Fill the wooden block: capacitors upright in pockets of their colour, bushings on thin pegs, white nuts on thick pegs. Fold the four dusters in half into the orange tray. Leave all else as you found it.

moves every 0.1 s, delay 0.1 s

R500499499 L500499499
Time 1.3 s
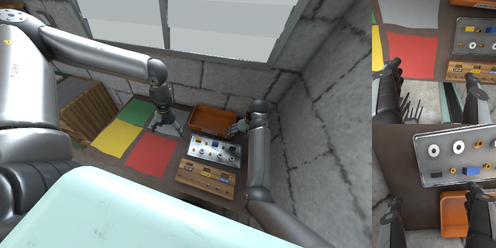C552 R578654343500600501405500531126t500425645i523574647m500574647r477574647e562626258 L477628336499600500595501468126t500576645i523426647m500426647r477426647e411526327

B500503500
B500510500
B500520500
B500530500
B500540500
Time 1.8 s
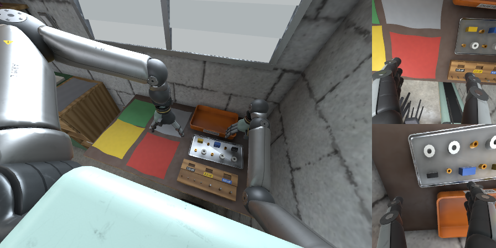C552 R577654343500600501405499531126t500425645i523574647m500574647r477574647e561626258 L476628336499600500595501468126t500576645i523426647m500426647r477426647e411526327

B500547500
R498499499 L498500499 B500553500
B500558499
B500561499
B500562500
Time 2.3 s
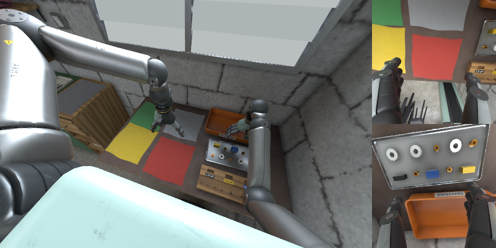C552 R578654343500600501405500531126t500425645i523574647m500574647r477574647e565626257 L477628336499600500595501468126t500576645i523426647m500426647r477426647e414526326

B500563500
B500561500
L500499499 B500558500
B500554500
B500547499
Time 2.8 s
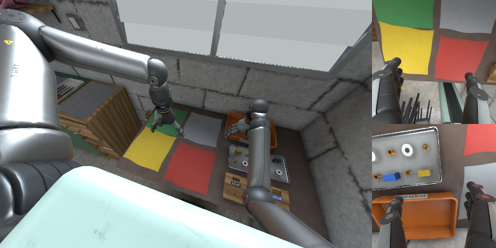C552 R578654342500600500405500531126t500425645i523574647m500574647r477574647e565626257 L477628336499600500595501468126t500576645i523426647m500426647r477426647e415526326

B500539500
B500531500
B500521500
B500511500
hold
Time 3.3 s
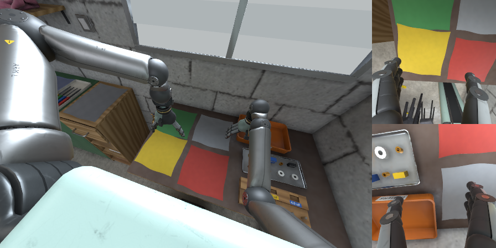C552 R579654342500600500405500531126t500425645i523574647m500574647r477574647e563626257 L478628336499600500595501468126t500576645i523426647m500426647r477426647e413526327

hold
hold
hold
hold
hold
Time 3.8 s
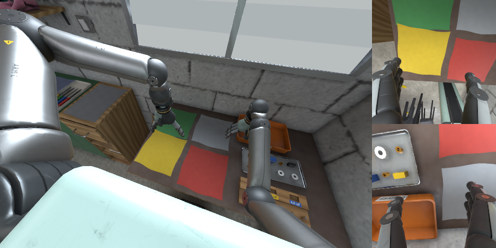C552 R578654343500600501405500531126t500425645i523574647m500574647r477574647e562626258 L477628336499600500595501468126t500576645i523426647m500426647r477426647e411526327

hold
hold
hold
Ri500502499r500502499
Ri500510496r500510496
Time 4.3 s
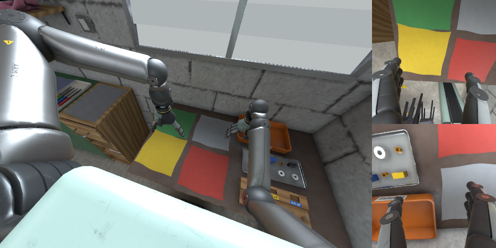C552 R578654343500600501405500531126t500425645i523574647m500574647r477574647e562626258 L477628336499600500595501468126t500576645i523426647m500426647r477426647e411526327

Ri500517491r500517491
Ri500515492r500515492
Ri500516490r500516490
Ri500515489r500515489
hold
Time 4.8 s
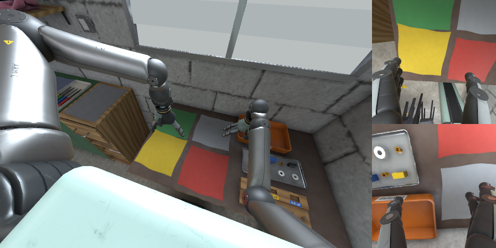C552 R578654343500600501405500531126t500424645i523598634m500574647r477598634e562626258 L477628336499600500595501468126t500576645i523426647m500426647r477426647e411526327

hold
Ri500504496r500504496
R500499499
R500499500501500499500
R500498503503500498500i500503498r500503498
R501497506504500497500
R501495509506499496500
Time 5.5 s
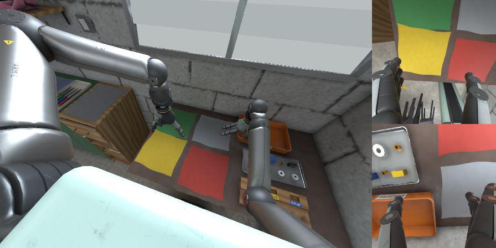C552 R578653344502600503405501532126t500424645i523601631m500574647r477601631e562626258 L477628336499600500595501468126t500576645i523426647m500426647r477426647e411526327

R500494512508499494500
R498494514510498493500e513501496
R496494515511497493500e515501495
R494493517513497492500e516501495
R491493517514496492500e516501494
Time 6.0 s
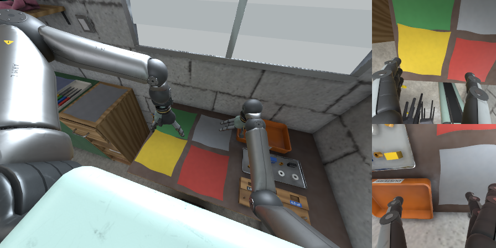C552 R576650353516596523405509529126t500424645i523602629m500574647r477602629e569627255 L477628336499600500595501468126t500576645i523426647m500426647r477426647e411526327

R486494517515494492500
R482495516516493492500
R478496514517491493500
R474497513518489493500
R471497512520487494500e526496490
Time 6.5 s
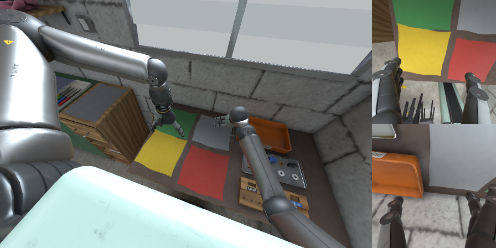C552 R566648363523582553403516518126t500424645i523602629m500574647r477602629e581626250 L477628336499600500595501468126t500576645i523426647m500426647r477426647e411526327

R468497510521484495500e528495489
R467498507521481496500e532491490
R465497505520478498500e535486493
R464498501517474498500e536482497
R462502496513469497500e537476503
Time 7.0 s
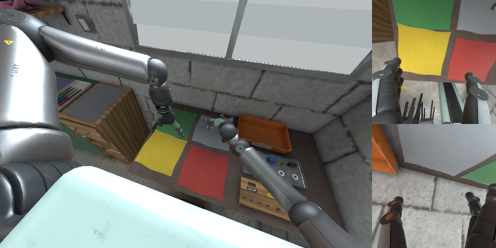C552 R546646368502555583403522488126t500424645i523602629m500574647r477602629e599620246 L477628336499600500595501468126t500576645i523426647m500426647r477426647e411526327

R463508490508465494500e536468510
R470514486501465491500e532463517
R483519483495468488500e525462522
R496521482492471485500e520462523
R509521481490475484500e517461522
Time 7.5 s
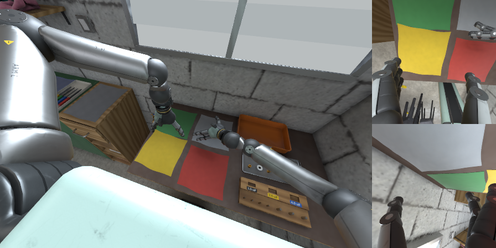C552 R532656360464559572432536436126t500424645i523602629m500574647r477602629e615601254 L477628336499600500595501468126t500576645i523426647m500426647r477426647e411526327

R522521480488479483500e514461521
R534519478487482483500e512461519
R543516477485486483500e511461516
R549511477484489484500e509462514
R553505477484491485500e507465511
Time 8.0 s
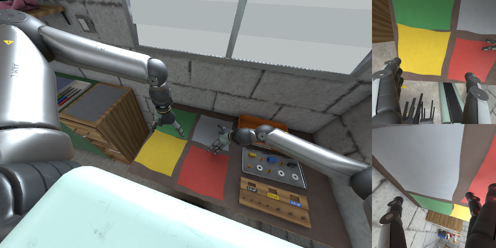C552 R551667347467584543466532411126t500424645i523602629m500574647r477602629e622581262 L477628336499600500595501468126t500576645i523426647m500426647r477426647e411526327

R556500477485494485500e506467509
R556496477485497486500e504468509
R554492477486499488500e504471506
R550489479487500489500e503473504
R544487480488501490500e501479504
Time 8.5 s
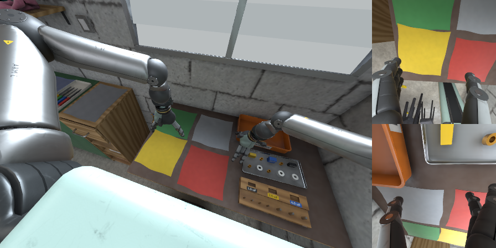C552 R578666335485597519477515404126t500424645i523602629m500574647r477602629e626567263 L477628336499600500595501468126t500576645i523426647m500426647r477426647e411526327

R539486482490502492500e500482505
R533487484491502493500e500483503
R526488487493502494500e499485503
R519489490495502495500
R513492492496501497500
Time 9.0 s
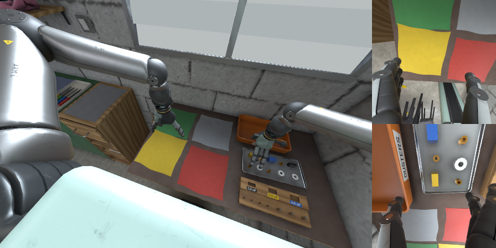C552 R598660325499600502474502403126t500424645i523602629m500574647r477602629e628556263 L477628336499600500595501468126t500576645i523426647m500426647r477426647e411526327

R507496495
R503498498499500499500
R500499499
hold
hold
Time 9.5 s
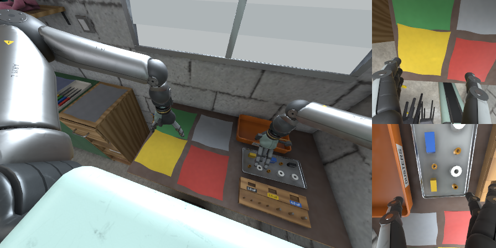C552 R600659324500600500474500404126t500424645i523602629m500574647r477602629e627556263 L477628336499600500595501468126t500576645i523426647m500426647r477426647e411526327

hold
hold
R499499498
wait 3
Rt500504500m500496500
Rt500507500m500493500
Rt500510500m500490500
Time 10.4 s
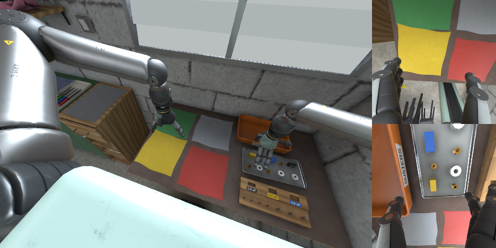C552 R600659324500600500474500404124t500428645i523602629m500570647r477602629e628556263 L477628336499600500595501468126t500576645i523426647m500426647r477426647e411526327

Rt500511500m500490500
Rt500509500m500490500
Rt500508499m500490499
Rt500506499m500489499
Rt500506500m500489500
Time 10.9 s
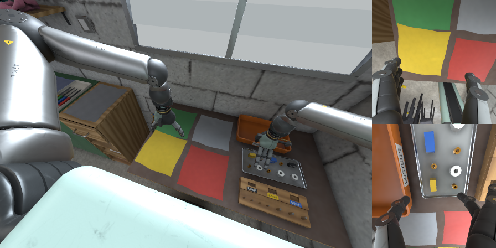C552 R600659324500600500474500404097t500440645i523602629m500555647r477602629e628556263 L477628336499600500595501468126t500576645i523426647m500426647r477426647e411526327

Rt500507500m500489500
Rt500508500m500489500
Rt500508500m500488500
Rt500509500m500488500
Rt500509500m500488500
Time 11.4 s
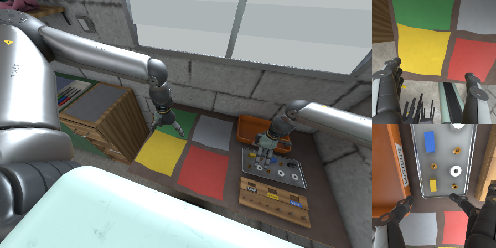C552 R600659324500600500474500404069t500451645i523602629m500537646r477602629e628556263 L477628336499600500595501468126t500576645i523426647m500426647r477426647e411526327

Rt500509500m500489500
Rt500509500m500495500
Rt500509500m500496500
Rt500510499
Rt500511499
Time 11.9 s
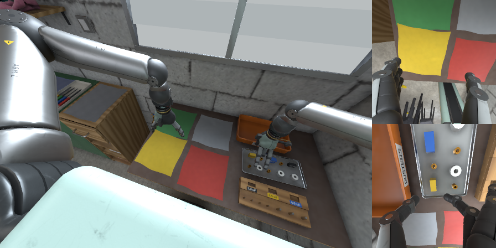C552 R600659324500600500474500404047t500463645i523602629m500527646r477602629e628556263 L477628336499600500595501468126t500576645i523426647m500426647r477426647e411526327

Rt500504499m500493499
Rt500515497i500496504m500476492r500496504
Rt500502500i500501500m500501500r500501500
Rm500505501
Rt500499502m500513504
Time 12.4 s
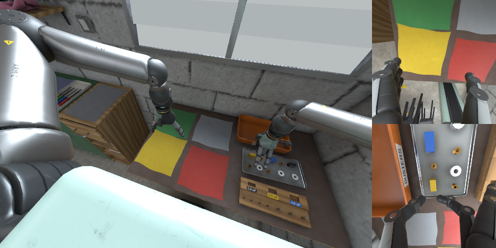C552 R600659324500600500474500404026t500473644i523602630m500516644r477602630e628556263 L477628336499600500595501468126t500576645i523426647m500426647r477426647e411526327

R500500499t500500501
R500501499
R499501499
R499501499
R500502499
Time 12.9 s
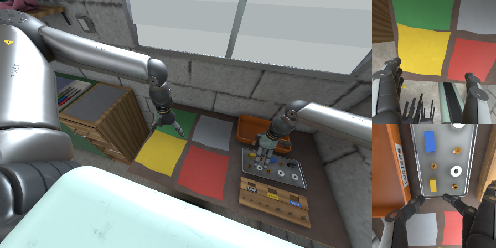C552 R600660324500600500474500404036t500472645i523602630m500526647r477602630e627556263 L477628336499600500595501468126t500576645i523426647m500426647r477426647e411526327

R500502499
R499502499
R499503499
R500503499
R500503499
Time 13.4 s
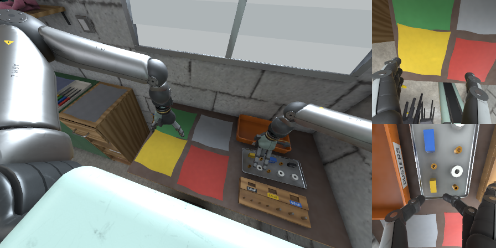C552 R600662324500600500474500404036t500472645i523602630m500526647r477602630e627557264 L477628336499600500595501468126t500576645i523426647m500426647r477426647e411526327

R500503499
R500503499
R500503499
R500504499
R499504499
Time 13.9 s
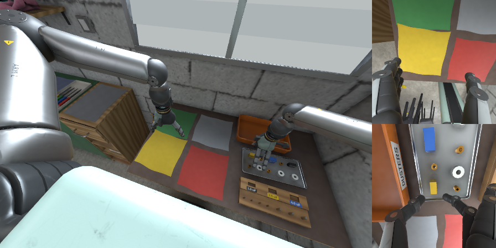C552 R600664324500600500474500404036t500472645i523602630m500526647r477602630e627558264 L477628336499600500595501468126t500576645i523426647m500426647r477426647e411526327

R499503499
R500503499
R500503499
R499503499
R499503499
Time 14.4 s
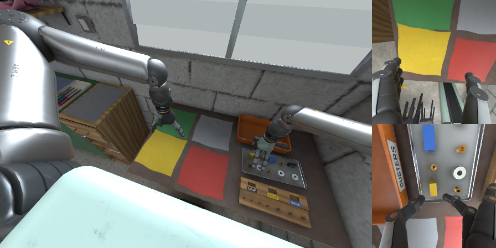C552 R600666324500600500474500404036t500472645i523602630m500526647r477602630e626559264 L477628336499600500595501468126t500576645i523426647m500426647r477426647e411526327

R500503499
R500503499
R500503499
R500503499
R499502499
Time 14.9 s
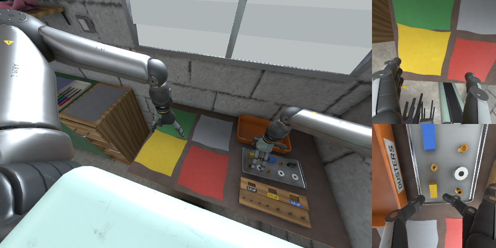C552 R600668324500600500474500404036t500472645i523602630m500526647r477602630e626560265 L477628336499600500595501468126t500576645i523426647m500426647r477426647e411526327

R499502499
hold
R500501499
hold
hold
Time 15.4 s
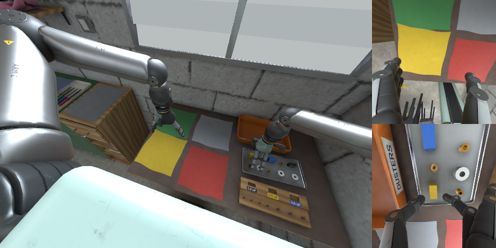C552 R600670324500600500474500404036t500472645i523602630m500526647r477602630e626561265 L477628336499600500595501468126t500576645i523426647m500426647r477426647e411526327

hold
R499500499
hold
R500499499500501500500
hold
R500499499m500499500
R500500499
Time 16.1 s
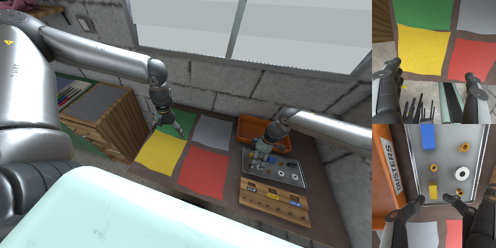C552 R600670324500600500473500404036t500472645i523602630m500526647r477602630e626561265 L477628336499600500595501468126t500576645i523426647m500426647r477426647e411526327

R500501499t500508498i500499500m500487496r500499500
R499504499t500502500i500501499m500498500r500501499
R499506499t500505499i500501499m500493498r500501499
R500508499t500500501i500504496m500504502r500504496
R500508499
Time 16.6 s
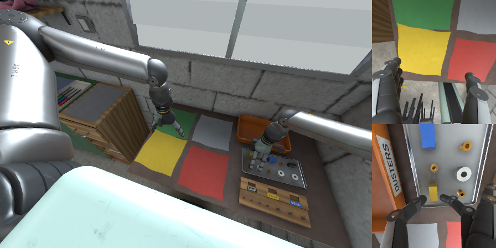C552 R600672324500600500473500404025t500476644i523600632m500519645r477600632e625562265 L477628336499600500595501468126t500576645i523426647m500426647r477426647e411526327

R500508499m500504501
R500508499
R500507499
R500504499
hold
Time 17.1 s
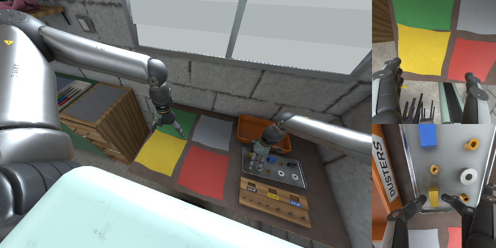C552 R600676324500600500473500404030t500476645i523600632m500523646r477600632e624565266 L477628336499600500595501468126t500576645i523426647m500426647r477426647e411526327

R499500499
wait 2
Rt500501500i500503497r500503497
Rt500505500m500496500
Rt500506500m500495500
Rt500506500i500503497r500503497
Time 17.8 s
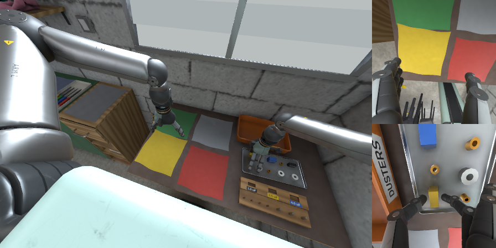C552 R600677324500600500473500404026t500478645i523599632m500521646r477599632e624565266 L477628336499600500595501468126t500576645i523426647m500426647r477426647e411526327

Rt500506500m500495500
Rt500506500m500495500
Rt500506500m500495500
Rt500502499m500498499
Rt500505498i500502498m500492497r500502498
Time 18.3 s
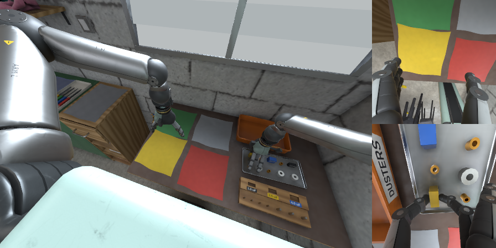C552 R600677324500600500473500404015t500484646i523599632m500517647r477599632e624565266 L477628336499600500595501468126t500576645i523426647m500426647r477426647e411526327

Rt500509496i500499501m500486494r500499501
Rt500510495i500496503m500483493r500496503
Rt500511495i500494504m500483493r500494504
Ri500494504r500494504
Rt500510496i500493504r500493504
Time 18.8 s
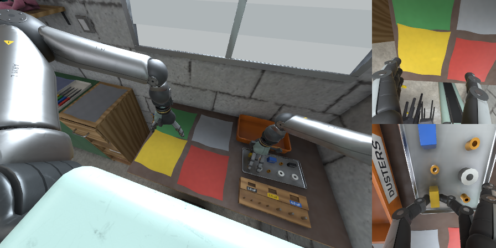C552 R600677324500600500473500404013t500485644i523594636m500516646r477594636e624565266 L477628336499600500595501468126t500576645i523426647m500426647r477426647e411526327

Ri500493504r500493504
Ri500493504r500493504
R500498499i500493504r500493504
R500496499i500493504r500493504
R500492499i500494503r500494503
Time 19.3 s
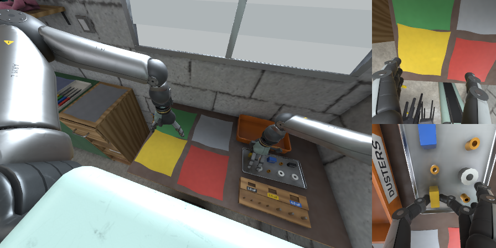C552 R600677324500600500473500404013t500485644i523583642m500516646r477583642e624565266 L477628336499600500595501468126t500576645i523426647m500426647r477426647e411526327

R499488499
R499483498
R500479497
R502479489
R503484479e512488485
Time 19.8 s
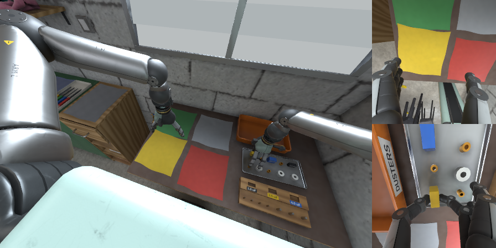C552 R600670324500600500473500404013t500485644i523579645m500516646r477579645e626562264 L477628336499600500595501468126t500576645i523426647m500426647r477426647e411526327

R505490471500501500500
R506495467
R506498466
R505500466500501500500
R505500466
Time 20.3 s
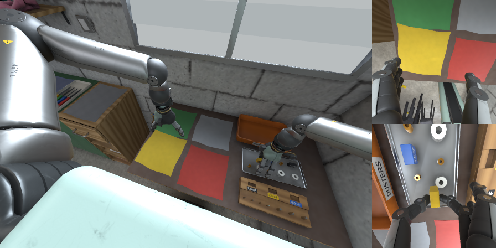C552 R603665308500600500472500404013t500485644i523579645m500516646r477579645e635558249 L477628336499600500595501468126t500576645i523426647m500426647r477426647e410526327

R505499466
R505499466
R505500466499501500500
R505500467
R505499468
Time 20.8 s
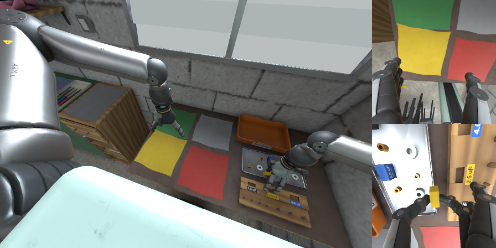C552 R606665289500600500470500404013t500485644i523579645m500516646r477579645e641558233 L477628336499600500595501468126t500576645i523426647m500426647r477426647e411526327

R505499470500501500500e506496474
R504500474
R503503480
R501507486
R500507493
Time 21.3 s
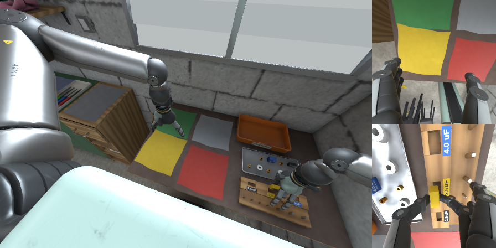C552 R608666276500600500470500405013t500485644i523579645m500516646r477579645e643557222 L477628336499600500595501468126t500576645i523426647m500426647r477426647e411526328

R500505498
R500502500
R499501499
hold
R499499499
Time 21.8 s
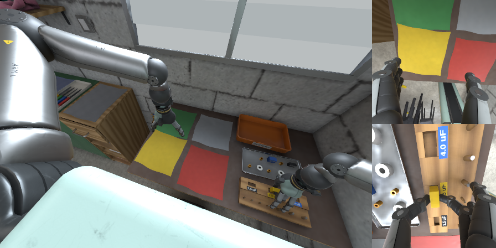C552 R608668275500600500470500405013t500485644i523579645m500516646r477579645e643558222 L477628336499600500595501468126t500576645i523426647m500426647r477426647e411526327

hold
hold
hold
R499499500
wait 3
Rt500515494m500475488
R499499500499501500500t500519491m500469483
R499500500m500469483
R499500501499500501500
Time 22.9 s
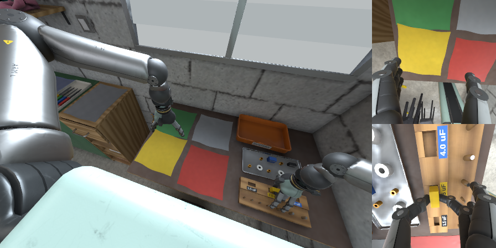C552 R608668275500600499469499405012t500485644i523579645m500515646r477579645e643558223 L477628336499600500595501468126t500576645i523426647m500426647r477426647e411526327

R498501500498500501500i500499500r500499500
R498501500
R499500500498500500500
hold
R499499500
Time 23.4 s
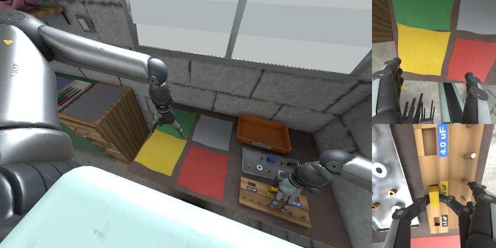C552 R608669276499600496469496405012t500485644i523578645m500515646r477578645e642558225 L477628336499600500595501468126t500576645i523426647m500426647r477426647e411526327

hold
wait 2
Rt500517492m500473486
R500500499499500500500t500515494m500475488
Rt500514494m500477489
R499500499t500513495m500478490
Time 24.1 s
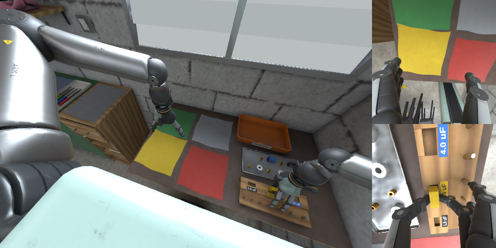C552 R608669276499600495469494405012t500485644i523578645m500515646r477578645e642558226 L477628336499600500595501468126t500576645i523426647m500426647r477426647e411526327

R499500498499500501500m500479491
R499500498t500512495m500480491
hold
R499500500t500511496m500481492
Rm500482492
hold
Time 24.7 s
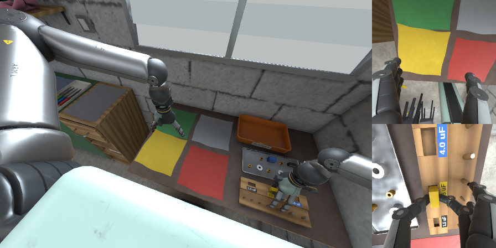C552 R608670276498600494469493405013t500485645i523578645m500515646r477578645e642559227 L477628336499600500595501468126t500576645i523426647m500426647r477426647e411526327

Rt500511496m500483493
Rt500510496
hold
R500500500m500484493
R500501500
R499502499
hold
R499501499
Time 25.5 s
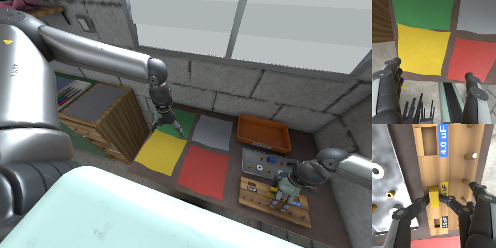C552 R608671276498600493469493405013t500485645i523578644m500515646r477578645e642559227 L477628336499600500595501468126t500576645i523426647m500426647r477426647e411526327

hold
hold
hold
hold
R500499499t500507497m500488495
Rt500503499m500496499
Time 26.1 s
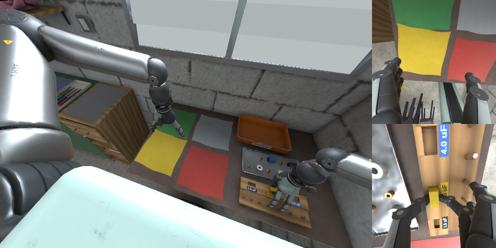C552 R608671276498600493469492405013t500485645i523579644m500515646r477578645e642559228 L477628336499600500595501468126t500576645i523426647m500426647r477426647e411526327

Rt500499500i500501500m500501500
Ri500501500
Rt500499500i500499500
Rt500499500i500499500m500500499
Rt500496500i500501499m500502500r500502499
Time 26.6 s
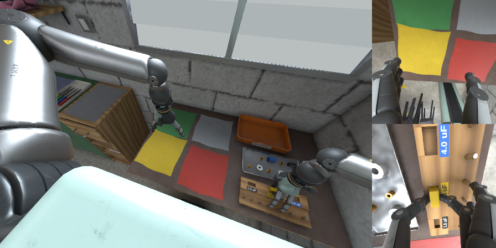C552 R608671276498600493469493405017t500483645i523579644m500517647r477578645e642559227 L477628336499600500595501468126t500576645i523426647m500426647r477426647e411526327

R499499499t500492500i500509496m500506500r500509496
Rt500493500i500518490r500513493
Rt500496500m500503500r500514492
Ri500513491r500513491
Ri500507494r500511492
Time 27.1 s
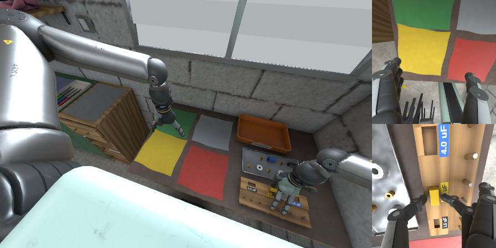C552 R608671276498600493469493405029t500476645i523594636m500522646r477589639e642559227 L477628336499600500595501468126t500576645i523426647m500426647r477426647e411526327

Ri500505496r500509493
Ri500503497
hold
hold
R499497499r500501499
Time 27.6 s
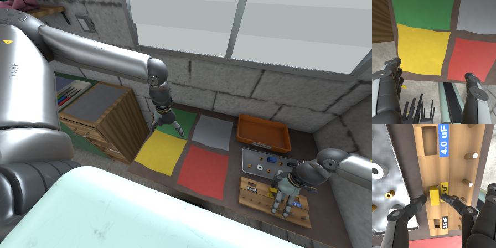C552 R608671276498600494469493405029t500476645i523602630m500522646r477602630e642559227 L477628336499600500595501468126t500576645i523426647m500426647r477426647e411526327

R499493499
R500488500
R501485503t500499500
R505486512
R508490521t500498500m500501500
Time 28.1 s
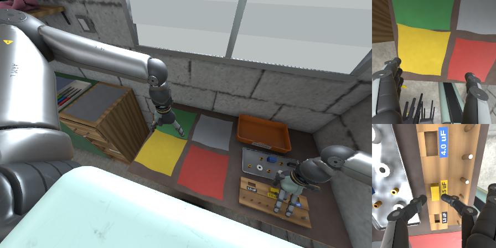C552 R609665278498600494469493405029t500476645i523602629m500522646r477603629e642557227 L477628336499600500595501468126t500576645i523426647m500426647r477426647e411526328

R511495528499499500500
R513498531m500502500e494497527
R513499532500499500500t500499500e493497528
R514499533500498500500t500499500
R514499532t500498500m500502500
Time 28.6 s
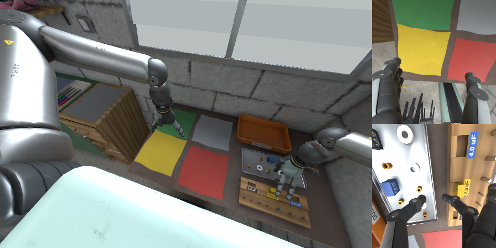C552 R616664293497600493471492405032t500474645i523602629m500524646r477603629e640556237 L477628336499600500595501468126t500576645i523426647m500426647r477426647e411526327

R513499532m500501500
R513500532500499500500
R513500531
R512501529500499499500
R511503525500499499500
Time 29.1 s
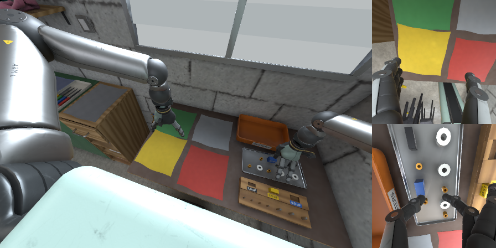C552 R624664311497600492472491404035t500473645i523602629m500525647r477603629e634557251 L477628336499600500595501468126t500576645i523426647m500426647r477426647e411526327

R507508516500499500500
R503512507500499500500
R501511501
R500507499
hold
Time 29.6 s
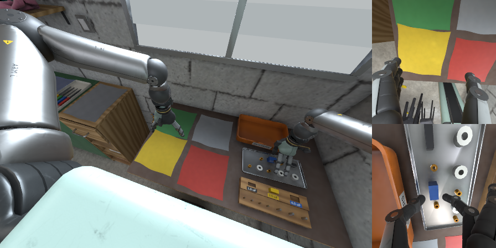C552 R626669317497600491474491404035t500473645i523602629m500525647r477603629e630560259 L477628336499600500595501468126t500576645i523426647m500426647r477426647e410526327

R499500499
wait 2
R499500499t500502500m500499500
R499501499t500505499i500499501m500495499r500499501
R499504498t500502500i500501500m500499500r500501500
R499506498
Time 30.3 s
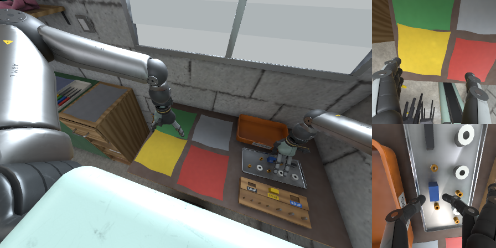C552 R626671318498600491474491404031t500475645i523602629m500523646r477602629e629561260 L477628336499600500595501468126t500576645i523426647m500426647r477426647e411526327

R499506499t500499500
R499506499
R500506499
R500505499
R499504498
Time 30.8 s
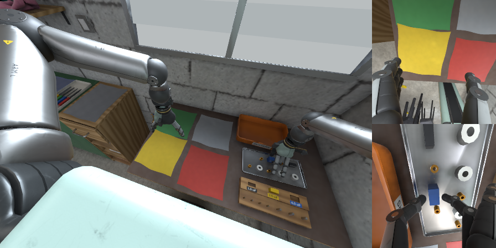C552 R626674317498600491474491404032t500474645i523601630m500524646r477602630e629563260 L477628336499600500595501468126t500576645i523426647m500426647r477426647e411526327

R499502498
hold
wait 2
Rt500504500m500497500r500501499
Rt500505500m500495500
Rt500505500
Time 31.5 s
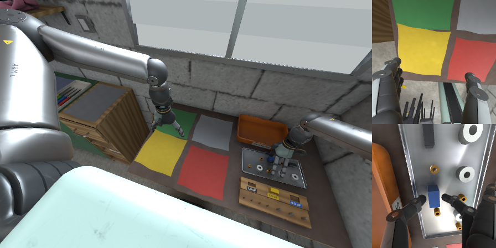C552 R626676317498600491474491404028t500477645i523601630m500522646r477601631e628564260 L477628336499600500595501468126t500576645i523426647m500426647r477426647e411526327

Rt500505500m500495500
Rt500505500m500495500
Rt500505500m500495500
Rt500502499m500498499
Rt500505498i500499500m500492497r500500499
Rt500509496i500496503m500486494r500497503
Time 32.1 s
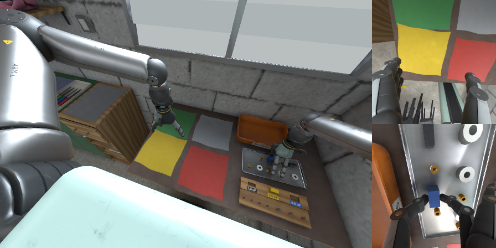C552 R626675317498600491474491404019t500481645i523601631m500518647r477601631e628564260 L477628336499600500595501468126t500576645i523426647m500426647r477426647e411526327

Rt500510496i500494505m500484494r500494505
Rt500511496i500494504m500484494r500493505
Ri500496503r500493505
Ri500497502r500495504
Rr500494504
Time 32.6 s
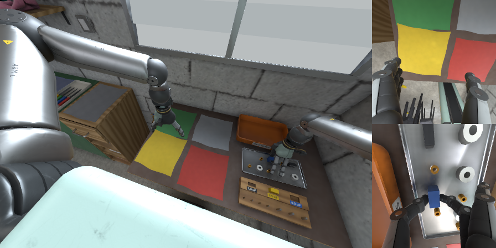C552 R626676317498600491474491404017t500482645i523590640m500516646r477592638e628564260 L477628336499600500595501468126t500576645i523426647m500426647r477426647e411526327

hold
hold
R499496499
R499492499i500502499r500498501
R500488499
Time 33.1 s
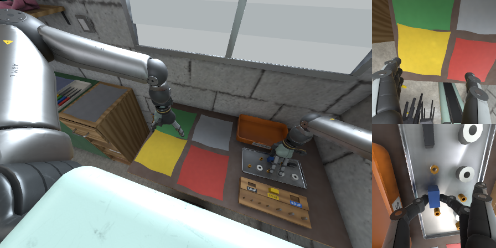C552 R626675317498600491474491404017t500482645i523587641m500516646r477587641e629563260 L477628336499600500595501468126t500576645i523426647m500426647r477426647e410526327

R500484498
R499479497r500498501e503488498
R500479491e506487492
R502483479500501500500e511488482
R503489471r500498501
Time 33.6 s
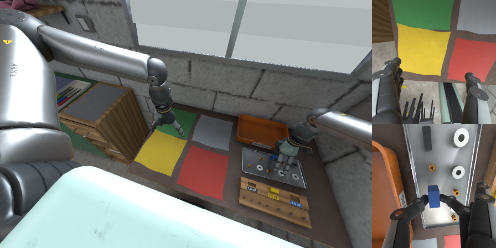C552 R627666315498600491474491404017t500482645i523589640m500516646r477584643e631558257 L477628336499600500595501468126t500576645i523426647m500426647r477426647e411526327

R503495467
R503499466500501500500
R503500466
R503499466
R503499466r500498501
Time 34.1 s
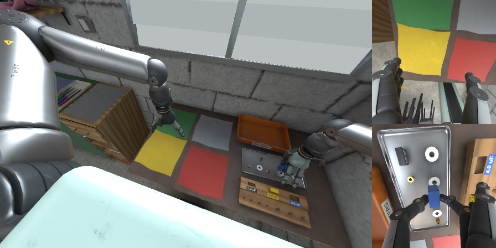C552 R628664297498600492472492404017t500482645i523589640m500516646r477582644e640556237 L477628336499600500595501468126t500576645i523426647m500426647r477426647e410526327

R503499467500501500500
R503499466
R503499465500501500500
R503499466
R503499469
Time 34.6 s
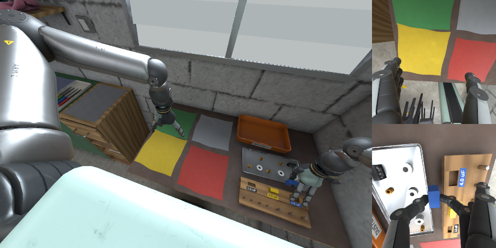C552 R630664280498600492471492405017t500482645i523589640m500516646r477581644e643555223 L477628336499600500595501468126t500576645i523426647m500426647r477426647e411526327

R502501473500501500500
R501504480
R500507487
R500507493
R500505498
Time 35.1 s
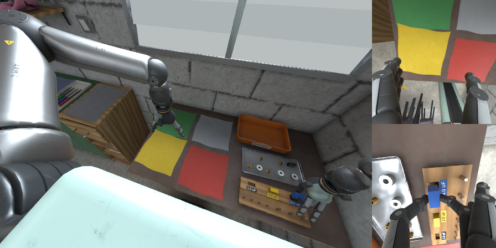C552 R632667268497600492470492405017t500482645i523589640m500516646r477581644e643556211 L477628336499600500595501468126t500576645i523426647m500426647r477426647e411526328

R499503499
R499501499
hold
hold
hold
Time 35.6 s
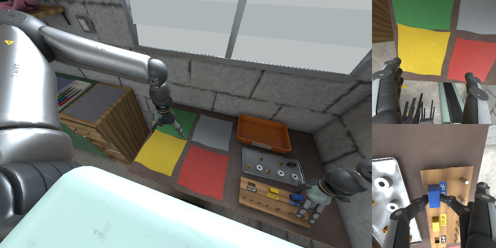C552 R632668268497600492470492405017t500482645i523589640m500516646r477581644e643556212 L477628336499600500595501468126t500576645i523426647m500426647r477426647e411526328

hold
hold
R498500499
hold
R499501498
R499500499
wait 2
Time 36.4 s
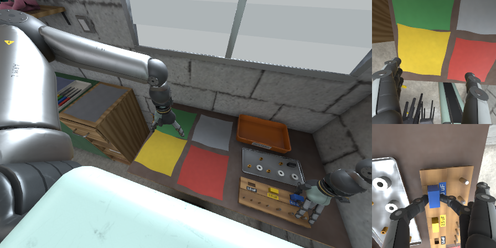C552 R632669267497600492470492405017t500482645i523589640m500516646r477581644e643557212 L477628336499600500595501468126t500576645i523426647m500426647r477426647e411526328

R499499499
R499500499
R499501499
R499501499
R499502499
R499502499
R498502499
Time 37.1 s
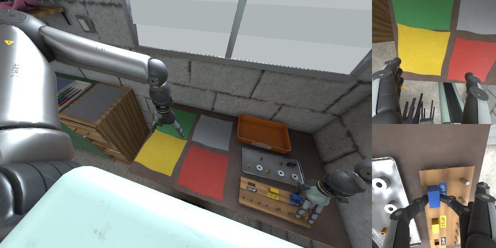C552 R632670267497600492470492405017t500482645i523589640m500516646r477581644e643557212 L477628336499600500595501468126t500576645i523426647m500426647r477426647e411526328

R498501499
R499501499
hold
hold
hold
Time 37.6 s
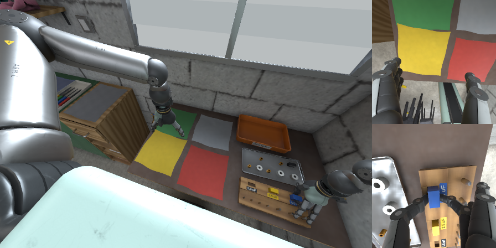C552 R631671267497600492470492405017t500482645i523589640m500516646r477581644e643557212 L477628336499600500595501468126t500576645i523426647m500426647r477426647e411526328

hold
R499500499t500508498m500488496
Rt500503499m500496499
Rt500499500m500501500
hold
Rt500499500
Rt500499500m500501500
Rt500497500m500503500
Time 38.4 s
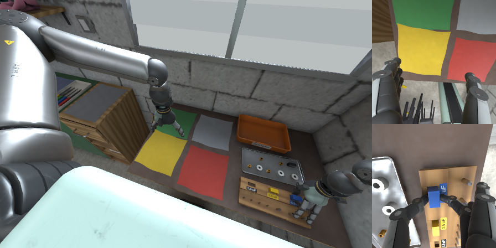C552 R631672267497600492470492405021t500480645i523589640m500518646r477581644e643557213 L477628336499600500595501468126t500576645i523426647m500426647r477426647e411526328

Rt500495500i500504497m500505500r500507496
Ri500507495r500513492
Rt500496500i500510492r500517489
Rt500497500
Rt500499500i500507494r500509492
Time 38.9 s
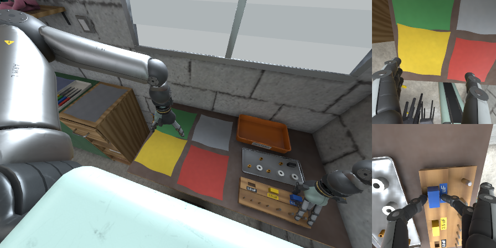C552 R631672267497600492470492405030t500475645i523596635m500523646r477595636e643557213 L477628336499600500595501468126t500576645i523426647m500426647r477426647e411526328

Ri500507493r500505495
Rr500504496
Ri500504496r500502498
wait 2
R499497500r500502498
R499494500
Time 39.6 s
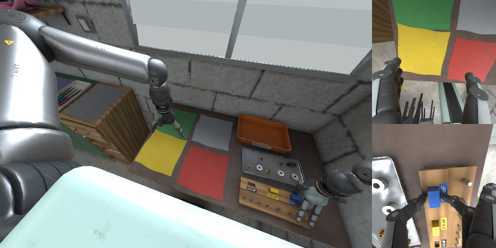C552 R631672267497600492470492405031t500475645i523599632m500523646r477596634e643557213 L477628336499600500595501468126t500576645i523426647m500426647r477426647e411526328

R499489499r500503497
R500485500
R503484507r500505496
R506486515e501494516
R510491524
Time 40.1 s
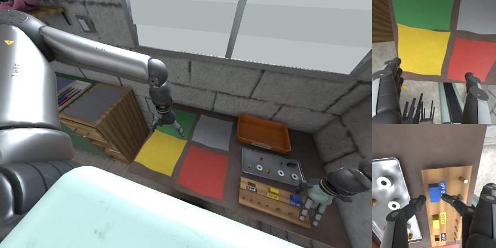C552 R632666269497600492470492405031t500475645i523599632m500523646r477595635e643556211 L477628336499600500595501468126t500576645i523426647m500426647r477426647e411526328

R514496530t500501500i500504497m500499500r500505495
R514499532500499500500
R515499531
R515499531t500501500r500502498
R514499530r500504496
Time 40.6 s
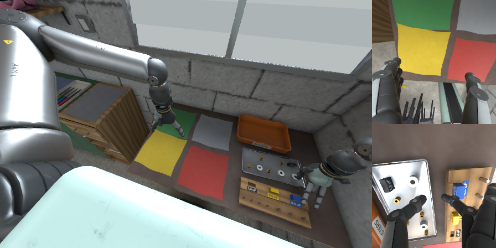C552 R641664286497600492471492405030t500475645i523602630m500523646r477598633e642555229 L477628336499600500595501468126t500576645i523426647m500426647r477426647e410526327

R514498531500499499500r500502498
R514499531
R514499531r500505496
R514500530501499500500
R511506524
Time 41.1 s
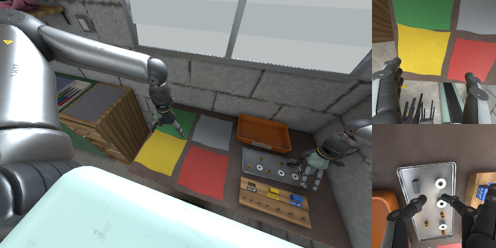C552 R649664303498600492472491404029t500476645i523603629m500523646r477598633e636556247 L477628336499600500595501468126t500576645i523426647m500426647r477426647e410526327

R508512517
R504514509
R501514502
R500510499
R499506498
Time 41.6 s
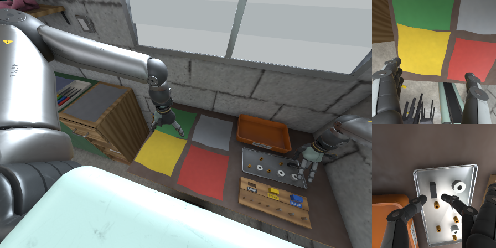C552 R653670310497600492473492404029t500476645i523603629m500522646r477602630e632561254 L477628336499600500595501468126t500576645i523426647m500426647r477426647e410526327

hold
hold
hold
R499500499
R499501499t500504499i500498501m500494499r500500499
R499504499t500501500i500500499m500499500r500501499
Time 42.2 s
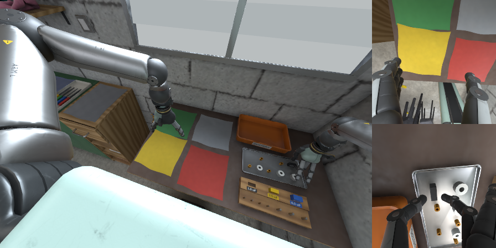C552 R653672310498600492473492404029t500476645i523603629m500522646r477602630e632562254 L477628336499600500595501468126t500576645i523426647m500426647r477426647e410526327

R499506499t500502499i500501500m500497499
R499507499t500500501m500501500
R499506499r500503497
R499506499m500501501
R499506499
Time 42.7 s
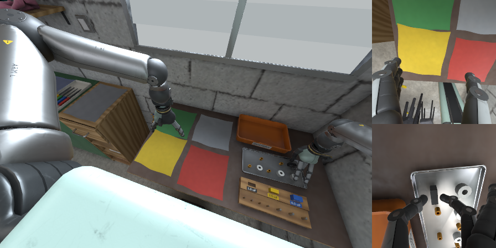C552 R653676310498600492473492404025t500477645i523603629m500520646r477600631e631565256 L477628336499600500595501468126t500576645i523426647m500426647r477426647e410526327

R499504499r500503497
R499502499
hold
Rr500504496
hold
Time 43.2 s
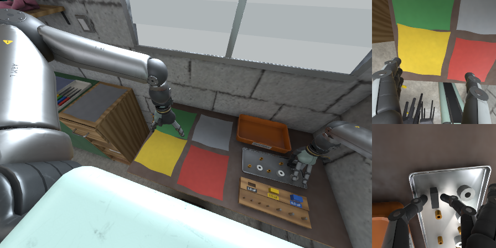C552 R653678310498600492473492404026t500477645i523602629m500521647r477600631e630566256 L477628336499600500595501468126t500576645i523426647m500426647r477426647e410526327

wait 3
R499498498
hold
hold
R499499499
hold
Rt500503500m500498500r500502498
Rt500506500m500495500
Rt500506500m500495500
Rt500506500m500495500r500503497
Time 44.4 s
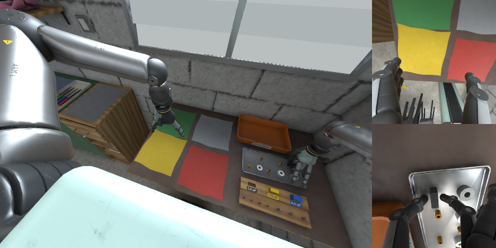C552 R653678310498600492473492404022t500480645i523602629m500519647r477600632e631566256 L477628336499600500595501468126t500576645i523426647m500426647r477426647e410526327

Rt500506500m500495500
Rt500506500m500495500
Rt500502499m500498499
Rt500505497i500498502m500492496r500503498
Rt500509495i500495504m500486493r500499501
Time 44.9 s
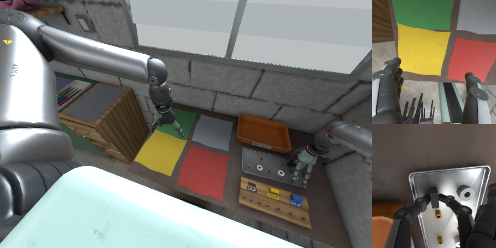C552 R653678310498600493473492404012t500485646i523602629m500515647r477599632e631566256 L477628336499600500595501468126t500576645i523426647m500426647r477426647e410526327

Rt500511495i500494505m500483493r500495504
Ri500494505r500493506
Ri500494505r500493505
Ri500493505r500494504
Ri500493505
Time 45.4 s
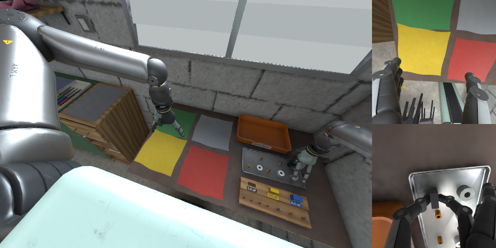C552 R653678310498600492473492404010t500486645i523594636m500513646r477591638e631566256 L477628336499600500595501468126t500576645i523426647m500426647r477426647e410526327

Ri500493504
Ri500493504r500502498
R499497499i500493504
R499494499i500493504
R499489499
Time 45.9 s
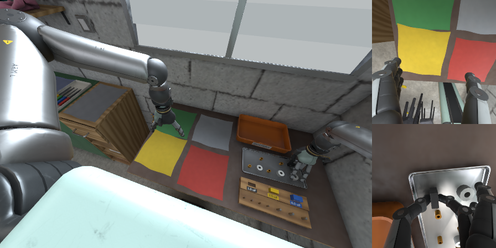C552 R653677310498600492473492404010t500486645i523584642m500513646r477584643e631565256 L477628336499600500595501468126t500576645i523426647m500426647r477426647e410526327

R499485499
R498480498
R496477498
R487478495e506486493
R477482491e507486488
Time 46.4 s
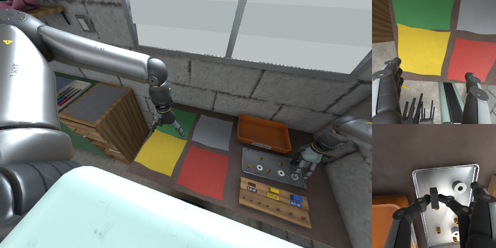C552 R652669310498600493473492404010t500486645i523580644m500513646r477584643e633560253 L477628336499600500595501468126t500576645i523426647m500426647r477426647e410526327

R468489488
R462496487500501500500
R461499486
R460499486
R461499486
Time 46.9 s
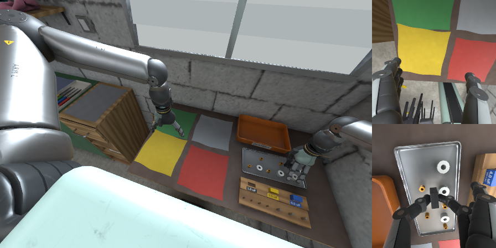C552 R633665303498600493472493404010t500486645i523580644m500513646r477584643e638557243 L477628336499600500595501468126t500576645i523426647m500426647r477426647e411526327

R461499487500501500500
R461499486
R460499485
R461499486e498499506
R461499487500501501500e497501508
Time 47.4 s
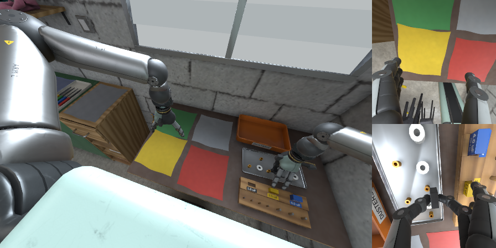C552 R612665296498600493471493405010t500486645i523580644m500513646r477584643e638557242 L477628336499600500595501468126t500576645i523426647m500426647r477426647e411526327

R461499487e497505507
R461500485e496506509
R464501484e496503510
R468501484500501500500e496505509
R475503484e497506506
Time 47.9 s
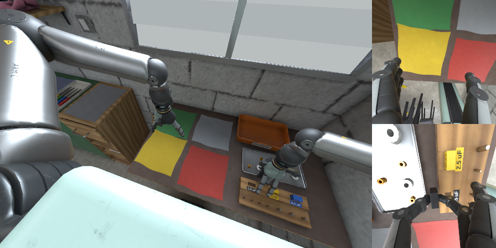C552 R593665289498600493470493405010t500486645i523580644m500513646r477584643e637559245 L477628336499600500595501468126t500576645i523426647m500426647r477426647e411526327

R482505484
R488508488
R493510493
R497509497
R500506499
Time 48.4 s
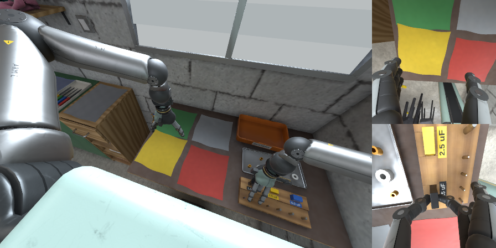C552 R584669283498600493469493405010t500486645i523580644m500513646r477584643e636562247 L477628336499600500595501468126t500576645i523426647m500426647r477426647e411526327

hold
hold
hold
R499500499
R500501499
R501501499499501500500
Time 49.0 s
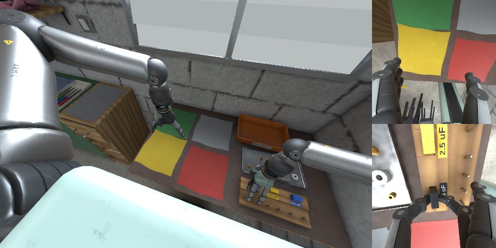C552 R584671283498600493469493405010t500486645i523580644m500513646r477584643e636563247 L477628336499600500595501468126t500576645i523426647m500426647r477426647e411526327

R501501500
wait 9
R500500499
hold
hold
hold
R499499499
hold
R498499499
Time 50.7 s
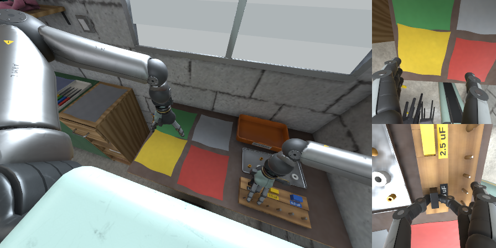C552 R585671283497600492468492406010t500486645i523580644m500513646r477584643e636564247 L477628336499600500595501468126t500576645i523426647m500426647r477426647e411526327

hold
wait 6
R499500499
R500501499
R500501499
R500501499
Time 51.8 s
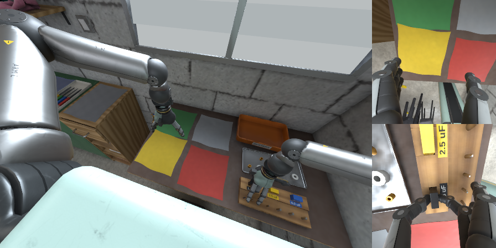C552 R585672283497600492468492406010t500486645i523580644m500513646r477584643e636564247 L477628336499600500595501468126t500576645i523426647m500426647r477426647e411526327

R499502499
hold
R500502499
hold
hold
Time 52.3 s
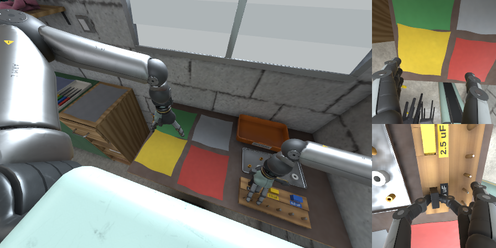C552 R585672283498600492468492406010t500487644i523580644m500514647r477584643e636564247 L477628336499600500595501468126t500576645i523426647m500426647r477426647e411526327

hold
hold
Rt500508497i500499500r500505497
hold
R499502499
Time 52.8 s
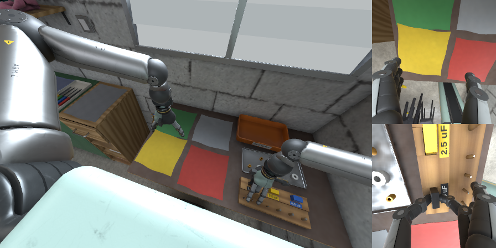C552 R585672283498600492468492406010t500487644i523579645m500514647r477585642e636564247 L477628336499600500595501468126t500576645i523426647m500426647r477426647e411526327

Ri500499500m500483492
hold
hold
hold
hold
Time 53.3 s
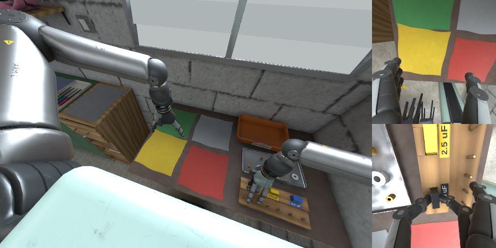C552 R585672283498600492468492406010t500487644i523578645m500514646r477589640e636564248 L477628336499600500595501468126t500576645i523426647m500426647r477426647e411526328

hold
hold
hold
hold
hold
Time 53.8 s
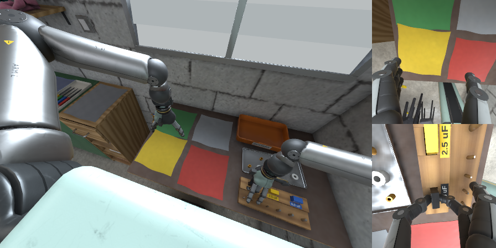C552 R585672283498600492468492406010t500487644i523578645m500514646r477589640e636564248 L477628336499600500595501468126t500576645i523426647m500426647r477426647e411526328

hold
hold
hold
hold
hold
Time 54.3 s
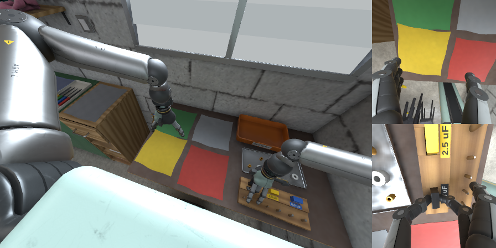C552 R585672283498600492468492406010t500487644i523578645m500514646r477589640e636564248 L477628336499600500595501468126t500576645i523426647m500426647r477426647e411526328

hold
hold
hold
hold
hold
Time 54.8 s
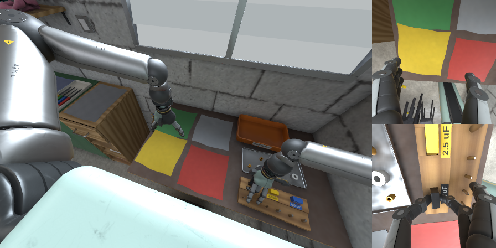C552 R585672283498600492468492406010t500487644i523578645m500514646r477589640e636564248 L477628336499600500595501468126t500576645i523426647m500426647r477426647e411526328

Rt500507498m500482492
hold
hold
hold
hold
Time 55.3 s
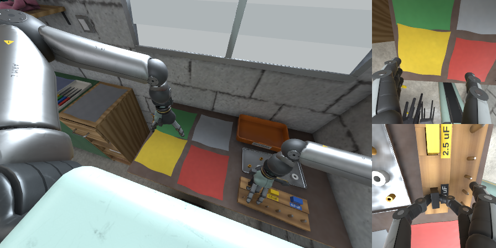C552 R585672283498600492468492406010t500487644i523578645m500514646r477589640e636564248 L477628336499600500595501468126t500576645i523426647m500426647r477426647e411526328

hold
hold
hold
hold
hold
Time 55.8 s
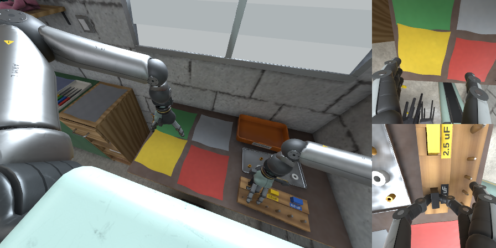C552 R585672283498600492468492406010t500487644i523578645m500514646r477589640e636564248 L477628336499600500595501468126t500576645i523426647m500426647r477426647e411526328

R500502499
hold
hold
hold
hold
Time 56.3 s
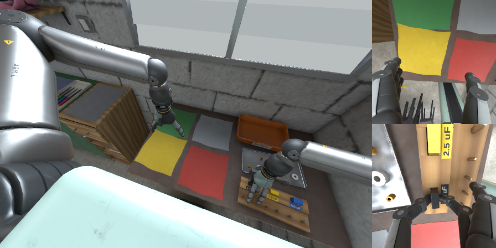C552 R585672283498600492468492406010t500487644i523578645m500514646r477589640e636564247 L477628336499600500595501468126t500576645i523426647m500426647r477426647e411526328

hold
hold
hold
hold
hold
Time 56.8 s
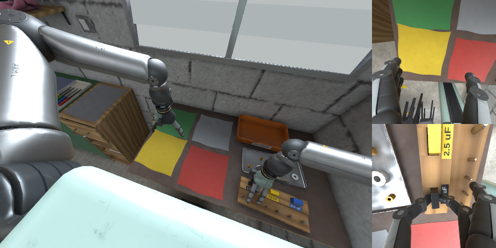C552 R585672283498600492468492406010t500487644i523578645m500514646r477589640e636564247 L477628336499600500595501468126t500576645i523426647m500426647r477426647e411526328

hold
hold
hold
hold
hold
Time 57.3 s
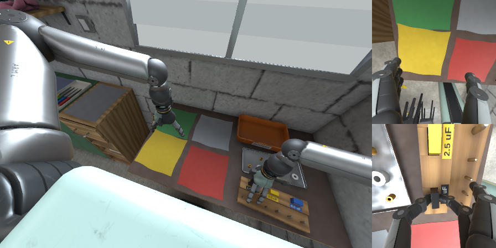C552 R585672283498600492468492406010t500487644i523578645m500514646r477589640e636564247 L477628336499600500595501468126t500576645i523426647m500426647r477426647e411526328

hold
hold
hold
hold
hold
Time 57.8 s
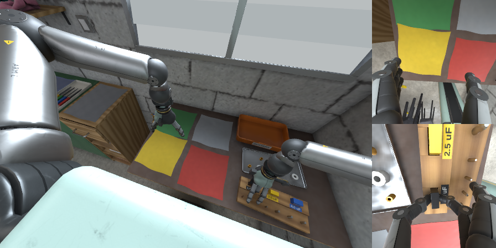C552 R585672283498600492468492406010t500487644i523578645m500514646r477589640e636564247 L477628336499600500595501468126t500576645i523426647m500426647r477426647e411526328

hold
hold
hold
hold
hold
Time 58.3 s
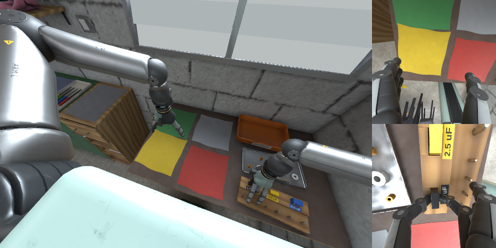C552 R585672283498600492468492406010t500487644i523578645m500514646r477589640e636564247 L477628336499600500595501468126t500576645i523426647m500426647r477426647e411526328

hold
hold
Rt500507498m500481491
hold
hold
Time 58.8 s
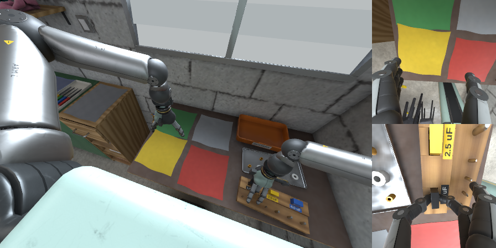C552 R585672283498600492468492406010t500487644i523578645m500514646r477589640e636564248 L477628336499600500595501468126t500576645i523426647m500426647r477426647e411526328

hold
hold
hold
hold
hold
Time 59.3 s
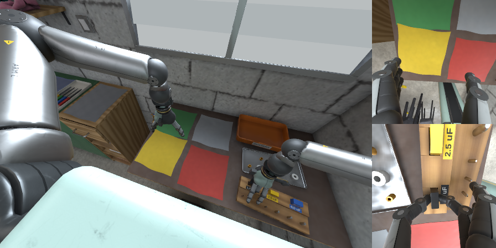C552 R585672283498600492468492406010t500486644i523578645m500514646r477589640e636564247 L477628336499600500595501468126t500576645i523426647m500426647r477426647e411526328

hold
hold
hold
hold
hold
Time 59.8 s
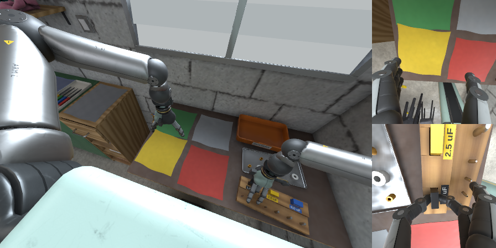C552 R585672283498600492468492406010t500486644i523578645m500514646r477589640e636564247 L477628336499600500595501468126t500576645i523426647m500426647r477426647e411526328

hold
hold
hold
hold
hold
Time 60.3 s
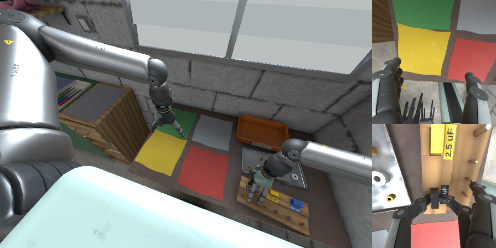C552 R585672283498600492468492406010t500486644i523578645m500514646r477589640e636564247 L477628336499600500595501468126t500576645i523426647m500426647r477426647e411526328

hold
hold
hold
hold
hold
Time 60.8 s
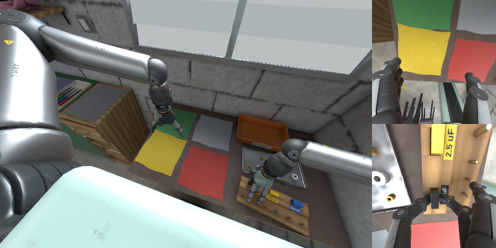C552 R585672283498600492468492406010t500486644i523578645m500514646r477589640e636564247 L477628336499600500595501468126t500576645i523426647m500426647r477426647e411526328

hold
hold
hold
hold
hold
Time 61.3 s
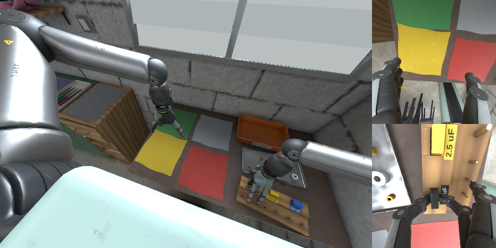C552 R585672283498600492468492406010t500486644i523578645m500514646r477589640e636564247 L477628336499600500595501468126t500576645i523426647m500426647r477426647e411526328

hold
R500501499
Rt500506498m500486494
R500500499t500502499m500495498
Rt500500499m500501500
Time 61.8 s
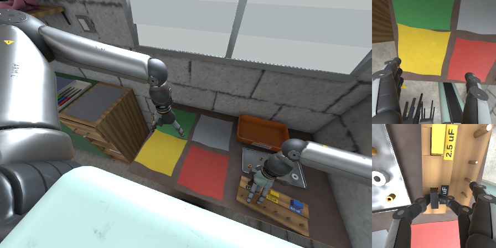C552 R585672283498600492468492406010t500486645i523578645m500514646r477589640e636564247 L477628336499600500595501468126t500576645i523426647m500426647r477426647e411526327

Rt500499500
Rm500501500
Rt500499500
Rt500496500m500502500
Rt500492500i500508496m500505500r500505497
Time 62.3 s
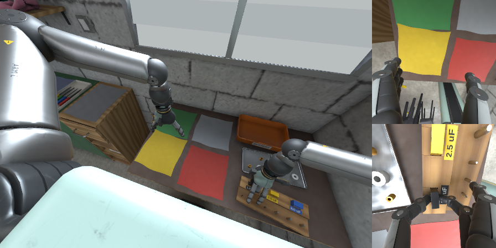C552 R585672283498600492468492406014t500485644i523578645m500516646r477589640e636564247 L477628336499600500595501468126t500576645i523426647m500426647r477426647e411526327

Rt500491500i500514493m500505500r500506496
Rt500491501i500514492m500503500r500511492
Rt500492501i500513491
Ri500512491r500508494
Rr500504497
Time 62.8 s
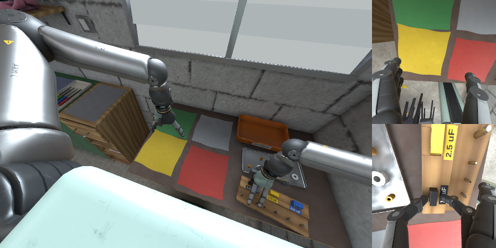C552 R585672283498600492468492406026t500477644i523594635m500521646r477597634e636564247 L477628336499600500595501468126t500576645i523426647m500426647r477426647e411526327

Rt500496501i500506495r500504496
Rt500497502
Rt500498502
hold
hold
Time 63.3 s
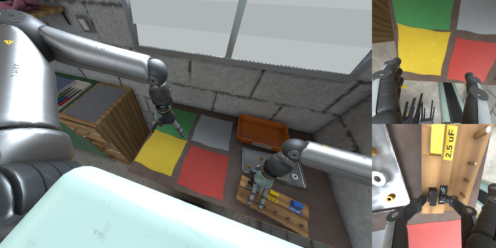C552 R585671283498600492468492406027t500476645i523602629m500521646r477602630e636564247 L477628336499600500595501468126t500576645i523426647m500426647r477426647e411526327

Rt500499501
hold
hold
hold
hold
Rt500499501
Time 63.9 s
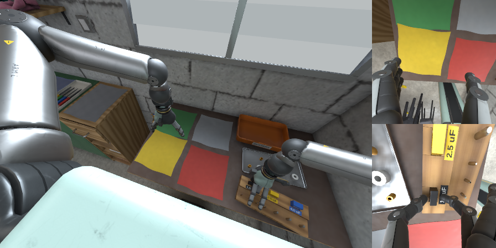C552 R585671283498600492468492406026t500477645i523602629m500521646r477602629e636564247 L477628336499600500595501468126t500576645i523426647m500426647r477426647e411526327

hold
hold
hold
hold
R500499499
R500497499
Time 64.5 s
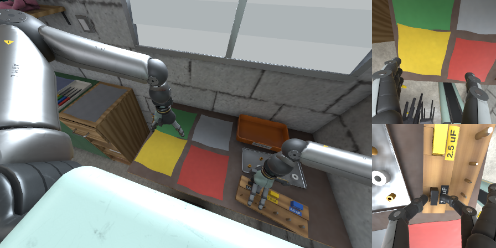C552 R585671283498600492468492406025t500478645i523602629m500521646r477602629e636564247 L477628336499600500595501468126t500576645i523426647m500426647r477426647e411526327

R500493500t500498500
R500490501500501501500t500500499
R501490507500508500500t500501499
R503493514501515499500
R505496519501518499500
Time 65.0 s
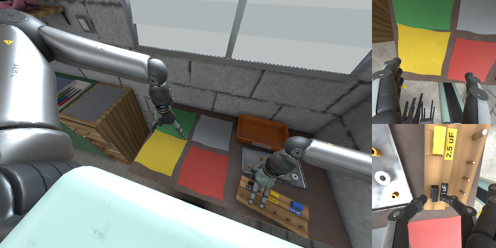C552 R585668285497600493461492408026t500477645i523602629m500521646r477602629e636562247 L477628336499600500595501468126t500576645i523426647m500426647r477426647e411526327

R505498521500518500500
R505499522500518499500
R506499522501518499500t500499500m500501501
R506499522501518499500e495500510
R505500521501518499500m500501500e494499512
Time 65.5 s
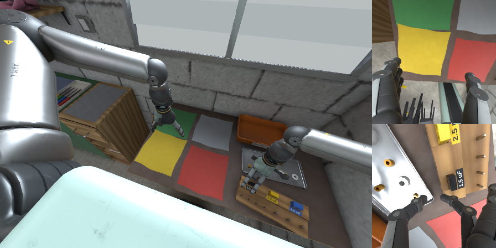C552 R588667296496600495434493425026t500477645i523602629m500521646r477602629e634563250 L477628336499600500595501468126t500576645i523426647m500426647r477426647e411526327

R505501521501519499500
R505503520501518499500
R504508515501518499500
R503512509501518499500
R501513504501518499500
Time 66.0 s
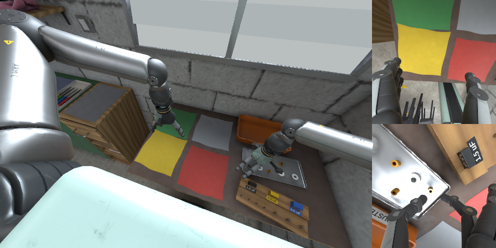C552 R591669307496600497412495452028t500477645i523602629m500522646r477602629e632564255 L477628336499600500595501468126t500576645i523426647m500426647r477426647e411526327

R500511500501517499500
R500508498501514499500
R500504499501510500500
R500502499501506500500
R500500499
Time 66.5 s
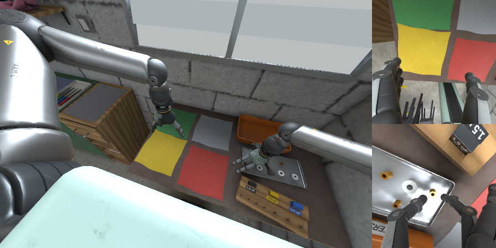C552 R591675309497600499402497480028t500477645i523602629m500522646r477602629e631569255 L477628336499600500595501468126t500576645i523426647m500426647r477426647e411526327

hold
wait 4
R500500499t500501500m500499500
R500501499t500505499i500498502m500494499r500498502
R501502499t500502500i500501500m500499500r500501500
R501504500t500503499i500500501m500497499r500501500
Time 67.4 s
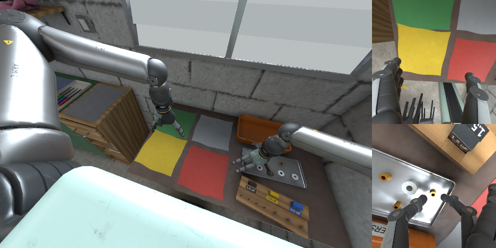C552 R591675309497600500402497480025t500477645i523602629m500520646r477602629e631569255 L477628336499600500595501468126t500576645i523426647m500426647r477426647e411526327

R501505499t500499500i500501500m500501500
R500505499
R499505499
R499504499m500501501
R500503499
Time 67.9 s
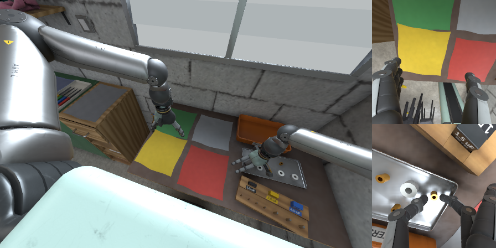C552 R592678309497600500402497480023t500478645i523602630m500519646r477602629e630570255 L477628336499600500595501468126t500576645i523426647m500426647r477426647e411526327

hold
hold
Rt500501501m500498500
Rt500504501m500495500
Rt500504500m500495500
R499501499t500505500m500495500
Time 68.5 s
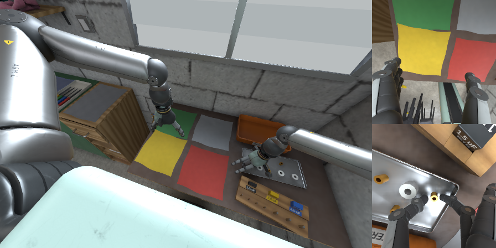C552 R592679309497600500402497480020t500480645i523602630m500517647r477603629e630571255 L477628336499600500595501468126t500576645i523426647m500426647r477426647e411526327

Rt500506500m500495500
Rm500495500
Rt500505500m500494500
Rt500503499m500495498r500499501
Rt500506497i500498501m500490495r500496503
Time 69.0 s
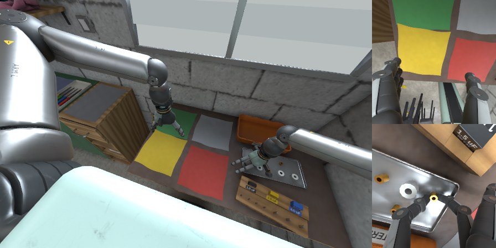C552 R592679309498600500402498480012t500484646i523602630m500513648r477603629e630571255 L477628336499600500595501468126t500576645i523426647m500426647r477426647e411526327

Rt500508496i500494505m500486493r500494505
Ri500492506m500488494r500494505
Rt500509497i500494505m500487495r500494505
Ri500496503m500488495r500494505
Rr500493505
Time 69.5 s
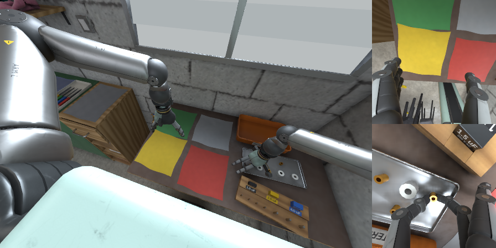C552 R592679309497600500402497480010t500484645i523591639m500512646r477595635e630571255 L477628336499600500595501468126t500576645i523426647m500426647r477426647e411526327

Ri500498501r500493504
R499500499
R499498499r500495503
R499494499i500497502r500493504
R500487499i500496502
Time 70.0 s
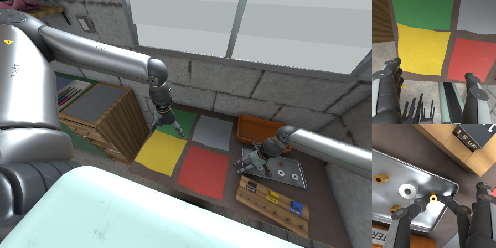C552 R592678309497600500402497480010t500484645i523588640m500512646r477586641e630570255 L477628336499600500595501468126t500576645i523426647m500426647r477426647e411526327

R499481499
R498475497e503486500
R496473493i500497502r500498501
R490480483i500496502
R483489473
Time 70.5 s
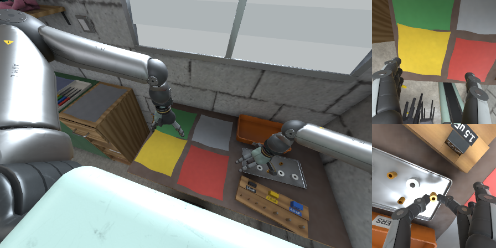C552 R591668308497600500402497480010t500484645i523584642m500512646r477581644e632565253 L477628336499600500595501468126t500576645i523426647m500426647r477426647e411526327

R480495468i500499500
R480499467i500499500
R480500467i500498501
R479499467
R479499467e500503498
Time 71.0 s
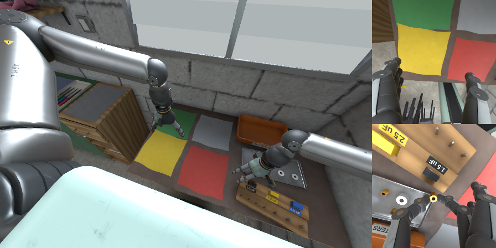C552 R580666290497600500402497480010t500484645i523580644m500512646r477580645e635566247 L477628336499600500595501468126t500576645i523426647m500426647r477426647e411526327

R479500467499500500500e500503500
R481500469e499504501
R483501472
R487504478
R491507486
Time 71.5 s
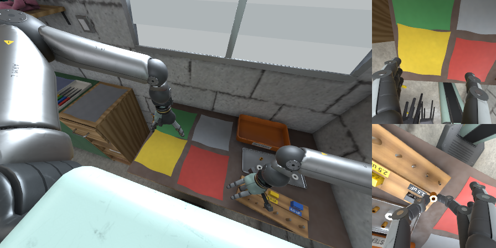C552 R570666274497600499402497480010t500484645i523579645m500512646r477580645e635569247 L477628336499600500595501468126t500576645i523426647m500426647r477426647e411526327

R495508492
R499506497
R500503499
hold
hold
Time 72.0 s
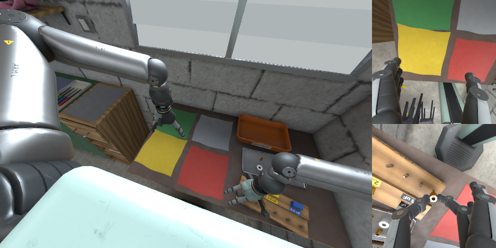C552 R568669271497600499402497480010t500484645i523579645m500512646r477580645e634571247 L477628336499600500595501468126t500576645i523426647m500426647r477426647e411526327

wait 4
R499500499501500500500
R499501499
R499501499501500500500
R499501500502500500500
hold
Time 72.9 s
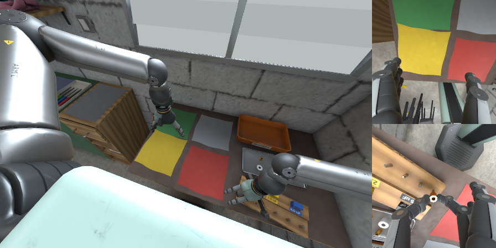C552 R568670271497600500402497480010t500484645i523579645m500512646r477580645e634571247 L477628336499600500595501468126t500576645i523426647m500426647r477426647e411526327

hold
R499501499
hold
R500502499
R500502499
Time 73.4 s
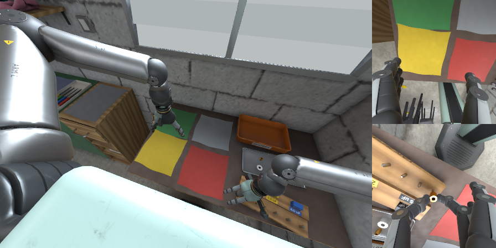C552 R568670271497600502402497480010t500484645i523579645m500512646r477580645e634572246 L477628336499600500595501468126t500576645i523426647m500426647r477426647e411526327

R500503499
R500503499
R499503499
R499503500
R500503500
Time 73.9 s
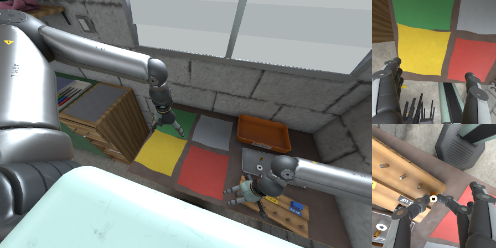C552 R568672271497600501402497480010t500484645i523579645m500512646r477580645e634573246 L477628336499600500595501468126t500576645i523426647m500426647r477426647e411526327

R500502499
R500502499
R499502499
hold
hold
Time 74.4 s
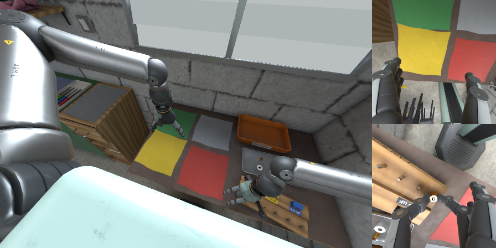C552 R568674271497600502402497480010t500484645i523579645m500512646r477580645e634574246 L477628336499600500595501468126t500576645i523426647m500426647r477426647e411526327

hold
Rt500505498m500494498
R500500500t500501500m500499500
Rt500499500m500501500
hold
Rt500499500m500500499
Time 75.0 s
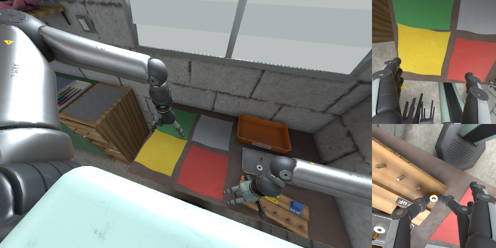C552 R568674271497600502402497480013t500483645i523579645m500514647r477580645e634574246 L477628336499600500595501468126t500576645i523426647m500426647r477426647e411526327

Rt500498500m500501500
Rt500494500i500502499m500505500r500501499
Rt500494500i500512493m500507500r500512493
Rt500496500i500517490r500514492
Rt500499500i500518488m500503500r500514492
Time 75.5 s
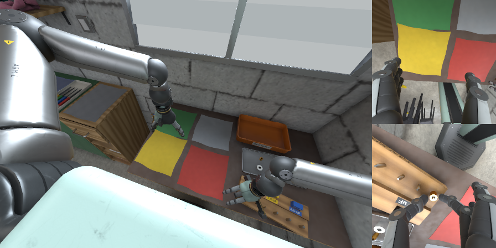C552 R568674271497600502402497480024t500478645i523588640m500520647r477589640e634574246 L477628336499600500595501468126t500576645i523426647m500426647r477426647e411526327

Ri500512491r500512491
Ri500508494
Ri500505496r500504497
Rr500504497
Ri500501499r500504497
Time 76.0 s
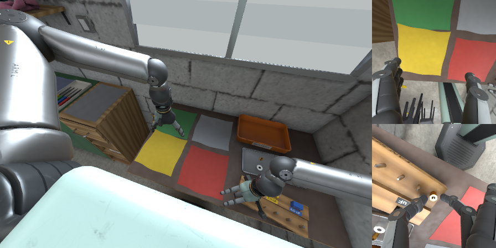C552 R568674271497600502402497480025t500478645i523602630m500520647r477598633e634574246 L477628336499600500595501468126t500576645i523426647m500426647r477426647e411526327

Rr500504496
Rr500503497
Ri500502498
hold
R500498499
R500496499
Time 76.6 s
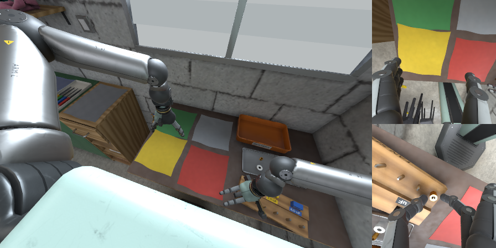C552 R568674271497600502402497480025t500478645i523600631m500520647r477602629e634574246 L477628336499600500595501468126t500576645i523426647m500426647r477426647e411526327

R499492499
R499487499
R503484501
R509483505
R517486510
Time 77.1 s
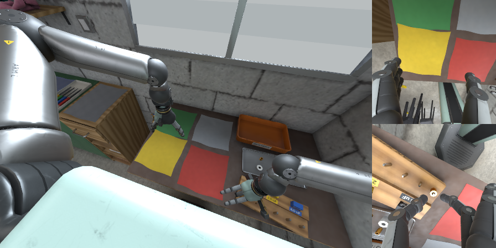C552 R569668272497600502402497480025t500478645i523600631m500520647r477603629e636570245 L477628336499600500595501468126t500576645i523426647m500426647r477426647e411526327

R526492516
R530498518499500500500
R532500519e505490490
R533500520e504490492
R532499520
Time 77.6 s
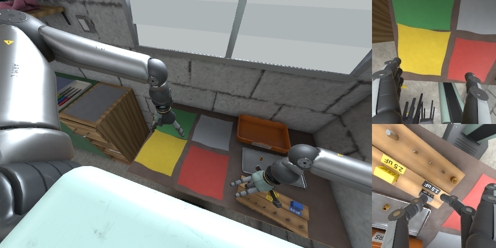C552 R584665281497600501402497480025t500478645i523600631m500520647r477603629e639564238 L477628336499600500595501468126t500576645i523426647m500426647r477426647e411526327

R531499519t500499500m500501500
R531499520
R532499520500500500500
R532499519
R532499519
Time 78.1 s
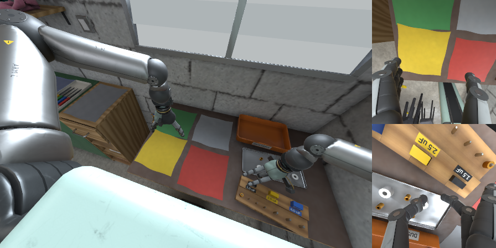C552 R602665293496600500402496480027t500477645i523600631m500521647r477603629e640562236 L477628336499600500595501468126t500576645i523426647m500426647r477426647e411526327

R531500519
R526504516500500499500
R520510512
R511515507
R504516502
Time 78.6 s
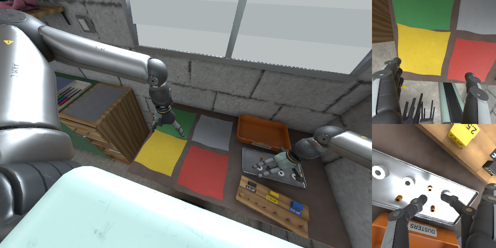C552 R616669301497600500402497480027t500477645i523600631m500521647r477603629e638563239 L477628336499600500595501468126t500576645i523426647m500426647r477426647e411526327

R500513499500500500500
R499508498e497502508
R499504499
hold
hold
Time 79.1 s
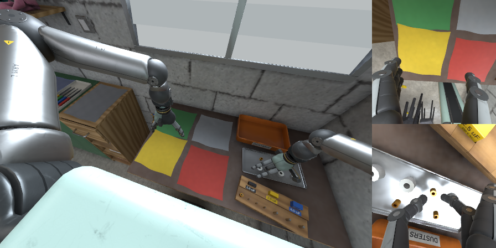C552 R617674302496600499402496480027t500477645i523600631m500521647r477603629e638565241 L477628336499600500595501468126t500576645i523426647m500426647r477426647e411526327

hold
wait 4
R499500499t500501500m500499500
R499501499
R500503499
R500505499
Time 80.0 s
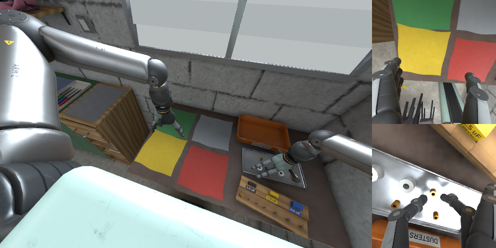C552 R617675302497600500402497480026t500478645i523601631m500521647r477603629e638565241 L477628336499600500595501468126t500576645i523426647m500426647r477426647e411526327

R499505499t500501500
R499505499
R500505499
R500505499
R499503500
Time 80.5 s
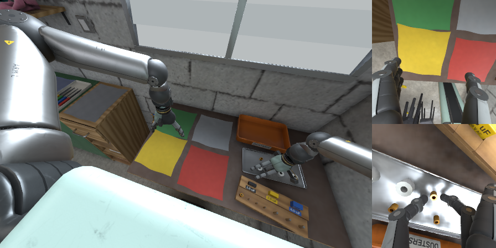C552 R617678302497600500402497480025t500478645i523601631m500520647r477603629e637566241 L477628336499600500595501468126t500576645i523426647m500426647r477426647e411526327

R499502500
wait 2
Rt500502500i500502498m500498500
Rt500505500m500495500
Rm500495500
Rt500505500m500495500
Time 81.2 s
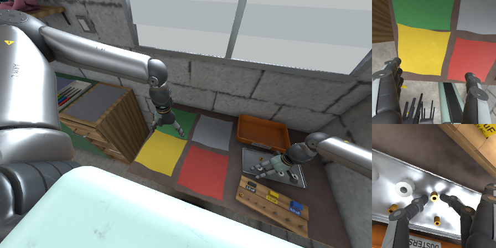C552 R617679302497600500402497480020t500481645i523600632m500518647r477603629e637567242 L477628336499600500595501468126t500576645i523426647m500426647r477426647e411526327

Rt500505500m500495500
Rt500505500m500495500
Rt500501500m500499500
Rt500503498i500502498m500494497r500499501
Rt500506497i500499501m500489495r500495505
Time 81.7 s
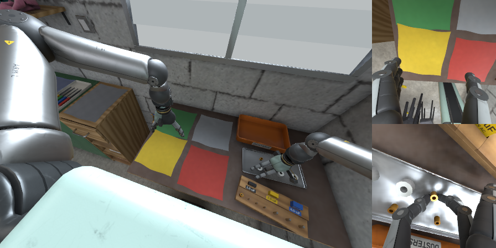C552 R617679302497600500402497480013t500484645i523600632m500514647r477603629e637567242 L477628336499600500595501468126t500576645i523426647m500426647r477426647e411526327

Rt500508496i500496504m500487494r500494505
Rt500508497i500494505m500488495r500494505
Ri500493505r500494505
Ri500494505r500494505
Ri500495503r500493505
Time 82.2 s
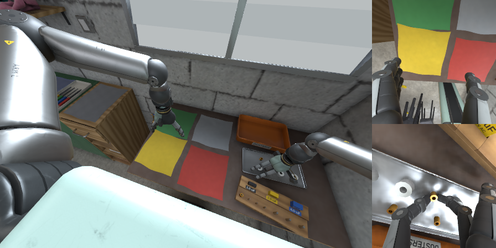C552 R617679302497600500402497480010t500485644i523594636m500513646r477596635e637567242 L477628336499600500595501468126t500576645i523426647m500426647r477426647e411526327

Ri500496503
hold
R499498499i500501499r500496502
R499495499
R499489499r500496502
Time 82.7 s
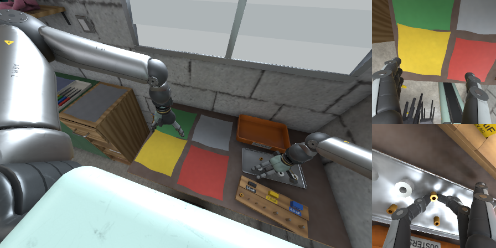C552 R617679302497600499402497480010t500485644i523587642m500513646r477587641e637567242 L477628336499600500595501468126t500576645i523426647m500426647r477426647e411526327

R499484499r500495503
R500479499
R498476498
R490477492
R482482485
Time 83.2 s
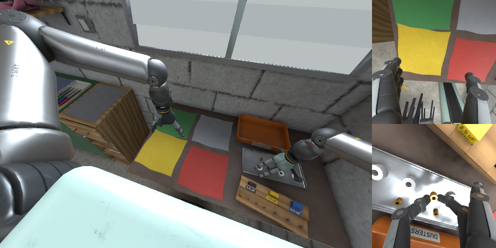C552 R616669301497600500402497480010t500485644i523584643m500513646r477582644e639562238 L477628336499600500595501468126t500576645i523426647m500426647r477426647e411526327

R476490479
R473496476
R472499475
R472499476e500501498
R471499476
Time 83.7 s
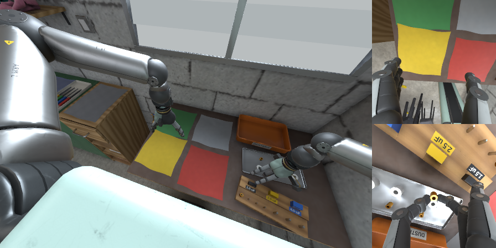C552 R603666289497600500402497480010t500485644i523584643m500513646r477581644e640562233 L477628336499600500595501468126t500576645i523426647m500426647r477426647e411526327

R471499476
R472500475
R472499475
R472499475
R473500477e497504508
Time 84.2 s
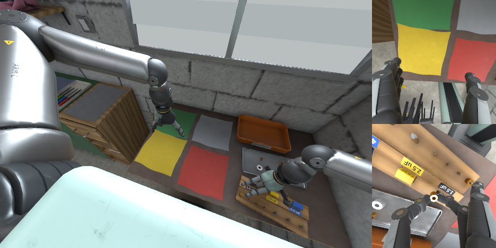C552 R589665278497600500402497480010t500485644i523584643m500513646r477581644e640564232 L477628336499600500595501468126t500576645i523426647m500426647r477426647e411526327

R475500479
R480501482
R486505487
R491508492
R495507496
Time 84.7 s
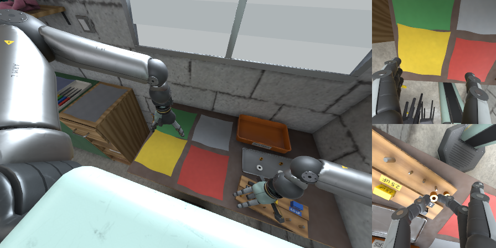C552 R577667268497600500402497480010t500485644i523584643m500513646r477581644e639568236 L477628336499600500595501468126t500576645i523426647m500426647r477426647e411526327

R499505498
hold
hold
R499500500
hold
hold
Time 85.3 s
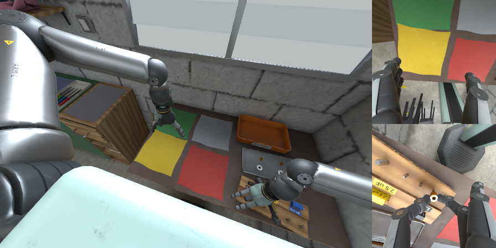C552 R576669267497600500402497480010t500485644i523584643m500513646r477581644e639569236 L477628336499600500595501468126t500576645i523426647m500426647r477426647e411526327

R500499499
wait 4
R499500500
R500501500501500501500
R500501500
R500501499
hold
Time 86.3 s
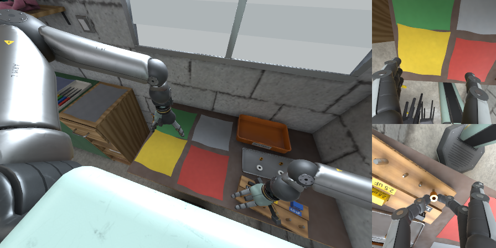C552 R576670267496600500402496480010t500485644i523584643m500513646r477581644e639569235 L477628336499600500595501468126t500576645i523426647m500426647r477426647e411526327

R499501499
hold
R500501499
R500502499
R500503499
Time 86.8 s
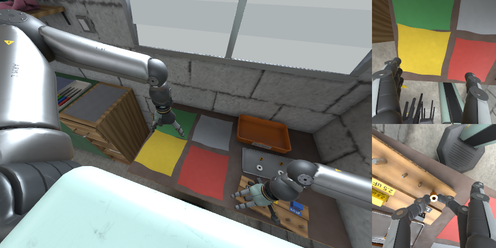C552 R576671267496600500402496480010t500485644i523584643m500513646r477581644e639569235 L477628336499600500595501468126t500576645i523426647m500426647r477426647e411526327

R499503500
R499503500
R500502499
R500502499
R500503499
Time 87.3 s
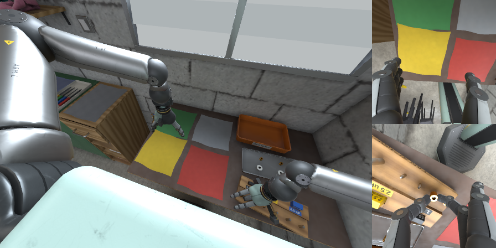C552 R576672267496600500402496480010t500485644i523584643m500513646r477581644e639570235 L477628336499600500595501468126t500576645i523426647m500426647r477426647e411526327

R499503499
hold
hold
hold
Rt500504499i500503499m500494498
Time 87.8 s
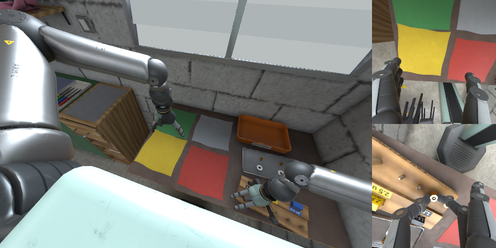C552 R576673267496600500402496480010t500485644i523584643m500513646r477581644e638571235 L477628336499600500595501468126t500576645i523426647m500426647r477426647e411526327

Rt500501500i500501500m500499500
Rt500499500m500501500
Ri500498501
Rt500499499i500499500m500501499
Rt500498500i500501500m500501500r500501499
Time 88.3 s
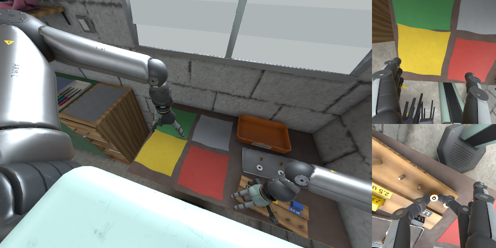C552 R576673267496600500402496480014t500484645i523584643m500515647r477581644e638571235 L477628336499600500595501468126t500576645i523426647m500426647r477426647e411526327

Rt500494500i500505497m500506500r500505497
Ri500511493m500505500r500512493
Rt500496500i500511492r500513491
Ri500509493r500514490
Ri500508494r500509493
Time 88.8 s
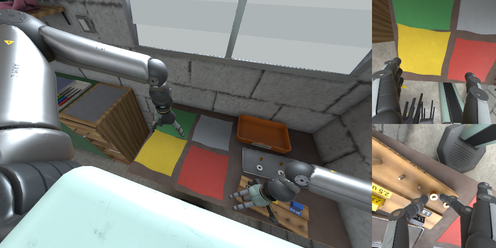C552 R576673267496600500402496480023t500479645i523592638m500519646r477592638e638571235 L477628336499600500595501468126t500576645i523426647m500426647r477426647e411526327

Ri500508494r500508493
Rr500504497
Rr500504496
Ri500502498
Rr500502498
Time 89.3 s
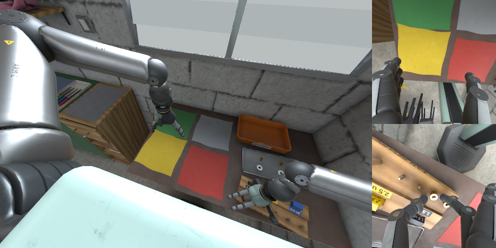C552 R576673267496600500402496480024t500478644i523601631m500520646r477601631e638571235 L477628336499600500595501468126t500576645i523426647m500426647r477426647e411526327

Rr500501499
hold
R500497499
R500492500
R499488500
R501485502
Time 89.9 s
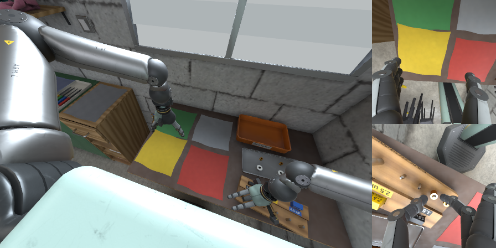C552 R576672267495600500402496480025t500478644i523601631m500520646r477602629e639570235 L477628336499600500595501468126t500576645i523426647m500426647r477426647e411526327

R505484507
R511487514
R516493523
R519498527m500501500e499493507
R521499530e498494509
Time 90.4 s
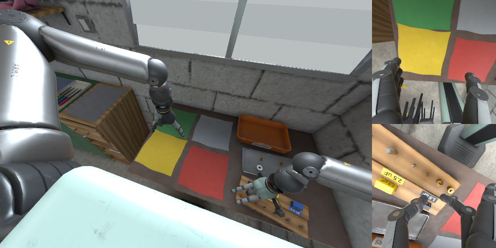C552 R582666275496600500402496480025t500478644i523601631m500520646r477602629e640565236 L477628336499600500595501468126t500576645i523426647m500426647r477426647e411526328

R522499531e498495509
R521500530e497496511
R521499530t500499500
R521499531
R521499530500500499500
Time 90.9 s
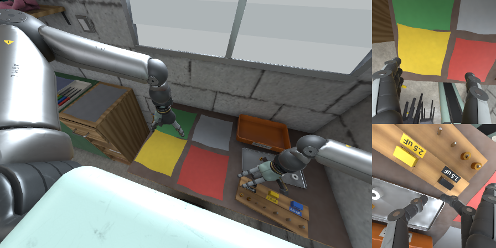C552 R594665293495600500402496480026t500478644i523601631m500521646r477602629e638563241 L477628336499600500595501468126t500576645i523426647m500426647r477426647e411526327

R521500530
R522499531
R521499530
R521499530
R520500528
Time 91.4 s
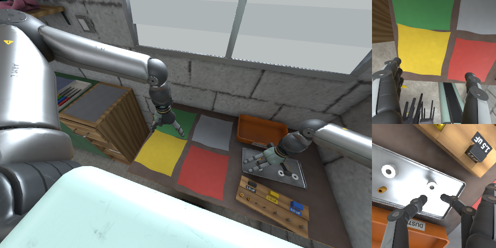C552 R606666310496600500402496480026t500477644i523601631m500521646r477602629e635563249 L477628336499600500595501468126t500576645i523426647m500426647r477426647e411526327

R516504523
R511510516500500499500
R507514509e491506515
R503515504e493505511
R500512500
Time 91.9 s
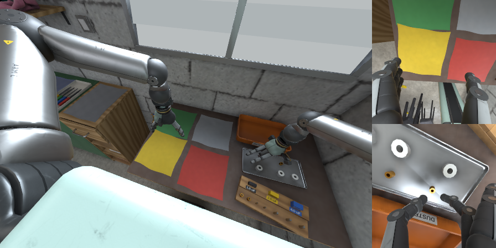C552 R613671320497600499402497480026t500477644i523601631m500521646r477602629e631565256 L477628336499600500595501468126t500576645i523426647m500426647r477426647e411526327

R499508498
R499503498
hold
hold
hold
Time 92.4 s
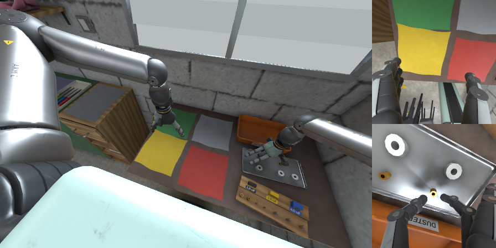C552 R613674319497600500402497480026t500477644i523601631m500521646r477602629e630566256 L477628336499600500595501468126t500576645i523426647m500426647r477426647e411526327

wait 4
R499500499i500502498m500499500
R500501499t500503499i500500499m500494498r500498502
R500503499t500501500i500502498m500499500r500501500
R500505499t500501500i500502498m500498500r500501500
R499506499t500504499i500502499m500495499r500497502
R499505499t500499500i500503497m500500501r500499500
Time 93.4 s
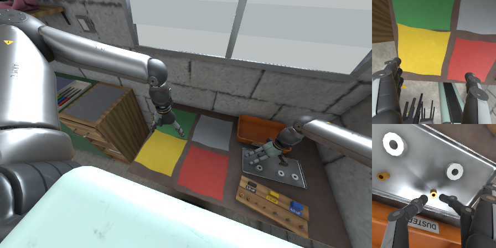C552 R613676320497600500402497480022t500478644i523599632m500518646r477602629e630567257 L477628336499600500595501468126t500576645i523426647m500426647r477426647e411526327

R500505499t500499501i500503497m500503501r500501499
R500505498
R499504498
R499502499
hold
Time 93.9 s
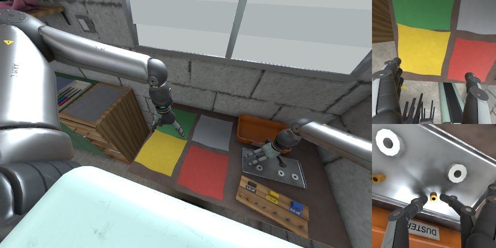C552 R613679319497600500402497480024t500478645i523602629m500520647r477603629e629569257 L477628336499600500595501468126t500576645i523426647m500426647r477426647e411526327

hold
Rt500504500m500496500
Rt500505500m500495500
Rt500505500m500495500
Rt500505500m500495500
Rt500505500m500495500
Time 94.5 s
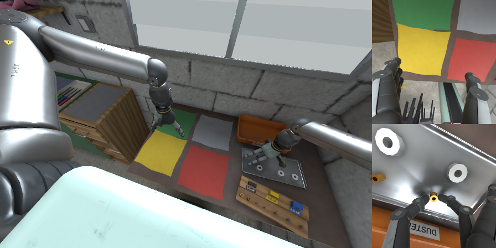C552 R613679320497600500402497480015t500482645i523602629m500515647r477603629e629569257 L477628336499600500595501468126t500576645i523426647m500426647r477426647e411526327

Rt500505500m500495500
Rt500501500m500498499
Rt500504498i500498502m500493497r500498502
Rt500507497i500494505m500488495r500494505
Rt500508496m500487494
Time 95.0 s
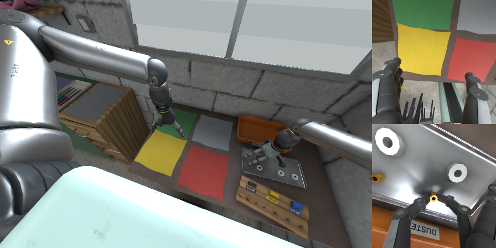C552 R613679320497600500402497480011t500484645i523601631m500513647r477601631e629569257 L477628336499600500595501468126t500576645i523426647m500426647r477426647e411526327

Rt500509497i500494505m500487495r500494505
Ri500494505r500494505
Rt500508497i500493505m500487495r500493505
Ri500493505r500493505
Ri500493504r500493504
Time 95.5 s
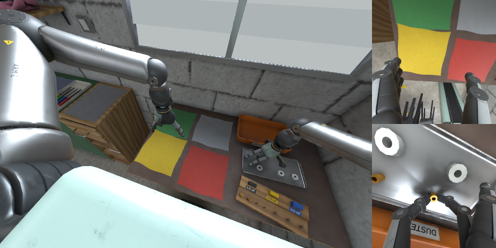C552 R613679319497600500402497480010t500485645i523592638m500512647r477592638e629569257 L477628336499600500595501468126t500576645i523426647m500426647r477426647e411526327

R500499499i500493504r500493504
R500497499
R500493499i500494503r500494503
R499489500
R499484499i500495502r500495502
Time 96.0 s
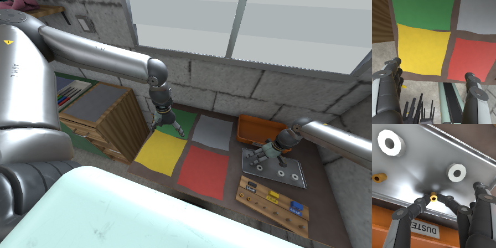C552 R613677319497600500402497480010t500485645i523582643m500512647r477582643e630568257 L477628336499600500595501468126t500576645i523426647m500426647r477426647e411526327

R499480499
R498478496i500497501r500497501
R495477490
R491482482
R487490473
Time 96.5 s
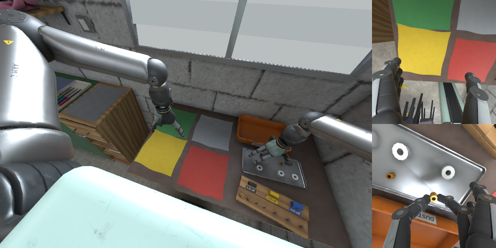C552 R612667317497600500402497480010t500485645i523578645m500512647r477578645e632563253 L477628336499600500595501468126t500576645i523426647m500426647r477426647e411526327

R484497467
R483499467
R483500467e506497486
R483500467e506497485
R483499468
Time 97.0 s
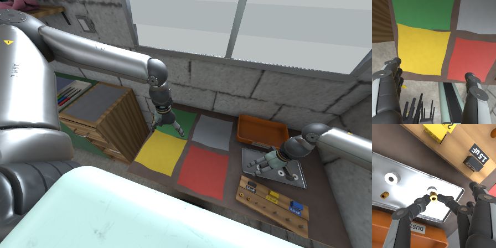C552 R602665298497600500402497480010t500485645i523578645m500512647r477578645e638562241 L477628336499600500595501468126t500576645i523426647m500426647r477426647e411526327

R483499466
R484499467
R483500466
R483500467
R483499467
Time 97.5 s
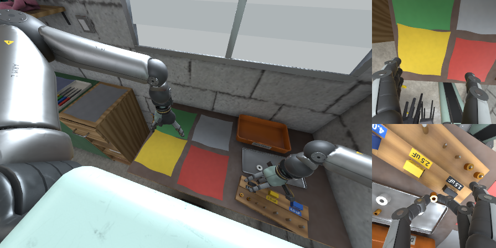C552 R593665280497600500402497480010t500485645i523578645m500512647r477578645e641563231 L477628336499600500595501468126t500576645i523426647m500426647r477426647e411526327

R484499468
R485499470
R487500474499500500500
R489501478
R491503483e500501499
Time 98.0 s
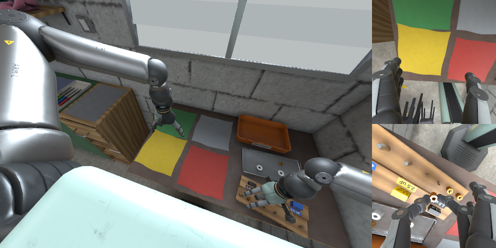C552 R586666266497600499402497480010t500485645i523578645m500512647r477578645e642565226 L477628336499600500595501468126t500576645i523426647m500426647r477426647e411526328

R494506489e500502500
R497507494e499503501
R499506497
R499504499
hold
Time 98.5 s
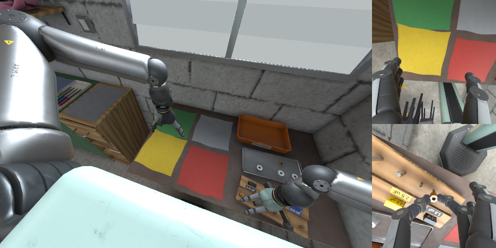C552 R584669263497600499402497480010t500485645i523578645m500512647r477578645e641565225 L477628336499600500595501468126t500576645i523426647m500426647r477426647e411526328

hold
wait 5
R500499499501500500500
R499500499502500501500
R499501499
R499501500501500501500
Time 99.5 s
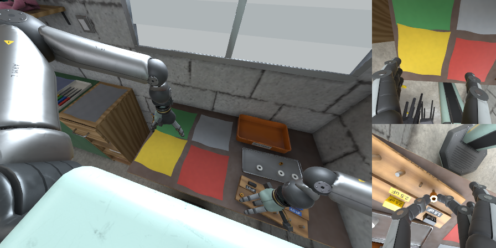C552 R584669263496600501402496480010t500485645i523578645m500512647r477578645e642565224 L477628336499600500595501468126t500576645i523426647m500426647r477426647e411526328

hold
R499500499
R499501499
hold
R500501499
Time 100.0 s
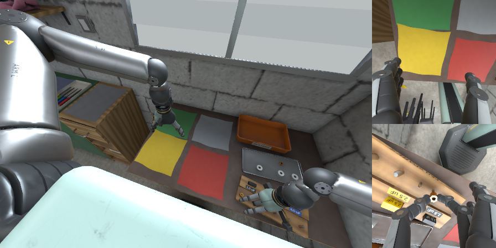C552 R584670263495600501402496480010t500485645i523578645m500512647r477578645e642566223 L477628336499600500595501468126t500576645i523426647m500426647r477426647e411526327

R500502499
R499503499
R499503499
R500503499
R500503499
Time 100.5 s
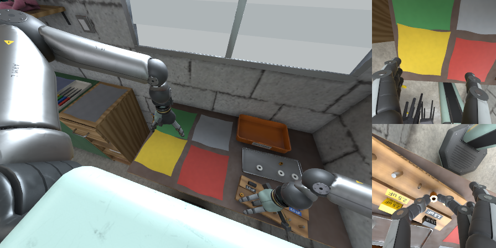C552 R584672263495600501402495480010t500485645i523578645m500512647r477578645e642566223 L477628336499600500595501468126t500576645i523426647m500426647r477426647e411526327

R500503499
R499503499
R499502500
R500501500
hold
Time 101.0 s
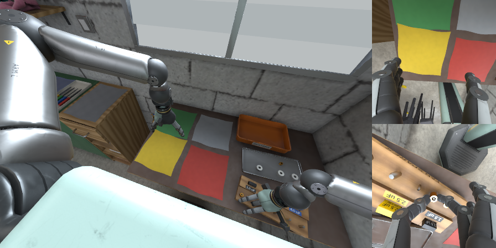C552 R584673263495600501402495480010t500485644i523578645m500512647r477578645e641567224 L477628336499600500595501468126t500576645i523426647m500426647r477426647e411526328

R499500499
hold
hold
Rt500506498m500490496
Rt500502500m500496499
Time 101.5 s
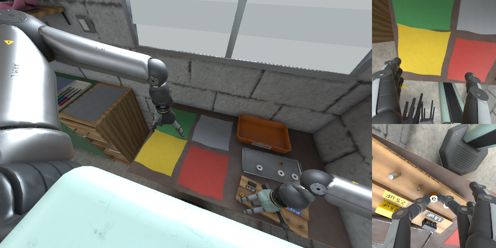C552 R584674263495600501402495480010t500485645i523578645m500512647r477578645e641567224 L477628336499600500595501468126t500576645i523426647m500426647r477426647e411526328

R500499499t500499500m500501500
hold
Rt500499500m500501500
hold
Rt500497500m500503500
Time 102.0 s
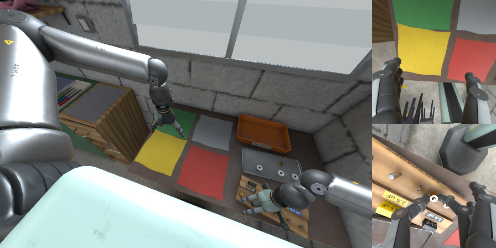C552 R584673263495600501402495480014t500483645i523578645m500514647r477578645e641567224 L477628336499600500595501468126t500576645i523426647m500426647r477426647e411526328

Rt500494499i500508496m500507499r500508496
Rt500495500i500514493r500514493
Rt500497500i500514492m500504500r500514492
Ri500513491r500513491
Ri500512491r500512491
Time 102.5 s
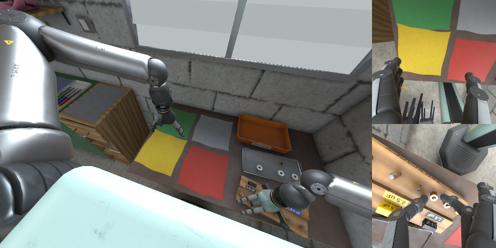C552 R584673263495600501402495480025t500478645i523592637m500521647r477592637e641567224 L477628336499600500595501468126t500576645i523426647m500426647r477426647e411526328

hold
Rr500506495
Ri500503498
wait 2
R499498499
R499495499
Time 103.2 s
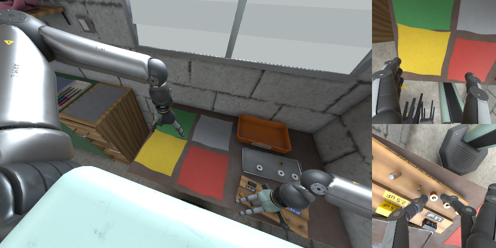C552 R584673263495600501402495480025t500478645i523603629m500521647r477602629e641567224 L477628336499600500595501468126t500576645i523426647m500426647r477426647e411526328

R499491499
R500488500
R502485502
R505483505
R512487511
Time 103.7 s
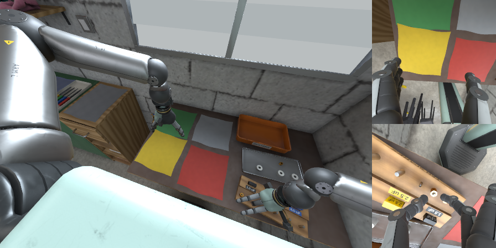C552 R585668263495600501402495480025t500478645i523603629m500521647r477602629e642564222 L477628336499600500595501468126t500576645i523426647m500426647r477426647e411526328

R519493517
R524498521
R527499524t500499500
R527499524
R527499525e499495510
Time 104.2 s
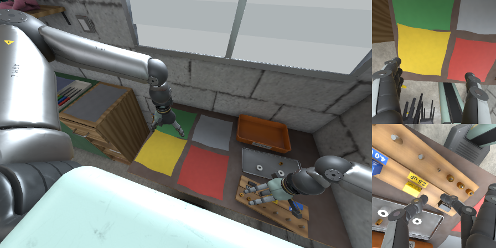C552 R597665274495600501402495480025t500478645i523603629m500521647r477602629e642562222 L477628336499600500595501468126t500576645i523426647m500426647r477426647e411526328

R527499525
R528499525500500499500
R527499524
R527499524
R527499524
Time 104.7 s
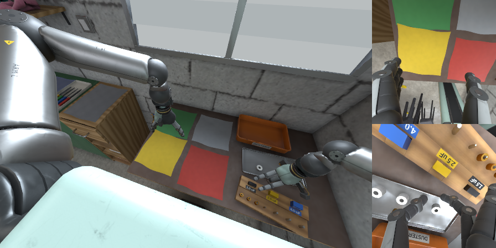C552 R612665288495600500402496480026t500478645i523603629m500521647r477602629e642561228 L477628336499600500595501468126t500576645i523426647m500426647r477426647e411526327

R527499525
R528499525
R527499524500500499500
R527499524e494498524
R527500524
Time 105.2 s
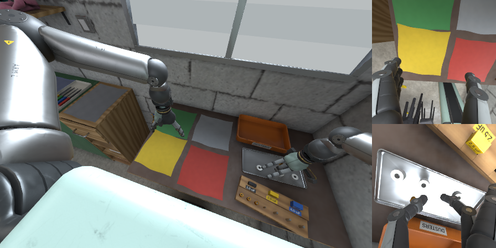C552 R628665302496600500402496480026t500478645i523603629m500521647r477602629e639560237 L477628336499600500595501468126t500576645i523426647m500426647r477426647e411526327

R524501522500500499500
R520503518
R514509512
R507515506
R502515502500500499500
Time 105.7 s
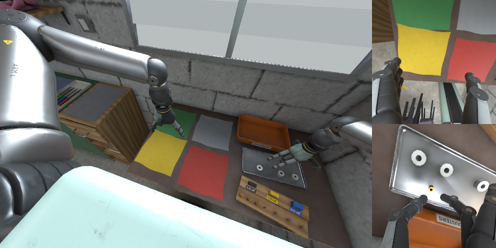C552 R639667311496600500402496480026t500478645i523603629m500521647r477602629e636561245 L477628336499600500595501468126t500576645i523426647m500426647r477426647e410526327

R500512499
R499508499
R498505499
hold
hold
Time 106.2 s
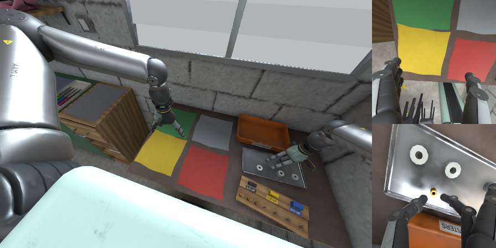C552 R639674312497600499402497480026t500478645i523603629m500521647r477602629e635565248 L477628336499600500595501468126t500576645i523426647m500426647r477426647e410526327

hold
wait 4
R500500499t500501500m500499500
R500501498
R499503498
R499504499
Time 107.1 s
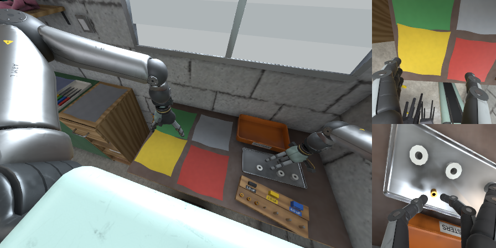C552 R639675312497600500402497480024t500478645i523603629m500520647r477602629e635565248 L477628336499600500595501468126t500576645i523426647m500426647r477426647e410526327

R499505499
R499505499
R499505499
R499505499
R499504499
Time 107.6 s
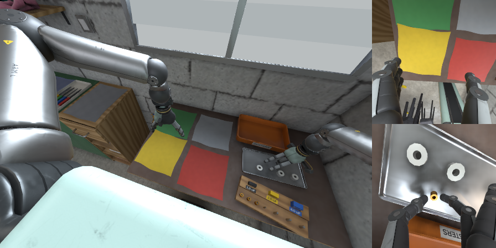C552 R639678312497600500402497480024t500478645i523603629m500520647r477602629e634567249 L477628336499600500595501468126t500576645i523426647m500426647r477426647e410526327

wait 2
Rt500501500m500498500
Rt500504500m500495500
R499500499m500495500
Rt500504500m500495500
Rt500504500m500495500
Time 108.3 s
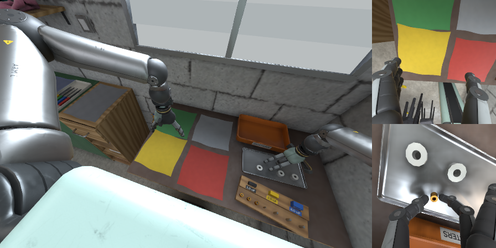C552 R640679312497600500402497480017t500481645i523603629m500516647r477602629e634567249 L477628336499600500595501468126t500576645i523426647m500426647r477426647e411526327

Rt500504500m500495500
Rt500504500m500494500
R499500499t500501499m500496498
Rt500504498i500498502m500492496r500498502
Rt500508497i500494505m500487494r500495504
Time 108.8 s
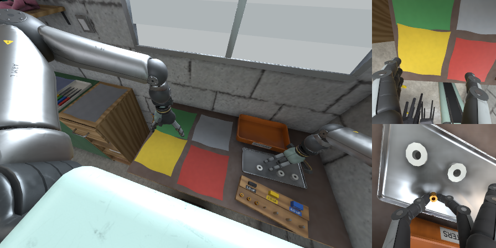C552 R640679312497600500402497480012t500483645i523603629m500512647r477602629e634567249 L477628336499600500595501468126t500576645i523426647m500426647r477426647e411526327

Ri500494505r500494505
Ri500494505r500494505
Ri500494505r500494505
Ri500494505r500493505
Ri500494504r500493504
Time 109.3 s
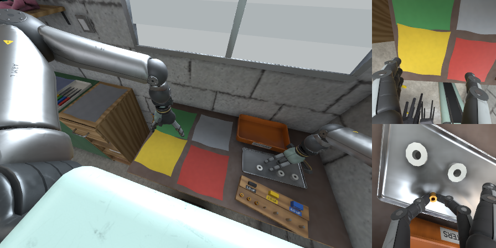C552 R640679312497600500402497480010t500484644i523594636m500511646r477594636e634567249 L477628336499600500595501468126t500576645i523426647m500426647r477426647e411526327

Ri500496503r500493504
R499498499i500497502r500493504
R499496499i500496502r500493504
R499491499t500508497i500499501r500493504
R499486499i500498501r500494503
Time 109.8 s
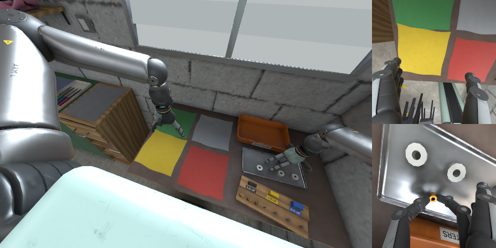C552 R639678312497600500402497480010t500484644i523587641m500511646r477584642e634567249 L477628336499600500595501468126t500576645i523426647m500426647r477426647e410526327

R500482499i500497502r500495503
R499480499i500498501
R496477496
R491477491
R484484482i500498501
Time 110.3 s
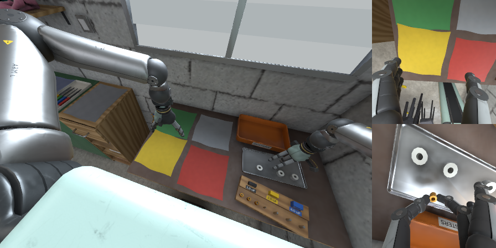C552 R638668311497600500402497480010t500484644i523585642m500511646r477578645e637562244 L477628336499600500595501468126t500576645i523426647m500426647r477426647e410526327

R478493474e507494482
R476498471
R475499471
R474500471i500498501
R474499472
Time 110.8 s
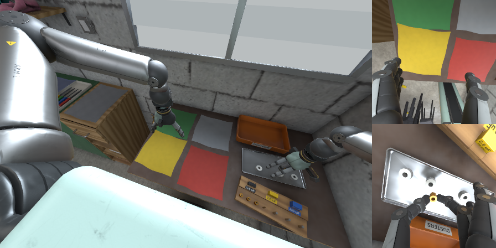C552 R626666297497600500402497480010t500484644i523584643m500511646r477578646e641561231 L477629336499600500595501468126t500576645i523426647m500426647r477426647e411527328

R474499471
R474499470
R475499471
R475499472
R475499471
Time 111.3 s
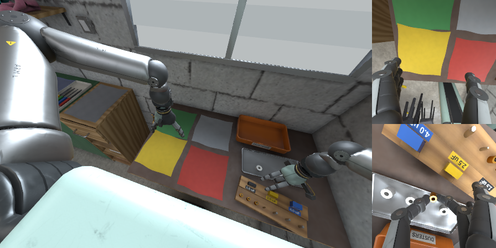C552 R614666284497600500402497480010t500484644i523582644m500511646r477578646e642561223 L477629336499600500595501468126t500576645i523426647m500426647r477426647e411527328

R475499471
R475499471
R475500472
R477500475
R479499477
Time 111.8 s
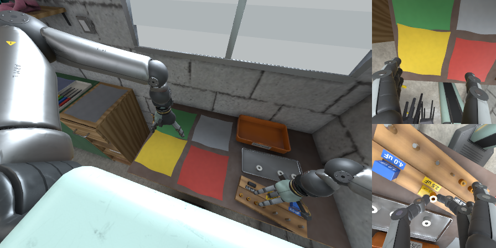C552 R600666267497600500402497480010t500484644i523582644m500511646r477578646e643562215 L477629336499600500595501468126t500576645i523426647m500426647r477426647e411527328

R483500480e500498500
R486502484e499500503
R491505490
R495508493
R498507497
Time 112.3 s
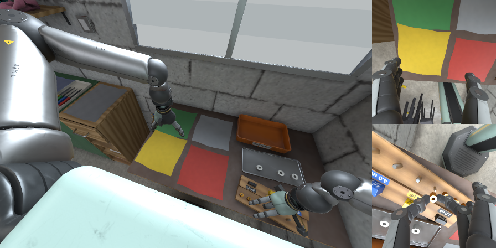C552 R592667259497600500402497480010t500484644i523582644m500511646r477578646e643562214 L477628336499600500595501468126t500576645i523426647m500426647r477426647e411526328

R499504499
R499502499
hold
hold
hold
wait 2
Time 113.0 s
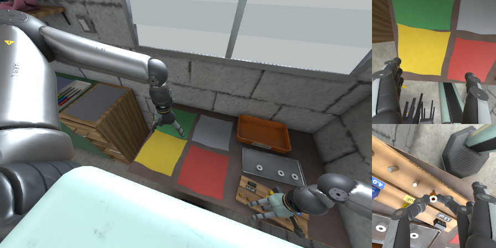C552 R592669258497600500402497480010t500484644i523582644m500511646r477578646e643562214 L477628336499600500595501468126t500576645i523426647m500426647r477426647e411526328

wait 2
R499500499501500500500
R498501499
R498501499501500500500
R499501500
hold
R499501499
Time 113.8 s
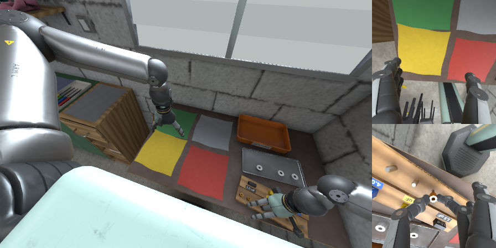C552 R592670259497600501402497480010t500484644i523582644m500511646r477578646e643563214 L477628336499600500595501468126t500576645i523426647m500426647r477426647e411526328

R499501499
R499501499
R499502499
R499503499
R499503499
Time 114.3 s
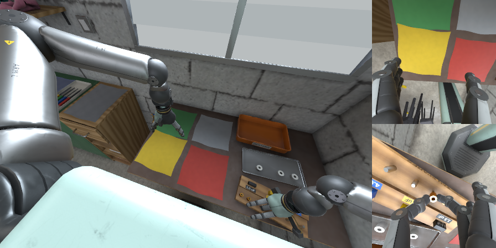C552 R592671259497600501402497480010t500484644i523582644m500511646r477578646e643563214 L477628336499600500595501468126t500576645i523426647m500426647r477426647e411526328

R499503499
R499503499
R499503499
R500502500
R500502500
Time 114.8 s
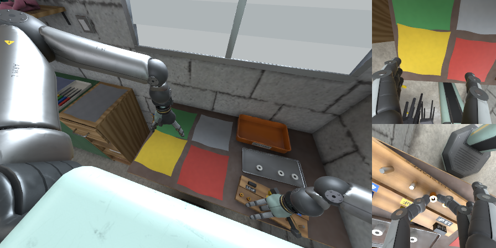C552 R591673258497600501402497480010t500484644i523582644m500511646r477578646e642564215 L477628336499600500595501468126t500576645i523426647m500426647r477426647e411526328

hold
R499501499
R499500499
hold
hold
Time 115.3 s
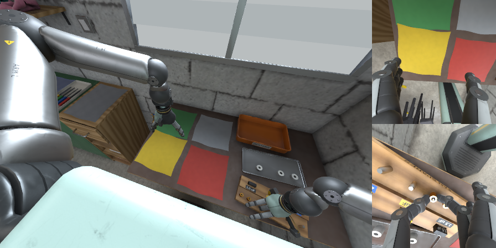C552 R591674259497600501402497480010t500484644i523582644m500511646r477578646e642564215 L477628336499600500595501468126t500576645i523426647m500426647r477426647e411526328

Rt500504499m500494498
Rt500499500m500499500
Rm500501500
Rt500499500
Rt500499500m500501500
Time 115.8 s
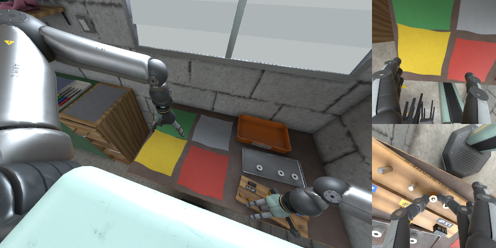C552 R591674259497600501402497480014t500482645i523582644m500513647r477578646e642564215 L477628336499600500595501468126t500576645i523426647m500426647r477426647e411526328

Rt500499500
Rt500495500i500501499m500505500r500502499
Rt500495500i500511493m500507500r500513493
Ri500513492r500514492
Rt500499500i500513491r500514492
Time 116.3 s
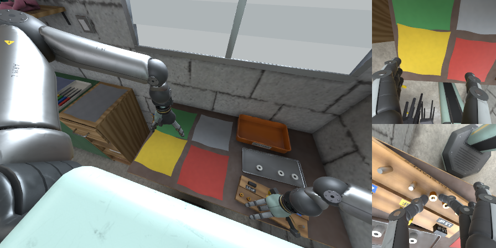C552 R591674259497600501402497480024t500478645i523590639m500519647r477587641e642564215 L477628336499600500595501468126t500576645i523426647m500426647r477426647e411526328

Ri500511492r500512492
Ri500508493r500510492
hold
Ri500502498r500504496
Ri500504496r500503498
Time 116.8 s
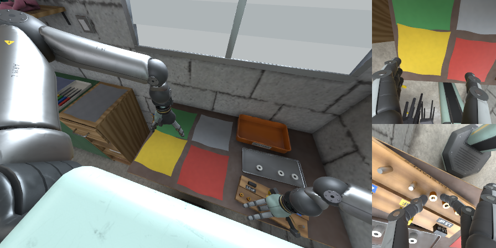C552 R591674259497600501402497480025t500478645i523599633m500520647r477597634e642564215 L477628336499600500595501468126t500576645i523426647m500426647r477426647e411526328

Ri500504496r500502498
Rr500504496
Ri500504496r500504496
Ri500504496
R499498499
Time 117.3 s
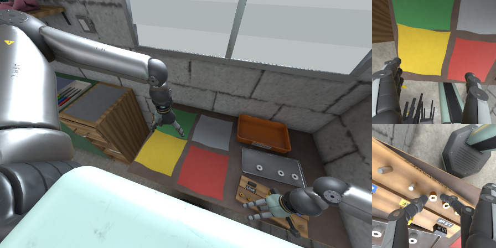C552 R591674259497600501402497480025t500478645i523599633m500520647r477602630e642564215 L477628336499600500595501468126t500576645i523426647m500426647r477426647e411526328

R499496499
R500492500i500504496
R500487500
R500484504m500501500
R502483512500502500500i500504496
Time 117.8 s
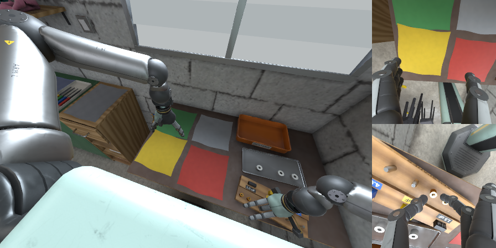C552 R592669259496600501402497480026t500478645i523598633m500521647r477602629e643563214 L477628336499600500595501468126t500576645i523426647m500426647r477426647e411526328

R505488521500503500500t500497500m500503500
R507494529500503500500
R508498534500503500500
R509499535500503500500t500497500i500504496m500503500
R509500534499504500500e496499529
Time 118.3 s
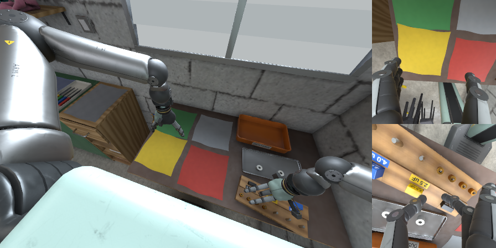C552 R596666275496600501401496486031t500475645i523598633m500524647r477602629e642563224 L477628336499600500595501468126t500576645i523426647m500426647r477426647e411526327

R509499533500504500500t500495500m500504500
R508499534500503500500t500498500m500502500
R508499534500503499500t500496500i500504496m500504500
R509499535500504499500
R509499534500504500500
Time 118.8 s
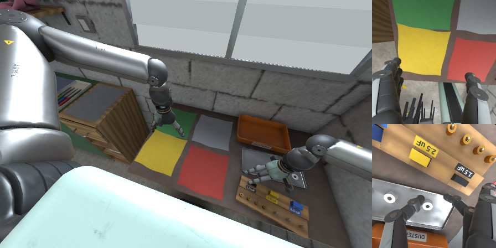C552 R601666292497600500400497492040t500471645i523598633m500528647r477602629e640562235 L477628336499600500595501468126t500576645i523426647m500426647r477426647e411526327

R508503530500503500500
R506508524500503500500i500504496
R504513515500503500500
R501515506500503499500
R500513500500503499500
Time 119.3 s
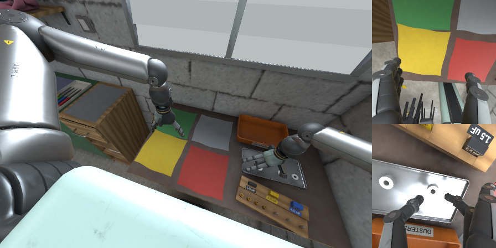C552 R604671305497600500400497499043t500469645i523597634m500529647r477602629e635566246 L477628336499600500595501468126t500576645i523426647m500426647r477426647e411526327

R500509498
R499504499501501500500i500504497
hold
hold
Ri500504496
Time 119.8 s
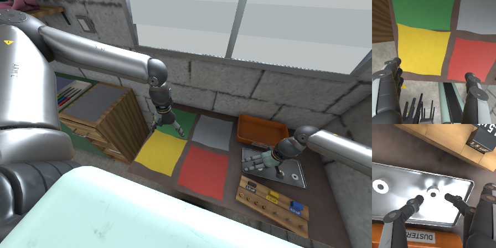C552 R604674305497600500400497501043t500469645i523600632m500529647r477602629e635567246 L477628336499600500595501468126t500576645i523426647m500426647r477426647e411526327

hold
Ri500504497
Ri500503498
Ri500504497
Ri500501499
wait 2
R500500499t500501500m500499500e499497504
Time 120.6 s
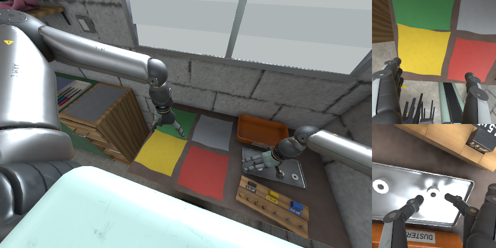C552 R604674305497600500400497501043t500469645i523602629m500529647r477602629e635567246 L477628336499600500595501468126t500576645i523426647m500426647r477426647e411526327

R500501499
R500503500
R500505500
R500506499
R499505499
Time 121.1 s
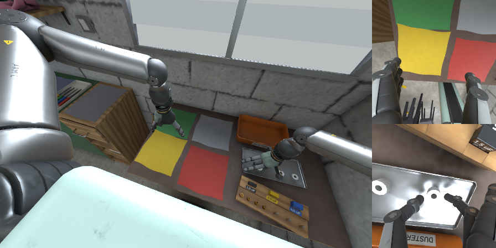C552 R605676305497600500400497501041t500470645i523602629m500529647r477602629e635567247 L477628336499600500595501468126t500576645i523426647m500426647r477426647e411526327

R499505499
R500505499
R500504499
R499502499
hold
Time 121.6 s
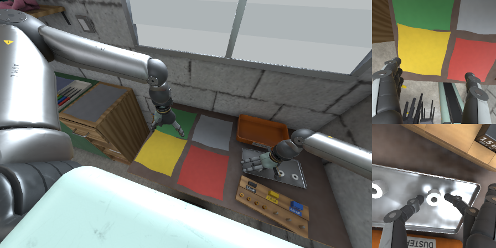C552 R604679305497600500400497501041t500470645i523602629m500529647r477602629e634569248 L477628336499600500595501468126t500576645i523426647m500426647r477426647e411526327

hold
Rt500504500m500495500
Rt500505500m500494500
Rt500505500m500494500
Rt500505500m500494500
Rt500505500m500494500
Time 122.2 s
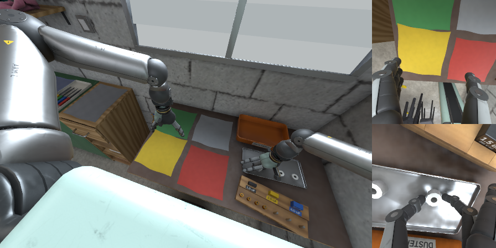C552 R604679305497600500400497501030t500474645i523602629m500522647r477602629e634569248 L477628336499600500595501468126t500576645i523426647m500426647r477426647e411526327

Rt500505500m500494499
Rt500501500m500497499
Rt500504498i500498502m500492497r500498502
Rt500507497i500495504m500487495r500495504
Rt500509497i500494505m500486495r500494505
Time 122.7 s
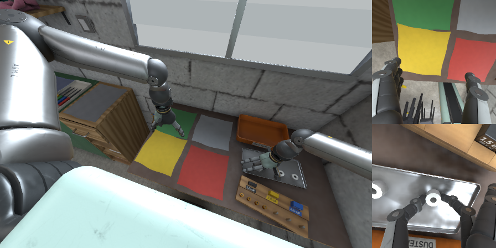C552 R604679305497600500400497501026t500476645i523601631m500519647r477601631e634569248 L477628336499600500595501468126t500576645i523426647m500426647r477426647e411526327

Ri500494505r500494505
Ri500494505r500494505
Ri500494505r500493505
Ri500493505r500493504
Rr500493504
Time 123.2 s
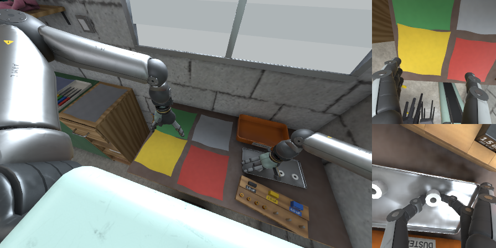C552 R604679305497600500400497501025t500476645i523593638m500519646r477592637e634569248 L477628336499600500595501468126t500576645i523426647m500426647r477426647e411526327

R500498499r500493504
R500496499i500498501r500493504
R499492500
R499487500i500498501r500494503
R499482499i500497502r500495503
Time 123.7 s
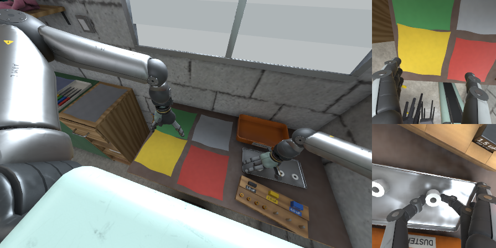C552 R604676306497600500400497501025t500476645i523587641m500519646r477582643e635567247 L477628336499600500595501468126t500576645i523426647m500426647r477426647e411526327

R500478498500497500500
R499476494500495500500
R499478484500493500500
R498483475500492500500
R498492467499492500500
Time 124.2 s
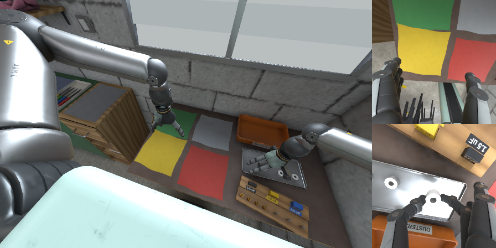C552 R604665299497600500400497491025t500476645i523585642m500519646r477578645e638562240 L477628336499600500595501468126t500576645i523426647m500426647r477426647e411526327

R498497463499492500500
R499500462500492500500
R498500463500492500500e506495475
R498500463500492500500
R498499464500492500500
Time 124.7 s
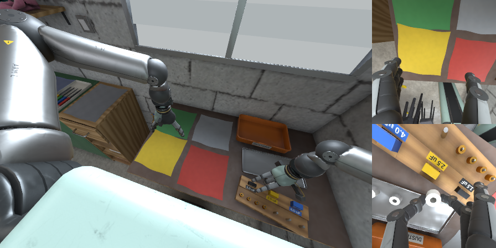C552 R603664282497600499403497477025t500476645i523585643m500519646r477578645e641561228 L477628336499600500595501468126t500576645i523426647m500426647r477426647e411526327

R498499463500492500500
R498499463500492500500
R498499463499492500500
R498500466499492500500
R498500470500492500500
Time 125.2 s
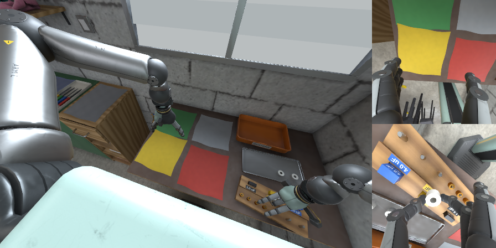C552 R602664261497600499408497461025t500476645i523585643m500519646r477578645e643559208 L477628336499600500595501468126t500576645i523426647m500426647r477426647e411526328

R498502477500494500500
R499504484500496500500
R499506490
R499506496
R500504499
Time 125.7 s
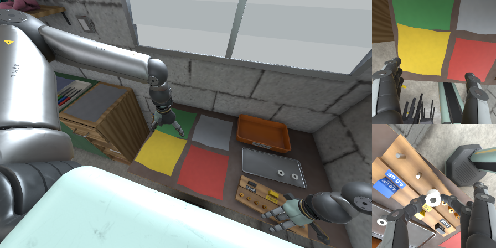C552 R602667253497600499411497455025t500476645i523585643m500519646r477578645e642558202 L477628336499600500595501468126t500576645i523426647m500426647r477426647e411526328

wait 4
R499499499
hold
hold
R498500499
R498501499501500500500
R498501498
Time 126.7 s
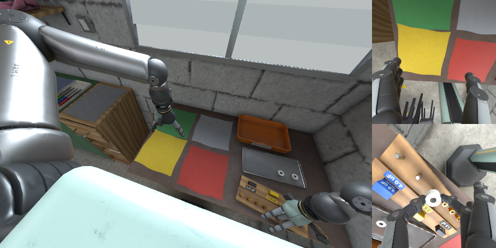C552 R602668253497600499411497455025t500476645i523585643m500519646r477578645e642559202 L477628336499600500595501468126t500576645i523426647m500426647r477426647e411526328

R498501498501500500500
hold
R499501499501500500500
hold
R499501499
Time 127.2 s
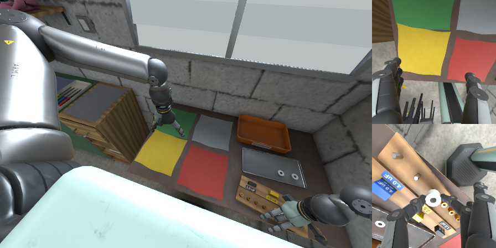C552 R602668253497600500411497455025t500476645i523585643m500519646r477578645e642559201 L477628336499600500595501468126t500576645i523426647m500426647r477426647e411526328

R499501499
R499502499
R500503500
R500504500
R499504499
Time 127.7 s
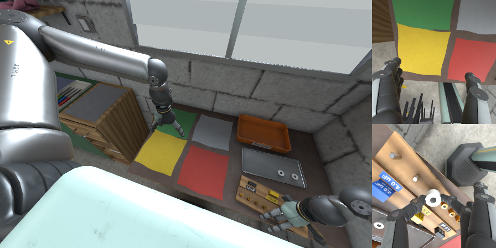C552 R602670253497600500411497455025t500476645i523585643m500519646r477578645e642559202 L477628336499600500595501468126t500576645i523426647m500426647r477426647e411526328

R499504499
R499504499
R499504499
R499503499
R499502500
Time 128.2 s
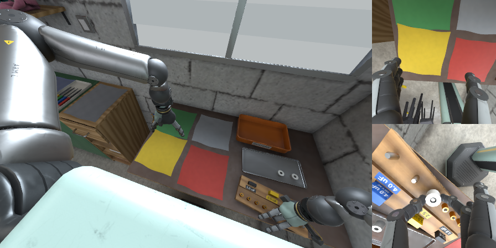C552 R602673253497600500411497455025t500476645i523585643m500519646r477578645e642560202 L477628336499600500595501468126t500576645i523426647m500426647r477426647e411526328

hold
R499500499
hold
hold
Rt500507498m500491497
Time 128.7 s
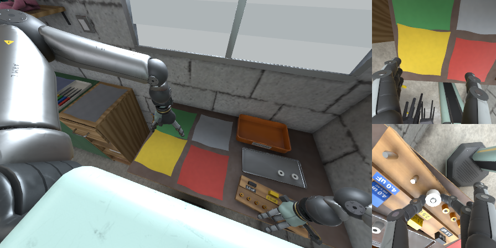C552 R602673253497600501411497455025t500476645i523585643m500519646r477578645e642560203 L477628336499600500595501468126t500576645i523426647m500426647r477426647e411526328

Rt500502499m500497499
Rt500499500m500501500
hold
Rt500499500m500501500
Rt500499500
Rt500497500m500503500
Rt500493500i500506496m500507500r500508496
Rt500494500i500509494m500507500r500514492
Rt500497500i500509493r500514492
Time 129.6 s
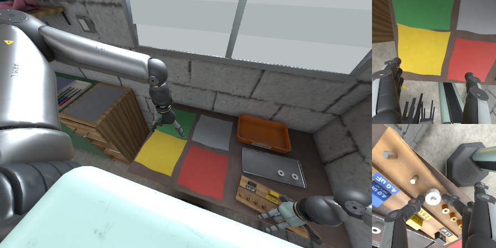C552 R602673253497600501411497455039t500470645i523589640m500526647r477584642e642560203 L477628336499600500595501468126t500576645i523426647m500426647r477426647e411526328

Ri500509493r500513491
Rt500501500i500510492r500512491
hold
Ri500505496r500506495
hold
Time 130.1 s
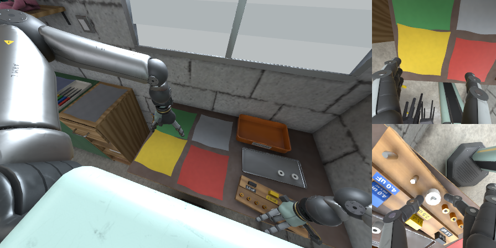C552 R602673253497600501411497455041t500470645i523602630m500528647r477601630e642560203 L477628336499600500595501468126t500576645i523426647m500426647r477426647e411526328

Ri500501499
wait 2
R500497499
R500494499
R499490499
R499486501
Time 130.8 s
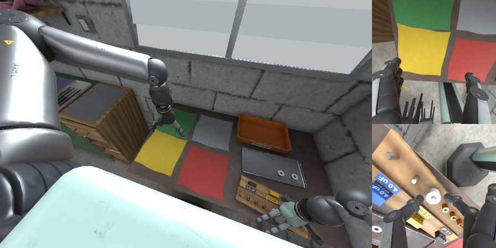C552 R602671253497600500411497455041t500470645i523602629m500528647r477602629e642560202 L477628336499600500595501468126t500576645i523426647m500426647r477426647e411526328

R502483505
R507483511
R512488519
R516495526499499500500t500499500
R519499530e502500526
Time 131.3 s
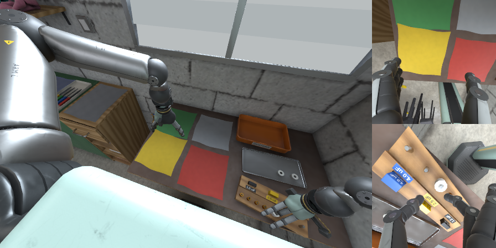C552 R607665261497600500411497455041t500470645i523602629m500528647r477602629e643558205 L477628336499600500595501468126t500576645i523426647m500426647r477426647e411526328

R519499531
R519499531500499499500
R519499529m500501500
R519499529
R519499530500499500500
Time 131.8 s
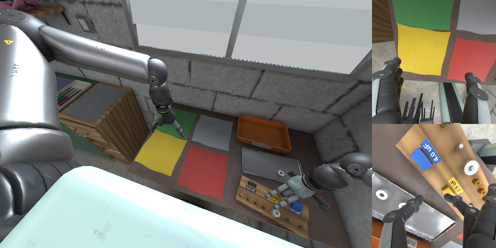C552 R618665277497600499411497454042t500469645i523602629m500529647r477602629e643559217 L477628336499600500595501468126t500576645i523426647m500426647r477426647e411526328

R519499530
R519499530
R518500529
R517501527500499500500e495501528
R513508521e495501523
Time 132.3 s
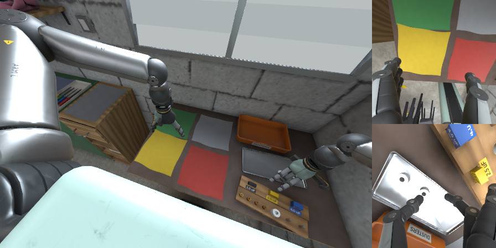C552 R628665292497600499412497453043t500469645i523602629m500529647r477602629e642560227 L477628336499600500595501468126t500576645i523426647m500426647r477426647e411526327

R509514514
R504516506500499499500
R501514501
R499510498
R499506498
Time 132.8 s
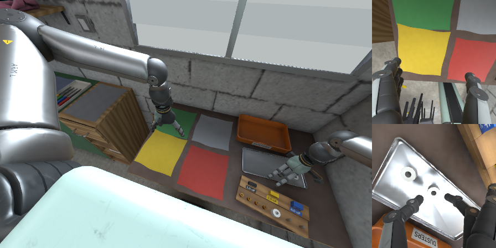C552 R631673298497600498413496451043t500469645i523602629m500529647r477602629e640562235 L477628336499600500595501468126t500576645i523426647m500426647r477426647e410526327

hold
hold
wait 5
R499500500t500501500m500497499
R499501500t500505499i500497502m500492498r500498502
R499503500t500501500i500501500m500498500r500500499
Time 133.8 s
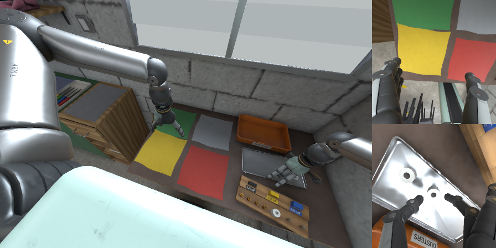C552 R631673298497600498413497451042t500469645i523602629m500529647r477602629e640563236 L477628336499600500595501468126t500576645i523426647m500426647r477426647e410526327

R499504499m500502500
R499505499m500504501
R499505499r500504496
R499505499r500504496
R499505499
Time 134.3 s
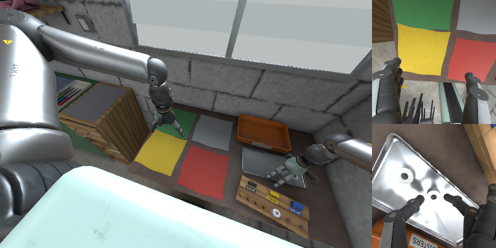C552 R631676298497600498413497451040t500471645i523602629m500528646r477599633e639564237 L477628336499600500595501468126t500576645i523426647m500426647r477426647e410526327

R499504500
hold
R499500499
Rr500504496
hold
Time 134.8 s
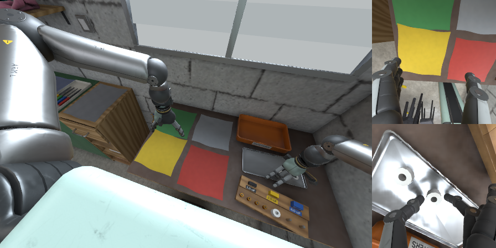C552 R631678298497600498413497451040t500471645i523602629m500528647r477599633e639565237 L477628336499600500595501468126t500576645i523426647m500426647r477426647e410526327

hold
Rt500503500m500497500r500504496
Rt500504500m500495500
Rt500504500
Rt500504500m500495500
Rt500504500m500495500
Rt500504500m500495500
Rt500501500m500497499r500504496
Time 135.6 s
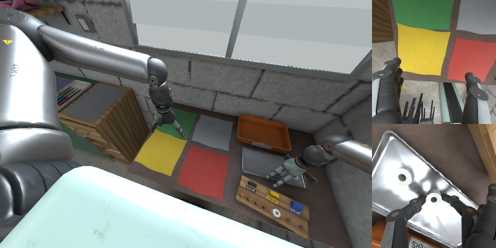C552 R631678298497600498413497451029t500475645i523602629m500522647r477598633e639565237 L477628336499600500595501468126t500576645i523426647m500426647r477426647e410526327

Rt500504499i500497503m500493498r500503498
Rt500507498i500494505m500488496r500499501
Rt500508498m500488496r500496503
Rt500510497i500494505m500487496r500493506
Ri500494505r500493505
Ri500493505r500494504
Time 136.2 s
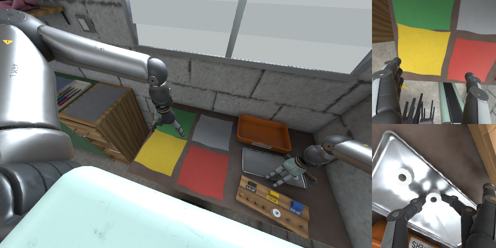C552 R631678298497600498413497451027t500476645i523596635m500521646r477595636e639565237 L477628336499600500595501468126t500576645i523426647m500426647r477426647e410526327

Rt500507498i500493505m500489497
Rt500505499i500494504m500493498
R499498499t500504499m500494498r500505496
R499495499i500499500m500493498r500507496
R499491500m500494498
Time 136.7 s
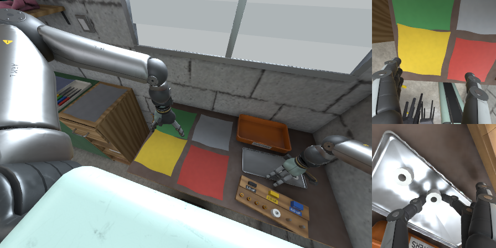C552 R631678298497600498413497451028t500476645i523588641m500521647r477586642e639565237 L477628336499600500595501468126t500576645i523426647m500426647r477426647e410526327

R499487500r500506496
R500482499i500499500
R500476499t500504499i500499500r500501499
R497475494i500501500r500501499
R493477484
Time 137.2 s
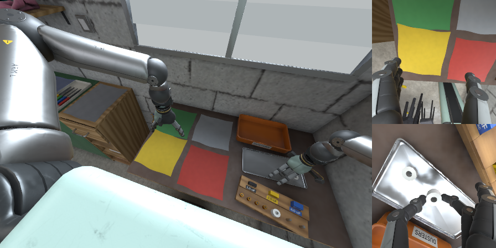C552 R631668297497600499413497451028t500476645i523587640m500522646r477592638e640560233 L477628336499600500595501468126t500576645i523426647m500426647r477426647e410526327

R491484474r500499500
R488492467
R487497464i500500499r500497502
R487499464i500501499r500497502e503495473
R487500465i500500499
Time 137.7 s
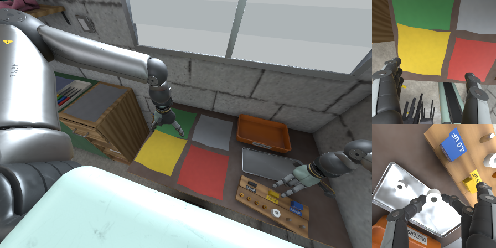C552 R626664282497600499413497451028t500476645i523588640m500522646r477591638e643558221 L477628336499600500595501468126t500576645i523426647m500426647r477426647e410526327

R486499464
R486499463
R487499464
R487500463
R487499464
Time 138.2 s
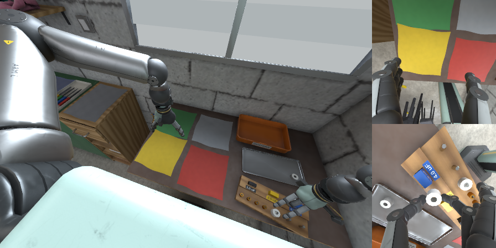C552 R618664261497600499413497451028t500476645i523588639m500522646r477589639e642557201 L477628336499600500595501468126t500576645i523426647m500426647r477426647e411526328

R488499467
R490500471
R492503478
R494506486
R497507492
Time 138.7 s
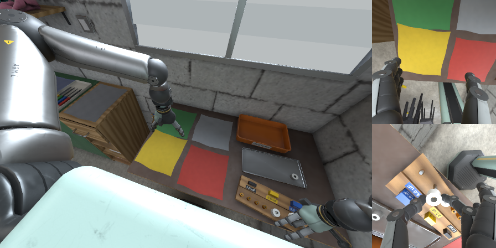C552 R613665248497600499413497451028t500476645i523588639m500522646r477589639e640555190 L477628336499600500595501468126t500576645i523426647m500426647r477426647e411526328

R499506496
R499504499
hold
hold
R499499499
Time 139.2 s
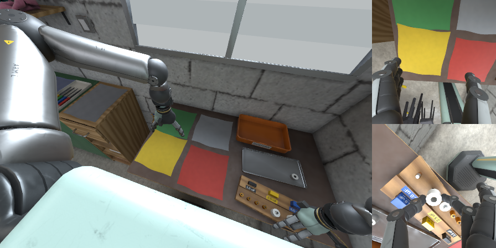C552 R613667247497600498413497451028t500476645i523588639m500522646r477589639e640555191 L477628336499600500595501468126t500576645i523426647m500426647r477426647e411526328

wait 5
R500500500501500500500
R500501500
R499501499501500500500
R499501499
hold
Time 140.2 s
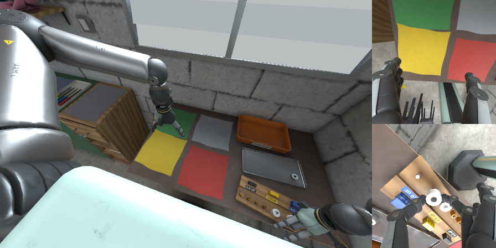C552 R613668247497600500413497451028t500476645i523588639m500522646r477589639e640555190 L477628336499600500595501468126t500576645i523426647m500426647r477426647e411526328

R499500500
R499501500
R499502499
R499502499
R499502499
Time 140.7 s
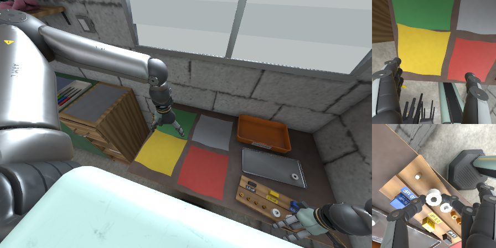C552 R613669247497600500413497451028t500476645i523588639m500522646r477589639e640556191 L477628336499600500595501468126t500576645i523426647m500426647r477426647e411526328

R499503499
R499504499
R499504500
R499504500
R499504499
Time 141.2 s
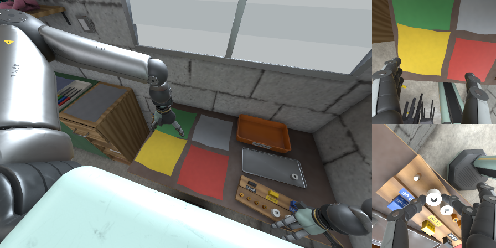C552 R613672247497600500413497451028t500476645i523588639m500522646r477589639e640556192 L477628336499600500595501468126t500576645i523426647m500426647r477426647e411526328

R499504499
R499503499
hold
hold
hold
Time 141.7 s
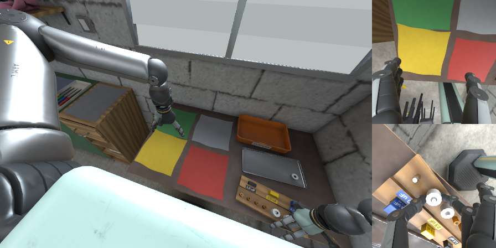C552 R613673247497600500413497451029t500476645i523588639m500522647r477589639e641557193 L477628336499600500595501468126t500576645i523426647m500426647r477426647e411526328

Rt500502499m500497499
Rt500499500m500499500
Rm500501500
Rt500499500
Rt500499500m500501500
Rm500501500
Rt500495500i500501499m500505500r500501499
Ri500507496r500507495
Ri500511493r500510493
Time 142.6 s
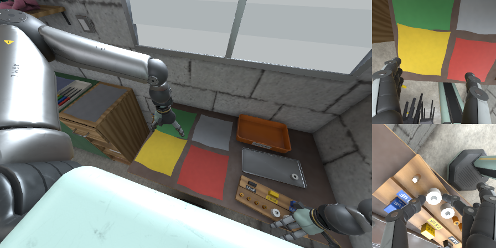C552 R613673247497600500413497451036t500472645i523589639m500525647r477589639e641557193 L477628336499600500595501468126t500576645i523426647m500426647r477426647e411526328

Ri500510493r500510493
Ri500507494m500501500r500507494
Ri500505496r500504496
hold
Rr500502498
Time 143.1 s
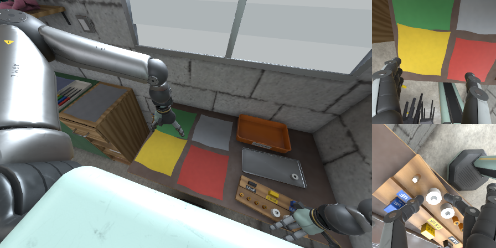C552 R613673247497600500413497451041t500470645i523602630m500528647r477601630e641557193 L477628336499600500595501468126t500576645i523426647m500426647r477426647e411526328

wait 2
R499497499
R499494499r500501500
R499490500
R499487500
R501483502
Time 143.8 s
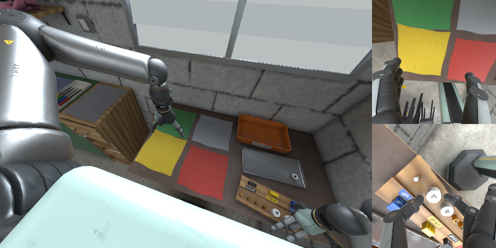C552 R613670247497600500413497451041t500470645i523603629m500528647r477603628e640556191 L477628336499600500595501468126t500576645i523426647m500426647r477426647e411526328

R504482507
R510487515
R516493522
R520497527
R520499529
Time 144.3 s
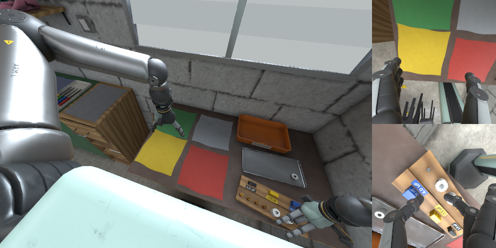C552 R619664255497600500413497451041t500470645i523603629m500528647r477603629e641556195 L477628336499600500595501468126t500576645i523426647m500426647r477426647e411526328

R520499529
R520499528m500501500e504501527
R521499528e503500528
R521499528
R520499528
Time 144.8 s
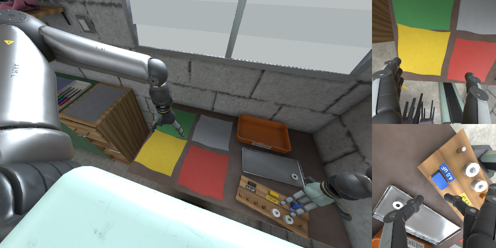C552 R631664271497600500413497451042t500470645i523603629m500529647r477603629e643557208 L477628336499600500595501468126t500576645i523426647m500426647r477426647e411526328

R520499529
R521499529
R520499527
R519500527499500499500
R518503525
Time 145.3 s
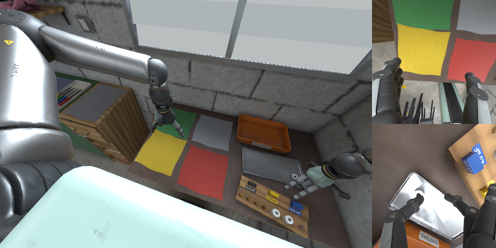C552 R643664286497600499413497451042t500470645i523603629m500529647r477603629e642559223 L477628336499600500595501468126t500576645i523426647m500426647r477426647e411526327

R512510517
R506516508
R502516502e497505513
R500512500
R499509500
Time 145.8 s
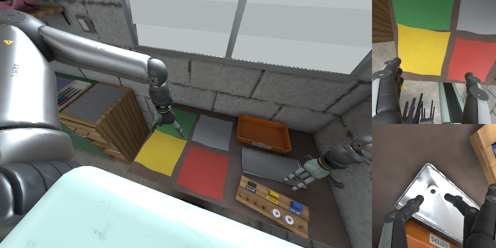C552 R648672293497600498413497451042t500470645i523603629m500529647r477603629e641562231 L477628336499600500595501468126t500576645i523426647m500426647r477426647e410526327

R499506499
hold
hold
hold
hold
hold
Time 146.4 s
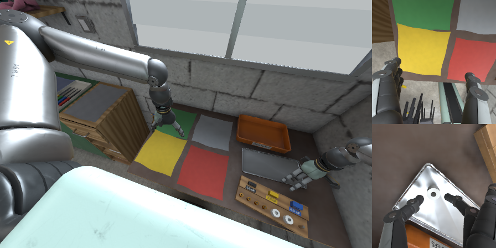C552 R648674293497600499413497451042t500470645i523603629m500529647r477603629e641562232 L477628336499600500595501468126t500576645i523426647m500426647r477426647e411526327

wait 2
R499500499t500501500m500499500
R499501499
R499503499
R499504499
R499505499
R499505499
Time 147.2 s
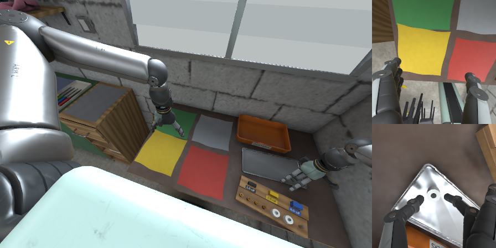C552 R648676293497600498413497451041t500470645i523603629m500528647r477603629e640563232 L477628336499600500595501468126t500576645i523426647m500426647r477426647e411526327

R499505499
R499505499
R499503499
R499501499
hold
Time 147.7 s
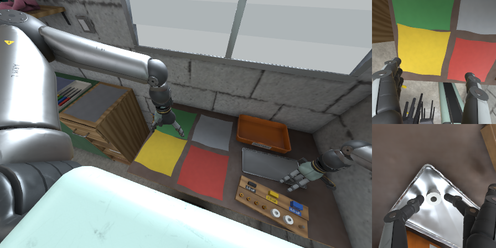C552 R648679293497600498413497451041t500470645i523603629m500528647r477603629e640565233 L477628336499600500595501468126t500576645i523426647m500426647r477426647e411526327

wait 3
Rt500502500m500498500
Rt500505500m500495500
Rt500505500m500495500
Rt500505500m500495500
Rt500505500m500495500
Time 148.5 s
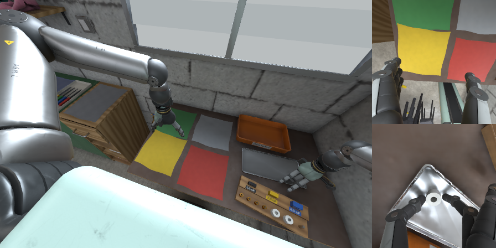C552 R648679293497600499413497451032t500474645i523603629m500524647r477603629e640565233 L477628336499600500595501468126t500576645i523426647m500426647r477426647e411526327

Rt500505500m500495500
Rt500502500m500496499
Rt500505498i500497502m500491497r500498502
Rt500508497i500494505m500486495r500494505
Ri500494505r500492506
Rt500509497i500494505m500486495r500493506
Ri500494505r500494505
Ri500493505r500493505
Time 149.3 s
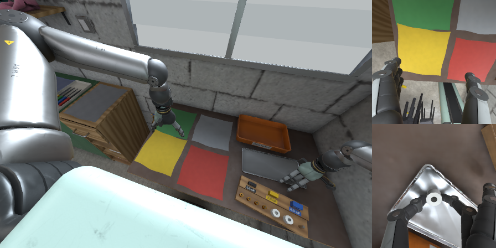C552 R648679293497600499413497451027t500477645i523595635m500521646r477595635e640565233 L477628336499600500595501468126t500576645i523426647m500426647r477426647e411526327

Rt500507498i500493505m500488497
Rt500505499m500492498r500497502
Rt500504499i500498501m500494498r500499501
R499497500i500501499m500493498
R499495500r500502498
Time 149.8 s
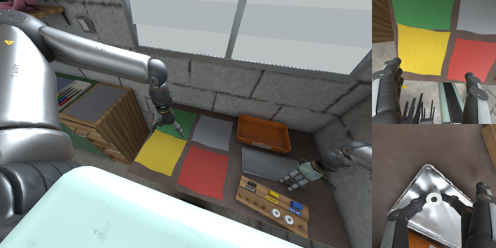C552 R648679293497600498413497451028t500477645i523588640m500522647r477589640e640565233 L477628336499600500595501468126t500576645i523426647m500426647r477426647e411526327

R499490499i500500499r500505497
R499485499
R499481499
R498478498
R497475493
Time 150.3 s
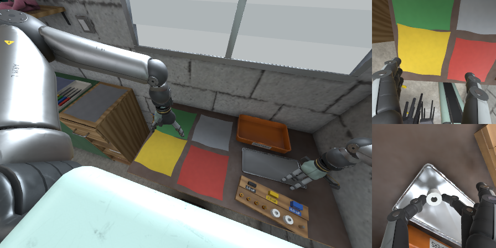C552 R648673293497600499413497451028t500477645i523588639m500522647r477591638e641562231 L477628336499600500595501468126t500576645i523426647m500426647r477426647e410526327

R493476486
R489484477
R486494469
R485499465
R484499465
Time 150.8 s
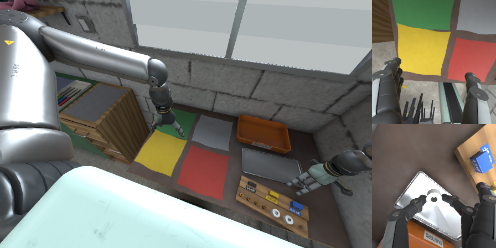C552 R643664282498600499413497451028t500477645i523588639m500522647r477592638e643558215 L477628336499600500595501468126t500576645i523426647m500426647r477426647e411526327

R484499466
R485499467
R484499466
R484499466
R484499466
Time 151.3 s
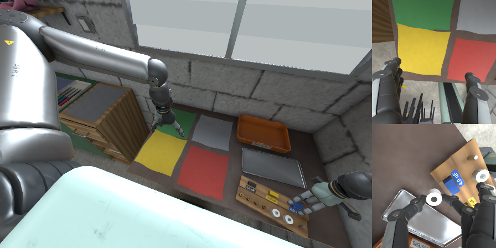C552 R635664264497600499413497451028t500477645i523588639m500522647r477592638e642556199 L477628336499600500595501468126t500576645i523426647m500426647r477426647e411526328

R485499466
R485499467
R486499470
R488500473e492498478
R490502478e493499482
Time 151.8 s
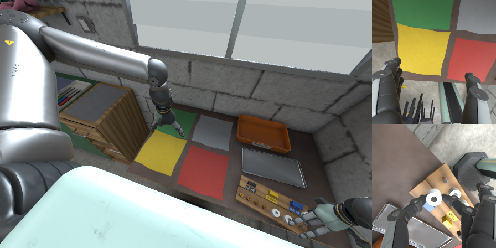C552 R628664248497600499413497451028t500477645i523588639m500522647r477592638e639554187 L477628336499600500595501468126t500576645i523426647m500426647r477426647e411526328

R492505485e496501491
R495507491
R498507496
R499505499
hold
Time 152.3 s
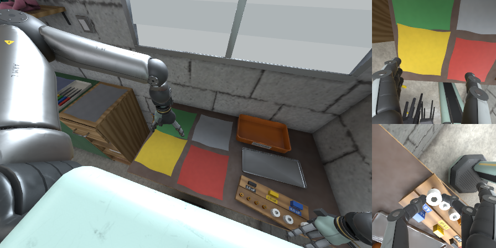C552 R625667241497600499413497451028t500477645i523588639m500522647r477592638e637553181 L477628336499600500595501468126t500576645i523426647m500426647r477426647e411526328

R499500499
hold
hold
hold
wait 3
R499499500
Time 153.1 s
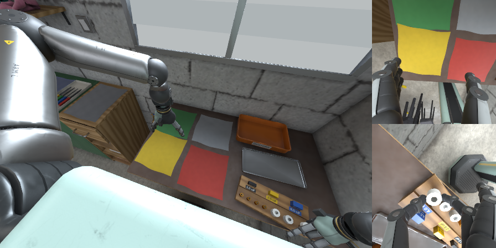C552 R625668241497600499413497451028t500477645i523588639m500522647r477592638e637553182 L477628336499600500595501468126t500576645i523426647m500426647r477426647e411526328

R499499500501500500500
hold
R499500499
hold
R499501499
R499501499
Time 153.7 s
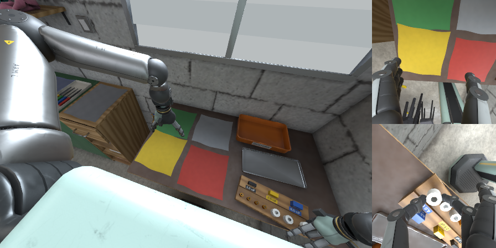C552 R625668241497600499413497451028t500477645i523588639m500522647r477592638e637553181 L477628336499600500595501468126t500576645i523426647m500426647r477426647e411526328

R499501499
R499502499
R499503499
R499504500
R499505500
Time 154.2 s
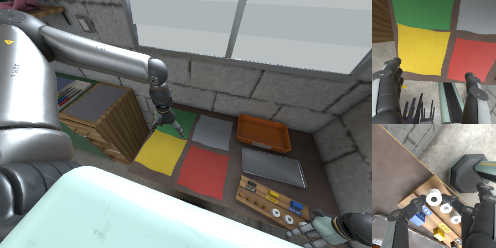C552 R625670241497600499413497451028t500477645i523588639m500522647r477592638e638554183 L477628336499600500595501468126t500576645i523426647m500426647r477426647e411526328

R499505499
R499504499
R499504499
R499504499
R498503499
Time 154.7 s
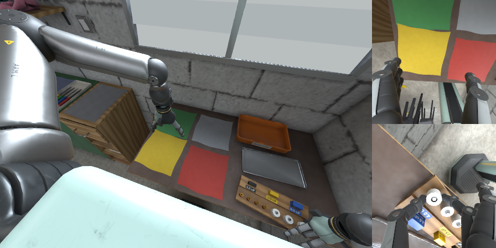C552 R625673241497600499413497451028t500477645i523588639m500522647r477592638e638554184 L477628336499600500595501468126t500576645i523426647m500426647r477426647e411526328

hold
R499499500
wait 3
R500499500
R501499501
R502499503
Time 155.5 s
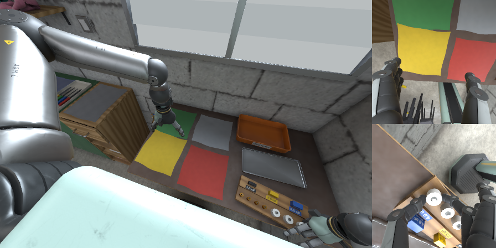C552 R625674241497600499413497451028t500477645i523588639m500522647r477592638e638554185 L477628336499600500595501468126t500576645i523426647m500426647r477426647e411526328

R503499504
R504499506501500500500t500504499i500499501m500490498
R505499506t500505499i500497502m500489497r500501499
R505499507i500496503m500487496r500499500
R506499507t500505498i500494503m500485495r500499501
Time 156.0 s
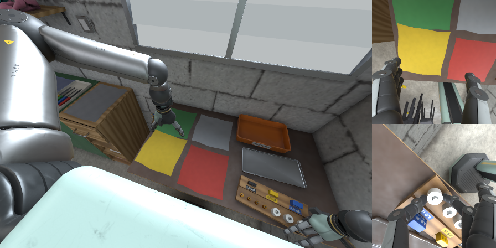C552 R627674243496600500413497451027t500479644i523587640m500523647r477591639e639555187 L477628337499600500595501468126t500576645i523426647m500426647r477426647e411526328

R506499507t500505498i500494503m500484495r500499500
R505499507t500506498i500494503m500483495
R505499506r500501499
R506499506
R505499506i500498501m500485495
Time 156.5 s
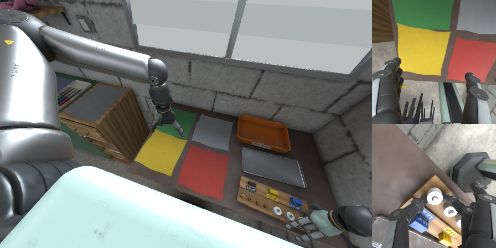C552 R629674247496600500413497451025t500480644i523579644m500523647r477585643e640555189 L477628336499600500595501468126t500576645i523426647m500426647r477426647e411526328

R504499505
R503499504m500484495
R503499503
hold
R501499501
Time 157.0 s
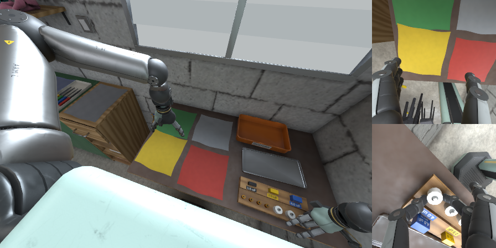C552 R631674248496600500413497451025t500480644i523578645m500522647r477585643e640556190 L477628336499600500595501468126t500576645i523426647m500426647r477426647e411526328

hold
hold
Rt500504499m500486496
Rt500502499i500501499m500490497r500505497
Rt500501500i500505498m500492498r500507496
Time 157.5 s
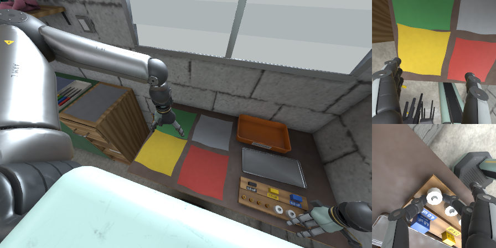C552 R631674249497600500413497451026t500479645i523578645m500522647r477585643e640556190 L477628336499600500595501468126t500576645i523426647m500426647r477426647e411526328

R499499499i500507497r500508495
Ri500505498m500494498r500504497
Rt500501500i500498501m500498500r500499501
Rt500501500i500495502m500501500r500496503
Rt500500499i500495502
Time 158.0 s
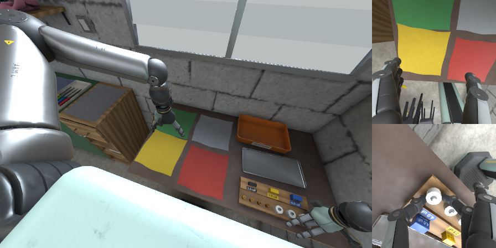C552 R631674249497600500413497451027t500477645i523583643m500522647r477590639e640555190 L477628336499600500595501468126t500576645i523426647m500426647r477426647e411526328

Rt500499500m500501500
Rm500501500
Rt500497500m500503500
Rt500494500i500508496m500506500r500506496
Ri500515491
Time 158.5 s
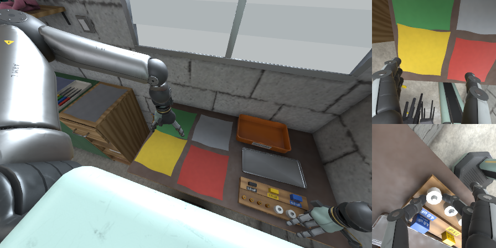C552 R631674249497600500413497451032t500475645i523579645m500525647r477586642e640555190 L477628336499600500595501468126t500576645i523426647m500426647r477426647e411526328

Ri500516490m500503499r500511492
R499499499i500515490r500507495
Ri500511492r500511491
Rt500499500
Ri500504497r500507494
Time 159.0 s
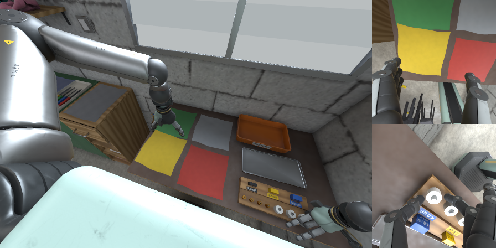C552 R631674249497600500413497451041t500471645i523599632m500529646r477595635e640555190 L477628336499600500595501468126t500576645i523426647m500426647r477426647e411526328

hold
hold
R499496499
R499492499
R498486500
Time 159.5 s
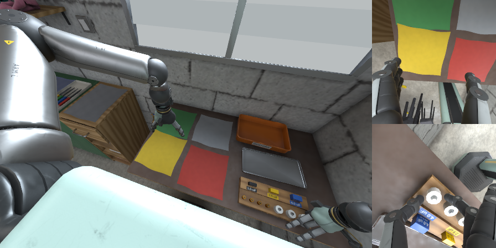C552 R631673248497600500413497451041t500470645i523603629m500529646r477602630e640555189 L477628336499600500595501468126t500576645i523426647m500426647r477426647e411526328

R497482501
R495480503
R493481505
R490484507
R489486508
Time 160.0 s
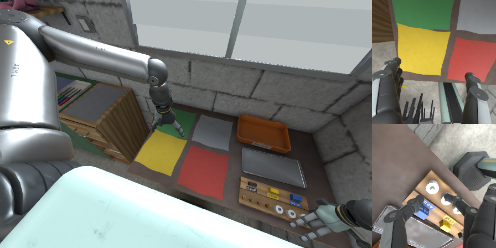C552 R630665250497600500413497451041t500470645i523603629m500529646r477602630e639554187 L477628336499600500595501468126t500576645i523426647m500426647r477426647e411526328

R491489507
R494493504
R496497501
hold
R499499499
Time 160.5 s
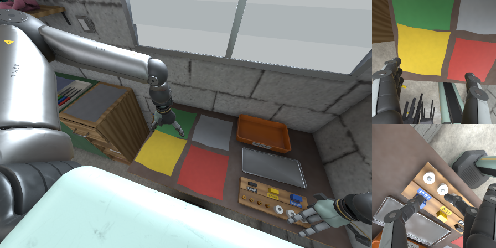C552 R626660253497600500413497451041t500470645i523603629m500529646r477602630e640554189 L477628336499600500595501468126t500576645i523426647m500426647r477426647e411526328

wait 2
Rt500493502i500496503m500506502r500497502
Rt500478504i500487509m500521504r500488509
R499499499t500464502i500480513m500531502r500483511
Rt500464499i500477513m500538498r500480511
Rt500471496i500483509r500489505
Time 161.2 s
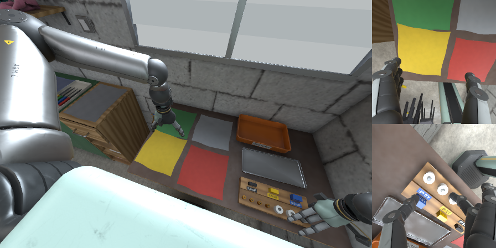C552 R626660253497600500413497451088t500447649i523588640m500552650r477586642e640554188 L477628336499600500595501468126t500576645i523426647m500426647r477426647e411526328

Rr500494502
Rr500496501
hold
R499499499500499500500t500500499i500497500m500499499r500496500 L499500499500499500500t500498500i500502500m500502500r500502500
R498499500500497500500t500504499i500494500m500495499r500494500 L499500499500494500500t500495500i500505500m500505500r500505500
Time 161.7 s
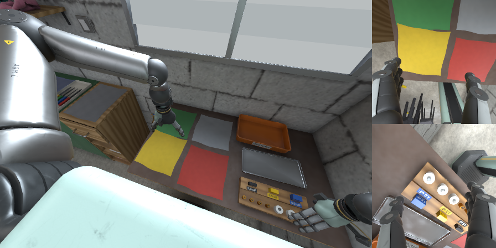C552 R626660253497600500413497451126t500425645i523575646m500573647r477575646e639554188 L477628336499600500595501468126t500576645i523426647m500426647r477426647e411526328

R496499501500495500500t500508500i500492500m500492500r500492500 L499500498500488500500t500492500i500508500m500508500r500508500
R494499502500493500500t500510500i500490500m500491500r500490500 L500502498500486500500t500490500i500510500m500510500r500510500
R492499503500493499500t500510500i500490500m500490500r500489500 L502503497500486500500t500490500i500510500m500510500r500510500
R489499505500493499500t500508500i500489500m500489500r500489500 L503504496500485500500t500491500i500511500m500511500r500511500
R487499507500493500500t500507500i500489500m500489500r500489500 L503505495500485499500t500493500i500511500m500511500r500511500
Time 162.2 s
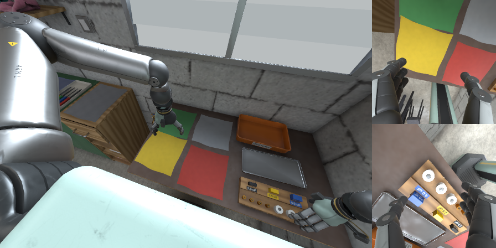C552 R624660254497600499419497442106t500437645i523560647m500560647r477560647e640554191 L478629336499600500600501491106t500563645i523439647m500439647r477439647e412528329

R484499508500493500500t500506499i500489500m500489500r500489500 L504507494500486499500t500494500i500511500m500511500r500511500
R482499509501493500500t500506499i500489500m500489500r500489500 L505508493500486500500t500494500i500511500m500511500r500511500
R479499511501493500500t500507499i500489500m500489500r500489500 L507509492500485500500t500493500i500511500m500511500r500511500
R477499513500494499500t500508500i500488500m500488500r500489500 L508510491500485500500t500492499i500511500m500511500r500511500
R474499514500494499500t500509500i500488500m500488500r500488500e504502531 L508512491500486500500t500491499i500512500m500512500r500512500e513505506
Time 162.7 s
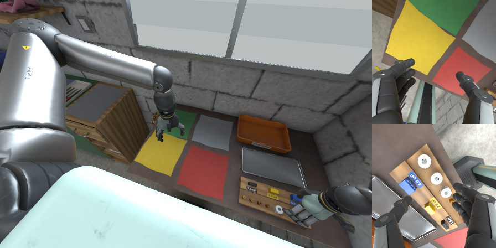C552 R616660259497600500426498432083t500445645i523546647m500545647r477546647e642556197 L481633333499600500599501516083t500556646i523454647m500454647r477454647e415531331

R472499515500493500500t500510500i500489500m500489500r500489500 L509513490500486500500t500490500i500511500m500511500r500511500
R472499516500493500500t500510500i500495500m500495500r500495500 L509513490500486499500t500490500i500505500m500505500r500505500
R470500516500493500500t500510500i500496500m500496500r500496500 L510513489500485499500t500490500i500505500m500505500r500505500
R470499516500493500500t500510500 L509513489500485500500t500490500
R470498516500493500500t500503500i500499500m500499500r500499500 L509514488500486500500t500490500
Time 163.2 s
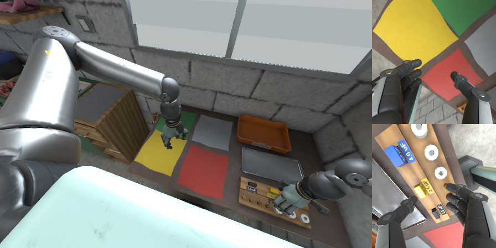C552 R600660268498600499437498423057t500459645i523533647m500533647r477533647e643558219 L487641327500600500589500545056t500542645i523467647m500467647r477467647e423536334

R470499517501493500500t500503500i500497500m500497500r500496500 L510514489500486500500t500492499i500506499m500506499r500506499
R470499516501493500500i500499500m500499500r500499500 L510513489500486500500t500499500i500500499m500500499r500500499
R470499515500493500500t500505500 L510513489500486500500t500498500i500499500m500499500r500499500
R470499516500493500500t500505500 L510513489500485499500
R470499516500494500500t500502500i500499500m500499500r500499500e485502541 L510513489500485499500t500498500
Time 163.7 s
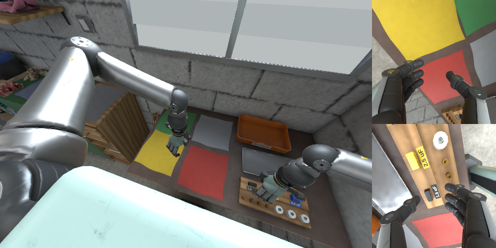C552 R584660278499600500448499415050t500464645i523531647m500531647r477531647e639562239 L493649321499600500574501567047t500534645i523470646m500470646r477470646e431543337

R469499516500494500500t500505499i500497499m500497499r500497499e483496543 L510514489500486500500
R470500516501493500500t500502500i500501500m500501500r500500499e481494541 L510514489500486500500
R471502515501493500500i500501500m500501500r500501500e480498537 L510513489500486500500
R471504515500493500500 L510513489500486500500
R470505514500493500500 L509514490500485500500
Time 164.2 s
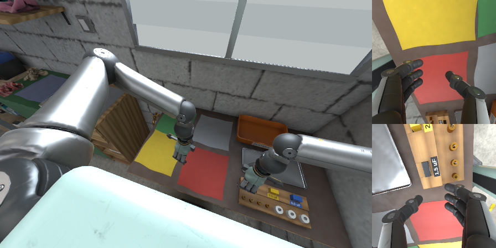C552 R568661287499600500459499409046t500467645i523531647m500530646r477530646e629561261 L499657315500600500553500585046t500533645i523469647m500469647r477469647e440550338

R470506513500493500500 L508515491500485500500e512513501
R472508513501494499500 L507516492500487499500e511511500
R474508512501495500500 L505516494500491499500e509513499
R477508510 L503515495500495500500
R480508508500499500500 L501513497
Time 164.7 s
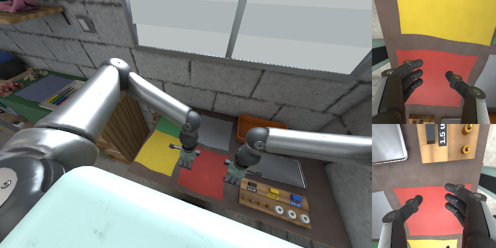C552 R554664294499600500469500405046t500467645i523531647m500531646r477531647e617565274 L503665311500600500532500595046t500533645i523469647m500469647r477469647e446557338

R483508507 L500511498500499500500
R487509505 L500510499
R492510503 L500509499
R497510501 L500507499
R499509499 L500505499
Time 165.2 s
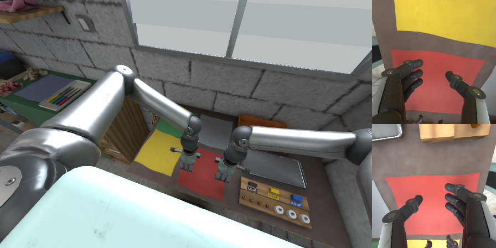C552 R547670298500600500469500405046t500467645i523531647m500531646r477531647e611569279 L504671311500600500531500595046t500533645i523469647m500469647r477469647e447561337

R500506498 L500503499
R500503499 L500501499
hold
hold
hold
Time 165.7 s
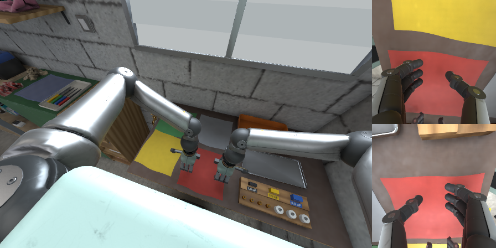C552 R547672298500600500469500405046t500467645i523531647m500531646r477531647e611570279 L504673311500600500531500595046t500533645i523469647m500469647r477469647e447562337

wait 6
L499499498
hold
hold
hold
L500500500
R500501499 L500501500
R500503499 L501502500
R499504499 L501504500
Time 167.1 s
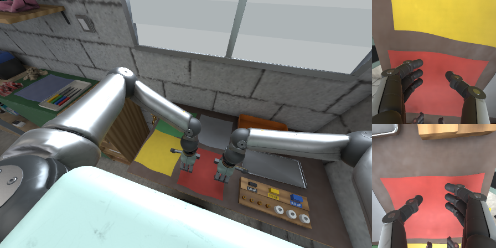C552 R547673298500600500469500405046t500467645i523531647m500531646r477531647e611571278 L504673311500600500531500595046t500533645i523469647m500469647r477469647e447562337

R499504499 L501505501
R500505499 L502505501
R500505499 L502505501
R500506499 L502506501
R500506500 L501506501
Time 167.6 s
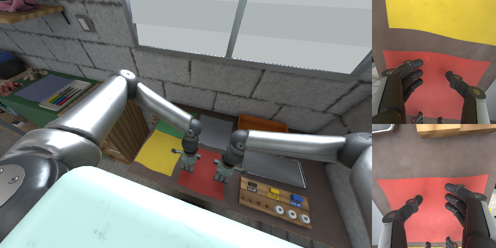C552 R547676298500600500469500405046t500467645i523531647m500531646r477531647e610573278 L505676312500600500531500595046t500533645i523469647m500469647r477469647e448564337

R500505500 L501506501
R499504499 L500506501
R499504499 L499505499
R500503499 L499503499
R500501498 L500501499
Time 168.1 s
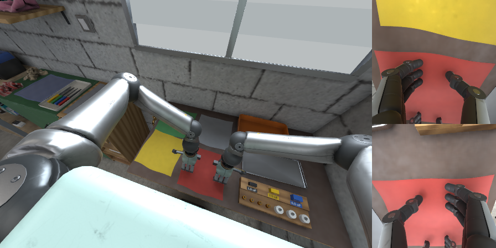C552 R546679298500600500469500405046t500467645i523531647m500531646r477531647e610574278 L505680313500600499531501595046t500533645i523469647m500469647r477469647e448566337

hold
R500500499
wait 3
L500501500
R500500500 Lt500499500
R500501500
R500501500 L500502500
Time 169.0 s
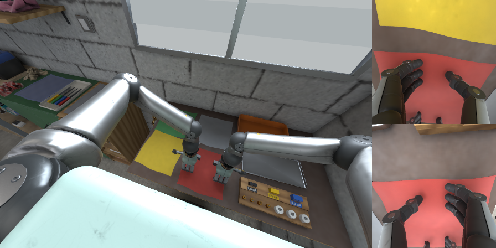C552 R547679298500600500469500405046t500467645i523531646m500531646r477531647e610575278 L505680313500600500531501595046t500532645i523468647m500469647r477469647e449566337

R500501500
Li500501500
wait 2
Rt500504500i500497500m500497500r500497500 Lt500496500i500504500m500504500r500504500
Rt500505500i500495500m500495500r500495500 Lt500495500i500505500m500505500r500505500
Rt500505500 Lr500505500
Rt500506500m500495500r500495500 Lt500495500m500506500r500505500
Ri500495500m500495500r500495500 Lt500494500i500505500m500506500r500505500
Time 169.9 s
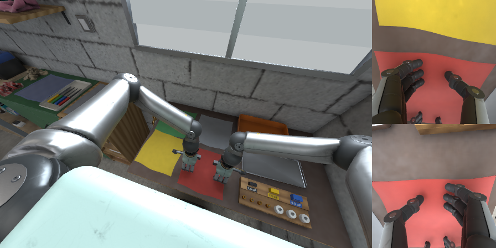C552 R547679298500600500469500405039t500470645i523531647m500526646r477527647e610575279 L505680313500600500531500595042t500531645i523469647m500471647r477473647e449566337

Rt500506500m500495500r500495500 Lt500499500m500506500r500505500
Rt500506500i500495500m500495500r500495500 Li500505500m500506500r500505500
Rt500506500m500495500r500495500 Li500505500m500502499r500505500
Rt500507499i500494500m500495500r500495500 Li500506500r500505500
Rt500507499m500495500r500495500 Lr500505500
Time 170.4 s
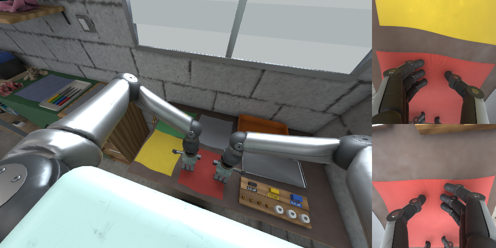C552 R547679299500600500469500405026t500475646i523529647m500519646r477519647e610575279 L505680313500600499531501595039t500531645i523472647m500474647r477481647e449566337

Rt500507499i500499499m500495500r500495500 Li500501500r500505500
Rt500506500m500495500r500495500 Lr500505500
Rt500505500m500495500r500495500 Lr500505500
Rt500505500m500495500r500495500 Lr500506500
Rt500506500i500500501m500495500r500494500 Li500501500r500506500
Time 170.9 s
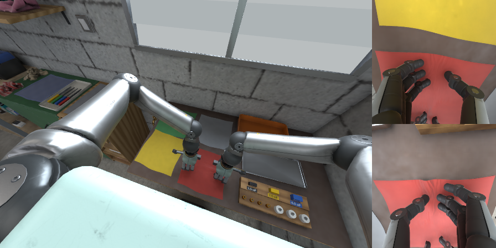C552 R547679299500600500470500405013t500482645i523529646m500512647r477513647e610575278 L505680313500600500531501595038t500531645i523471647m500475646r477488647e449566337

Rt500506499m500495500r500494499 Lr500506500
Rt500507499i500501500m500495500r500498499 Lr500506500
Rt500507499m500495500 Lr500506500
Rm500495500 Lr500502499
Rt500501499m500499499 Lt500489497i500505499m500505499r500506497
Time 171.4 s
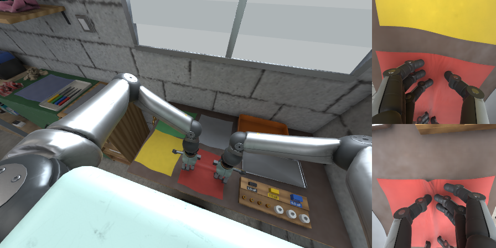C552 R547679299500600500470500405003t500487646i523529646m500507647r477511646e610575279 L505680313500600499531501595038t500531645i523472647m500475646r477493648e449566337

Rt500510495i500494499m500494497r500494498 Lt500479493i500511497m500510497r500511494
Rt500520490i500489498m500489495r500489496 Lt500472489i500515496m500514496r500514493
Rt500526486i500485497m500484493r500486495 Lt500478491i500516496m500512497r500511495
Rt500522488r500490496 Li500512497m500509498r500509497
Rt500520488m500482492r500493497 Lt500490497i500508499m500509498r500508498
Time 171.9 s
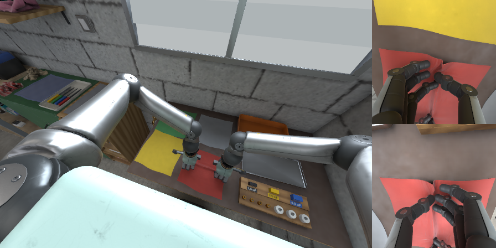C552 R547679299499600500470500405000t500497641i523516644m500509648r477500643e610574278 L506680313500600499531500595001t500507637i523487643m500487643r477505642e449567337

Rt500517491i500496499m500481492 Li500506500m500507499
Rr500494498 Lt500493499i500504500m500506500
Lt500493498i500504499m500507498r500505498
Rm500479491 Li500504499m500508498
Rt500515491i500499500r500494497 Lt500492497m500509498
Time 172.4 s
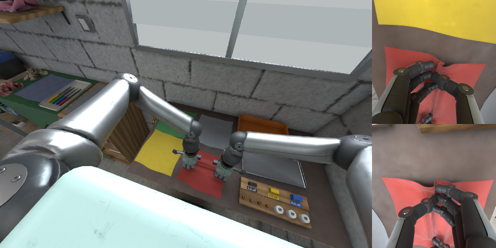C552 R546679299499600500470500405000t500500640i523513643m500509648r477499643e610574279 L506680313500600499531500595000t500503638i523494642m500490644r477508642e449567337

Li500503500
Ri500499500 Lt500491496m500510497
Ri500499500 Li500502500
Lt500491495m500510496
R501502498m500478491 L498501500i500502500m500511496
R501500498 L498500500t500491495
R501497498t500515491i500499500m500478490r500495498 L498497500
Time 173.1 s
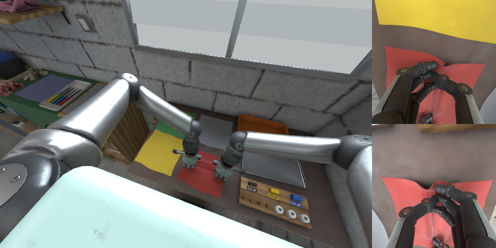C552 R546679299499600500470500405000t500501640i523511643m500509649r477497642e610574278 L506679313500600499531500595000t500502638i523498642m500491645r477507643e449566337

R501493498e500492502 L498493500t500490495
R500490499m500477490e500492502 L499489500m500511496
R499487499t500515491i500499500e501493501 L499487499i500501499m500512495
R500486499r500498500e502492501 L499487498
R499486499m500476489 L500487499t500513508i500492505m500500501r500488507
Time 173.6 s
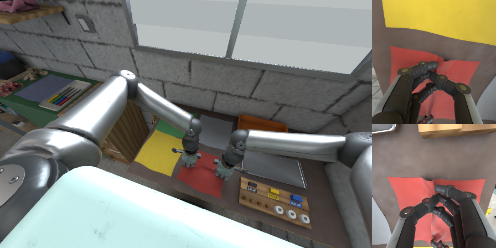C552 R547674298500600500469500405000t500502641i523510643m500510650r477493641e610571279 L505674313500600500531500595000t500499637i523499641m500490646r477512640e448563337

R499487499t500516490i500499499 L500486499t500509507i500495505m500504500
R500487500 L500487499t500507506m500505500r500487505
R500488499i500499500r500499500 L500489499t500501503i500502502m500506500r500491502
R500490499i500499500 L500490499t500497499i500502499m500504498r500498499
R499494499 L499493499t500487493i500508497m500509496r500505497
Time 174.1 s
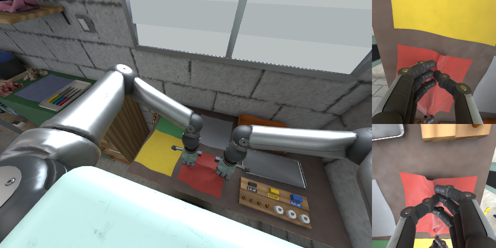C552 R547667298500600500469500405000t500502641i523509643m500510650r477491641e611567279 L505668313500600500531500595000t500507645i523495647m500492648r477498646e447559338

R499497499 Lt500486493
Rt500516490 Lt500494497i500502499m500506497r500501499
Rr500499500 Lt500502501i500496502m500503499r500496502
Lt500503501i500495502r500495502
Ri500499500
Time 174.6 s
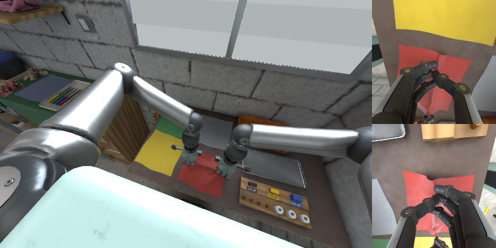C552 R547667298500600500469500405000t500503641i523509642m500511650r477491641e611566279 L505667313500600500531500595000t500506644i523497646m500491647r477499646e446559338

Rt500516489r500499499 Lt500505501i500494501m500499500r500494501
R500502499 Lt500517502i500482502m500486501r500481502
R500505499 Lt500527501i500472501m500475500r500470501
R500507499 L501500499t500527500i500478500m500479499r500476500
R500509499 Li500483499m500483499r500481499
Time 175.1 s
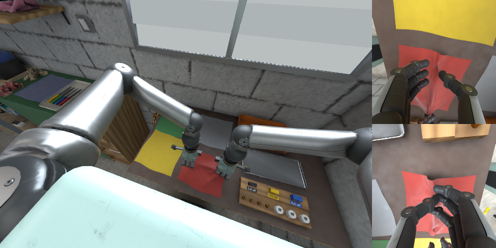C552 R547669298500600500469500405000t500503641i523508642m500511650r477490640e611568279 L505667313500600500531500595037t500527646i523473647m500473648r477474647e447559338

R500511499 L501501499i500491499
R500511499500501500500 L501502498
R500511499 L501502498t500502500
R500511500 L501502499
R500510499 L501503499
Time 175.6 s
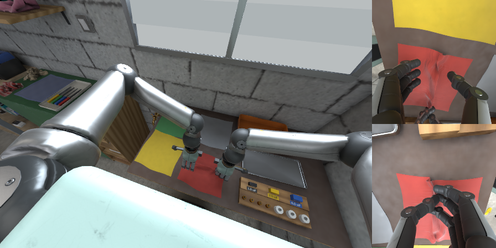C552 R547674298500600500468500405000t500503641i523508642m500511650r477490640e610571279 L506668313500600500531500595055t500537645i523464647m500464647r477464647e447559338

R499507499 L501504499
R499504499m500476489 L500504499
Rt500508494i500504501m500482492r500507503 L500503499
R500500499t500485503i500515504m500501497r500525507 L500503499
Rt500465505i500525504m500523498r500538506 L500503499
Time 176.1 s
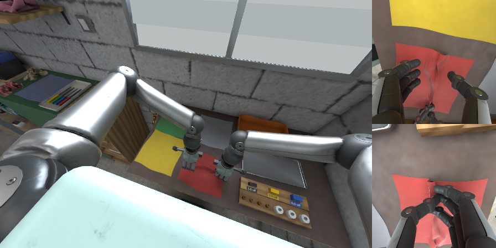C552 R547677298500600500469500405000t500502640i523512644m500511650r477497643e610573278 L506671313500600500531500595055t500537645i523464647m500464647r477464647e448561337

Rt500461505i500524503m500520498r500539504 L500503499
Rt500469503m500520498r500526501 L500503499
Rm500511498r500514500 L499504499
L499504499
L500503499
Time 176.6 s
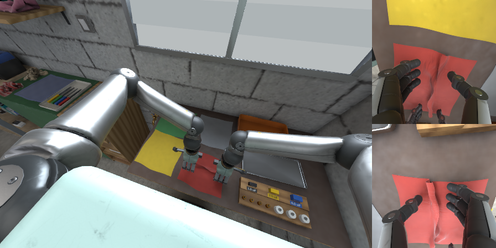C552 R547677298500600500469500405053t500464645i523535647m500535647r477535647e610573278 L506673313500600500531500595055t500537645i523464647m500464647r477464647e448563337

L500503499
L499504499
L499503499
L499503500
L500502499
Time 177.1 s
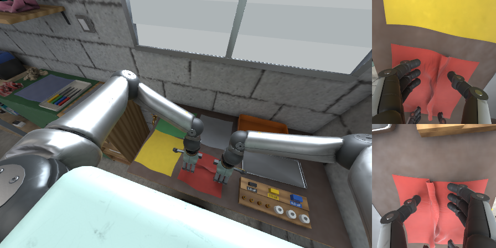C552 R547677298500600500469500405056t500463645i523536647m500536647r477536647e610573278 L506675313500600500531500595055t500537645i523464647m500464647r477464647e449564337

L500502499
L500501499500501500500
L499501499
hold
L500500499
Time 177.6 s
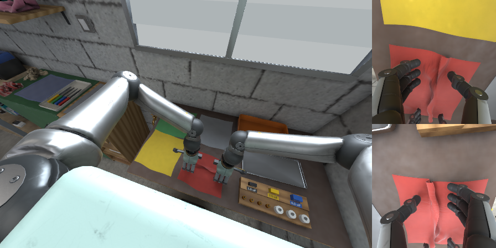C552 R547677298500600500469500405056t500463645i523536647m500536647r477536647e610573278 L506676313500600500532500595055t500537645i523464647m500464647r477464647e449565337

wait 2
R500500499 L499501499
R500501499 L499502499
R499502499 L500503499
R499503499 L500505499
R500504499 L500506499501500500500
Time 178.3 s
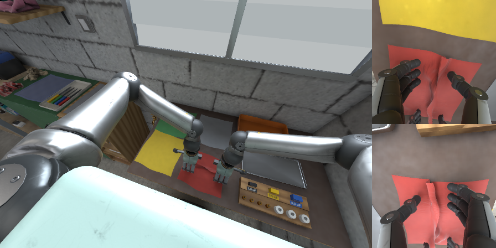C552 R547678298500600500469500405056t500463645i523536647m500536647r477536647e610574278 L506678313500600499532501595055t500537645i523464647m500464647r477464647e449566337

R500504499 L500505499
L500504499
R500501499 L499503499
hold
Rt500499500
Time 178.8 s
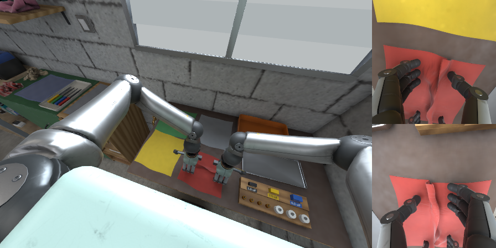C552 R547680298500600500469500405056t500463645i523536646m500536646r477536647e610575278 L507680313500600500532500595055t500537645i523464646m500464647r477464647e450567337

hold
hold
R500501500t500497499i500503500m500502500r500503499 L500501501t500503500i500497500m500497500r500498500
R500501501r500502499 Lt500502500
R501501502t500494500i500506501m500505501r500505500 L500501502t500505500i500494501m500495500r500496500
R501501502t500496500i500504500m500503500r500501500 L500501502t500504500i500497501m500497500r500499500
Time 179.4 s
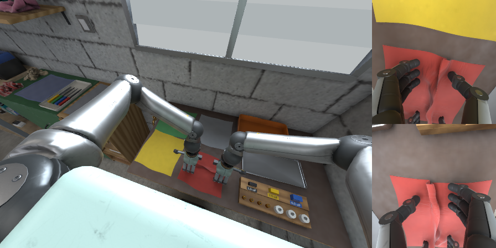C552 R547680299500600499469499405060t500460644i523538646m500538646r477538646e609575278 L507680313500600500532500595059t500539645i523462646m500462646r477462646e450567337

R500501502t500496500i500507500m500506500r500504500 L500501502t500508500i500493501m500494500r500496500
R500501501t500499500i500505500m500504500r500502500 L500501501t500505500i500496500m500497500r500498500
R500501501t500496500i500508500m500507500r500505500 L500501501t500508500i500493500m500494500r500495500
R500501501t500498500i500505500m500504500r500502500 L500501501t500502500m500498500r500497500
R500501501t500494500i500509500m500507500r500504500 L500500501t500503500i500491500m500495500r500494500
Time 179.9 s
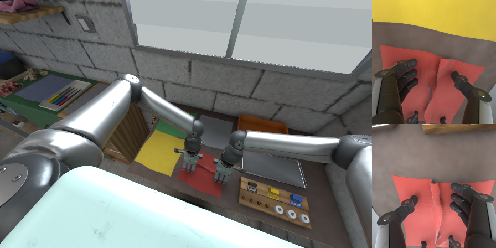C552 R548680300500600499469499405070t500457645i523543646m500544646r477543646e609574278 L507680315499600500532500595072t500546645i523457646m500456646r477458646e450567336

R500501501t500496500i500506500m500504500r500501500 L500500501t500501500i500493500m500497500r500496500
R500500501t500492500i500509500m500507500r500504500 L500501501t500503500i500490500m500494500r500494500
R500500500t500496501i500506501m500504501r500502501 L500500501t500501500i500493500m500496500r500498500
R500501500t500495500i500508500m500507500r500505500 L500500501t500504500i500491500m500494500r500495500
R500501500t500499500i500505500m500504500r500503500 Lt500502500i500494500m500498500r500498500
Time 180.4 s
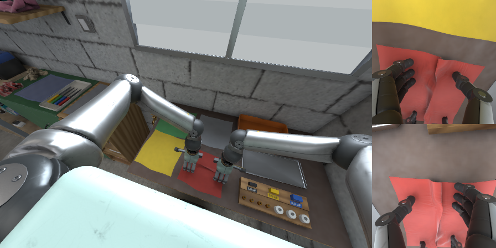C552 R548680301500600500469499405082t500450645i523550647m500549647r477547647e609574278 L508680316500600500532500595080t500548645i523450646m500451647r477452647e450567336

R500501500t500496500i500508500m500507500r500506500 L499500500t500505500i500492500m500495500r500496500
R500501501t500497500i500506500m500505500r500504500 L500500501t500502500i500494500m500498500r500499500
R500501501t500493500i500509500m500507500r500507500 L500500501t500505500i500491499m500496500r500496500
R500501500i500506500m500504500r500505500 L500500501t500502500i500494499m500501500r500499500
R500501500t500491499i500508499m500506499r500505500 L500500501t500505500i500492499m500498500r500495500
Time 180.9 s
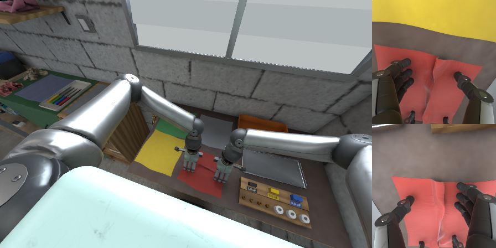C552 R548680303500600500469499405092t500447645i523555647m500556647r477554647e609574279 L508680317500600500532500595088t500553645i523443646m500447647r477448647e450567336

R500501501i500506499m500501500r500501500 L500500502t500503500i500497500m500499500r500498500
R501501501t500490499i500509499m500501500r500503500 L500500502t500507500i500499500m500496500r500494500
R501500502t500493499i500506499m500498500r500501500 L500500502t500505500i500505501m500499500r500496500
R501500502t500490499i500507499m500501500r500504500 L501500502t500508499i500502500m500496500r500493499
R501500502i500502500m500502500r500504500 Lt500509499i500500501m500495500r500492499
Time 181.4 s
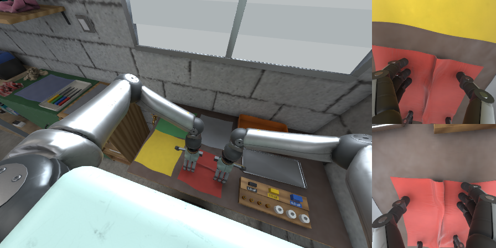C552 R549680304499600500469499405103t500438644i523564646m500558646r477558647e609574279 L508680318500600500532500595097t500558645i523441646m500443646r477443647e450567337

Ri500498501r500504500 L500500501t500508499i500499500m500495500
Ri500495501 Lt500504500m500495500r500499501
Rt500501501 Lt500499501r500502501
Rt500504501
R499500499t500506502m500499501 Lt500497500i500501501m500499500
Rt500511502i500495501m500495501r500496501 Lt500497500m500501500r500501500
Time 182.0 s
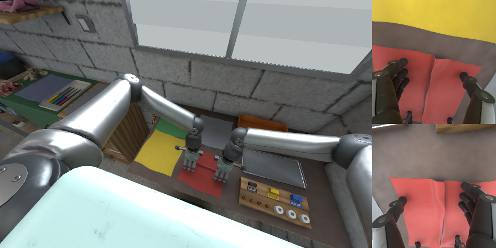C552 R549680304499600500468500405109t500434644i523562646m500561646r477561647e609574279 L508680319500600500532500595108t500564645i523439646m500437647r477439647e450567337

Rt500517502i500492501m500492501r500492501 Lt500494501i500504501r500502500
R499499499t500524502i500488502m500487502r500488502 L500499499t500489502i500507501m500506501r500505501
R500498499t500529500i500486502m500485501r500486501 L500498499t500479501i500512501m500511501r500510501
R500497498t500526499i500487501m500487500r500488500 L500497499t500471500i500516501m500515502r500514502
R499496497t500520497i500489499m500490499r500490499 L499497499t500474498i500514500m500513501r500513501
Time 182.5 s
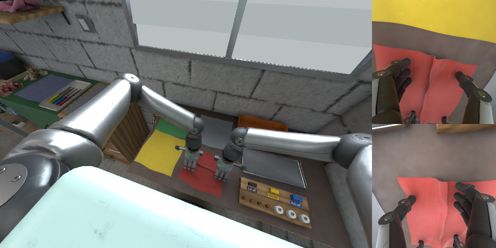C552 R549679304500600500469500405073t500457647i523550648m500547648r477549648e609574279 L508680318500600500532500595087t500550646i523447647m500445648r477446648e450567336

R498495497t500515497i500490499m500491499r500491499 L499496498t500481497i500512500m500511500r500511500
R498496496t500513495i500489498m500489498r500489498 L499496498t500487497i500510499m500509499r500510499
R498498494t500492500i500495499m500496499r500495499 L499497497t500522500i500499499m500495498r500495498
R497499493m500499500 L499498497t500521501i500499500m500496499r500496499
R498499494t500488502 L499498497t500516500i500502500m500500499r500499499
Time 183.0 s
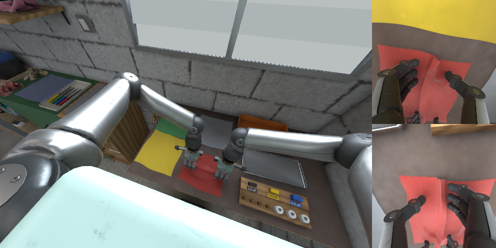C552 R548678302500600500468500405050t500468644i523536646m500535646r477536646e610573278 L508678318500600500532500595070t500542646i523459647m500454647r477455647e449566337

Lt500501499m500507500r500504500
Lt500494500m500510500r500505500
Lt500496500m500505500r500505500
Rt500501500i500499500m500499500r500499500 Lt500495500i500502500m500505500r500505500
Lt500495500i500503500m500504500r500505500
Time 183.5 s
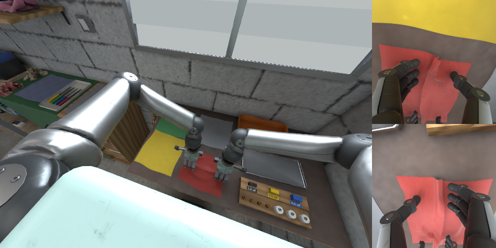C552 R548678301500600500469500405056t500463645i523536646m500536647r477536646e610573278 L508678317500600500532500595062t500542645i523463647m500462647r477461647e449566337

R499499498t500508499i500496500m500496500r500496500 L499499497i500503500m500505500r500505500
R499499497t500502500i500498500m500498500r500498500 Lt500495500i500504500m500504500r500505500
R499499496t500502500 L499499497t500495500m500504500r500505500
R499500496t500509498i500495499m500494499r500495499 L499500497t500495500i500504500m500504500r500505500
R499500497t500502500i500498500m500498500r500498500 L499500497t500495500i500504500m500504500r500504500
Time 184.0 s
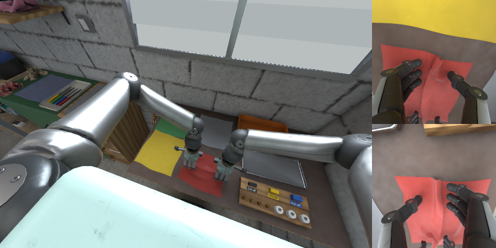C552 R547678300500600500469500405048t500468644i523533646m500533647r477533646e610574278 L508678316500600500532500595050t500536645i523468647m500468647r477468647e449566337

R499499497t500503500i500496500m500495500r500496500 L499499497t500494500i500504500m500504500r500504500
R499499497t500502500i500499500m500499500r500499500 L498499497t500496499i500503499
R499499497t500499500i500500501m500500501r500501500 L498499497t500499500m500501500r500501500
R499499497t500502500i500498500m500497500r500498500 L499500496t500497500i500504500m500503500r500504500
R499500497t500503500i500496500m500495500r500496500 Lt500495500i500504500m500504500r500505500
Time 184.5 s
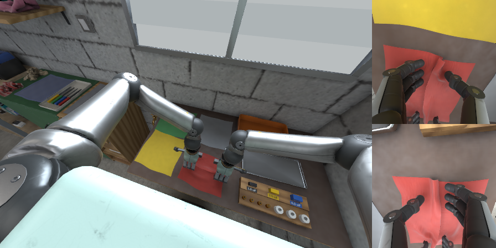C552 R547678299500600500469500405042t500471644i523531647m500530647r477531646e610574278 L507678315500600500532500595042t500531645i523472646m500472647r477471647e449566337

R499500497t500504501i500495500m500494500 L499499497i500504500m500505500r500505500
R498499497t500504501i500495500m500495500r500496501 L499499497t500494500i500504500m500505500r500504500
R498499497t500504501i500495500m500495500r500496501 L499499497t500495499m500503499r500503499
R499499497t500504500i500495500m500495500r500496500 L499499497t500499500i500500501m500501500r500501500
R499499497t500504500i500495500r500494500 L499499497t500497500i500503500m500503500r500504500
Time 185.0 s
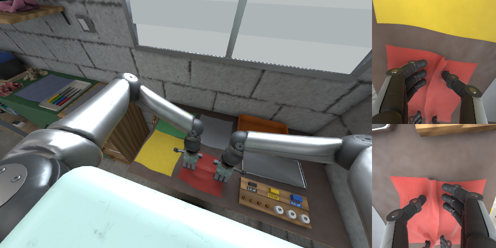C552 R547678298500600500469500405030t500475645i523524646m500522647r477525647e610574278 L507678314500600500532500595029t500525645i523477647m500478646r477478646e449566337

R499500497t500504500i500495500m500496500r500494500 L499500497t500495500i500505500m500504500r500504500
R499500497t500504500i500495500m500497500r500495500 L499500497t500499500i500502500m500501500r500501500
R499499497t500502500i500498500m500499500r500498500 L499499497t500491498i500505499m500505499r500504499
R499499497t500508498i500497499m500495499r500496499 L499499497t500498500i500502500m500502500r500502500
Rt500502500i500498500m500498500r500498500 Lt500499500m500501500r500501500
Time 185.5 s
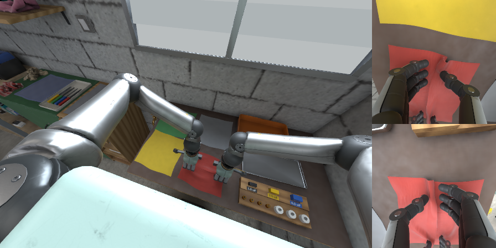C552 R546678297500600500469500405021t500480645i523518646m500518647r477519647e610574278 L506678313500600500532500595020t500520644i523481647m500481646r477481646e449566337

Rt500506498i500497499m500496499r500496499 L499500498t500490497i500506499m500505499r500506499
Rt500499500i500501500m500500501r500500501 Lt500499500i500502500m500501500r500502500
Ri500500501m500501500r500499500 L499499499t500495498i500503499m500503499r500503499
Rt500498501i500500501m500501500 Lt500503502i500499501m500499501r500499501
Lm500500501
hold
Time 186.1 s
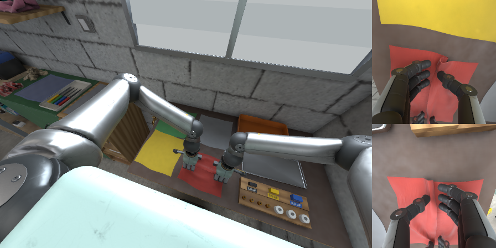C552 R546678297500600500469500405016t500483645i523516647m500516646r477516647e610574278 L506678313500600500532500595015t500517644i523484647m500484647r477484647e449566337

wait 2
R499501499 L500501499
R499503498 L500503499
R500504498 L500504499
R500504499 L499504499
R500503500 L499503499
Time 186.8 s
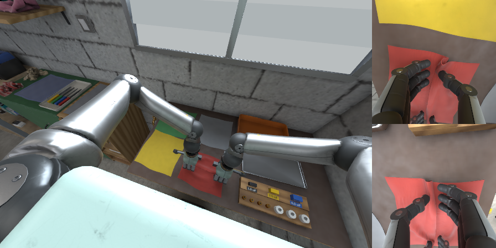C552 R546679296499600500469500405016t500482645i523516647m500516646r477516647e610575278 L506679313500600500532500595016t500518645i523484647m500484647r477484647e449568336

R500502499501500499500t500498500i500502500m500502500r500502500 L499503499t500501500i500499500m500499500r500499500
R500502500 L499503500t500502500i500497500m500498500r500498500
R500502501500500500500t500497500i500503500 L500502501t500501500i500498500m500499500r500499500
R501502502t500495501i500505501m500504501r500504501 L500502502t500504500i500495500m500496500r500497500
R501501503t500495501 L500502502t500504500i500497500m500497500r500498500
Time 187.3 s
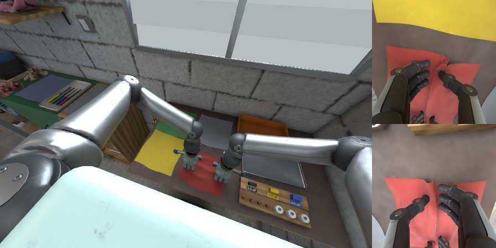C552 R546680297500600500469500405018t500482644i523517646m500517646r477517646e609576278 L507680313500600500532500595016t500518645i523483646m500483647r477483647e449568337

R501501503t500492501i500507501m500507501r500507501 L500502503t500508500i500493500m500494500r500495500
R501502502i500505500m500504500r500504500 L500502503t500506500i500496500m500496500r500497500
R501502502t500495500i500507500m500507500r500507500 L500502503t500509501i500492501m500493500r500494500
Rt500499500m500505500r500505500 L500502502500500500500i500494501m500494500
R501502501t500496500i500508501m500508500r500508500 L500502502t500510501i500491501m500491500r500493500
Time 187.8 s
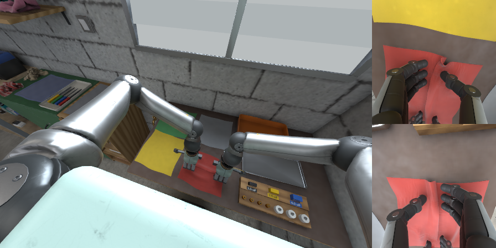C552 R547680299500600500469500405031t500475645i523524646m500523646r477523646e610575278 L507680315500600500532500595028t500523644i523478646m500478646r477477646e449568337

R500502501 L500502502t500510501
R500502501t500493500i500509501m500508501r500509500 L500502502t500512501i500490501m500492500r500492500
R500502501t500494500 L500502501t500511501i500491501
R500502501500500500500t500492500i500509501m500508501r500508500 L500502501t500512501i500489501m500494501r500493500
R500502500t500493500i500509501m500508501 L500502501t500512500i500488501m500494500r500493500
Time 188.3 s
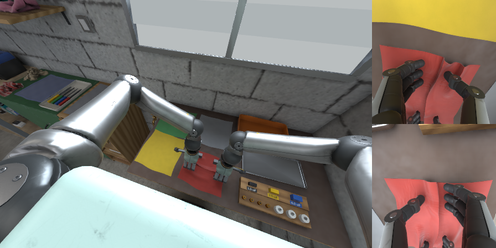C552 R547680300500600500469500405042t500470645i523529646m500530646r477531646e609575279 L507680316500600500532500595045t500531644i523472646m500468646r477470646e449568337

R500502500t500492500i500510501m500509501r500506501 L500502501t500511500i500488501m500494500r500493500
R500502500t500492500i500511501m500509501r500506501 Lt500511500i500488500m500494500
R500502500t500496500i500511501m500509501 L499502500t500504500i500494501m500497500r500498500
R500502500i500511501m500510500r500506500 L499502500t500489499i500504500m500505500r500505500
R500502499t500501500m500510500 L499502500t500479497i500510499m500510499r500510499
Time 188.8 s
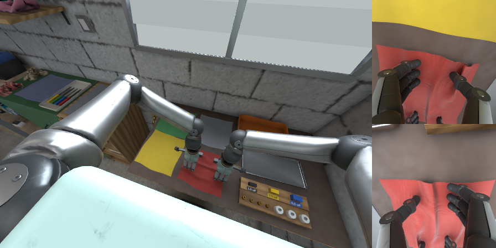C552 R548680301500600500469500405056t500462645i523536646m500535646r477537646e609575278 L508680317500600500532500595060t500542644i523465646m500463646r477464646e449567336

R500502499t500499500i500510500m500510500r500506500 L500502501t500476496i500512499m500512499r500512499
R500502499500500500500r500504500 L500502502t500486498i500508500m500506500r500505500
R500502500t500497500i500511500m500507500r500505500 L501501503500500500500t500502501i500503501m500499501r500498501
R500502500t500497500 L501501504t500516503i500496501m500490501r500490501
R500502500t500496500i500509500r500505500 L501502504t500509503i500504501m500498501r500498501
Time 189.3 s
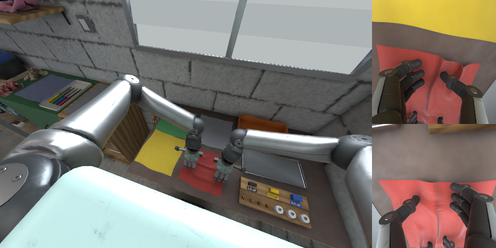C552 R548680302500600499469499405066t500461645i523543646m500544646r477542646e609575279 L508680318499600499532502595035t500524643i523466646m500471646r477471646e450567337

R500502500t500495501i500508501r500505501 L500502503t500509501i500503500m500496500r500496500
R500502500t500494501m500504501 L500502503t500508501m500498500
R500502501t500492501i500508501m500505501r500505501 Lt500512501i500501500m500495500r500495500
R501502501t500492500i500506501m500503501 L501502504t500509501i500505500m500499500r500499500
R501502501500501500500t500488499i500508500m500504500r500506500 L501502504t500512501i500502500m500497500r500497500
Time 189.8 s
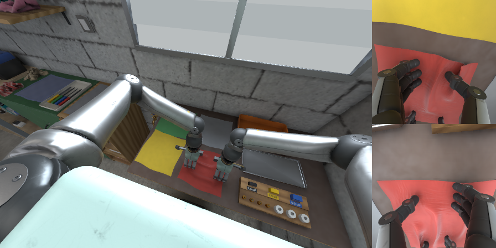C552 R548680303500600499469499405072t500459645i523547647m500548647r477545647e609575279 L508680319499600499532502595050t500533644i523462647m500465646r477465646e450567337

R501502501t500487499m500502500r500506500 L501502504t500516501i500499500m500494500r500494500
Rt500487499 Lt500520500i500495500m500491500r500491500
Rt500488499i500505499m500500499 Lt500522499i500493500m500491500r500491500
R500502500t500488499r500501499 Lt500521499i500492500
Rm500500499 Lt500515499i500492500
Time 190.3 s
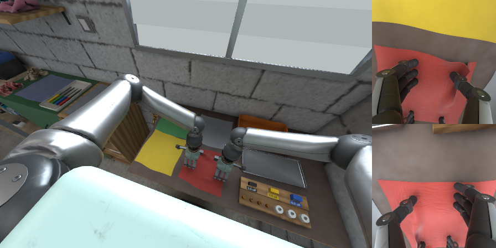C552 R549680304500600498468498405077t500455644i523549647m500549647r477549647e609575279 L509680320499600499532501595076t500551645i523458646m500457646r477457647e450567337

Rt500494500i500502500m500499500 L499502499t500502500i500492500m500497500r500498500
Rt500510500i500493500m500493500r500495500 Lt500499500i500491500
Rt500521498i500486500m500488500r500490500 Lt500498500i500490500
Rt500525497i500484500m500486500r500487500 Lt500498500i500490500m500498500
Ri500485500m500487500r500488500 Lt500497500i500490500
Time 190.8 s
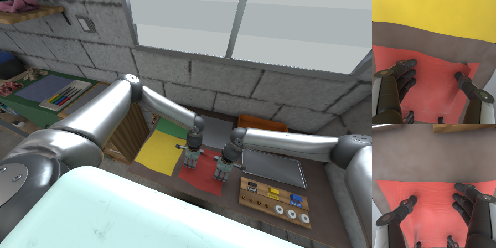C552 R548680304500600499468499405062t500462644i523546646m500542646r477544646e609575279 L509680320499600499532501595081t500552645i523456646m500454646r477454646e450567337

Rt500510499i500486500m500489500r500489500 Lt500497500i500490500
Rt500503500i500487499m500490499r500491499 Lt500497500
Rt500485503i500496500m500501500r500501500 Lt500496500
Rt500481503i500502501m500507501r500507501 Li500495500
Rt500478502i500507501m500514501r500514501 Lt500496501
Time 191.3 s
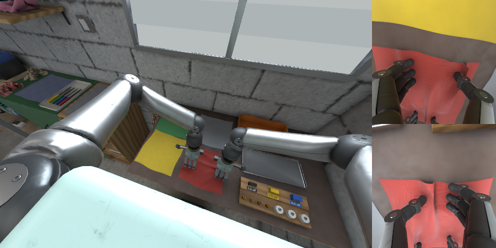C552 R548680303500600498468498405044t500473643i523538646m500534646r477534646e609575279 L509680320499600499532501595078t500550644i523451646m500453646r477454646e450567337

Rt500476501i500510500m500516500r500513500 Li500496501
Rt500478500i500510500m500514500r500511500 Lt500496501i500497501m500500501
Rt500481499i500510500m500511499r500508499 Li500498500r500501500
Rt500484499i500508500r500502500 Lt500493500i500503500m500504500r500504500
Rt500498500m500504499r500499500 Lt500487499i500507500m500507500r500507500
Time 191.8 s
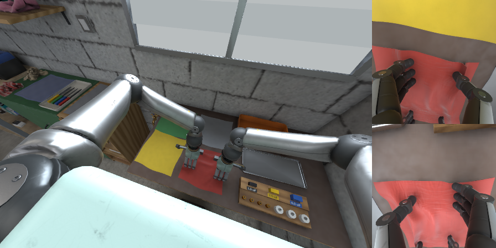C552 R549680304500600499468499405086t500447645i523545646m500550646r477549646e609575279 L509680320499600499532501595077t500548645i523451647m500453647r477454646e450567337

Rt500505501i500506500m500501500r500497500 Lt500482499i500510500m500510500r500509500
R500499498501499500500t500508500m500495500r500497500 L498500498t500485499i500509500r500506500
R500497498502500500500t500508500m500493500r500496500 L499497498501500499500t500490499i500508500m500508499r500505500
R500495498r500498500 L499495499i500507500m500507500r500505500
R499493498t500500501i500501500m500498500 L499494499t500494499i500508499m500507499r500507499
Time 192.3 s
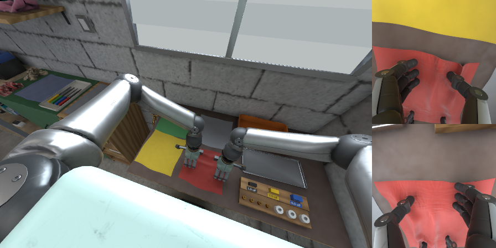C552 R549679303500600500468500405079t500451645i523551646m500548646r477546646e609574278 L509679319500600500532500595053t500534644i523460647m500463646r477463646e449566336

R498495497t500502500i500494500m500497500r500496500 L500495499t500486498i500511499m500511499r500511499
R497497494t500505500i500490500m500493500r500492500 L500497499t500501501i500501500m500501500r500500501
R497499495t500509500i500488500m500490501r500489500 Lt500501502i500501501m500501501r500501501
Rt500510500i500488500m500489500r500489500 L500499499t500500502i500502501m500502501r500503501
Rt500509500i500488500m500488500r500488500 Lt500496501i500505500m500505500r500505500
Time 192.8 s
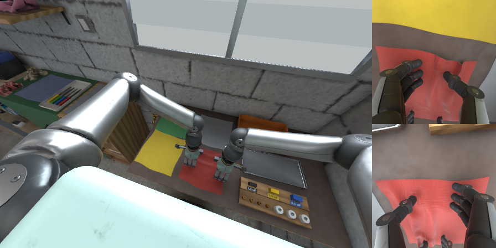C552 R548677302500600500468500405065t500457645i523541646m500540646r477537646e610574278 L509678320500600500532500595043t500530645i523467647m500469647r477469647e449566337

Rt500509500i500488500m500488500r500488500 Li500505500m500505500r500506500
Rt500510500i500488500m500489500r500495500 Li500505500m500505500r500504500
Rt500512500i500495500m500496500r500495500 Li500505500
Rt500505500i500495500m500496500r500497500 Lt500494498i500502499m500502499r500503499
Rt500505500i500497500 Lt500499500i500503500m500501500r500501500
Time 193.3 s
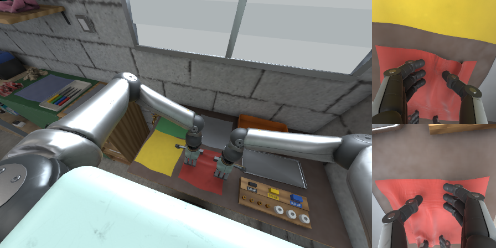C552 R548678302500600500468500405038t500470645i523527647m500526646r477526646e610574278 L509678320500600500532500595032t500525645i523474647m500476647r477476647e449566337

Rt500503499i500498500m500498500
Rt500501500
Rt500504499i500498500m500499500r500498500
R500499500t500512497i500493499m500494499r500494499 Lt500501500
Rt500501500i500499500m500500501r500500501
Rt500499501i500501500m500501500r500502500
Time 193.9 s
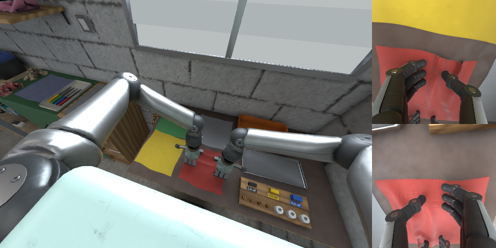C552 R548677302500600500468500405026t500478644i523521646m500522646r477521646e610574278 L509678320500600500532500595030t500525645i523476647m500476647r477476647e449566337

hold
Rm500501500
hold
hold
R500501501 L499500500
R500502503 L499501500
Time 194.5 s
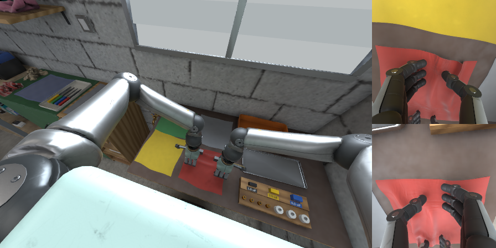C552 R548678302500600500468500405031t500475645i523523646m500524647r477524646e610574278 L509678320500600500532500595031t500525645i523476647m500476647r477476647e449566337

R500502502 L499502500
R500502500 L499503499
R500503499 L500503499
R500503499 L500503499
R500502499 L499502499
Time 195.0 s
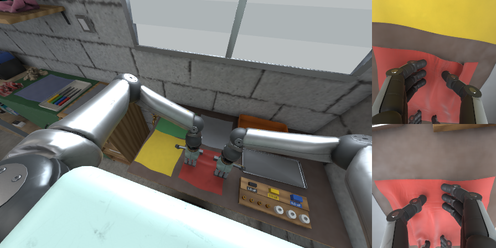C552 R548679303500600500468500405031t500475645i523523646m500524647r477524646e609575278 L509680320500600500532500595031t500525645i523476647m500476647r477476647e449567336

R499501499 L499502499
hold
R500501499t500499500
Ri500501501
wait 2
R499501499 L499501499t500499500r500501500
R499501498t500505499i500498500m500498500r500498500 L499501498t500494498i500502499m500503499r500503499
R499501497t500510497i500496499m500495499r500495499 L498501497t500489497i500505499m500506499r500506499
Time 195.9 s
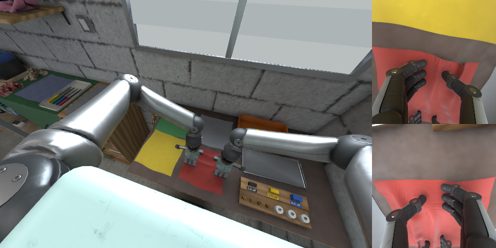C552 R548680303500600500468500405030t500475645i523522646m500523646r477524646e609575279 L509680320500600500532500595030t500525645i523477646m500477646r477477647e449567337

R499501496t500514496i500494499m500494499r500494499 L498501496t500487495i500506498m500507498r500507498
R499501497i500494499m500494499r500494499 Lt500489497i500506499
R499500498t500508498i500495499m500495499r500495499 L499500498t500492498i500505499m500505499r500505499
R499500498t500506499i500495499m500495499r500495499 L499500497i500504500m500504500
R499500497t500505499i500495499m500495499r500496499 L499499497t500496500i500504500m500504500r500504500
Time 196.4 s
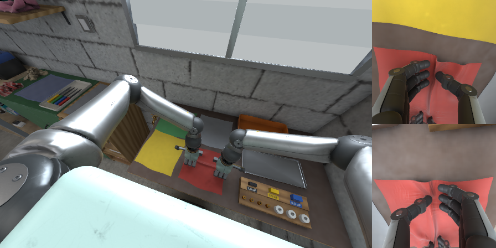C552 R547680302500600500468500405009t500489641i523516645m500516645r477516645e609575278 L508680319500600500532500595008t500511641i523484645m500485645r477485645e449568336

Rt500504499r500496499 L499499497t500497500i500504500m500504500r500504500
R499499497t500503500i500496500m500496500r500496500 L499499497t500497500i500504500
R499499497t500503500i500497500 L499499496t500496500i500504500m500503500r500504500
R499499497i500497500m500497500r500497500 L499499497t500496499m500503499
R499499497t500503500i500497500m500497500r500497500 L499499497i500503499m500504499r500503499
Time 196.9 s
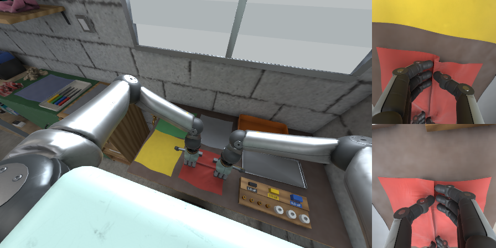C552 R547680301500600500468500405000t500493641i523510645m500511645r477511645e609575278 L508680317500600500532500595000t500507641i523490645m500488645r477490645e449568336

R499499497t500503500i500497500m500497500r500497500 L499499497t500496498i500503499r500503499
R499500497t500504499i500497500m500496499r500497500 L499500497t500496499
R499500497t500504499i500497500 L499500497i500502500m500504499
Rt500504498m500495498r500497499 Lr500502500
R500499498t500504499i500498500 L499499499m500505499
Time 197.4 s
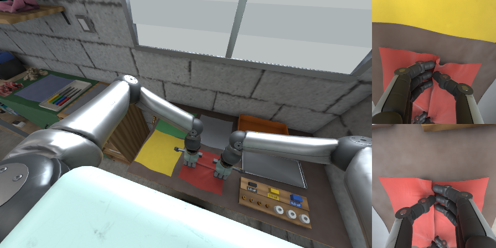C552 R547680300500600500468500405000t500495641i523506645m500510646r477507644e609576278 L507680316500600500532500595000t500506642i523493644m500489645r477493645e449568336

L499499499t500495498i500501500r500502500
Rt500505499m500494499 Lm500506499
Rt500505498i500498499r500498500 Li500501500r500502499
Rm500493498 Li500501500
Rt500505498r500498500 Lt500495498m500506498r500503499
Ri500498500 Li500501500
hold
Rt500506498m500492498r500498500 Lt500494498m500507498
Li500501500
Rm500492497
Rt500507497i500498499m500491497r500497499 Li500501500
Li500501500r500503499
R500499499 L500499499t500494497
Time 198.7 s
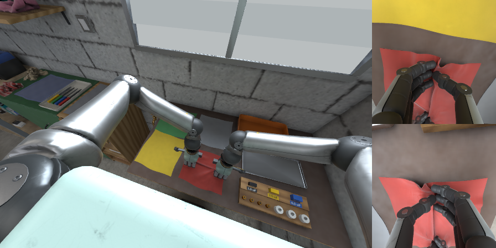C552 R547679300500600500468500405000t500496642i523503644m500510647r477504645e609575278 L507680316500600500532500595000t500506642i523495644m500489647r477494645e448568336

R500497499 L499497499m500508497
R499495499 L499494499
R499492500i500499500 L500491499i500501500
R500489500m500492497 L500489499
R500487500r500499500 L499487499
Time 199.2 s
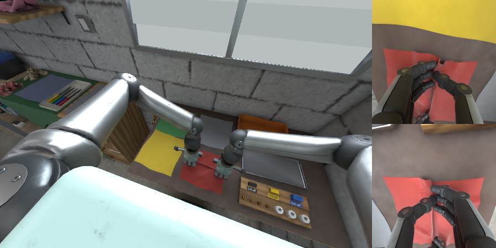C552 R547676300500600500468500405000t500498642i523502644m500510647r477503644e610574278 L507677316500600500532500595000t500505642i523496644m500489647r477496644e448566337

R500486500i500499500 L499486499r500501500
R499485500t500506497m500491496 L500486499
R499485500i500499500e498486505 L500486498
R500486500e499484505 L500485498t500493497
R500485501t500504498e499482505 L500485499
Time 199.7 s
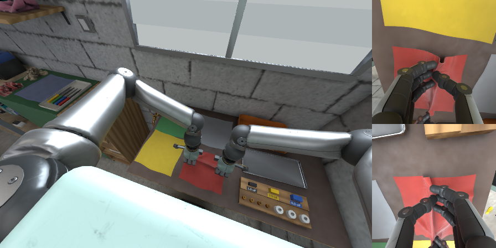C552 R547669301500600501468500405000t500498642i523501644m500510647r477502644e610567280 L507669316500600500532500595000t500505642i523496644m500489647r477496644e447561337

R500486500t500498501i500503501m500495498r500503501e499484504 L500486499
R499491500t500496502i500504502m500496499r500504502e499492502 L500491499r500501500
Rt500496502i500504502 Li500501500m500509497
R500499499
hold
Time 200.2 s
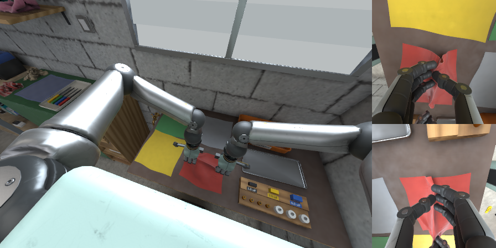C552 R547665301500600500468500405000t500494643i523504646m500509648r477505646e610563280 L507666316500600500532500595000t500505642i523496644m500488647r477496644e446559338

Lr500501500
hold
R499500499501500500500t500498500i500503500m500499499r500503500
R499500499503500499500t500491501i500510501m500506499r500509501
R498501498504500499500t500483501i500517501m500513499r500516501 Lr500501499
R497502498504500499500t500482502i500516501m500514500r500516501
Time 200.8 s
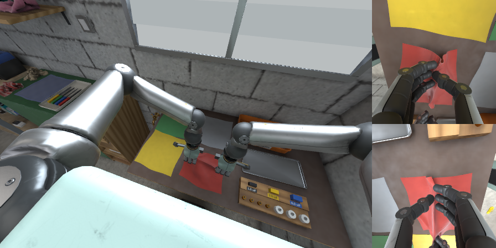C552 R547666301501600504468504405009t500487644i523513646m500513647r477513647e610564280 L507666316500600500532500595000t500505642i523497644m500489647r477497645e446559338

R497504499503500498500t500487501i500511500m500511500r500511500
R496505500503500498500t500493500
R495506500504500499500
R494507499504500499500
R495508499504500499500
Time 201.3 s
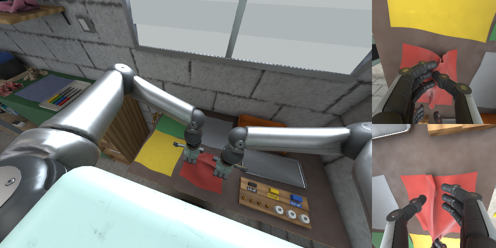C552 R544669301503599510468511406032t500475645i523524646m500524647r477524647e607567282 L507666316500600500532500595000t500505642i523497644m500489647r477497644e447559338

R495507499504500499500
R495507499504500498500
R496508499504500498500
R497509500504500499500
R497509499504500499500
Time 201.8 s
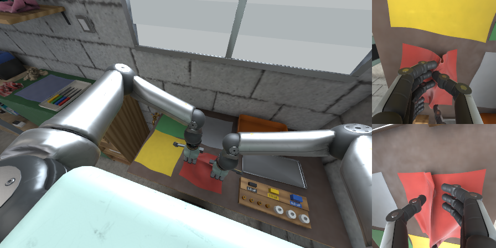C552 R542674302506598517468518407032t500475645i523524646m500524647r477524647e604571283 L507666316500600500532500595000t500505642i523497644m500489647r477497644e447559338

R498508499
R499507500
R500506500
R500505499
R500503499
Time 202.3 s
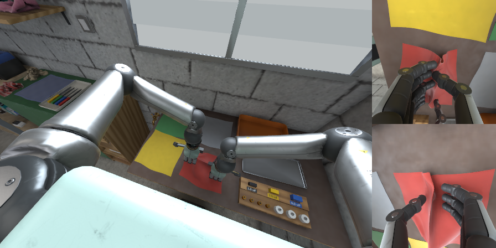C552 R542678302506598519469520407032t500475645i523524646m500524647r477524647e603574283 L507666316500600500532500595000t500505642i523497644m500489647r477497644e447559338

R499502499
hold
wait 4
R500500499
R500501499t500502500i500499500m500498500r500498500
R500501500m500499500
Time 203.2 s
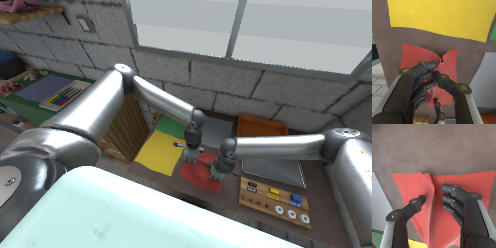C552 R542678302506598519469520407032t500475645i523524646m500524647r477524647e603574283 L507666316500600500532500595000t500505642i523497644m500489647r477497644e447559338

Rt500507498i500497499m500497499r500496499
Rt500502500i500497500m500497500r500497500
Rt500502500i500499500m500499500r500499500
R500500500t500505499i500498500m500497500r500497500
Rt500500501i500499500m500498500r500499500
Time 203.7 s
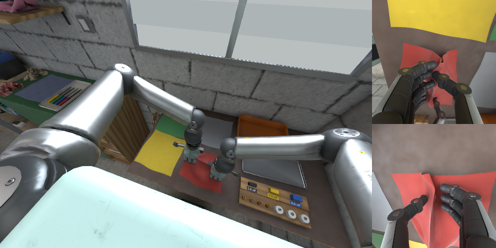C552 R542679302506598519469520407026t500478644i523521646m500522646r477521646e603574283 L507666316500600500532500595000t500505642i523497644m500489647r477497644e447559338

Rt500503500i500498500r500498500
Rt500499501i500500501
Rm500501500r500501500
R500500500t500504499i500498500m500498500r500498500
R501501500t500509497i500495499m500495499r500495499
Rt500513495i500493498m500493498r500493498
Ri500493498m500494498r500494498
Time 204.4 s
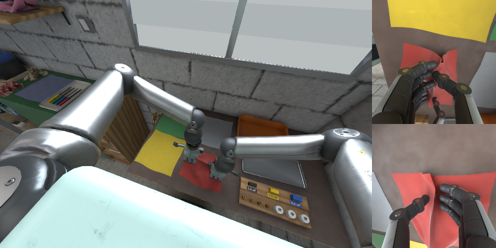C552 R542679303506598519469520407015t500485643i523519646m500517646r477517646e603574283 L507666316500600500532500595000t500505642i523497644m500489647r477497644e447559338

R500500500t500507498i500495499m500495499r500495499
Rt500504499i500497500
Rt500503500i500497500m500497500r500497500
Rt500503500i500497500m500497500r500497500
hold
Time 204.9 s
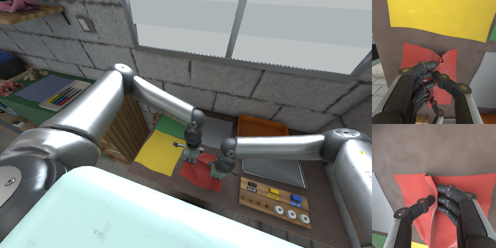C552 R542679303506598519469520407001t500493641i523512645m500512645r477510645e603574283 L507666316500600500532500595000t500505642i523497644m500488647r477497644e447559338

R500500500t500504499i500497499m500496499r500497499
Rr500497499
R500500500t500505498m500495499
hold
R500500500i500499500
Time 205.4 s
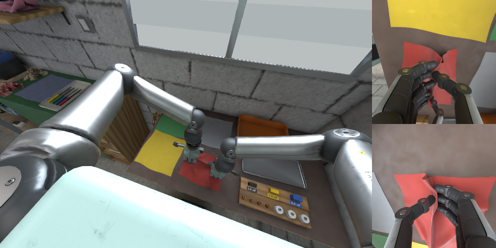C552 R542679303506598519469520407000t500494641i523509644m500512645r477508644e603574283 L507666316500600500532500595000t500505642i523497644m500488647r477497644e447559338

Rr500498500
R500500500i500499500
hold
Ri500499500
hold
hold
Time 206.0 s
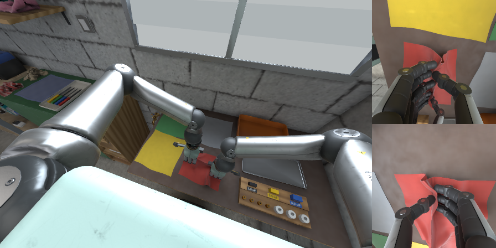C552 R542680304506598519469520407000t500494642i523509644m500511645r477507645e603574283 L507666316500600500532500595000t500505642i523497644m500488647r477497644e447559338

Ri500499500
R500499499
R500498499
R500497499t500506498i500499500m500494499
R500495499
R500492499i500499500m500494498r500498500
R499489499t500506498i500498500m500493498
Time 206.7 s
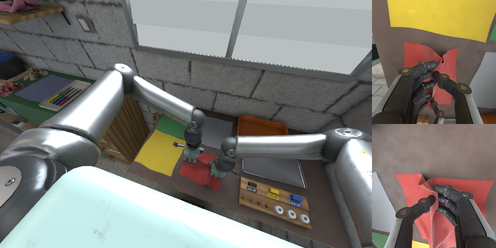C552 R543677303506598519469520407000t500495642i523508645m500512646r477506645e603573283 L507666316500600500532500595000t500505642i523497644m500488647r477497644e446559338

R499487499
R500485499r500498499
R500484499t500506497i500498499m500492497r500498499 L500498499501500500500
R500482499t500507497m500491497r500498499 L500497499502500499500
R500481499e500485503 L499495499502500499500
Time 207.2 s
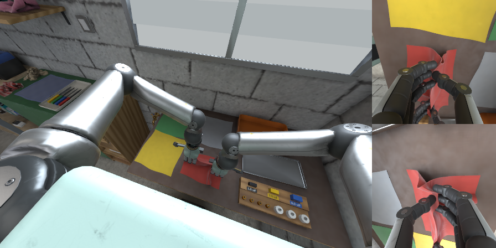C552 R542670303506598520469520407000t500495642i523506644m500512647r477505644e604570284 L507665316500600501532499595000t500505642i523497644m500488647r477497644e447559338

R500480500e499479505 L499492499502500499500
R499480500e497476506 L499489499503500499500
R499481499e497477505 L499486499503500499500
R500481499r500499500e497478503 L499484499503500500500
R500480499e498475503 L500482499503500500500
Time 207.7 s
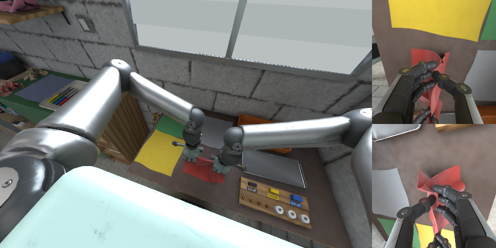C552 R543659303506598519469521407000t500496642i523506644m500512647r477504644e603556286 L507659316502600506532493595000t500505642i523497644m500488647r477497644e446555338

R500480499e497474503 L500480499503500499500
R500481499r500499500 L499481498502500499500
R500481500e501492499 L499481498502500499500e501484500
R500481500e500483499 L500481499503500500500e505477499
R500481499e496472500 L500481499503500500500e505476498
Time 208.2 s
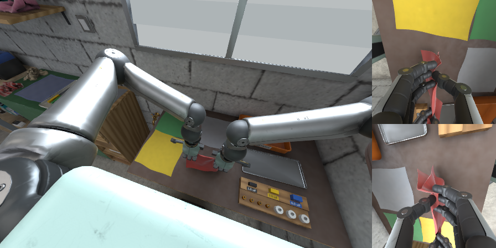C552 R543650304507598519469520407000t500496642i523506644m500512647r477503644e603548287 L507650316504599511532489594000t500505642i523497644m500488647r477497644e446548338

R500482499e496473499 L500480498502500499500e501480498
R499485499i500498500 L500481498502500499500
R499487499 L499483499503500499500
R500489499 L499486499
R501491500t500507497m500490497r500499500 L500488499502500500500e501485498
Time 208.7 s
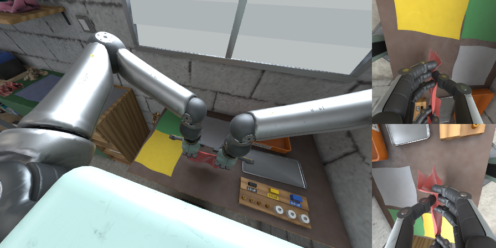C552 R543641304507598519469520407000t500495642i523505644m500512647r477503644e602536286 L507640316506599516532483593000t500505642i523497644m500488647r477497644e446537337

R500493500 L500491498503500499500e504484497
R500496499 L500494498503500499500e505487497
R500497499 L500496498502500500500e505492498
Rt500508496 Le503496499
hold
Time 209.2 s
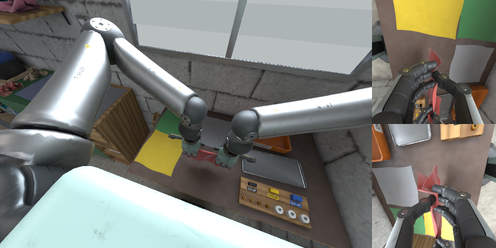C552 R543639304507598519469520407000t500496643i523505644m500512647r477503644e602534286 L507637316506598519531480593000t500505642i523497644m500488647r477497644e449531336

R499500499
hold
hold
hold
hold
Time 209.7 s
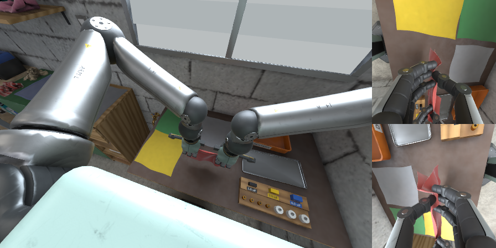C552 R543639304507598519468520407000t500496643i523505644m500512647r477503644e602535286 L507637316506598519531480593000t500505642i523497644m500488647r477497644e449531336

hold
hold
hold
hold
hold
B502494500
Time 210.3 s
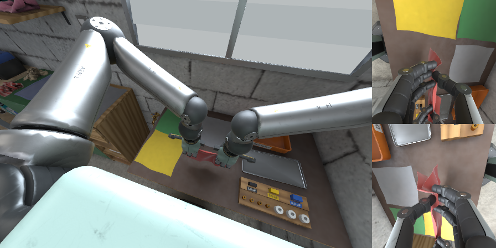C552 R543639304507598519469520407000t500496643i523505644m500512647r477503644e602535286 L507637316506598519531480593000t500505642i523497644m500488647r477497644e449531336

B505482500
B509468501
B512457501
B515448500
B516443500
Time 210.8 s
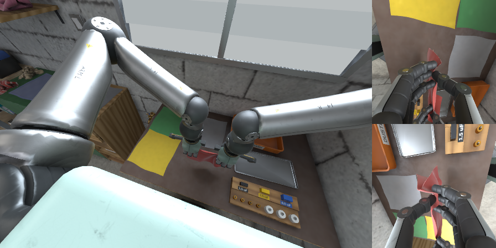C552 R544639304507598519468520407000t500496643i523505644m500512647r477503644e604535285 L508637316506598519532480593000t500505642i523497644m500488647r477497644e451531336

B516444501
B514451501
B512459501
B508470500
B504484500
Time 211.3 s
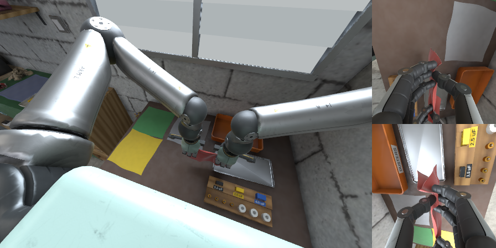C552 R542639304506598519468520407000t500496643i523505644m500512647r477502644e599535286 L506637316506598519532480593000t500505642i523497644m500488647r477497644e445531336

hold
hold
hold
L500500500
hold
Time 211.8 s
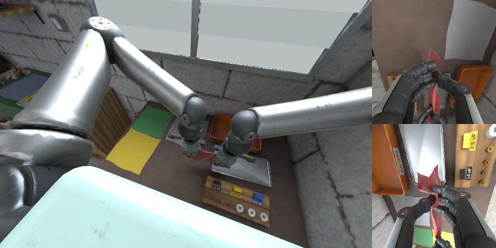C552 R543639304507598519469521407000t500496643i523505644m500512647r477502644e603535286 L508637316507598519531480593000t500505642i523497644m500488647r477497644e450531336

hold
hold
hold
hold
hold
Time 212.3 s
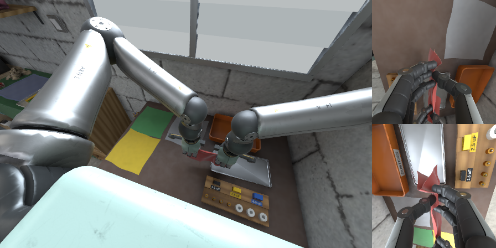C552 R543639304507598519468520407000t500496643i523505644m500512647r477502644e602535286 L507637316506598519531480593000t500505642i523497644m500488647r477497644e449531336

hold
hold
hold
hold
R500499499501500500500 L500499499501500500500
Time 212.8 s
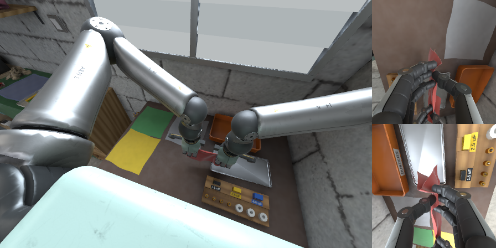C552 R543639304507598519469520407000t500496643i523505644m500512647r477502644e602535286 L507637316506598519531480593000t500505642i523497644m500488647r477497644e449531336

R501499500 L501499500
R504499502502500499500 L503499502502500499500
R506499503502500499500 L505499503
R507498504502500499500 L507499504502500499500
R508498506 L509498506
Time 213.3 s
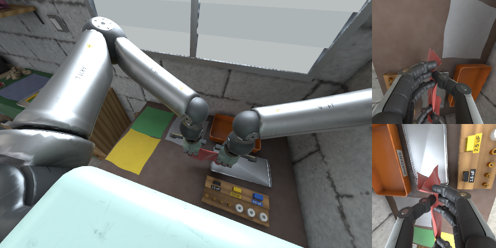C552 R545639306508597522469524408000t500496643i523505644m500512647r477502644e603534285 L509637318508597522531477592000t500505642i523497644m500488647r477497644e451531335

R511498508502500500500 L511497508502500500500
R512497509502500500500 L512497509502500500500
R514497511502500499500 L515497511502500499500
R516497513502500499500 L516497512502500499500
R518497514502500499500 L517497514502500499500
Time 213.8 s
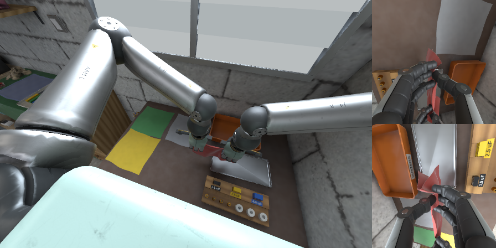C552 R553638312509596525469527409000t500496643i523505644m500512647r477502644e609534280 L517636324508596525531473591000t500505642i523497644m500488647r477497644e454531335

R520496515502500499500 L519496515502500499500
R522496516 L522496517502500499500
R523496518502500500500 L523496518502500499500
R524496519502500500500e513498487 L524496519502500499500e515499497
R525495520502500499500 L525495520502500499500
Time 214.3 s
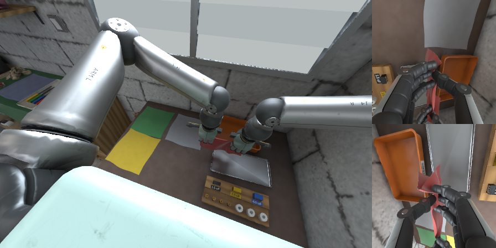C552 R565636322509596528469529410000t500496643i523505644m500512647r477502644e617534273 L529634334509595528531470590000t500505642i523497644m500488647r477497644e461531334

R525495521502500499500 L525495521502500499500
R525496520502500499500 L525495521502500499500
R525495520502500499500 L525495521502500499500
R525495520502500499500 L525495520502500499500
R524496521502500499500 L524496521502500499500
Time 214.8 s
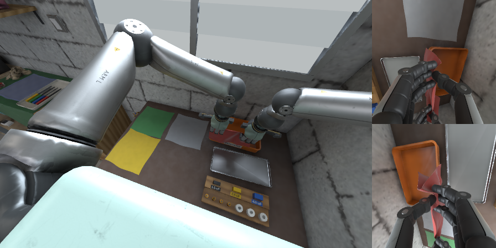C552 R579634334511594531470533410000t500496643i523505644m500512647r477502644e622534268 L543632346510594531530467589000t500505642i523497644m500488647r477497644e470531332

R523497522502500499500 L523497523502500499500
R521498523502500500500e500500500 L521498524502500499500
R520499525502500499500 L519499525502500499500
R518499527503500499500 L517500527502500499500
R515501527 L516501528502500499500
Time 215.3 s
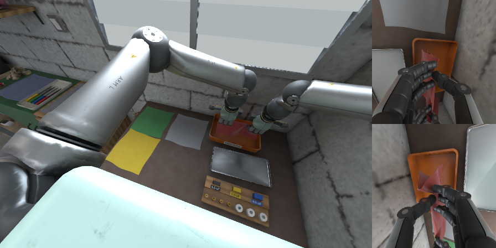C552 R590634346512593534470536411000t500496643i523505644m500512647r477502644e622534267 L554631358511594534530465589000t500505642i523497644m500488647r477497644e478534329

R514502528502500499500 L514502527502500499500
R513503527502500499500 L512503527503500499500e517509493
R511504524502500499500 L511504525e517509492
R510504522503500499500 L510504523502501499500
R508505519 L508506519502501499500
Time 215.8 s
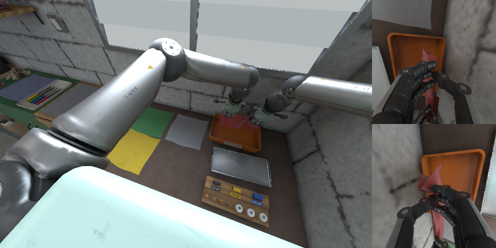C552 R599636362513592537471539413000t500496643i523505644m500512647r477502644e618538273 L563634374512592537530461587000t500505642i523497644m500488647r477497644e488540325

R507507517502501499500 L507507517503500499500
R505508514502500499500 L505509514
R503510511502500499500 L503510511502500499500
R502510508502500499500 L501510508502500499500
R501509506502500499500 L500509506502500499500
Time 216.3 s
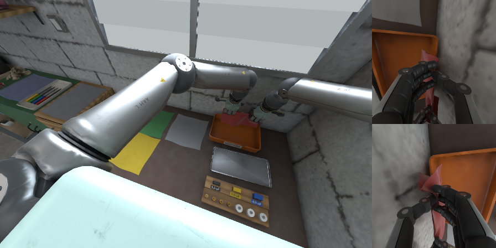C552 R602642370514591540471542414000t500496643i523505644m500512647r477502644e614543277 L566639382513591540529458586000t500504642i523497644m500488647r477497644e493547322

R501507504502500499500 L500507504502500499500
R500505503502500500500 L499505502502500499500
R500503501502500500500 L499503501502500499500
R500501500502500499500 L499501500502500499500
L498500500
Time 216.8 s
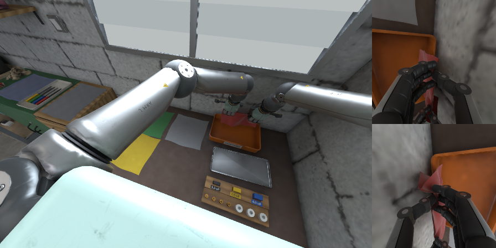C552 R603645372515589543471545416000t500496643i523505644m500512647r477502644e614546277 L567643384515589543529455584000t500504642i523497644m500488647r477497644e494549322

hold
L498499499
hold
hold
hold
hold
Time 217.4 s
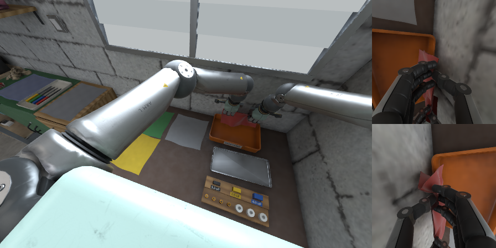C552 R603645372515589543472546416000t500496643i523505644m500512647r477502644e614546277 L567643384515589543529454584000t500504642i523497644m500488647r477497644e494549322

hold
R498498499 L497499498
hold
L497498499
hold
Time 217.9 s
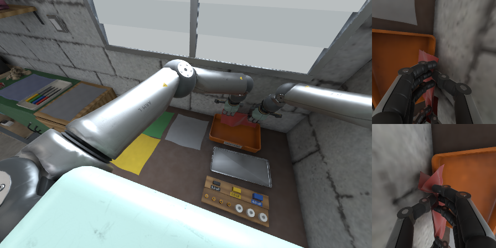C552 R603645372515589543472546416000t500496643i523505644m500512647r477502644e614546277 L567642384515589543529454584000t500504642i523497644m500488647r477497644e493549322

hold
hold
hold
hold
hold
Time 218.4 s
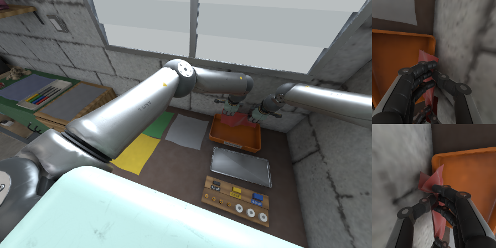C552 R603645372515589543472546416000t500496643i523505644m500512647r477502644e614546277 L567642384515589543529454584000t500504642i523497644m500488647r477497644e493549322

hold
R499500499 L498500499
R499500500 L498501499
R499502501 L499502500
R500503501 L499503502
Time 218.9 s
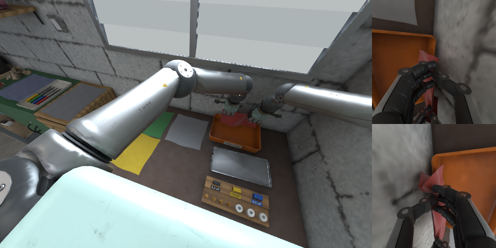C552 R603645372515589543472546416000t500496643i523505644m500512647r477502644e614546278 L567643384515589543529454584000t500504642i523497644m500488647r477497644e494550322

R500505502 L499505503
R500506503 L499507503e506517496
R500509503 L500509503
R500510502 L499511502
R500510500 L499511500501500500500
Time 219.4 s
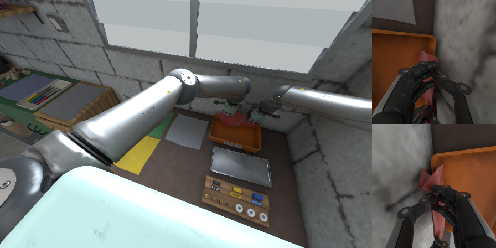C552 R604649374515589543472545416000t500496643i523505644m500512647r477502644e613548279 L568647386515589543529455584000t500504642i523497644m500488647r477497644e496554321

R499511498501500500500 L497512497
R497511495e497506503 L496511494
R497510493 L495510491e496511501
R496508491 L495509490
R496509490 L494509490
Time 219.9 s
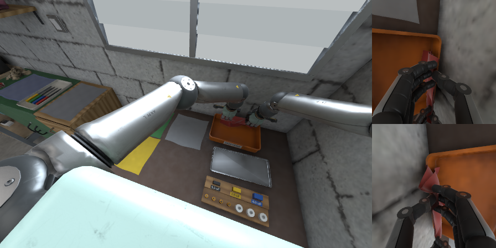C552 R603656372514589544472546416000t500496643i523505644m500512647r477502644e613552279 L567655384515589544529454584000t500504642i523497644m500488647r477497644e495560321

R496508490 L495509489500500499500
R496508490 L496508490
R496508490 L495509490
R495508490 L495509490
R496508490 L495508490
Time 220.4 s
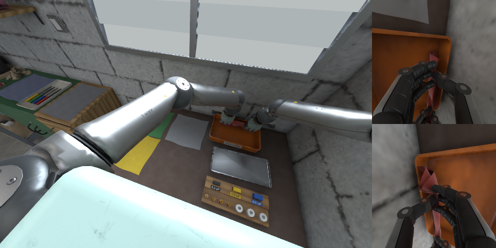C552 R601661367514589544471546416000t500496643i523505644m500512647r477502644e614554278 L565660379515589544529454584000t500504642i523497644m500488647r477497644e492561323

R496508490 L495508489
R496508490 L495509490
R496508490 L495509490
R496508490501500499500 L495509490
R495508490 L496509489
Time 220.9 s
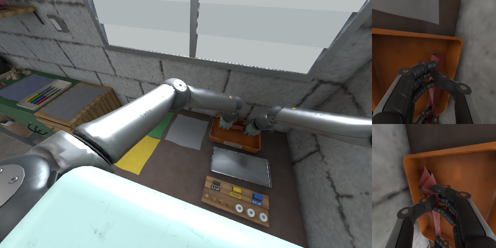C552 R600667362515588544472547416000t500496643i523505644m500512647r477502644e616557276 L563666374515589544529454584000t500504642i523497644m500488647r477497644e489564324

R496508490 L495508490
R496508490 L495508490501500500500
R496508489 L495509490
R495507489r500499500e502509497 L496509489
R495506489e504510495 L495508490
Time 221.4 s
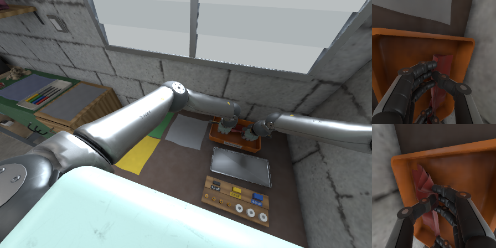C552 R598672357515588545472547416000t500496643i523505644m500512647r477502644e618559274 L562671369515588545529453583000t500504642i523497644m500488647r477497644e488566324

R496505490e504512494 L495507490
R496505490m500489496e502509496 L496506491
R496504491e500504499 L497505491
R497504493 L496505492
R498502495 L496503495
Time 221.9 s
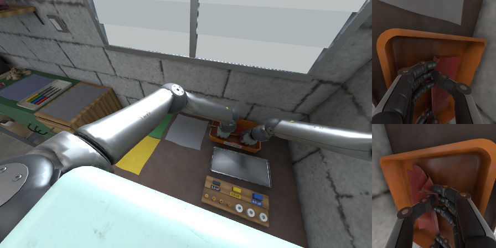C552 R596675352515588545472547416000t500496643i523505644m500512647r477502644e620563271 L560675364515588545529453583000t500504642i523497644m500488647r477497644e487568325

R498501496 L498502497
R498500497 L498501498
hold
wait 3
L499499499
hold
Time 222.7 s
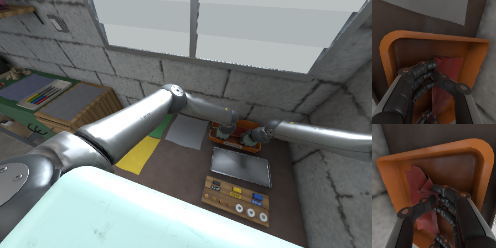C552 R596675351515588545472547416000t500496643i523505644m500512647r477502644e620563271 L560675364515588544529453583000t500504642i523497644m500488647r477497644e487569325

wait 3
R499498500t500505498m500491497r500501500 L499497500t500496498i500499500m500508497
R500497502t500504498i500501500m500492497 L499496502t500498499i500498501m500507498r500498501
R501494504t500503499i500502501m500492498r500502501 L500494504t500499500m500506498
R502492507t500502500m500493498r500502501 L501491507i500498501
R502490509t500501500r500502501 L502488509t500500501r500498501
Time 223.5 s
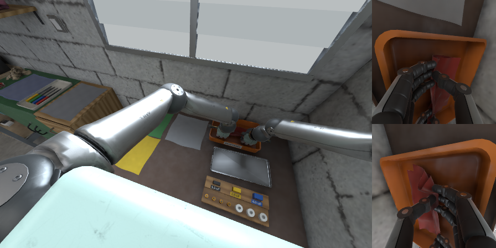C552 R597673353515588545472547416000t500495643i523506645m500512648r477503645e620562271 L561673366515588545529453583000t500505643i523495645m500489647r477496645e487568325

R503489511 L503487511
R503487512 L503486512
R503486513 L503485512m500504499
R503487512t500501500 L503485511
R503488511m500494498 L503486512
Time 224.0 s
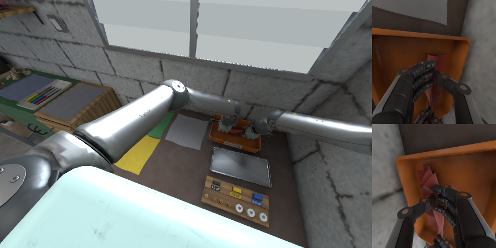C552 R599667360515588545472547416000t500495644i523506645m500512648r477505645e618559273 L563666372515588544529453584000t500507644i523495645m500491647r477495645e489564324

R503487511 L502486512
R503486511 L502485511
R502488510 L502487510
R501491507 L501490507
R500494505 L500493504
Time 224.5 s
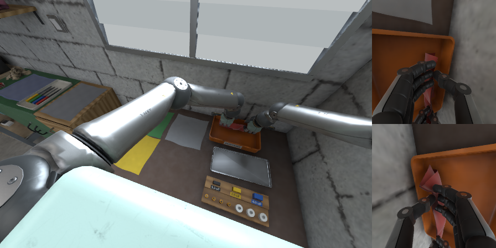C552 R601662366515588545472547416000t500494644i523506645m500512648r477505645e617557275 L565660378515588544529453584000t500507644i523495645m500491647r477495645e491562324

R500495503 L500495502
L499497501
hold
hold
hold
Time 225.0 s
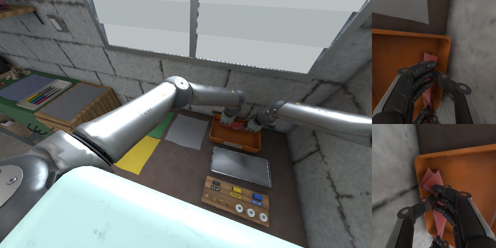C552 R602661367515588545472547416000t500494644i523506645m500512648r477505645e616557275 L565659379515588544529453584000t500507644i523495645m500491647r477495645e491561323

R499499499
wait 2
Lt500500499i500498501m500502499r500499501
L498498500t500506500i500493501m500496499r500493501
L497498501t500513501i500488501m500491500r500488501
L497498502t500514502i500487501m500489501r500487501
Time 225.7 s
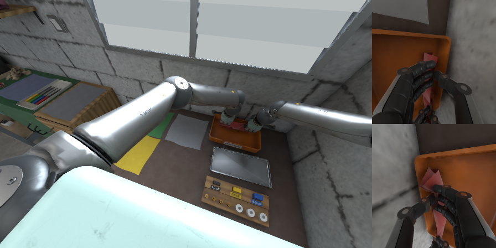C552 R602661367515588545472547416000t500494644i523506645m500512648r477505646e616557275 L565659380515588544529453584001t500509644i523491646m500490646r477491646e491561324

L496499502t500511501m500492501
L496500501
L497502500
L498503499
L498504498
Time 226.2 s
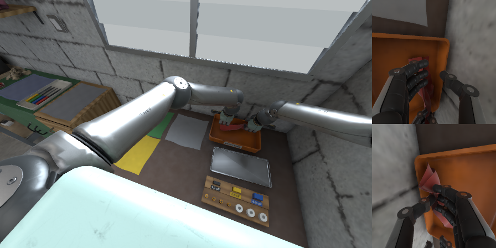C552 R602661367515588545472547416000t500494644i523506645m500512648r477505646e616557275 L564659381515588544529453584023t500522645i523480647m500481647r477480647e491562324

L498506499
L498508499
L498508499
L498506499
L498504499
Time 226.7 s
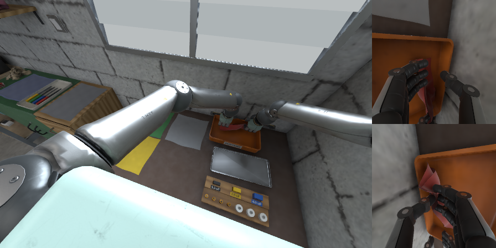C552 R602661367515588545472547416000t500494644i523506645m500512648r477505646e616557275 L564664381515588544529453584024t500522645i523480647m500480647r477480647e492565322

hold
hold
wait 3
L498499498499500500500t500503500i500497500m500497500r500497500
L499500497497500501500t500506500i500494500m500493500r500493500
L500500496496500501500t500509500i500491500m500490500r500490500
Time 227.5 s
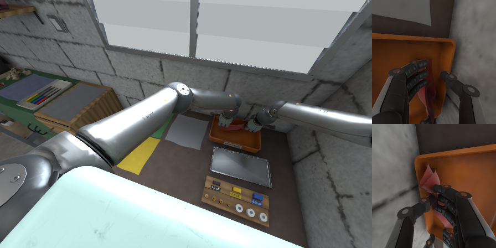C552 R602661367515588545472547416000t500494644i523506645m500512648r477505646e616557275 L564665381515589543529454584026t500523645i523478647m500479647r477479647e493566322

L500500495496500501500t500509500i500492500m500491500r500491500
L500502494496500501500
L500503492496500501500
L500504491496500502500
L500506492496500502500
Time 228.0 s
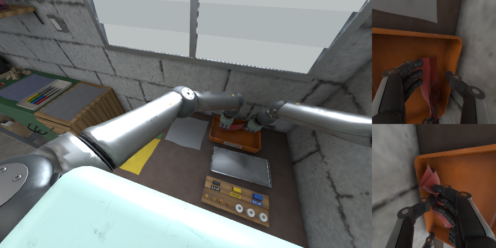C552 R602661367515588545472547416000t500494644i523506645m500512648r477505646e616557275 L565666378513592537530461587045t500532645i523470647m500469647r477469647e496567319

L500507494496500501500
L500507495497500501500
L500507496498500500500e516512481
L498507496498500500500e508504491
L494507497e503501498
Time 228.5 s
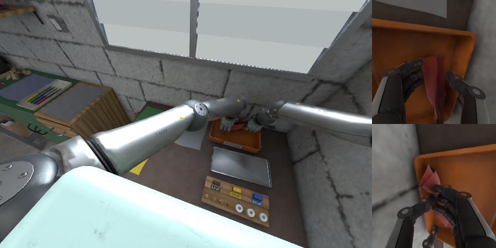C552 R601661367515588545472547416000t500494644i523506645m500512648r477505646e616557276 L567671376511595530530468590046t500533645i523469647m500469647r477469647e504573310

L493508497e501501500
L494506497500500500500e500502499
L495504497e501505497
L497502497e501507496
L498501497
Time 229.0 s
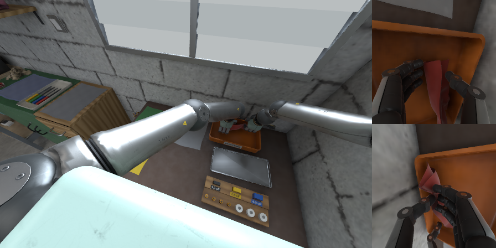C552 R602661367515588545472547416000t500494644i523506645m500512648r477505646e616557276 L566675375510595529531469590046t500533645i523469647m500469647r477469647e504573310

L497499498
hold
hold
hold
L497500497
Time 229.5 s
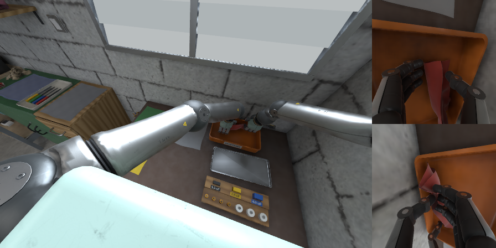C552 R602661367515588545472547416000t500494644i523506645m500512648r477505646e616556276 L566675375510595530531469590046t500533645i523469647m500469647r477469647e504573310

L497501497t500498500i500502500m500502500r500502500
L497501497t500496499i500503499m500503499r500502499
L497500497t500498500r500502500
Li500501500r500501500
L496499496t500496500i500502500m500502500r500502500
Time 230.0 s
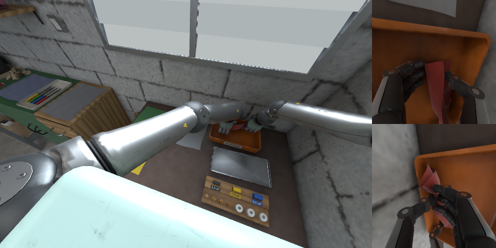C552 R602661367515588545472547416000t500494644i523506645m500512648r477505646e616556276 L566676375510595530531469590041t500531645i523472646m500472646r477471647e504574309

Lt500499500i500501500m500501500
L497499497t500496500i500504500m500504500r500505500
L497499497t500496500i500504500m500504500r500505500
L497499497t500498500i500501500m500500501r500501500
L497499498t500495499i500502500m500502500r500502500
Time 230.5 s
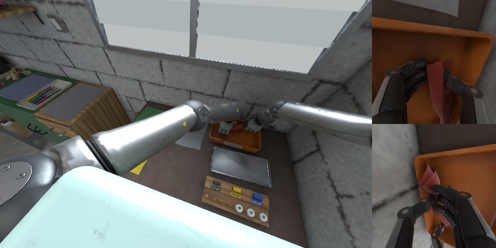C552 R602661367515588545472547416000t500494644i523506645m500512648r477505646e616556276 L566677374510595530531469590033t500526645i523476646m500475646r477475647e504573310

Lt500491498i500504499m500504499r500504499
L497498498i500505499m500505499
Lt500492498m500504499r500504499
L497497498i500504500m500504500r500504500
Lt500496499
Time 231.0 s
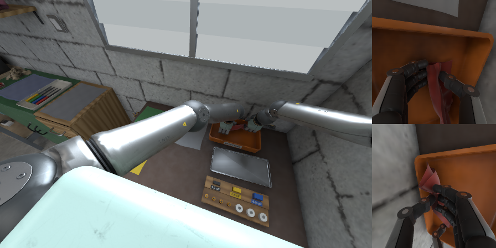C552 R602661367515588545472547416000t500494644i523506645m500512648r477505646e616556276 L566677374510595530531469590020t500517643i523480646m500480646r477480646e504573310

Lt500496500i500503500m500503500r500503500
L497497498i500503500m500503500r500503500
Lt500497499i500503499m500503499r500503499
L497497498t500497499i500503499m500503499r500503499
L497497498i500503500m500503500r500503500
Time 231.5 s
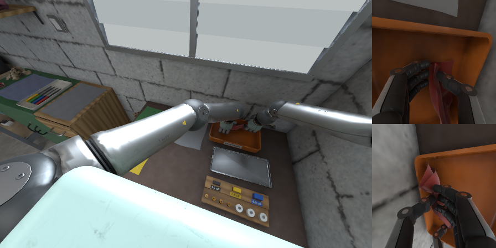C552 R602661367515588545472547416000t500494644i523506645m500512648r477505646e616556276 L566676374510595530531469590011t500513642i523484645m500484645r477484645e504572311

Lt500498500r500502500e503508495
L497496498t500498500
Lt500498500i500502500m500502500r500502500
L497496498t500498500
L497496498t500498500i500502500m500502500r500502500e503507496
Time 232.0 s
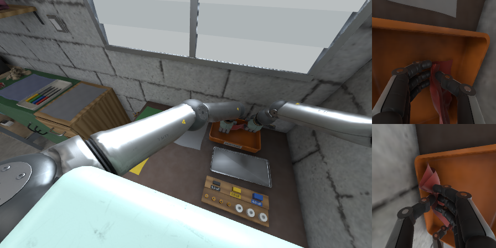C552 R602661367515588545472547416000t500494644i523506645m500512648r477505646e616557276 L566676374510595529531469590006t500511642i523487645m500487646r477487645e504572311

Lt500498500i500502500m500502500r500502500e503507496
Lt500498500
L497498497t500498500i500502500m500502500r500502500
Lt500498500
Lt500498500i500502500m500502500r500502500
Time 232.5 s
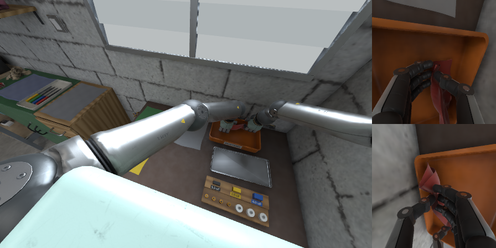C552 R602661367515588545472547416000t500494644i523506645m500512648r477505646e616557276 L566675374510595529531469590002t500508642i523489646m500488646r477489645e503573311

Lt500497499m500503499
Li500502499r500502499
hold
Lm500503499
Li500501500r500501500
hold
L496498497
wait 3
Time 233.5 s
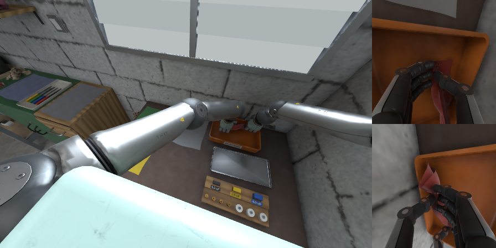C552 R602661367515588545472547416000t500494644i523506645m500512648r477505646e616556276 L565675374510595529531469590001t500508642i523492645m500489646r477492645e503572311

Rt500503498m500493497r500499500 L497498499502500500500
Rt500504498i500499500 L497497499504500499500t500498499
L496495499505500498500t500498500e489496512
L496494500505500498500e489496510
L496493501505500498500t500499500e491498509
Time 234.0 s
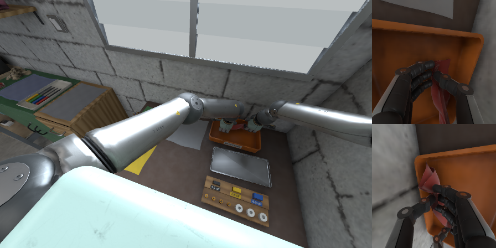C552 R601661367515588545472547416000t500495644i523506645m500512648r477504646e616556276 L565674374512593535530463588001t500508643i523492645m500489646r477492645e500570315

L497491501505500498500t500498500e491496508
L497489502504500498500e492498508
L497488503504500498500e492497507
L496487504505499498500e491498507
L496486504505500498500e489498508
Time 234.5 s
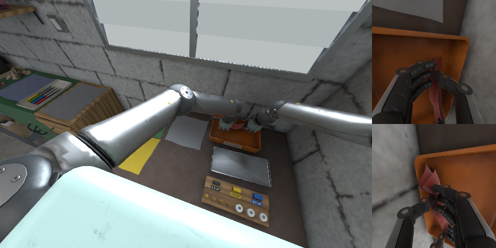C552 R602661367515588545472547416000t500495644i523506645m500512648r477504646e616557275 L564668376515589544528454584001t500508643i523492645m500488646r477492645e492566322

R498498499502500499500 L496486505504500499500
R498496499504500499500 L497485505504500499500
R499495500505500498500 L497486505505500498500m500504499
R499493501505500498500 L497486505505500498500
R499491503506500498500 L498486506505500498500
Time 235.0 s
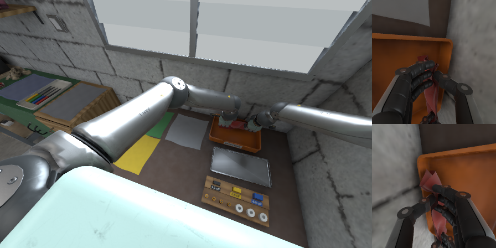C552 R601659367517585550473553420000t500495644i523506645m500512648r477504646e618556274 L563661380517584551527446580001t500508643i523492645m500489646r477492645e488562326

R499489504506500498500 L499486506505500498500
R500489503505500498500e500496500 L499487506505500498500
R500488504505500499500 L499487506504500499500
R500488504505500498500 L499486506504500499500
R501488504505500498500 L500486506505500498500
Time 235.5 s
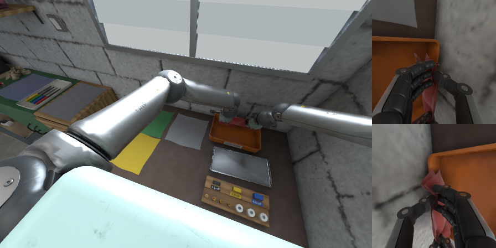C552 R602653370520579558475562425000t500495644i523506645m500512648r477504646e620554272 L564653384520579558526439575001t500508643i523492645m500489646r477492645e486558327

R501489504505500498500 L500488505505500498500
R501489504505500499500 L499489505505500498500
R500489504505500498500 L499490504505500498500
R500489503505500498500 L499491503505500498500
R500491503505500498500 L499493503505500498500
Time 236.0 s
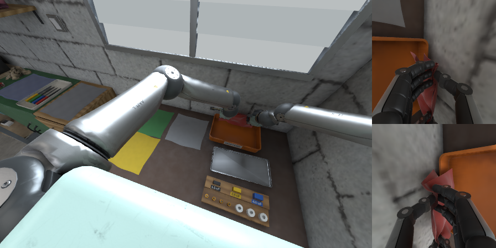C552 R603648373522573565477568431000t500495644i523506645m500512648r477504646e621553271 L564648387522573565524432569001t500508643i523492645m500489646r477492645e484556328

R500493502505500498500 L499494502504500499500
R499495501505500499500 L499496500504500499500
R499496500504500499500 L499497499505500498500
R499498499502500499500 L498499499
hold
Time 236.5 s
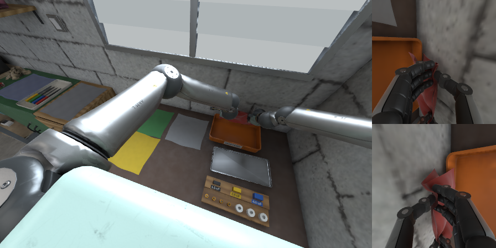C552 R604645374524567570478574437000t500495644i523506645m500512648r477504646e622553269 L565646388524567570522425563001t500508644i523492645m500489646r477492645e483555328

hold
hold
hold
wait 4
L500499500
L500499501
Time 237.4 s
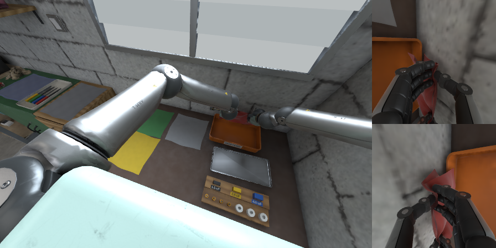C552 R604645374524567570478574437000t500495644i523506645m500512648r477504646e623553269 L565646388524567570522425563001t500508644i523492645m500489646r477492645e484555328

hold
hold
hold
hold
hold
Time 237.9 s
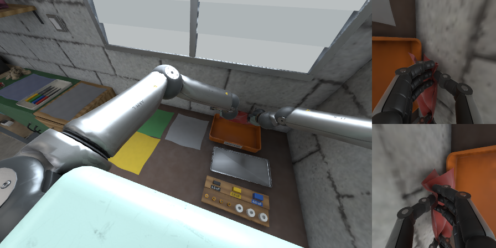C552 R604645374524567570478574437000t500495644i523506645m500512648r477504646e623553269 L565646388524567570522425563001t500508644i523492645m500489646r477492645e484555328

hold
hold
hold
R499499499 L499500499
R499500499 L498501499
R499502499 L498502498
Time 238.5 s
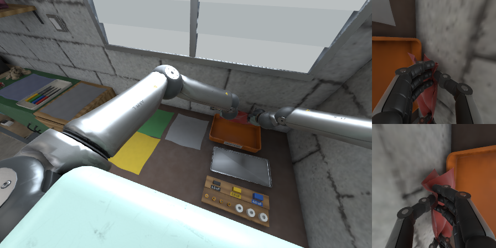C552 R604645374524567570478574437000t500495644i523506645m500512648r477504646e623553269 L565647388524567570522426563001t500508644i523492645m500489646r477492645e484556328

R498503498 L498503499
R498504498 L499505499
R499506498 L499506498
R499507498 L498508498
R498508497 L498509498
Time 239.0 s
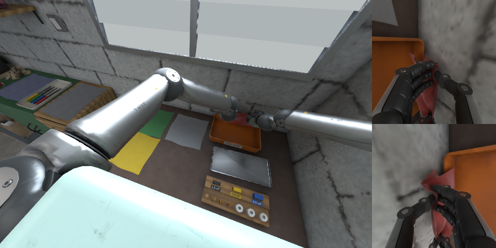C552 R603649373524567570478574437000t500495644i523506645m500512648r477504646e622555269 L565650388524567570522426563001t500508644i523492645m500489646r477492645e484558328

R498509496 L498510498
R498509496 L498510498
R497507494 L498509497
R496505491 L497508495
R496503490e499501500 L496506493e499510499
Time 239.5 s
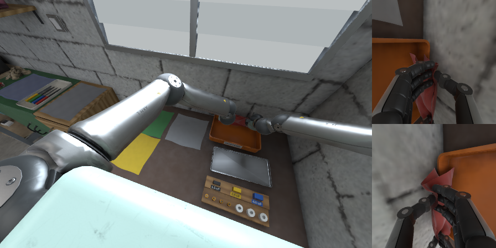C552 R603653371524567570479574437000t500495644i523506645m500512648r477504646e622557269 L565656387524567570522425563001t500508644i523492645m500489646r477492645e485561327

R496502490 L496504490e496511500
R495503490 L495503489
R495504489e503509495 L494502489
R496503490e504509494 L495501489
R497502490e503510494 L496501489
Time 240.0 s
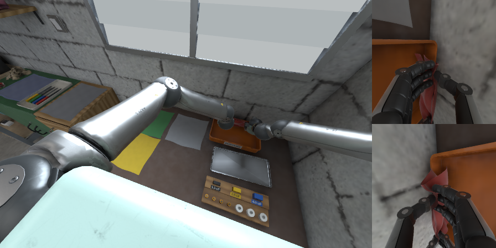C552 R601657365524567570478574437000t500495644i523506645m500512648r477504646e624559266 L563659381524567570522425563001t500508644i523492645m500489646r477492645e482564328

R496503491e502508496 L496501489500499500500
R496505490e500504499 L495502489
R496504491e500504499 L495503489
R496504492e499504500 L495504490
R496505491 L495504490
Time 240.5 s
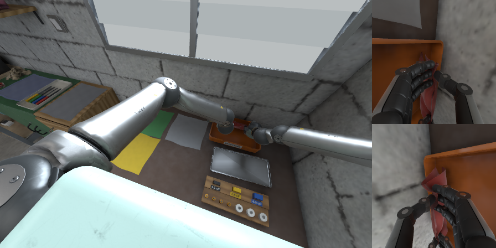C552 R599659361524567570478574437000t500495644i523506645m500512648r477504646e626562264 L561661376524567571521425563001t500508644i523492645m500489646r477492645e481565328

R496505491 L495504490
R496506490 L495504489
R497506491 L496504490
R497507491 L497505490
R498507492e500511497 L497505490
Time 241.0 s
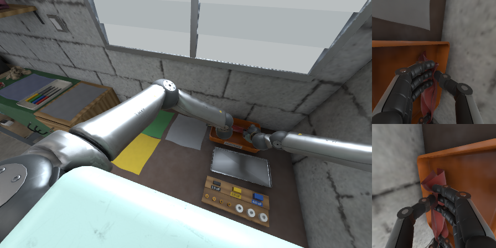C552 R598663356524567570478574437000t500495644i523506645m500512648r477504646e627563263 L559664371524567571521425563001t500508644i523492645m500489646r477492645e481567328

R498507493e501513495 L497506490
R500508492e501512495 L498507491
R501506492e500506498 L500506492
R502506492 L501505492
R503504494 L502503493
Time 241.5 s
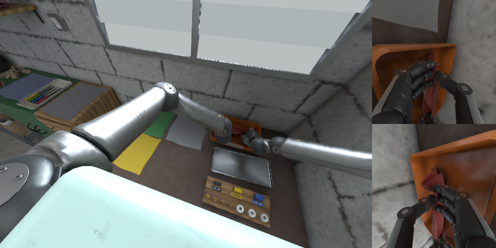C553 R597666353524567570479574437000t500495644i523506645m500512648r477504646e629567260 L559667367524567571521425563001t500508644i523492645m500489646r477492645e482570327

R503504494 L501502495
L501501496
R504502495
L502500497
hold
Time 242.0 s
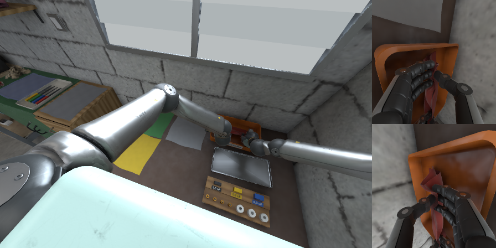C553 R597667352524567571479574437000t500495644i523506645m500512648r477504646e629568260 L558668366524567570521425563001t500508644i523492645m500489646r477492645e483570327

hold
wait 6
L505499497
L506499497
L505499497
hold
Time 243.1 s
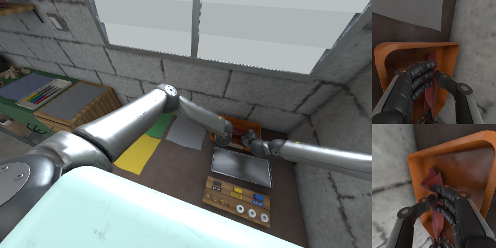C553 R597668352523567571479574437000t500495644i523506645m500512648r477504646e629568260 L559668365524567571521425563001t500508644i523492645m500489646r477492645e484571326

L503499497
hold
hold
R505501497e496496507
Re492487515
R503500498
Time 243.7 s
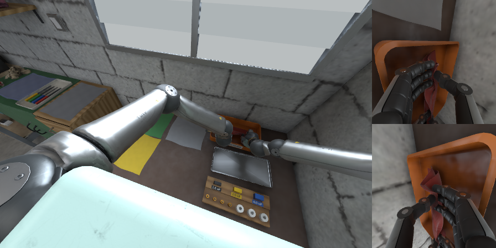C553 R597668352523567571479574436000t500495644i523506645m500512648r477504646e629568261 L560668365524567571521425563001t500508644i523492645m500489646r477492645e484571326

hold
hold
hold
hold
R503500498495500502500 L502499499496500502500
R503500498491500503500 L502499498491500503500
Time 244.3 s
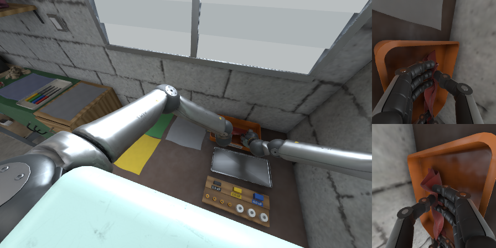C552 R597668352524567571479574437000t500495644i523506645m500512648r477504646e628568261 L559668365524567571521425563001t500508644i523492645m500489646r477492645e483571327

R504501498490500504500 L502499498489500504500
R503501497489500504500 L501500498489500504500
R502501497489500504500 L501500497490500504500
R501502497489500504500 L500501496490500503500
R499502496489501503500 L498502496489500503500
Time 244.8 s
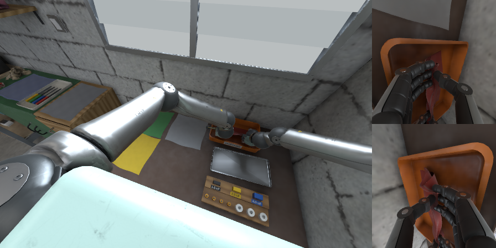C552 R596669351518581555474558423000t500495644i523506645m500512648r477504646e625566264 L558669365518581555526442577001t500508643i523492645m500489646r477492645e481569328

R497502495489501503500 L496502497489500503500
R498503495489500503500 L497502496490500503500
R499503496490500504500 L498503497490500504500
R500504497490500504500 L499504497489500504500
R501505498489500503500 L499505498489501503500
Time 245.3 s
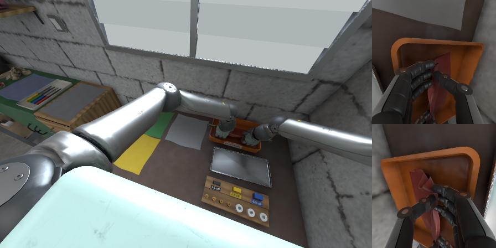C552 R596672349512592538470540413000t500495644i523506645m500512648r477504646e622565268 L557672363512592538529460587001t500508643i523492645m500489646r477492645e484570326

R499505499489500503500 L498505499490501503500
R498504500490500503500 L497505500491500503500
R498504499494500502500 L498504499494500502500
R499504498 L499503498
R499504497 L499503497
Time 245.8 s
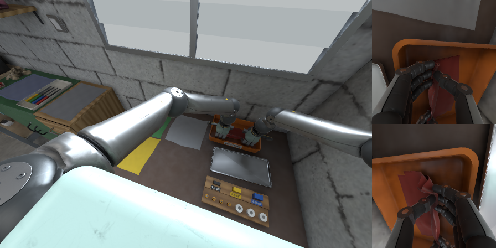C552 R596675348507597523468524408000t500495644i523506645m500512648r477504646e617566273 L557675362508597523531476592001t500508643i523492645m500489646r477492645e488571323

R499503498 L498503498
hold
R499500500
L498500500
hold
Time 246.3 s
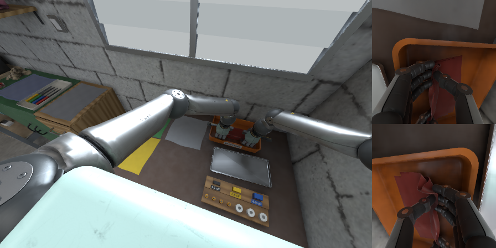C552 R596676348507597523468524408000t500495644i523506645m500512648r477504646e617567273 L557676362508597523531476592001t500508643i523492645m500489646r477492645e489572323

hold
hold
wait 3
L496499500
L495499500
L495499500
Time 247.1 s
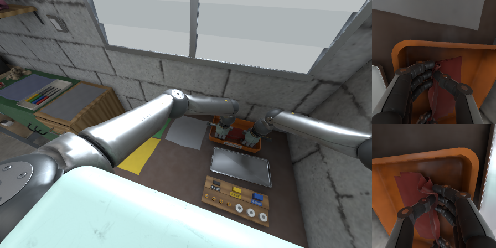C552 R596676348507597523468524408000t500495644i523506645m500512648r477504646e617567273 L556676362508597523531476592001t500508643i523492645m500489646r477492645e488572323

hold
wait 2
Rt500502499i500501500r500501500
R499498500500499499500t500497500i500504500m500497498r500504500
Rt500492501i500507501m500501499r500508501
R499498501t500490501i500507501m500503499r500509501
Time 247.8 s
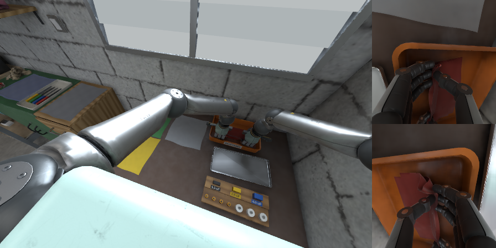C552 R596676348508597523469524408000t500493644i523507645m500511647r477506646e617567273 L556676362508597523531476592001t500508643i523492645m500489646r477492645e488572323

R500498501t500491501i500505501
R500498500t500495501
R501498499m500501500
R503498498
R504498497
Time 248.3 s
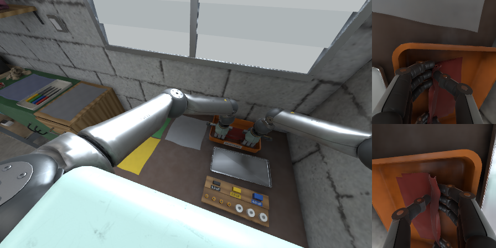C552 R597676349508597523469524408013t500484645i523513646m500514647r477514647e617566273 L556676362508597523531476592001t500508643i523492645m500489646r477492645e488572323

R504499497
R504499497
R504499497
R504499498
R504499498
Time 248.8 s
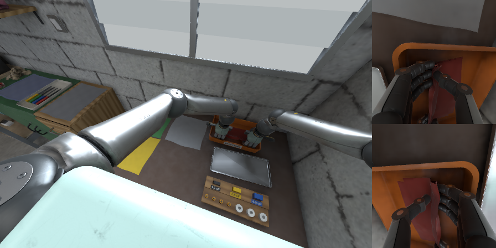C552 R600676348508597523469524408013t500484645i523513646m500514647r477514647e618566272 L556676362508597523531476592001t500508643i523492645m500489646r477492645e488572323

R504498497
R504498497
R504499497
R504499498e498498503
R502499498
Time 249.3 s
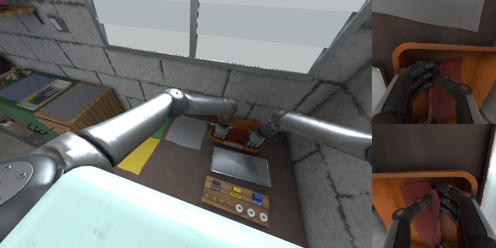C552 R603676347508597523469524408013t500484645i523513646m500514647r477514647e620565271 L556676362508597523531476592001t500508643i523492645m500489646r477492645e487572323

hold
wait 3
Lm500503499
L499498500t500502500i500498501m500501500r500499501
Lt500506501i500495501m500498500r500495501
L498497500t500508501i500494501m500497500r500495501
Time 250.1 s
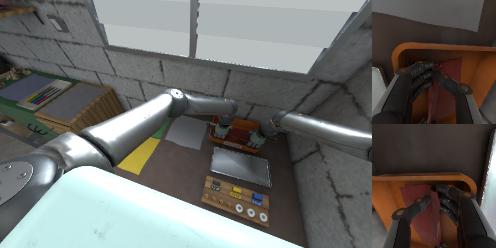C552 R604676347508597523469524408013t500484645i523513646m500514647r477514647e620565270 L556676362508597523531476592003t500509644i523491646m500489646r477490646e488572323

R498498499 L498497498r500496501
R498496498 L498497497t500504501
R497493496 L498495496
R496491494 L497491495
R495490492 L497489493
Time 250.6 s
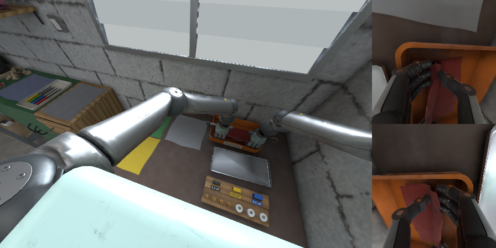C552 R603674345508597523470524408013t500484645i523513646m500514647r477514647e621564269 L556674361508597523531476592012t500516645i523486646m500486646r477487646e486571324

R496489491 L496488492
R496489490 L496488491
R495490490 L496489490
R496490490 L495490490
R496490490 L495490490
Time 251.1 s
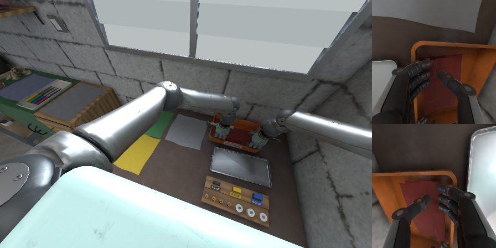C552 R601669340508597523469524408013t500484645i523513646m500514647r477514647e624561266 L554668357508597523531475592012t500516645i523486646m500486646r477487646e482567327

R496489491 L496490491
R496488492 L496489492
R497487494 L497487493
R497487496 L497486495
R498486496 L497486496
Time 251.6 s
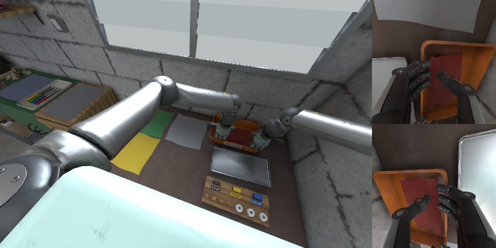C552 R600663337508597523470524408013t500484645i523513646m500514647r477514647e627558263 L553663353508597523531475592012t500516645i523486646m500486646r477487646e480565329

R499486495 L498487495
R500487495 L499488494
R501489495 L501489495
R503492496 L502492496
R504495497 L502496496
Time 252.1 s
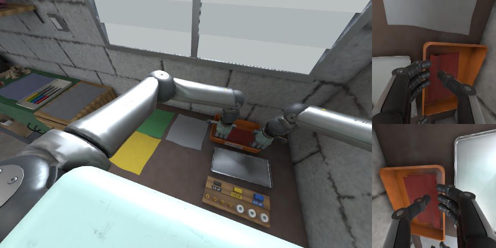C553 R600657335508597523470524408013t500484645i523513646m500514647r477514647e630555261 L553657351508597523531475592012t500516645i523486646m500486646r477487646e480561330

hold
L503499497
hold
R506499497
hold
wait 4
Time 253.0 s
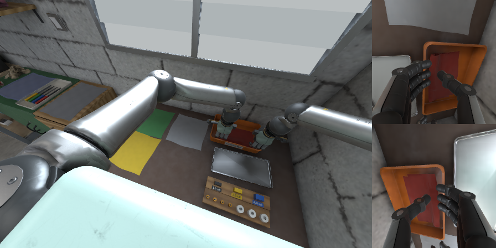C553 R600656334508597523470524408013t500484645i523513646m500514647r477514647e631554260 L554656350508597523531476592012t500516645i523486646m500486646r477487646e481560329

L505499496
L506499495
L506499495
L505499496
hold
hold
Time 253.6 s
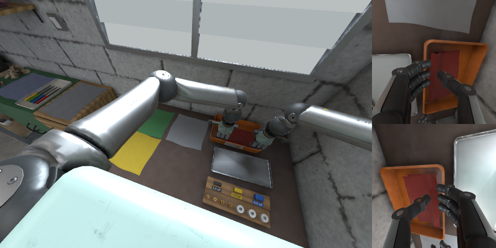C553 R600656334508597523470524408013t500484645i523513646m500514647r477514647e631554260 L555656350508597523531476592012t500516645i523486646m500486646r477487646e482560328

hold
B500505500
B500516500
B500530500
B500543500
B500553502
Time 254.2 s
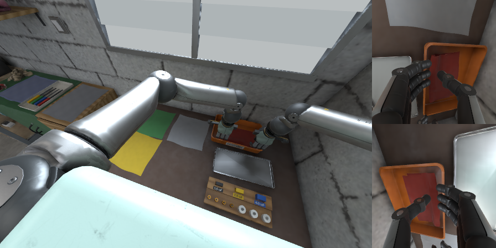C552 R598657335507597523469524408013t500484645i523513646m500514647r477514647e626555262 L553657351507597524532475592012t500516645i523486646m500486646r477487646e476561331

B500560502
B500562502
B500560501
B500553500
B500545500
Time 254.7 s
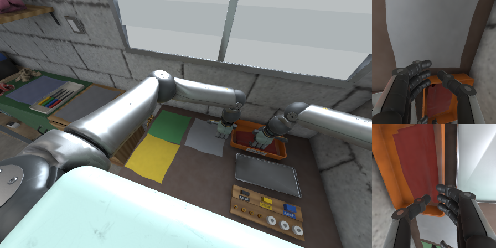C553 R600656335508597523470524408013t500484645i523513646m500514647r477514647e627554261 L554656350508597523531476592012t500516645i523486646m500486646r477487646e478561330

B500533500
B500519500
hold
hold
hold
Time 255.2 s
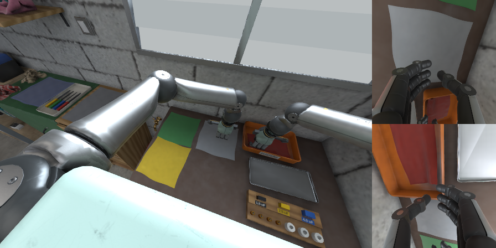C553 R600656335508597523470524408013t500484645i523513646m500514647r477514647e631554260 L555656350508597523531475592012t500516645i523486646m500486646r477487646e481561329

hold
hold
hold
hold
hold
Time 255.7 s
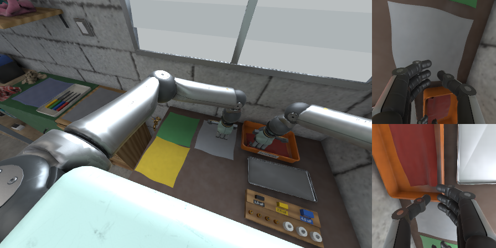C552 R599656335508597523469524408013t500484645i523513646m500514647r477514647e629554261 L554656351508597523531475592012t500516645i523486646m500486646r477487646e479561330

hold
hold
R497499500499500500500t500498500i500503500m500502500r500502500 L497499500499500500500t500502500i500497500m500497500r500497500
R493499502497500501500t500494500i500506500m500506500r500506500 L494499503497500501500t500506500i500494500m500494500r500493500
R489499505496500501500t500491500i500509500m500509500r500509500 L489500506496500501500t500509500i500491500m500491500r500490500
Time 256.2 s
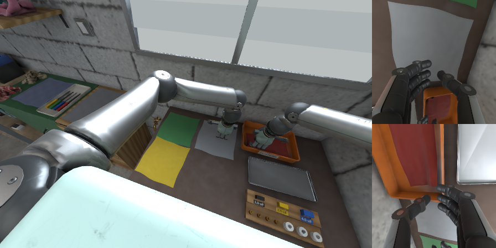C552 R599657336507597522469523408014t500483645i523515646m500515647r477515647e627554263 L553656351507597522532477592014t500517645i523485646m500485646r477485646e479561330

R486500507497500501500i500508500 L486501507497500501500
R482501509497500501500 L482502509497500501500
R478501511497500501500 L479502511496500501500
R476501512497500501500 L478502512496500501500
R475502512496500501500 L476503513497500501500
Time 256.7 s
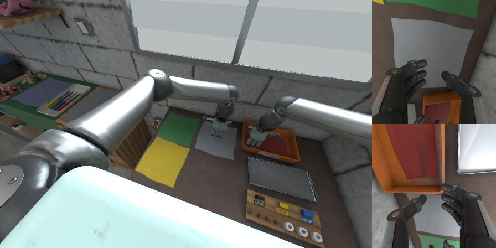C552 R591657340505599516469517407030t500475645i523523646m500523647r477523647e621555270 L546658355505599516532483593030t500525645i523477646m500477647r477476647e474561332

R475503513496500501500 L476504513497500501500
R476504513497500501500 L477506513497500501500
R479509511497500501500 L478509513497500501500
R483515510497500501500 L480513511497500501500
R488520507497500501500 L485517509497500501500
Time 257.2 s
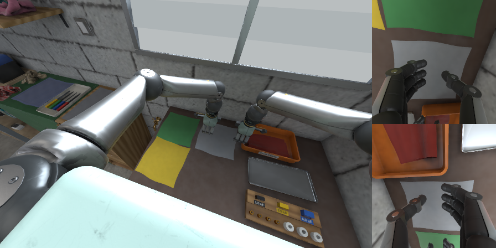C552 R578661347503600509469509406031t500475645i523524646m500523647r477523647e608560283 L533662363503600509532490594030t500525645i523477646m500477647r477476647e466563334

R492521506497500501500 L490520507496500501500
R495519504497501501500 L494518505497500501500
R497514502497501501500 L495513503497500501500
R497509500497500501500 L496509501497500501500
R498505500498500501500 L498505500497500501500
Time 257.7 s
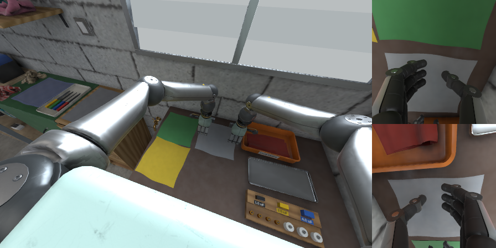C552 R575671350501600502467502405031t500475645i523524646m500523647r477523647e598566287 L529672367501600502532498595030t500525645i523477646m500477647r477476647e470568332

R499501499499500501500
R500500499
hold
L499499499
hold
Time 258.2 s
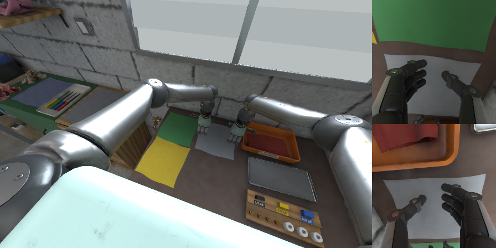C552 R575673351500600501468500405031t500475645i523524646m500523647r477523647e597567288 L529673367500600500532500595030t500525645i523477646m500477647r477476647e471569332

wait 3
L498499499
R500499498 L496499500
L495498500
L496498499
hold
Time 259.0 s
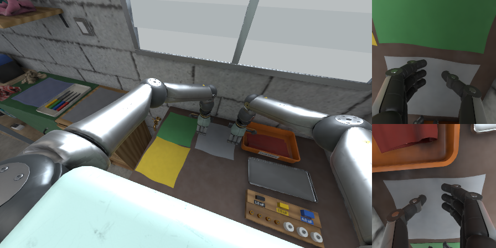C552 R575673351500600501468500405031t500475645i523524646m500523647r477523647e598567288 L528672367500600500532500595030t500525645i523477646m500477647r477476647e470568332

hold
hold
R500502498 L500502498
R501505497 L501506497
R501507496499500500500 L501508496
R501507497 L502508495
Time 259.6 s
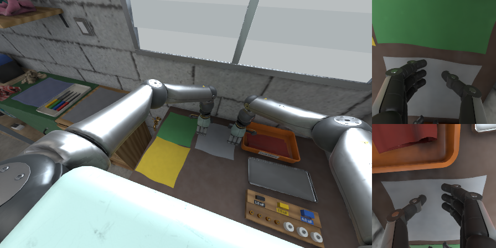C552 R575674350500600500468500405031t500475645i523524646m500523647r477523647e598567288 L528674367500600500532500595030t500525645i523477646m500477647r477476647e471569332

R500506497 L502507496
R500506497 L501507497
R500506498500500499500 L500507498
R499506498 L499506498500500501500
R499505499 L499505498
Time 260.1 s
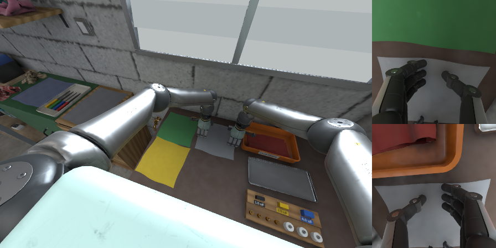C552 R576679349501600499468500405031t500475645i523524646m500523647r477523647e596570288 L529679366500600500532500595030t500525645i523477646m500477647r477476647e474573330

R500503499 L499503498
R500502498 L499502499
L499501499
R500502498
hold
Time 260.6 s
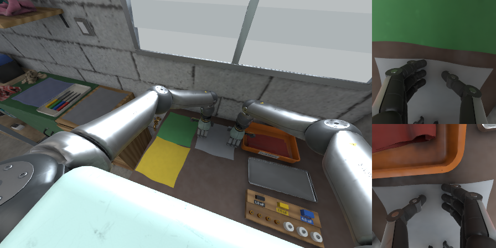C552 R576680350500600500468500405031t500475645i523524646m500523646r477523646e595571289 L529680366499600500532500595031t500525645i523477646m500476646r477476647e475574329

Rr500501500 Lt500501500i500500501
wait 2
Rt500501500 L498501498t500499500
R499501497t500504499i500499500m500498500r500498500 L498501497t500496499i500502500m500502500r500502500
R499501496t500507498i500497499m500497499r500497499 L498501497t500493498i500503499m500503499r500503499
R499501495 L498501496r500503499
R499501495m500497500r500498500 L498501496t500494499m500503500
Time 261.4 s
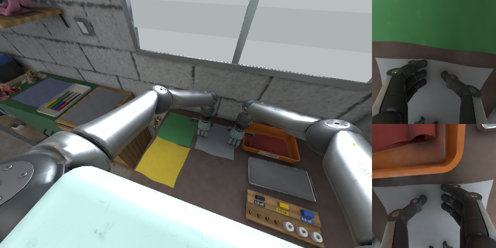C552 R575680349500600500468500405025t500479644i523521646m500521646r477521646e596571288 L529680365499600500532500595024t500521644i523479646m500479646r477478646e474574330

Rt500504499i500498500m500498500r500498500 L498500497i500502500m500502500r500502500
R499500496 L498500497r500502500
R499500496m500499500r500499500 L498500497t500498499i500501500m500502500r500502500
R499500496t500503499i500499500m500499500r500499500 L498500496i500501500r500502500
R499500496t500502500 L498500496t500498499
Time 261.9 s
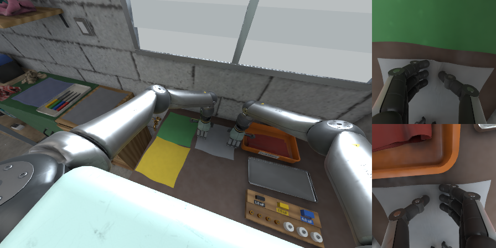C552 R575680348500600500468500405018t500482643i523519645m500518645r477518645e597571287 L528681364499600500532500595018t500518643i523482645m500482645r477481645e473573330

R499500496t500502500 L498499496t500498500i500500501
R499499496i500500501m500500501r500500501 L498499496
R499499496t500502500i500500501
Ri500499501m500500501r500500501 Lt500498500i500500501m500501500r500501500
Rt500502500m500499500r500499500
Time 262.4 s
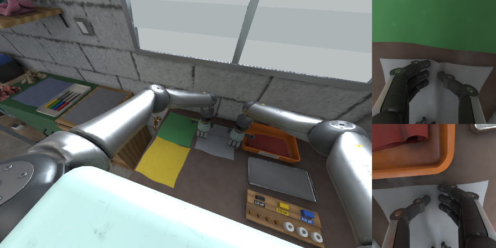C552 R575680347501600499468500405013t500485643i523517645m500516645r477516646e598571287 L528680363499600500532500595015t500516643i523484645m500483645r477483645e472573330

Rt500502500i500499500 Lt500498500
Rt500502500i500499500m500499500r500499500 Lt500498500i500501500m500501500r500502500
Ri500499500
Ri500499500m500499500r500499500
R500498499t500499500m500500501r500500501 L499498499t500500501i500499500r500500501
R500496500t500495502i500502501m500502501r500502501 L499496499t500504501i500497501m500498501r500497501
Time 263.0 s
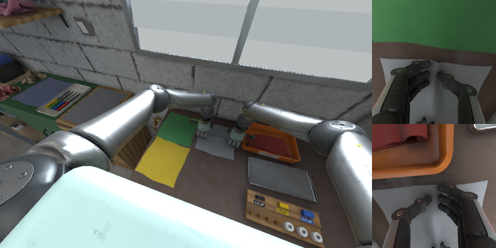C552 R575680347501600499468499405010t500487643i523515646m500515646r477515646e598571287 L528680363499600500532500595012t500515643i523485646m500484645r477485646e472573330

R500495501499500501500t500490502i500506501m500507501r500507501 L499495500499500500500t500509501i500493501m500493501r500493501
R500495502497500501500t500487502i500510501m500510501r500510501 L500495501497500501500t500511501i500491501m500491501r500491501
R500496503t500486501i500512500m500512500r500512500 L500496501t500509501
R500498503i500509500 L500498501r500496500
R501499502 L499499501
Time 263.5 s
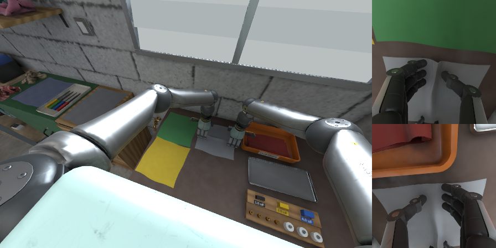C552 R575678348500600497468497405037t500472645i523527646m500526647r477527647e595570288 L528679364498600497532503595032t500525645i523476647m500476647r477476647e475573329

R500499502 L500499500
hold
hold
R500501499 L499501498
R500502499 L499502498
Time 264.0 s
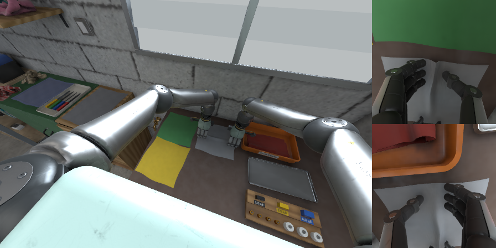C552 R576679349500600497468497405042t500469645i523529646m500529646r477529646e594571289 L529679365498600497532503595033t500526645i523475647m500475647r477475647e476573329

R499502498 L499502499
R499502498 L499502499
R500503498 L499502498
R500503498 L499502498
Lt500501500
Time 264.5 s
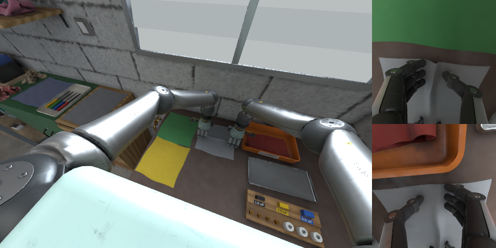C552 R576680350500600497468497405041t500470645i523529646m500529646r477529646e594571289 L529680365498600498532503595033t500526645i523475647m500475647r477475647e476574329

R500503498499500501500
hold
L499502498
Lt500502501
Rt500498501
Rt500500501i500498500m500499500r500499500 Lt500500501i500501500m500501500r500501500
R499502497t500501500i500499500 L498502497t500498500i500502500m500502500r500502500
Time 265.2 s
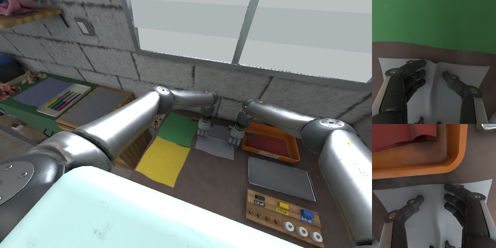C552 R576680350499600497468497405041t500470645i523529646m500529646r477529646e594571290 L529680366498600498532503595033t500526644i523475647m500475647r477475647e477574329

R499503496t500505499i500497500m500497500r500497500 Lt500493498i500505499m500504499r500505499
R498503495t500503500 L498502496t500488496i500507498m500507498r500507498
R498502494t500502500i500499500m500499500r500499500 L498502495t500487496i500507498
R498502493t500507499i500497500m500498500r500498500 L498501496i500506499m500505499r500505499
R498503493t500513497i500495499m500495499r500495499 L498500497t500494499i500506500m500504500r500504500
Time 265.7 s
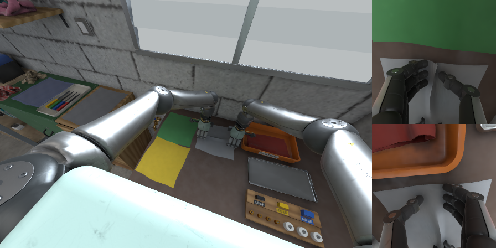C552 R576680349499600498468497405040t500469645i523526646m500526646r477526646e594571289 L528681364498600497532503595016t500516641i523480645m500482645r477482645e476574329

R498503493t500515497i500494499m500494499r500494499 Lt500496500i500506500r500504500
R498502493t500498500i500499500m500499500r500498500 L498500498t500496500m500503500
R498502494i500497501m500497501r500497501 L498500497t500496500i500506499m500504500r500504500
R498502495i500497501m500497501r500497501 Li500506499
R499502495i500496500r500496500 L499500498t500496499i500506499m500504499r500504499
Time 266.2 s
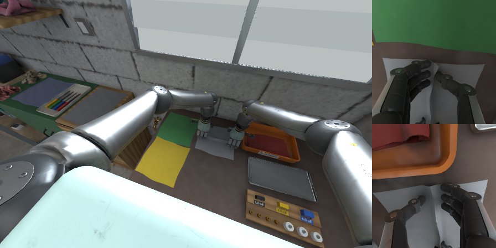C552 R575680348499600497468497405031t500473644i523521646m500521646r477521646e596571288 L528681363498600497532504595006t500510641i523485645m500486645r477487645e475574330

R499502496i500495500m500495500r500495500 L498500498m500504499
R499502497t500503501i500499500m500499500r500499500 Lt500498500m500503500r500502500
Rt500508499i500497499m500497499r500497499 Lt500500501i500501501m500501501r500500501
Rt500514497i500495498m500495498r500495498 Lt500502502i500500501m500499501r500499501
Rm500495498 Lt500502502
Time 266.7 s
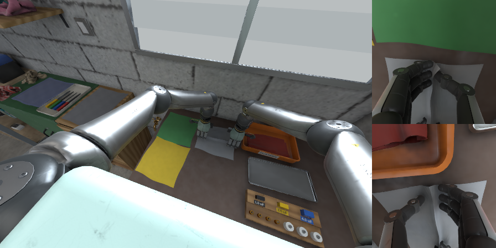C552 R575680347499600497468497405024t500474644i523516646m500516646r477516646e596571288 L528681363498600497532503595003t500510642i523489645m500489645r477489645e474574330

Rt500512497i500496499m500495499r500496499 Lt500503502r500499501
Rt500508498i500496499m500496499r500496499 Li500499501m500499501
Rt500506499m500496500 Lt500502501
Rt500504500i500496500r500497500
Rt500504500m500496500r500497500 Lt500502501
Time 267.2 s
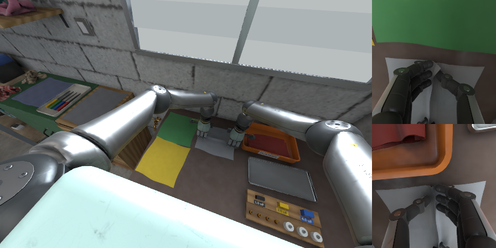C552 R575680346499600496468496405008t500486641i523511644m500511645r477510644e596572288 L528681363498600497532503595005t500512644i523489646m500489646r477489646e474574330

Ri500496500r500497500
Rt500493504i500504502m500503502r500504502
Rt500496504 Lt500502501r500499501
R500500499t500496502i500502501m500501501r500502501 Lt500503501i500498501m500498501r500498501
Rt500503500i500498500m500498500r500497500
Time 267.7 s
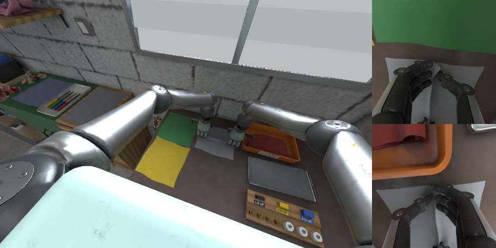C552 R575680347499600496468496405007t500487643i523511646m500511646r477511646e596571288 L528681363498600497532503595005t500512644i523489646m500489646r477489646e474574330

Rt500507497i500494498m500495498r500494498 Lt500504501i500497501r500497501
Ri500495499 L499501498i500497501m500497501
Rt500507497i500495498m500494498r500495498 Lt500501500i500499500m500499500r500499500
Lt500495498i500502499m500502499r500503499
Rt500504499i500497499 L499500498t500490497i500504499m500505499r500505499
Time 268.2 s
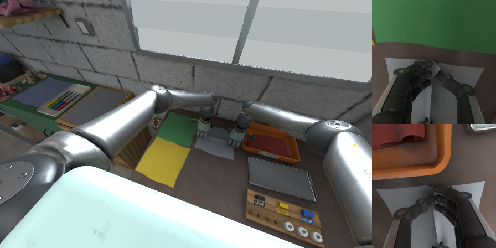C552 R575680346499600496468496405000t500491641i523506644m500509645r477506644e596571288 L528680363498600497532503595007t500513644i523489646m500488646r477488646e474574330

R499499499t500504499r500498500 Lt500489496i500505499m500505498r500506498
Rm500495499 Lm500504499
Rt500505498i500498500m500494499 Lt500492497i500504499m500505499r500504499
Rr500498500
Li500504499m500506498r500503499
Rt500506498m500494498 L499500498i500504499r500503499
Ri500498500r500498499 Lt500492496r500504499
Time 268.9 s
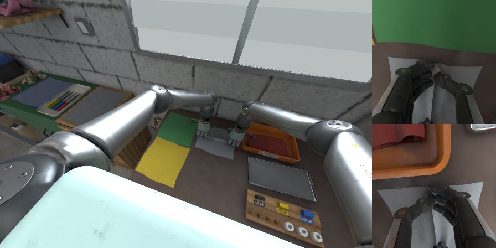C552 R574680346499600496468496405000t500492642i523503644m500509646r477504645e596571288 L528680363498600497532503595001t500508643i523494645m500490646r477494645e473574330

hold
Rm500493498r500498499 Lm500507498
Rt500507497r500498499 Lt500491496
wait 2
R499499499t500506498r500498500
R499497499501500499500t500502500i500503501m500497499r500502501
R500497499t500494502i500510502m500504500r500510502
R500497499t500488502i500516502m500510500r500515502
R500497500t500483502i500517501m500514500r500516501
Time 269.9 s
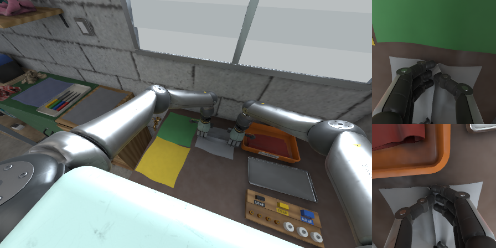C552 R574679346500600497468497405001t500491643i523505645m500510646r477506645e597571287 L528680363498600497532503595001t500508643i523494645m500490646r477494645e473574330

Rt500488501m500510501
hold
Rt500498500m500501500
hold
hold
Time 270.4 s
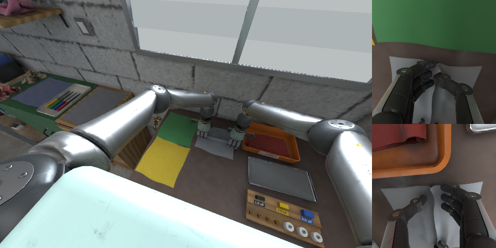C552 R575679346500600497468497405028t500476645i523522646m500522647r477522646e597571287 L528680363498600497532503595001t500508643i523494645m500490646r477494645e473574330

R500501499
R500502499
R499502499
R499502499
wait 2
Rt500501500i500499500m500498500r500499500 Li500502499
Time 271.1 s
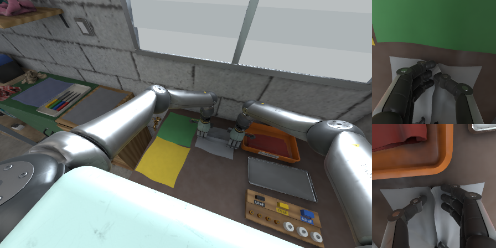C552 R575680347500600497468498405027t500477645i523522646m500521647r477522646e597571288 L528680363498600497532503595001t500508643i523494645m500490646r477494645e473574330

Rt500502500m500499500
Rt500507498i500497499m500496499r500497499
Rt500512496i500494498m500494498r500494498
Rt500513495m500494498r500494498
Rt500510497i500495499m500495499r500495499
R499500499i500496500m500495500r500496500
Rt500504500m500495500r500497500
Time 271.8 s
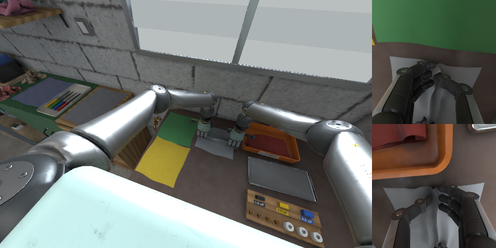C552 R575680346500600497468497405009t500490641i523516645m500516645r477515645e596571288 L528680363498600497532503595001t500508643i523495644m500490646r477494645e473574330

Rt500503500i500497500m500495499r500497500
R500500499t500492504i500503502m500501501r500503502
Rt500494504i500503502r500503502
Rt500499502i500500501m500499501r500500501
Rt500505498i500497499m500497499r500498499
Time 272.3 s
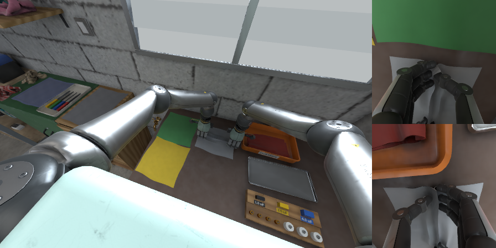C552 R575680346500600497468497405010t500488643i523515646m500515646r477514646e597571288 L528680363498600497532503595001t500508643i523495644m500490646r477494645e473574330

Rt500508497i500495499m500494499r500495499
Rt500508497
R500500499i500496499m500495499r500496499
Rt500505498i500497499m500494498r500496499
R500500499i500497499
hold
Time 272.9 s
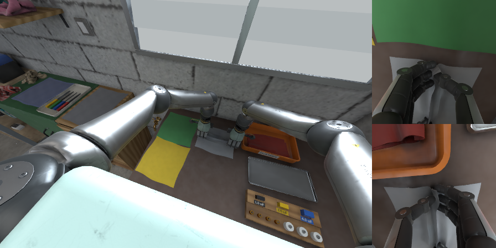C552 R575680346500600497468497405001t500494641i523509644m500513646r477509645e597571288 L528680363498600497532503595001t500508643i523495644m500490646r477494645e473574330

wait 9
R500498499t500503499m500494499 L499499498t500492497m500506498r500502499
R500496499i500500501m500495499r500499500 L499497498t500493497
R499493499t500502500 L499493499i500500501r500501499
R499490499 L499490499t500494497m500506498
R499487498i500499500r500499500 L499486499t500494498r500501500
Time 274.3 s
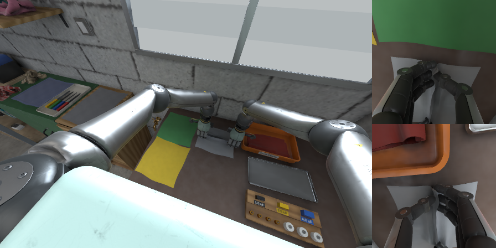C552 R574678346500600497468497405001t500494642i523509645m500513646r477509645e597570287 L528679362498600497532503595001t500508643i523495645m500489646r477495645e473573330

R500484498m500495499e502489501 L499484498
R500481500502500500500 L499481499502500499500
R499478501503500499500 L499479500503500499500
R499478501504500499500r500499500 L499477501504500499500
R500477502504500499500 L500477501504500498500m500507498r500501500
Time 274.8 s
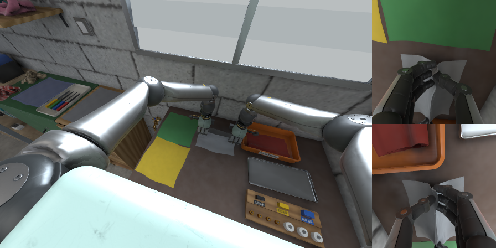C552 R575667347501600501468501405000t500494642i523508645m500512647r477508645e603563285 L528668363500600501532499595001t500508644i523495645m500489647r477495645e467566333

R501478502504500499500 L500478502504500498500
R501478503504500498500t500503499 L501477503504500499500
R501478504504500498500 L501477503504500499500e499485503
R502477505504500499500 L501478503504500499500i500501500
R501478504503500499500i500499500m500495498 L500478504504500499500
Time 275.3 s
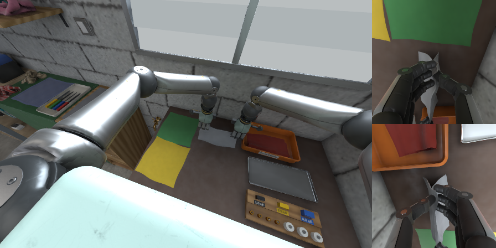C552 R575657349503600508468509406000t500494642i523508645m500512647r477508645e606557284 L529657365502600508532491594001t500508644i523495645m500489647r477496645e463560335

R501477504504500499500 L501478504504500498500
R501478504504500499500 L501478503504500498500
R501478504504500498500 L501478503504500499500
R500481503504500498500 L501481503504500499500
R500484503504500499500 L500484503504500499500
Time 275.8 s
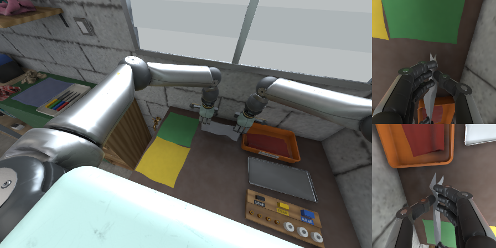C552 R576644352506598516468517407000t500494642i523508645m500512647r477507645e610550282 L530645368505598517532483593000t500507644i523496645m500489647r477496645e459552337

R501487502504500499500 L500487501504500498500
R500490501504500499500 L500490500504500498500
R499493500504500498500 L500493500504500499500
R499495500504500498500 L500495500504500499500
hold
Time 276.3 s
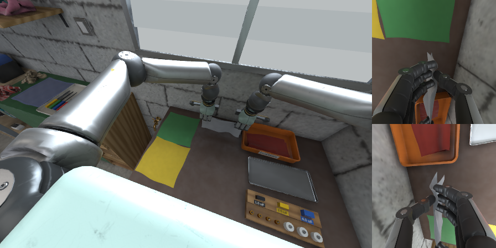C552 R577640354509597524469525408000t500494642i523508645m500512647r477507645e612548280 L530640369508597524531475592000t500507644i523496645m500489647r477496645e456550337

hold
hold
hold
hold
hold
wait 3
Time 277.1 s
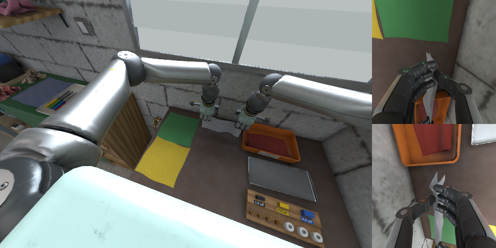C552 R577640354509597524469525408000t500494642i523508645m500512647r477507645e612548280 L530640369508597524531474591000t500507644i523496645m500489647r477496645e456550337

L499499499
hold
B500498499
B499489495
B497475488
B495462481
B493451475
L507498495501500501500 B492445472
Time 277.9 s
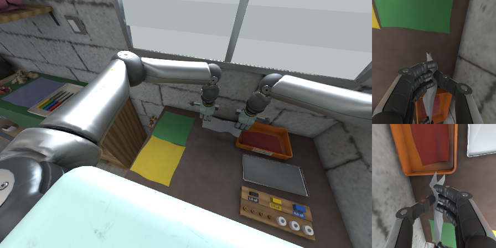C553 R578639353509597524469525408000t500494642i523508645m500512647r477507645e618548275 L532640368508597524531475591000t500507644i523496645m500489647r477496645e463550335

R501499497 B492442471
L497499499 B492447473
B493453476
B495465481
B497477487
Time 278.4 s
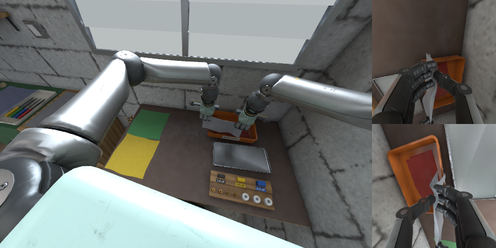C552 R576640354508597524469526408000t500494642i523508645m500512647r477507645e612548279 L529640369507597525531474591000t500507644i523496645m500489647r477496645e456550337

B499491495
hold
hold
L498499499500500499500
hold
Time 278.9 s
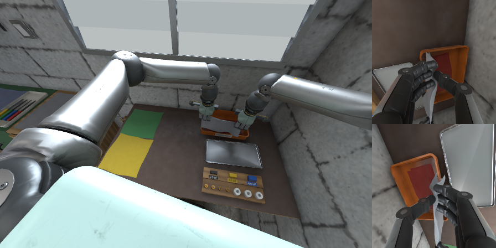C553 R577640353509597524469525408000t500494642i523508645m500512647r477507645e613548279 L530640369508597525531474591000t500507644i523496645m500489647r477496645e456550337

hold
hold
L500499499
hold
hold
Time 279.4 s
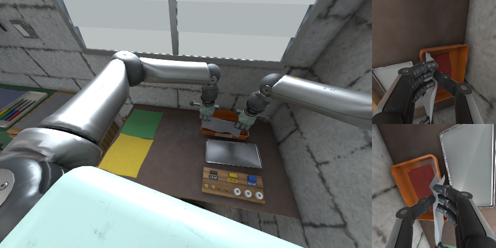C552 R577640353509597524469525408000t500494642i523508645m500512647r477507645e612548280 L530640369508597525531474591000t500507644i523496645m500489647r477496645e455550337

hold
hold
hold
R501499500501499500500 L500499500501499500500
R501499502503498499500 L501499501503498499500
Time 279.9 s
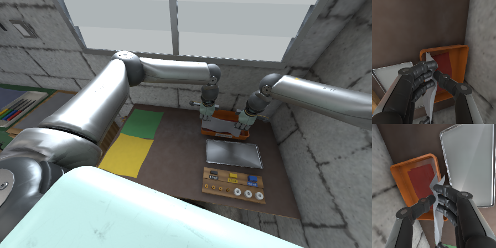C552 R577640354509597524469526408000t500494642i523508645m500512647r477507645e612548279 L530640369508597525531474591000t500507644i523496645m500489647r477496645e455550337

R502499504503498499500 L502499503503498499500
R503499506503498499500 L502499505503498499500
R504498510503498499500 L504498508503498499500
R506498513504498499500 L505498511503498499500
R507498516504498500500 L507498514503498499500
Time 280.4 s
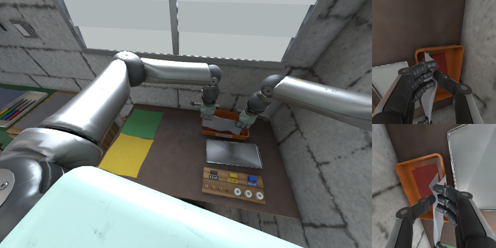C552 R579639358509595530473531409000t500494642i523508645m500512647r477507645e613548279 L532639373509595530527468591000t500507644i523496645m500489647r477496645e457550337

R509499518503498500500 L508499516503497499500
R510498521503498499500 L509498518504497499500
R511497524503498499500 L510497520504498499500
R511497525504498499500 L510497521503498499500
R511498525504498499500 L511498521503498499500
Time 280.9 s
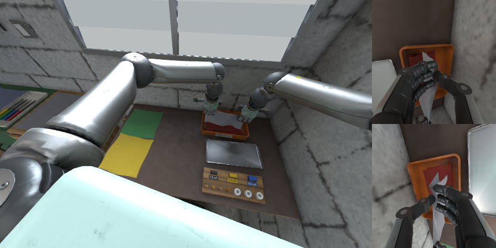C552 R585639370509593535477536410000t500494642i523508645m500512647r477507645e610549281 L537639383509593536522463590000t500507644i523496645m500489647r477496645e464551335

R512498525503497499500 L511498521503498500500
R512498525503497499500 L510498521504498499500
R511500525504498499500 L509501521504498499500
R510502525504498499500 L507504521503498499500
R508506524503498499500 L506508520503498499500
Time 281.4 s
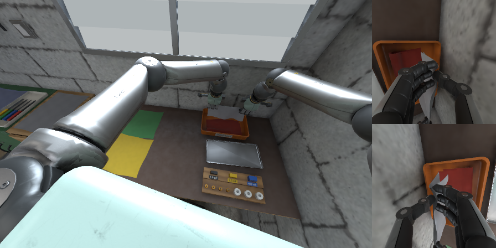C552 R591639385508591541482542411000t500494642i523508645m500512647r477507645e603552286 L544639396508591542519458589000t500507644i523496645m500489647r477496645e475553332

R506510523503498499500 L504512519504498499500
R503513519503498499500 L502513516503498499500
R502513515503499499500 L501513512503498499500
R501513511 L501512509
R501512507501500500500 L499511506
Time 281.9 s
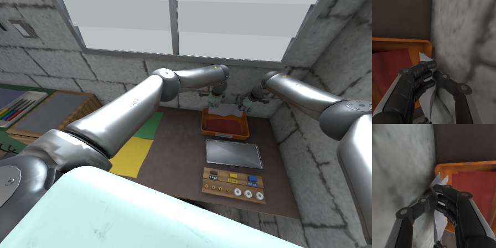C552 R594646396508589546485546413000t500494642i523508645m500512647r477507645e592559291 L546646405508588546515453587000t500507644i523496645m500489647r477496645e485561327

R500510504 L499508504
R500508502 L499507501
R499505501 L499504499
R499502499 L498502498
R499500497
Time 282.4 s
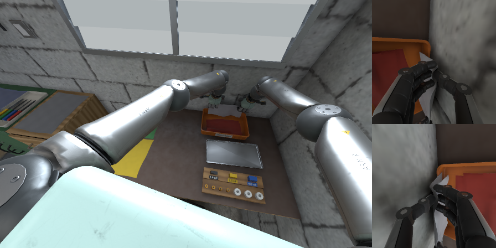C552 R595651400508588546485547413000t500494642i523508645m500512647r477507645e585563294 L547651408508588546515453587000t500507644i523496645m500489647r477496645e490565323

hold
hold
hold
hold
hold
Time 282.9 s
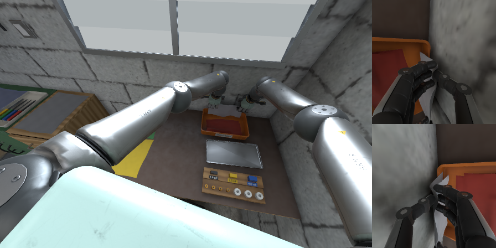C552 R595651400508588546485547413000t500494642i523508645m500512647r477507645e585564294 L547651408508588546515453587000t500507644i523496645m500489647r477496645e491565322

hold
R499498495
R499497494
hold
hold
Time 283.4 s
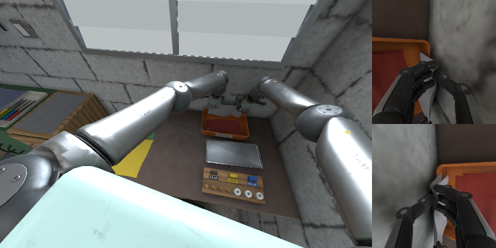C552 R595651399508588546485547413000t500494642i523508645m500512647r477507645e587563293 L547651408508588547515453587000t500507644i523496645m500489647r477496645e491565322

hold
hold
hold
hold
hold
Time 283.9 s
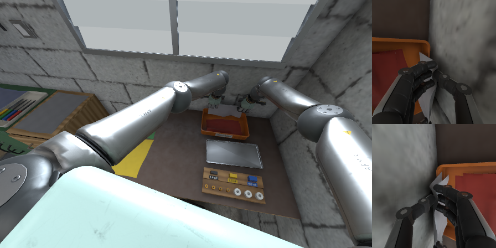C552 R595651399508588546485547413000t500494642i523508645m500512647r477507645e587563293 L547651408508588547514453587000t500507644i523496645m500489647r477496645e491565322

hold
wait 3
R499500497
R499501497 L496500496
R499503496 L496502495
R499504496 L496504495
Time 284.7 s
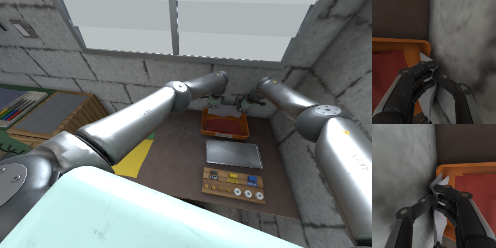C552 R595652399508588546485547413000t500494642i523508645m500512647r477507645e586564293 L547652408508588547514453587000t500507644i523496645m500489647r477496645e490565323

R499506495 L497505492
R499507492 L497504489
R499506488 L496503487
R497503486 L495502485
R497502485 L495502485
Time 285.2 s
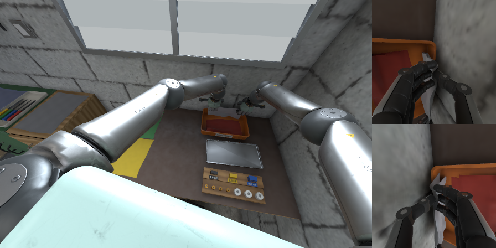C552 R595655395508588546485547413000t500494642i523508645m500512647r477507645e592564291 L546655403508588547515453587000t500507644i523496645m500489647r477496645e483565327

R497503485 L496503486
R497504487 L497505487499500500500
R498506488 L497507487
R497508488 L497508489499500500500
R498508488499500500500 L497508490499500500500
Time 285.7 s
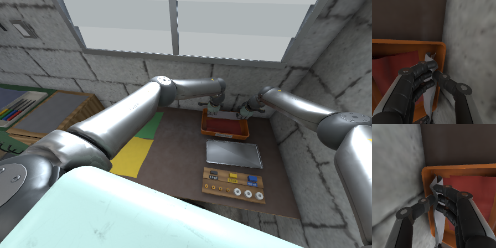C552 R594658390508588546485547413000t500494642i523508645m500512647r477507645e598564288 L545658398508588546515453587000t500507644i523496645m500489647r477496645e479565329

R497507489498500500500 L497508489498500500500
R498507489497500500500 L497508489498500500500
R497508489497500501500 L497508489498500501500
R498508490498500501500 L497508490497500501500
R498508489498500500500 L497508490
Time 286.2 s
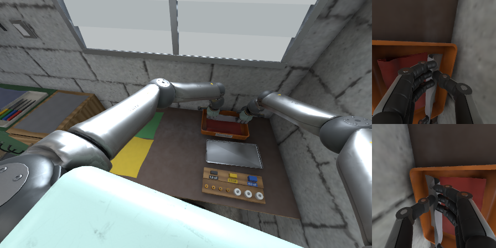C552 R593664384507590542485543411000t500494642i523508645m500512647r477507645e601566286 L544663392507590542515457589000t500507644i523496645m500489647r477496645e478568329

R498508489498500500500 L497508489498500500500
R497508489498500500500 L497508489497500500500
R497508489498499500500 L497508490
R497507490497499501500 L497508489498500500500
R498507490497500501500 L497508489497500501500
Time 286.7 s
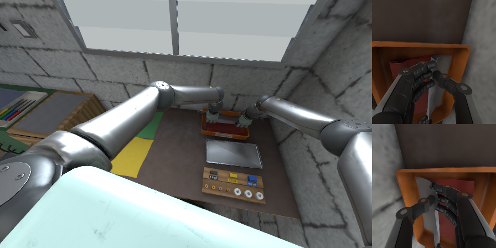C552 R592669379506592538485539409000t500494642i523508645m500512647r477507645e602568285 L543668387507592538515461591000t500507644i523496645m500489647r477496645e477570329

R498507489498500500500 L497508490
R498508489498500500500 L498507490498500500500
R498507489498500500500 L497506490497500500500
R497505490498500500500 L497505491497500500500
R498504492497500500500 L498505492498500500500
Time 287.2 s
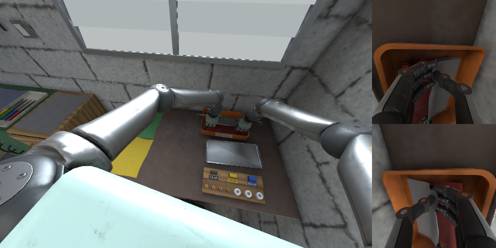C552 R591673374506594535485535408000t500494642i523508645m500512647r477507645e603570284 L542673382506594534516466593000t500507644i523496645m500489647r477496645e477572329

R498502494497500501500 L498503494498500501500
R499501496498500501500 L498501496498500501500
R499500496498500500500 L499500497498500500500
hold
hold
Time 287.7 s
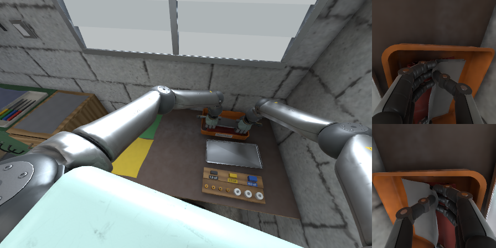C552 R590674372505595531485531406000t500494642i523508645m500512647r477507645e602570285 L542674380505595530516469594000t500507644i523496645m500489647r477496645e478573328

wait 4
R499499499
R500499501
hold
R499499500
hold
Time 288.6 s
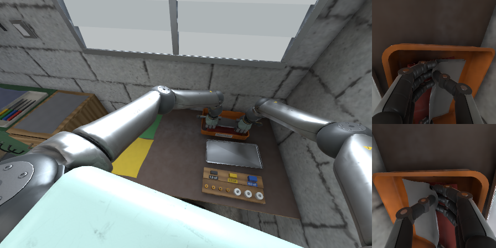C552 R591674372505595531484531406000t500494642i523508645m500512647r477507645e601570285 L542674380505595530516469594000t500507644i523496645m500489647r477496645e478573328

hold
hold
R499498498500501500500t500501500 L498498499500501500500t500496498i500499500m500506498r500499500
Rt500495501i500504500m500499499r500504501 Lt500502500i500494501m500501499r500495501
R499498499t500491502i500506501m500502500r500506501 Lt500508501i500490501m500497499r500490501
Rt500490502i500506501r500507501 Lt500509501i500491501m500496499r500491501
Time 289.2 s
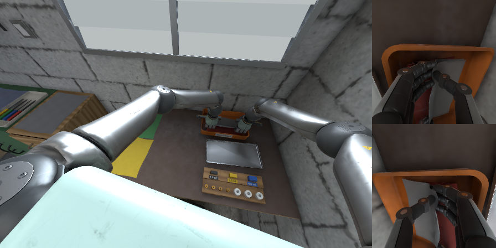C552 R591674372505595530484531406001t500493643i523508645m500512646r477508645e601570285 L542674381505595530517469594001t500508644i523495645m500489647r477495645e477573328

Rr500504501 Li500494501m500496500
Rt500496501
Rm500501500r500501500 L499499498r500498500
R499498498m500501500r500501500 L499498497i500499500
R499496496500499500500i500501500 L499497496
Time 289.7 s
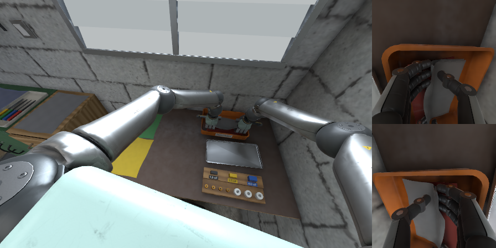C552 R591674373505595530484531406013t500484645i523514646m500514646r477514646e601570285 L542674380505595530517469594013t500516645i523486647m500486646r477486646e477573328

R498493494 L498494495
R498491493 L498491493
R498490491 L498489491
R497489490e506491498 L498489490
R497489490 L497490490
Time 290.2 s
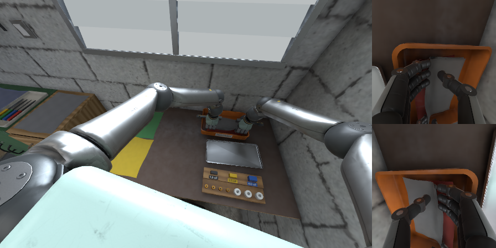C552 R590671369505595530484531406013t500484645i523515646m500515646r477515646e606566283 L541670377505595531517469594013t500516645i523485647m500486646r477485646e474570330

R498490489 L497490490
R497490489 L497490489
R498489489 L497490489
R498489490 L498490490
R498489492 L498489491
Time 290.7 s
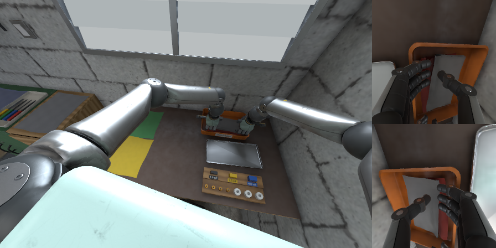C552 R589666365505595531485531406013t500484645i523515646m500515646r477515646e610563280 L540666373506595531517469594013t500516645i523485647m500486646r477485646e471568332

R498487494 L498488494
R499486495500501500500 L498487495
R498487496 L498487496
R498488497 L498488496e503493501
R499491497 L498492497e503492501
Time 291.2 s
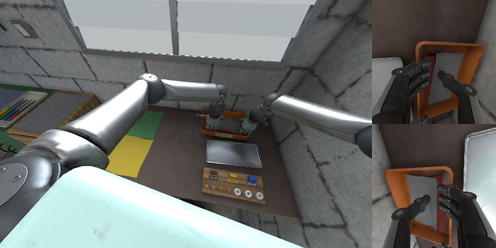C552 R589659362505595531484531406013t500484645i523515646m500515646r477515646e614559278 L540659370505595531517469594013t500516645i523485647m500486646r477485646e468564334

R499494498 L499495498e503497500
L499497498
hold
hold
hold
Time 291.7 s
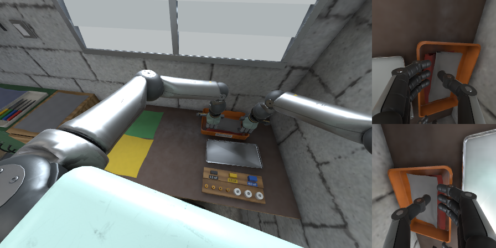C552 R589657361505595530484531406013t500484645i523515646m500515646r477515646e614558277 L540657369505595531517469594013t500517645i523485647m500486646r477485646e468562334

hold
B500502500
B498509502
B496520506
B494530509
B492540511
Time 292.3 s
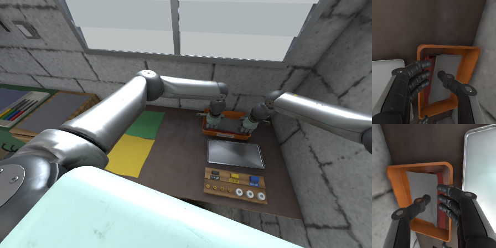C552 R587657362505595531483531406013t500484645i523515646m500515646r477515646e609558279 L538657369505595531517469594013t500517645i523485647m500486646r477485646e463562335

B490548513
B488554515
B487558516
B487562517
B486565518
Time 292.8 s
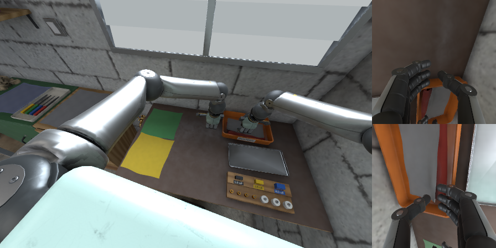C552 R588657361505595530484531406013t500484645i523515646m500515646r477515646e610558279 L540657369505595531517469594013t500517645i523485647m500486646r477485646e463562334

B486565519
B486563518
B487560517
B488555516
B490549514
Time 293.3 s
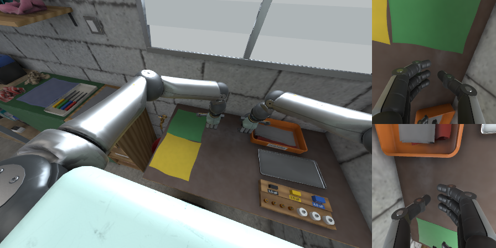C552 R589657361506595530484531406013t500484645i523515646m500515646r477515646e612558278 L540657369506595530517469594013t500517645i523485647m500486646r477485646e465562334

B492542512
B493533509
B495524507
B497513504
hold
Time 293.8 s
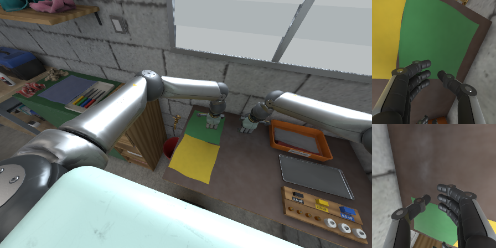C552 R589657361506595530484531406013t500484645i523515646m500515646r477515646e615558277 L541657369506595530517469594013t500517645i523485647m500486646r477485646e469562333

L503499498
hold
hold
R497498499
hold
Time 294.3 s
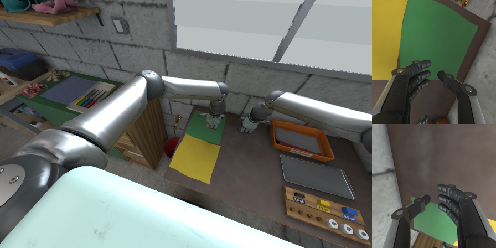C552 R588657361505595530484531406013t500484645i523515646m500515646r477515646e614558277 L540657369505595531517469594013t500517645i523485647m500486646r477485646e467562334

hold
hold
hold
R498499498499501500500t500496500i500503500m500503500r500503500 L498499498499501500500t500503500i500497500m500496500r500497500
R495499496497502501500t500493500i500506500m500507500r500507500 L495499497497502501500t500507500i500493500m500493500r500493500
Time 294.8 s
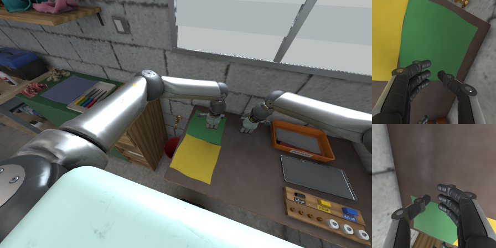C552 R589657361505595530484531406013t500484645i523515646m500515646r477515646e614558277 L540657369505595531517469594013t500517645i523485647m500486646r477485646e468562334

R492499494496502501500t500490500i500509500m500509500r500509500 L492499495497502501500t500509500i500491500m500491500r500491500
R489499491497502501500 L489499493497502501500
R485500487497503501500t500495500 L486500491496503501500
R482500484496503501500 L483500488496503501500
R478500481496502501500 L479501486497502501500
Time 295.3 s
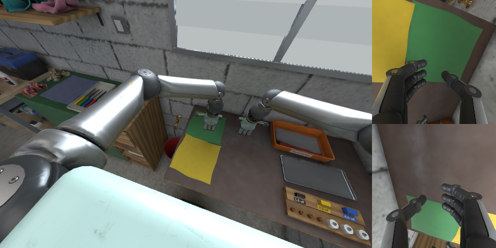C552 R583657357505597524478524405032t500474645i523524646m500524647r477524646e612558279 L535657366505597524522476595031t500525645i523476647m500476646r477476646e462562335

R475500479497502501500 L476501484497502501500
R473501476497502501500 L474501482496502501500
R472501475496502501500 L474501481496502501500
R472501475496503501500 L474501481496502501500
R472500475497503501500 L474501481497503501500
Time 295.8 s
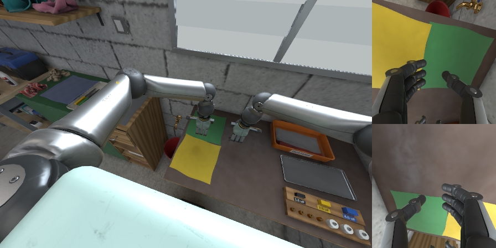C552 R570658345503598517474518405033t500474645i523524646m500524647r477524646e611560280 L522658357504598518526482595032t500526645i523476647m500476646r477476646e449562337

R472501475497502501500 L473501481497503501500
R472501475496502501500 L474501481496502501500e479494500
R472502475496502501500 L474502481496502501500e484487501
R472502476497502501500e489502508 L474504482496502501500
R473505476496502501500e485497511 L475507482496502501500
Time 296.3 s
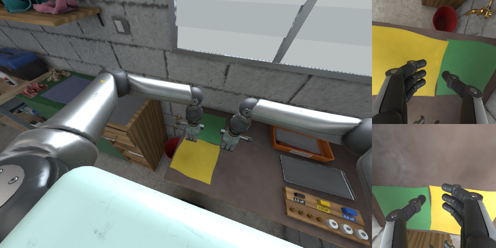C552 R555659331502599511469511405033t500474645i523524646m500524647r477524646e607562283 L508659347503599511531488595032t500526645i523476647m500476646r477476646e437559337

R474507478496503501500e484497511 L476509483497503501500
R476513478496503501500e486507508 L478514484497503502500
R478516480497502501500e487513506 L481515486496502501500
R483517484497502501500e488514505 L485516489496502501500
R486516487496502501500 L488514491497502501500
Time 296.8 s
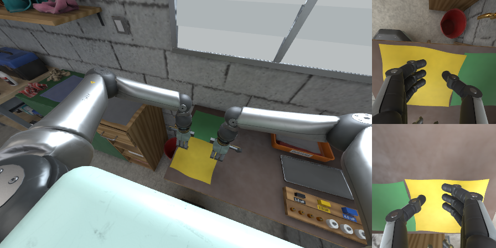C552 R542666320501600505465505406033t500474645i523524646m500524647r477524646e600565287 L496666339501600504535496594032t500526645i523476647m500476646r477476646e429563336

R490513490496502501500 L491512493497502501500
R492510492497503502500 L493509494497503501500
R495506495497503502500 L495505496497503501500
R497503496497502501500 L498502497497502501500
L500501498498501501500
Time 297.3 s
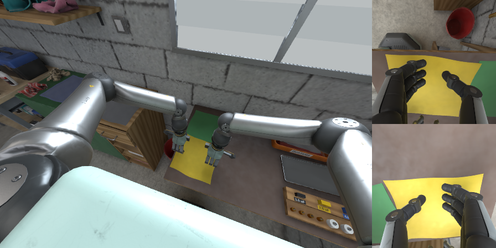C552 R537671316499600499461498408033t500474645i523524646m500524647r477524646e598569288 L492671336500600499539501592032t500526645i523476647m500476646r477476646e428565335

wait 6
L501499499
R500500499
hold
hold
hold
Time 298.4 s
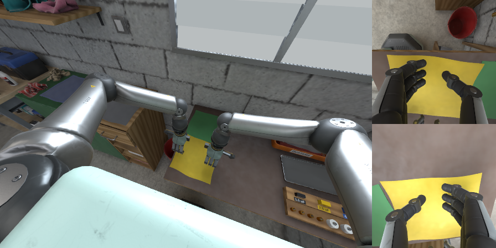C552 R537672316499600497460497408033t500474645i523524646m500524647r477524646e597570288 L492672336499600497540503592032t500526645i523476647m500476646r477476646e428565335

R501502498 L501502498
R502505498 L501506498
R503507498 L501508498
R503507497 L502507498
R503506497 L502507498500500500500
R503506498 L501507498
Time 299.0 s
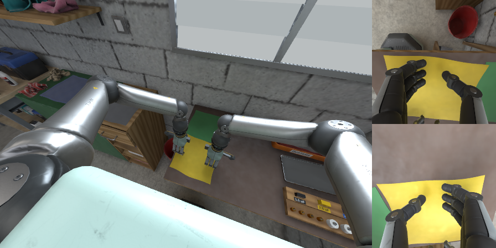C552 R538675315499600497460497408033t500474645i523524646m500524647r477524646e597572287 L493676335499600497540503592032t500526645i523476647m500476646r477476646e430567335

R502507498 L500507499
R500507499 L500506499
R500505499 L500505499
R500503499 L500503499
R500502499 L500502499
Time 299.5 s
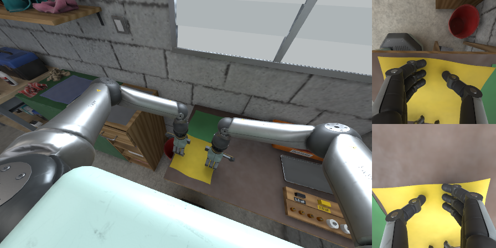C552 R538679315499600497460497408033t500474645i523524646m500524647r477524646e597573287 L493679335499600497540504592032t500526645i523476647m500476646r477476646e430569335

R500502499 L500502499
R500502498499500501500 L500502498
hold
Lt500502501
hold
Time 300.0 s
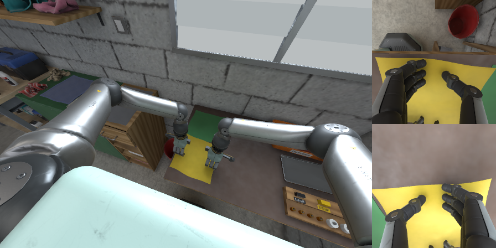C552 R538679316498600497460497408033t500474644i523524646m500524647r477524646e597574287 L493680336499600497540503592031t500525644i523476647m500476646r477476646e431570335

hold
Lt500501500
R499502497t500503500i500499500m500498500r500498500 L499502497t500496499i500503499m500502499r500502499
R499502496t500500501m500499500r500499500 L499502496t500491498i500505499m500505499r500504499
R499502495499500500500t500504500i500496500m500495500r500496500 L499501495t500488497i500507499m500506499r500506499
R499502495t500499500i500496500m500496500r500496500 L498501495t500488497i500505499
R498502495t500503499i500499500m500499500r500499500 L498501495t500490497i500505499m500505499r500505499
R498502494t500508498i500498499m500498499r500498499 Lt500493498i500504499m500505499r500505499
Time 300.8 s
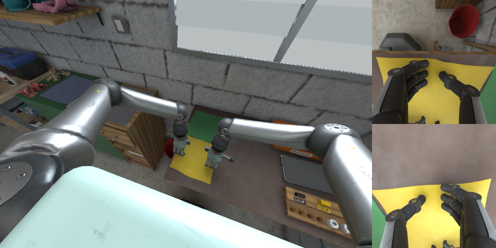C552 R538679315499600497460497409030t500473645i523521646m500520647r477521646e597574287 L492680334499600497540503592016t500516642i523482645m500482645r477481645e430570335

Rt500514497i500496499m500496499r500496499 L499500497t500495499i500504500
R499502495t500515496m500495498r500495498 L499500497t500496499m500504500r500503500
R499501495i500496499m500495499r500495499 L499499497t500496499i500503500m500503500r500503500
R499500496t500508498i500496499m500495499r500495499 L499499497i500503500m500503500r500503500
R499500497t500505499i500496500 L499500498t500496500i500503500m500503500r500503500
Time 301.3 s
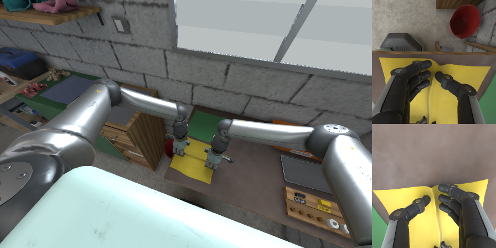C552 R537680313498600497460496408013t500485642i523517645m500516645r477516645e597574287 L492680333499600497540504592006t500510641i523487645m500487645r477486645e430570335

Rt500504500m500497500r500497500 Li500503500
Rt500504500i500497500m500497500r500497500 Lt500497500i500503500m500502500r500502500
Ri500497500m500497500r500497500 L500500499t500497500i500504500m500503500r500503500
Rt500503500i500496500m500496500r500497500
Rt500503499i500496499r500497499 Lt500499500
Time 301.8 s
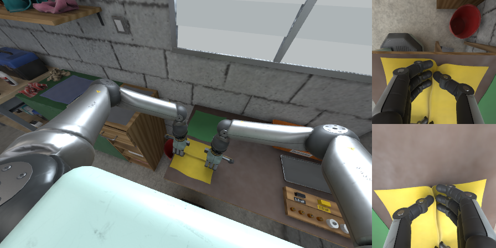C552 R537680313498600496460496409002t500492641i523513645m500511645r477511645e597575287 L492680333499600497540504592001t500507641i523490645m500489645r477490645e430570335

Rt500503499i500495499m500496499r500497500 Lt500501501i500501500m500502500r500500501
Rt500502500i500497500m500497500 Lt500502502i500499501r500499501
Rt500499501i500500501m500498500r500500501 Lt500503502i500498501m500501500r500498501
Rt500498502r500501501 Lt500503502
Rt500497502m500499500
Ri500501501 Lt500502501
R501499499501500500500t500497501i500502501r500501501 L500499499t500502501i500498501m500500501
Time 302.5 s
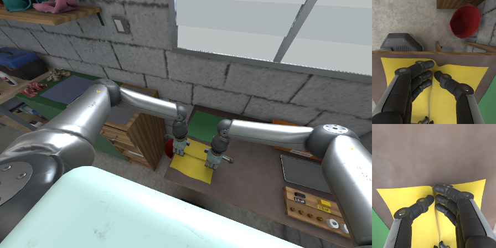C552 R537680313498600496460496408003t500490643i523509645m500511646r477509645e597575287 L492680333499600497540504592003t500510643i523491645m500489646r477489646e430570335

R501497499t500497501m500500501r500502501 L500497499t500503501i500497501r500499501
R500496499t500493501i500506501m500505501r500506501 L500496499501500499500t500506501i500494501m500496501r500496501
R499496498t500490502i500509501m500509501r500509501 L500496498t500510501i500491501m500492500r500492501
R499497497t500488501i500511500m500511500r500511500 L500497497t500512501i500489501m500489500r500490501
R500498497i500508500 L500498497i500492500r500492500
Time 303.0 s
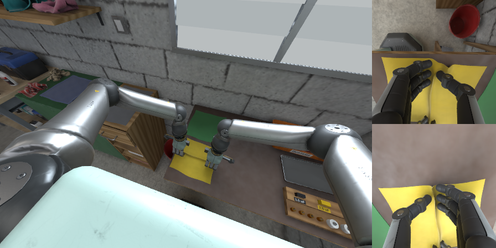C552 R537678312498600497460496408016t500483645i523516647m500516647r477516647e598574286 L492679333499600497540503592015t500517645i523484647m500484647r477484647e428569334

Rm500505500r500505500 Li500495500m500495500
L500499499
Rt500499500
hold
R500500499 L500500499
R500502499 L500502499
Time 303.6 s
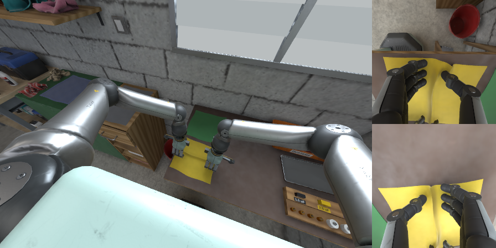C552 R537678312498600497460497408029t500476645i523522646m500522646r477522647e598574286 L491679332499600497540503592029t500524645i523478647m500477647r477478647e428569334

R500503499 L500503499
R500503499 L500503499
R500502498
L500501498
R500502498500500500500
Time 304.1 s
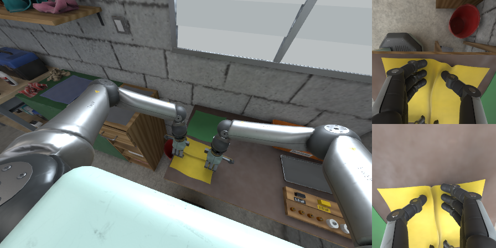C552 R537679313499600498460497408029t500476645i523522646m500522646r477522647e597575287 L492680333499600498540502592029t500524645i523478647m500477647r477478647e429570335

Rt500502500i500498500m500498500r500498500 Lt500498500i500502500m500502500r500502500
Rt500503500i500499500 Lt500496499
Rt500508498i500496499m500496499r500496499 Lt500491497i500504499m500505499r500505499
Rt500513496i500493498m500494498r500494498 Lt500486495i500507498m500507498r500507498
Rm500494498r500494498 Lt500488496i500507498
Rt500510497i500493499m500495499r500495499 L500501499500500500500i500507499m500505499r500505499
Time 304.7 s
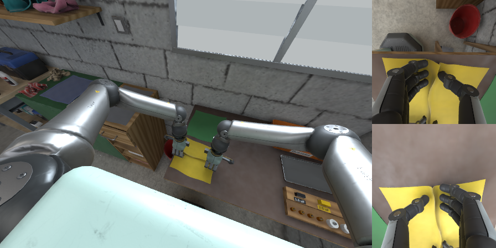C552 R537680312499600497460497408017t500484643i523520646m500518645r477518645e597575287 L491680332499600497540503592014t500515642i523481646m500483646r477483645e429570334

R500500498i500494499m500496499r500496499 L500500499t500495499i500505499m500504499
Rt500492504i500501502m500503502r500503502 Lt500498500i500504500m500502500
Lt500501501i500502500
Rt500493504i500502502m500502502r500502502 Lt500501501i500502500
Rt500500501i500501500 Lm500501500
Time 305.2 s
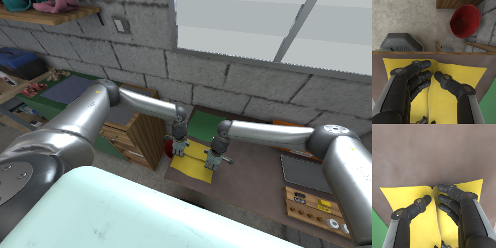C552 R537679312499600497460497408014t500485643i523516646m500517646r477517646e597575287 L491680332499600497540503592005t500510641i523485645m500487645r477487645e429570334

Rt500505499i500498499m500497499r500496499 Lt500501501
Rt500508497i500496498m500495498r500495498 L500500499i500501501m500500501r500500501
Ri500496499r500495498 Lt500500501
Rt500508497i500495499m500495499r500495499 Lt500495499i500504500m500503500r500503500
Rt500506498r500496499 L500500499t500494498i500505499m500504499r500505499
Rm500496499r500496499 Lt500493498i500506499m500505499
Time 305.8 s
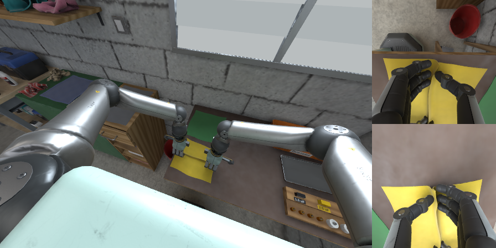C552 R537680312498600497460497408003t500492641i523512645m500513645r477512645e597575287 L491680332499600497540503592003t500509642i523486646m500488646r477488645e429570335

Rt500504499i500497500m500496499 L500500499m500504499r500504499
R500499498t500504499m500495499 Lt500495499i500505499r500503499
Rt500505499i500498500r500497500 Lt500495498m500505498r500503499
Ri500498500 L500500498i500504499
Rt500505498m500494499r500497500 Lt500494498r500503500
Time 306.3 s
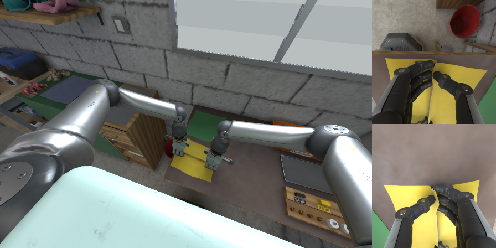C552 R537679312498600497460497408001t500494642i523509645m500513646r477508645e597575286 L491680332499600497540503592000t500507642i523492645m500489646r477492644e429570334

Ri500497499m500493498r500497499
Rt500506498 L500499498m500506499
Rr500497499 Li500502499
Rm500493498 Lt500494497m500507498r500502499
Lt500493497i500502500m500507498r500503499
Rt500506497m500492498 Li500502500
Ri500498500
hold
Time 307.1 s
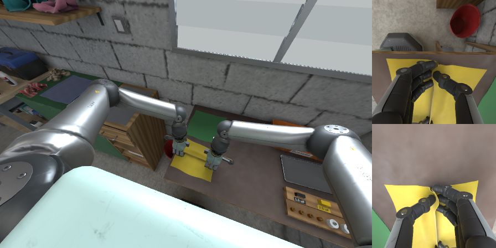C552 R537679312498600497460497408000t500495642i523506644m500513646r477507645e598575286 L491680332499600497540503592000t500506643i523495644m500489646r477494645e429570334

hold
R501499499 L500499499
R501498499t500505498i500499500 L500498499t500494498r500501500
R500496499m500493498r500499500 L500495499t500495498
R500493499t500504498i500501500 L500492499m500506498
R500489499 L500490499
R500487499 L500488499
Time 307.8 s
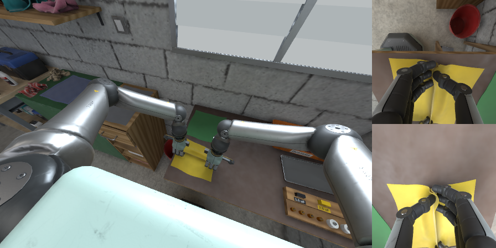C552 R537677312498600497460497409000t500495643i523506645m500512647r477506645e598573286 L491678332499600497540503592000t500506643i523495644m500489647r477494645e428569334

R500485499 L500486499t500496498
R501483499t500504499 L500484499i500500501
R500480498e501485503 L500481499
R500477499e499479505 L500479499
R500475499501499499500e500473505 L500477499501500500500
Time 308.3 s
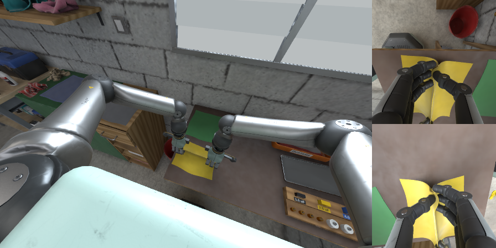C552 R537669312498600497460497409000t500495643i523507645m500512647r477506645e599568287 L491670332499600497540503592000t500506643i523495645m500489647r477494645e426565335

R500473499503499499500i500499500e502474503 L500474499502499500500
R502471501503499499500e503476501 L501472499503498499500
R505469504503499499500e501469501 L502471500503498499500e500476502
R509471509503498499500r500499500e504469499 L505471504503499499500e505471503
R514475514503498499500e506478496 L509472509503499499500
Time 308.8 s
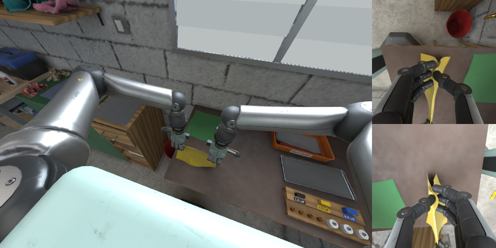C552 R538655313500600502461502408000t500495643i523506645m500513647r477506645e600553288 L492657332501600501538498593000t500506643i523495645m500489647r477494645e424556335

R519482519503499499500e509486494 L514476513503499499500
R522487523503499499500e509490494 L518481517503498500500e517484503
R523492524503498499500e508493495 L520487520503498500500e522481503
R523494524503498499500 L521492522504499499500e521487503
R523496524503499499500 L521494521503499499500e520494502
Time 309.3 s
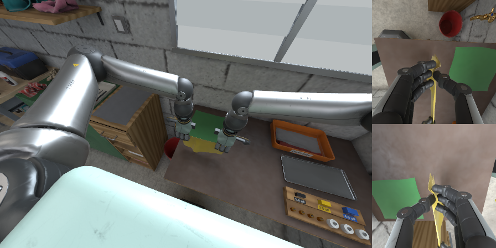C552 R548645325502600508465508407000t500495643i523506645m500513647r477507645e605544285 L501645342502600508535492593000t500506643i523495645m500489647r477494645e433544337

R523496525504499498500 L521495522503498499500
R523495524504499498500 L521495522504498499500
R522494524503499499500 L521494522504499499500
R522496524503498499500 L521495522503499499500
R522496525504498499500 L521495522503499498500
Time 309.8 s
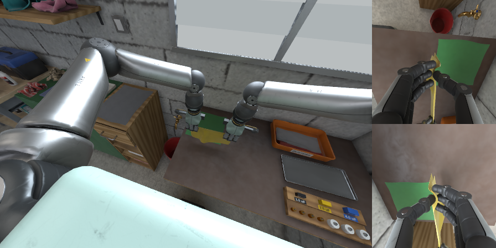C552 R561642340504599513467514407000t500495643i523506645m500513647r477507645e607542283 L513641354504599514533486593000t500506643i523495645m500489647r477494645e444542337

R522495524504499499500 L521495521504498498500
R521495522503499499500 L520496520504498499500
R519495520503499499500 L518496518504499499500
R518496519504499498500 L517496517504499499500
R516496517504498498500 L515496516503498499500
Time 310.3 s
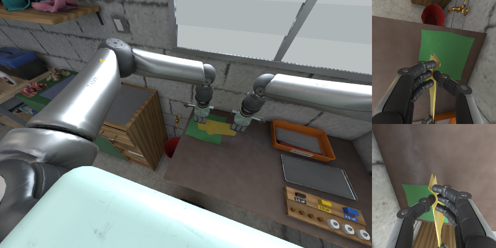C552 R572640353505598519470520407000t500495643i523506645m500513647r477507645e608542282 L524639366505598520530479593000t500506643i523495645m500489647r477494645e454542337

R514496516504498499500 L513496514503498498500
R512497514504499499500 L511496512504499498500
R511497511503499499500 L510497510504499499500
R509497509503499499500 L508498508503498499500
R508497508504499498500 L507498507503498499500
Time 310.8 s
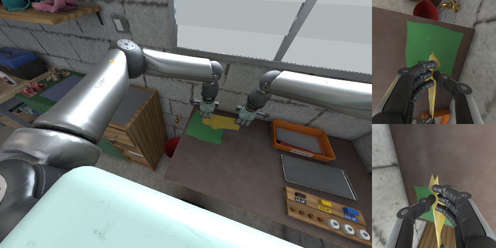C552 R579639360506597525473526407000t500495643i523506645m500513647r477507645e608542282 L531638373507596525527474593000t500506643i523495645m500489647r477494645e459542336

R506498506504498498500 L505497506504499499500
R504498505503498499500 L504498504504499499500
R503499502503499499500 L502498501503498499500
R501499500503499499500 L501499500503498499500
R500499499 L500499500
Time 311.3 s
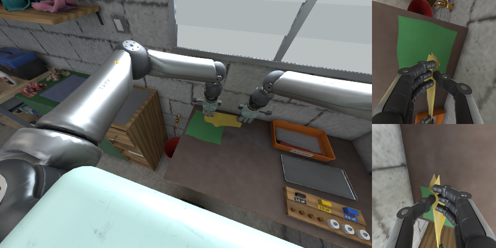C552 R582638364508595532476533408000t500495643i523506645m500513647r477507645e610542281 L534637376508595532523467592000t500506643i523495645m500489647r477494645e461543336

hold
hold
hold
hold
hold
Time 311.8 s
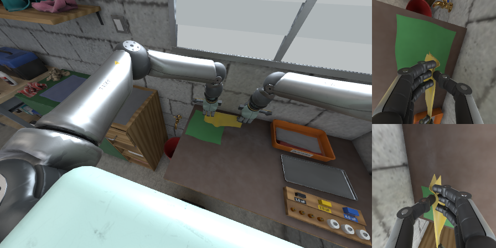C552 R582638364508594533477534409000t500495643i523506645m500513647r477507645e610542280 L534637377508594533523466591000t500506643i523495645m500489647r477494645e461543336

hold
L498499499
L497499499
hold
R500499499
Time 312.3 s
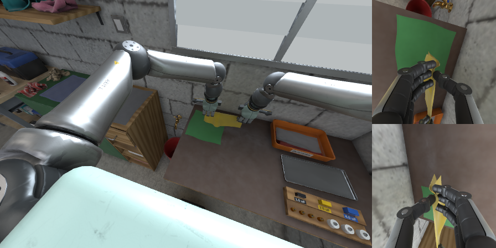C552 R582638364508594533477534409000t500495643i523506645m500513647r477507645e610542281 L534637377508594533523466591000t500506643i523495645m500489647r477494645e461543336

hold
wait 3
B500499500
B501493498
B503484496
B505474493
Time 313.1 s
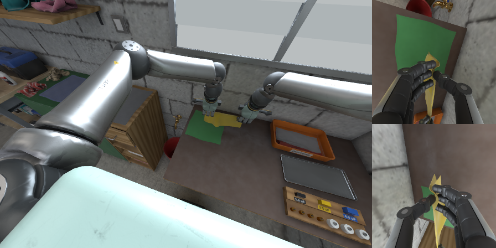C552 R583638364508594532477534409000t500495643i523506645m500513647r477507645e613542280 L534637377508594533523466591000t500506643i523495645m500489647r477494645e464543335

B507464490
B509455488
B510448486
B511442484
B512439483
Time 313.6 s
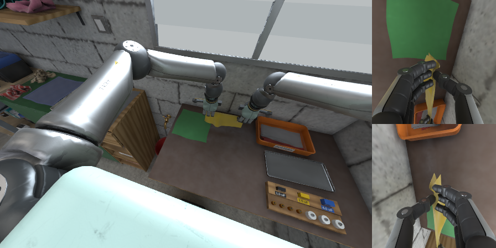C552 R583638364508594532477533409000t500495643i523506645m500513647r477507645e615542279 L534637376508594533523466591000t500506643i523495645m500489647r477494645e466543335

B512437483
B512436483
B512436483
B511437482
B511442483
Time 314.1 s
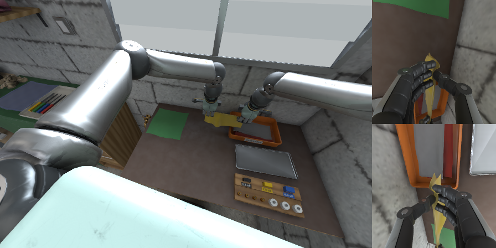C552 R582638364508594533477533409000t500495643i523506645m500513647r477507645e610542280 L534637376508594533523466591000t500506643i523495645m500489647r477494645e461543336

B510448486
B509455488
L495499500500500499500 B507463490
B505472492
B503482495
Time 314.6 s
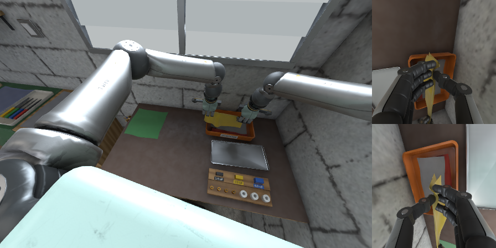C552 R582638365508594533477533409000t500495643i523506645m500513647r477507645e610542280 L533637377508594533523466591000t500506643i523495645m500489647r477494645e460543336

B502491497
hold
hold
hold
hold
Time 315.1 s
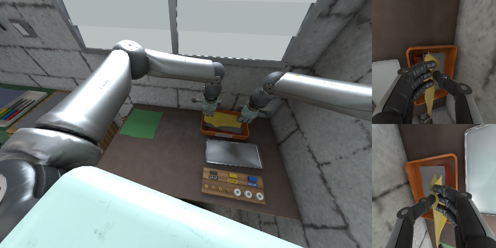C552 R582638365508594533477534409000t500495643i523506645m500513647r477507645e610542281 L534637377508594533523466591000t500506643i523495645m500489647r477494645e461543336

hold
hold
hold
hold
hold
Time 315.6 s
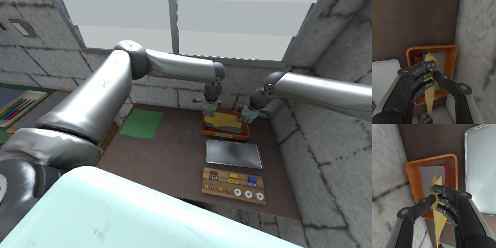C552 R582638365508594533477533409000t500495643i523506645m500513647r477507645e610542281 L534637377508594533523466591000t500506643i523495645m500489647r477494645e460543336

L499499499
hold
hold
R500499500501500500500 L499499500501500500500
R500499501502499499500 L500499501502499500500
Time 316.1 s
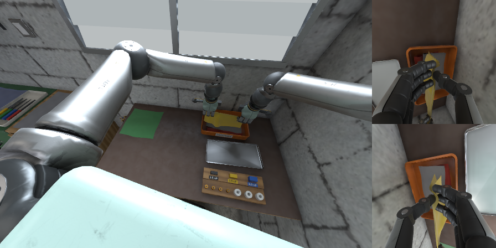C552 R582638364508594532477533409000t500495643i523506645m500513647r477507645e610542281 L534637377508594533523466591000t500506643i523495645m500489647r477494645e461543336

R501499503502499499500 L501499503502499499500
R503498506502499500500 L502499505502499499500
R504499509502499500500 L503499508502499500500
R506499512502499499500 L505498510502499500500
R507499514502499499500 L506498513502499499500
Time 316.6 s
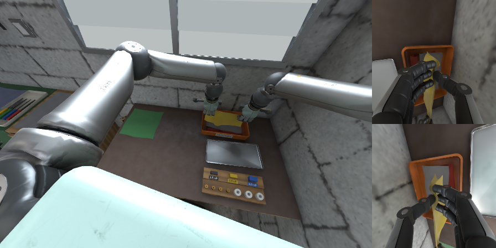C552 R584638369508593536479537409000t500495643i523506645m500513647r477507645e610543281 L536637380508593536521463590000t500506643i523495645m500489647r477494645e464544335

R508498516503499500500 L507499515503499499500
R508498518503499500500 L508499517
R509498520502499499500 L509498518502499500500
R509498521502499499500 L509499518503498499500
R509499521503499499500 L509500519
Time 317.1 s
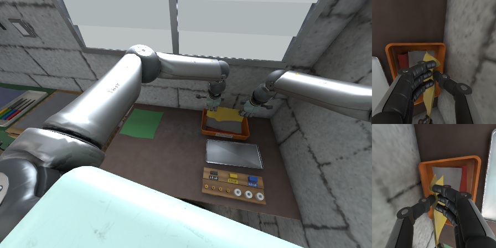C552 R588638378508591540481540411000t500495643i523506645m500513647r477506645e607544283 L540637389508592539519460589000t500506643i523495645m500489647r477494645e469545334

R509500520503499499500 L508501519502499500500
R508502520502499499500 L507503518503499500500
R507506519502499499500 L505507517503499499500
R504510518503498500500 L503510517503499499500
R502512516 L501511514
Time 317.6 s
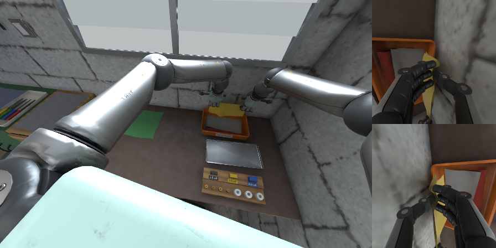C552 R593639390509590543483544412000t500495643i523506645m500513647r477506645e599549288 L545639399508590544517456588000t500506643i523495645m500489647r477494645e479550331

R502512513502499499500 L500512511502499500500
R501512509 L500512509
R501511506 L500511506
R501509504 L499508504
R500506502 L499505501
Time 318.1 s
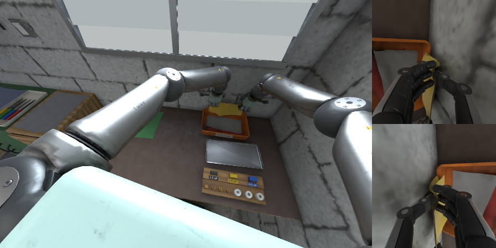C552 R595647397508589545485546413000t500495643i523506645m500513647r477506645e591557292 L546646406508589546515454587000t500506643i523495645m500489647r477494645e487558326

R499504500 L498503500
R500502499 L498502499
hold
hold
hold
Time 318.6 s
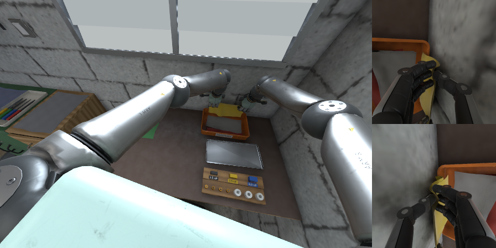C552 R595649399508589546485546413000t500495643i523506645m500513647r477506645e587560294 L547648408508589546515454587000t500506643i523495645m500489647r477494645e490561324

hold
hold
hold
hold
R499499496 L496498496
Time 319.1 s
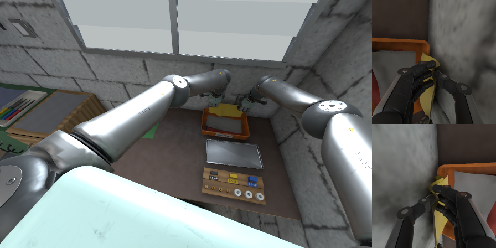C552 R595649399508589546485546413000t500495643i523506645m500513647r477506645e587560294 L547648408508588546515453587000t500506643i523495645m500489647r477494645e490561324

hold
hold
hold
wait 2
R499499497 L497500497
R499500497 L497501497
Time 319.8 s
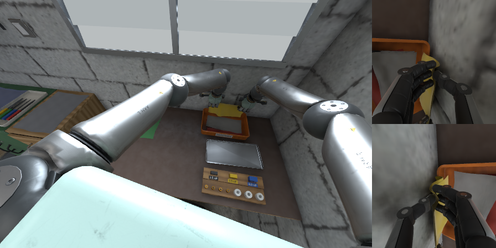C552 R595649399508589546485546413000t500495643i523506645m500513647r477506645e588559293 L547648407508588546515453587000t500506643i523495645m500489647r477494645e489560325

R500502496 L497502497
R500504496 L498503496
R500505494 L497505495
R499506492 L496507494
R498505489 L496506491
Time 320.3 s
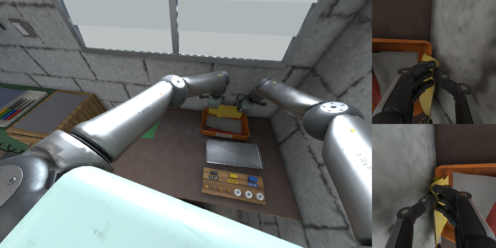C552 R595652397508589546485547413000t500495643i523506645m500512647r477506645e590560293 L546651406508588546516453587000t500506643i523495645m500489647r477494645e488562325

R498503487 L496504487
R498502485 L495502485
R497502485 L495501485
R498502486 L496502486
R498502487 L496503487
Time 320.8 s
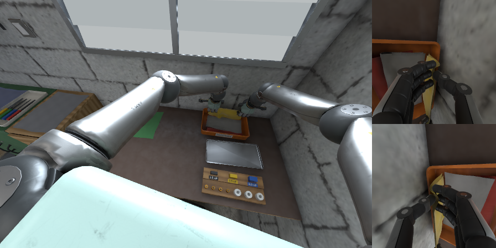C552 R594654391508588546485547413000t500495643i523506645m500512647r477506645e598559289 L545653400508588546516453587000t500506643i523495645m500489647r477494645e481560329

R498504487 L496504487
R498505488 L496504487
R498507489499500500500 L496506488499500500500
R498508489 L497508489498500500500
R498508489498500500500 L497509490497500500500
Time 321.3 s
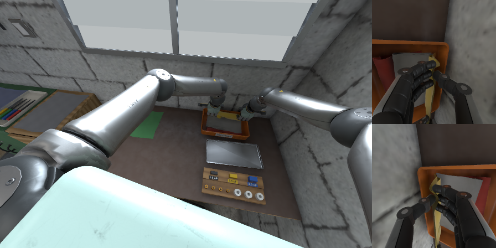C552 R593658385508589545485546412000t500495643i523506645m500512647r477506645e602559286 L544657394508589545516454588000t500506643i523495645m500489647r477494645e478560330

R498508490497500501500 L497508490
R498508490 L496508490498500500500
R498508489498500500500 L496508490498500500500
R498508489498501500500 L497508490498500500500
R498508490498501500500 L497508489497500501500
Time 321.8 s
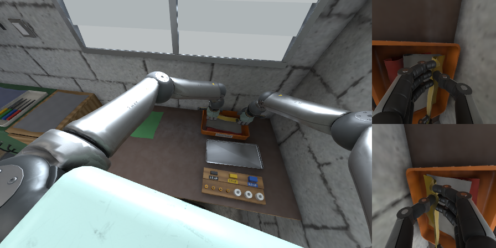C552 R592663380507591541484542411000t500495643i523506645m500512647r477506645e603561285 L543662389508591542516458589000t500506643i523495645m500489647r477494645e477562331

R498508490498500500500 L497508489
R499507490497500500500 L497508490498500500500
R499507490 L497508490498500500500
R498508490498500501500 L497508490498500500500
R498508489498500501500e497502502 L497507490498500500500
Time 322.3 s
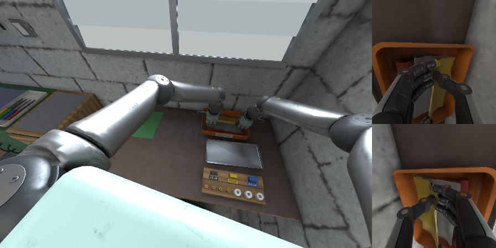C552 R591668375507593537484538409000t500495643i523506645m500512647r477506645e604563285 L542667384507592538516462591000t500506643i523495645m500489647r477494645e476565330

R498507490498500500500e496502502 L497507490498500500500
R497505491498500500500 L497506491497500500500
R498505491497500500500 L497505492
R499504493 L498503493498500500500
R499503494498500500500 L498502494498500501500
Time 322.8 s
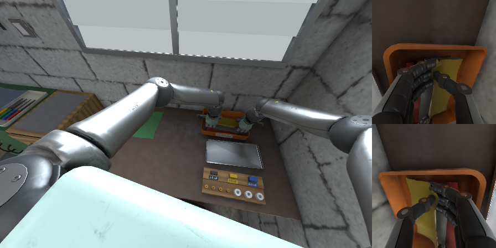C552 R591672371506594534484534407000t500495643i523506645m500512647r477506645e604564285 L542671379507594534516466593000t500506643i523495645m500489647r477494645e476567330

R499501495498500501500 L498501496498500501500
R499499497498500501500 L498501497498500500500
hold
R499499499
hold
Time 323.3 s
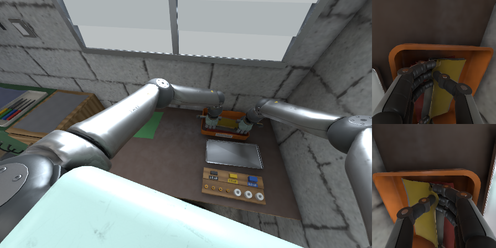C552 R590672370505595531483532407000t500495643i523506645m500512647r477506645e603564285 L541672378506595531516468593000t500506643i523495645m500489647r477494645e476567330

hold
hold
Rt500503499i500500501 L499498499499499501500t500497499i500499500r500501500
R500498499499500499500t500499500i500502501m500495499r500501500 Lt500501500i500497500m500503499r500498500
R500498499t500492501i500507501m500500499r500506501 Lt500508502i500492501m500498500r500493501
Rt500490501i500508501m500502499r500508501 Lt500509502i500491501m500496500r500492501
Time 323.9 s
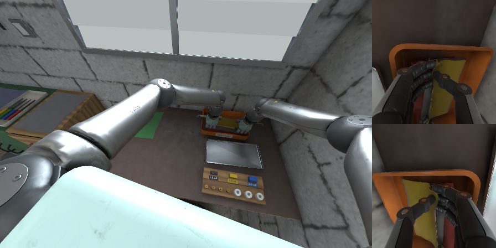C552 R591672370506595530484531406002t500493644i523508645m500512647r477508646e602564285 L541671378505595530516469594001t500508643i523492646m500489646r477492646e477567330

Rt500490501r500507501 Lt500509502
R498498499t500494501 Lt500505501
Lm500499500
Ri500501500m500501500 L499498499r500499500
R499498498 L499498498t500501500
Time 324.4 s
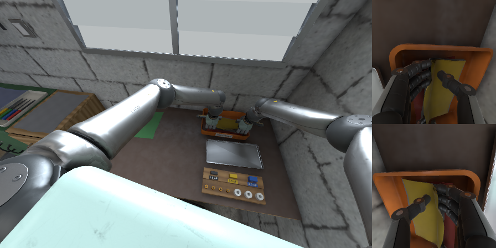C552 R591672370506595530484531406013t500484645i523514646m500514646r477515647e602564285 L541671379505595530516469594013t500516645i523485646m500485647r477486647e477567330

R498497497501500501500 L499497497501500499500
R498494495 L498494495
R498491493 L498491493e499493502
R497490492 L498490491
R497490490 L498490491
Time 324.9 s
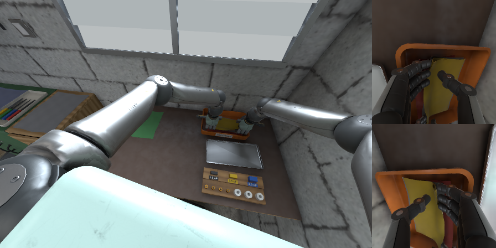C552 R590670368505595531483532407014t500484645i523515646m500515646r477515647e605562284 L541669376506595531516468594013t500517645i523485646m500485647r477485647e475565331

R498489490 L497491491
R498490490 L497490490
R497491490 L497490490
R497490490 L498491490
R498489490 L497491490499500501500
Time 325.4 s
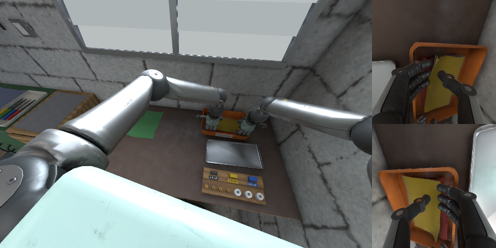C552 R589664362505595531483532407014t500484645i523515646m500515646r477515647e611557280 L540663371506595531516468594013t500517645i523485646m500485647r477485647e472561333

R498489491 L497490491
R498488493 L498489492
R498487495499500499500 L498489494
R498488496 L499489495
R498489496 L498490496
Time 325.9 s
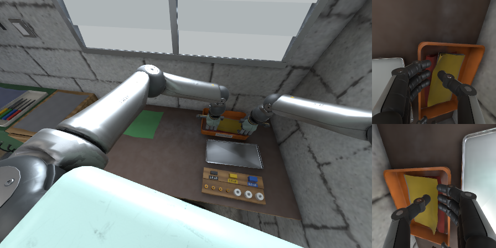C552 R588659360506595530483531406014t500484645i523515646m500515646r477515647e613554279 L540659368505595530516469594013t500517645i523485646m500485647r477485647e470558334

R499492497 L498492497
R499494498 L499494498
hold
hold
hold
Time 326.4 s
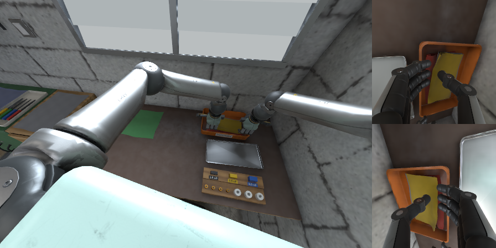C552 R588656359506595530484531406014t500484645i523515646m500515646r477515647e614552278 L539656367505595530516469594013t500517645i523485646m500485647r477485647e470556334

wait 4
R499499500 L500500500
hold
R499499500 L500499500
hold
hold
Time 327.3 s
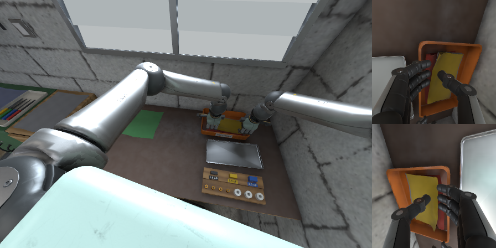C552 R588656359506595530484531406014t500484645i523515646m500515646r477515647e614552278 L540656368505595530516469594013t500517645i523485646m500485647r477485647e470556334

L499499500
L499500501
L500501503
L500501505
L501501506
L502501508
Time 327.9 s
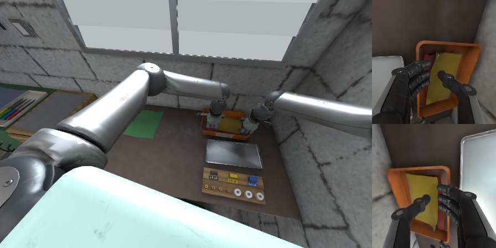C552 R588656359506595530484531406014t500484645i523515646m500515646r477515647e614552278 L540657370505595530516469594013t500517645i523485646m500485647r477485647e471557333

L503502511
L502503513
L502504514499500500500
L503504514
L503503514
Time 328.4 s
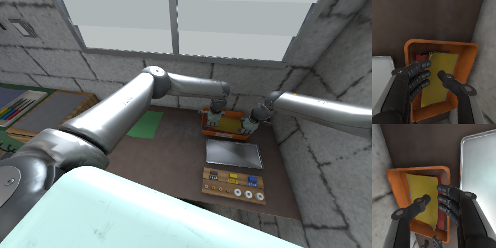C552 R588656359506595530484531406014t500484645i523515646m500515646r477515647e614552278 L542659377505596529516470594013t500517645i523485646m500485647r477485647e476559331

L503503514
L503504514
L503506512
L501510509
L500514505
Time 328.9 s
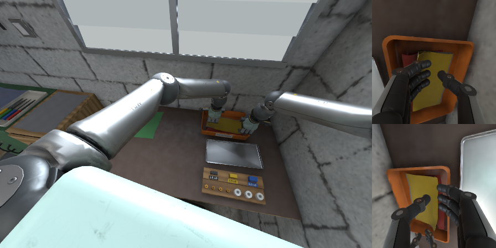C552 R588656359506595530484531406014t500484645i523515646m500515646r477515647e614552278 L545662384505596529516471594013t500517645i523485646m500485647r477485647e483564327

L499515503
R498499499 L498515501
L498513498
L498511494
R499499499 L496506489500500500500
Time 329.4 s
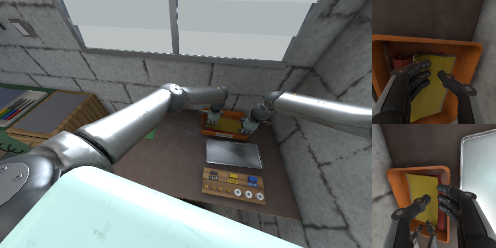C552 R588656359506595530484531406014t500484645i523515646m500515646r477515647e614552278 L545670386505596529516471594013t500517645i523485646m500485647r477485647e487569325

L495502484
L495498482
L495497482
L496495483499500500500
L496492485
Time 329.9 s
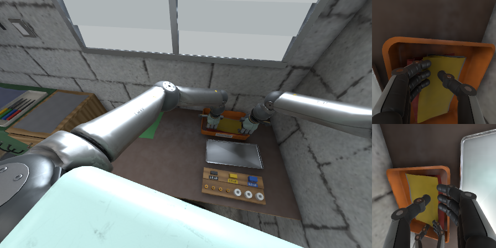C552 R588656359506595530484531406014t500484645i523515646m500515646r477515647e614552278 L543671378505596529516471594013t500517645i523485646m500485647r477485647e480567329

L495489487
L495486489
L496484491
L496484492e496488503
L497485493
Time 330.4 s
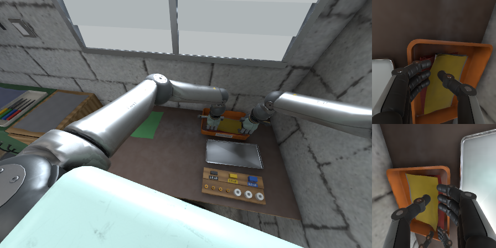C552 R588656359506595530484531406014t500484645i523515646m500515646r477515647e614552278 L542665372505596528516471594013t500517645i523485646m500485647r477485647e474562332

L497485495499500500500
L498487496
L498488497
L497490497
L498492497
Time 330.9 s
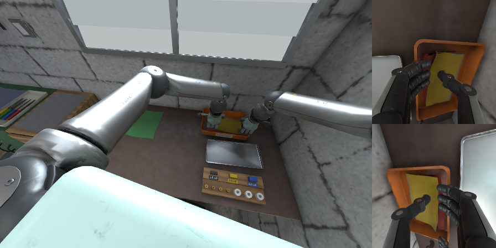C552 R588656359506595530484531406014t500484645i523515646m500515646r477515647e614552278 L541658370505596528516472595013t500517645i523485646m500485647r477485647e473558333

L499494498
hold
L499498499
hold
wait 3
B500502500
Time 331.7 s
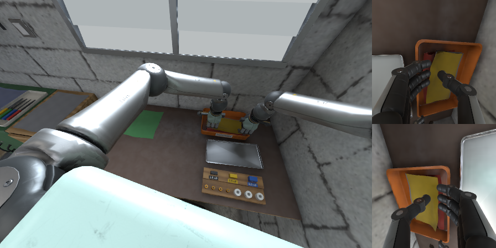C552 R588656359506595530484531406014t500484645i523515646m500515646r477515647e614552278 L541656370505596528516472595013t500517645i523485646m500485647r477485647e472557333

B500509502
B500519504
B499528506
B499537508
L495499500 B499546510
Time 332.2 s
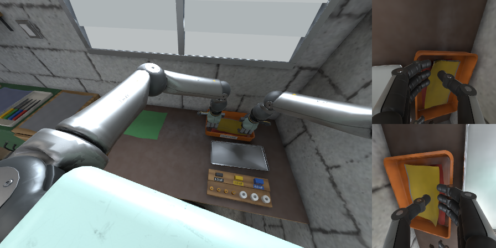C552 R587656359506595530484531406014t500484645i523515646m500515646r477515647e614552278 L540656370504596528516472595013t500517645i523485646m500485647r477485647e472557333

B499554511
B499559512
B498562513
B498566514
B498567515
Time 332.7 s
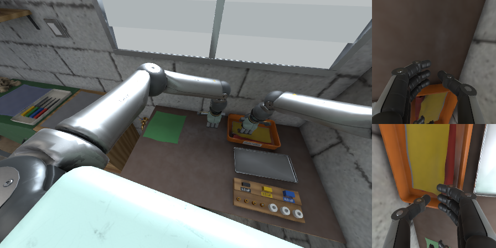C552 R588656359506595530484531406014t500484645i523515646m500515646r477515647e614552278 L541656370505596527516472595013t500517645i523485646m500485647r477485647e471557333

B498569515
B498568514
B499564514
B499561514
B499555512
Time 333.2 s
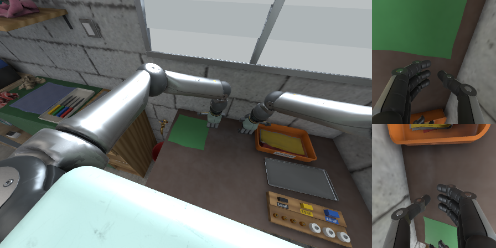C552 R589656359506595530484531406014t500484645i523515646m500515646r477515647e615552278 L541656370505596527516472595013t500517645i523485646m500485647r477485647e473557333

B499549510
B499541508
B499533507
B499524506
B500514503
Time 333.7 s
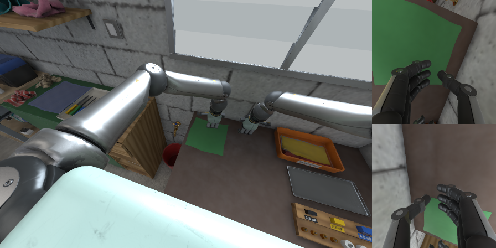C552 R589656359506595530484531406014t500484645i523515646m500515646r477515647e615552278 L541656370505596527516472595013t500517645i523485646m500485647r477485647e473557333

hold
hold
hold
hold
hold
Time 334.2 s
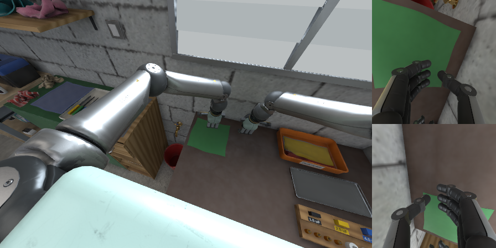C552 R588656359506595530483531406014t500484645i523515646m500515646r477515647e613552278 L540656370504596528516472595013t500517645i523485646m500485647r477485647e471557333

hold
hold
hold
hold
R498499499498501501500t500497500i500503500m500502500r500502500 L498499499498501500500t500502500i500498500m500498500r500498500
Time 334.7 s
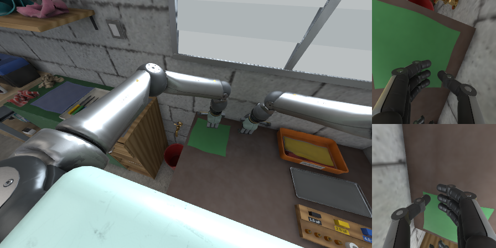C552 R588656359506595530484531406014t500484645i523515646m500515646r477515647e614552278 L541656370505596528516472595013t500517645i523485646m500485647r477485647e472557333

R495499498496502501500t500494500i500506500m500506500r500506500 L495499500496502501500t500505500i500494500m500494500r500495500
R490500498495502501500t500491500i500509500m500509500r500509500 L490500501496502501500t500509500i500491500m500491500r500491500
R486500498495502501500t500492500 L487501500496502501500t500508500i500492500m500492500r500492500
R483501497495502501500 L482501500495502501500
R479501496495502501500 L479501501495502501500
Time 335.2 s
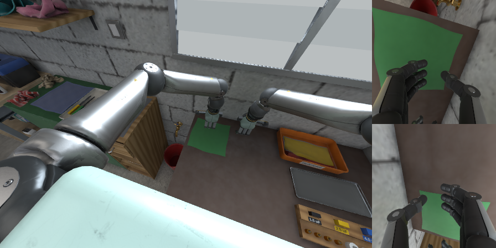C552 R583657358504598522479522405031t500475645i523523646m500523646r477523647e609553282 L536657370504598520520480596030t500525645i523477646m500477647r477476647e469556334

R478502495495502501500 L478502501496503501500
R477502495495502501500 L477503500496503501500
R477504496495502501500 L478505500496502501500
R478507496495503501500 L479507501495502501500
R480511496495502502500 L481511501495502501500
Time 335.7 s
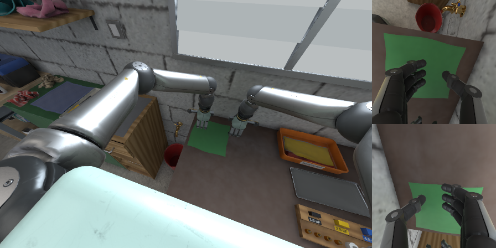C552 R572659357503599513476513404033t500474645i523524646m500524646r477524647e602554287 L525659371503599512524488596032t500526645i523476646m500476647r477476647e462557336

R483514496496502502500 L484514500496502501500
R487517497496502501500 L488517499496502501500
R491518498495502501500 L491517499496502501500
R494516498495502501500 L493515499496502502500
R496512498495502501500 L495511500495502501500
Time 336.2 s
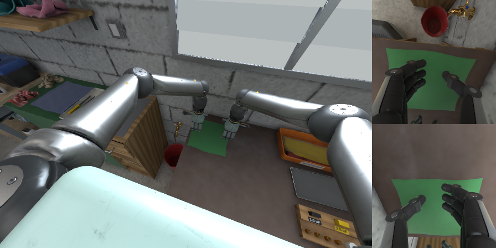C552 R565668355501600503471503404033t500474645i523524646m500524646r477524647e591562292 L518669371500600503529497596032t500526645i523476646m500476647r477476647e461562335

R497508498495502501500 L497508499495503501500
R497504499496502501500 L497504499496503501500
hold
hold
hold
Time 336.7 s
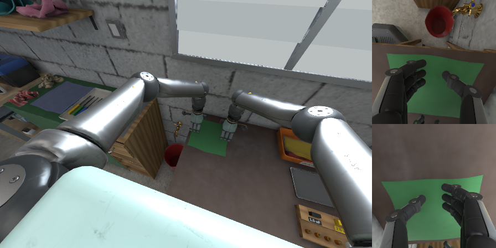C552 R563671355499600497468497405033t500474645i523524646m500524646r477524647e585565294 L517671371499600497532504595032t500526645i523476646m500476647r477476647e464564334

hold
hold
R500502498 L500503499
R500505497 L500506498
R500507496499500501500 L499507497
R501507496 L499507498
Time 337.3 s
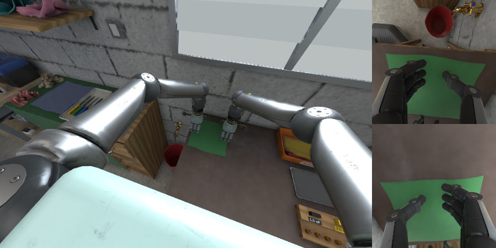C552 R563673355499600497468497405033t500474645i523524646m500524646r477524647e584566294 L517673371499600497532504595032t500526645i523476646m500476647r477476647e465566334

R501507497 L499507498
R501506497 L500507498
R500506497 L500507498
R500507498 L499506498
R499505499 L499504498
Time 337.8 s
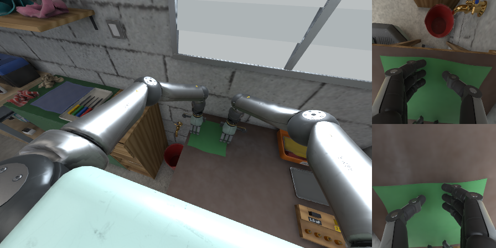C552 R564677354498600496468496405033t500474645i523524646m500524646r477524647e584568294 L517677371499600497532503595032t500526645i523476646m500476647r477476647e466568333

R500503499 L499503499
R500502498 L500502499
R499503497 L500502498
L499502498t500501500
hold
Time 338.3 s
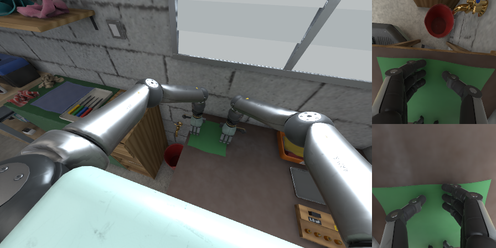C552 R564678355499600497468497405032t500475644i523524646m500524646r477524647e583570294 L517679371499600497532503595032t500525645i523476646m500476647r477476647e467569333

Rt500499501
hold
Rt500498501
Lt500502501
Rt500500501i500499500m500499500r500499500 Lt500500501i500501500m500502500r500502500
Rt500501500 L499502498t500498500
R499503496t500505499i500497500m500497500r500497499 L499502497t500493498i500504499m500504499r500504499
R499503495t500502500m500498500r500497500 L499502496t500488496i500507498m500507498r500507498
R498502494t500502500i500499500m500499500r500498500 L498502495t500487496
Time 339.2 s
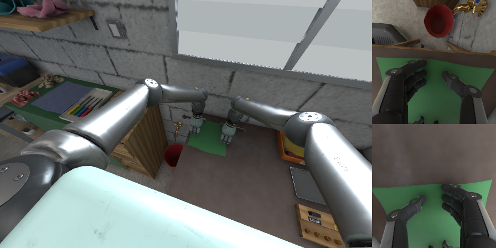C552 R564678355499600497468497405029t500475644i523522646m500522646r477522646e583570294 L517679371499600498532503595025t500523644i523479646m500480646r477479646e466569333

R498502493t500508498i500497499m500497499r500497499 L498501494i500505499
R498503493t500513496i500495498m500495498r500494498 L498500495t500492499i500504500m500503500r500503500
R498503493 L498500496t500495499i500503500m500503500r500503500
R498502493t500509498i500498500m500498500r500497500 L499500496t500496499i500503500m500503500r500504500
Rt500493503i500501502m500501502r500501502 L499500496t500496499i500503500m500503499r500504499
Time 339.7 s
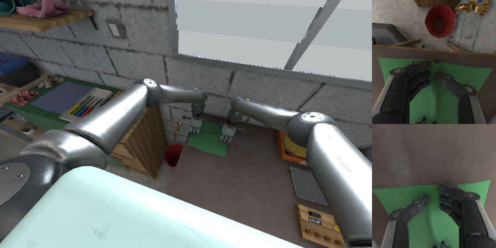C552 R563679353499600497468497405016t500484642i523517644m500517645r477516645e584570293 L517679369499600497532503595007t500511641i523486644m500486645r477486645e465569333

R499500495t500491503i500500502m500499502r500499502 Lm500503500
R499501495i500499502m500498502r500498502 L499499497t500497500i500502500r500503500
R499501496i500497501m500497501r500498501 L499499497i500502500m500502500
Rt500502501i500501500m500500499r500499500 L499500498t500497500m500502500r500502500
R500502498t500508499i500498499m500498499r500497499 Li500502501m500503500r500502500
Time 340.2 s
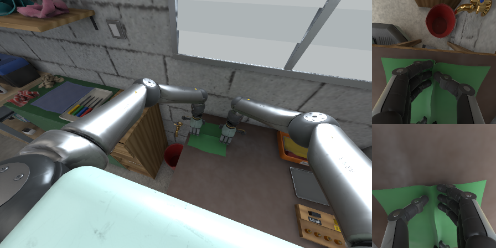C552 R563678352498600496468496405017t500480643i523514646m500515646r477514647e585570293 L516679369499600497532503595001t500508641i523489644m500489645r477489645e465569334

Rt500512497i500496498m500496498r500496498 Lt500497500r500503500
Rr500495498 Li500502500m500503500
Rt500509497i500496499m500496499 L499500499t500499500i500502500r500501500
Rt500506498r500497499 Lt500501501i500501501m500502500r500500501
Rt500504499i500497500m500497500r500497499 Lt500502502i500500501r500499501
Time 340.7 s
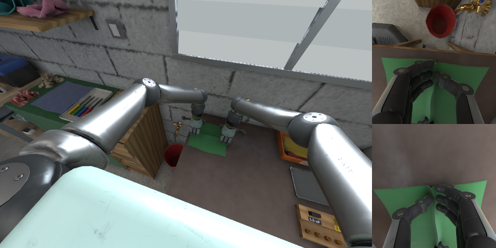C552 R563679352498600496468496405003t500491641i523511644m500511645r477510645e585570293 L516679368499600497532504595000t500507641i523490645m500489645r477492645e464569334

Lt500503502i500499501m500500501r500498501
Rt500503500r500498500 Lt500503502
Rt500502500
R500499499t500501500i500499500m500499500r500500501 L499500500t500502501
R500498499501500500500t500496502i500502501m500502501r500504501 L499498499501500500500t500504501i500497501m500498500r500498500
R500496499t500492503i500506502m500505501r500508502 L499497499t500507502i500495501m500496501r500496501
Rt500487503i500511501m500510501r500512501 L499496499t500510502i500492501m500492501r500492501
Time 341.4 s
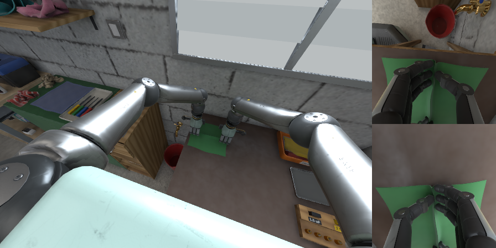C552 R563678352498600497468496405005t500489643i523511646m500512646r477511646e586569293 L516679368499600497532503595006t500512644i523488646m500488646r477488646e463569334

R500496498t500486502i500512501m500511501r500512501 L500496498t500512501i500490501m500489501r500489501
L500497497t500510500i500491500m500491500
hold
hold
Li500499500
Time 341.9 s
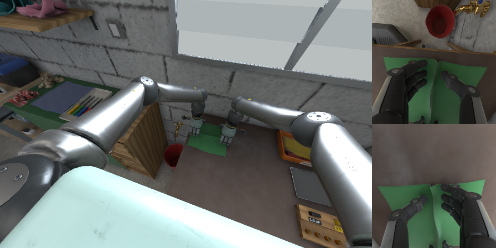C552 R563677352498600497468497405029t500476645i523523647m500522647r477522647e586569293 L516678368499600498532503595028t500524645i523478646m500478647r477478647e463568334

L499499498
R500500498 L499500498
R500501498 L499501499
R500502499 L500502499
R500503499 L500503498
hold
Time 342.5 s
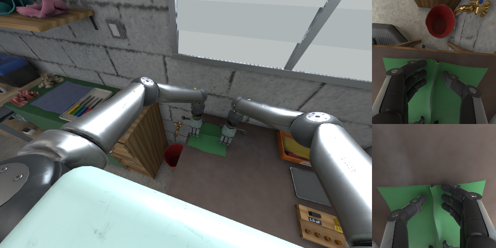C552 R563678352498600497468497405029t500476645i523523647m500523647r477523647e586569293 L516679368499600497532503595029t500525645i523477646m500477647r477477647e463569334

R499503498 L499502499
Rt500500501i500498500m500498500r500498500 Lt500499500i500501500m500502500r500502500
R499503498500500500500t500502500 Lt500498500m500501500
Rt500507498i500496499m500496499r500496499 Lt500493498i500503499m500504499r500505499
Rt500512496i500493498m500493498r500494498 Lt500488497i500506499m500506499r500507498
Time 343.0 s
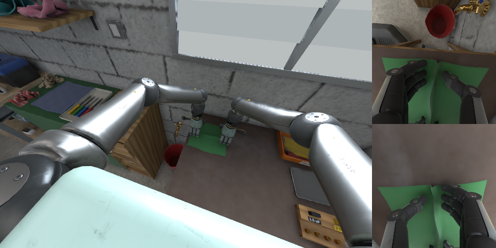C552 R563678353499600498468498405027t500477644i523523647m500522647r477521647e586569293 L516679368499600498532503595029t500524645i523477646m500478647r477478647e464569334

R499502497499500500500t500512496r500494498 L499501498t500488496i500507498m500507498r500508497
Rt500510497i500493499m500495499r500495499 Lt500491497i500507499
R500501499i500494499m500496499r500496499 Lt500494498i500507499m500506499r500505499
Rt500504499i500494499 Lt500496499
Rt500491504i500500501m500504502r500504502 Lt500497500
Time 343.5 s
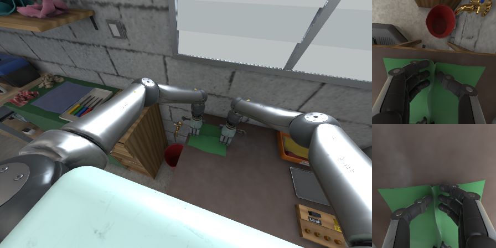C552 R563679352499600497468497405009t500488641i523519645m500515645r477515645e586570293 L516679368499600497532503595010t500512641i523482645m500485645r477486644e464569334

Rt500492504i500502501m500504502r500504502 Lt500497500i500504500m500503500r500503500
Rt500496502i500500501m500501501r500502501 Lt500497500i500504500r500503500
Rt500497502i500500501m500501501r500500501 Lt500497500i500504500m500504500r500504500
R500501498t500499502i500497501m500498501r500498501 L499500499t500497499i500505499m500504499
Ri500496501 Lt500497499i500505499m500504499r500503500
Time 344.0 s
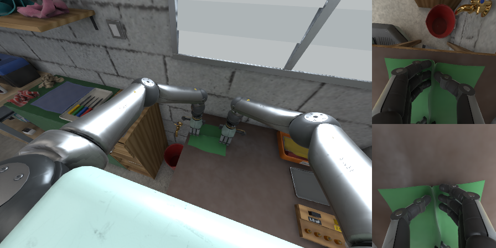C552 R563679352499600497468497405013t500485644i523519646m500515646r477516646e586570293 L516679368499600497532503595002t500508641i523487645m500488645r477490645e463569334

Ri500496500 Lt500498500m500503499
Rt500503499i500497499m500498499r500497499 Lt500501501i500501500m500502500r500501500
Rt500508497i500494498m500495498r500494498 Lt500502502i500500501m500501500r500499501
Rt500512495i500492497m500493497r500493497 Lt500498500i500501500m500503499r500501500
Rt500510496i500493498 Lt500495498i500504499m500505499r500504499
Rm500496499 Lt500494498m500506499
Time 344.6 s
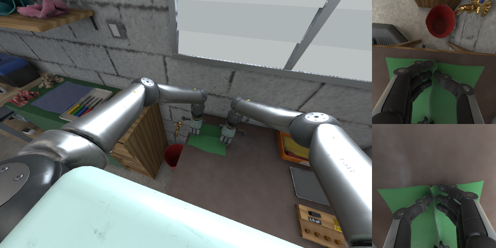C552 R563679352499600497468497405003t500491642i523517646m500511645r477510645e586570293 L516679368499600497532503595003t500509642i523489645m500488646r477491645e463569334

R500500499i500495499r500498500 Lt500494498i500504499r500504499
L499500498m500506498
Lt500494498i500504499m500507498r500503499
Rt500505499i500497500m500495499r500499500
Rr500499500 Lr500503499
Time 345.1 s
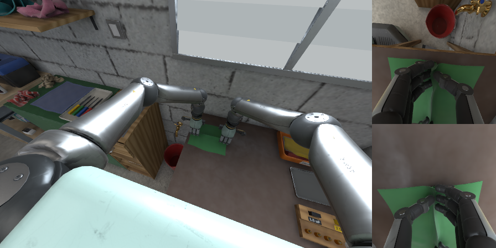C552 R563679352499600497468497405000t500493641i523511645m500510645r477507644e586570293 L516679368499600497532503595001t500507642i523492645m500489646r477494645e463569334

R500500498t500505498r500498500
R500500498t500506498m500494499 Lt500494498
Ri500497499 Lm500507498
Rr500498499
Rt500507497m500493498 Lt500494497i500502500m500508497r500503499
Lt500493497
Ri500499500r500498500
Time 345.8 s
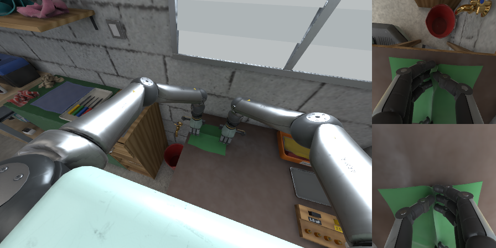C552 R563679352499600497468497405000t500493643i523508644m500510646r477505645e586569293 L516679368499600497532503595000t500507642i523495645m500489647r477494645e463569334

Lr500503499
hold
R500500498t500506497m500494498r500499499
R500498499t500501500i500502501m500497500r500503501
R500497499499500500500t500494502i500505502m500502501r500508502
R500497499t500488502i500510502m500507500r500512502
Rt500483502i500512501m500512500r500513501 Lr500503499
R500498500t500487501m500510500r500510500
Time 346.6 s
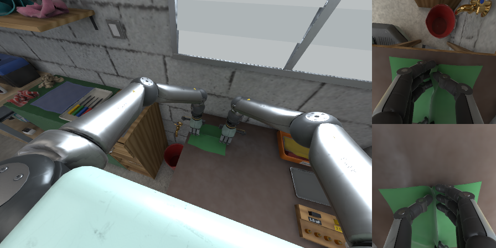C552 R563678352499600496468496405015t500484645i523516646m500516646r477515647e586569293 L516679368499600497532503595000t500507642i523495645m500489647r477495645e463569334

R500498500t500493500i500506500m500506500r500506500
R500498499
hold
hold
R500500499
R500502499
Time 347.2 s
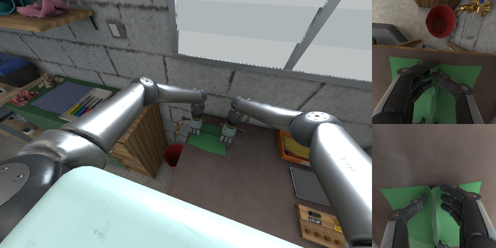C552 R563678352499600496468496405027t500477645i523522646m500522647r477521646e586569293 L516679368499600497532503595000t500507642i523495645m500489647r477495645e463569334

R499503498
R500503498
hold
Rt500499501
Rt500500501i500499500m500498500r500499500
Rt500501500m500499500
R499502497t500506498i500496499m500496499r500496499
Rt500511496i500494498m500494498r500494498
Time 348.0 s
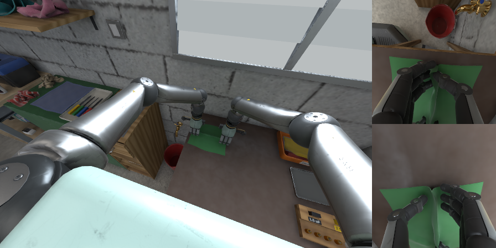C552 R563678352499600497468497405025t500478644i523521646m500521646r477520646e585570293 L516679368499600498532503595000t500507642i523495645m500489647r477495645e463569334

R499502497t500512496i500493498m500494498r500494498
Rm500495499r500495499
Rt500506499
Ri500495500m500496500r500497500
Rt500503500r500497500
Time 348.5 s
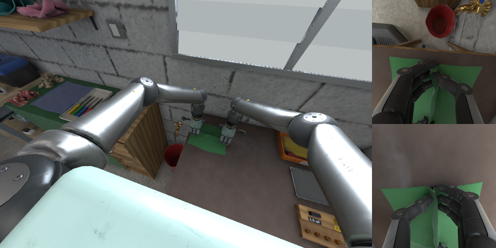C552 R563679352499600496468496405007t500490641i523516645m500515645r477513645e585570293 L516679368499600498532503595000t500507642i523495645m500489647r477495645e463569334

Rt500503500i500495500m500496500r500497500
R500500499t500503499i500495499m500496499r500497499
Rt500503499i500494499m500496499r500497499
Rt500503499i500495499m500496499r500497499
R500500498r500497500
Rt500503499m500495499
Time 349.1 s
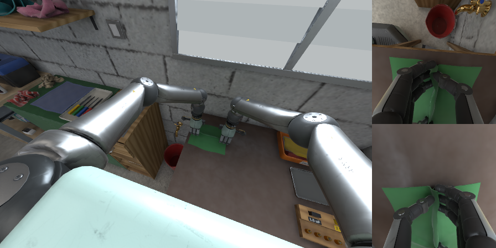C552 R563679352499600496468496405002t500493641i523510645m500512645r477510644e585570293 L516679368499600498532503595000t500507642i523495645m500489647r477495645e463569334

Ri500498500
Rt500504499r500498500
R500500498i500498500
Rm500495499r500497500
Rt500504499
R500500498i500498499r500497499
Rt500505499m500494499r500497499
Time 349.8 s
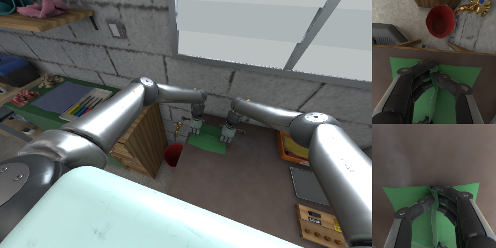C552 R563679351499600496468496405001t500493642i523508644m500512646r477507645e586570293 L516679368499600498532503595000t500507642i523495645m500489647r477495645e463569334

Rt500505498i500498499m500494498r500497499
Ri500498500
Rt500505498m500493498
Ri500498500r500498499
hold
Rt500506498i500498499r500497499
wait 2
R500499498t500505498r500498500 L499500498t500494498m500508498r500502500
R500498498t500504499i500499500r500499500 L499498498t500495498m500507498
R500495498 L500495498r500501500
R500492498m500494498 L500492498t500495498
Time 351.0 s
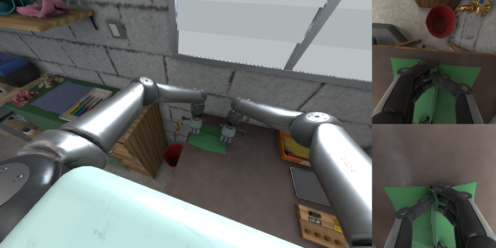C552 R563678351499600496468496405000t500494642i523506645m500512647r477506645e586569293 L516678367499600497532503595000t500507643i523495644m500489647r477496645e462568334

R500488499 L499489499
R500485499t500503499m500493498 L499486498
R499482498502500500500 L499483498502499500500t500496499i500500501
R500480498503500499500 L500480499503499499500
R501477498504499499500 L500477498504499499500r500501500
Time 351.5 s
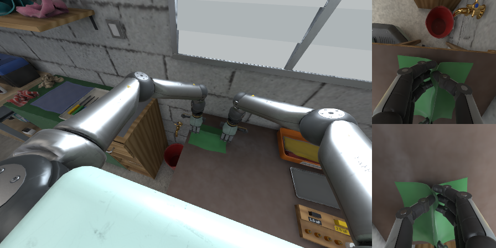C552 R563670351499600499468499405000t500494643i523506645m500512647r477506645e591564292 L516670367500600500531500595000t500507643i523495645m500489647r477496645e458563336

R500475499505499499500e512482497 L500475498505499499500m500508498r500502500
R502474500505499498500 L501475499505499499500
R504474502505499498500 L502475500504500498500t500495498e493485502
R505475503505499499500r500499500 L504475502504500498500i500501499m500508497e496484501
R507476505505499499500 L506475503505499499500r500502499
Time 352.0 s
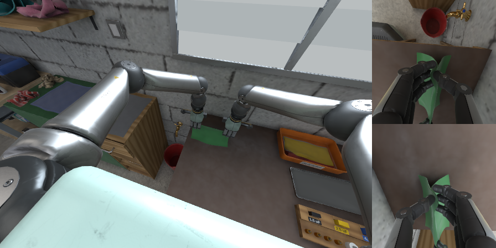C552 R564658352502600507470508405000t500493643i523506645m500511647r477506645e597556290 L517658368502600508530492595000t500507643i523495645m500489648r477496646e453557337

R509477507505500499500 L509476504505499499500
R511479507504500498500 L510478505505499499500
R512480509505499498500 L510480506505499499500
R512481510505499499500 L511480507505499498500
R511483509505499499500 L511482506505499498500
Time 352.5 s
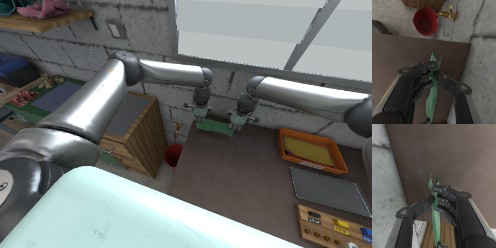C552 R570645358504598517472518406000t500493643i523506645m500511647r477505645e603548286 L523646372505598518528481594000t500507643i523496644m500489648r477497645e453549337

R511485508505499498500 L510484505505499499500
R509487506505499498500 L508487505505500499500
R507489505505500498500 L507489504505500498500
R506492504505500498500 L505491502505499498500
R504493503505499499500 L504492502505499499500
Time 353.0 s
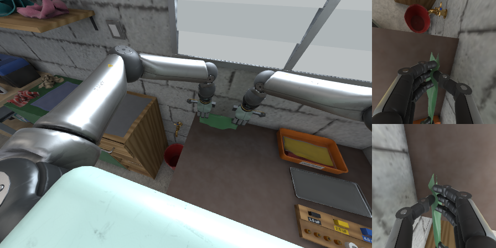C552 R575639362508596526473527408000t500493643i523506645m500511647r477505645e607545284 L527639375507596527526472592000t500507643i523496644m500489648r477497645e455546337

R502495501505499499500 L502495501505499499500
R502496499505499499500 L501497499504499498500
L500498499
R499499499501500499500 L499499499501500500500
hold
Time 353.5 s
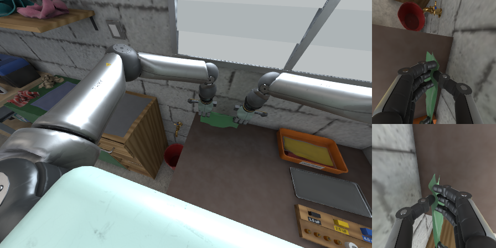C552 R576638363509594533475534409000t500493643i523506645m500511647r477505645e609544282 L528638376509594533525466591000t500507643i523496644m500489648r477497645e454545337

hold
hold
hold
hold
hold
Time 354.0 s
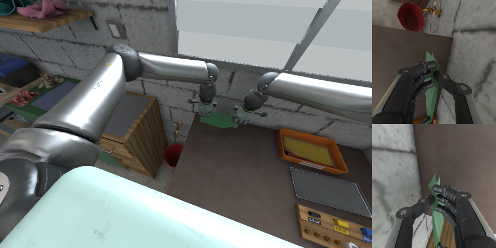C552 R576638363509594532475534409000t500493643i523506645m500511647r477505645e609544282 L528638376509594533525466591000t500507643i523496644m500489648r477497645e454545337

hold
hold
hold
hold
hold
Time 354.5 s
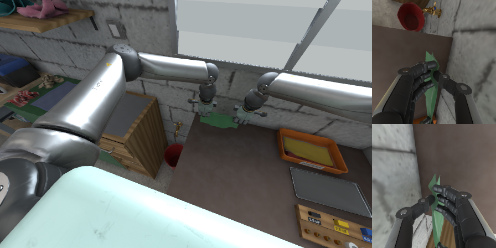C552 R576638363509594532475534409000t500493643i523506645m500511647r477505645e609544282 L528638376509594533525466591000t500507643i523496644m500489648r477497645e454545337

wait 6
B500497500
B500490498
B500480496
B500471494
B500463492
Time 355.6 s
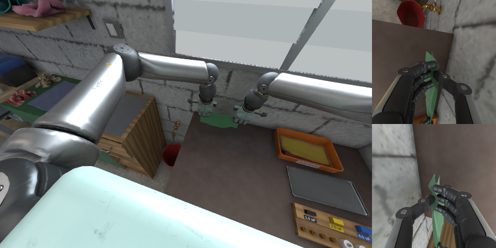C553 R577638362509594532475534409000t500493643i523506645m500511647r477505645e611544281 L529638376509594533525466591000t500507643i523496644m500489648r477497645e456545336

B500455490
B500448490
B500443489
B499439487
B499436487
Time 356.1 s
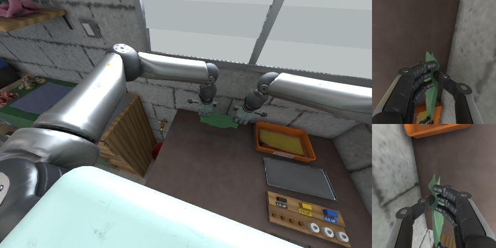C552 R576638362509594532475534409000t500493643i523506645m500511647r477505645e610544281 L528638376509594533525466591000t500507643i523496644m500489648r477497645e455545337

B500434486
B500433486
B499434486
B499435487
B500439487
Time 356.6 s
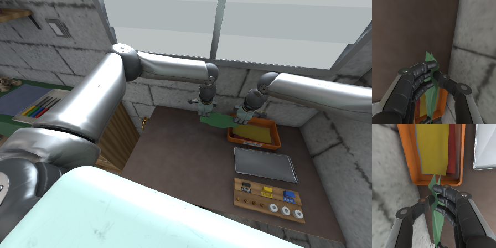C552 R576638363509594532475534409000t500493643i523506645m500511647r477505645e605544283 L528638376508594533525466591000t500507643i523496644m500489648r477497645e450545338

B500444488
B500451490
B500457491
B500464492
B500472494
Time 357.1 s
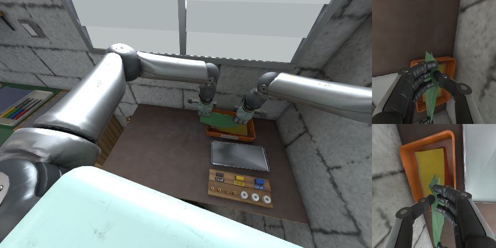C552 R575638363509594533475534409000t500493643i523506645m500511647r477505645e606544283 L528638376508594533525466591000t500507643i523496644m500489648r477497645e451545338

L498499499 B500481496
B500491498
hold
hold
B500500500
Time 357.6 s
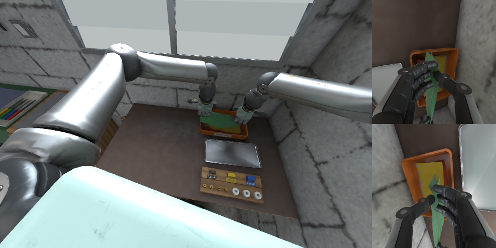C552 R575638363509594533475534409000t500493643i523506645m500511647r477505645e608544282 L528638376508594533525466591000t500507643i523496644m500489648r477497645e453545337

hold
hold
R503499499501500500500 L503499498501500500500
R502499500502499500500 L501499500501499500500
R501499502 L500499502502499500500
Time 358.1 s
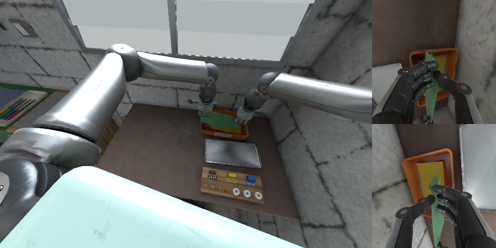C552 R576638363509594534476535409000t500493643i523506645m500511647r477505645e609544281 L529638376508594534524465591000t500507643i523496644m500489648r477497645e454545337

R502499505502499499500 L502499504502499499500
R504499508502499499500 L504499506502499499500
R506499510502499499500 L506499509502499499500
R508499512502499500500 L508499511502499499500
R509499514502498500500 L509499512502498500500
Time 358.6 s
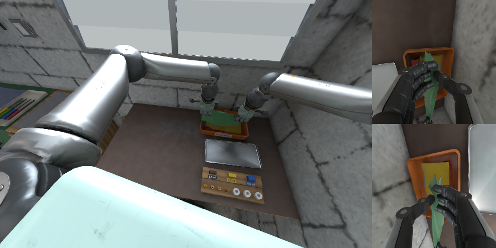C552 R580638368509593537478538410000t500493643i523506645m500511647r477505645e609545282 L532638381509592537522462590000t500507643i523496644m500489648r477497645e458546337

R510499517502498499500 L510499514502498500500
R512499519502499499500 L511499516502499499500
R512498519502499500500 L512499517502499499500
R512499519502499500500 L512499517502499499500
R512499520502499499500 L512499517502499499500
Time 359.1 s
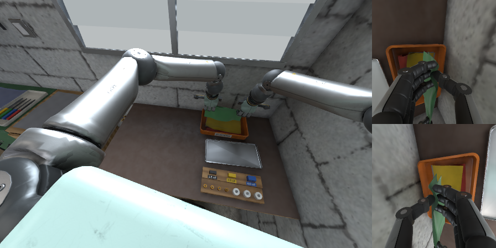C552 R586638379508591540480541411000t500493643i523506645m500511647r477505645e606547284 L538638390509591540519459589000t500507643i523496644m500489648r477497645e467548335

R512499519502499499500 L511500517502499500500
R511501519503499499500 L509504517502499500500
R509506519 L507509516503499499500
R507512517502499499500 L504514514
R503516515502498499500 L502516512502499499500
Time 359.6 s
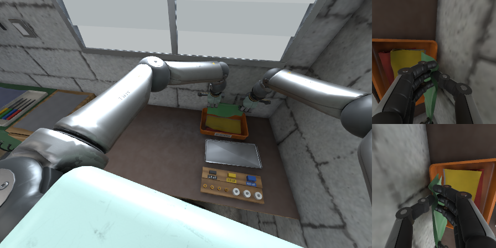C552 R591640389509590543482544412000t500493643i523506645m500511647r477505645e600550288 L543641399509590543517456588000t500507643i523496644m500489648r477497645e475551332

R502517512503499500500 L501514512502498499500
R501514511503499500500 L500512511502499500500
R502510510 L501509510502499500500
R501507510 L501506509
R501505508501500499500 L500504508
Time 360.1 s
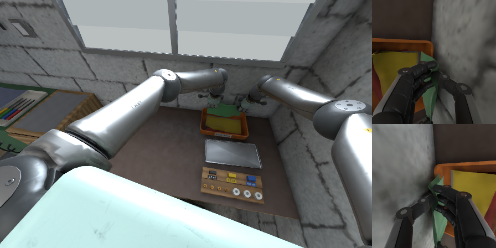C552 R593648397508589546484546413000t500493643i523506645m500511647r477505645e592558292 L545648406508589546515454587000t500507643i523496644m500489648r477497645e483559328

R501502506 L499502505501500499500
R500501503 L499501502
R499500501 L497500501
L498499499
hold
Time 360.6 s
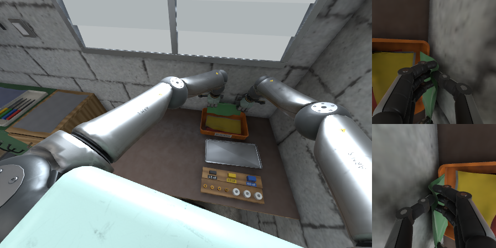C552 R594650401508588546485547413000t500493643i523506645m500511647r477505645e584562294 L545650409509588546515453587000t500507643i523496644m500489648r477497645e489563324

hold
hold
hold
hold
hold
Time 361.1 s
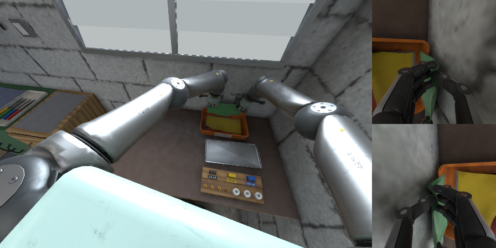C552 R594650401508588547485547413000t500493643i523506645m500511647r477505645e584562294 L546650409509588546515453587000t500507643i523496644m500489648r477497645e489563324

R499498496
R499498495
hold
hold
hold
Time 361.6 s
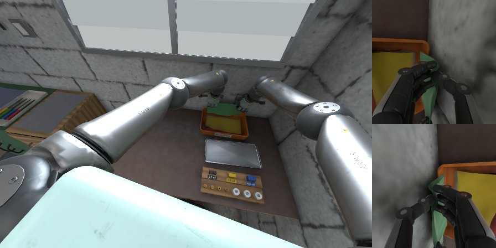C552 R594650400508588547485547413000t500493643i523506645m500511647r477505645e585561294 L545650409509588546515453587000t500507643i523496644m500489648r477497645e489563324

hold
hold
hold
R499500496 L497499497
R499501496 L497500497
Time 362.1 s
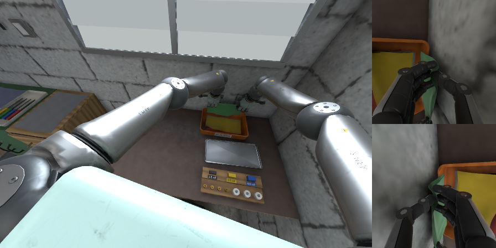C552 R594650400509588547485547413000t500493643i523506645m500511647r477505645e586561294 L545650409509588546515453587000t500507643i523496644m500489648r477497645e489563324

R500502496 L498502496
R500504496 L498504495
R500506495 L497505494
R500507493 L497506492
R499506490 L496505489
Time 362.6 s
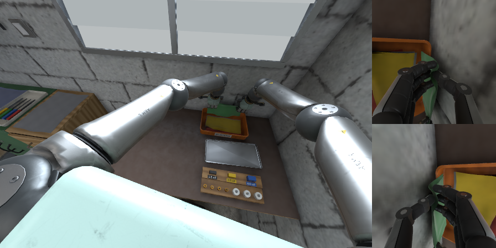C552 R594653399508588546485547413000t500493643i523506645m500511647r477505645e586563293 L546653408509588546515453587000t500507643i523496644m500489648r477497645e488564324

R498504487 L496503486
R497502486 L495502486
R497502486 L496502486
R498504486 L496504487
R498506487 L496505488
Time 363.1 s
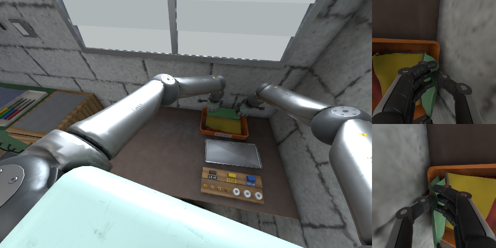C552 R593656393509588547485547413000t500493643i523506645m500511647r477505645e595562290 L544655402509588547515453587000t500507644i523496644m500489648r477497645e481563329

R498507489499500500500 L497507489499500500500
R498508489 L497507490
R497508489498500500500 L497508490498500500500
R497508489 L497507490498500501500
R498507490498500501500 L497507490498500501500
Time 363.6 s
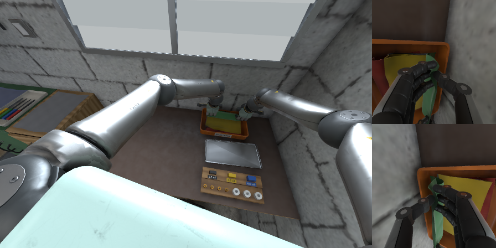C552 R592660388508589545485546412000t500493643i523506645m500511647r477505645e598563288 L543659397508589545515455588000t500507643i523496644m500489648r477497645e478564330

R499507490498500501500 L497508489498500500500
R498507490498500500500 L497508489498500500500
R498508489498500500500 L497507490498500500500
R498508490498500500500 L497507491498500500500
R498508490498499500500 L497507490
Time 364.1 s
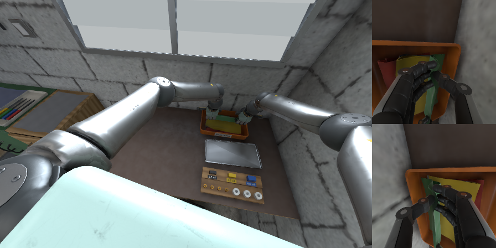C552 R591666383508591541484542411000t500493643i523506645m500511647r477505645e600565287 L543665392508591541516458590000t500507643i523496644m500489648r477497645e478566330

R497507490498499501500 L497507490498500501500
R498507489498500501500 L497507490
R498507489 L497507490498500500500
R498508490498500500500 L497507490498500500500
R498506491498500500500 L497506491498500500500
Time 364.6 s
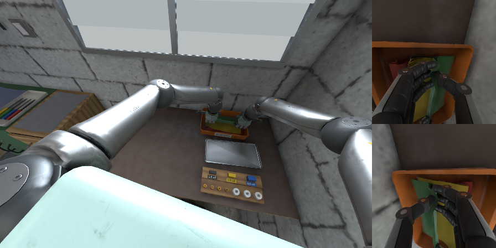C552 R590670378506592538484538409000t500493643i523506645m500511647r477505645e601566286 L542669387507592538516461591000t500507643i523496644m500489648r477497645e477568330

R498505491498500500500 L497505491498500500500
R498504492498500500500 L497503492498500501500
R499503493498500500500 L498502494498500501500
R499501495498500500500 L499501496
R499500497498500501500 L498500497498500500500
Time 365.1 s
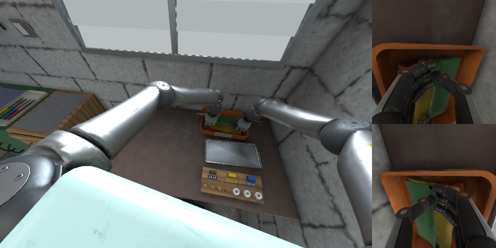C552 R590673374506594534484535408000t500493643i523506645m500511647r477505645e601567286 L541671384506594535516465592000t500507643i523496644m500489648r477497645e477569329

R499499498 L498499497
hold
hold
hold
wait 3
R499499501
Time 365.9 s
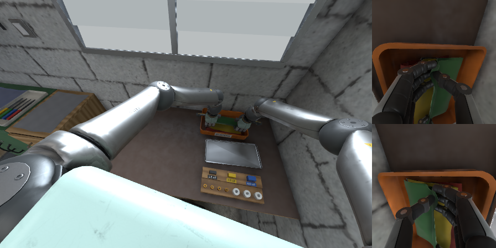C552 R590673374505594533484534407000t500493643i523506645m500511647r477505645e601567286 L541671383506594533516466593000t500507643i523496644m500489648r477497645e477569329

hold
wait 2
Rt500503499m500494498 Lt500495498i500499501r500501500
Rt500499500i500502501m500497499r500503501 Lt500500499i500496501m500504498r500497500
R500498499t500494501i500505501m500500499r500506501 Lt500505501i500492502m500500499r500492501
Rt500492502i500507502m500502500r500508502 Lt500507501i500492501m500498499r500491501
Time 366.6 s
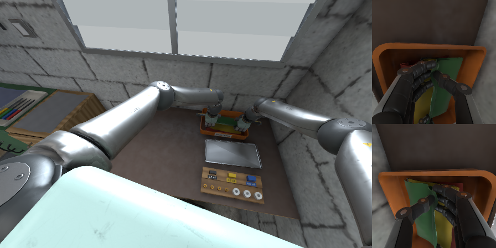C552 R590673375505594533484534407001t500493643i523507645m500511647r477506645e600568286 L541671383506594533516466593000t500508643i523494645m500489648r477495645e477569329

Rt500492502i500505501m500502499r500506501 Lt500508502i500494501m500497499r500493501
Rt500496502m500502500 Lt500505501
Rt500498501r500501500
hold
Rt500499500i500501500m500501500r500501500 Lt500501500i500498500m500499500r500499500
L499498499
R499499498i500502500m500501500 Lt500501500r500499500
R499499497m500501500r500501500 L499499497r500499500
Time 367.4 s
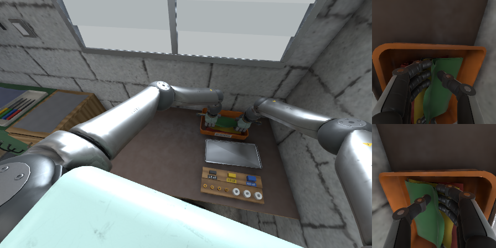C552 R590673375505594533484534407012t500485645i523513646m500514646r477514647e600567286 L541671383506594533516466593011t500515645i523486646m500486646r477487647e477569329

R499498495i500501500 L498499495
R498497493 L497498493
R497496490 L497496491
R497495488499500500500 L498495488
R498493488 L498494488499500500500
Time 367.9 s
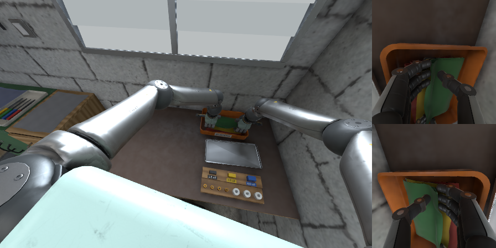C552 R589672372505594533484534407012t500484645i523514646m500514647r477514647e603566285 L540671381506594533516466593012t500516645i523486646m500486646r477486647e475569330

R497492488e506492497 L497493489
R497491489 L497492489
R498491490 L497492489e499493502
R498489491499500500500 L497492490
R498489491 L498491491
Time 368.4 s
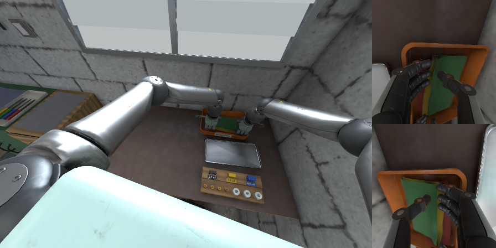C552 R589668366505594533484533407013t500484645i523514646m500514647r477514647e609561281 L539667375506594533517467593012t500516645i523486646m500486646r477486647e471565332

R497489492 L498490491499500500500
R498489492 L498490491
R498488493 L498489493
R498488495 L498488495
R499487496499500500500 L498488496
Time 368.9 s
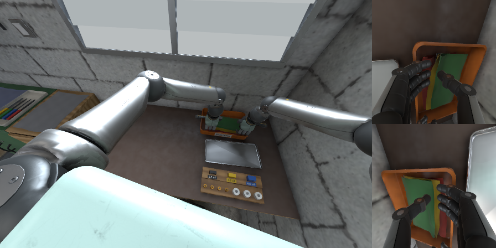C552 R588663363505595532484532407013t500484645i523514646m500514647r477514647e612558280 L539663371506595532517467593012t500516645i523486646m500486646r477486647e469562333

R498486496 L498488496499500500500
R498487496 L499488495
R498489496 L499489496
R499491497 L499492497
R500494498499500500500 L498495498
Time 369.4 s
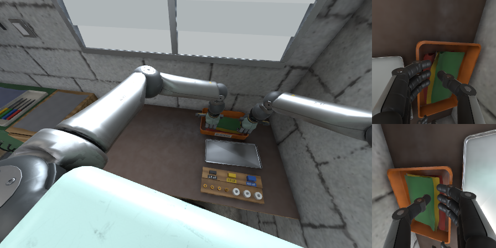C552 R587657361505595531484532407013t500484645i523514646m500514647r477514647e614555278 L539657370506595531517468593012t500516645i523486646m500486646r477486647e468559334

R499497498 L498497499
hold
L499499499499500500500
hold
hold
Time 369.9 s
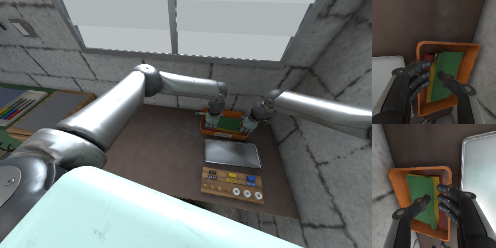C552 R588655361505595530484531406013t500484645i523514646m500514647r477514647e614554278 L538655369506595530517469594012t500516645i523486646m500486646r477486647e467558334

hold
R499498499t500497500i500502500m500503500r500503500 L499498499t500503500i500497500m500497500r500497500
R498497499t500493500i500506500m500506500r500506500 L498497499t500507500i500493500m500493500r500493500
R497495499t500490500i500509500m500509500r500509500 L496495499t500510500i500490500m500490500r500490500
R496494499t500489500i500511500m500511500r500511500 L495493499t500511500i500489500m500489500r500489500
R494492499499501500500t500488500i500512500m500512500r500512500 L493491499t500512500i500489500m500488500r500488500
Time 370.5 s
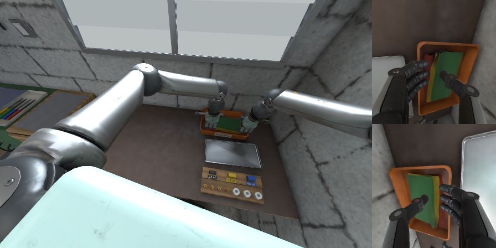C552 R587654361505595530484531406029t500476645i523522647m500523647r477523647e614553278 L537654369506595530517469594029t500524645i523477646m500477646r477477647e466557335

R493490499t500488500i500512500m500512500r500512500 L492489498499500500500t500512500i500488500m500488500r500488500
R492487499t500487500i500512500m500512500r500512500 L491487499t500513500i500488500m500488500r500488500
R491486499t500487500i500512500m500512500r500512500 L489486499t500513500i500488500m500488500r500488500
R490485499t500487500i500512500m500512500r500512500 L488484498t500513500i500488500m500488500r500488500
R488484498t500487500i500512500m500512500r500512500 L486482498t500513500i500488500m500488500r500488500
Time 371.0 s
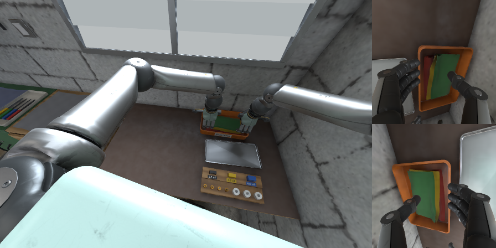C552 R583649360505595529483530406060t500461646i523538647m500538647r477538647e613551279 L533648369506595530517470594060t500539645i523461647m500461647r477461647e462554336

R487482498499500500500t500487500i500512500m500512500r500512500 L485482498499500501500t500513500i500488500m500488500r500488500
R487483498t500487500i500512500m500512500r500512500 L483483498t500513500i500488500m500488500r500488500
R486484497t500488500i500511500m500511500r500511500 L482483498t500511500i500490500m500490500r500490500
R485485497t500492500 L481485497m500493500e485486501
R483486497t500495499 L480486496e485481500
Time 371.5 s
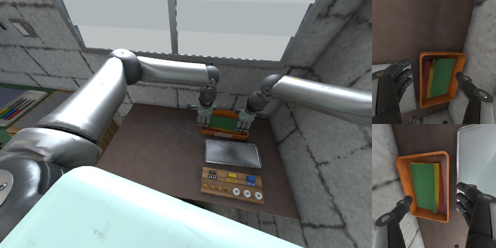C552 R577640360505596529483529406095t500443646i523556647m500556647r477556647e611546280 L525639368505596529517471594094t500557646i523444647m500444647r477444647e453549337

R482487496499500500500t500498499 L479488495499500500500e484486500
R482487495 L479489495i500499500e482492500
R482488495 L478490496e480493499
R481490495e490493506 L478491496
R481491495 L479491495e483492498
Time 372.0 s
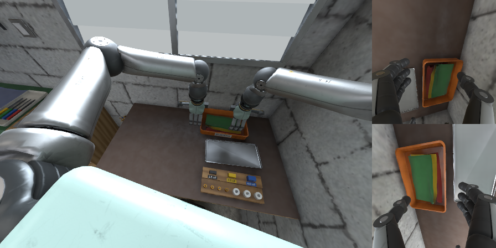C552 R567633358505596528483528406100t500441645i523558647m500558647r477558647e608542283 L514633367505596528517471594099t500559646i523442647m500442647r477443647e443541337

R481490495 L479491495499500500500e485487497
R482492494499499500500 L478492495e483488496
R483491494 L479491495
R482491495 L479492495
R484492495 L482492496
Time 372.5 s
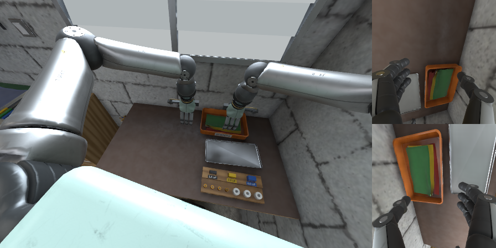C552 R556628356505596527484528405100t500441645i523558647m500558647r477558647e602538286 L501628365505596527517472595099t500559646i523442647m500442647r477443647e429535335

R486493496499501501500 L484493497499499501500
R488494496 L487494496
R491495496 L489495496
R493496497 L491496497
R494496497 L493496498
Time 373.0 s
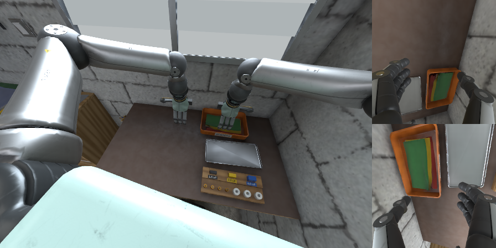C552 R550626354505596526483527405100t500441645i523558647m500558647r477558647e599537288 L494626364504596526516473595099t500559646i523442647m500442647r477443647e422534333

R496497497 L495497498
R498499498499500500500 L497498498499500500500
R499499499
hold
hold
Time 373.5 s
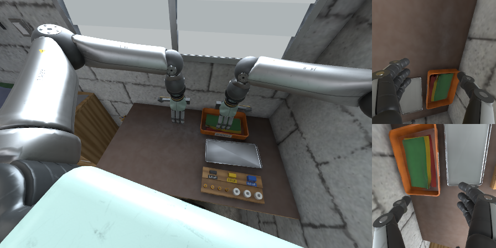C552 R549625354505597525483526405100t500441645i523558647m500558647r477558647e598537288 L492625363504597525516474595099t500559646i523442647m500442647r477443647e421534332

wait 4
R501500498 L501499499
R502500498 L502499499
hold
hold
L500499498
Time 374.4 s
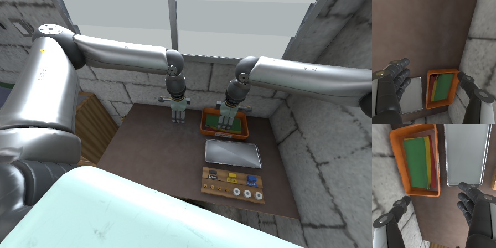C552 R549625354505597525483526405100t500441645i523558647m500558647r477558647e598537288 L493625363504597525516474595099t500559646i523442647m500442647r477443647e421534333

hold
hold
hold
hold
hold
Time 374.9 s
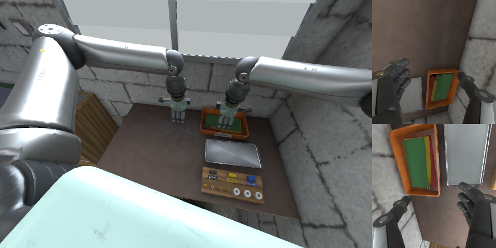C552 R549625354505597525483526405100t500441645i523558647m500558647r477558647e599537288 L493625363504597525516474595099t500559646i523442647m500442647r477443647e421534333

hold
hold
hold
hold
hold
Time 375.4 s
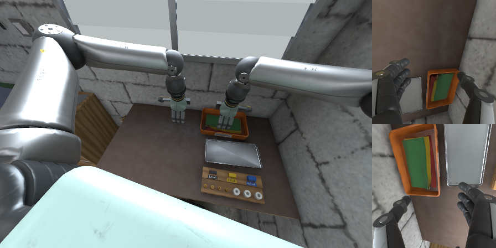C552 R549625354505597525483526405100t500441645i523558647m500558647r477558647e598537288 L493625363504597525516474595099t500559646i523442647m500442647r477443647e421534333

done
